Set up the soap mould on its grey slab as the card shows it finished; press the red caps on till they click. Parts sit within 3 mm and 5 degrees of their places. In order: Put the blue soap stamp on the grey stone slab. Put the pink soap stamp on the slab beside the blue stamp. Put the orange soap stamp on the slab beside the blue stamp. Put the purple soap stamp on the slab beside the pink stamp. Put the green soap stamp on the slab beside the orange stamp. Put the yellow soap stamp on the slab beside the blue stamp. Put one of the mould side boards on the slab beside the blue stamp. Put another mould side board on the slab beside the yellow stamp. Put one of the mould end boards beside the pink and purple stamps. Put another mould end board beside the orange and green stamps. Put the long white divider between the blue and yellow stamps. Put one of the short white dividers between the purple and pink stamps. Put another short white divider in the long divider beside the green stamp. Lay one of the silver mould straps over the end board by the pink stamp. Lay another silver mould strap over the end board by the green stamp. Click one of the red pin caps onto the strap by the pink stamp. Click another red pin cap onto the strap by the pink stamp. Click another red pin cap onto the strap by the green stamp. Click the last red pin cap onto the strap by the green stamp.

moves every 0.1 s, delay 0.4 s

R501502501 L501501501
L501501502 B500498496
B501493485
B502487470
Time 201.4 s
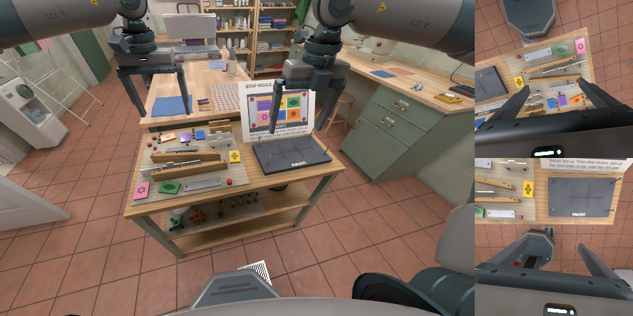C546 R541572340500600500600500509128e623520317 L442572361500600500400500491128e381517309 E494547

B503480457
B504474445
R504502502 B505470437
B506468431
B507467428
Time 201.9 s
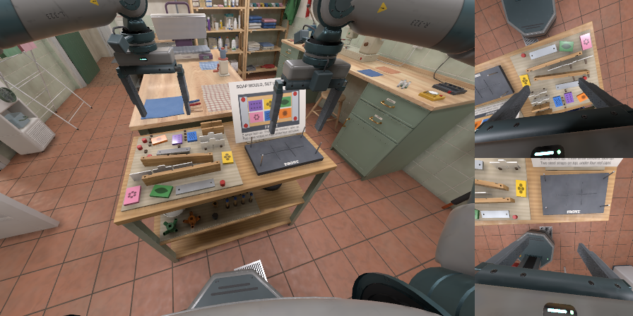C546 R541572340501600500600499509128e622520319 L443572361501600500400501491128e380517307 E494547

B508467429
B507468431
B505471436
B503475444
B504476452
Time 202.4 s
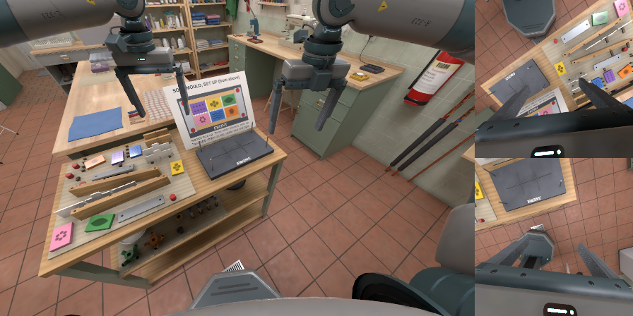C547 R539573338500600499600500509128e614518315 L440572359499600499400499491128e372516300 E494547

B504485470
B503494487
hold
hold
hold
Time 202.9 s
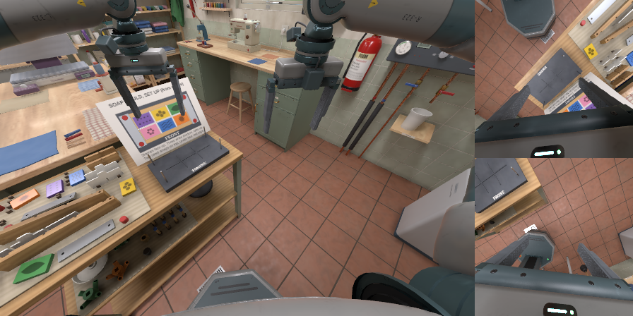C546 R535572339499600501600500509128e609517321 L436571361499600501400499491128e367517305 E494547

hold
hold
hold
hold
hold
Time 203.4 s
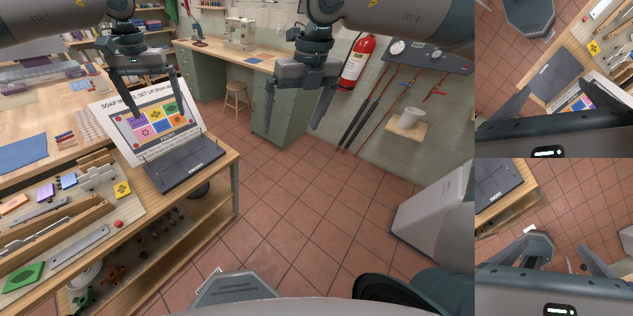C546 R535571339500600501600500509128e613517320 L436571360500600501400500491128e371518307 E494547

hold
hold
hold
E504500
E523500
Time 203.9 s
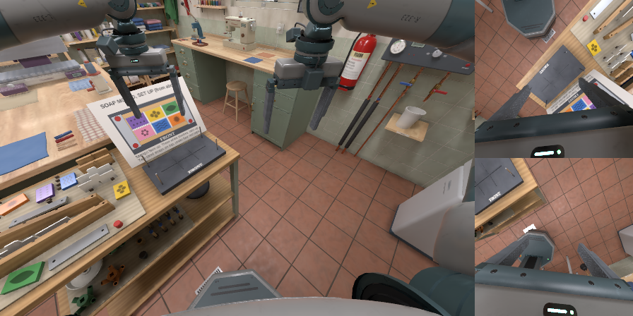C547 R535572339500600500600500509128e613517319 L437571360500600500400500491128e371518306 E494547

E553500
E587500
E613500
E624500
E618500
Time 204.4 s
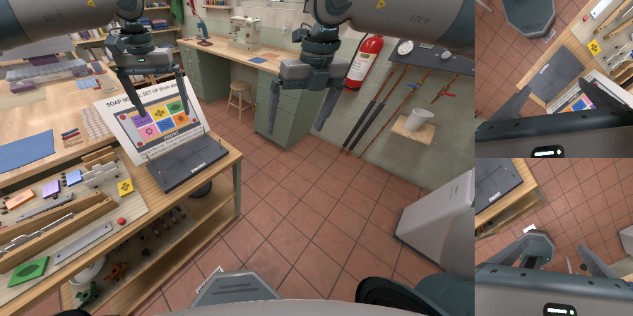C547 R541572337500600500600500504128e617517313 L443571363500600500400500495128e375518312 E497547

E596500
E561500
hold
hold
hold
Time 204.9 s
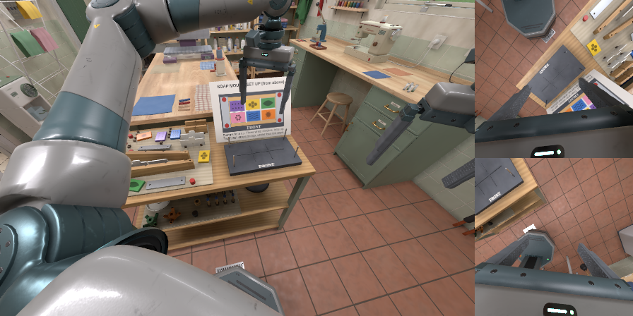C546 R594572294500600500586500448128e645518232 L528572370500600500414500552128e443518365 E530547

hold
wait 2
L494498506500496500460
L486496512500491500460
L472500523500482500471
L460508532500474500500
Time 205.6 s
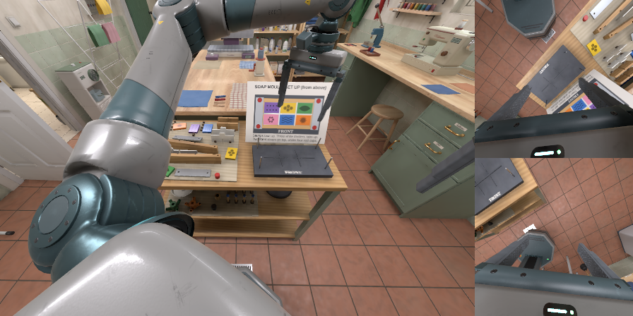C546 R604572278500600500576500436128e644518209 L549572363500600500423500564128e465518372 E539547

R499501502 L450517541500467500500e456507503
L445523545499464500500e452510502
L443527546499462500500e451512500
L443530545500462500500e453515499
L444532545500462500500e455516497
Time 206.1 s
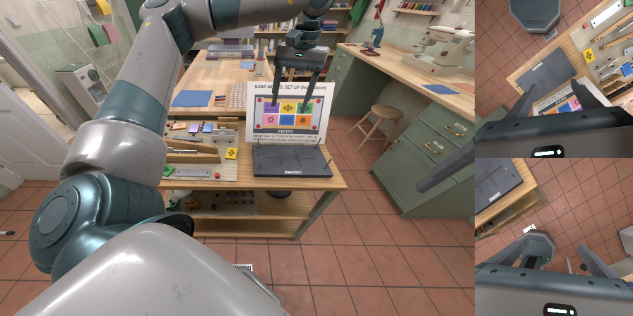C546 R604572278500600500576500436128e644518209 L539572371500600501410500544087e456519373 E539547

L444533545500463500500
L444535545500463500500
L444536545500463501500
L445536544500463501500
L445538544500463501500e470516493
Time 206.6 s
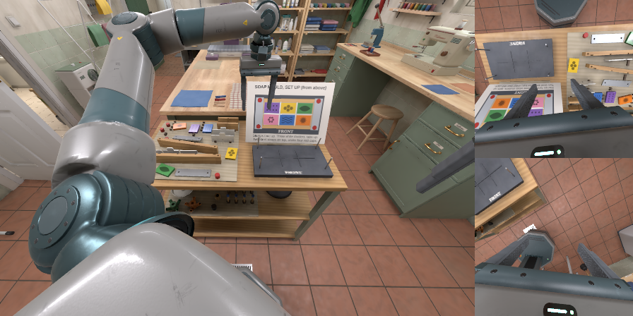C546 R604572278500600500576500436128e644518208 L515583391501600500401501488087e434526373 E539547

L446539544501464500500e471515492
L447540544501465500500e476514493
L447542543501465500500
L448543542500465500500
L449546541500466500500
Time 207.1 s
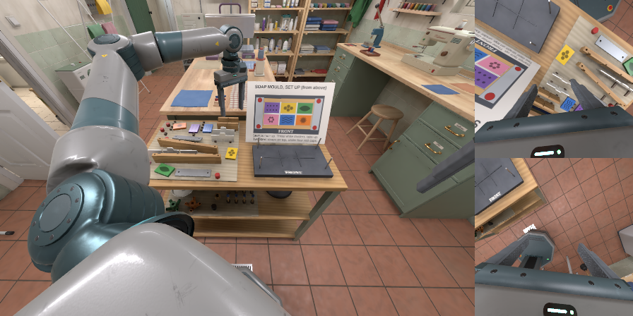C546 R604572278500600500576500436128e644518208 L491599410500600500423500436087e418536371 E539547

L451548540500468501500
L457548535501472501500
L465547529501477501500
L477541520501484500500
L487533512501491500500e499507501
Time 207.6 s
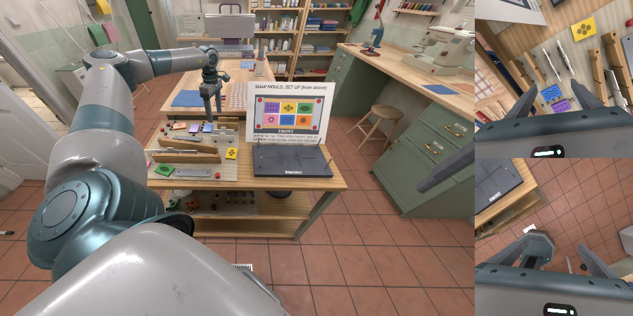C546 R604572278500600500576500436128e644518208 L468617429501600499466500406087e410544370 E539547

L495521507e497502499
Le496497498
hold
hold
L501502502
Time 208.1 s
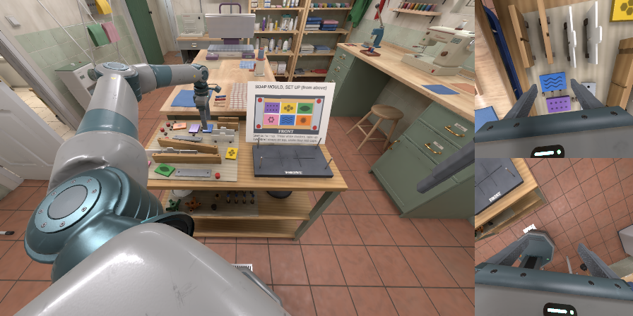C546 R604572278500600500576500436128e645518208 L456634438500600500494500400087e411551370 E539547

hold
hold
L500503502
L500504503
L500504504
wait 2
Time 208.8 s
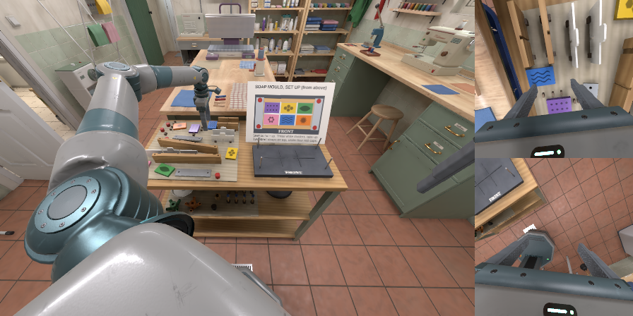C546 R604572278500600500576500436128e645518208 L456635438500600500494500400087e411551371 E539547

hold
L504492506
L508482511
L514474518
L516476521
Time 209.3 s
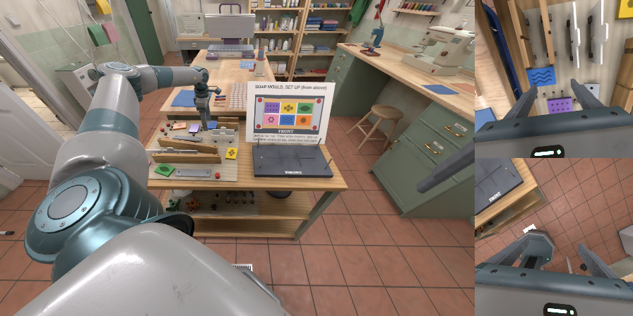C546 R604572278500600500576500436128e644518208 L456636439500600500494500400087e412551371 E539547

L514494518
L508515513
L503534507
L501541505
L500536502
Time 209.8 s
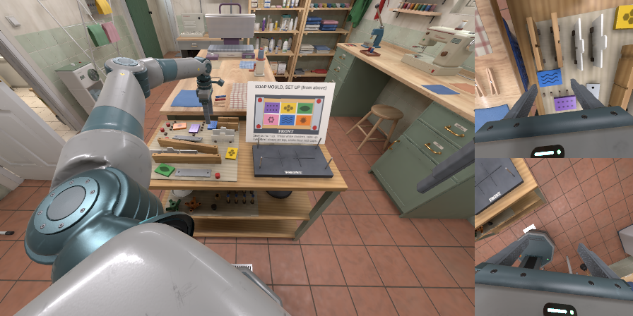C546 R604572278500600500576500436128e644518208 L461627444500600500494500400087e418549373 E539547

L500526502
L500515502
hold
hold
hold
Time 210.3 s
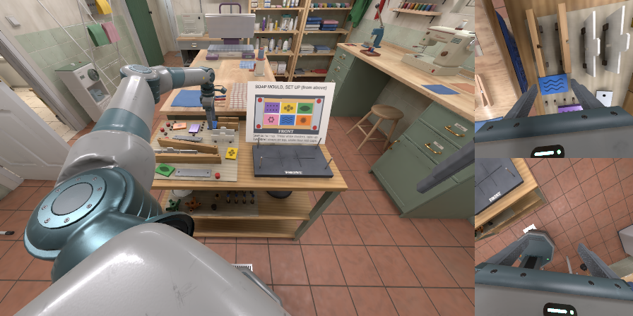C546 R604572278500600500576500436128e644518208 L462639446500600500494500400087e424554375 E539547

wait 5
L499502503499500500460
L499502503499500500460
L500503502499500500460
L500503502500500500490
L500499502500500500490
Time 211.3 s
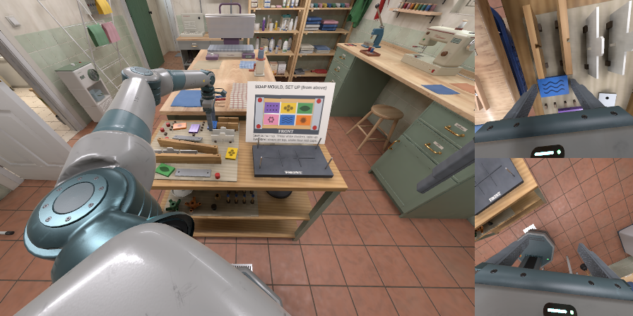C546 R604572278500600500576500436128e644518208 L462641446500600500494500400087e424556375 E539547

L500491502500500500490
L500478502
L500463502
L502455500500498500500e488474495
L506456495499496500500e488474494
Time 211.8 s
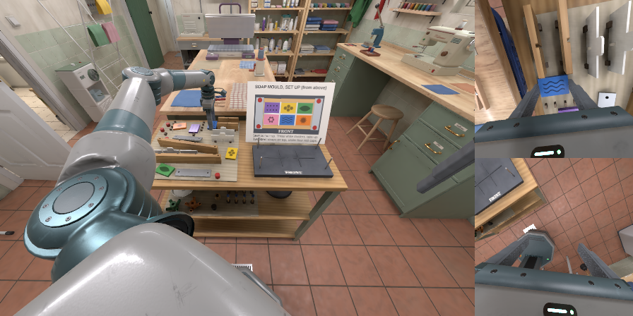C546 R604572278500600500576500436128e644518208 L462641446500600500494500400074e424556375 E539547

L516463484499491500500e486474493
L528470472499485500500e484478492
L538476462499481500500
L543481457499478500500
L545486456499477500500
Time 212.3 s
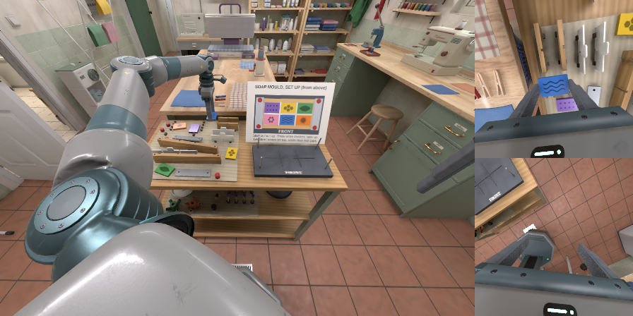C546 R604572278500600500576500436128e644518208 L464624445500600500497500400074e421549374 E539547

L546490456499476500500
L547494456499476499500
L549495457499476499500e512487502
L549497458499476499500e518486504
L550498459499476500500e524485505
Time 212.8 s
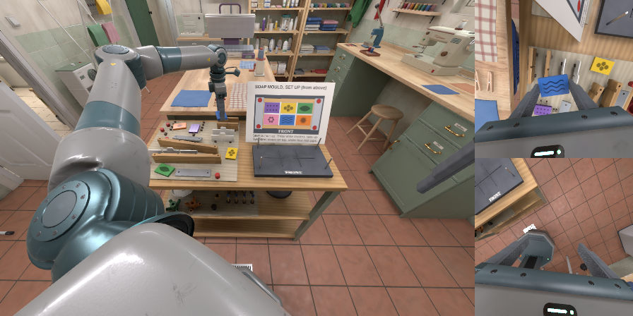C546 R604572278500600500576500436128e644518208 L480613427500600501527501404074e417542372 E539547

L550500460499476500500e528487506
L551502461499477499500e531487506
L551504461499477499500
L551505462499477499500
L553507463500476500500
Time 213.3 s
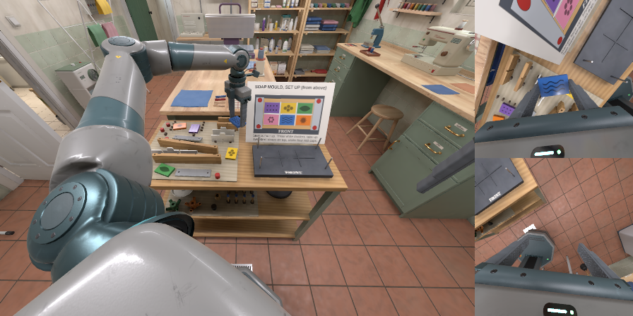C546 R604572278500600500576500436128e644518208 L501611408499600501560501420074e423537373 E539547

L553508464500476500500
L554510465500476500500e552490502
L555513466499476499500e554491500
L555517467499477499500
L555521468500477499500
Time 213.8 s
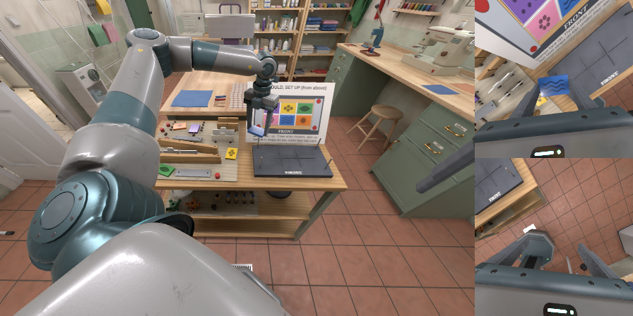C546 R604572278500600500576500436128e644518208 L524612390499600501584501446074e439534376 E539547

L552528470500478500500
L547534474500480500500
L536538481500485499500
L521535490500491499500
L509526497
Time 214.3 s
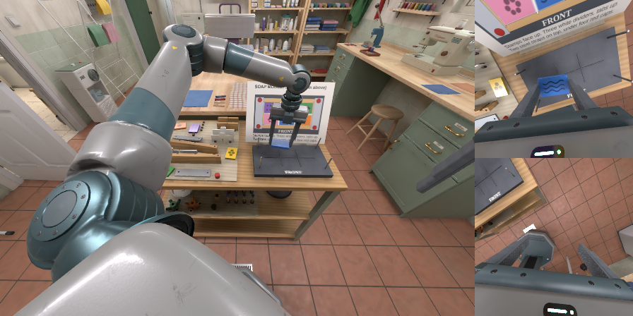C546 R604572278500600500576500436128e644517208 L547618374500600500598501479074e462532376 E539547

L502515500
hold
hold
hold
hold
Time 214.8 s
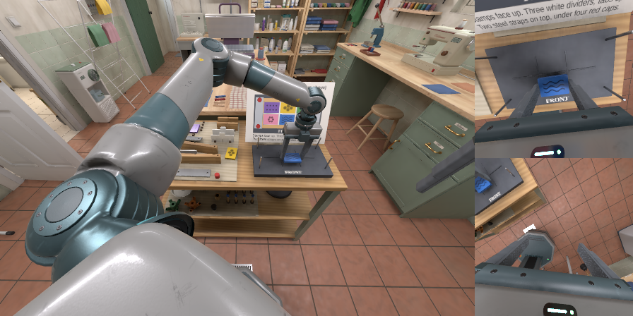C546 R603572278500600500576500436128e644517209 L559632367499600500600501497074e478539375 E539547

hold
hold
L500501501
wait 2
L500503501
L501505500
L501510500e507498498
L500513501
L500513501
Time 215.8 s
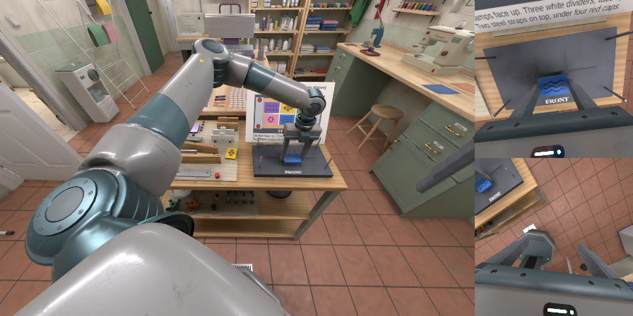C546 R603572278500600500576500436128e644517209 L559632367500600500600500497074e478539375 E539547

L500511501
L500507501
hold
hold
L500502502500500500510
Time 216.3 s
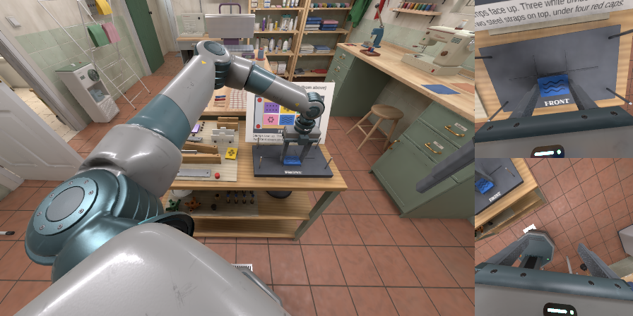C546 R603572278500600500576500436128e644517209 L559636367500600500600500497074e479541375 E539547

L500502502500500500509
hold
L500502501
L500500501
L500492501
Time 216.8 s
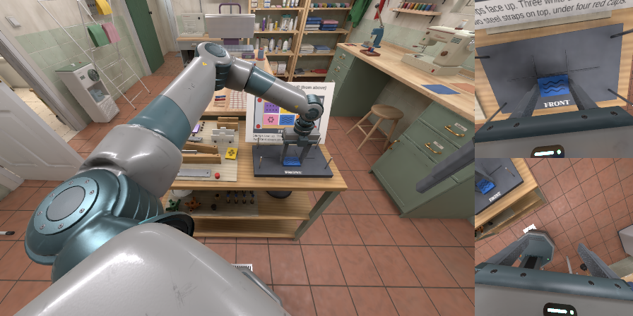C546 R603572278500600500576500436128e644518209 L559637367500600500600500497082e479541375 E539547

L499481501
L493468501
L483460501
L465458501
L449462500
L436470499e439476500
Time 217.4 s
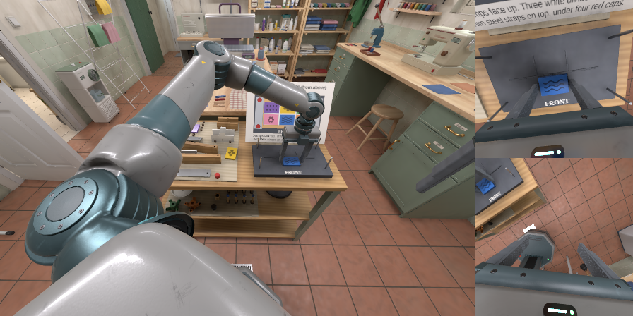C546 R603572278500600500576500436128e644517208 L559634367500600500600500497083e479540375 E539547

L429478499e433482498
L426485499e430488495
L425490499
L424494499
L424497499
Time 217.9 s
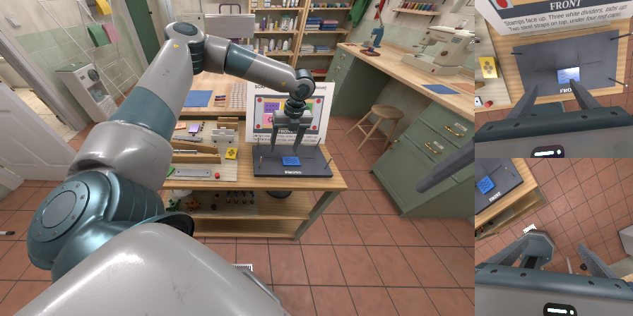C546 R603572278500600500576500436128e644517209 L543617367500600501600500497083e460530376 E539547

L423499499
L423501499
L423503499e427521471
L424505499
L424506500
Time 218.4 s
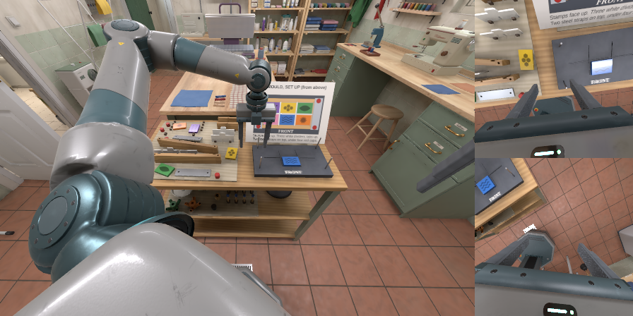C546 R604572278500600500576500436128e644518208 L511611366501600501600499497083e426530373 E539547

L424508499
L423509500
L424510499
L424512499e450553442
L424513499
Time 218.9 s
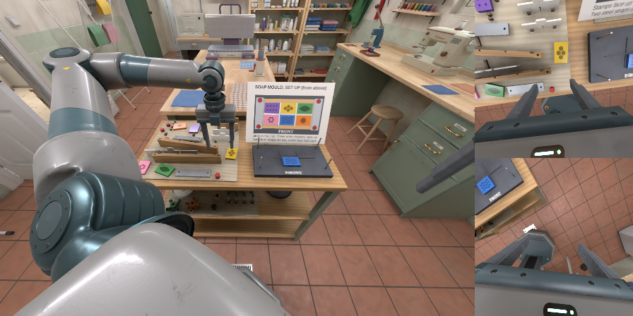C546 R604572278500600500576500436128e645518208 L478611366501600501600499497083e392542360 E539547

L425515500e463542438
L425516500e463520434
L424518499e466499433
L423519499e469486433
L424521500e475489436
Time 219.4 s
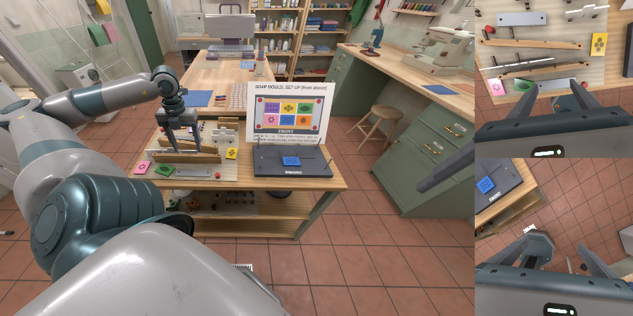C546 R604572278500600500576500436128e645518208 L445614365501600500600499497083e367564335 E539547

L427524500500501501500e481496441
L435528500e487506449
L445530500
L463529501
L478526501
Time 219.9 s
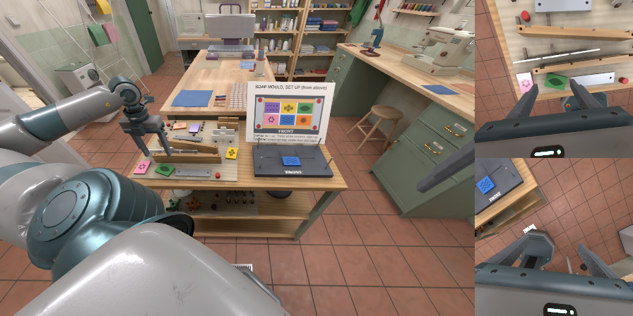C546 R604572278500600500576500436128e645518209 L412622365501600500600499497083e353567308 E539547

L491518501
L496510501
hold
hold
hold
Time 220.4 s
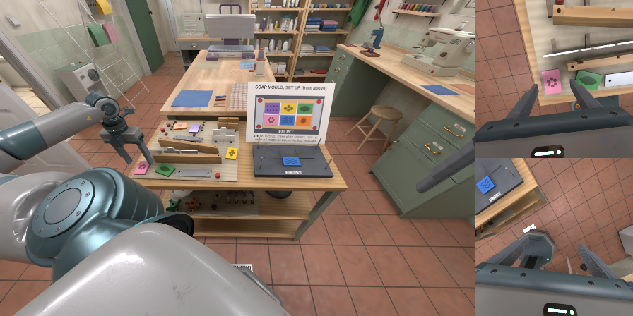C546 R604572278500600500576500436128e645518209 L391633365501600500600499496083e349569294 E539547

L501509501500500500480
L501515501e499505492
L501519501e499506492
L500518501
L500513501
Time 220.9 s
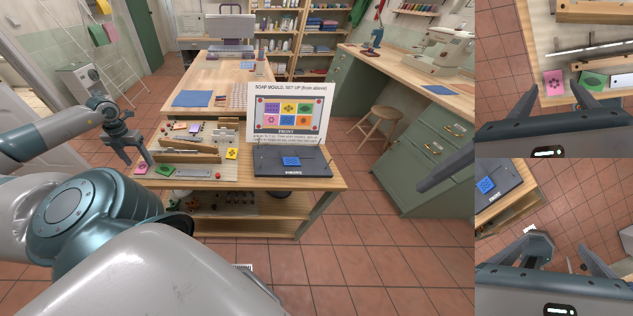C546 R604572278500600500576500436128e645518209 L390635365500600500600500496083e349569293 E539547

hold
hold
hold
L500502502500499500460
L500502502500499500460
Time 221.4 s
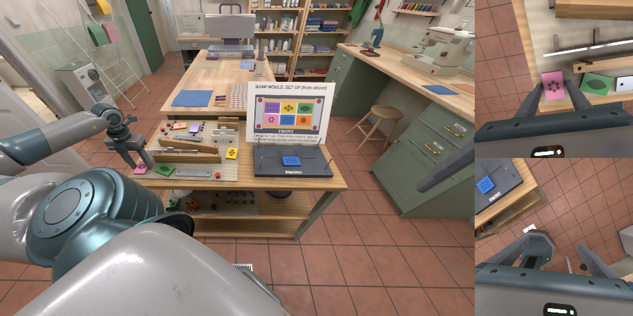C546 R604572278500600500576500436128e645518209 L390641365500600500600500496063e349570293 E539547

L500502502500500500460
L500502501500500500490
L500501501500500500490
L500495501500500500490
L499486502
L499473501e499497494
L500463501e499494496
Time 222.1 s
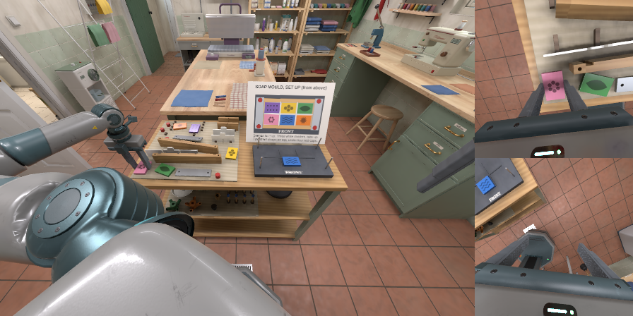C546 R604572278500600500576500436128e645518209 L390641365500600500600500496050e349570293 E539547

L504462501499501500500e499496498
L510468502499503500500
L525475503499508500500
L542479503500513500500e503483521
L558482504500518500500e507478534
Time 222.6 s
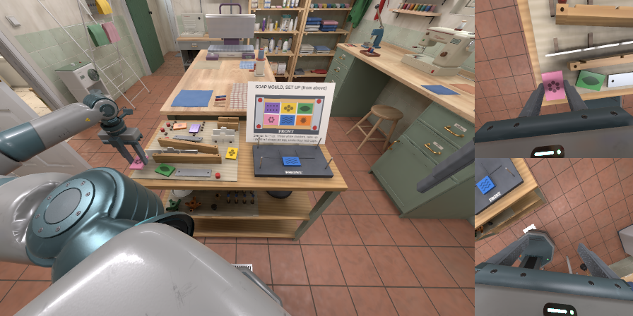C546 R604572278500600500576500436128e645518209 L390631365500600501600500496050e349569293 E539547

L568484503500520500500e512480544
L574487504499522500500e517487553
L575489504499522499500e521491556
L575491504499523499500
L574493504499523499500
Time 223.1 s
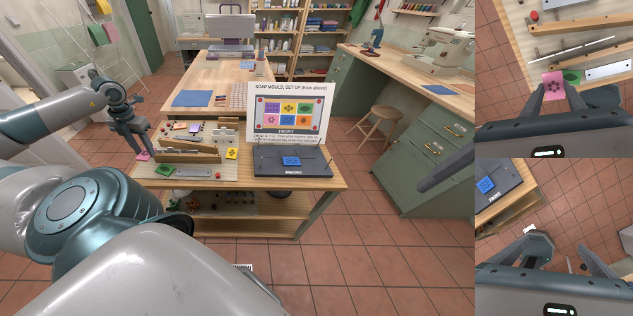C546 R604572278500600500576500436128e645518209 L406619365499600501598501479050e351563302 E539547

L575493504500523499500
L575494504500522499500
L575495503500522499500
L575496503500522499500e557486558
L575497504500523499500e563484556
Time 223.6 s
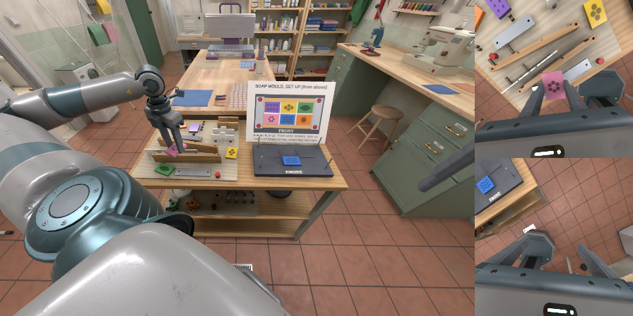C546 R604571278500600500576500436128e645517209 L439613366499600500585501447050e362557328 E539547

L575497504500523499500e567483552
L574498504500522499500
L574498504500522499500
L575499504500522499500
L575500504500523499500
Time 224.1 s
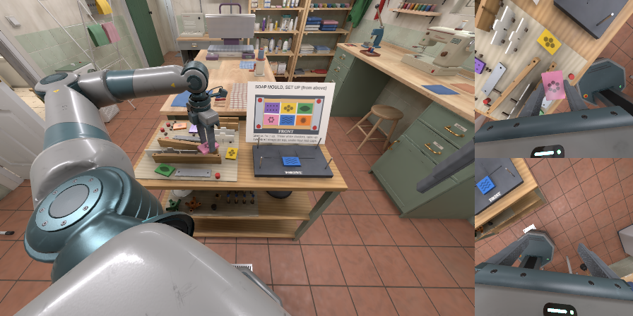C546 R604572278500600500576500436128e645518208 L472612366499600500562501422050e385553355 E539547

L575502504500523500500e578492527
L575504504500522499500e577493521
L573506504500522499500e577493515
L568509504500520499500
L557512504501517499500
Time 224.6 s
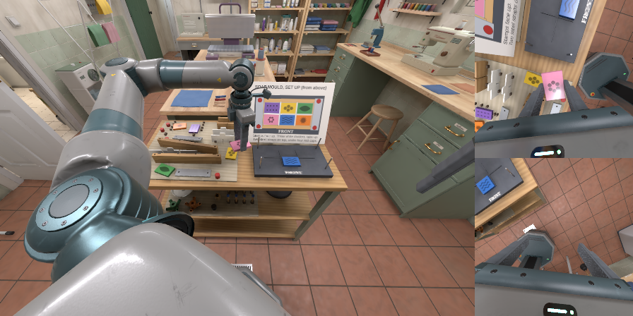C546 R604572278500600500576500436128e644518208 L505611367500600500532500405050e417549373 E539547

L544516503501513499500
L526526503500508499500
L511535503500504499500
L503541502
L500541502
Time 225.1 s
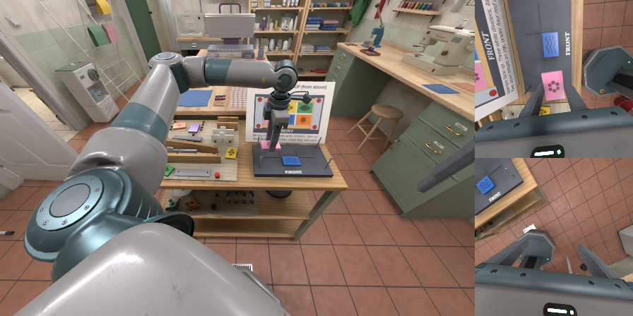C546 R604571278500600500576500436128e644517208 L534613367500600500502500400050e447547379 E539547

L500533501
L500523501
L500513501
hold
hold
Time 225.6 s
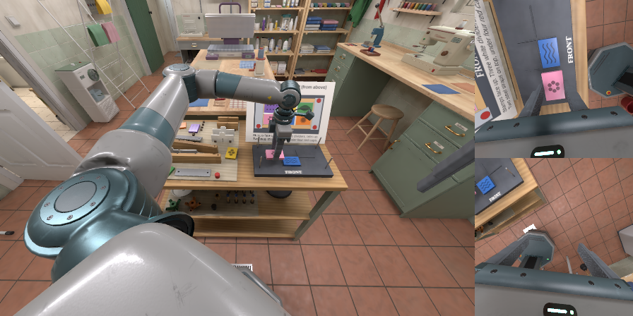C546 R604571278500600500577500436128e644517208 L539627367500600500497500400050e454555379 E539547

hold
hold
L500504502
L501507503
L501512502
L500514502
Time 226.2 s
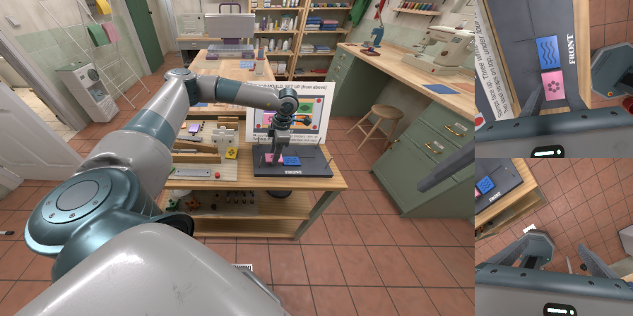C546 R604571278500600500576500436128e644517208 L539632367500600500497500400050e454558379 E539547

L500513501
L500510501
L500507501
hold
hold
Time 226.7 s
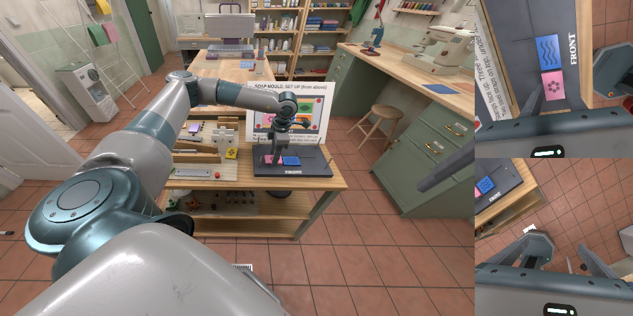C546 R604571278500600500576500436128e644517208 L539635368500600500497500400050e454559379 E539547

L500503501500500500513
hold
hold
hold
L500500502
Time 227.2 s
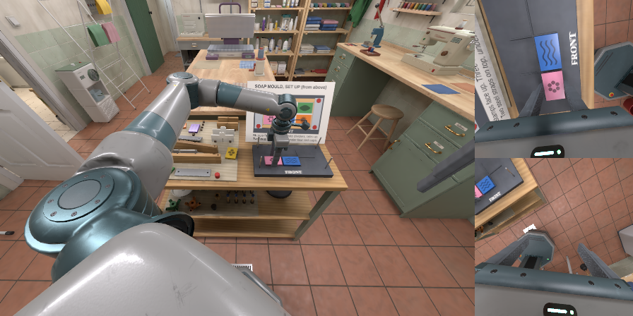C546 R604571278500600500576500436128e644517209 L539637368500600500497500400052e454560379 E539547

L500492502
L499481502e504483501
L497466503
L492455506
L479452514500499500500
L464457522499498500500
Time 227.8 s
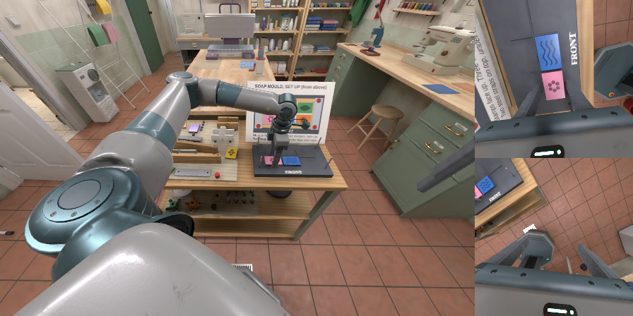C546 R604571278500600500576500436128e644517208 L539635368500600500497500400063e454560379 E539547

L449467531499497501500
L440476537499497501500e447487493
L435485540500497501500e445491490
L433492541500496500500e442495486
L431500541500496501500e445500484
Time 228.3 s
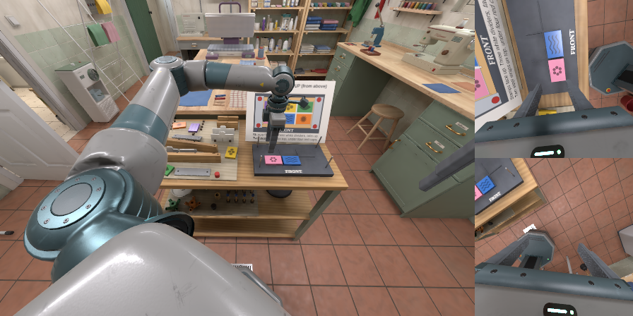C546 R604570278500600500576500436128e644517209 L531615373501600500498500400063e447549379 E539547

L432502542500496501500
L432503542500497501500
L432507541500497500500
L432509541500496500500
L432511542500496500500
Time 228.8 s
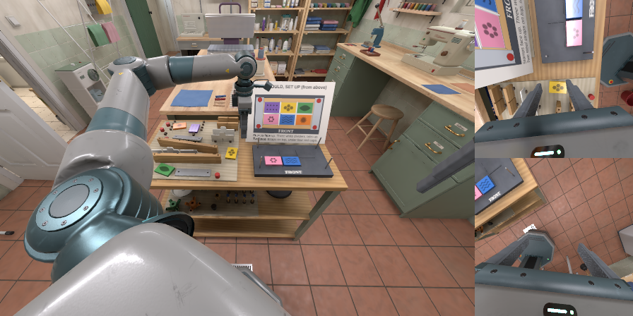C546 R604572278500600500576500436128e644518208 L502611390500600500504500400063e421549374 E539547

L432513542500496501500
L432514542500496501500
L433516541e477501484
L433517541501497501500e480500487
L433519541501496501500
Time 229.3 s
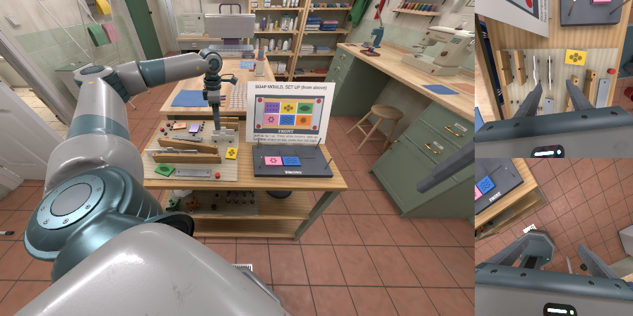C546 R604572278500600500576500436128e645518208 L473613408501600500509499400063e402552366 E539547

L433521541501496500500
L434523541500496500500
L435525540501497501500
L442527537501497501500
L449528532
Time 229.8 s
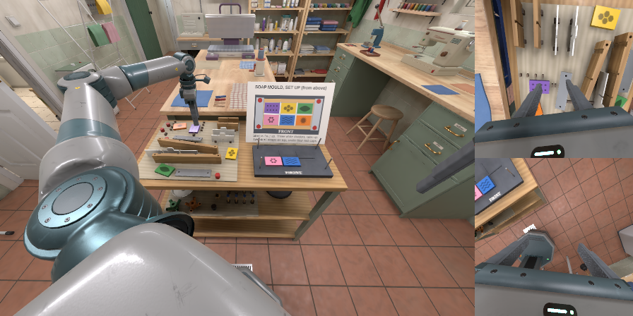C546 R604572278500600500576500436128e645518208 L443620426500600499514499401063e393554361 E539547

L465528524501498501500
L478525516
L491518509
hold
hold
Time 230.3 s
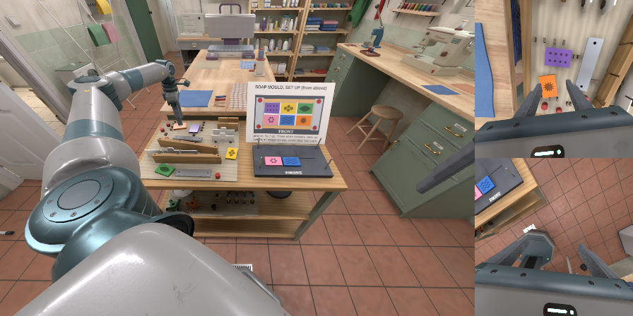C546 R604572278500600500576500436128e645518208 L418630442501600499519499402063e396557362 E539547

hold
hold
hold
hold
L500503503
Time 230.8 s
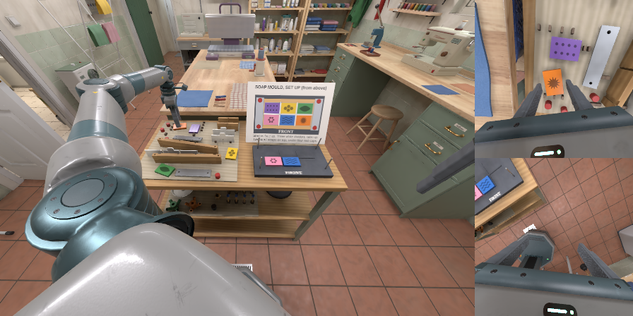C546 R604572278500600500576500436128e645518208 L414635444500600500520500402063e398559364 E539547

hold
hold
L499503503
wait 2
L500509502
L500515502
L500519503
L500518503
L500513502
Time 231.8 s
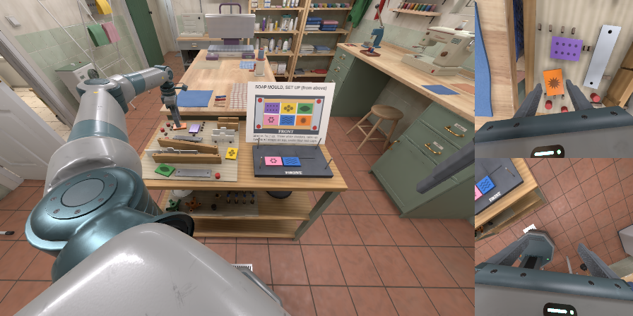C546 R604572278500600500576500436128e645518208 L414636445500600500520500402063e398559364 E539547

hold
hold
hold
L499502503499500500460
L499502503499500500460
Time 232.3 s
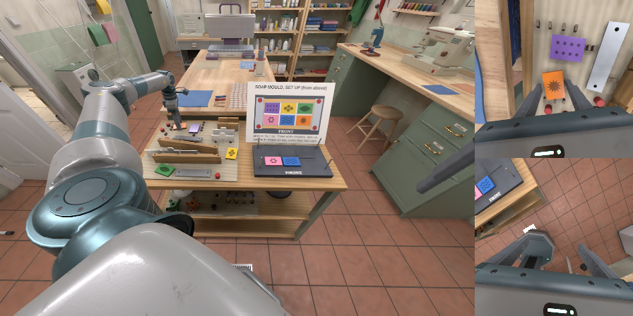C546 R604572278500600500576500436128e645518208 L414641445500600500520500402063e399561364 E539547

L500502503500500500460
L500503502500501500490
L500501502500501500490
L502492501500500500490
L507480499
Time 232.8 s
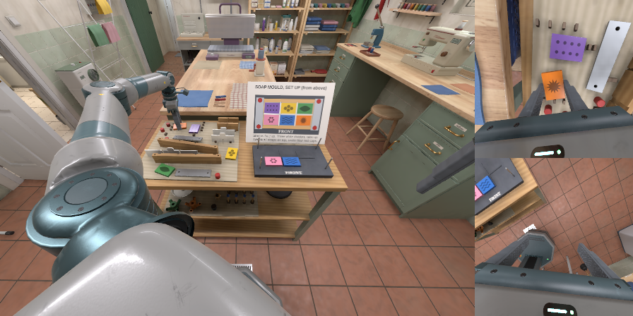C546 R604572278500600500576500436128e645518208 L414642445500600500520500402050e400561365 E539547

Re501501491 L522470492500501499500e483482490
L538465485
L553467478499502500500
L562472473499502500500
L567477471499503500500
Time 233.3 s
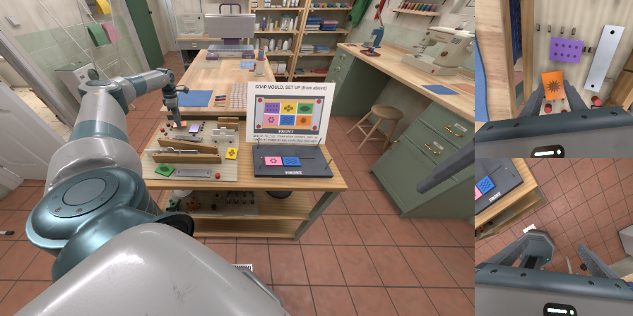C546 R604572278500600500576500436128e645518208 L416637444500600500519501402050e399560364 E539547

L569481470499503499500
L570485470499503499500
L571487469498503499500
L572490469499503500500e521492512
L573491469499503500500
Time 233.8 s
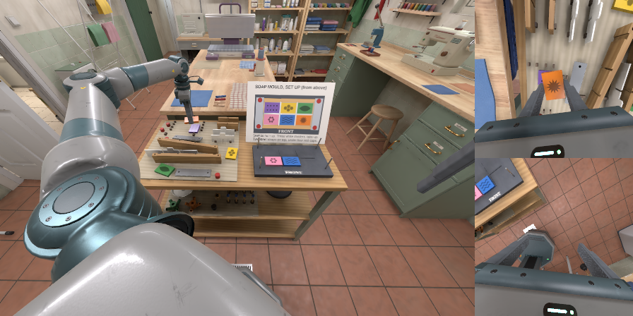C546 R604572278500600500576500436128e645518208 L440623433500600501516501401050e395555362 E539547

L572492469499503500500
L572494469499503499500
L572495469499503499500
L572497469e543492517
L572497469499503500500e546491516
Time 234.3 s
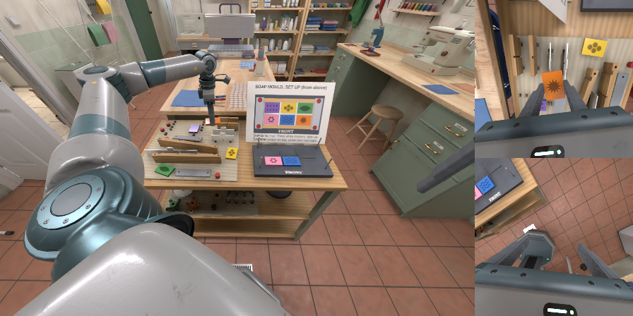C546 R604572278500600500576500436128e644517208 L471617418499600501512501401050e403552367 E539547

L572498469e550491515
L572500469500503499500e555494514
L572501469500503499500e559494512
L571503469500503499500
L572504469500503500500
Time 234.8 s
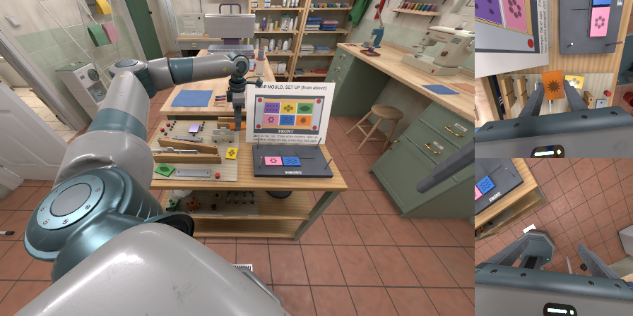C546 R604572278500600500576500436128e644517208 L502614403500600500508500400050e421550374 E539547

L572505469500503500500
L572507469500503499500
L571509469500503499500
L571513469e572499491
L570517469500503500500
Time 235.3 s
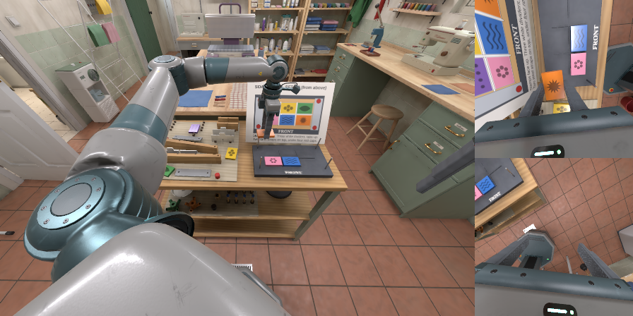C546 R604572278500600500576500436128e644517208 L534614389499600500503500400050e446549379 E539547

L568521471
L558528475500503499500
L546533481
L527534489
L513530495
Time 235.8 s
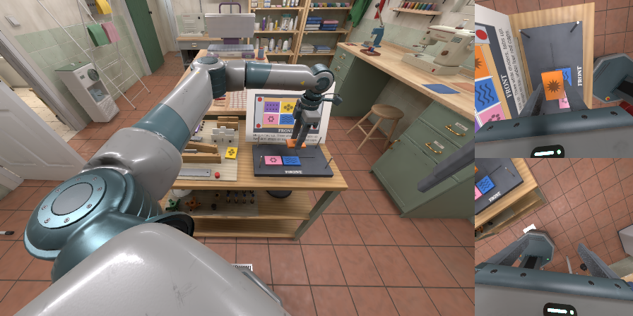C546 R604571278500600500576500436128e644517208 L565618374499600500499500400050e476549376 E539547

L504520500
L501510501
hold
hold
hold
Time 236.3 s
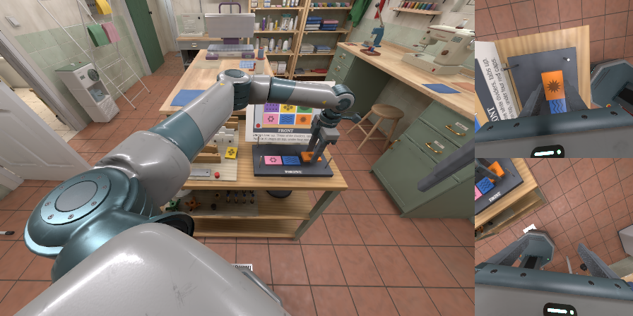C546 R603571278500600500576500436128e643517209 L580630366500600500497500400050e494556371 E539547

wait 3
L500501501
hold
hold
L499503500
L499506500
L499511501
L499514501
L500514501
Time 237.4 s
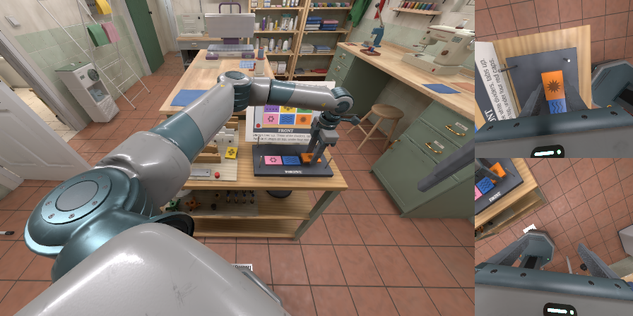C546 R603571278500600500576500436128e643517208 L580631366500600500497500400050e494557371 E539547

L500511501
hold
hold
hold
L500503502500500500537
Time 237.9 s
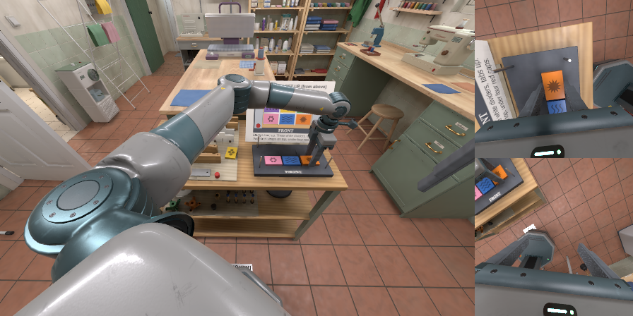C546 R603571278500600500576500436128e643517208 L580635366500600500497500400050e494559371 E539547

hold
hold
L500501501
L499496501
L498486502
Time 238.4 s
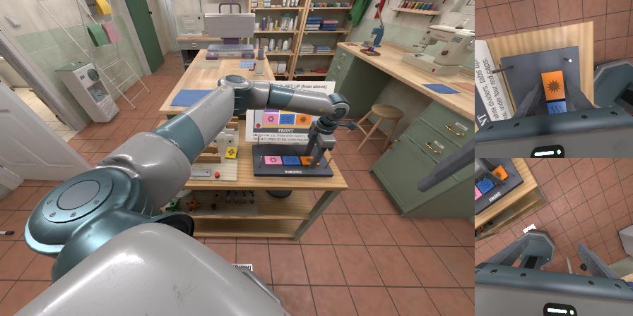C546 R603571278500600500576500436128e643517209 L580636366500600500497500400080e494560371 E539547

L490475505
L476467509
L459466514
L445469520
L435475524499501500500
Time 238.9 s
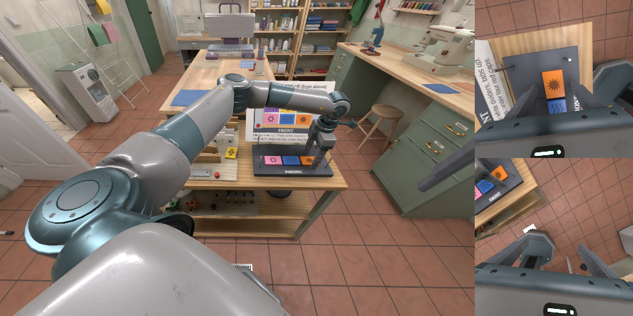C546 R603571278500600500576500436128e643517208 L579633366500600500497500400087e494559371 E539547

L431481526
L429486527
L429489528
L429491529499501501500e436490500
L429494530
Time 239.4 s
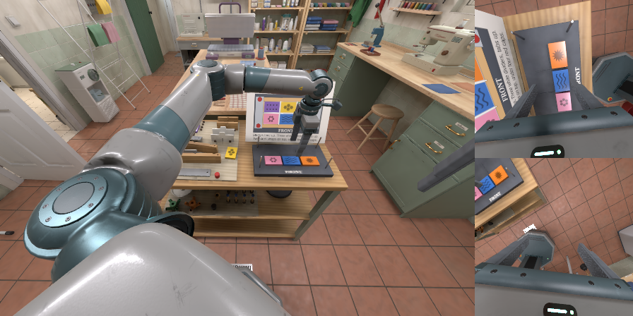C546 R603571278500600500576500436128e644517208 L559619374501600501496501400087e476551377 E539547

L429496530
L430497531
L430499532
L430500533500501501500
L431502534
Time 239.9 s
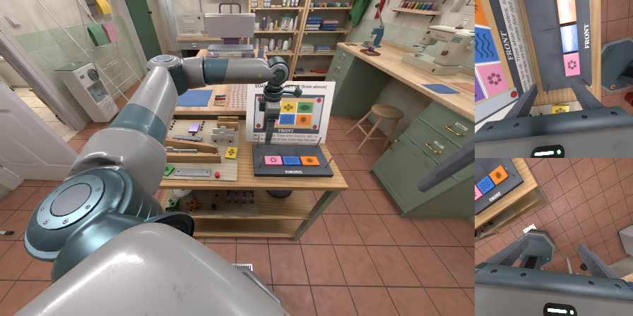C546 R604571278500600500576500436128e644517208 L528614386501600500495500400087e445549379 E539547

L431503535e453500483
L431505536e456500482
L432506537e460501482
L432508537e464501482
L433510538500501501500
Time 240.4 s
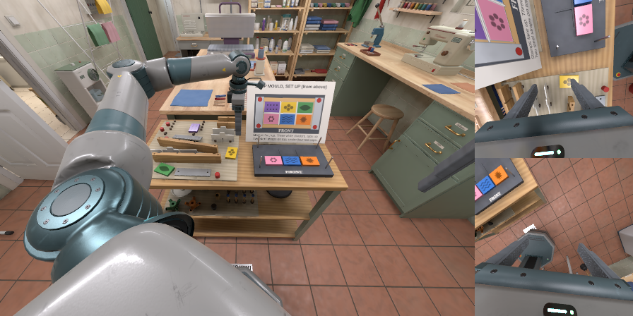C546 R604571278500600500576500436128e644517208 L498613401501600500494500400087e420550374 E539547

L433513539
L435515539
L435518539
L437522540
L442527537
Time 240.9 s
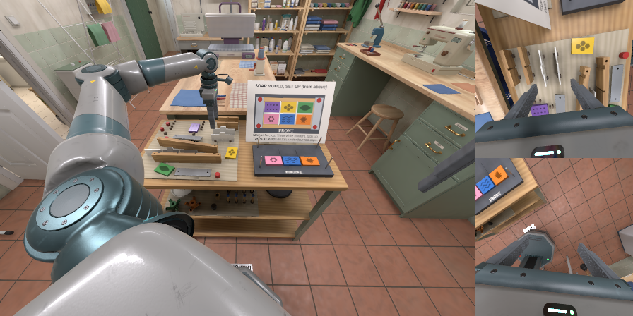C546 R604571278500600500576500436128e644517208 L468615417500600500494500400087e403551366 E539547

L451533533500501500500
L464535525
L479533516
L490526509501500501500
hold
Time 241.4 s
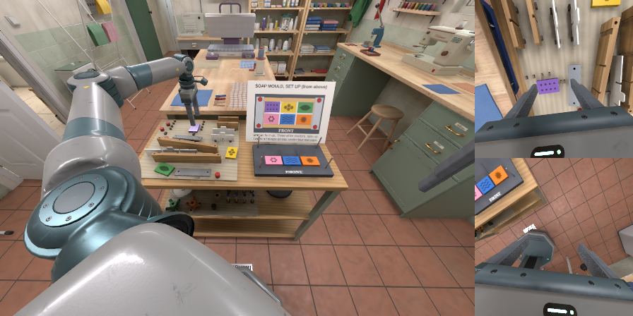C546 R604571278500600500576500436128e644517208 L441624433500600499493499400087e397554363 E539547

L499507503
hold
hold
hold
L500509502
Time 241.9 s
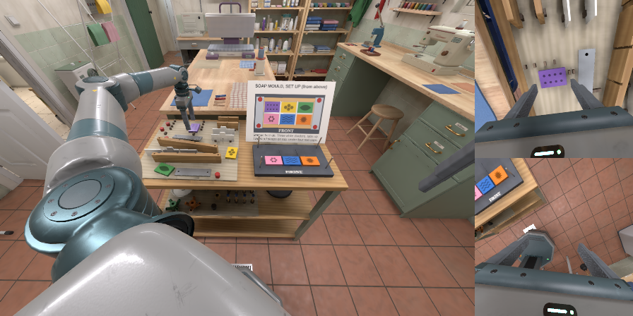C546 R604571278500600500576500436128e644517208 L433634438500600499492499400087e399558364 E539547

L500516502
L500520502
L500519502
L500513502
hold
hold
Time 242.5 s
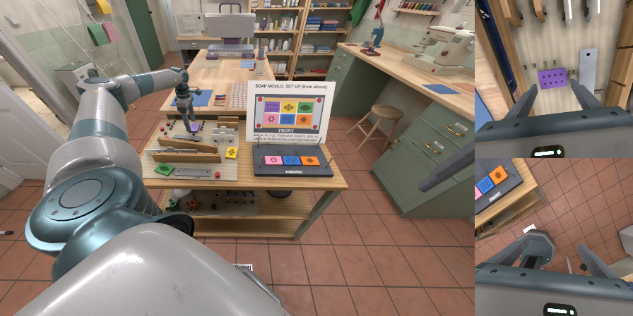C546 R604571278500600500576500436128e644517208 L433637438500600500493500400087e399559364 E539547

hold
hold
L500503502
L501503502
hold
hold
L500503502
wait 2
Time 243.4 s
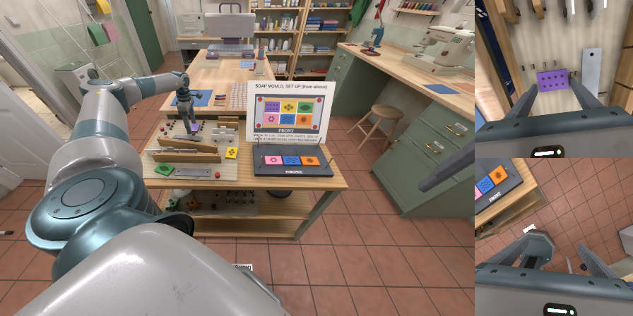C546 R604571278500600500576500436128e644517208 L433640438500600500493500400087e399560365 E539547

L500503502500500500460
L500502502500500500460
L499502502500500500460
L499502502500500500490
L500497502500500500490
L500487501500500500490e492489497
L504476499500498500500
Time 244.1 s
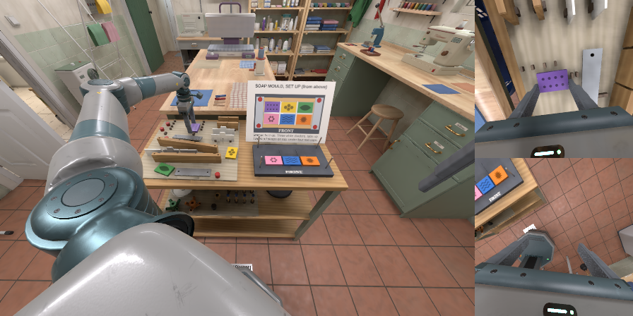C546 R604571278500600500576500436128e644517208 L434641439500600500493500400074e400560365 E539547

L512469495500495500500
L526467487499489500500
L542467479499482500500
L555470472499476500500
L563475468499473500500
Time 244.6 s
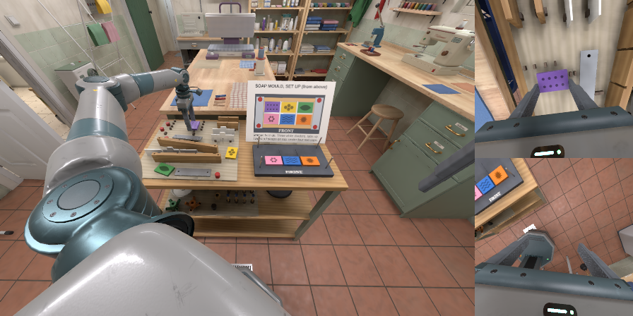C546 R604571278500600500576500436128e644517208 L434635438500600501494501400074e399558364 E539547

L566480466499472499500
L567483465499471499500
L568486464499471499500e519490510
L568488464499470500500e526488513
L569490464499470500500
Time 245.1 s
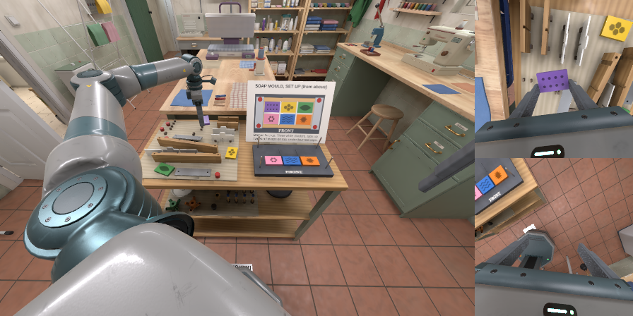C546 R604571278500600500576500436128e644517208 L455621427499600500525501403074e399554364 E539547

L569492464499470500500
L569493464499471499500
L569495464500470499500
L569497464500470499500
L569499464500470500500e554490514
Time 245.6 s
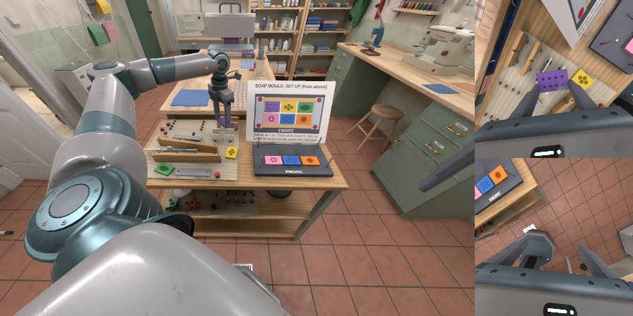C546 R604571278500600500576500436128e644517208 L484614410499600500565501424074e409550370 E539547

L568501464499470500500e557489512
L568503464499471500500
L562507467499473499500
L554511472500477499500
L539518480500483499500
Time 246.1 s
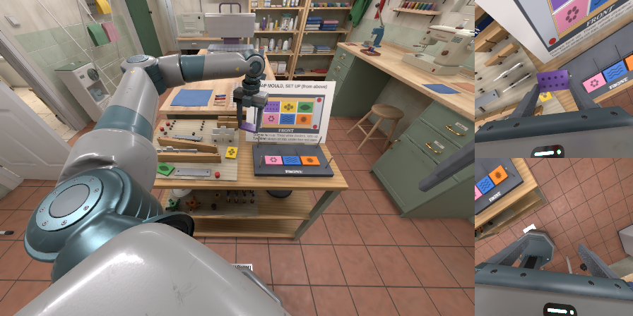C546 R604570278500600500576500436128e644517208 L515611393499600500592501460074e429548376 E539547

L523526489500490500500
L510535496500495500500
L503541500
L501540501
L500531501
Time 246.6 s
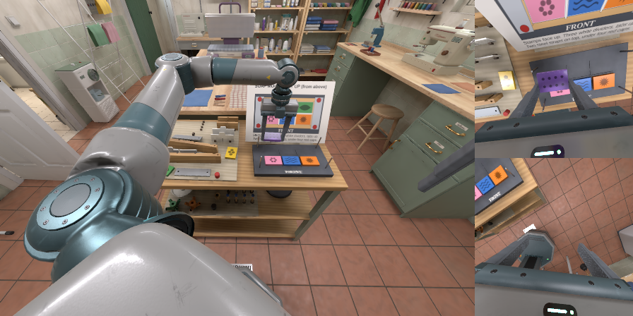C546 R604571278500600500576500436128e644517208 L538615380499600500600501494074e451548379 E539547

L500520501
hold
hold
hold
hold
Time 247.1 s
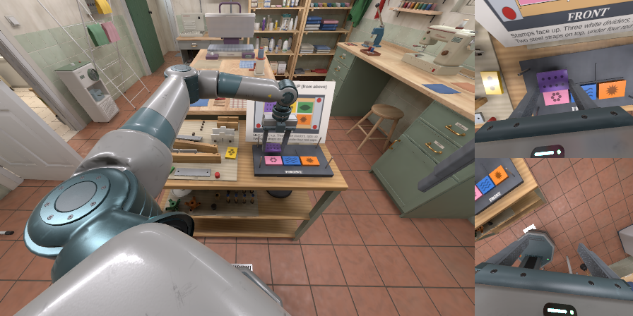C546 R604571278500600500576500436128e644517208 L539630379499600500600501497074e455555379 E539547

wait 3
L500501501
hold
hold
L501503502
L501505502
L501510502
L500513501
L500514501
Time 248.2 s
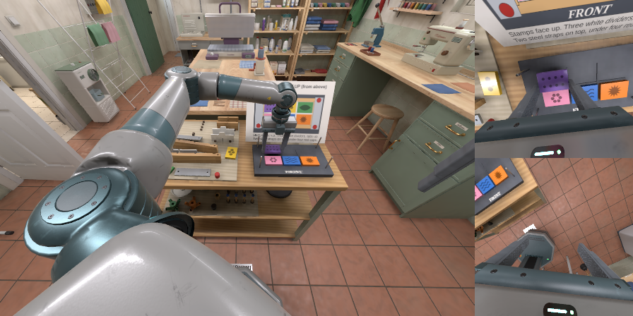C546 R604571278500600500576500436128e644517208 L539631379499600500600501497074e455556379 E539547

L500511501
L500507501
hold
hold
hold
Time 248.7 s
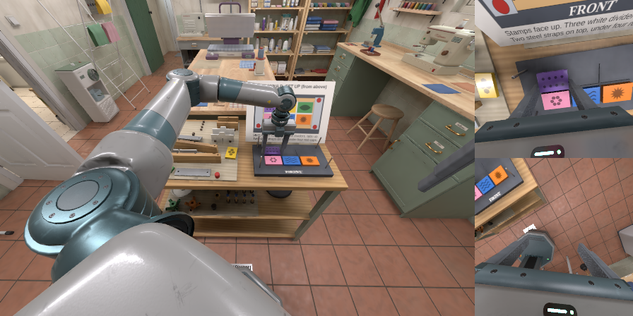C546 R604571278500600500576500436128e644517208 L540635379499600500600501497074e455558379 E539547

L500502502499500500510
hold
hold
hold
L500497501e501492500
L500488501e502486501
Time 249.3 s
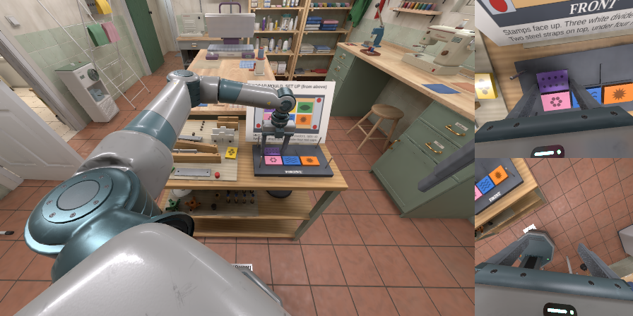C546 R604571278500600500576500436128e644517208 L540636379499600500600501497084e455559379 E539547

L495480500
L485478499500501500500
L469478496500502500500
L451480492500504500500
L436483489500506500500
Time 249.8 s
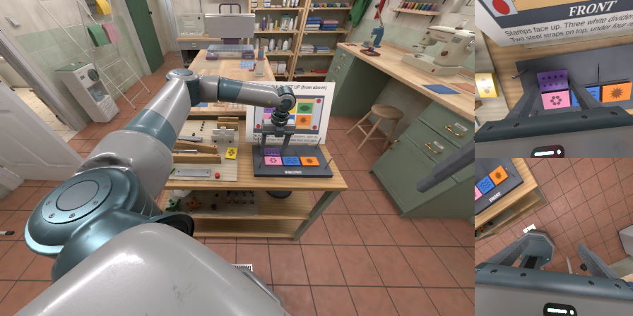C546 R604571278500600500576500436128e644517208 L540634379500600499600500497084e455558379 E539547

L427487488499507500500
L423491487499507500500
L422494487499506501500
L422496487499506501500e426496472
L422497487499507501500
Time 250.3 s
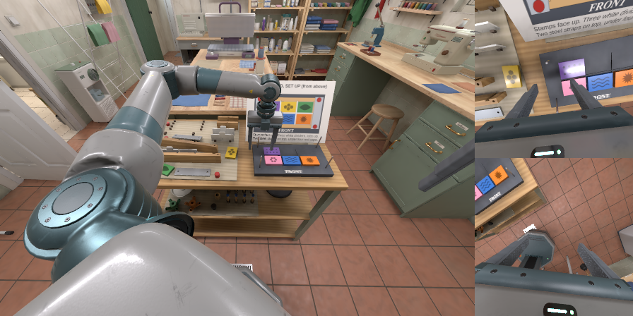C546 R604570278500600500576500436128e644517208 L521623376500600501600500491084e439552378 E539547

L421499486499507501500
L421501486499507501500
L421502486499506501500
L422504487499506501500
L422505487499507501500
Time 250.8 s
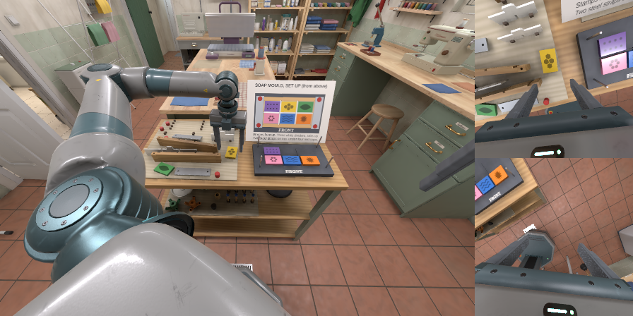C546 R604570278500600500576500436128e644517208 L487619370500600501598500481084e405551368 E539547

L422508487500507501500
L422511486500507500500
L423514486500506501500
L428518487499506501500
L436523490499505501500e470506432
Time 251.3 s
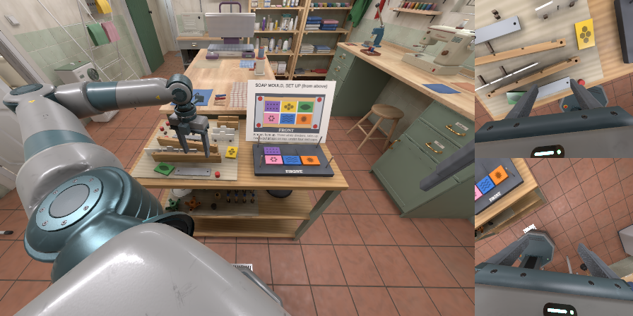C546 R604570278500600500576500436128e644517208 L453620364500600500596500471084e374555345 E539547

L450527492499504501500e479506446
L469529496
L484524498
L494514500500501500500
L498506501
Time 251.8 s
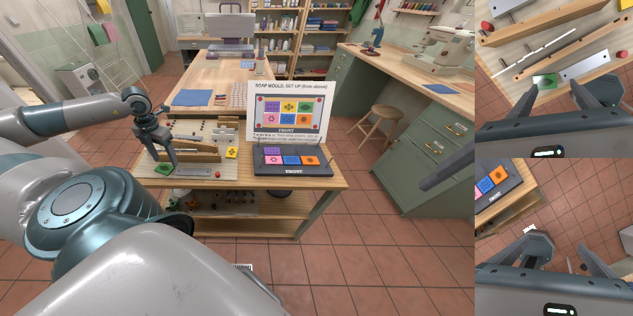C546 R604571278500600500576500436128e645517209 L421628359500600500593500463084e354559313 E539547

hold
hold
hold
L500508502
L500514502500499500500
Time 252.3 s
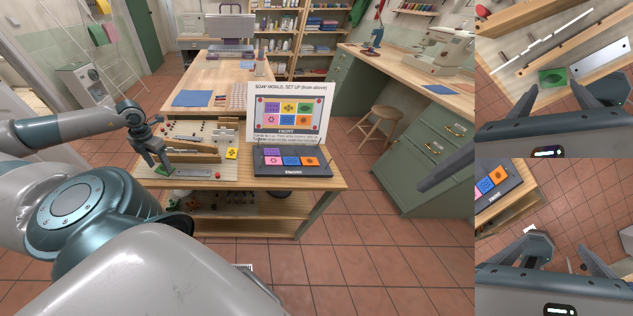C546 R604572278500600500576500436128e645518209 L415635358500600500592500461084e351561305 E539547

L500518502
L500517501
L500512501
hold
hold
hold
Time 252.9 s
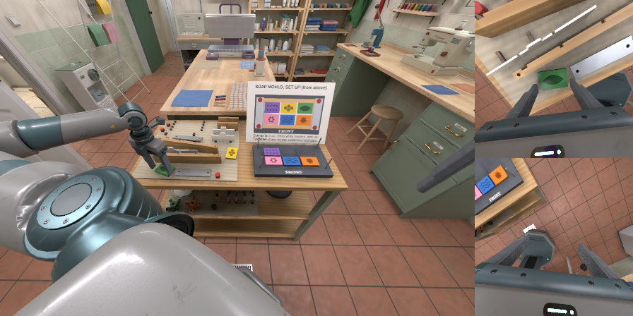C546 R604572278500600500576500436128e645518209 L416638358500600500592500461084e352560306 E539547

L499502501500500500460
L499502501500500500460
L500502501500500500460
L500502502500500500490
L500500502500500500490
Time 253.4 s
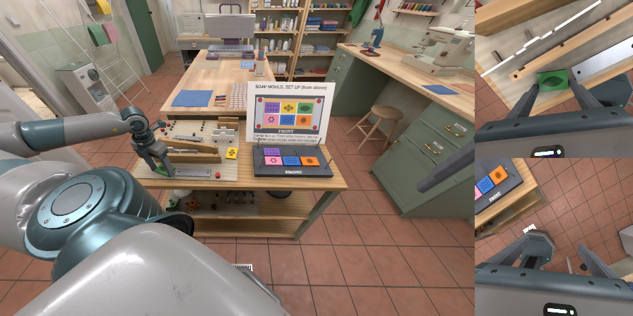C546 R604572278500600500576500436128e645518209 L416641358500600500592500462084e352560306 E539547

L500493502500500500490e498503493
L500483501e498503492
L502472501e499502494
L507464502e501499501
L521461504499499500500e505496516
L538464507499498500500e513497535
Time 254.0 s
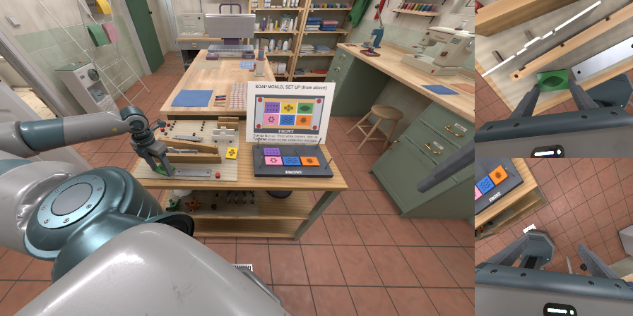C546 R604572278500600500576500436128e645517208 L415640358500600500592500462074e352560306 E539547

L555470509499497500500
L566476511500496500500
L571483511500495500500
L574486511500495500500
L574490511499495500500
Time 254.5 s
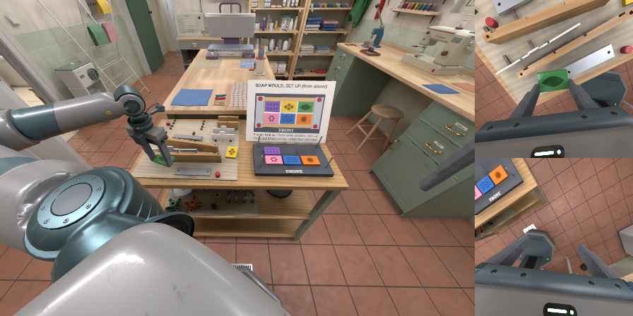C546 R604570278500600500576500436128e645517209 L422623359500600500593500463074e353559311 E539547

L575492511499496499500
L575495511500496499500
L575496511500495499500
L576498511500495499500
L576499511500495499500e574490546
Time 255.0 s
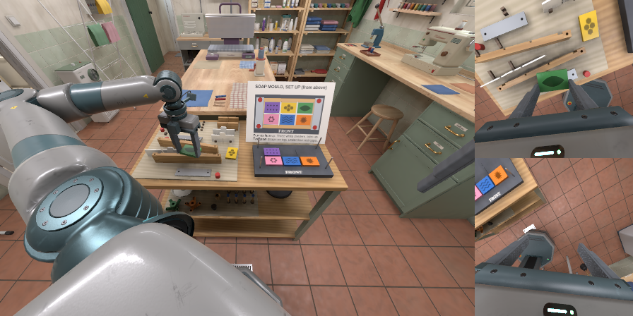C546 R604571278500600500576500436128e645517208 L452616362499600500595501469074e372555342 E539547

L576501512500496499500e576490540
L575502512501496499500e576489533
L576503512501495499500
L575503512501495499500
L576504512500495499500
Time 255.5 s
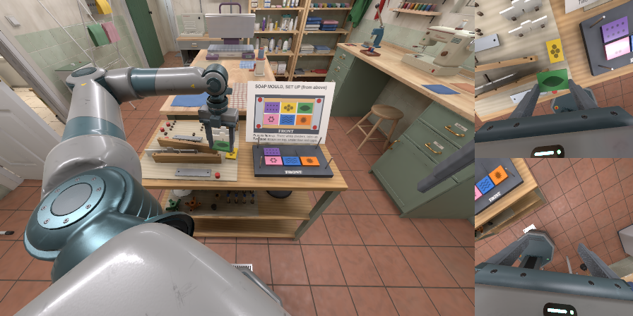C546 R604571278500600500576500436128e644517208 L486614366499600499597501476074e401552366 E539547

L575507511500495499500
L576509511500495499500
L576510512501496499500
L575512512501496499500
L575514512501496499500
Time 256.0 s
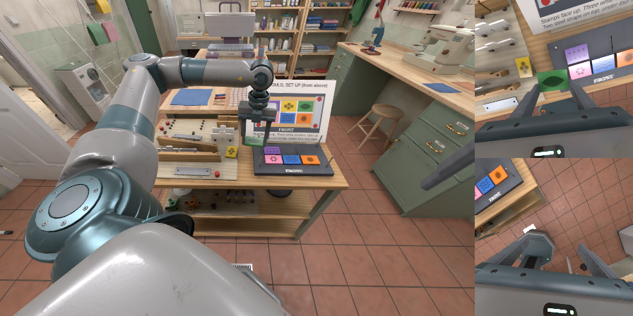C546 R604569278500600500576500436128e644516208 L519612370499600499599501484074e434547377 E539547

L574517512501495499500
L572520512501495499500
L564524511501496499500
L553527510501497499500e559508482
L535529507501498499500e539508486
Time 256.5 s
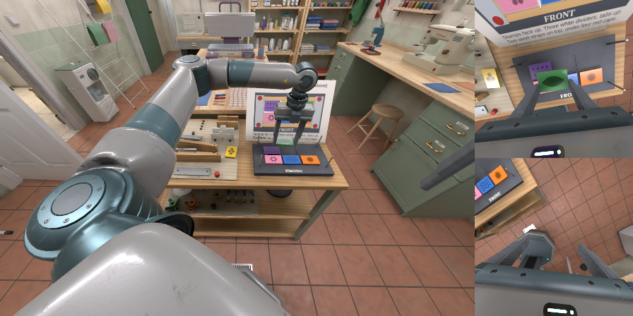C546 R604569278500600500576500436128e643516208 L552616374499600499600501491074e467549378 E539547

Re504501489 L519526506e523509491
L506520504
hold
L500504503
hold
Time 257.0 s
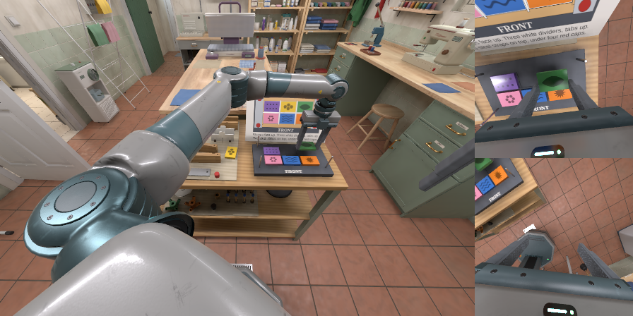C546 R603570278500600500576500436128e643516208 L578626376499600499600501496074e493555371 E539547

hold
L500504502
L499507502
L499511501
L500514501
L500513501
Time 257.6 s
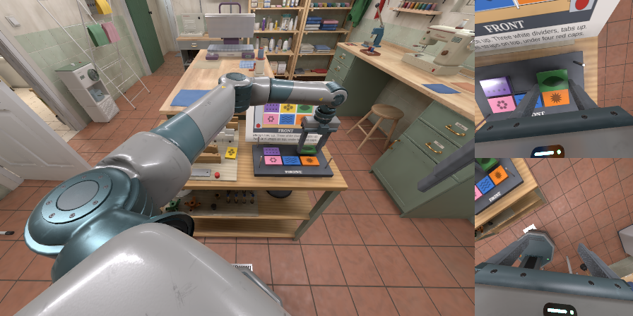C546 R603571278500600500576500436128e644517208 L580631377500600500600500497074e495558370 E539547

L500511502
hold
L500504501
hold
hold
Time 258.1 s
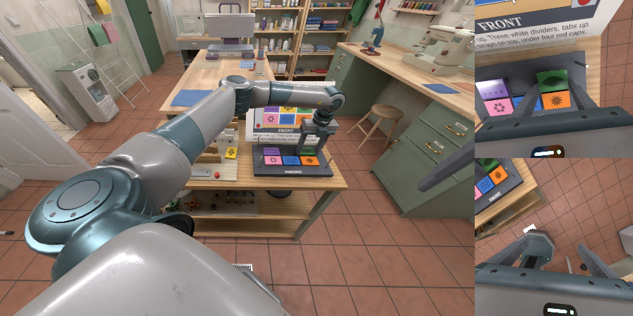C546 R603571278500600500576500436128e644517208 L580635377500600500600500497074e495560370 E539547

L500503501500500500510
L500503501500500500509
hold
hold
L500497501
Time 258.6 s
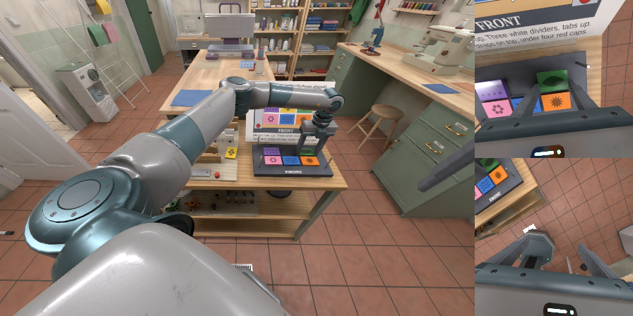C546 R603571278500600500576500436128e644517209 L580636377500600500600500497074e495561370 E539547

L500489501
L497481502
L491477502
L477478503499501500500
L459481505499502500500
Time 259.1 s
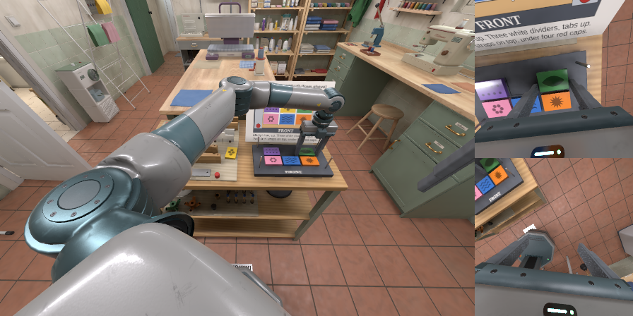C546 R603571278500600500576500436128e644517208 L580636377500600500600500497083e495561370 E539547

L443485507499503500500
L432489507500503500500
L428494506499503501500
L426497506499503501500
L426500507499503501500
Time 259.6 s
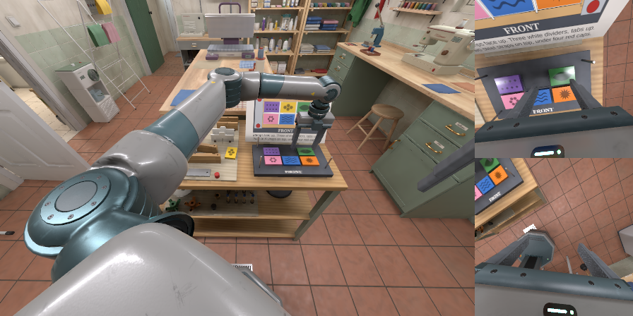C546 R603571278500600500576500436128e643517209 L570626378500600500600500495083e487556373 E539547

L426502507499504501500e431494500
L426505507499504501500
L426507507499504501500
L426510507499503501500
L427512507499503500500
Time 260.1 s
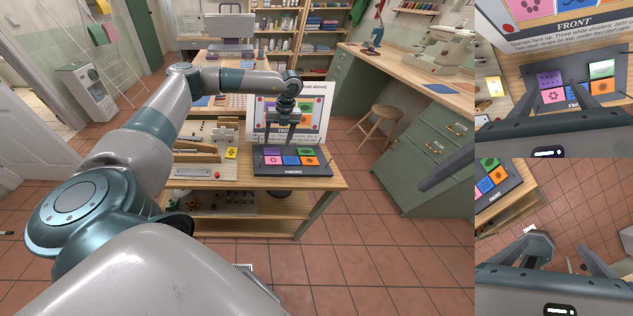C546 R604571278500600500576500436128e644517208 L539623381500600501600500491083e457554379 E539547

L432516506499503500500
L440519505
L455522504499502501500
L471523504e479502491
L485520503500501501500
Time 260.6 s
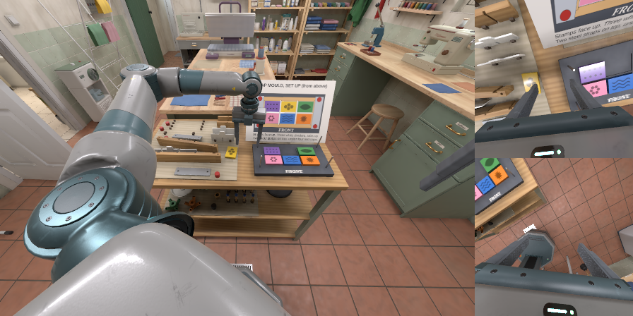C546 R604570278500600500576500436128e644517208 L507625384501600500599500485083e426554376 E539547

hold
hold
hold
hold
L500508501500500500480
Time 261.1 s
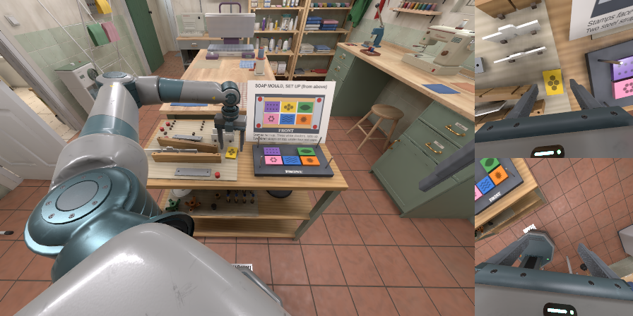C546 R604571278500600500576500436128e644517208 L492634386500600500599500483083e409557370 E539547

L500515501
L500519501
L500518501
L500512502
L500507501
hold
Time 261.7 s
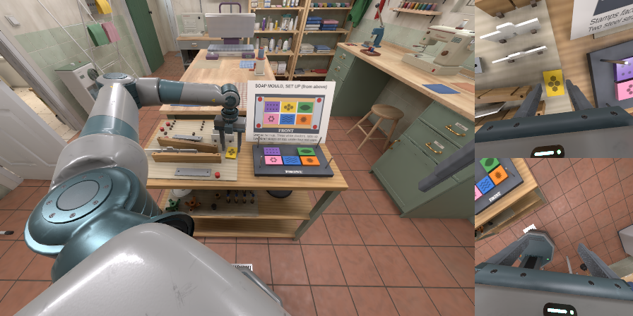C546 R604571278500600500576500436128e644517208 L491636386500600500598500483063e409558370 E539547

hold
hold
L500502502499500500460
L500502502499500500460
L500502502500500500460
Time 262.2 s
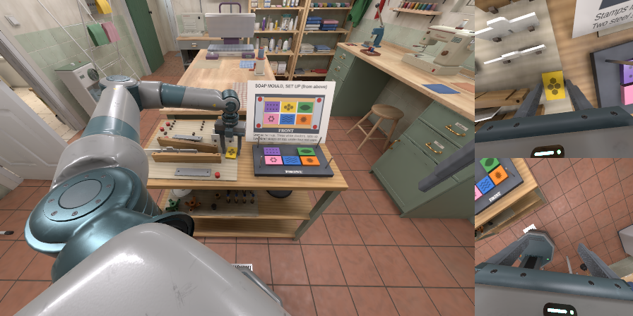C546 R604571278500600500576500436128e644517208 L492640385500600500598500483063e410559370 E539547

L500502501500500500490
L500500501500500500490
L500491501500500500490
L501478502
L507460502500504500500
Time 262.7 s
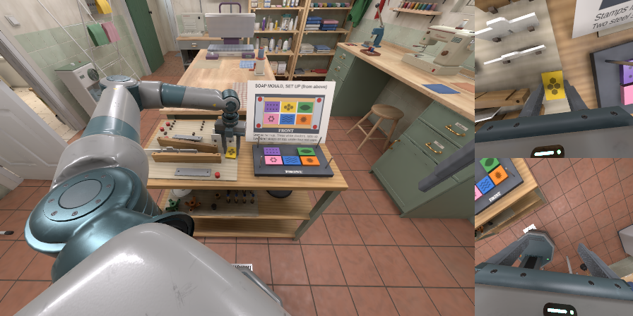C546 R604571278500600500576500436128e644517208 L492640386500600500598500483050e410559370 E539547

L515447501499509500500
L532444501499519500500e529476512
L546450501500528500500e544475516
L559463501500535501500
L564476501500538500500
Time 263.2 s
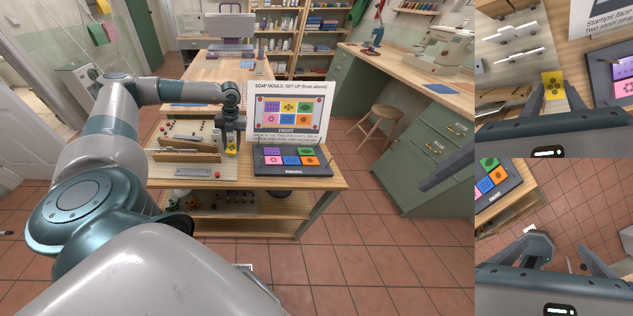C546 R604571278500600500576500436128e644517208 L493630386500600500598500480050e409557370 E539547

L566487501500539500500
L566496501500539499500
L566504500500539499500
L566511500500539499500
L566520501501540499500
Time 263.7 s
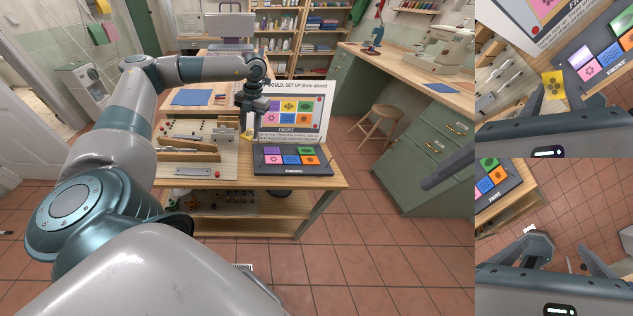C546 R604570278500600500576500436128e644516208 L515611385499600500579500439050e428548376 E539547

L565527501501539499500
L558535501501535499500
L548541501500528499500e550515495
L530540502500518499500
L515534502501510499500
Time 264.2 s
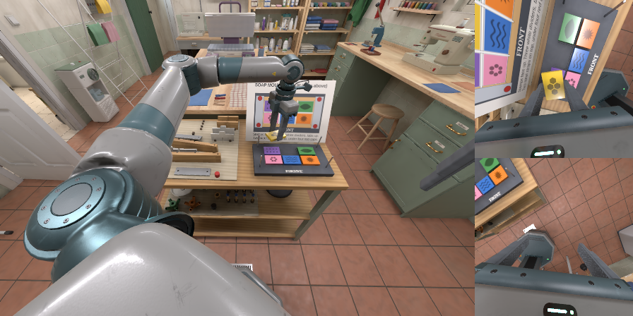C546 R604570278500600500576500436128e644516208 L544614384499600500530500405050e456549379 E539547

L505523502
hold
hold
hold
L499505502
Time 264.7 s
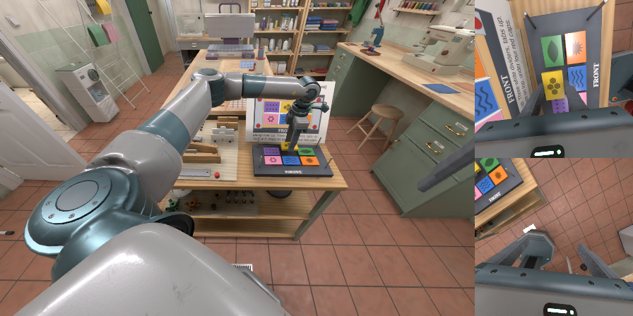C546 R603571278500600500576500436128e643517208 L559630384500600500497500400050e474557377 E539547

L499508502499499500500
L499511502
L500513502
L500513501
L500511501
L500508501
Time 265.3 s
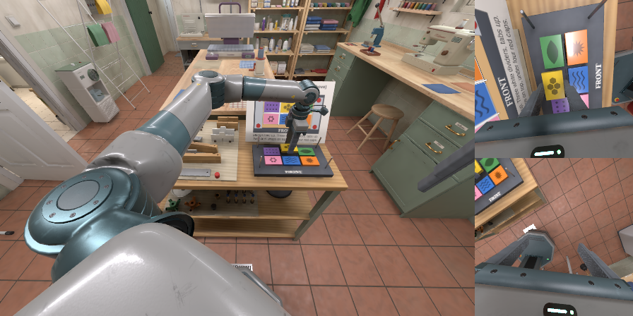C546 R604571278500600500576500436128e644517208 L560632384500600501497501400050e475559377 E539547

hold
hold
L500504501500500500510
L500504501500500500505
hold
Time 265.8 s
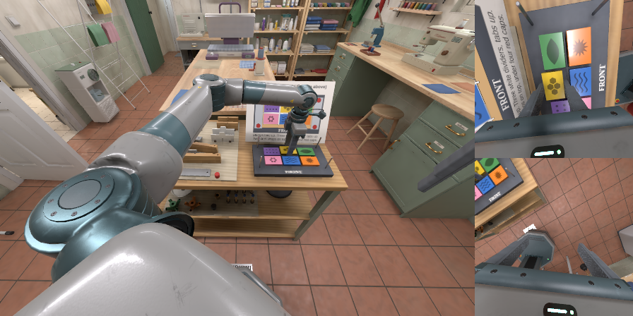C546 R604571278500600500576500436128e644517208 L560636384500600500497500400050e475561377 E539547

L500503502
L500501502497500500500
L500498502491500500500
L500496502486500500500
L500495501483500500500
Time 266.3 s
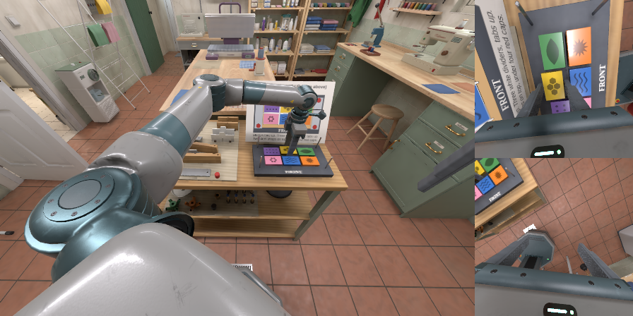C546 R604571278500600500576500436128e644517209 L560636384500600500497500400055e475561377 E539547

L501497499486500500500
L500499495
L500501493
L500502494
L500502497
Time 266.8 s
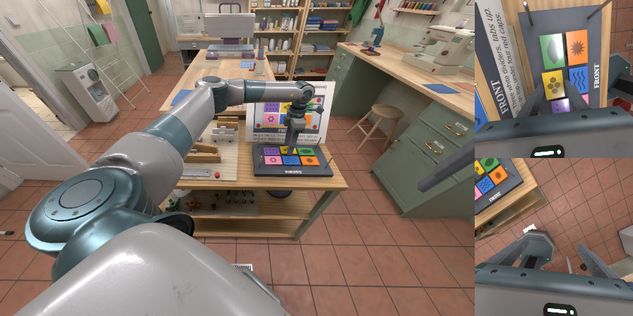C546 R604571278500600500576500436128e644517208 L560635384500599484497484401055e477562376 E539547

hold
L500503500499500500500
hold
L500502501
hold
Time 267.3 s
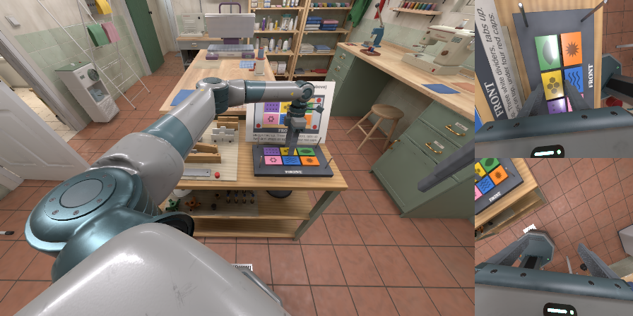C546 R603571278500600500576500436128e644517208 L560634381500598480497480402055e477563376 E539547

L500501502
L500500503
L500493503
L499483503501500500500
L491471502
L479461500502500500500
L463457499503500500500
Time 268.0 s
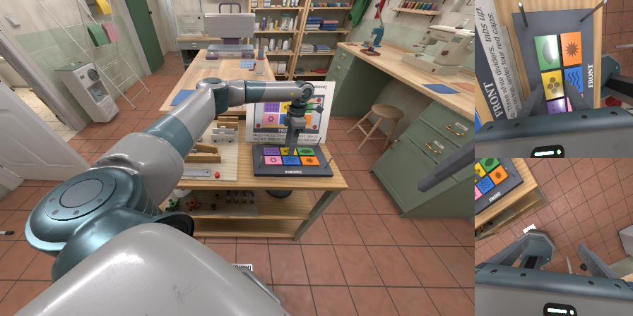C546 R603571278500600500576500436128e644517208 L560634381500598479497479402055e477563376 E539547

L449461497503501500500
L438469496503501500500
L431478496502500500500
L428486496502500501500e431488497
L426491495502500501500e432489493
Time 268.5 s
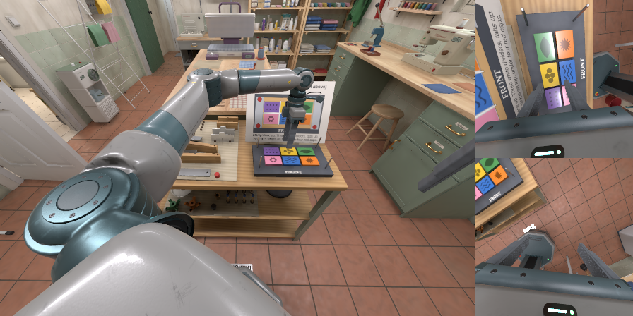C546 R603571278500600500576500436128e643517208 L553621381500598482497482402055e470556378 E539547

L425495495502500501500
L425498495502500501500
L424502495502500501500
L425505495502500501500
L425507495502500501500
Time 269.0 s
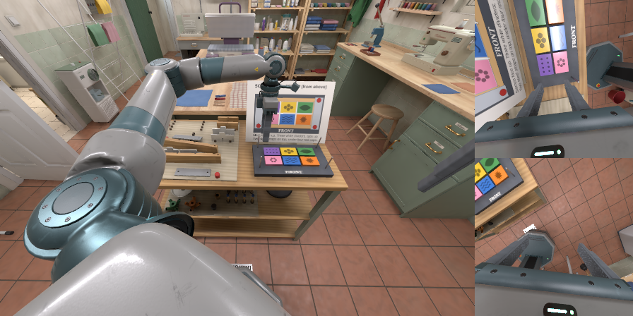C546 R604571278500600500576500436128e644517208 L525610379500599487497487401055e440551378 E539547

L426509494502501501500
L426511495503501500500
L426513495503500500500
L427515495503500500500
L428518495502500501500
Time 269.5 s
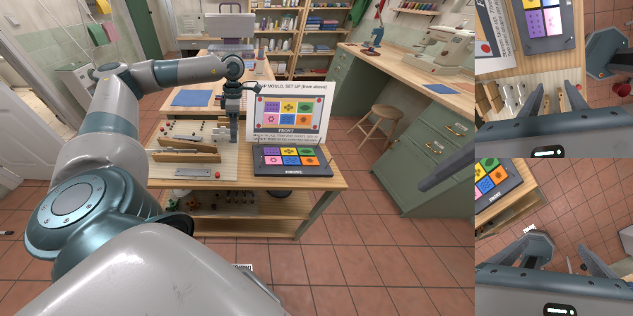C546 R604571278500600500576500436128e644517208 L492610377500600492497492400055e408552369 E539547

L433521495502500501500
L441523496502500501500
L455523497502500501500
Re502501489 L470523499e480504473
L484519500501500500500
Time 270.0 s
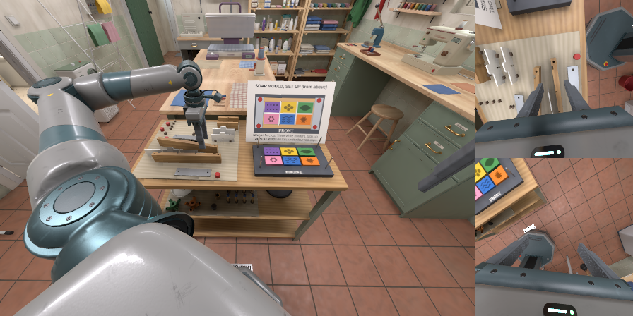C546 R604571278500600500576500436128e644517208 L460615375501600497496497400055e379554350 E539547

L494512501
hold
hold
L500502502
hold
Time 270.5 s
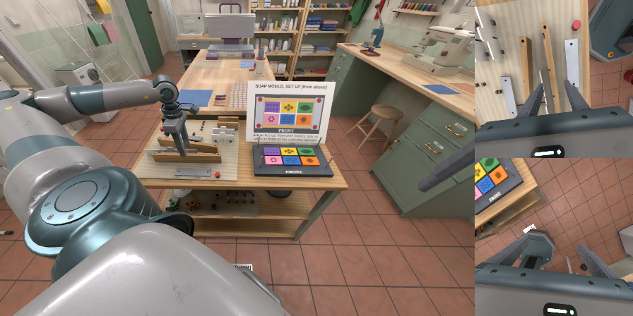C546 R604571278500600500576500436128e645517208 L441624374500600500496500400055e367556335 E539547

L500502502500500500475
hold
L500502501
hold
L500509501
L500521502
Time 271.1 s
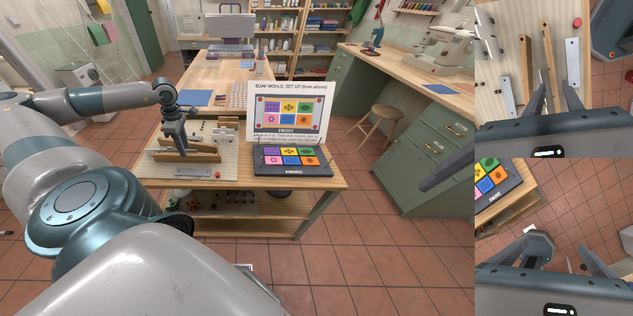C546 R604571278500600500576500436128e644517208 L441625374500600500496500400031e366556335 E539547

L500530502
L500533502
L500527502
hold
L500507501
hold
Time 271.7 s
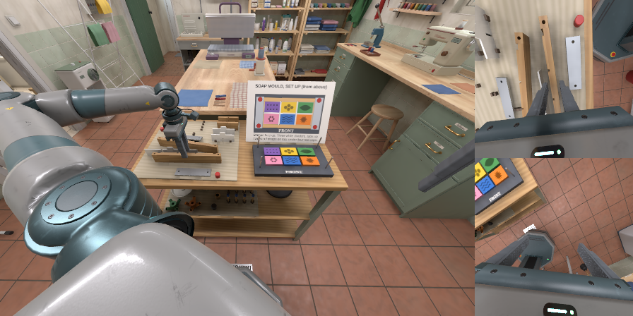C546 R604571278500600500576500436128e644517208 L441630374500600500496500400030e366556335 E539547

hold
hold
L500502502500500500470
hold
hold
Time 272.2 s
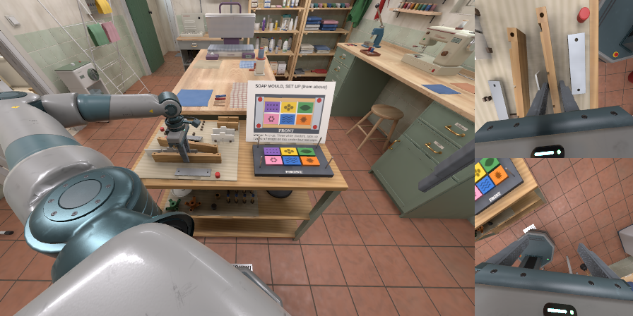C546 R604571278500600500576500436128e644517208 L441636374500600500496500400030e367556336 E539547

hold
L500496501
L500486501
L505474501
L515463499
L531458498
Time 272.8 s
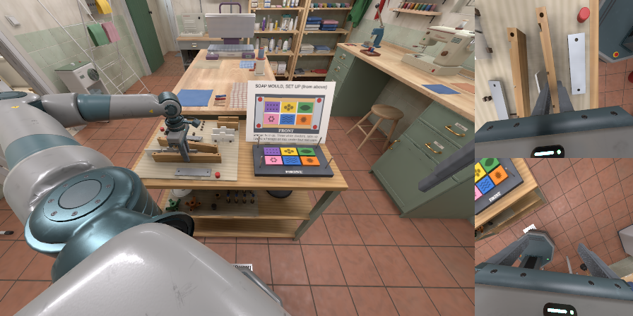C546 R604571278500600500576500436128e644517208 L441636374500600501496501400017e367556336 E539547

L548459496
L560465495
L568471493
Re502501490 L571477493499500500500e557490552
L573481492
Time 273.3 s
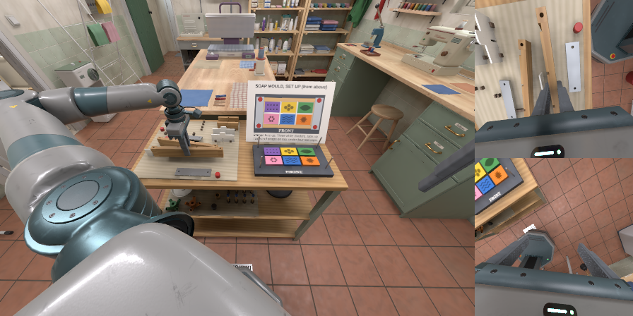C546 R604571278500600500576500436128e645517208 L446624373501600501496501400017e369555338 E539547

L574484493
L575487493
L576490493
L576492492e578485532
L576494492
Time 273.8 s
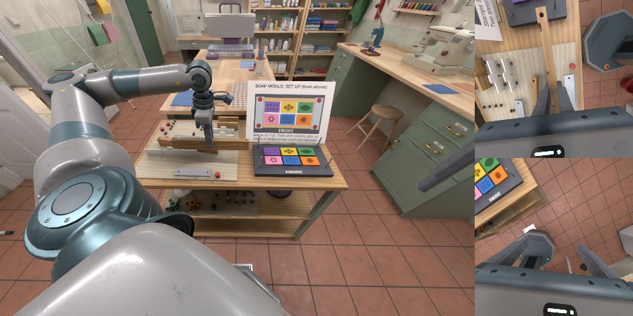C546 R604571278500600500576500436128e644517208 L474611369500600500496500400017e391553359 E539547

L576495492
L576497492500500499500
L576500492
L576503493
L575505493
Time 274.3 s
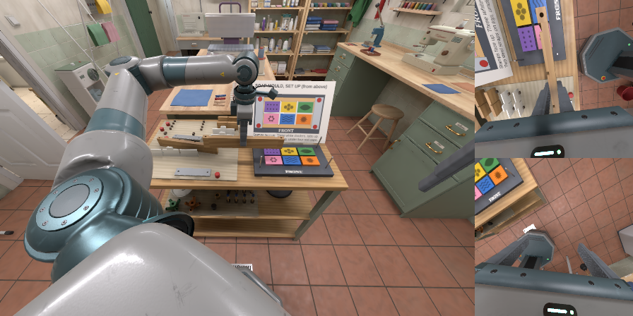C546 R604570278500600500576500436128e644517208 L507606365499600500497500400017e423548375 E539547

L570509493e574496496
L560513494
L545517496
L527519499
L513517501
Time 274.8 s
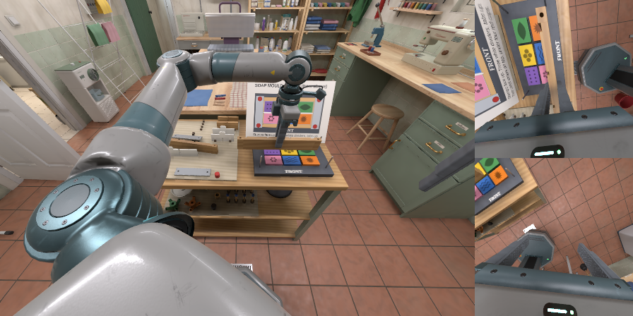C546 R604570278500600500576500436128e644516208 L541605360499600500497500400017e457546379 E539547

hold
hold
hold
hold
L500504502
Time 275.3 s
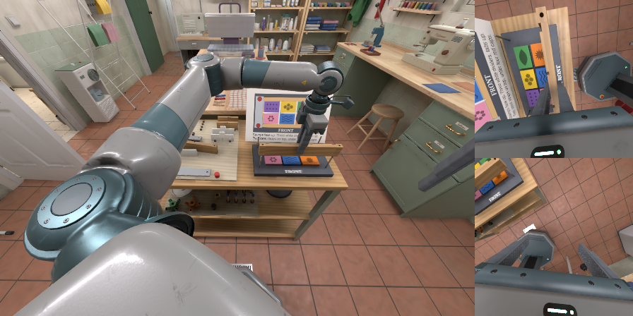C546 R603570278500600500576500436128e643516208 L559611358500600500497500400017e475548377 E539547

L499506502
L499511502
L499513501
L500511501
hold
hold
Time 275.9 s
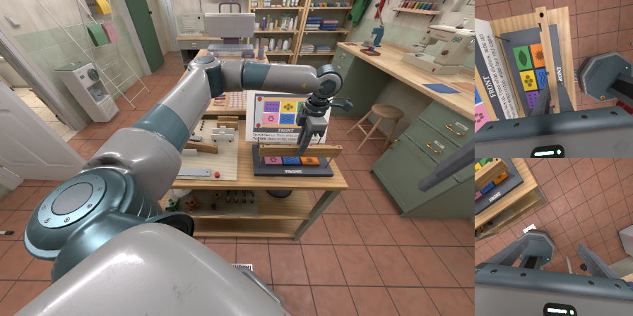C546 R603570278500600500576500436128e643516208 L559613358500600500497500400017e475549377 E539547

hold
L500511501
L500521501
L500530501
L500531501
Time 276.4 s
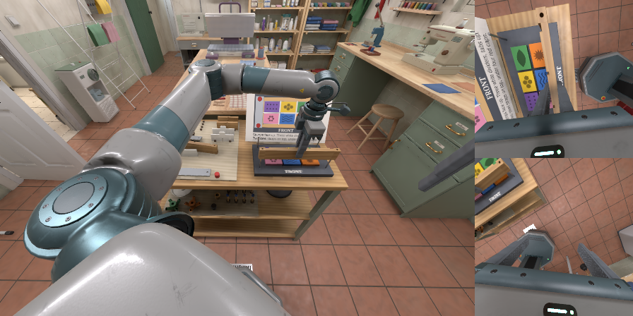C546 R603570278500600500576500436128e643516208 L559616358500600500497500400017e475551377 E539547

L500529502
L499526501
L500520502
L500514501
hold
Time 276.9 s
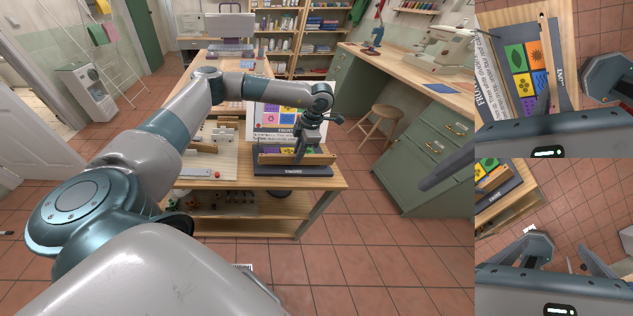C546 R603570278500600500576500436128e643516208 L559626358500600500497500400017e475556377 E539547

hold
L500504501500499500512
hold
hold
hold
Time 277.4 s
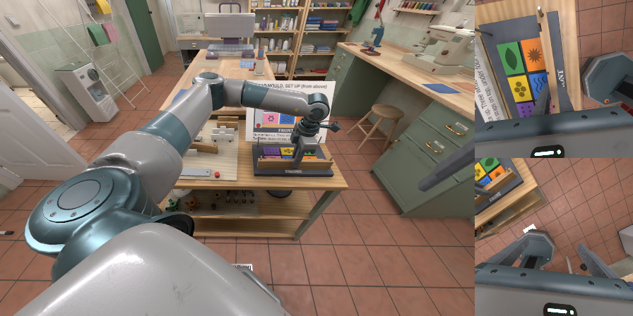C546 R603570278500600500576500436128e644516208 L559632358500600500497500400017e475560377 E539547

L500500501
L500493502
L500483502
L499473502
L497467502500499500500
L490470504500494500500
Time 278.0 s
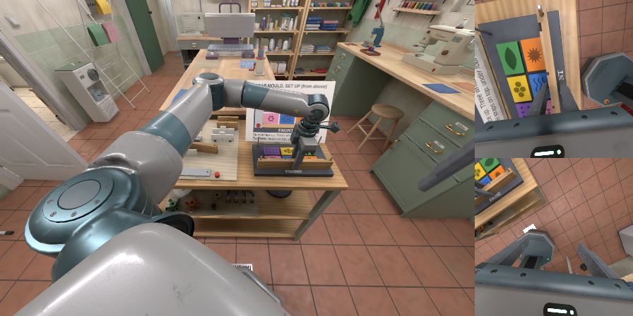C546 R604570278500600500576500436128e643516208 L559632358500600500497500400029e475560377 E539547

L479475507500486500500
L465483511499476500500e470483504
L454487515499469500500e460485504
L447491517499464500500
L444494517499462501500
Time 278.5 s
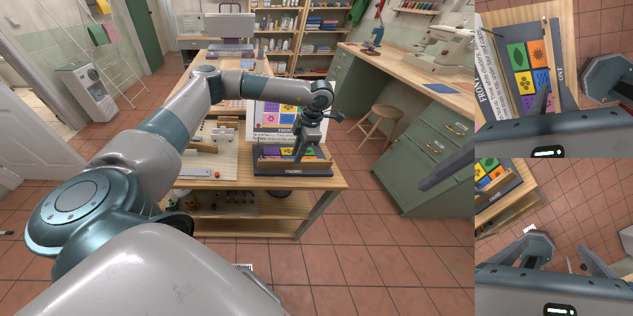C546 R603570278500600500576500436128e643516208 L558621358501600501499501400029e473554377 E539547

L444496518500461501500
L444498517500461501500
L444499517500462501500
L443500517499462500500
L443500518499462500500
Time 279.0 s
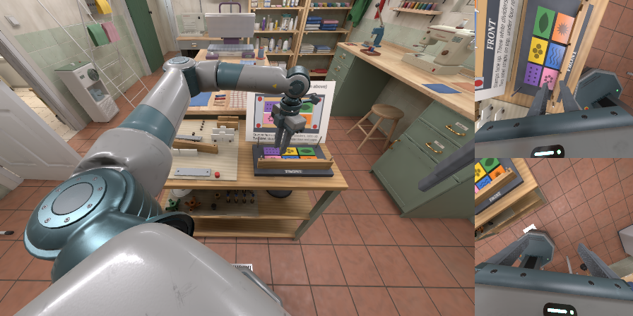C546 R604570278500600500576500436128e644516208 L539614364501600500544500410029e454550379 E539547

L443501518499461501500
L444502517499461501500e452498485
L444503517500461501500e451497482
L444503517500462501500
L443504517500462501500
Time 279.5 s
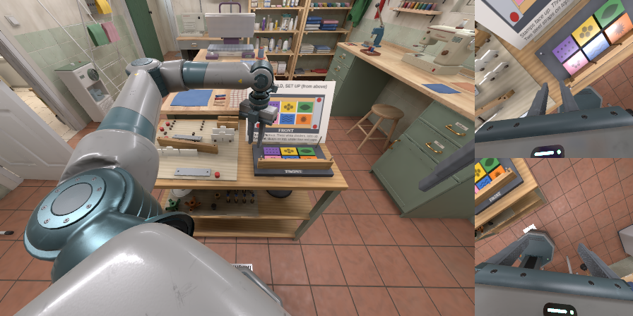C546 R604570278500600500576500436128e644517208 L514613372501600501587500450029e428550376 E539547

L444503517499462500500
L444505518500461500500
L444506518500461501500
L444507518500462501500
L444508517499462501500
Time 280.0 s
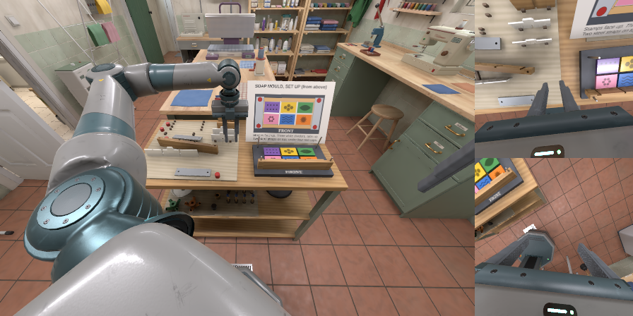C546 R604571278500600500576500436128e644517208 L490614379500600500600500507029e406552368 E539547

L443509517499462500500
L443510517500461500500
L444512517500462500500
L449514516500465501500
L456517514500470501500
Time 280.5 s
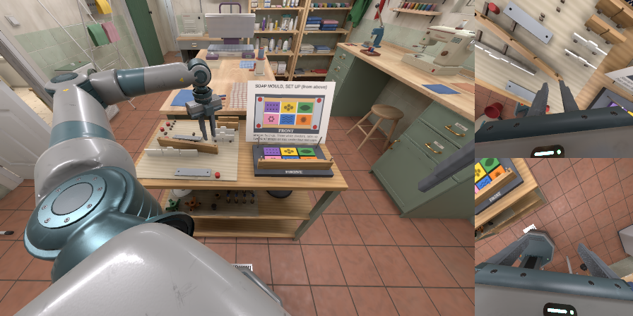C546 R604571278500600500576500436128e644517208 L465615387500600500579500562029e387554356 E539547

L468519511500478501500
L479520507500486500500
L490515504
hold
hold
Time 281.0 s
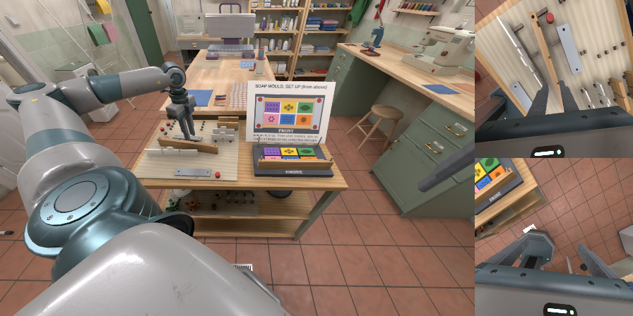C546 R604571278500600500576500436128e645517208 L442620394500600499534501594029e375555345 E539547

hold
L500514502
L500526502
L500533502
L500531502
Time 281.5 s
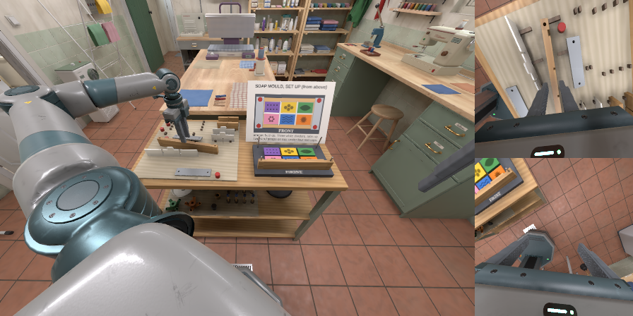C546 R604571278500600500576500436128e644517208 L437625395500600499522500597029e372555342 E539547

L500521502500499500500
L499512501
hold
hold
hold
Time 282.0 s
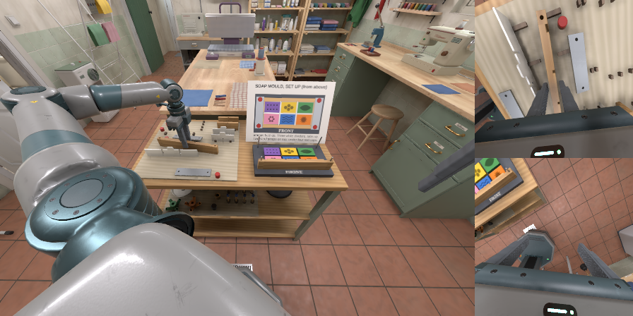C546 R604571278500600500576500436128e644517208 L437635395500600499522501597029e373556343 E539547

L500502501500500500471
hold
hold
hold
L500500502
L500493502
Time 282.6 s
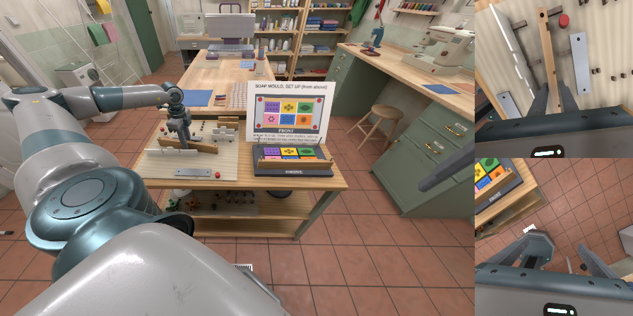C546 R604571278500600500576500436128e644517208 L437636395500600499522501598024e373556343 E539547

L501482502500501500500
L502470500500502500500
L507461497500505500500
L519458490500513500500
L532459483500522500500
L544466477499530500500
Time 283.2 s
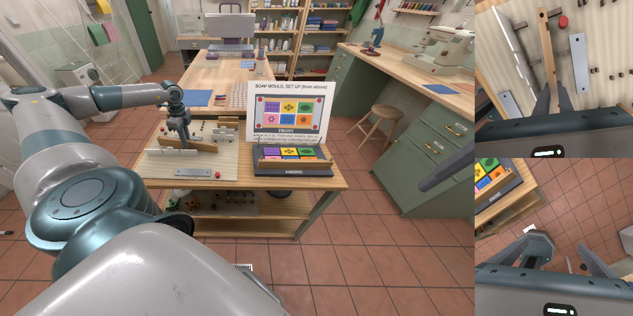C546 R604571278500600500576500436128e644517208 L437634395500600500522500598017e373556343 E539547

L551473475499535500500
L554480476499537500500
Re502501489 L555484478499538500500e531492529
L555487481499538500500e535488530
L556488483500538500500e538488531
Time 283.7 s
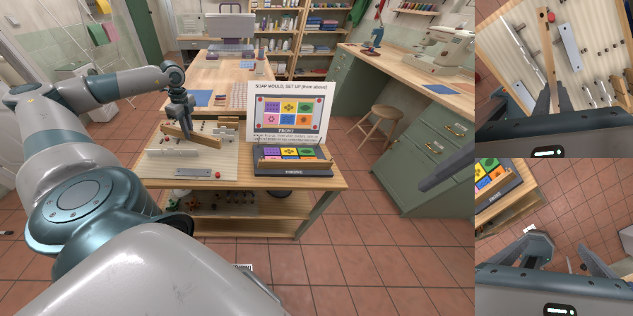C546 R604571278500600500576500436128e645517208 L446616390500600500544500590017e375555346 E539547

L556490486500538500500e542489531
L555493488500538500500
L555494492499538499500
L555495494499537499500
L556496497499537499500
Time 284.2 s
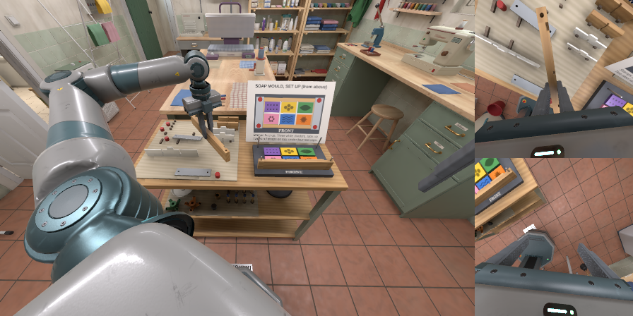C546 R604571278500600500576500436128e644517208 L470608379499600500586501551017e389552358 E539547

L556497499500537499500
L556498502500538499500
L556499504500538499500e555490517
L556499507500537499500e557492515
L556500510501537500500e557492512
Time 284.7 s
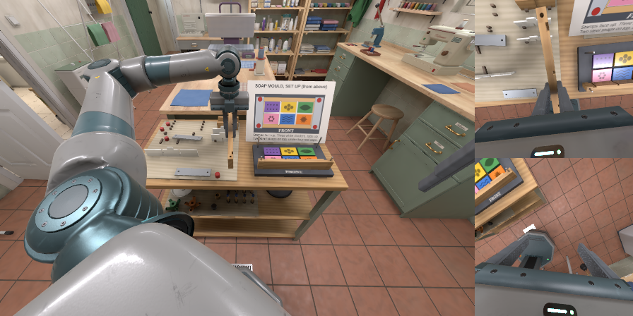C546 R604571278500600500576500436128e644516208 L494605374499600500600501496017e410549370 E539547

L555502512501537500500
L555503515501538499500
L556503518500538499500
L556505521500537499500
L556508523500537499500
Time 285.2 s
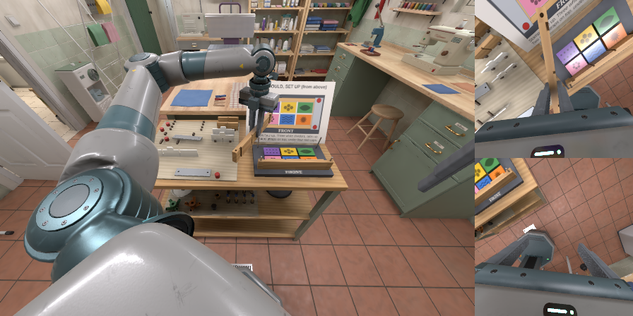C546 R604571278500600500576500436128e644517208 L519604376499600500581500442017e434547377 E539547

L554510525501536499500
L549512525501533499500
L541515522501528500500
L528518517501519500500
L516519511501511499500
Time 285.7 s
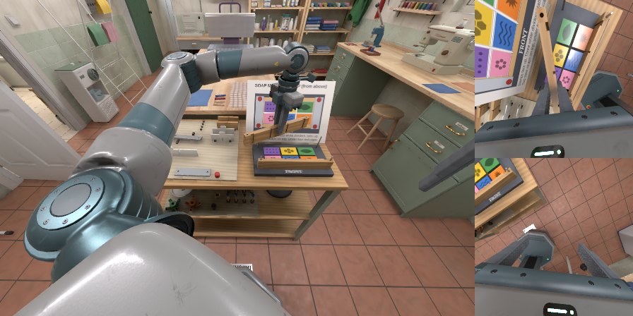C546 R604570278500600500576500436128e644516208 L543605382499600499536499407017e459547379 E539547

L506514507
hold
hold
hold
hold
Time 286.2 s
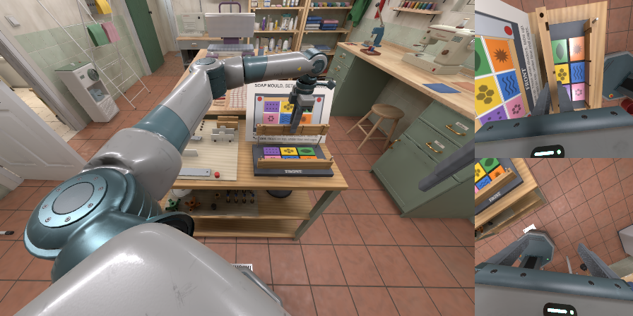C546 R603570278500600500576500436128e643516208 L560611390499600500498500400017e476550376 E539547

L500503501
L499505501
L499510502
L499513502
L500511502
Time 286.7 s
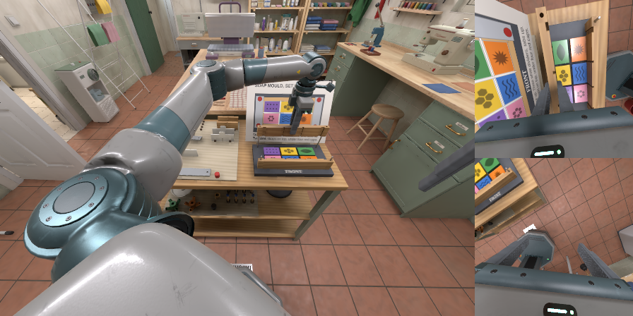C546 R603570278500600500576500436128e643516208 L560612390500600500497500400017e476551376 E539547

hold
hold
hold
L500512501
L500522501
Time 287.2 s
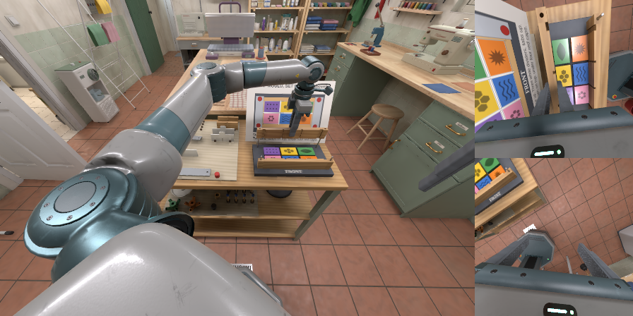C546 R603570278500600500576500436128e643516208 L560616390500600500497500400017e476553376 E539547

L500530501
L500531501
L500529502
L500527501
L500520502
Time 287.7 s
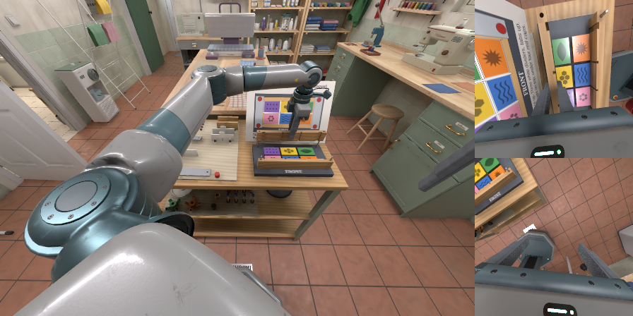C546 R603570278500600500576500436128e643516208 L560620390500600500497500400017e476555377 E539547

L500514501
hold
hold
L500504501500500500510
L500504501499500500508
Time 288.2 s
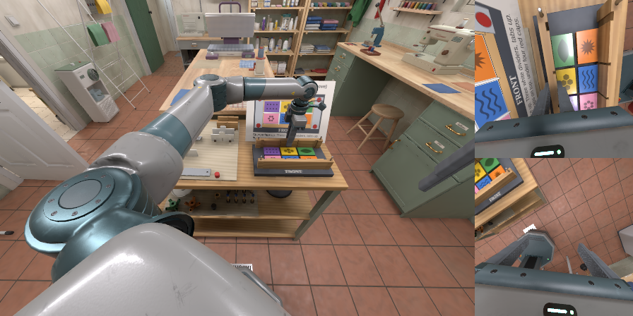C546 R603570278500600500576500436128e643516208 L560631390500600500497500400017e476561376 E539547

hold
hold
L500500502
L500494502
L500485502e502486500
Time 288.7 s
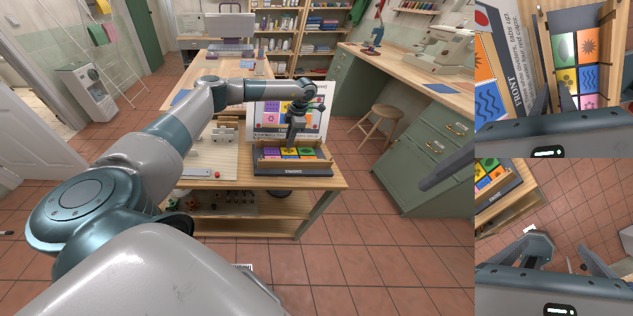C546 R604570278500600500576500436128e643516208 L560632390500600500497500400025e476562376 E539547

L500474501e503478501
L499466502e502476501
L494467504
L487471509500500500500
L470480515
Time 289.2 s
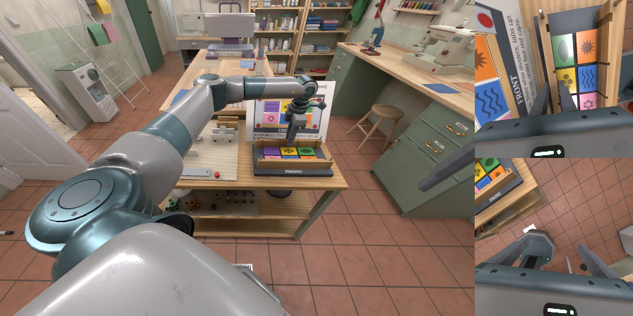C546 R603571278500600500576500436128e643516208 L560629390500600500497500400025e476561376 E539547

L454485520
L438489521
L431492518
L427496514
L426499512499501501500
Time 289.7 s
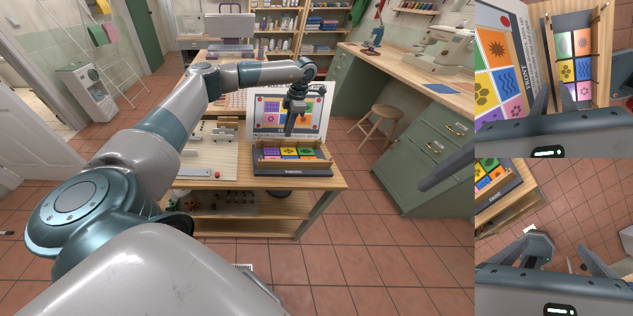C546 R603571278500600500576500436128e643516208 L554616394500600500497500400025e472553377 E539547

L426501511
L426502512
L427504516e439498486
L428505521e443498484
L432507530500501500500e454497485
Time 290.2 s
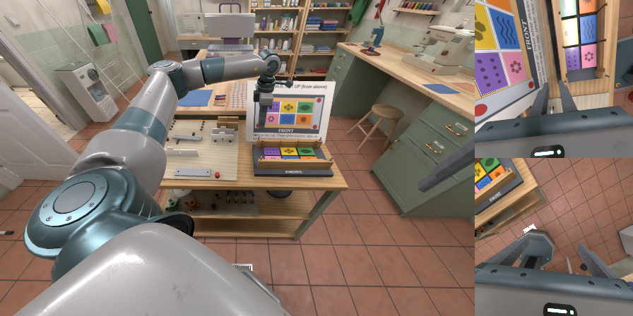C546 R604571278500600500576500436128e644516208 L523612401501600500496500400025e444552379 E539547

L438509539
L447511551
L458512560
L469513567
L480515569
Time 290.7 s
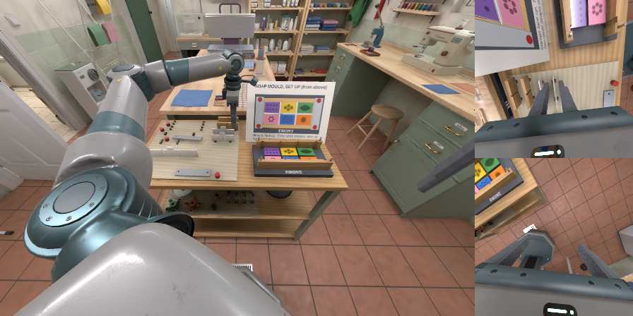C546 R604571278500600500576500436128e644516208 L492614410501600500495500400025e418553373 E539547

L489516565
L495518557
L499519542501501501500
L501519527
L502514514
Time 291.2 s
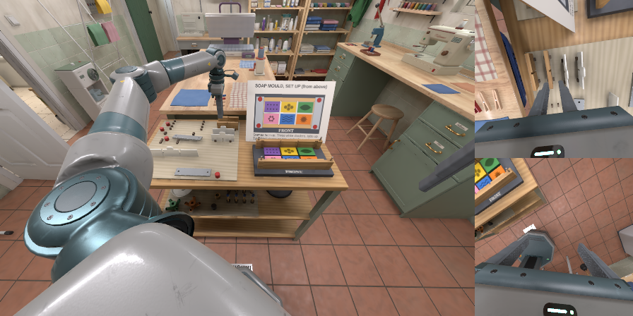C546 R604571278500600500576500436128e644516208 L477618436501600499495499400025e419554374 E539547

L501508507
hold
hold
hold
hold
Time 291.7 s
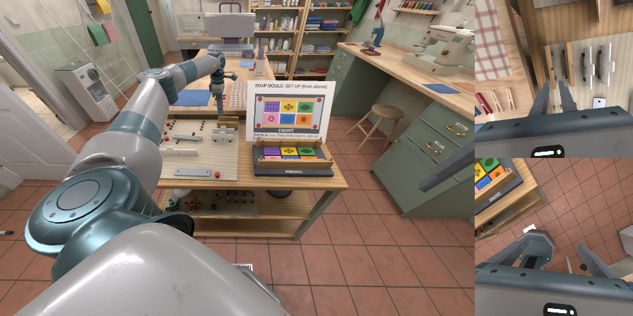C546 R604571278500600500576500436128e644516208 L476624449500600499494499400025e435557377 E539547

hold
L501503503
hold
hold
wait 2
L500514503
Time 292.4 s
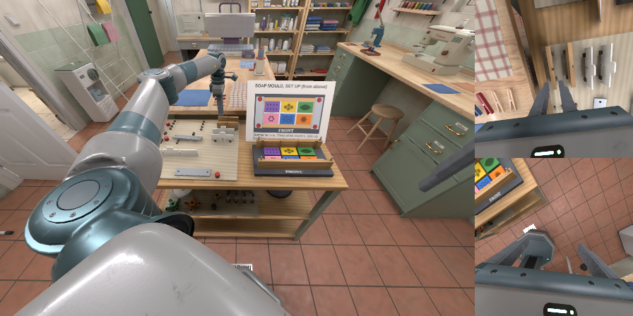C546 R604571278500600500576500436128e644516208 L476624450500600500494500400025e435557378 E539547

L500526503
L500533503
L499531503
L500521503
hold
hold
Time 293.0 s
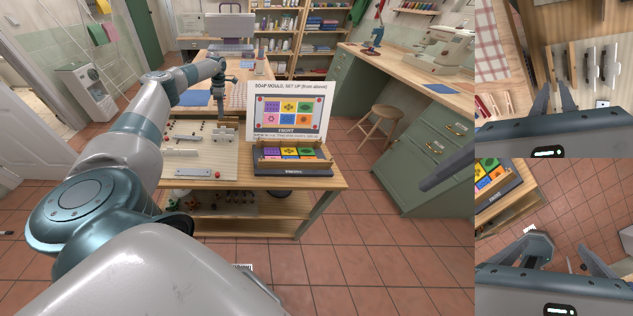C546 R604571278500600500576500436128e644516208 L477629450500600500494500400025e436559378 E539547

hold
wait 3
L499503502500500500475
hold
hold
hold
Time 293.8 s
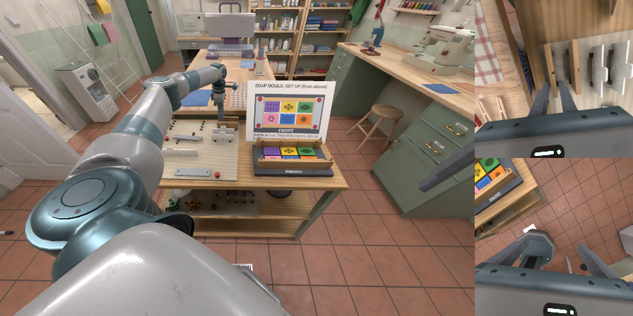C546 R604571278500600500576500436128e644516208 L477636450500600500494500400025e437563378 E539547

L500497503
L500488503
L500477501500499500500
L500468499500498500500
L499464488500494500500
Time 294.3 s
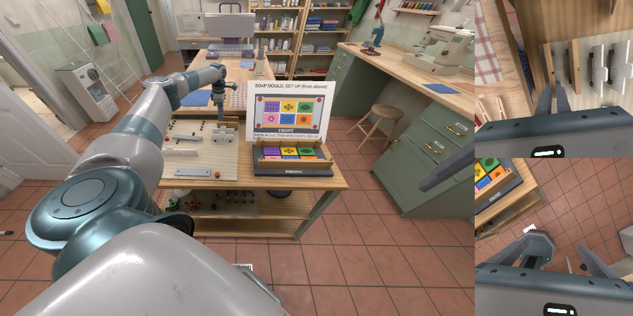C546 R604571278500600500576500436128e644516208 L476636450500600500494500400011e436563377 E539547

L499463472499489500500
L500465453499482500500e447481485
L502469439499476500500e443483481
L506474431499471499500e448486481
L510479428498469499500
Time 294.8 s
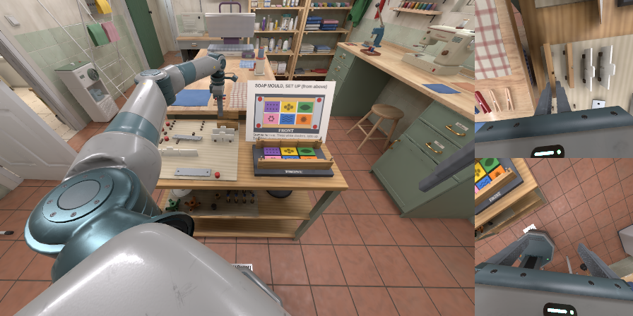C546 R604571278500600500576500436128e644516208 L476623447500600501499501400011e433558377 E539547

L517482428498467499500
L523484429498466500500
L531486431498465500500
L537488434498465500500
L544492437498465499500e519491508
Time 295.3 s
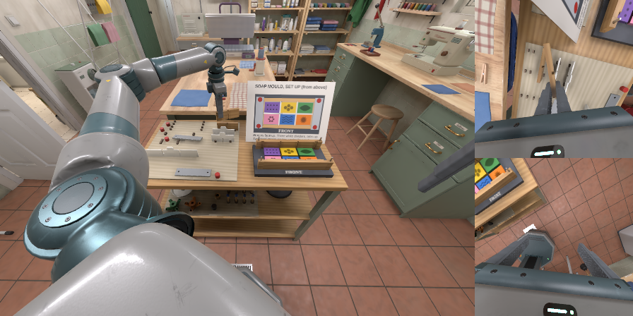C546 R604571278500600500576500436128e644517208 L478611420500600502537502407011e412552371 E539547

L550494442498465499500e532490513
L556496447498465499500e543489516
L561498452499466500500e553488518
L563502457499468500500
L562505464499470500500
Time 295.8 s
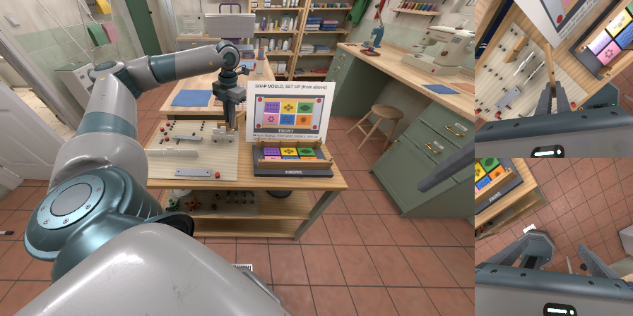C546 R604571278500600500576500436128e644517208 L493604390500600502579501438011e410550370 E539547

L555510472499475499500
L543516481499481499500
L528522489500488499500
L514531496
L505533499
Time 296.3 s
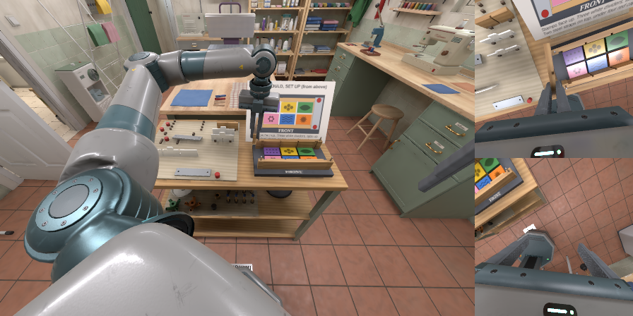C546 R604571278500600500576500436128e644516208 L519604370499600500599501483011e432547377 E539547

L501530501
L500520501
L500511502
L500505501
hold
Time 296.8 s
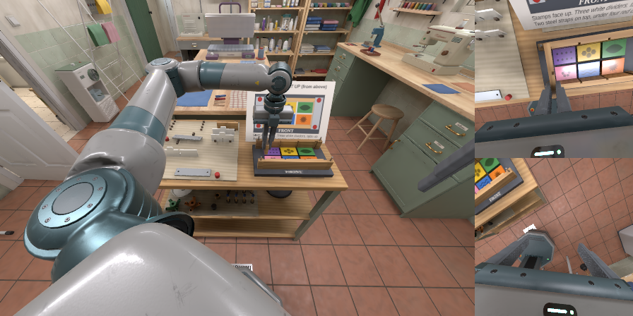C546 R604571278500600500576500436128e644516208 L528614366499600500600501497011e444551379 E539547

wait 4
L499501501
hold
hold
hold
L500503501
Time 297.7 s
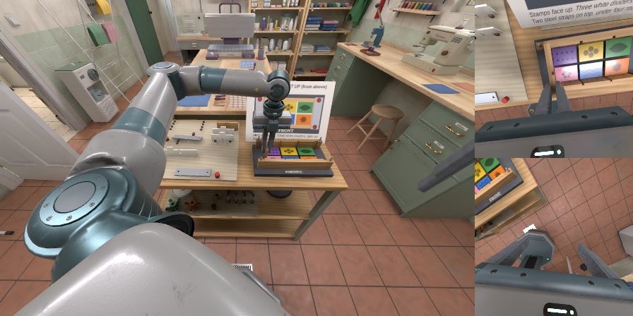C546 R604571278500600500576500436128e644516208 L528618365500600500600500497011e443553379 E539547

L500505501
L500509501
L500511502e504500501
Re503504490 L500510502e505498500
hold
hold
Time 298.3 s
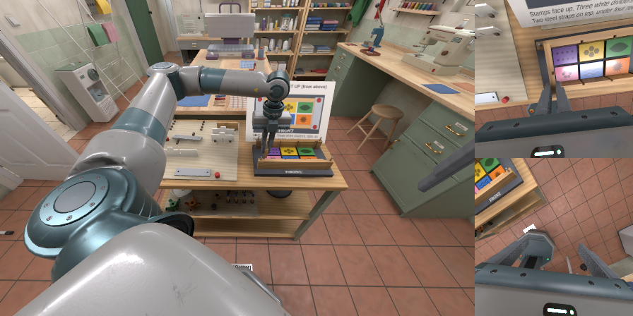C546 R604571278500600500576500436128e644516208 L528618365500600500600500497011e443553379 E539547

hold
hold
L500512501
L500522501
L500530501
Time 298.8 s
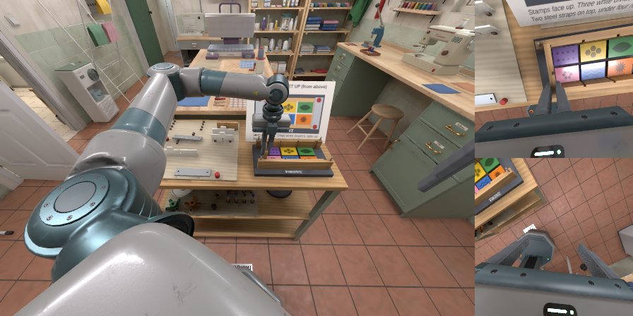C546 R604571278500600500576500436128e644517208 L528621365500600500600500497011e443554379 E539547

L500529502
L500522502
L500514501
L500507501
hold
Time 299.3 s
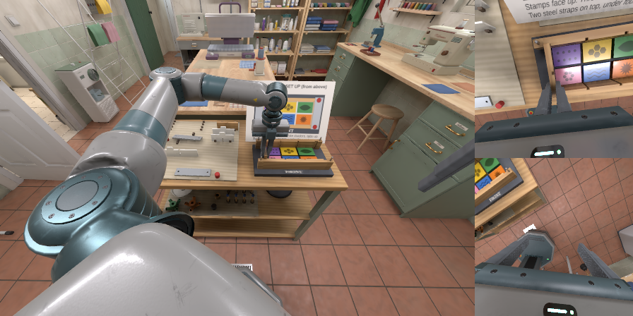C546 R604571278500600500576500436128e644517208 L528628365499600500600501497011e443557379 E539547

hold
L500503501500500500513
hold
hold
hold
L500497501
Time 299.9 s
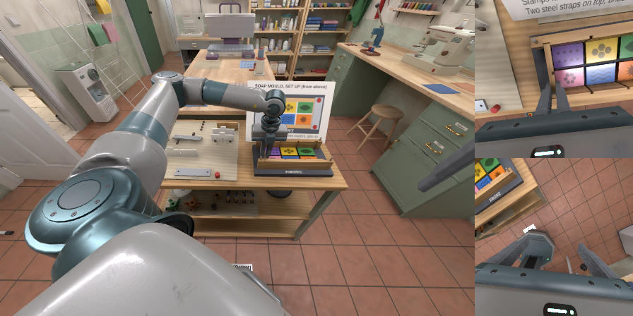C546 R604571278500600500576500436128e644517208 L528632365500600500600500497011e444559379 E539547

L500490501
L500479502
L500469502
L497465504500498500500
L492468508499494500500
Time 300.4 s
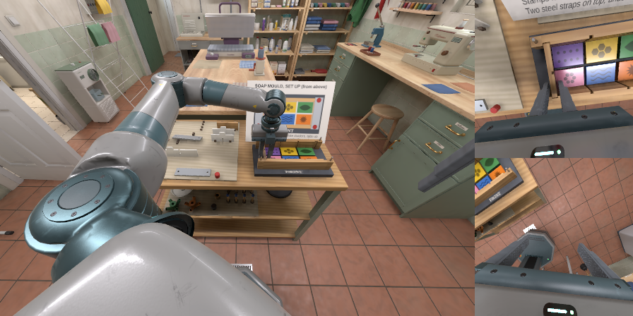C546 R604571278500600500576500436128e644517208 L528631365500600501600500497024e444559379 E539547

L482475517499487500500e485483498
L468482529499479501500e472485495
L456486538500471500500e461489493
L448492544500466500500e456496490
L446495547500464500500e454497488
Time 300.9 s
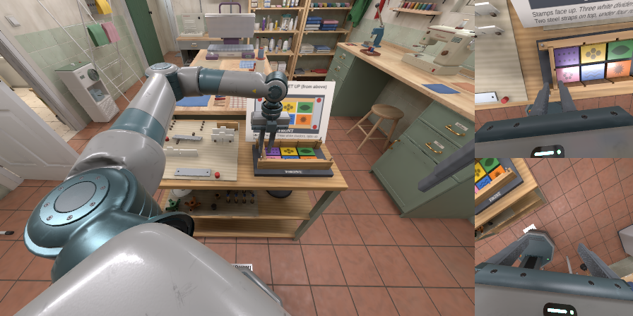C546 R604571278500600500576500436128e644517208 L526618367500600500600500501024e442554379 E539547

L446501548500464501500e461499488
L450502550500463501500e465499488
L454504552500463501500e473500490
L459507556500463500500e482501493
L464509560500463500500e490502496
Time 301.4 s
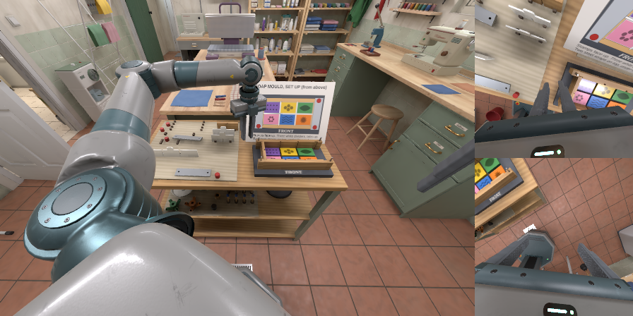C546 R604571278500600500576500436128e644517208 L507613384500600500589500546024e424551375 E539547

L471512565500464500500e504501502
L480515569501464501500
L490518567501467501500
L497521561501472501500
L502522548501480500500
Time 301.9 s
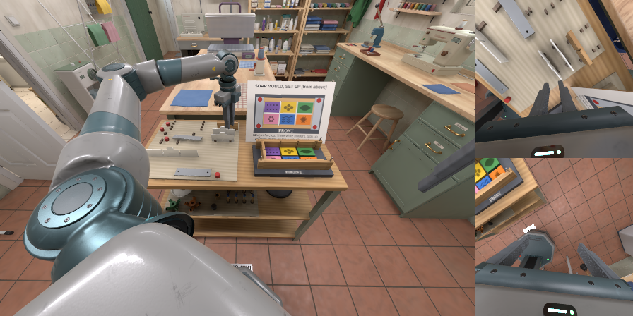C546 R604571278500600500576500436128e644517208 L488614408500600499550501587024e413552371 E539547

L503523532501487500500
L503519518
hold
hold
L501503502501500500500
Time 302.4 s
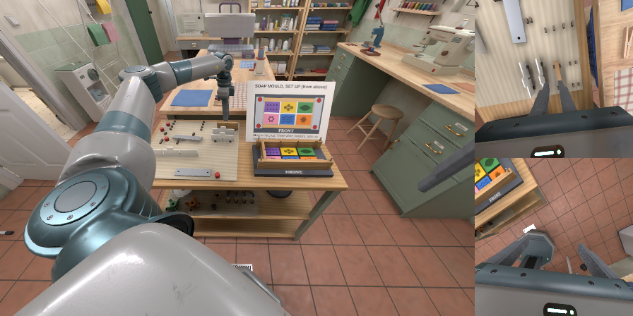C546 R604571278500600500576500436128e644517208 L485621433500600498509502600024e424554375 E539547

hold
hold
hold
hold
L500514502
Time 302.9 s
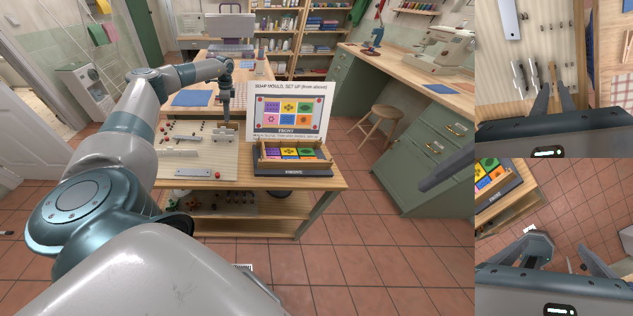C546 R604571278500600500576500436128e644517208 L485625435500600499505501600024e427556376 E539547

L500525502
L500533502
L501531503
L500522502
hold
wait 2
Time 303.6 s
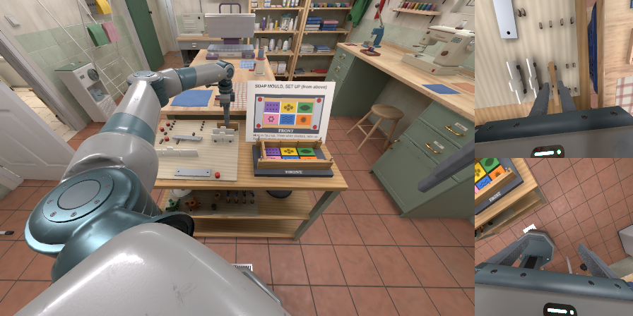C546 R604571278500600500576500436128e644517208 L485631436500600499505501600024e428559376 E539547

L501502502500500500476
hold
hold
L500502502
L500501502
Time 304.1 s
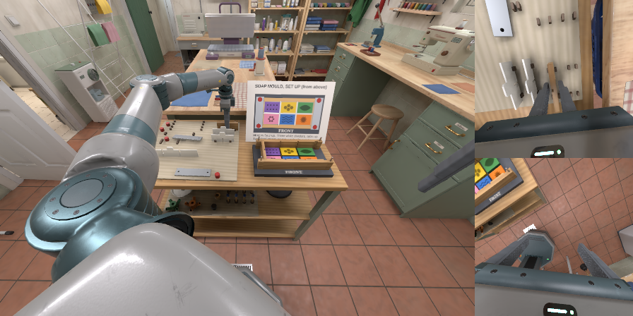C546 R604571278500600500576500436128e644517208 L485636436500600499505500600024e428561376 E539547

L500494502
L500486502
L500474501
L500465500
L500465494500501500500
L500470485499503500500e485481495
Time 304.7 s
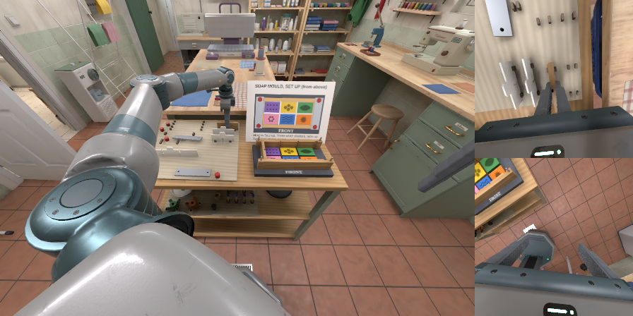C546 R604571278500600500576500436128e644517208 L486635436500600500505500600011e428561376 E539547

L500476467499507501500
L503479451499510500500
L507482437499514500500
L512485432499516500500
L519487431498519500500
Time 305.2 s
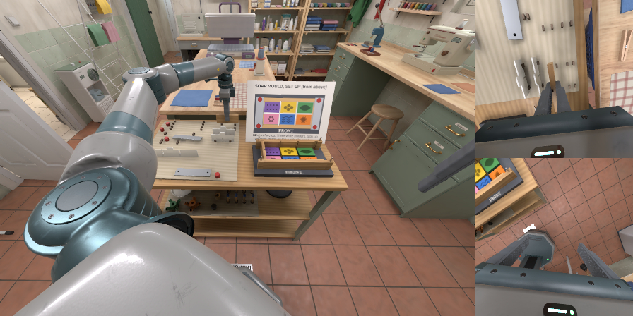C546 R604571278500600500576500436128e644517208 L486622433500600500507500600011e425555375 E539547

L527489434498520500500
L535491441498522500500
L541493449498522500500e525491509
L548495460499523500500e535489512
L554496468499523500500
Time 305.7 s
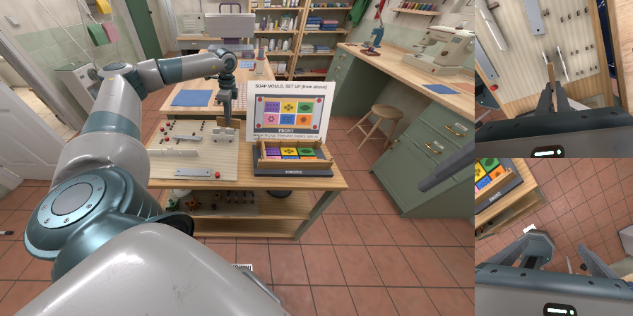C546 R604571278500600500576500436128e644517208 L489613407500600501527499596011e413552371 E539547

L559497477499523500500
L563498484499522499500
L566499491499522499500
L568500495500522499500
L570501499500523499500
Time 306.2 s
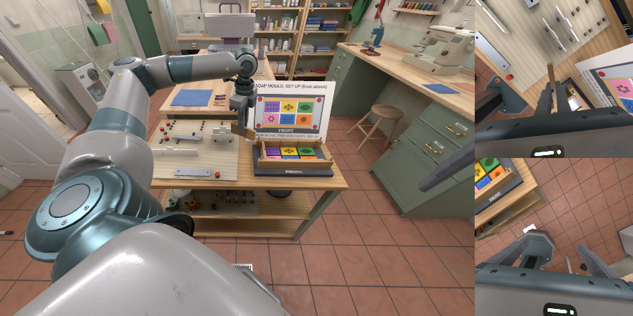C546 R604571278500600500576500436128e644517208 L507608385499600500557500582011e423548375 E539547

L572502501500522499500
L573503502500522499500
L573504502501522499500
L572506501501523499500
L570507500501523499500
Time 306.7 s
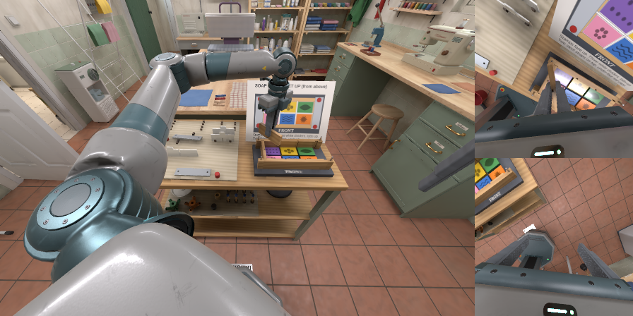C546 R604570278500600500576500436128e644517208 L536607380499600499582501558011e451548379 E539547

L568509496501522499500
L564511493501521499500
L555515489501519499500
L544517489501516499500
L529519492501511499500
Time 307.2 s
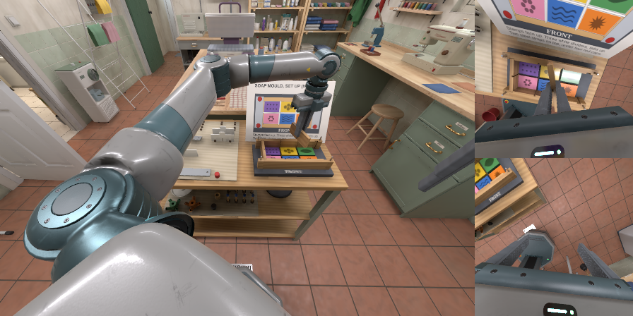C546 R604570278500600500576500436128e643516208 L567608379499600499596502527011e483548375 E539547

L516519496500506499500
L506515499500503499500
hold
hold
hold
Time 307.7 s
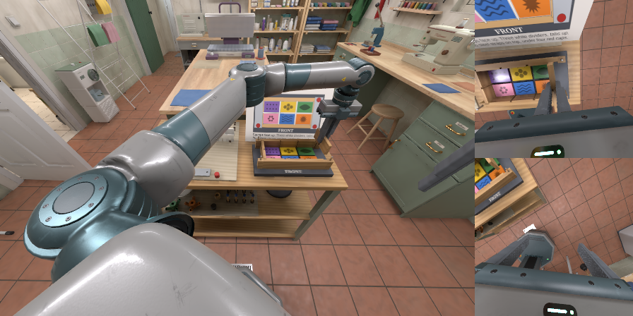C546 R603571278500600500576500436128e643516209 L589614374499600499600501500011e505551365 E539547

L500503501
L500506502
L500509502
L500511501
L500509501
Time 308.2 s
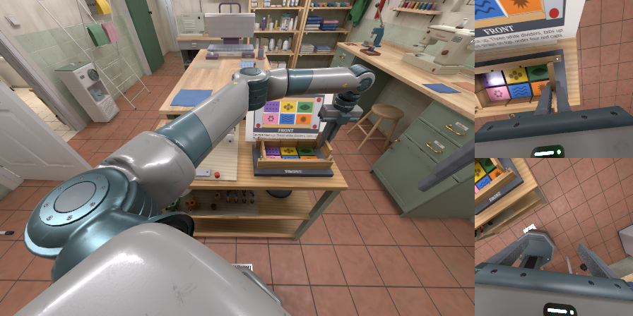C546 R603570278500600500576500436128e643516209 L591617373500600500600500497011e506553365 E539547

L500506501
hold
hold
hold
L500512501
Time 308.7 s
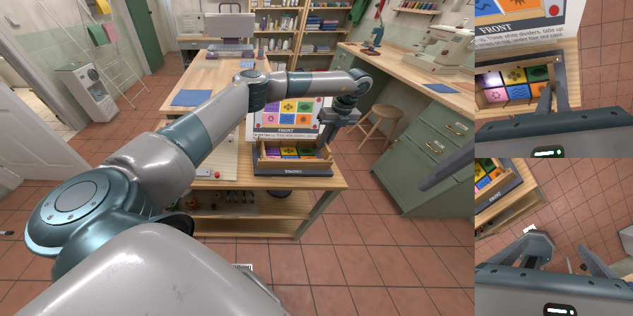C546 R603570278500600500576500436128e643516208 L591620373500600500600500497011e506554365 E539547

L500522501
L500530501
L500529502
L500522501
L500514501
L500507501
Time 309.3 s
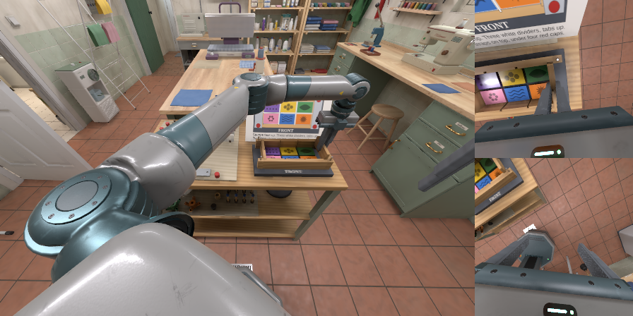C546 R603570278500600500576500436128e643516209 L591625373500600500600500497011e506556365 E539547

hold
hold
L500503502500500500510
L500503502500500500509
hold
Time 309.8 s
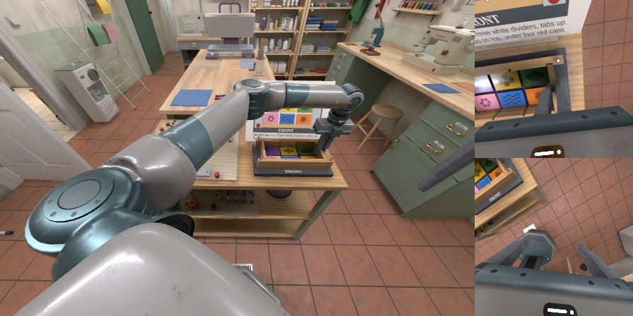C546 R603570278500600500576500436128e643516209 L591631373500600500600500497011e507561364 E539547

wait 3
L500500501
L500494501
L500485501
L500473501
L499464501
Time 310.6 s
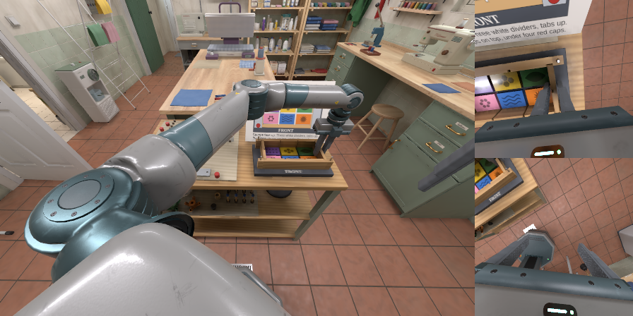C546 R603571278500600500576500436128e643516208 L591632373500600500600500497020e506561364 E539547

L494465502500502500500
L486472502500504500500
L469479503499508500500e475481513
L452484504499512501500e456486519
L437488504499516501500e442487522
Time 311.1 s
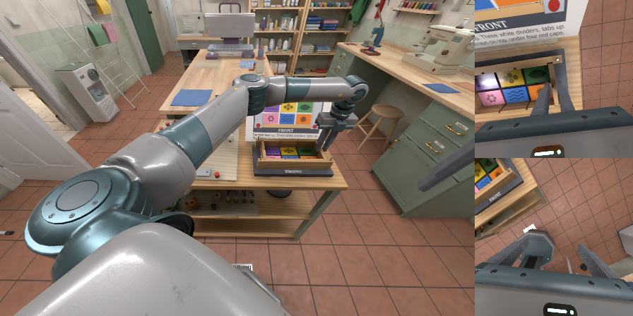C546 R603570278500600500576500436128e643516208 L591623373500600500600500497020e506556365 E539547

L428493504499519501500e434494522
L425495504499520500500e430496519
L424496504499520500500e429496515
L423499504499520501500
L423499505499520501500
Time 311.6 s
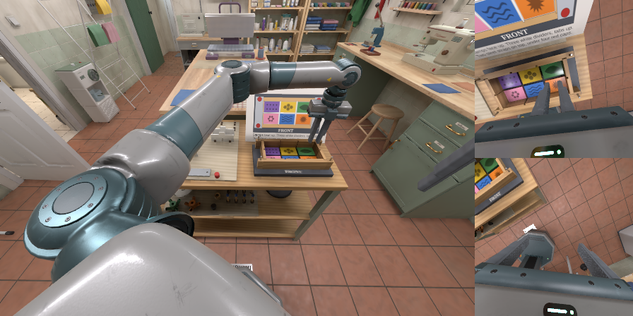C546 R603570278500600500576500436128e643516208 L577613374500600500599500484020e491550372 E539547

L423501505499520501500
L423501504499520501500
L423502504499520501500
L423503504499520501500
L423503505499520501500
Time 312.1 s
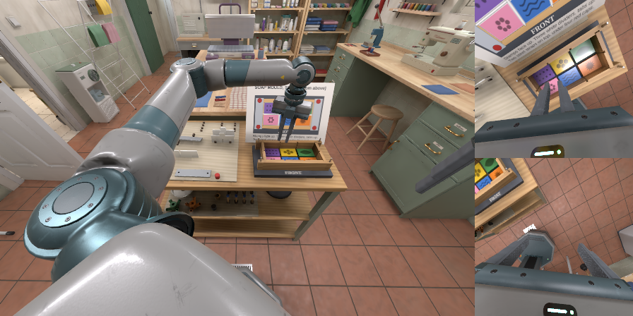C546 R604572278500600500576500436128e644518208 L544612376500600501589500455020e458551379 E539547

L423504505499521501500
L424504505499520501500
L424505504500520501500
L424505504500520501500
L424506504499520500500
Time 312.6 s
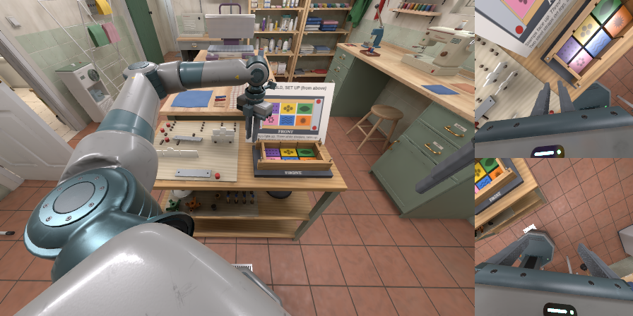C546 R604572278500600500576500436128e644518208 L510612378500600501572500430020e425553375 E539547

L424506504499520500500
L424507504499520501500
L425508504500520501500e447505452
L425509505500520501500e450506450
L425511505500520500500e454506448
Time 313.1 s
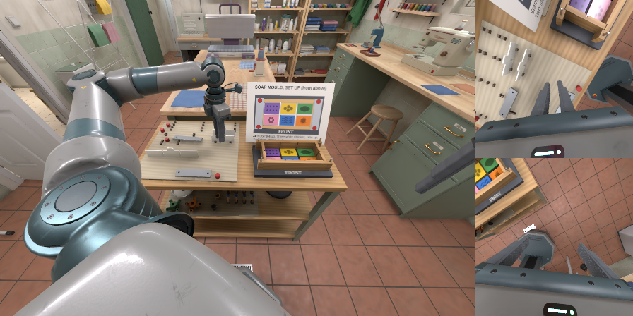C546 R604572278500600500576500436128e644518208 L477613380500600501547501412020e394554362 E539547

Re502502491 L427512505500519501500e460505449
L434515504500517501500
L444517503499515501500
L460519502499511501500
L475519502
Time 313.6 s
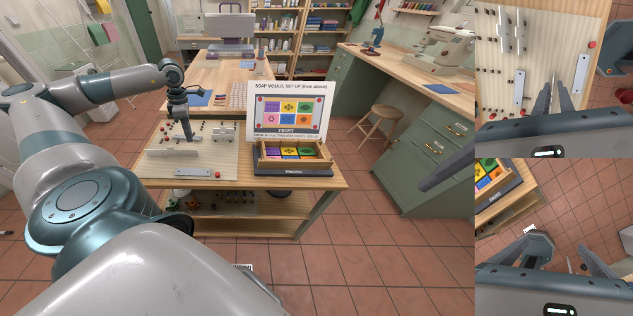C546 R604570278500600500576500436128e644517208 L444614382501600501518501402020e371554340 E539547

L489514502500503500500
hold
L499503502
hold
hold
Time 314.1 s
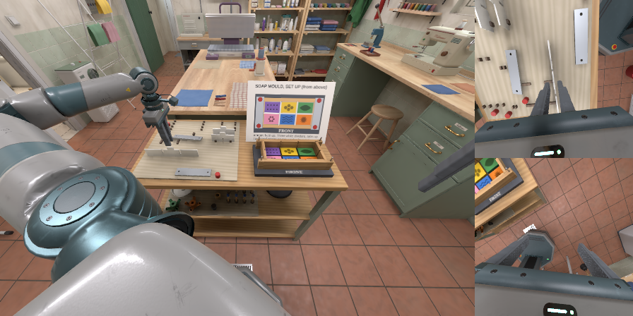C546 R604571278500600500576500436128e645517208 L422621383500600500497500400020e361556326 E539547

L500515501500500500496
L500527501
L499535501
L499532502
L500523502
hold
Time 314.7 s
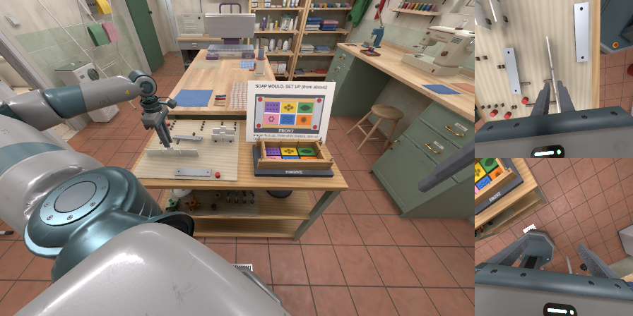C546 R604571278500600500576500436128e645517208 L420623383500600500496500400020e360556326 E539547

hold
hold
L499502501500500500484
hold
hold
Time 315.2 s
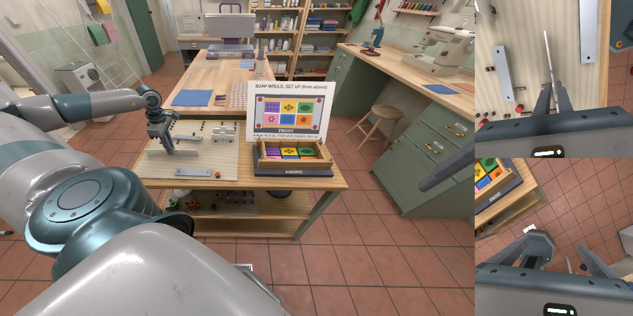C546 R604571278500600500576500436128e645517208 L420634383500600500496500400016e361555326 E539547

hold
L500500501
L500492501e498502495
L502484501e498503495
L511478502e501503501
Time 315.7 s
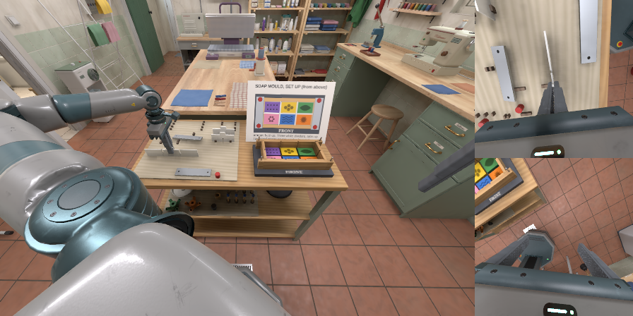C546 R604571278500600500576500436128e645517208 L420634383500600500496500400003e361555326 E539547

L524477501
L544478500
L560479498
L572481498
L576484498
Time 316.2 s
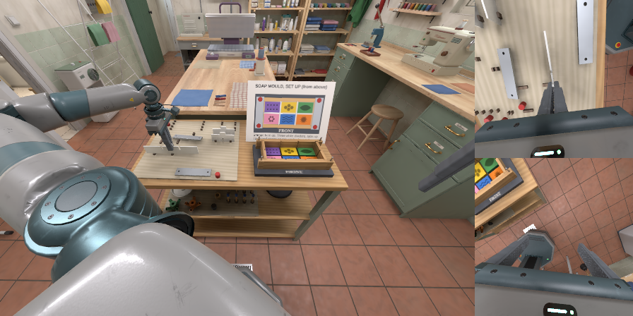C546 R604571278500600500576500436128e645517209 L422628383500600501497501400003e361556326 E539547

L577486498
L577488497
L578489497
L579491497e562492547
L579492498e566489544
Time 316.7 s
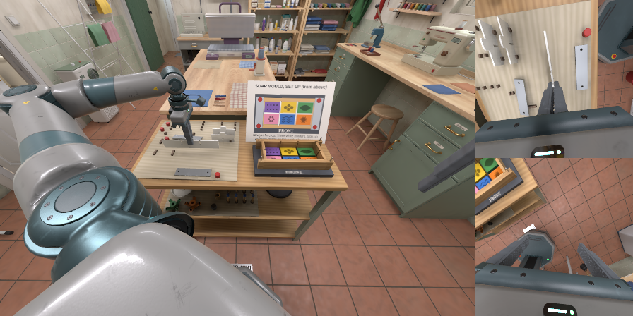C546 R604571278500600500576500436128e645517208 L450619381500600500496500400003e372555343 E539547

L579492498
L578493498
L579493497
L579495497
L579496497
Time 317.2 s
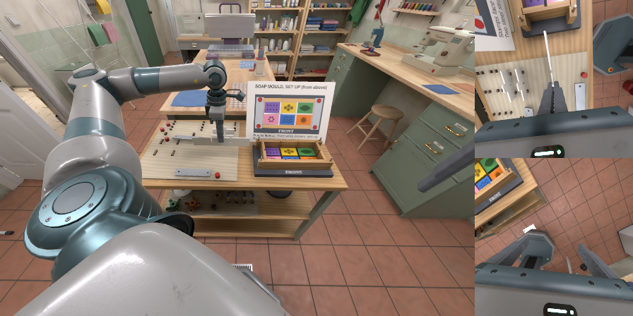C546 R604571278500600500576500436128e644517208 L485614379500600500496500400003e398553364 E539547

L579498498e579491515
L579500498
L579501498
L577503498
L569507498
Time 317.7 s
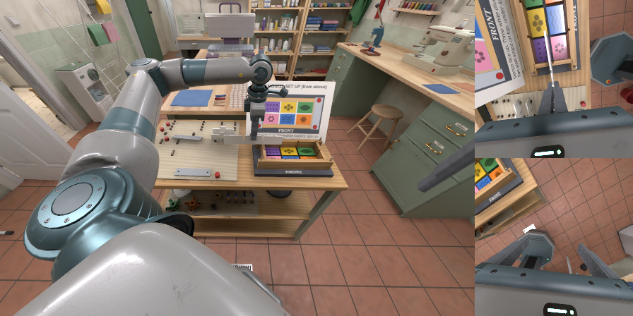C546 R604571278500600500576500436128e644517208 L519610377500600500496500400003e431550377 E539547

L557511499
L539516500
L522518501
L509514502
L502508503
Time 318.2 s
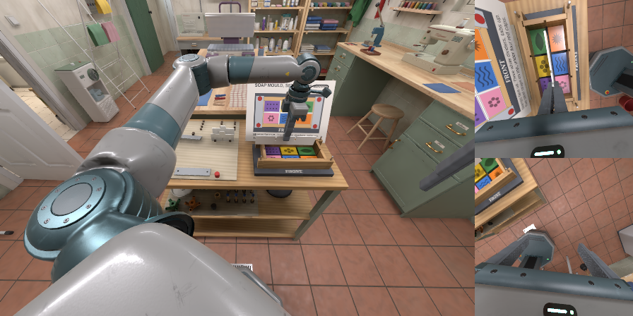C546 R604570278500600500576500436128e643516208 L552610374499600500497500400003e464548378 E539547

hold
hold
hold
L500504501
L500506501
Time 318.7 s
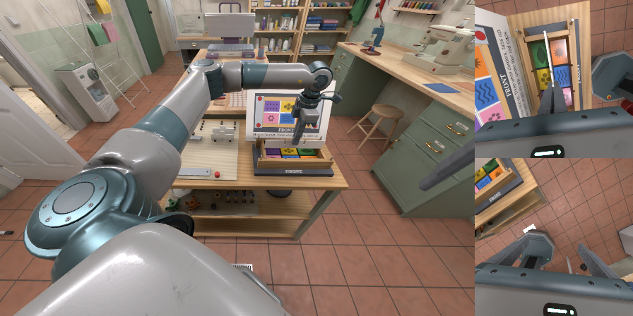C546 R603570278500600500576500436128e644516208 L560615374500600500496500400003e474551377 E539547

L500510501
L500512501
L500510501
hold
hold
hold
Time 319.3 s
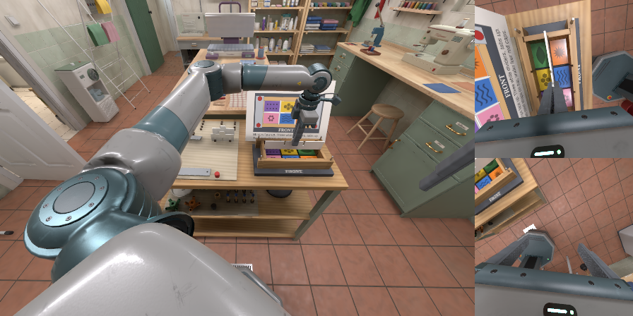C546 R604570278500600500576500436128e644516208 L560617374500600500496500400003e474552377 E539547

Re504499490 L500512502
L500521502
L500527502
L500527501
L500520501
L500513501
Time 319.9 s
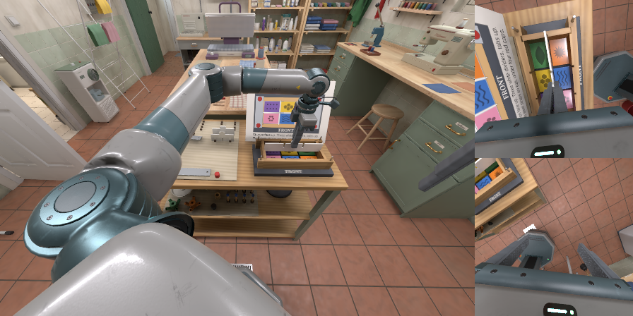C546 R604571278500600500576500436128e644517209 L560621374500600500496500400003e474554377 E539547

L500507501
hold
hold
hold
L500504501499500500513
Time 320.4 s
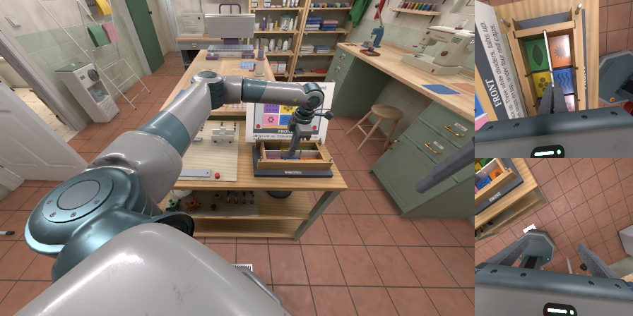C546 R604572278500600500576500436128e644518209 L560630374500600500496500400003e474559377 E539547

hold
hold
hold
L499497501
L499490502
L500480502
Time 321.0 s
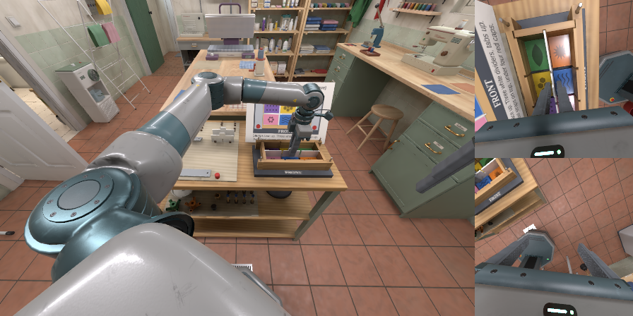C546 R604572278500600500576500436128e644518208 L560631374500600500496500400016e474560377 E539547

L500469502
L498465502
L492468504500500500500
L480475510
L464481518
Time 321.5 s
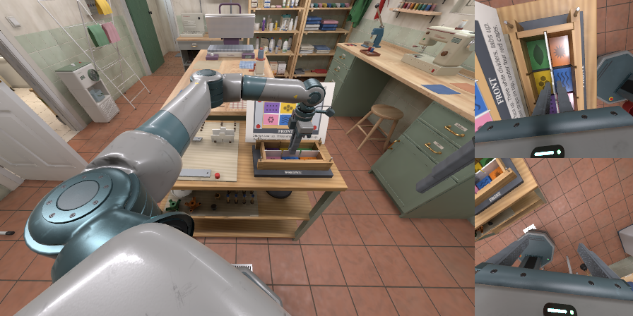C546 R603572278500600500576500436128e644518208 L560626374500600500496500400016e474558377 E539547

L449486524
L439491527
L434495529
L433498530e443496498
L433501530500501501500e443497495
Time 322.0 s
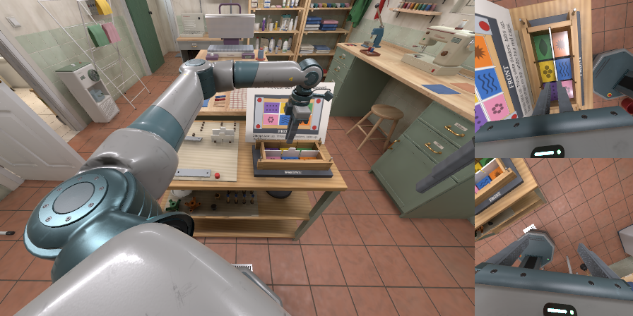C546 R603572278500600500576500436128e644518209 L552613378501600500496500400016e468551378 E539547

L433504530e444498492
L433507530e444499489
L433509530
L433510529
L433514529
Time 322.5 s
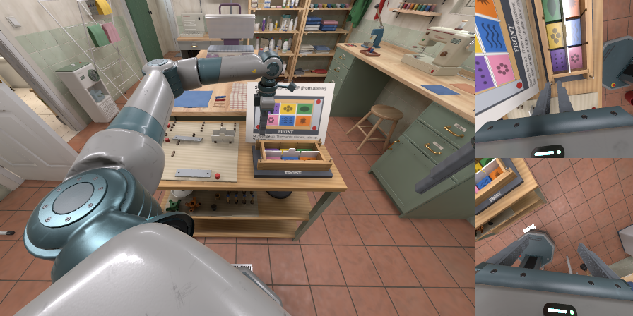C546 R604573278500600500576500436128e644518208 L523611391501600500496501400016e441551378 E539547

L438517527500501501500
L446520525
L459523519
L474524513
L487520507500500500500
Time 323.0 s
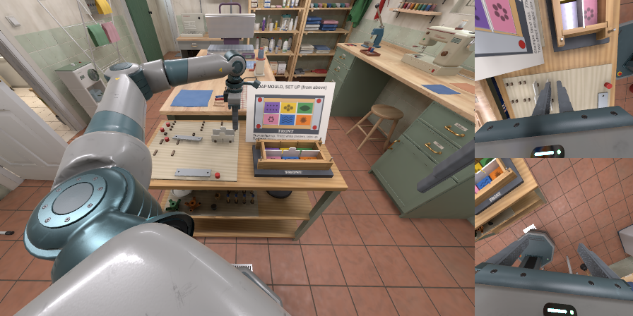C546 R604571278500600500576500436128e644518208 L494614403500600500495500400016e417552373 E539547

hold
hold
hold
L500502502
hold
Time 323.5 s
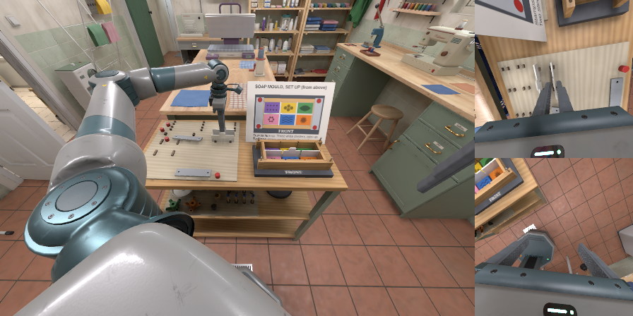C546 R604572278500600500576500436128e644518208 L480622410500600500495500400016e407555369 E539547

L500506502
L500513502
L500519502
L500522501
L500518501
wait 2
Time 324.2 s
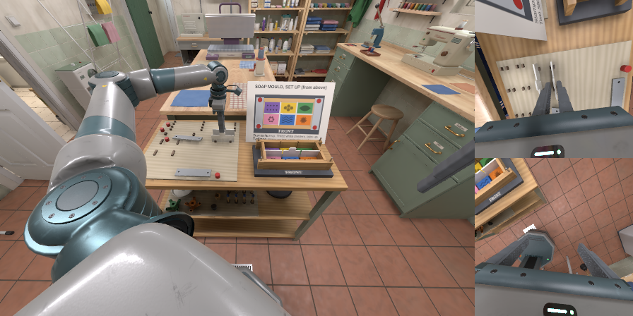C546 R604572278500600500576500436128e644518208 L480624410500600500495500400016e407556369 E539547

hold
hold
L500502502499500500484
hold
hold
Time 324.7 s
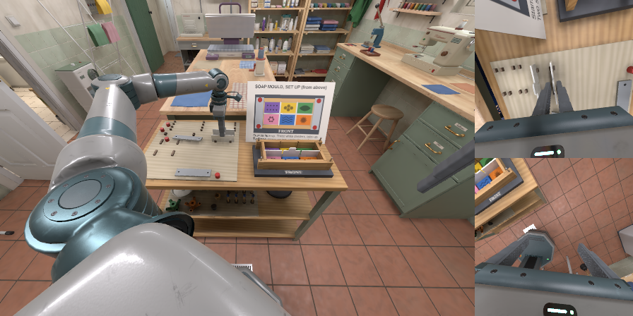C546 R604572278500600500576500436128e644518208 L480630410500600500495500400016e407558369 E539547

hold
L500497501
L500488501
L504476500500503500500e499488501
L512467496500508500500e505484502
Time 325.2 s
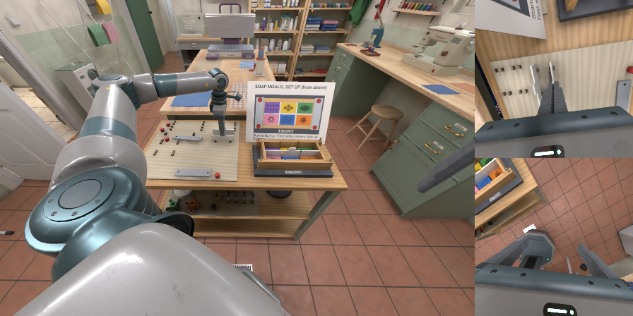C546 R604572278500600500576500436128e644518208 L480630410500600500495500400003e407558369 E539547

L525461490500516500500
L539461482500524500500
L549465477500531500500
L555471474499534501500
L557476474499536500500
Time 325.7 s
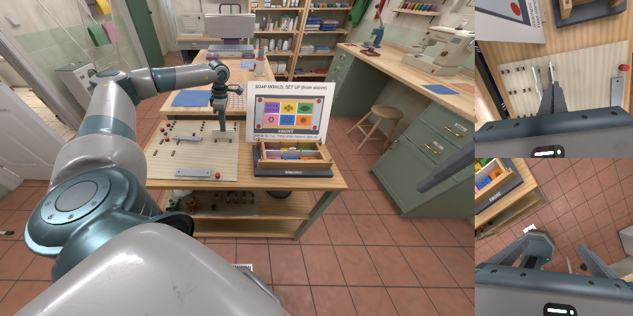C546 R604572278500600500576500436128e645518208 L482621409500600500489500401003e407555369 E539547

L557482474499536500500
L557486474500536500500e548488512
L557489473500536499500e549486510
L558492473500536499500
L557495473499536499500
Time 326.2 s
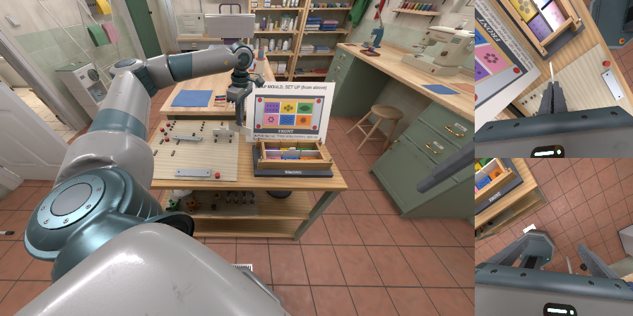C546 R604572278500600500576500436128e644518208 L504606398500600500444500417003e421550374 E539547

L557500474499535500500
L557505474499535500500
L552513476500532500500
L544521480500528499500
L531526486500520499500
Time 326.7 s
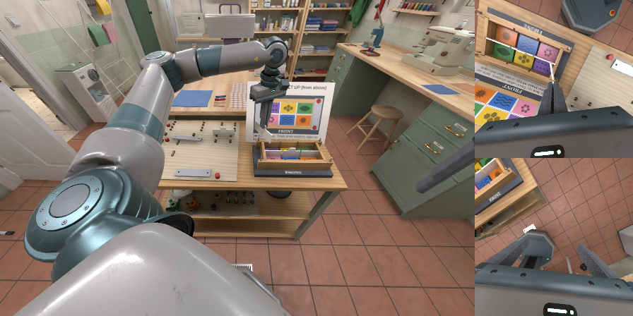C546 R604572278500600500576500436128e644518208 L529601385500600500409500459003e442546378 E539547

L518527493500512499500
L508522497
L502513500
hold
hold
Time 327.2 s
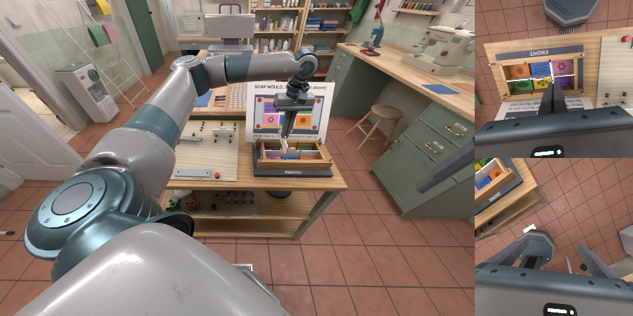C546 R604572278500600500576500436128e644518209 L548608375500600500400500500003e462549379 E539547

hold
L500504502
L500506502
L500509502
L500511502
L500509502
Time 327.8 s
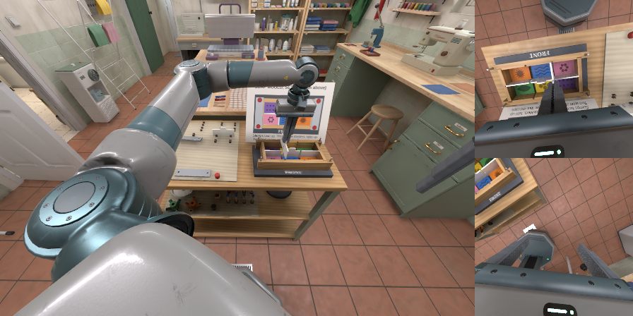C546 R604572278500600500576500436128e644518209 L550612374500600500400500503003e464552379 E539547

hold
hold
L500502501
hold
L500504501
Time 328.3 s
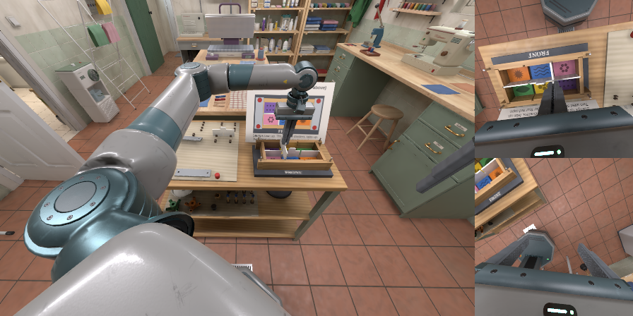C546 R604572278500600500576500436128e644518208 L549615374500600500400500503003e464553379 E539547

L500512502
L500521502
L500527502
L500526501e503506500
L500520501
L500513501
hold
L500504501
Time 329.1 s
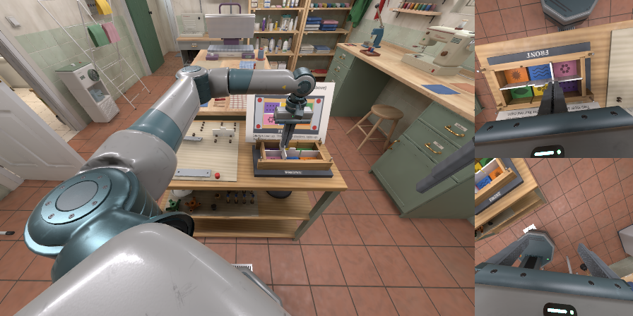C546 R604572278500600500576500436128e644518208 L550620375500600500400500503003e464556379 E539547

hold
hold
L500504501500500500513
hold
hold
hold
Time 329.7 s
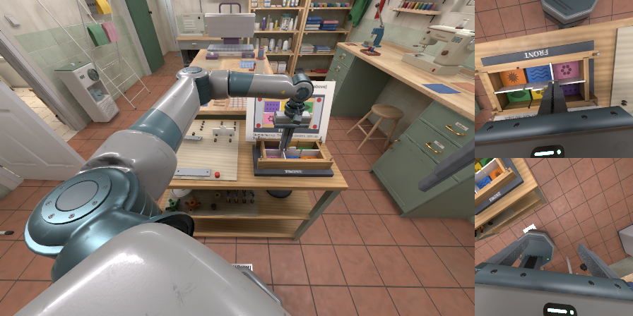C546 R604570278500600500576500436128e644517209 L550624375500600500400500503003e464556379 E539547

L500497502
L500488502
L499479502
L496474503499498500500
L485474506499492500500
L470477513500484500500
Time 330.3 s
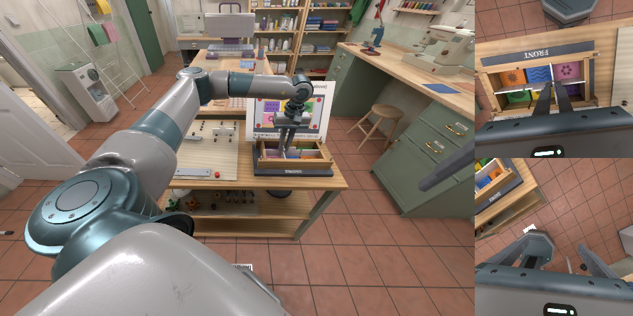C546 R604570278500600500576500436128e644517208 L550624374500600500400500503016e464557379 E539547

L454482520500475500500
L443488526500468500500
L438494530499464500500
L437497533499463501500e447493494
L438501536499463501500
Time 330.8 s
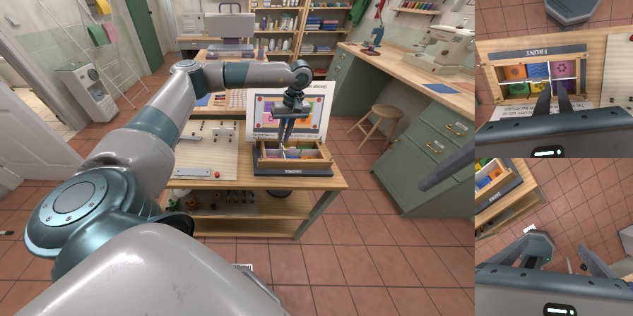C546 R603570278500600500576500436128e643517209 L545613376501600500400501494016e459551379 E539547

L439503538500463501500
L440506541500462501500
L442508543500462500500
L444510546500462500500
L446513548500463500500
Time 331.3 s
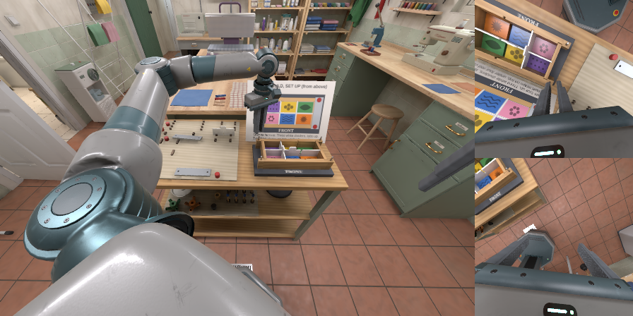C546 R604570278500600500576500436128e644517208 L519609389501600500416501445016e435550377 E539547

L450517547500465501500
L456521544500469501500
L466524536500476501500e491502496
L478524525501484500500
L489520514501492500500
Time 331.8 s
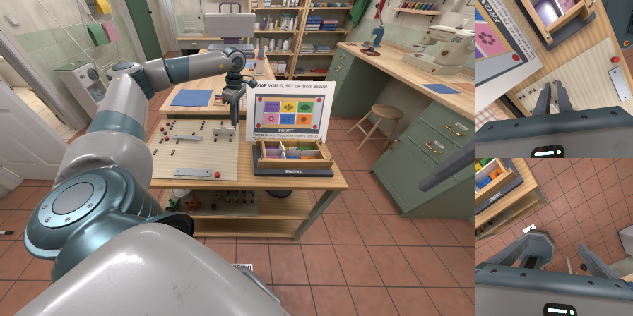C546 R604570278500600500576500436128e644517208 L494612408501600500460500408016e418552373 E539547

L496513506
hold
hold
hold
L500510502
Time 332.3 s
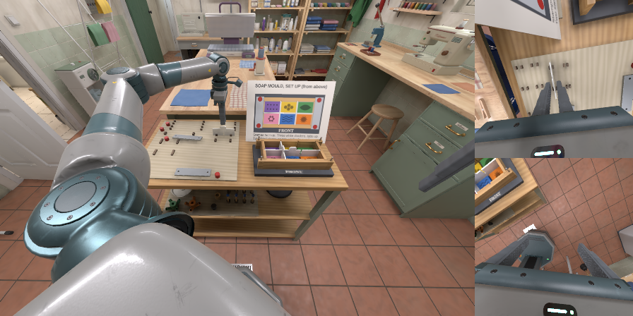C546 R604571278500600500576500436128e644517208 L481621422500600500494500400016e414555372 E539547

L500517502
L500522502
L500520501
L500514501
hold
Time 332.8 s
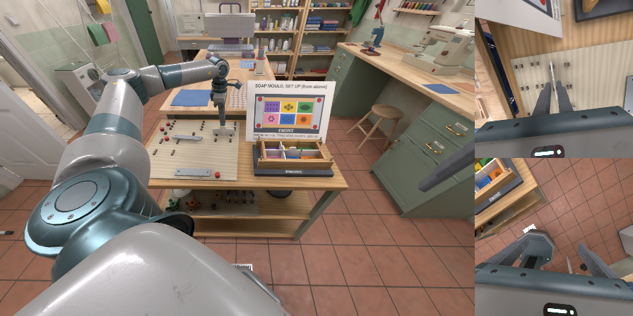C546 R604571278500600500576500436128e644517208 L480623422500600500494500400016e413555372 E539547

L500503502500499500500
hold
hold
L500503501500500500484
hold
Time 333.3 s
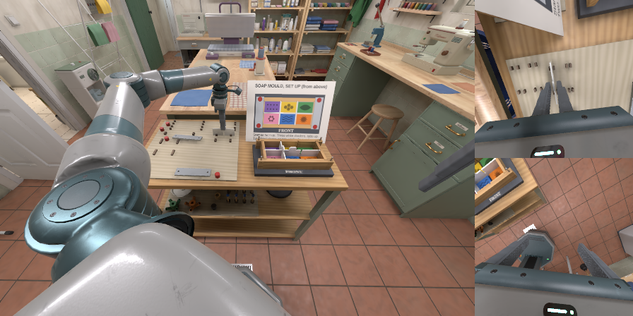C546 R604571278500600500576500436128e644517208 L480629422500600500494500400016e414558372 E539547

hold
L500502502
L500501502
L500493502
L500481501
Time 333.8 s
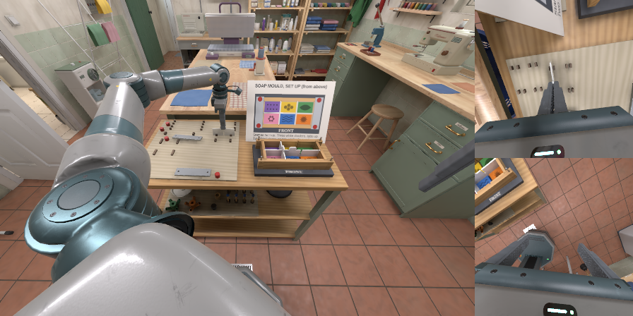C546 R604571278500600500576500436128e644517208 L481629422500600501495501400003e414558372 E539547

L503463500500502500500
L508449498499504500500
L521443491499510500500
L535445484499517501500
L549454476500524501500e529476509
L558463471500528501500
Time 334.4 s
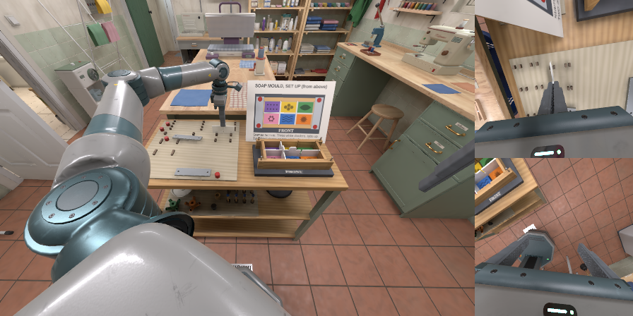C546 R604571278500600500576500436128e644517208 L481622422500600501494501400003e413556371 E539547

L564474468500531500500
L567481467499533500500
L569489466499534499500
L570493465499534499500
L570498465499534500500e557490505
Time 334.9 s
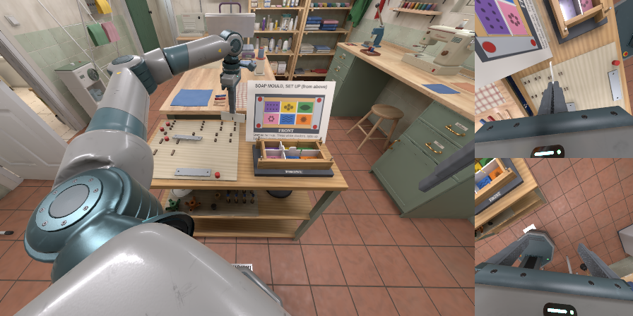C546 R604571278500600500576500436128e644517208 L496600414500600501468501405003e423547375 E539547

L571502464499535500500
L571506465500535499500
L570511465500534499500
L569516466500533499500
L566522467499532499500
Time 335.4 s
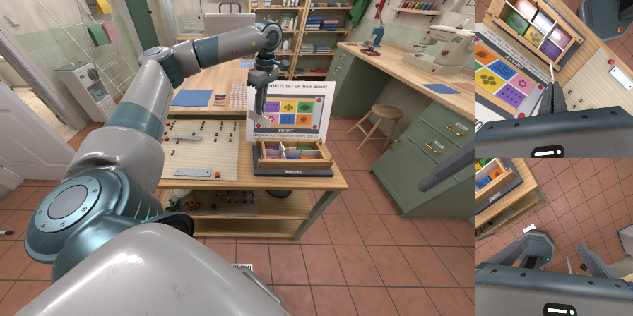C546 R604571278500600500576500436128e644517208 L526593398500600500426500433003e445543378 E539547

L559529470500529499500
L549533476500524499500
L532534485500516499500
L517529493
L505520499500503500500
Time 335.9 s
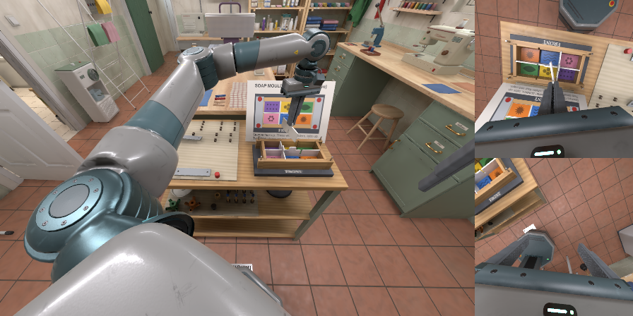C546 R604570278500600500576500436128e644517208 L556598381500600499402500479003e472544377 E539547

L501510500
hold
hold
hold
L500504502
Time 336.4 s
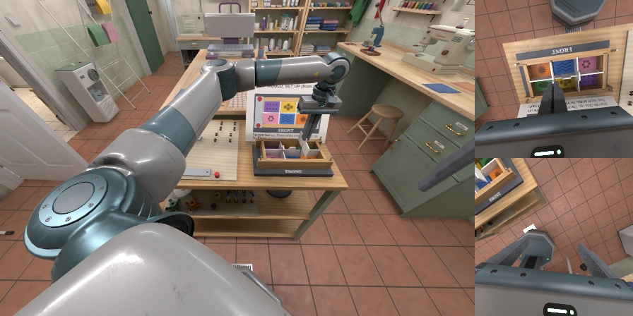C546 R603570278500600500576500436128e643517209 L570610374500600499400500502003e484551374 E539547

L500506502
L500510502
L500512502500500499500
hold
hold
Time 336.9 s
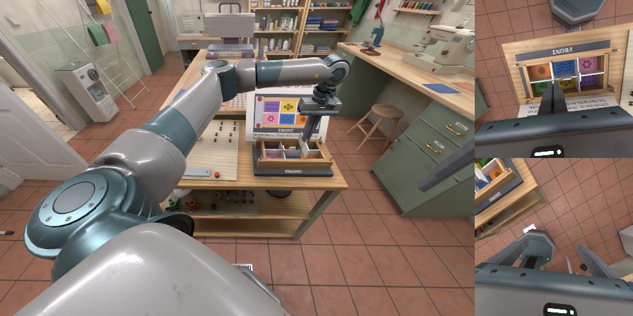C546 R603570278500600500576500436128e644517209 L570611374500600500400500503003e484551374 E539547

hold
L500502501
hold
L500504501
L500512502
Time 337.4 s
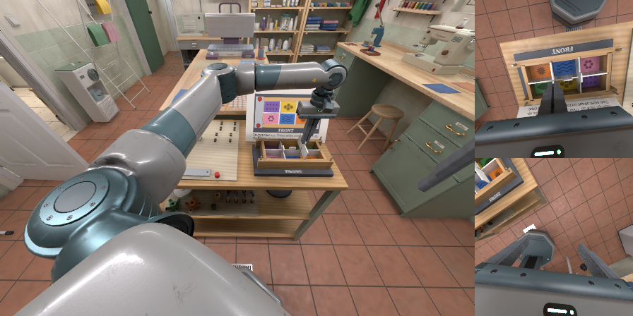C546 R603570278500600500576500436128e644517208 L570614374501600500400501503003e484553374 E539547

L500521502e504505499
L500527502e505507499
L500526501
L500521501
L500513501
hold
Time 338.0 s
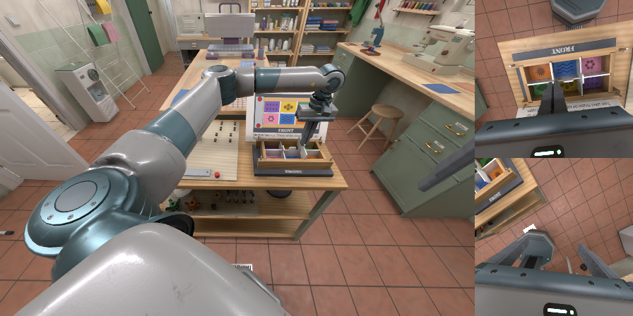C546 R603571278500600500576500436128e644517209 L570618374501600500400501503003e484554374 E539547

hold
hold
L500504501500500500511
hold
L500501501
L500492502
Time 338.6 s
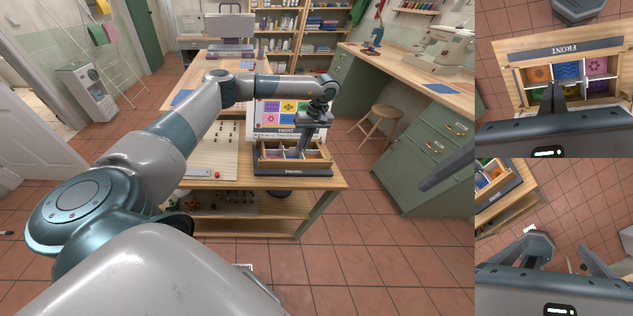C546 R603571278500600500576500436128e644517209 L570624374501600500400501503003e484557375 E539547

L500482502
L498474501
L494472500499498501500
L482477499499494501500
L468484497500488500500
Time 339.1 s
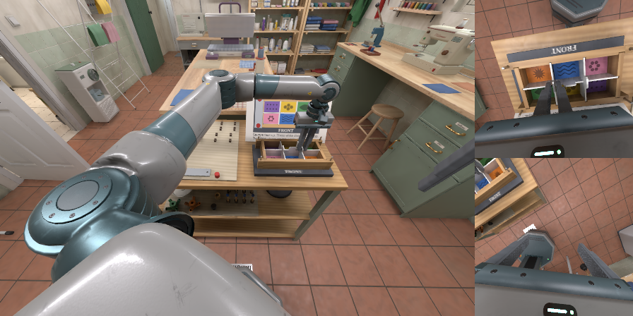C546 R603571278500600500576500436128e644517208 L570624374501600500400501503014e484557374 E539547

L453491495500483500500
L443496492500479500500
L438501491499477500500
L436504490499477500500
L436507491499477501500
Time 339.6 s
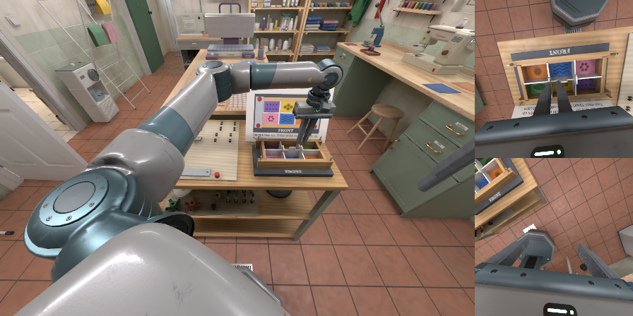C546 R603571278500600500576500436128e643517209 L564613373500600500400500496014e478552376 E539547

L435508491499476501500
L435509491498476501500e444498495
L435510490498476501500
L435511490499476501500
L436512490499476501500
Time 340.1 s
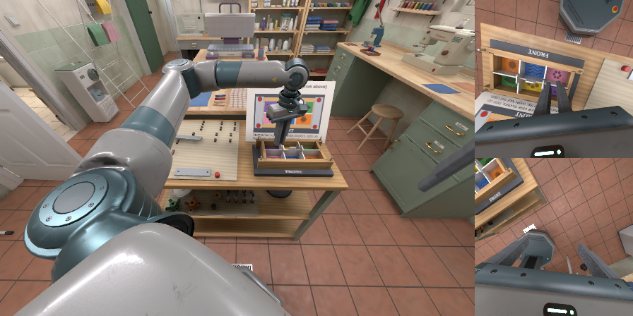C546 R604571278500600500576500436128e644517208 L539612369501600501407502464014e453552379 E539547

L436513491499477501500
L436513491499477500500
L435514491499477500500
L435515491499476501500
L436516491499476501500
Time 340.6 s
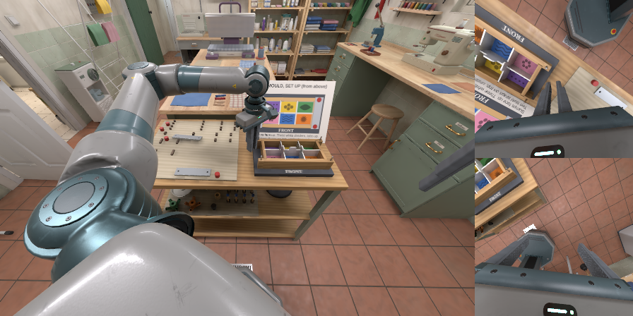C546 R604570278500600500576500436128e644517208 L510615365501600501426501433014e425553375 E539547

L437517491499477501500
L436519491499477501500
L437521491500477501500
L441523492500478500500
L448524492500481500500
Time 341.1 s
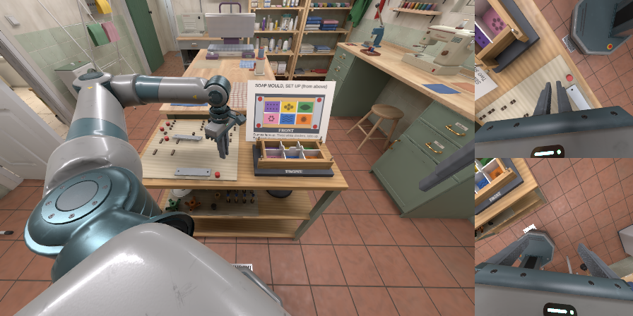C546 R604570278500600500576500436128e644517208 L482620361501600501454501411014e396556363 E539547

L462525495499486500500
L477524497499492501500
L490517500500496501500
L496509501
hold
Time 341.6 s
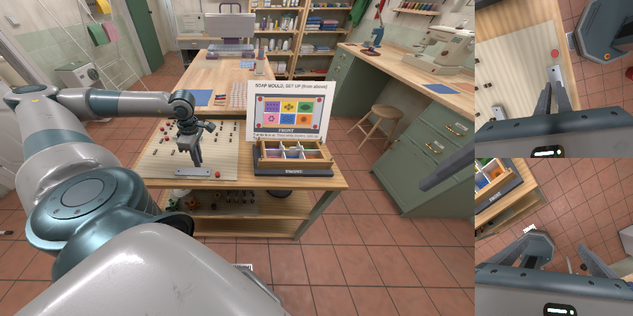C546 R604570278500600500576500436128e645517208 L456629357500600501486501401014e372555343 E539547

hold
hold
L500502502499500500538
hold
hold
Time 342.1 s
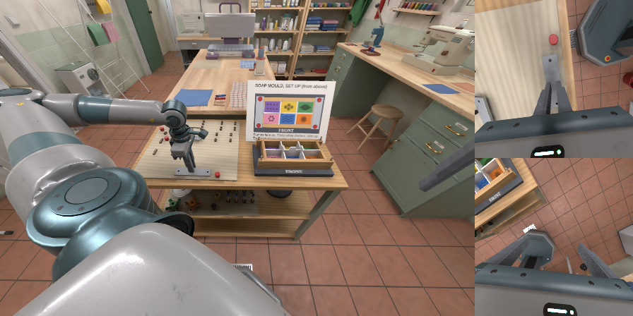C546 R604570278500600500576500436128e644517208 L450635356500600500494500400014e368555338 E539547

hold
hold
L499507501
L499513502
L499517502
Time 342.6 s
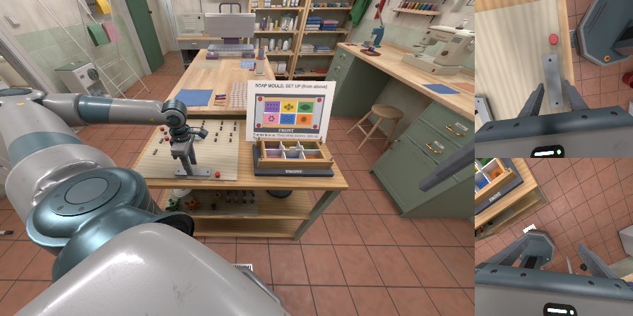C546 R604570278500600500576500436128e644517209 L450635356500600500494500400052e369555338 E539547

L500516502
L500511501
hold
L500503501
hold
hold
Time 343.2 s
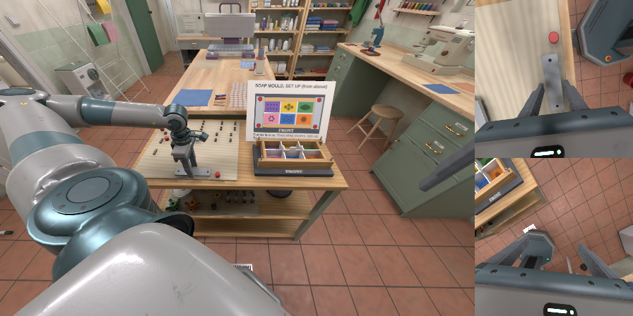C546 R604570278500600500576500436128e644517208 L449639357499600500494500400052e369555339 E539547

L500502501500500499460
L500502501500500499460
L500502501500500500460
L500502502500500500490
L501496502500501500490
L503485503500502500490
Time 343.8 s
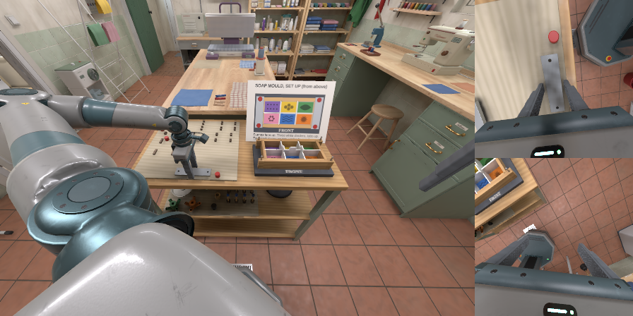C546 R604570278500600500576500436128e644517208 L449640357500600500494500400047e369555339 E539547

L513471505500508500500
L528461509500517500500
L545457513500526500500
L556460517500533500500
Re502501490 L562466518500536500500e556496552
L563472519500538500500e561492550
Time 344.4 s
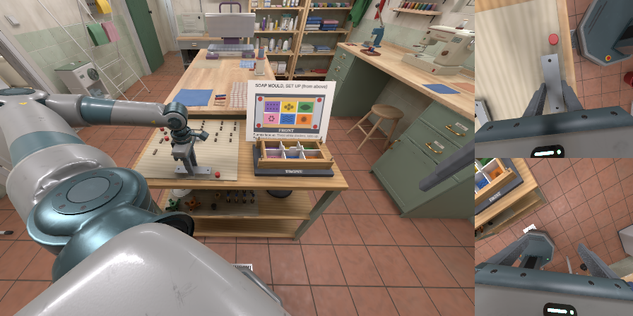C546 R604570278500600500576500436128e645517208 L451636357500600500491500400040e370555339 E539547

L563477519500538500500e564491546
L564481518500538500500e565490541
L564484518500538499500
L565486519501538499500
L564490518501538499500
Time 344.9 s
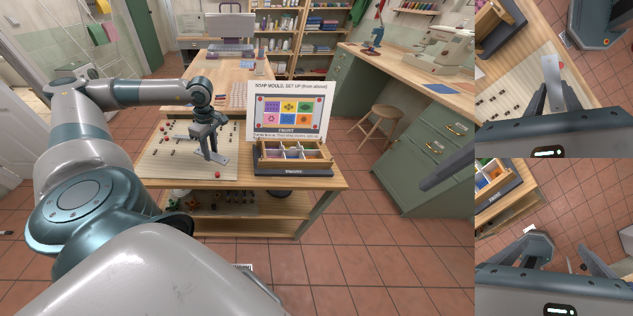C546 R604570278500600500576500436128e644517208 L474619363500600500446500416040e389555358 E539547

L563494518501537499500
L558500517500534500500
L551506515500530500500
L538512511500523499500
L524517508500514499500
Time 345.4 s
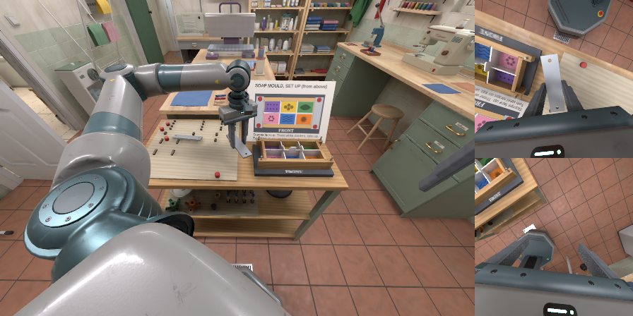C546 R604570278500600500576500436128e644517208 L502612370500600500408500460040e417552373 E539547

L511516505501507499500e513501502
L503511503
hold
hold
hold
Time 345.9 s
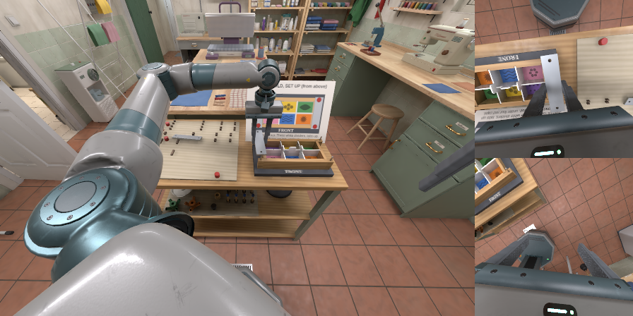C546 R604570278500600500576500436128e644517208 L523614375500600500400500501040e437554378 E539547

L500503501499500500500
L500506501
L499509501
L499511501
hold
hold
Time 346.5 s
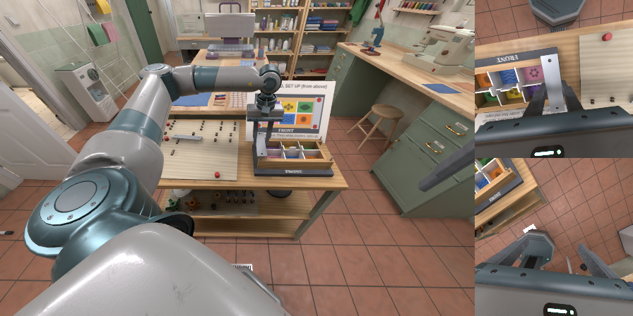C546 R604570278500600500576500436128e644517208 L524617375500600500400500503040e438554378 E539547

hold
hold
L500507501
L500513501
L500514501
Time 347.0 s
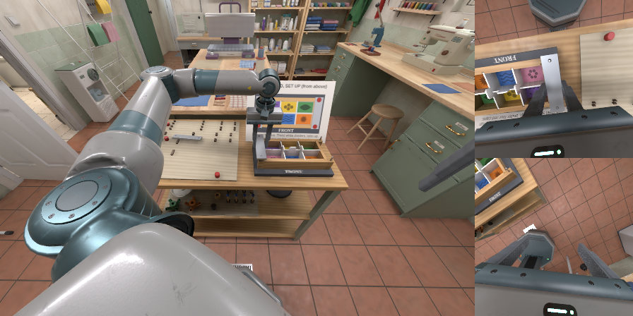C546 R604570278500600500576500436128e644517208 L523620375500600500400500503040e438556378 E539547

L500511501
hold
hold
hold
L500504502499500500512
hold
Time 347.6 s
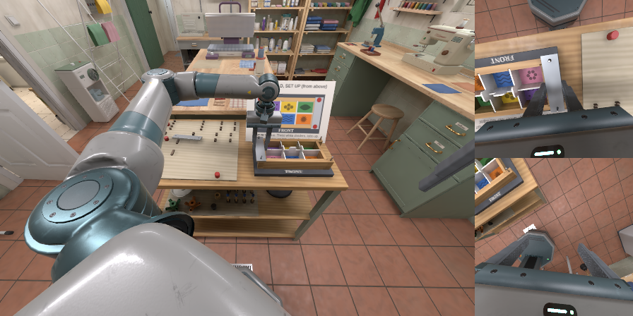C546 R604570278500600500576500436128e644517208 L523624375500600500400500503040e438558378 E539547

hold
hold
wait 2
L500500501
L500493501
L499485502500499500500
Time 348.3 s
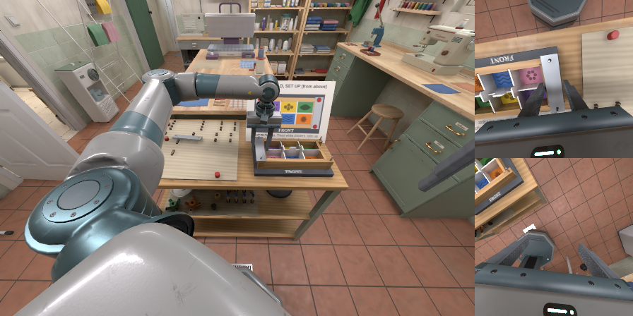C546 R604570278500600500576500436128e644517208 L524624375500600499400500503052e438558378 E539547

L494480504500497500500
L486480507500494500500
L470485514500487500500
L455490521500480500500
L442496526500474500500
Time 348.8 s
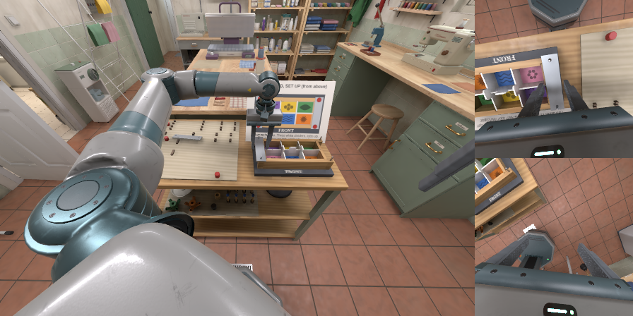C546 R604570278500600500576500436128e644517208 L523621375500600499400500503052e438557378 E539547

L436500528500471500500e444495482
L433504529500470500500e446496480
L433507529499470500500
L433509530499470501500
L432511530500470501500
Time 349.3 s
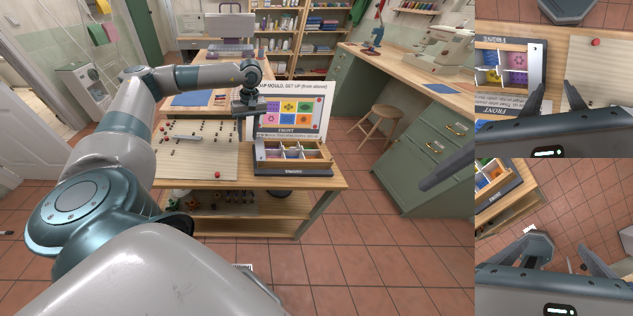C546 R604570278500600500576500436128e644517208 L507615383501600500403501477052e424554375 E539547

L432512530500470501500
L433514530500470501500
L433516530500470501500
L434518529500470501500
L435520529500470500500
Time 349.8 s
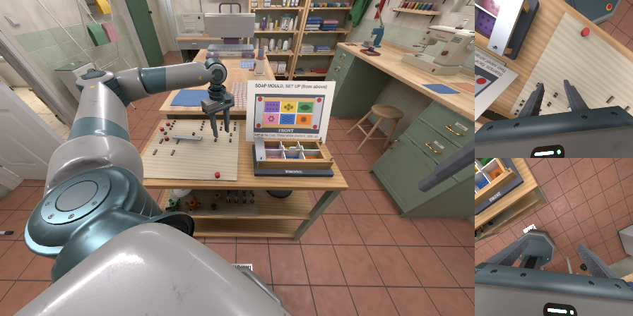C546 R604571278500600500576500436128e644517208 L477618396501600500423500436052e401555366 E539547

L436522528500472500500
L442524526501475500500
L451526522501478501500
L467526515501485501500
L481523510500491501500
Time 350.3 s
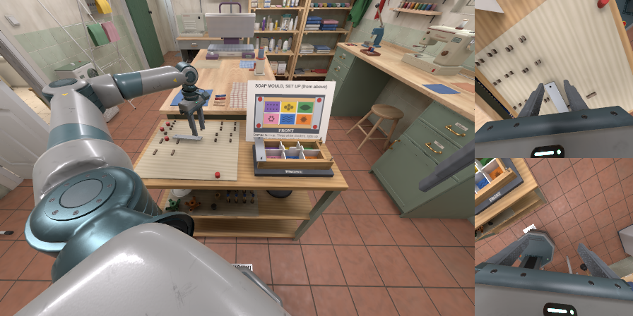C546 R604571278500600500576500436128e644517208 L449624409501600499460500408052e386556356 E539547

L491516505
hold
hold
hold
hold
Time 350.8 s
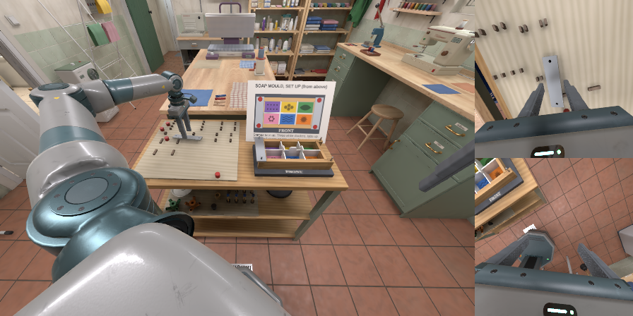C546 R604571278500600500576500436128e645517208 L432634416500600500485500401052e381557351 E539547

L501509501
L501515501
L501518501
L500517501
hold
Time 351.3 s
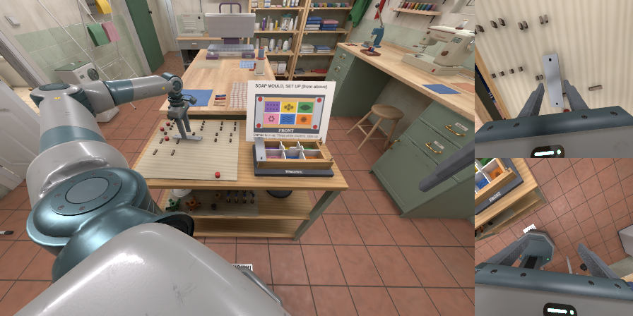C546 R604571278500600500576500436128e644517208 L431635416500600500485500401052e381557351 E539547

L499507501
hold
hold
L500502502
L500502502500500500460
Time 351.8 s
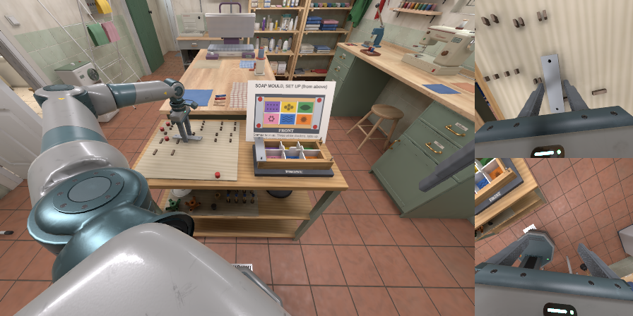C546 R604571278500600500576500436128e644517208 L432641416500600500485500401052e382558352 E539547

L500502502500500500460
L500502502500500500460
L500502502500500500490
L500500502500500500490
L500492502500500500490
L501483501
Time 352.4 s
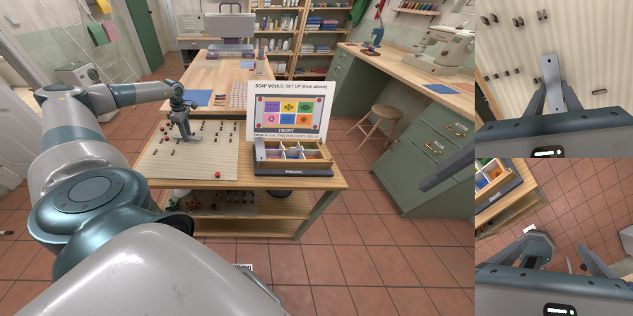C546 R604571278500600500576500436128e644517208 L432641416500600500485500401040e382558352 E539547

L503473500
L509467499500502500500
L524466496500506500500
L542469492500511500500
Re502502491 L558474488500515500500e518494516
L567477486499517500500
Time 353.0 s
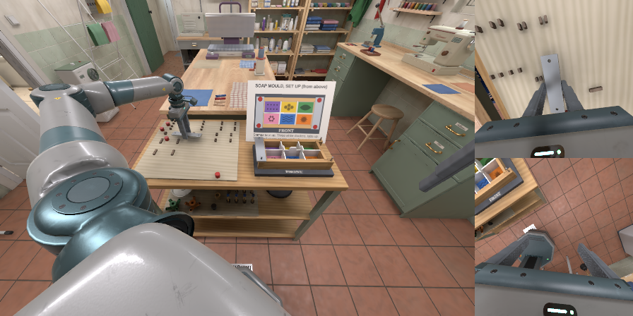C546 R604571278500600500576500436128e645517208 L432634415500600500485500401040e381558351 E539547

L571481484499518500500
L573484483499518499500
L573487483500519499500
L574488483500519499500e545494526
L574490483500519500500e549492526
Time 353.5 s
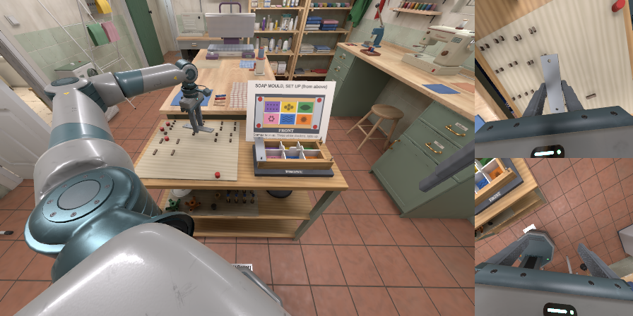C546 R604571278500600500576500436128e644517208 L453621410500600501467500406040e387556356 E539547

L575490483499518500500
L574491483499518500500
L574492483500519499500
L574493483500519499500
L575494483500519499500
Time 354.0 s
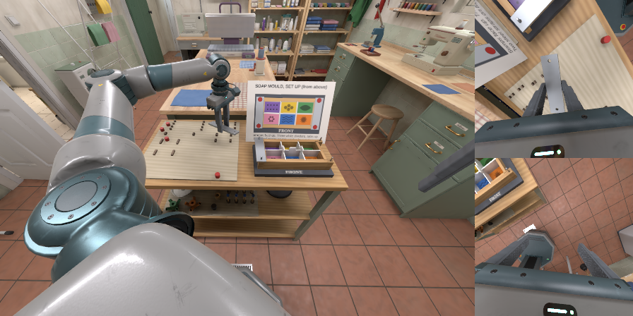C546 R604571278500600500576500436128e644517208 L486616402500600501441500419040e406554368 E539547

L575495483500519500500e570493513
L575496483500519500500e572492509
L575496483500519499500e573492505
L575497483500519499500e573493500
L575498483500519499500e575495496
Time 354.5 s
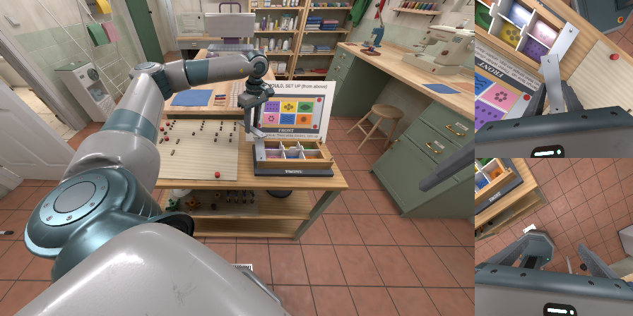C546 R604570278500600500576500436128e644517208 L518612393500600500421500439040e432553377 E539547

L574499483500519499500e575495492
Re503500490 L575500483500519499500e576494486
L574503483501518499500
L574505483501518499500
L573505484501518499500
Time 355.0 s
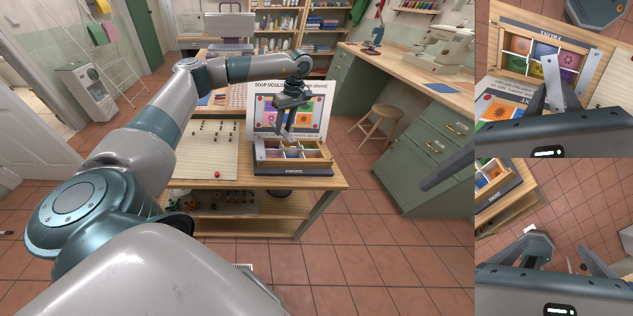C546 R604570278500600500576500436128e644517208 L551610385500600499407499464040e463551378 E539547

L564508485500516499500
L553512488501514500500
L536515493501509500500
L520516498501505499500
L508512501500502499500
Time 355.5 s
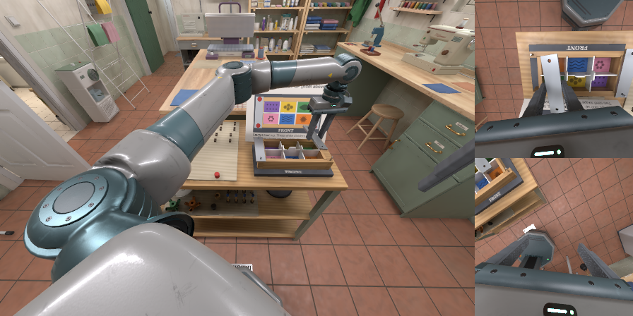C546 R603571278500600500576500436128e643517208 L583611376500600499400500492040e495551370 E539547

L502507502
hold
hold
hold
L499503502
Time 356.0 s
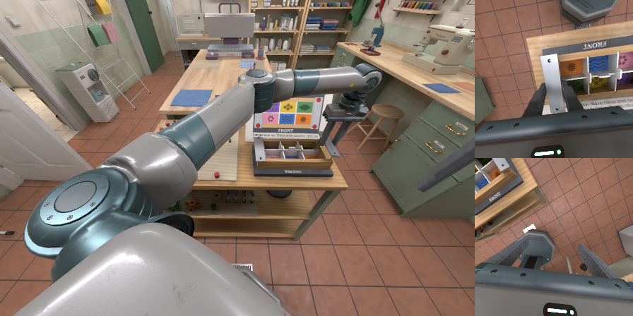C546 R603571278500600500576500436128e643517209 L596617373500600500400500503040e510553362 E539547

L499505502
L499508502499500500500
L500510502
L500508502
hold
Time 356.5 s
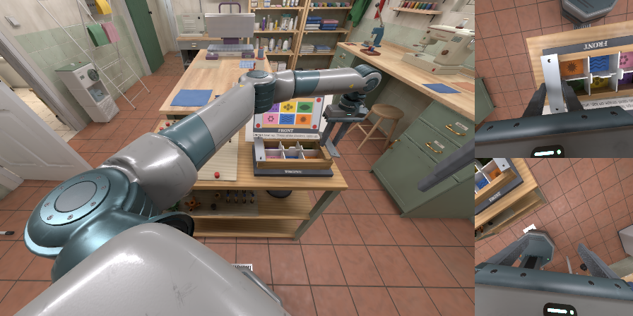C546 R603571278500600500576500436128e643517209 L596617373500600500400500503040e511554362 E539547

hold
hold
L500507501
L500512501
L500514501
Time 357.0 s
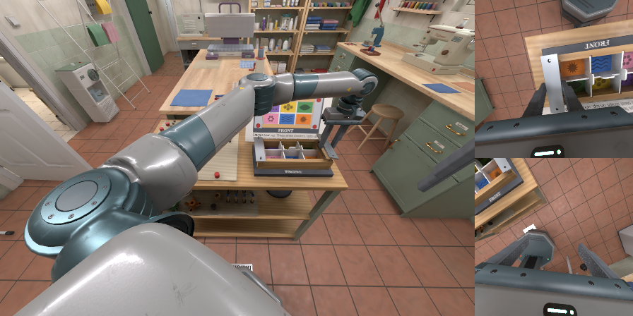C546 R603571278500600500576500436128e643517209 L596620373500600499400500503040e511556362 E539547

L500511501
hold
hold
L500506501500500498500
L500502501500500494500
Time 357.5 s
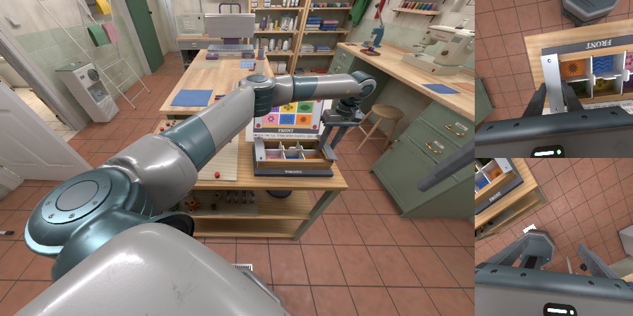C546 R603571278500600500576500436128e644517209 L596622373501600499400501503040e511557362 E539547

L500501501500500491500
L500500501500500491500
L500501501
L500503501
L500505501
L500504501
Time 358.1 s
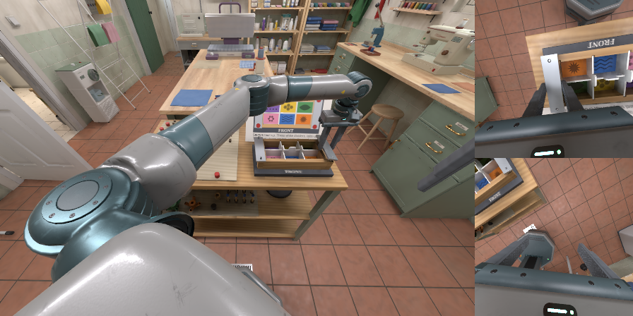C546 R603571278500600500576500436128e643517209 L596622373507600500400507503040e506558365 E539547

hold
hold
L500502501499500500510
L500502501499500500508
hold
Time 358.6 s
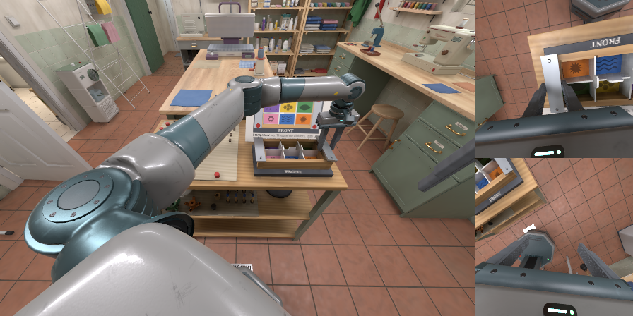C546 R603571278500600500576500436128e643517208 L596623373511599499401511503040e503559366 E539547

hold
L499501501
L497492501
L491482500
L474475496500500501500
L455475493500499501500
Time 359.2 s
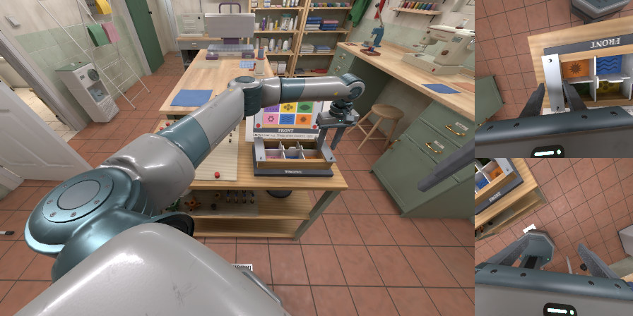C546 R603571278500600500576500436128e644517209 L596623373511599499401512503048e503559366 E539547

L437480489500498502500
L427485488500498502500
L422492486499498503500
L421497485499498503500
L420501485498497503500
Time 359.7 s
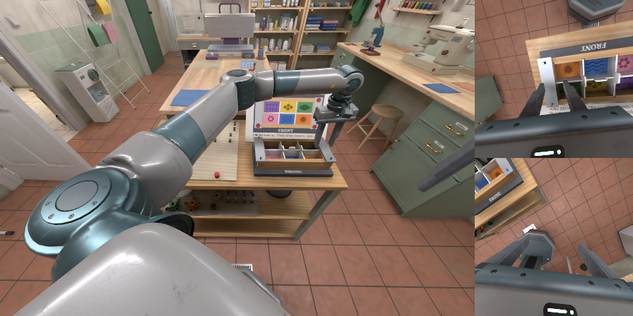C546 R603571278500600500576500436128e643517209 L588616372511599499401511503048e495555370 E539547

L419503485498497503500e435495505
L419506485498497503500
L419507485499498503500
L420509484499498503500
L420512485499498503500
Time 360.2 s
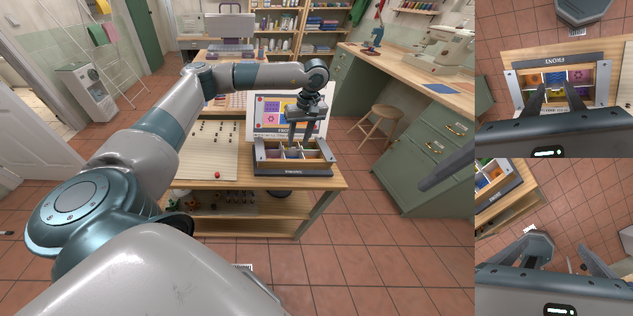C546 R603571278500600500576500436128e644517209 L556611366509600501400509499048e465553378 E539547

L421515485498498503500
L421517485498497503500e433503481
L422521485499497503500e433502476
L424525486499498503500
L432530487499498503500
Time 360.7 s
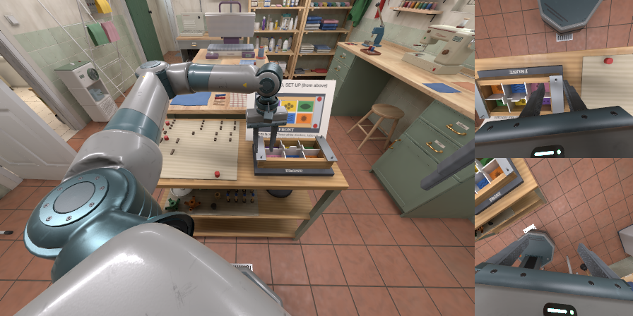C546 R604569278500600500576500436128e644516208 L521612359506600501400506496048e433553377 E539547

L442533489
L461532493499499502500
L477529496
L491520499
hold
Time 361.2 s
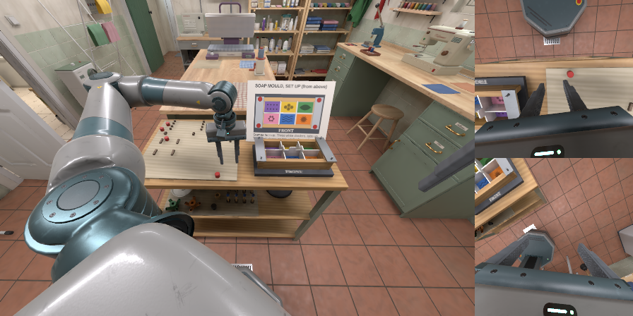C546 R604570278500600500576500436128e644517209 L487622353502600500400503492048e401557366 E539547

hold
hold
L500510502500500501486
L500519502
L500524501
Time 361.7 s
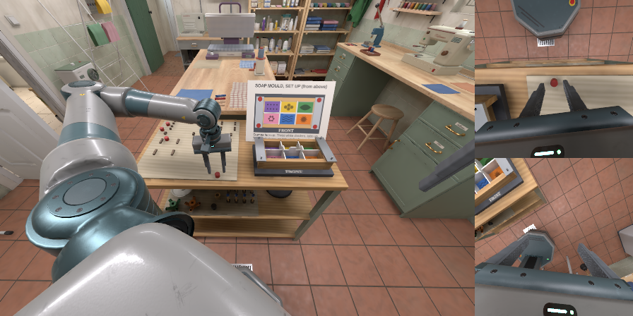C546 R604570278500600500576500436128e644517208 L477632351501600500400501491048e392559360 E539547

L500523501
L500515501
L500508502
hold
hold
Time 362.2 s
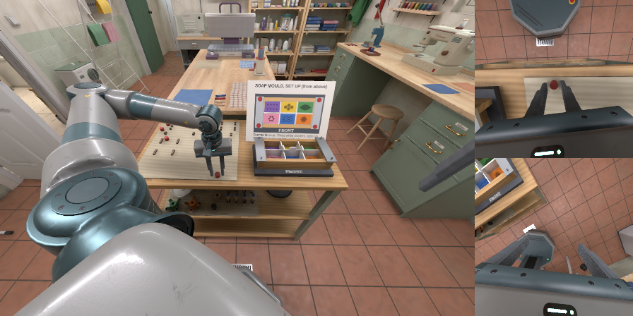C546 R604570278500600500576500436128e644517208 L477637351500600500400500491034e393561360 E539547

hold
L499502501500500500466
hold
hold
hold
L501497502
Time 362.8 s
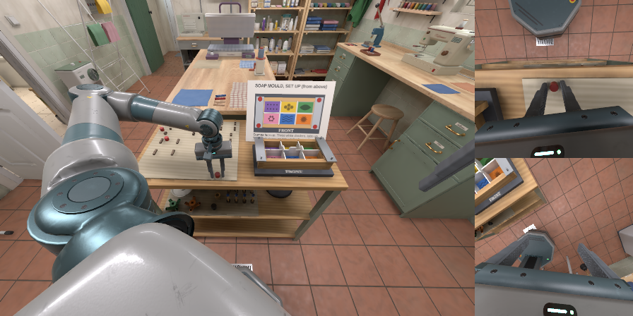C546 R604570278500600500576500436128e644517208 L477640351500600500400500491034e393562361 E539547

L501488502
L509477503
L520468505
L535464508e537487525
L547464511e550487530
L556466512499500500500e562487532
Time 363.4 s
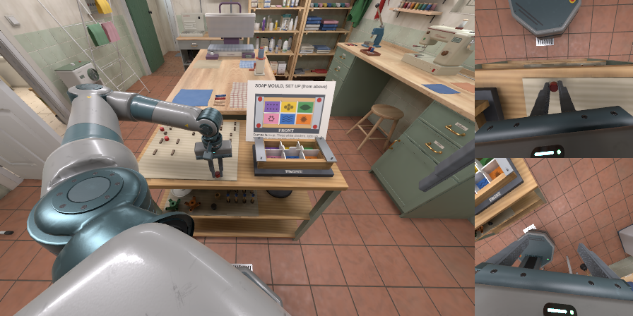C546 R604570278500600500576500436128e644517208 L477638351500600500400500491021e393561361 E539547

Re502501490 L561469513e567487530
L562474513
L561479513
L555486512
L548493510
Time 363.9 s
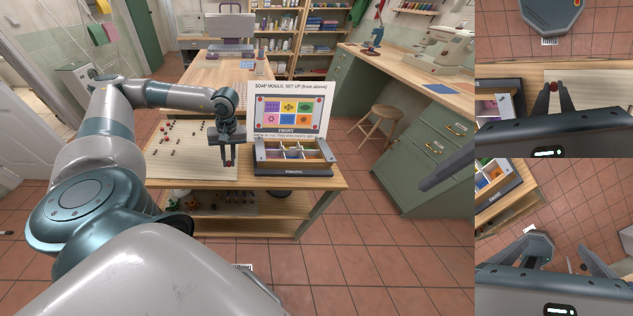C546 R604571278500600500576500436128e644517209 L492623354500600500400500491021e408557369 E539547

L535501508
L521509506
L510512504
hold
L501505502
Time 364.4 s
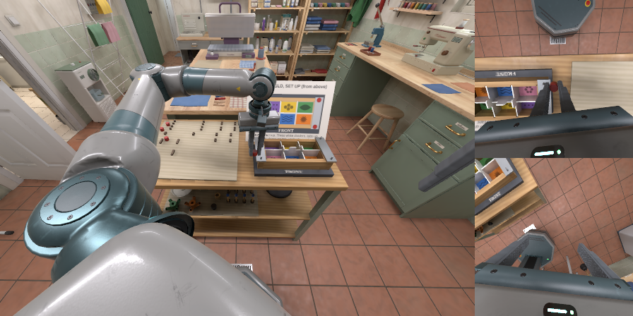C546 R604571278500600500576500436128e644517208 L517614358499600499400499491021e434554378 E539547

hold
hold
hold
L500503501
L500505502
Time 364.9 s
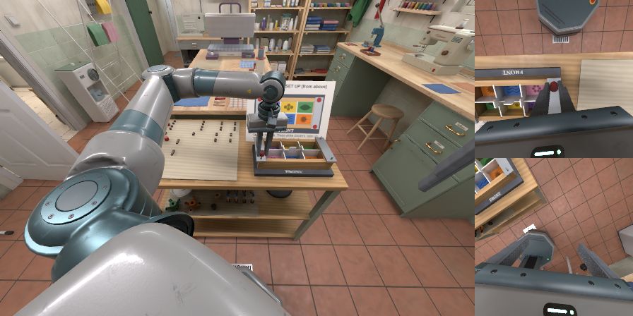C546 R604570278500600500576500436128e644517208 L523616359500600500400500491021e439555378 E539547

L500509502
L500512502
L500510501
hold
hold
hold
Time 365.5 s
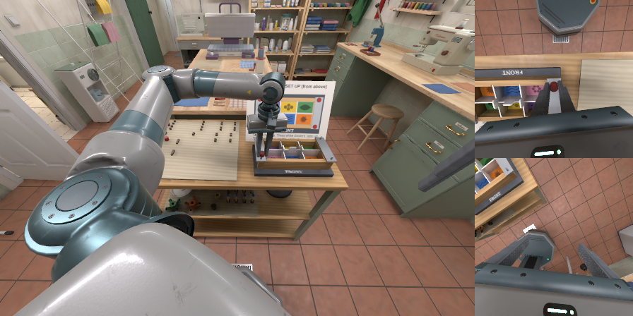C546 R604571278500600500576500436128e644517208 L523617359500600500400500491021e439556378 E539547

L500506502
L500510502
L500512502
L500511501
hold
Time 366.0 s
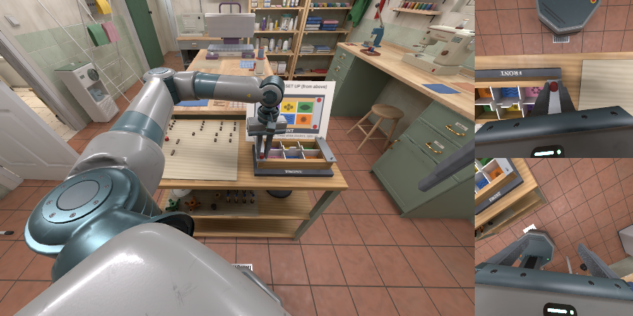C546 R604571278500600500576500436128e644517208 L523620359500600500400500491021e439557378 E539547

hold
L500504501e504495501
L500499501
L500498501
hold
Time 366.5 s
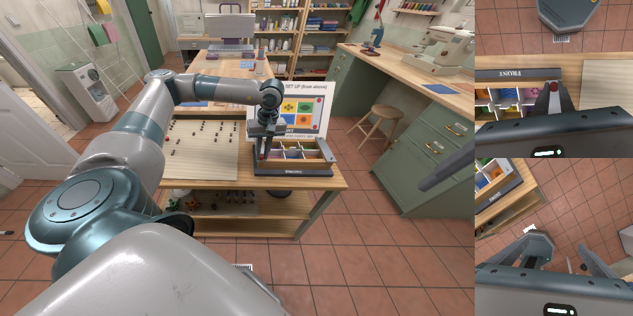C546 R604571278500600500576500436128e644517209 L523621359500600500400500491021e440558379 E539547

hold
hold
hold
L500498501500500500513
hold
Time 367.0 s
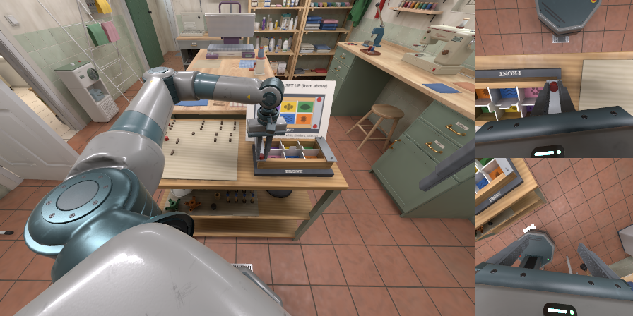C546 R604570278500600500576500436128e644517208 L523621359500600500400500491021e439556378 E539547

hold
hold
L500498502
L500488502
L498479502
L496475503500499500500
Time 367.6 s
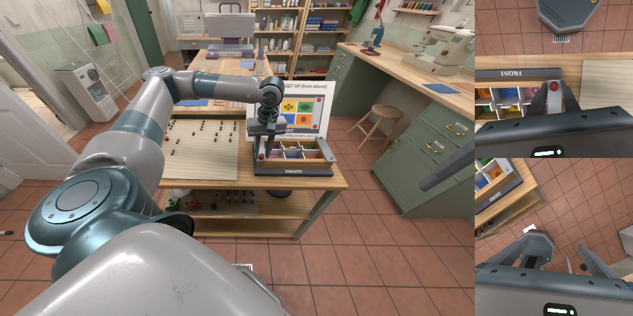C546 R604570278500600500576500436128e644517209 L523620359500600500400500491034e439556378 E539547

L485478508500495500500
L470483515500490500500
L453490522500485500500
L440496528500481500500
L432501531499479500500e437498479
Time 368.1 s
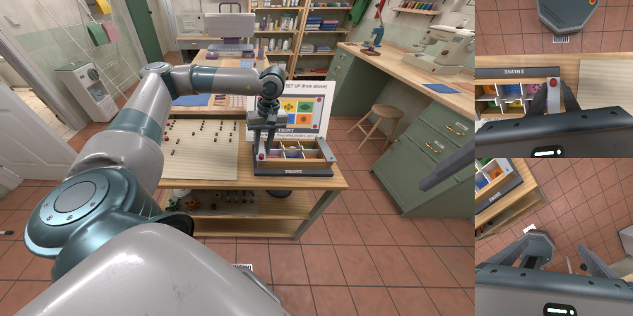C546 R604570278500600500576500436128e644517209 L522612359500600500400500490034e439553378 E539547

L429504532499478500500e434499474
L429506532500478501500e436500471
L429508532500478501500e442502469
L430509532500478501500
L429511532500478501500
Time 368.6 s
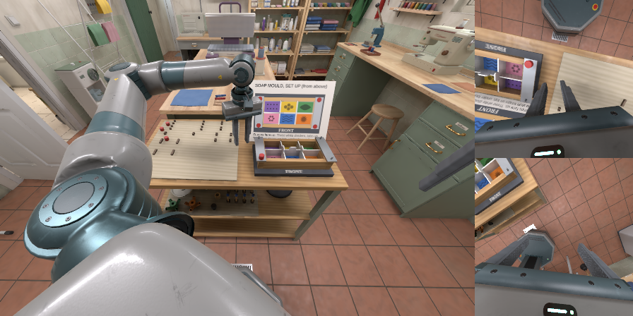C546 R604570278500600500576500436128e644517208 L500608370501600500406501466034e417552373 E539547

L429512532500478501500
L429513532500478501500
L430514532500478500500
L430515532500478500500
L430516532500478501500
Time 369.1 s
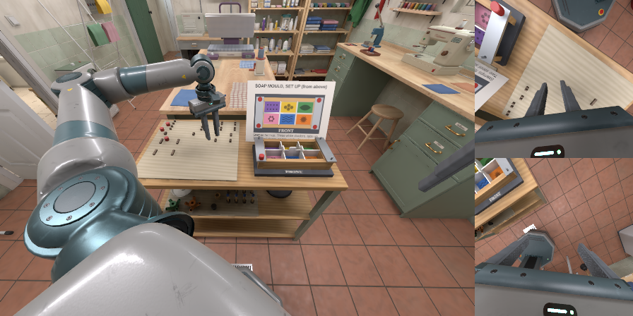C546 R604571278500600500576500436128e644517208 L469612384501600500423500436034e391554359 E539547

L430517532500478501500
L431519532501478501500
L431521531501479501500e482501479
L435523530501480501500e486502483
L441525527501482501500e489502488
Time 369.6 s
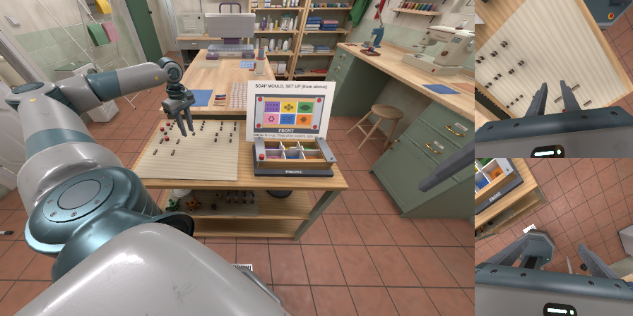C546 R604571278500600500576500436128e645517208 L438617398501600499449500414034e375555346 E539547

L455525522501486501500e493501492
L471525515500491501500e496500495
L485520509e497500496
L494513505500498500500e496499496
Le495499494
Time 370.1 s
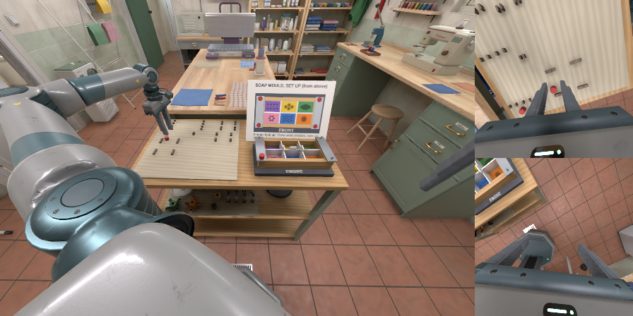C546 R604570278500600500576500436128e645517208 L410626411500600500477500403034e370554339 E539547

hold
hold
L501511501e496493495
L501519501
L501525501
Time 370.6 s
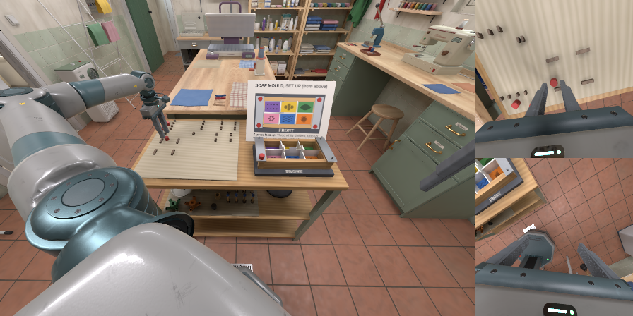C546 R604570278500600500576500436128e645517208 L404632413500600500483500401034e370555339 E539547

L500524502
L500517502
hold
hold
hold
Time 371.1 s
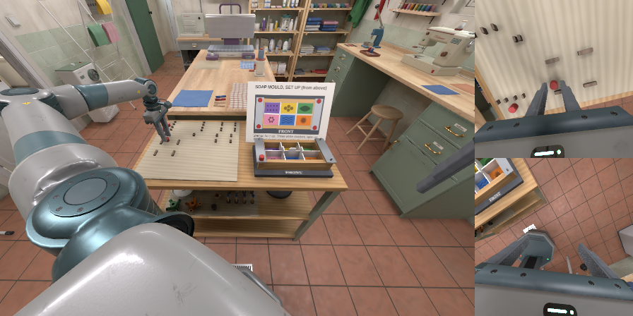C546 R604572278500600500576500436128e645518208 L405639413500600500483500401034e370555340 E539547

L499502501500500500466
hold
hold
hold
L500501502
L503494501
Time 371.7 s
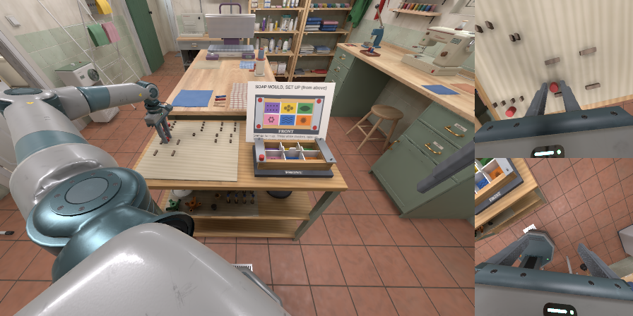C546 R604572278500600500576500436128e645518208 L405641413500600500483500401032e371556341 E539547

L508486501
L522479498
L538476495
L554475493
L564477491
L569479490
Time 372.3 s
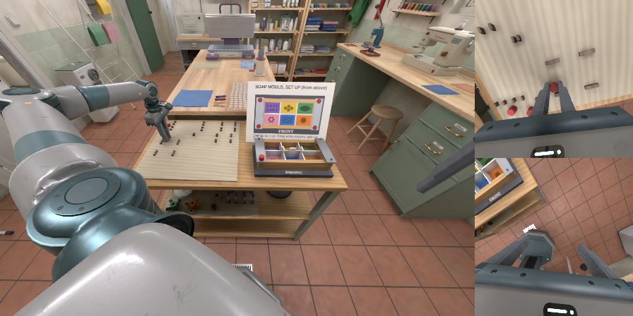C546 R604572278500600500576500436128e645518208 L406639413500600500483500401021e371555340 E539547

L570481489
L571482490
L571484490
Re502501490 L571486490e533498529
L572487490e537496530
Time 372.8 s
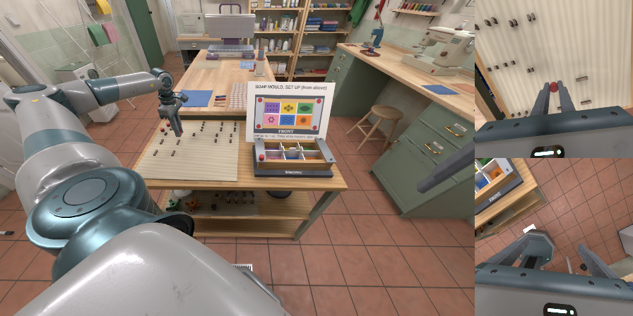C546 R604572278500600500576500436128e645518208 L428628409500600500483500401021e375555345 E539547

L572487489e541496530
L573488489e545497531
L572489489e549497530
L573490490e553496528
L573492489e556494526
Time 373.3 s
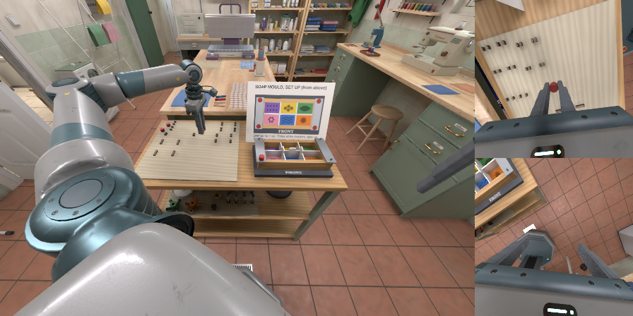C546 R604572278500600500576500436128e645518208 L459620404500600500483500401021e389556358 E539547

L573494489
L572496490
L570499490
L561504491
L550509493
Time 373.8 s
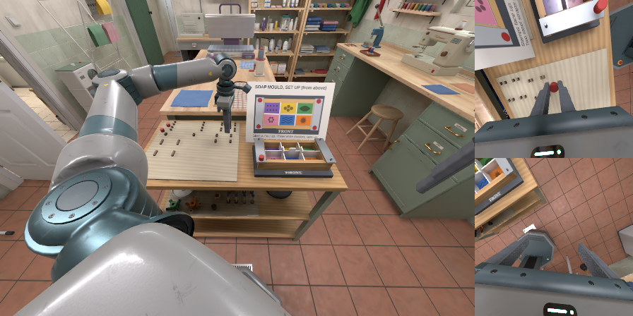C546 R604572278500600500576500436128e644518208 L491614398500600500483500401021e412555371 E539547

L533514496
L518516499
L507513501
L502508501
hold
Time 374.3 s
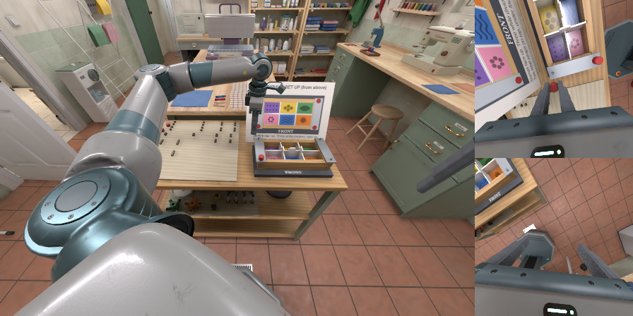C546 R604572278500600500576500436128e644518208 L520614392500600500483500401021e436555378 E539547

hold
hold
L500504502
L500506502
L500510502
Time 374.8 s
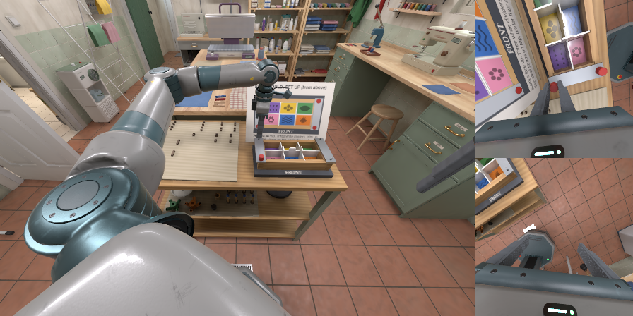C546 R604572278500600500577500436128e644517208 L524618391500600500483500401021e440557378 E539547

L500511501
L500510501
hold
hold
hold
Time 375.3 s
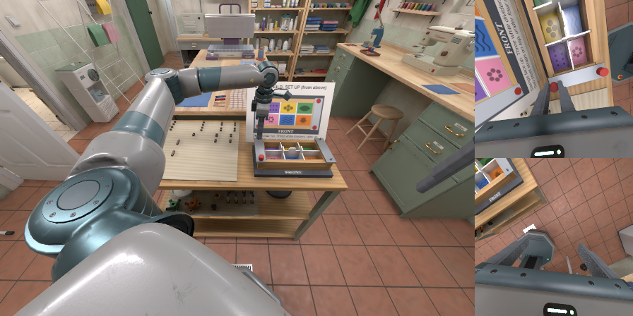C546 R604572278500600500576500436128e644518208 L524619392500600500483500401021e440557378 E539547

L500506502
L500510502
L500512502
L500511501
hold
hold
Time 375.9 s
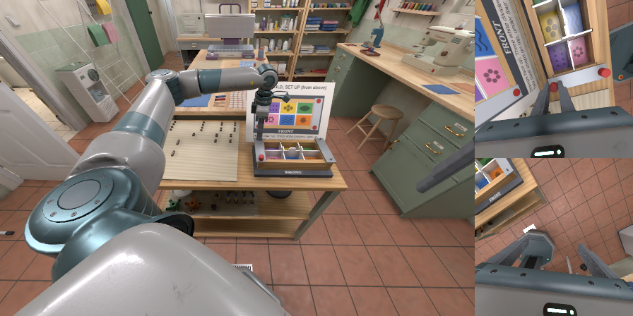C546 R604572278500600500576500436128e644518208 L524621392500600500483500401021e440558378 E539547

L500504501
L500499501e503492501
L500498501
hold
hold
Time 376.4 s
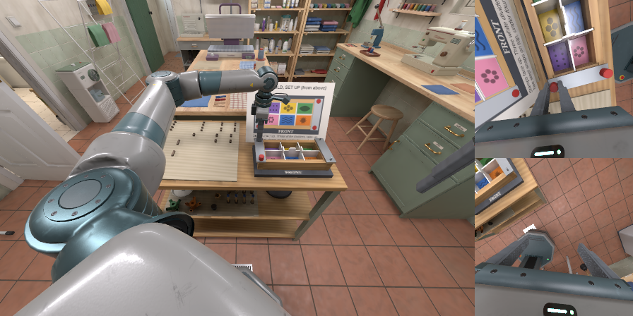C546 R604572278500600500576500436128e644518209 L525623392500600500483500401021e441559379 E539547

hold
hold
L500498501500500500513
hold
hold
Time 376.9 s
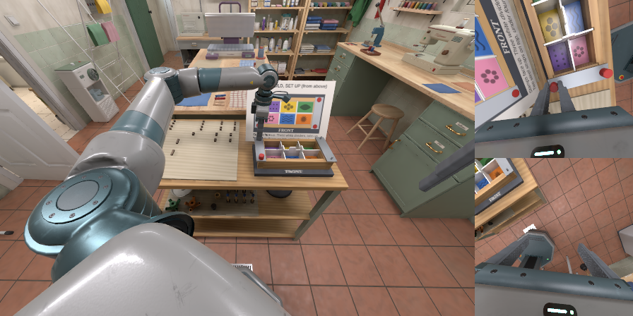C546 R604570278500600500577500436128e644517208 L524621391500600500483500401021e440557378 E539547

hold
L500502502
L500493502
L499484502
L492479505
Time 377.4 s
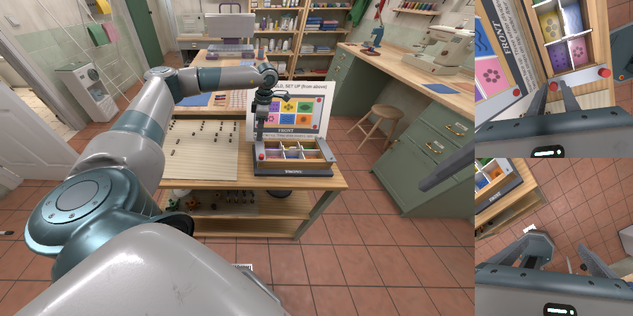C546 R604570278500600500576500436128e644517208 L524620391500600500483500401034e440556378 E539547

L481481509
L463486517
L446491524
L434496529
L429500531
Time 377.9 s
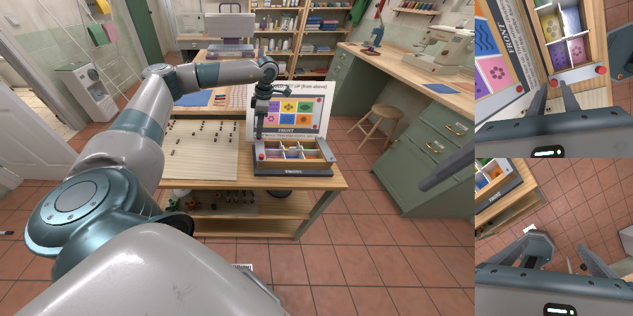C546 R604571278500600500576500436128e644517208 L523614392500600500483500401034e439554378 E539547

L428503532
L427505532e452499481
L427507532e455499480
L426508532e459499480
L427509532e463499480
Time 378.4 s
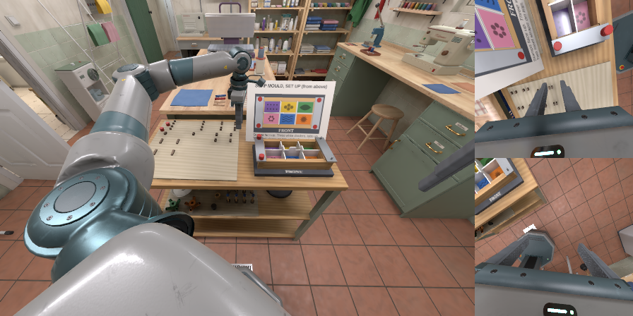C546 R604570278500600500576500436128e644517208 L498611403501600500483500401034e421553374 E539547

L427510532
L428511532
L427512532
L427513532
L427514531
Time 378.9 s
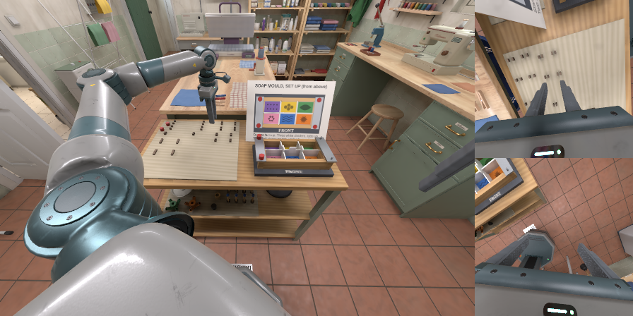C546 R604570278500600500576500436128e644517208 L466613417501600500483500401034e402554366 E539547

L428515532
L428516532
L429518532
L430520531
L436523529
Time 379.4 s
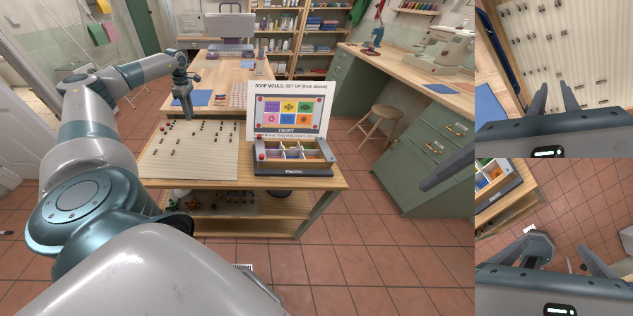C546 R604570278500600500576500436128e644517208 L435618431501600500483500401034e392555360 E539547

L445524526
L461525520
L476523515
L489517509
hold
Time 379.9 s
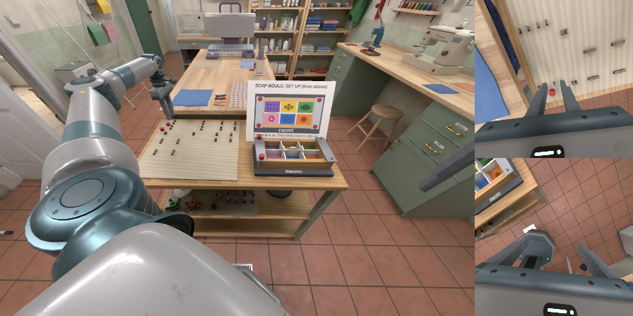C546 R604570278500600500576500436128e645517208 L404625443501600499483500401034e394557361 E539547

hold
L499503504
hold
hold
L500512504
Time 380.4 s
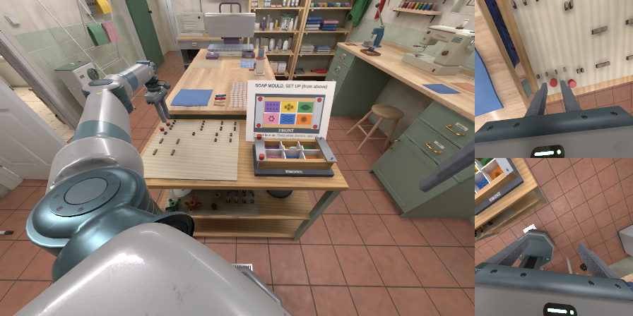C546 R604570278500600500576500436128e644517208 L396632447500600500483500401034e401560365 E539547

L500520504
L499526504
L499524504e493501495
L499517504
hold
hold
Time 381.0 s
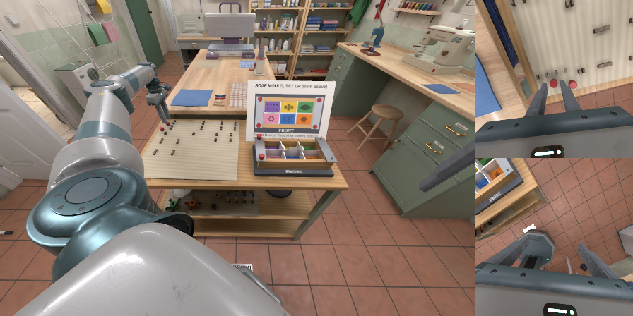C546 R604570278500600500576500436128e644517208 L396634448500600500483500401034e402562366 E539547

hold
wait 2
L499503504
hold
hold
L499503504500501500466
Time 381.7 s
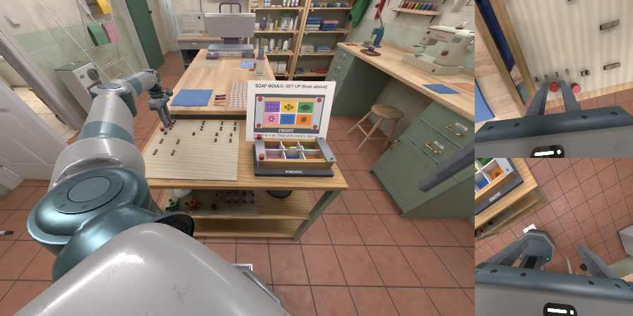C546 R604571278500600500576500436128e645517208 L396640448500600500483500401034e403563366 E539547

hold
hold
hold
L499501504
L499493504
L500483503
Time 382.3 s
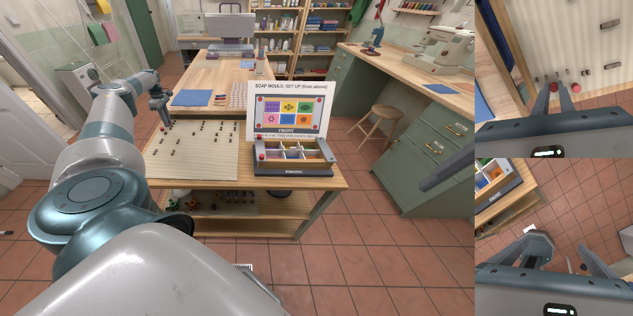C546 R604571278500600500576500436128e645517208 L396641448500600501482501402021e403564366 E539547

L507475498
L518473492
L534474484
L550476478
L561479473
L568482470
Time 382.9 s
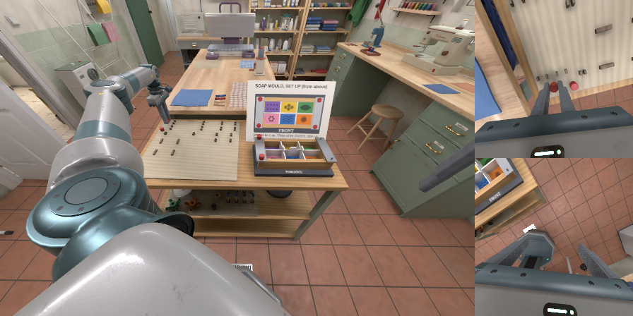C546 R604571278500600500576500436128e644517208 L398634447500600501482501402021e401561365 E539547

L571485469
L572487469
L573489471
Re502502491 L574490471e511494508
L575492473e518493512
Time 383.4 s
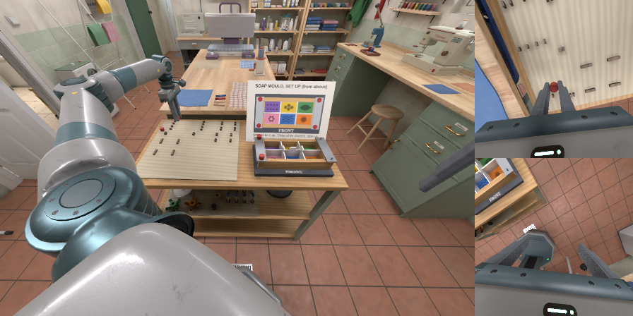C546 R604571278500600500576500436128e645517208 L421623436499600502482501402021e390557359 E539547

L575492473
L575493474
L576493476
L576494477
L576495478
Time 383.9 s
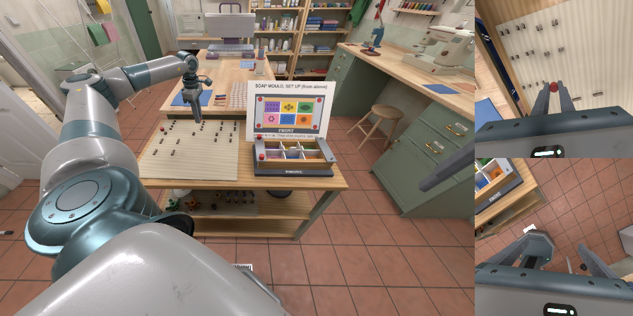C546 R604571278500600500576500436128e644517208 L453617422500600501482501402021e394555361 E539547

L576495479e549494521
L577496480e553492520
L577496481
L577497482
L578497484
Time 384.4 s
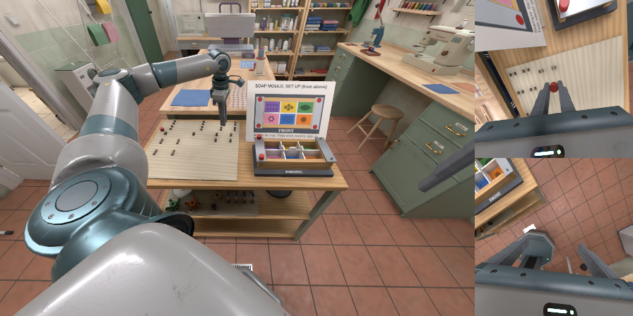C546 R604571278500600500576500436128e644517208 L486614410500600501482501402021e410555370 E539547

L578498485
L578499486
L578499487
L579499488500499499500e577493498
L579500489e579492493
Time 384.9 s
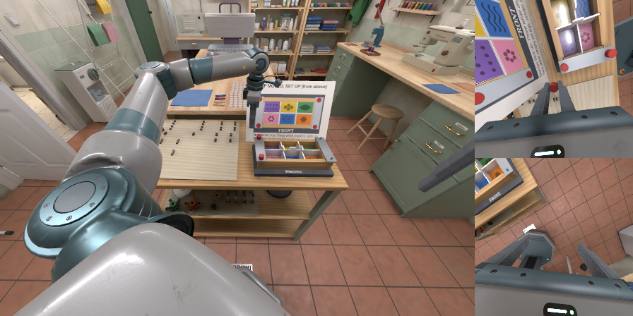C546 R604571278500600500576500436128e644517208 L520611401500600500482500402021e436553378 E539547

L579501490e579491487
L579503491e580494481
L579504493
L579505494
L571509495
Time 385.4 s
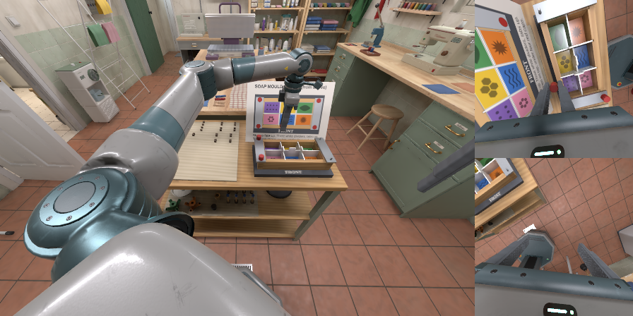C546 R604571278500600500576500436128e644517208 L554611394500600499483499401021e468552378 E539547

L561512497
L542515499
L525517501
L511514503
L504509503
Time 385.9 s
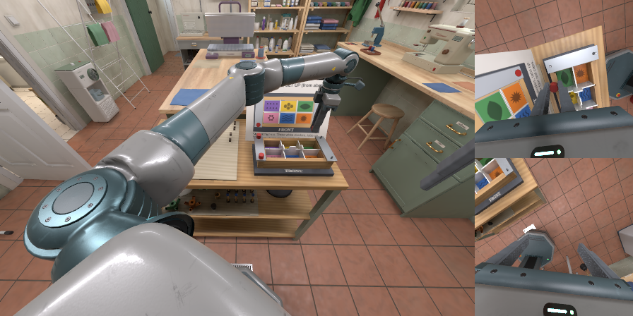C546 R603569278500600500576500436128e643516209 L587611390500600499483499401021e504550366 E539547

hold
hold
hold
hold
hold
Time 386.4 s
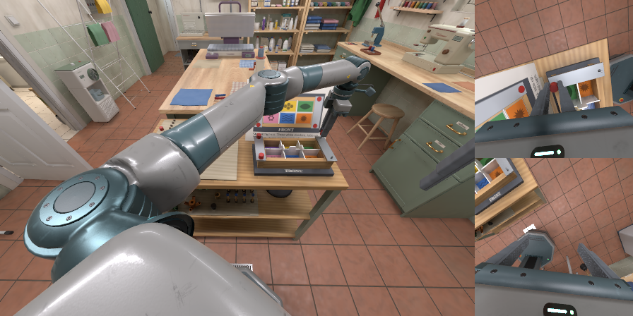C546 R603569278500600500576500436128e643516209 L596615389500600500483500401021e518552357 E539547

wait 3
L501503501
L501506500
L501510500
L500512501
hold
hold
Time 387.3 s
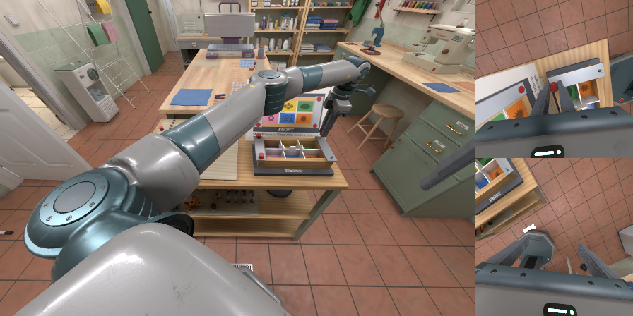C546 R603569278500600500576500436128e643516209 L596616389500600500483500401021e518552357 E539547

hold
hold
L500502501
Re504499489 L500503501
L500507501
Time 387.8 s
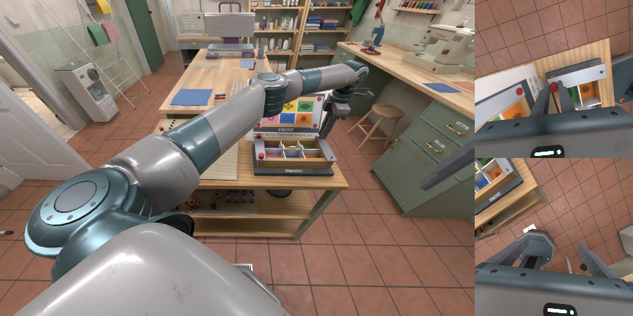C546 R603569278500600500576500436128e643516209 L596618389500600500483500401021e518554357 E539547

L500510502
L500513501
L501511502
L501509501
L501508501
L501503501
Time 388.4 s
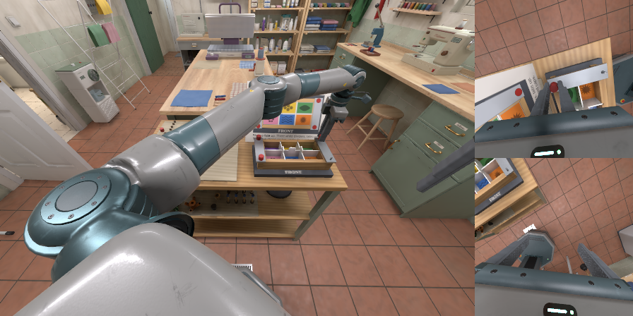C546 R603571278500600500576500436128e644517209 L596622389500600500483500401021e517556357 E539547

L500499501
L500498501
hold
hold
L501497501
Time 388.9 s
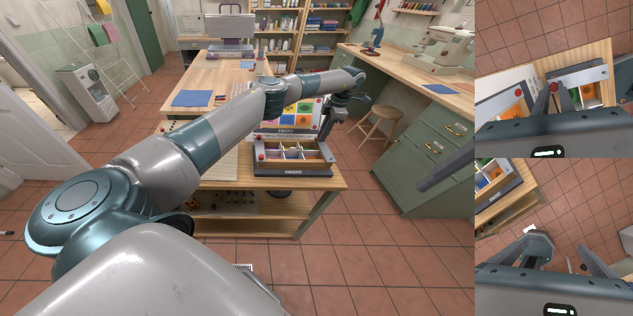C546 R603571278500600500576500436128e644517209 L597622389500600500483500401021e518556357 E539547

hold
hold
L501497501500501500513
hold
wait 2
L499503502
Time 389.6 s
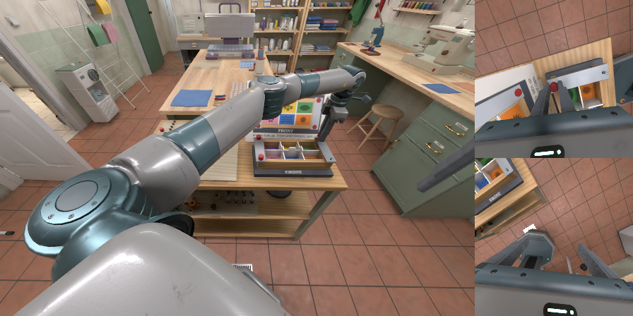C546 R603571278500600500576500436128e643517208 L596622389500600500483500401021e517556357 E539547

L498495502
L494486502
L481480503
L465480505
L446484508
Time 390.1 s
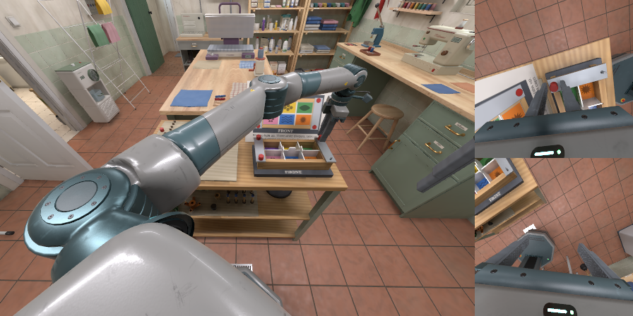C546 R603571278500600500576500436128e643517209 L596621389500600500483500402034e518555357 E539547

L433488510
L425493510
L422496510
L422499511
L422501512
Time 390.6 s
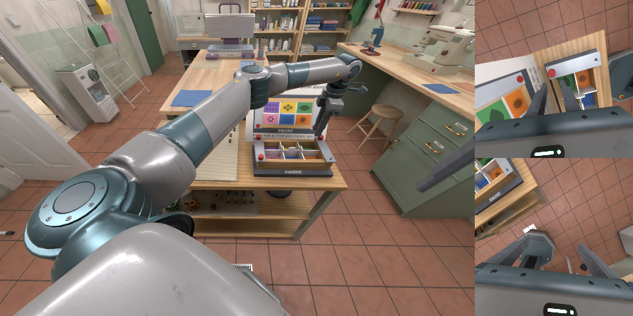C546 R603571278500600500576500436128e643517209 L586613390500600501482501402034e504551366 E539547

L422503513
L422504513
L422505513
L422505514
L422506515
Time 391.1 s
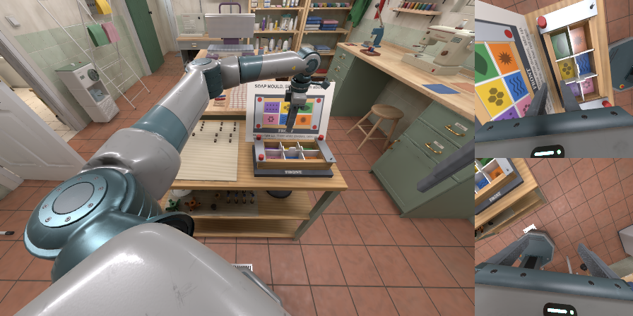C546 R603571278500600500576500436128e644517208 L554610395501600501482501402034e470550378 E539547

L423506515e434498488
L424507515
L424507516
L424508517
L424509517
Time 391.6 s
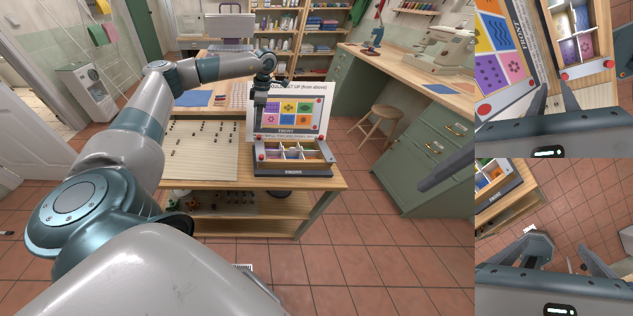C546 R604571278500600500576500436128e644517208 L520611401501600501482501402034e438552378 E539547

L425509518
L425509518
L425510519
L425511519
L425511520
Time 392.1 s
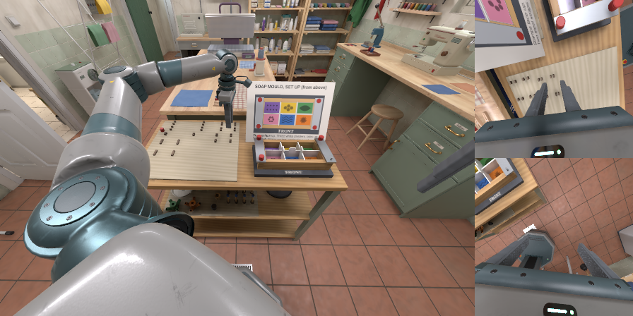C546 R604572278500600500576500436128e644518208 L486614408501600500482500402034e411554370 E539547

L425512520
L425512521
L426513521
L426514522
L427515522
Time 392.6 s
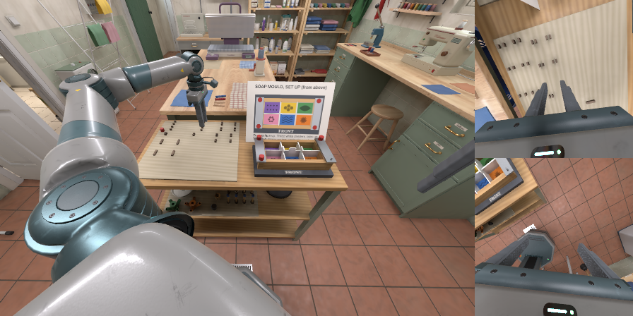C546 R604571278500600500576500436128e645518208 L454617416501600500482500402034e392555360 E539547

L427516523
L428518522
L434520521
L443521519
L460521515
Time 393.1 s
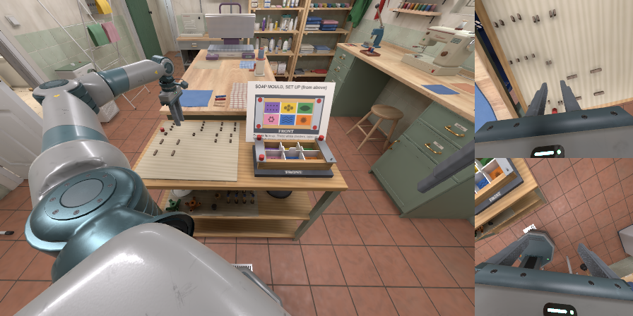C546 R604571278500600500576500436128e645518208 L421622426501600500482500402034e382556353 E539547

L476520510
L489515506
L496509504
hold
hold
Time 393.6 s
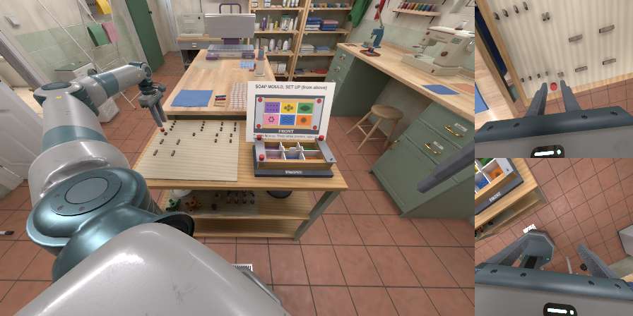C546 R604571278500600500576500436128e645518208 L394630434501600500483500402034e383557353 E539547

hold
L499511503
L499520503
L499525502
L499524502
L499517502
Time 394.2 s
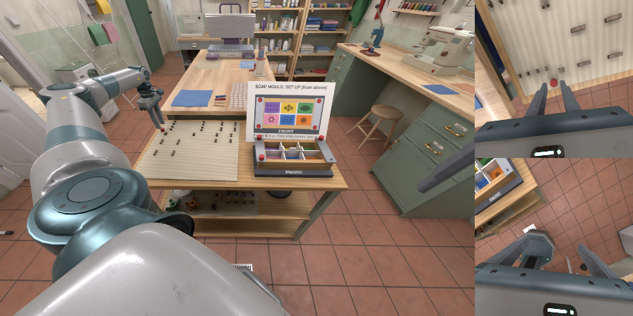C546 R604572278500600500576500436128e645518208 L392633435500600500483500402034e384558353 E539547

hold
hold
hold
L499502502500500500466
hold
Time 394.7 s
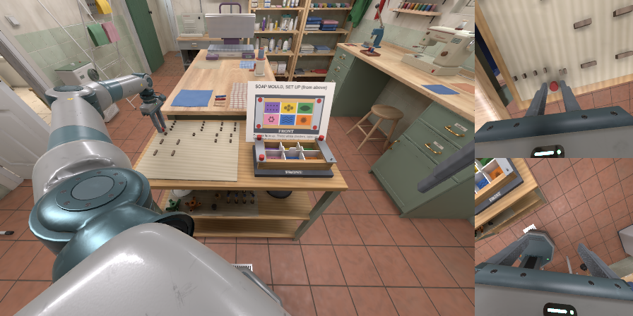C546 R604572278500600500576500436128e645518208 L391641435500600500483500402034e385560354 E539547

hold
hold
L500501502
L500494502
L502486501
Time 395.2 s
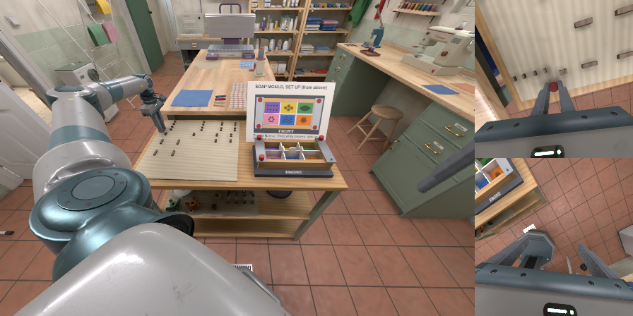C546 R604572278500600500576500436128e645518208 L391641435500600500483500402021e385560354 E539547

L511481497
L524480493
L542480486
L557481481
L566482478
L570484476
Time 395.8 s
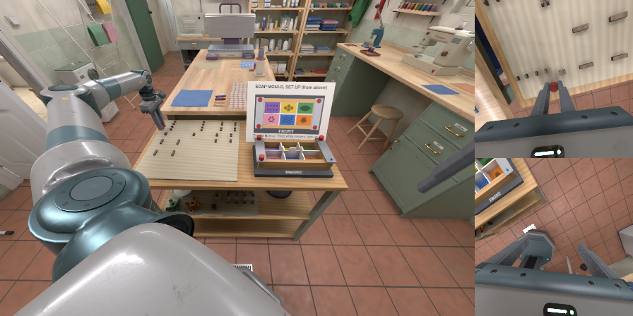C546 R604572278500600500576500436128e645518208 L394636434500600501483501402021e383559353 E539547

L571486475
L572487475
L573489475
L573489475
L573490475e520498518
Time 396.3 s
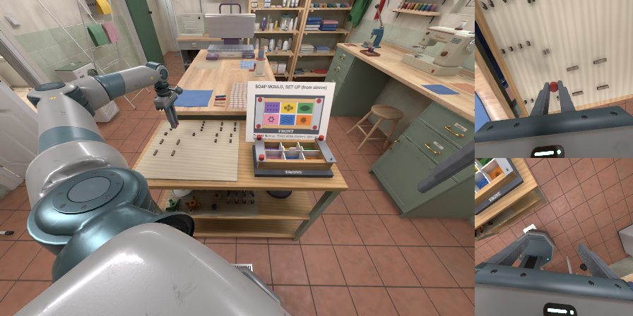C546 R604572278500600500576500436128e645518208 L419627425499600501483501402021e381557351 E539547

L573490475e525497521
L573491475
L572491475
L572491475
L572492475
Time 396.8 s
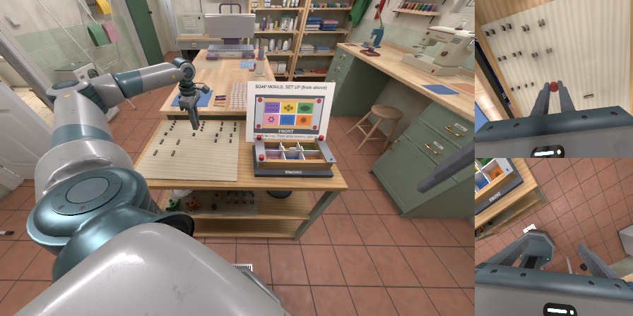C546 R604572278500600500576500436128e645518208 L451621413500600501483501402021e387558356 E539547

L572493475
L573493475e553496525
L573493475
L572493475
L572494475
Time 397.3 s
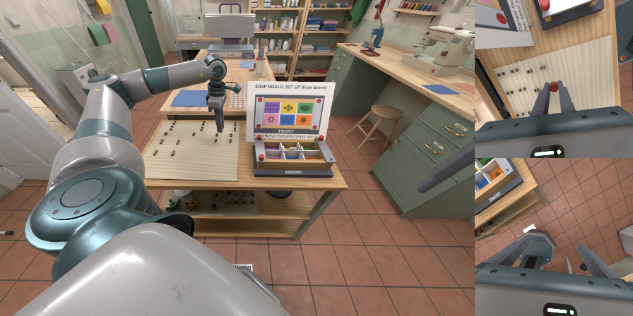C546 R604571278500600500576500436128e644518208 L482616400500600501483501402021e403558367 E539547

L572495475
L573496475
L573496475e571492509
L573496475
L573496475
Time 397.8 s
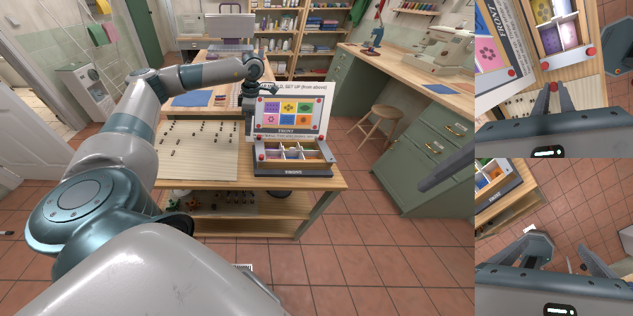C546 R604571278500600500576500436128e644517208 L514612388500600500483500402021e428557376 E539547

L573498474
L573499475
L573501475
L573502475
L572504475
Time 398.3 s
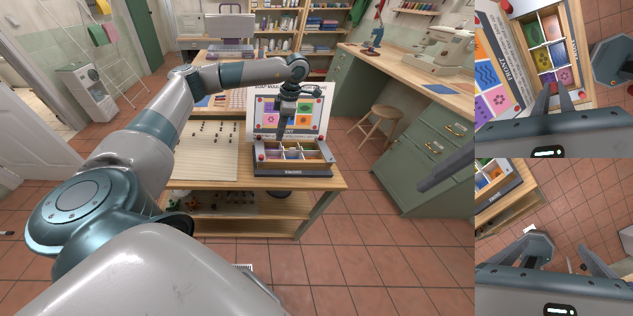C546 R604572278500600500576500436128e644517208 L546610376499600500483500402021e458555379 E539547

L570507476
L563512478
L553516482
L535520489
L519521496
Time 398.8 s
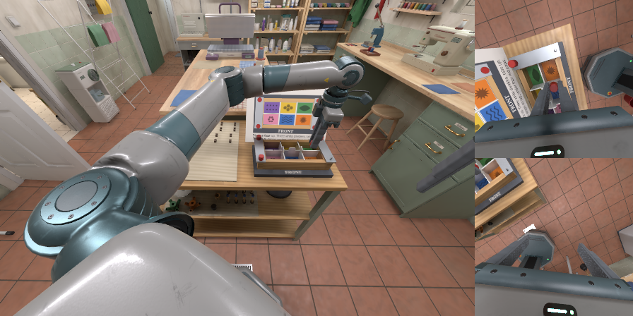C546 R603572278500600500576500436128e644517209 L577610364499600500483500402021e490554372 E539547

L507516500
hold
hold
hold
L499504502
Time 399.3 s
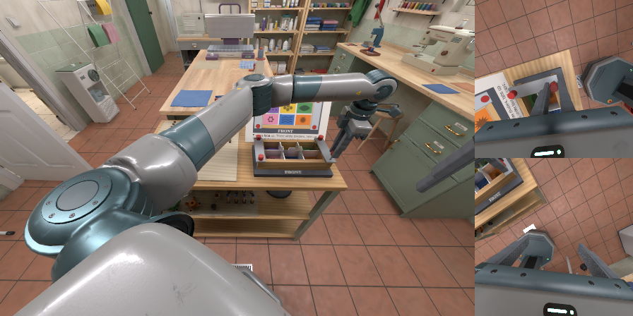C546 R603572278500600500576500436128e643517209 L595616357500600500483500402021e509557363 E539547

L499506502
L499510502
L500511501
L500509501
hold
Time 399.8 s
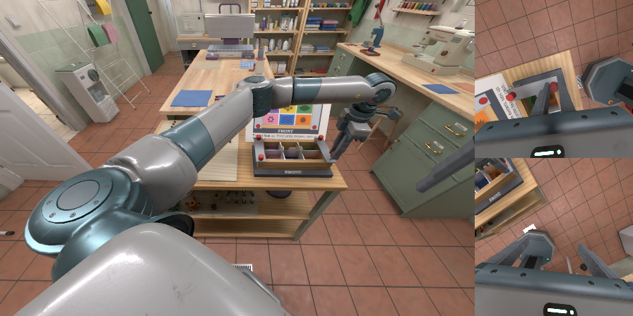C546 R603572278500600500576500436128e644517209 L595618357500600500483500402021e510558363 E539547

hold
hold
L500507502
L500510502
L500512501
L500511501
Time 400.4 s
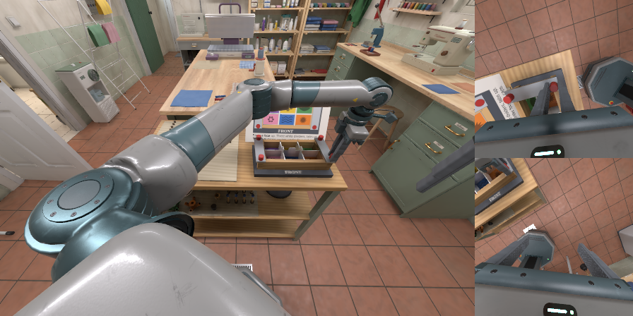C546 R603572278500600500576500436128e644517209 L595621357500600500483500402021e510559363 E539547

hold
L500509501499499500500
L500504502
L500499502
L500498502
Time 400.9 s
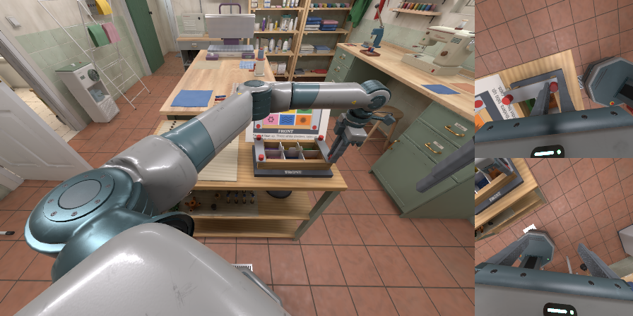C546 R603571278500600500576500436128e644517209 L596623357500600501483501402021e510561363 E539547

hold
hold
hold
hold
L500498501500500500510
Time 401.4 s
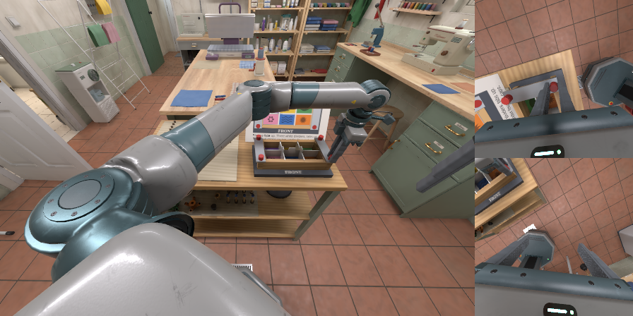C546 R603572278500600500576500436128e644517209 L595622357500600500483500401021e509560363 E539547

L500498501500500500509
hold
hold
L500502502
L500494502
L499484501
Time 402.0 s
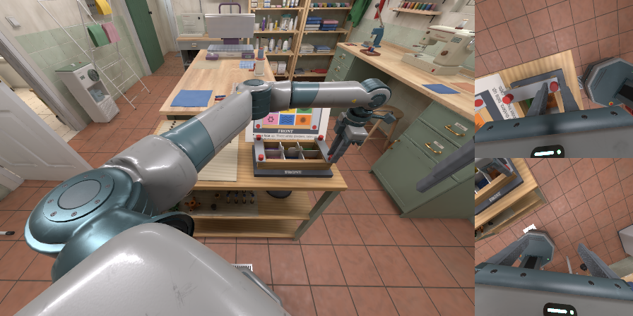C546 R603571278500600500576500436128e644517209 L595621357500600500483500401030e509560363 E539547

L493471500
L486461498
L476453496
L469450495
L466453494e478467509
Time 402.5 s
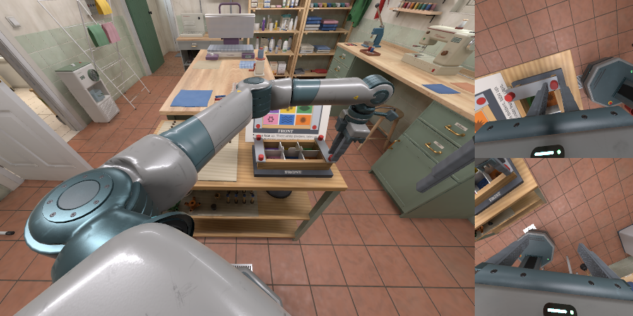C546 R603572278500600500576500436128e643517209 L595618357500600500483500401030e509559363 E539547

L468460495e478463507
L473472496e484469504
L480483497e489479502
L488493499
L494498501
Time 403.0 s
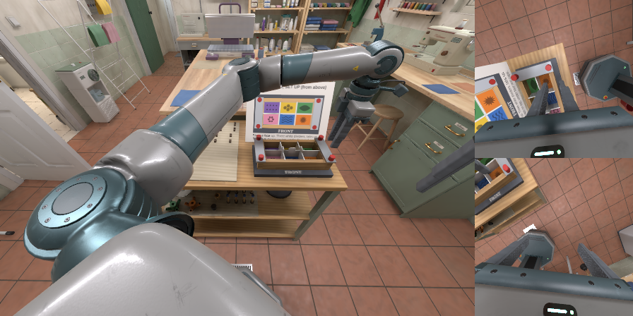C546 R603571278500600500576500436128e644517209 L584597355501600501483501401030e501548367 E539547

L498501501
hold
hold
hold
hold
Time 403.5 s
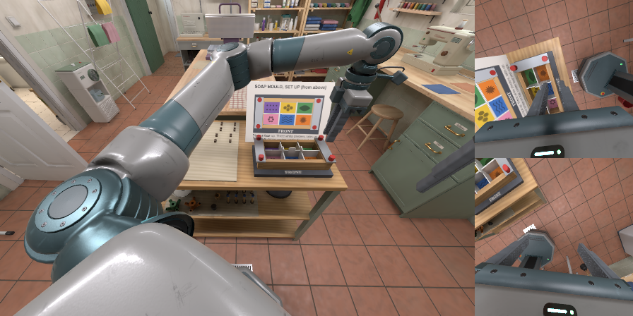C546 R603572278500600500576500436128e644517209 L577590353500600500483500401030e494540370 E539547

hold
hold
hold
hold
hold
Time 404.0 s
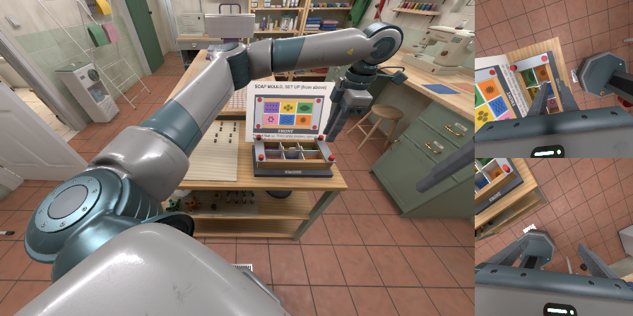C546 R603572278500600500576500436128e644517209 L577590353500600500483500401030e494540370 E539547

hold
hold
hold
hold
hold
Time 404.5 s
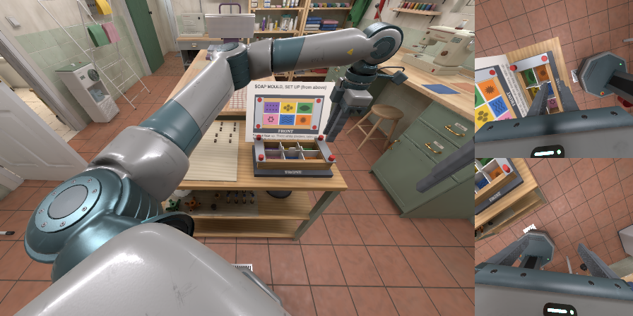C546 R603572278500600500576500436128e644517209 L577590353500600500483500401030e494540370 E539547

done
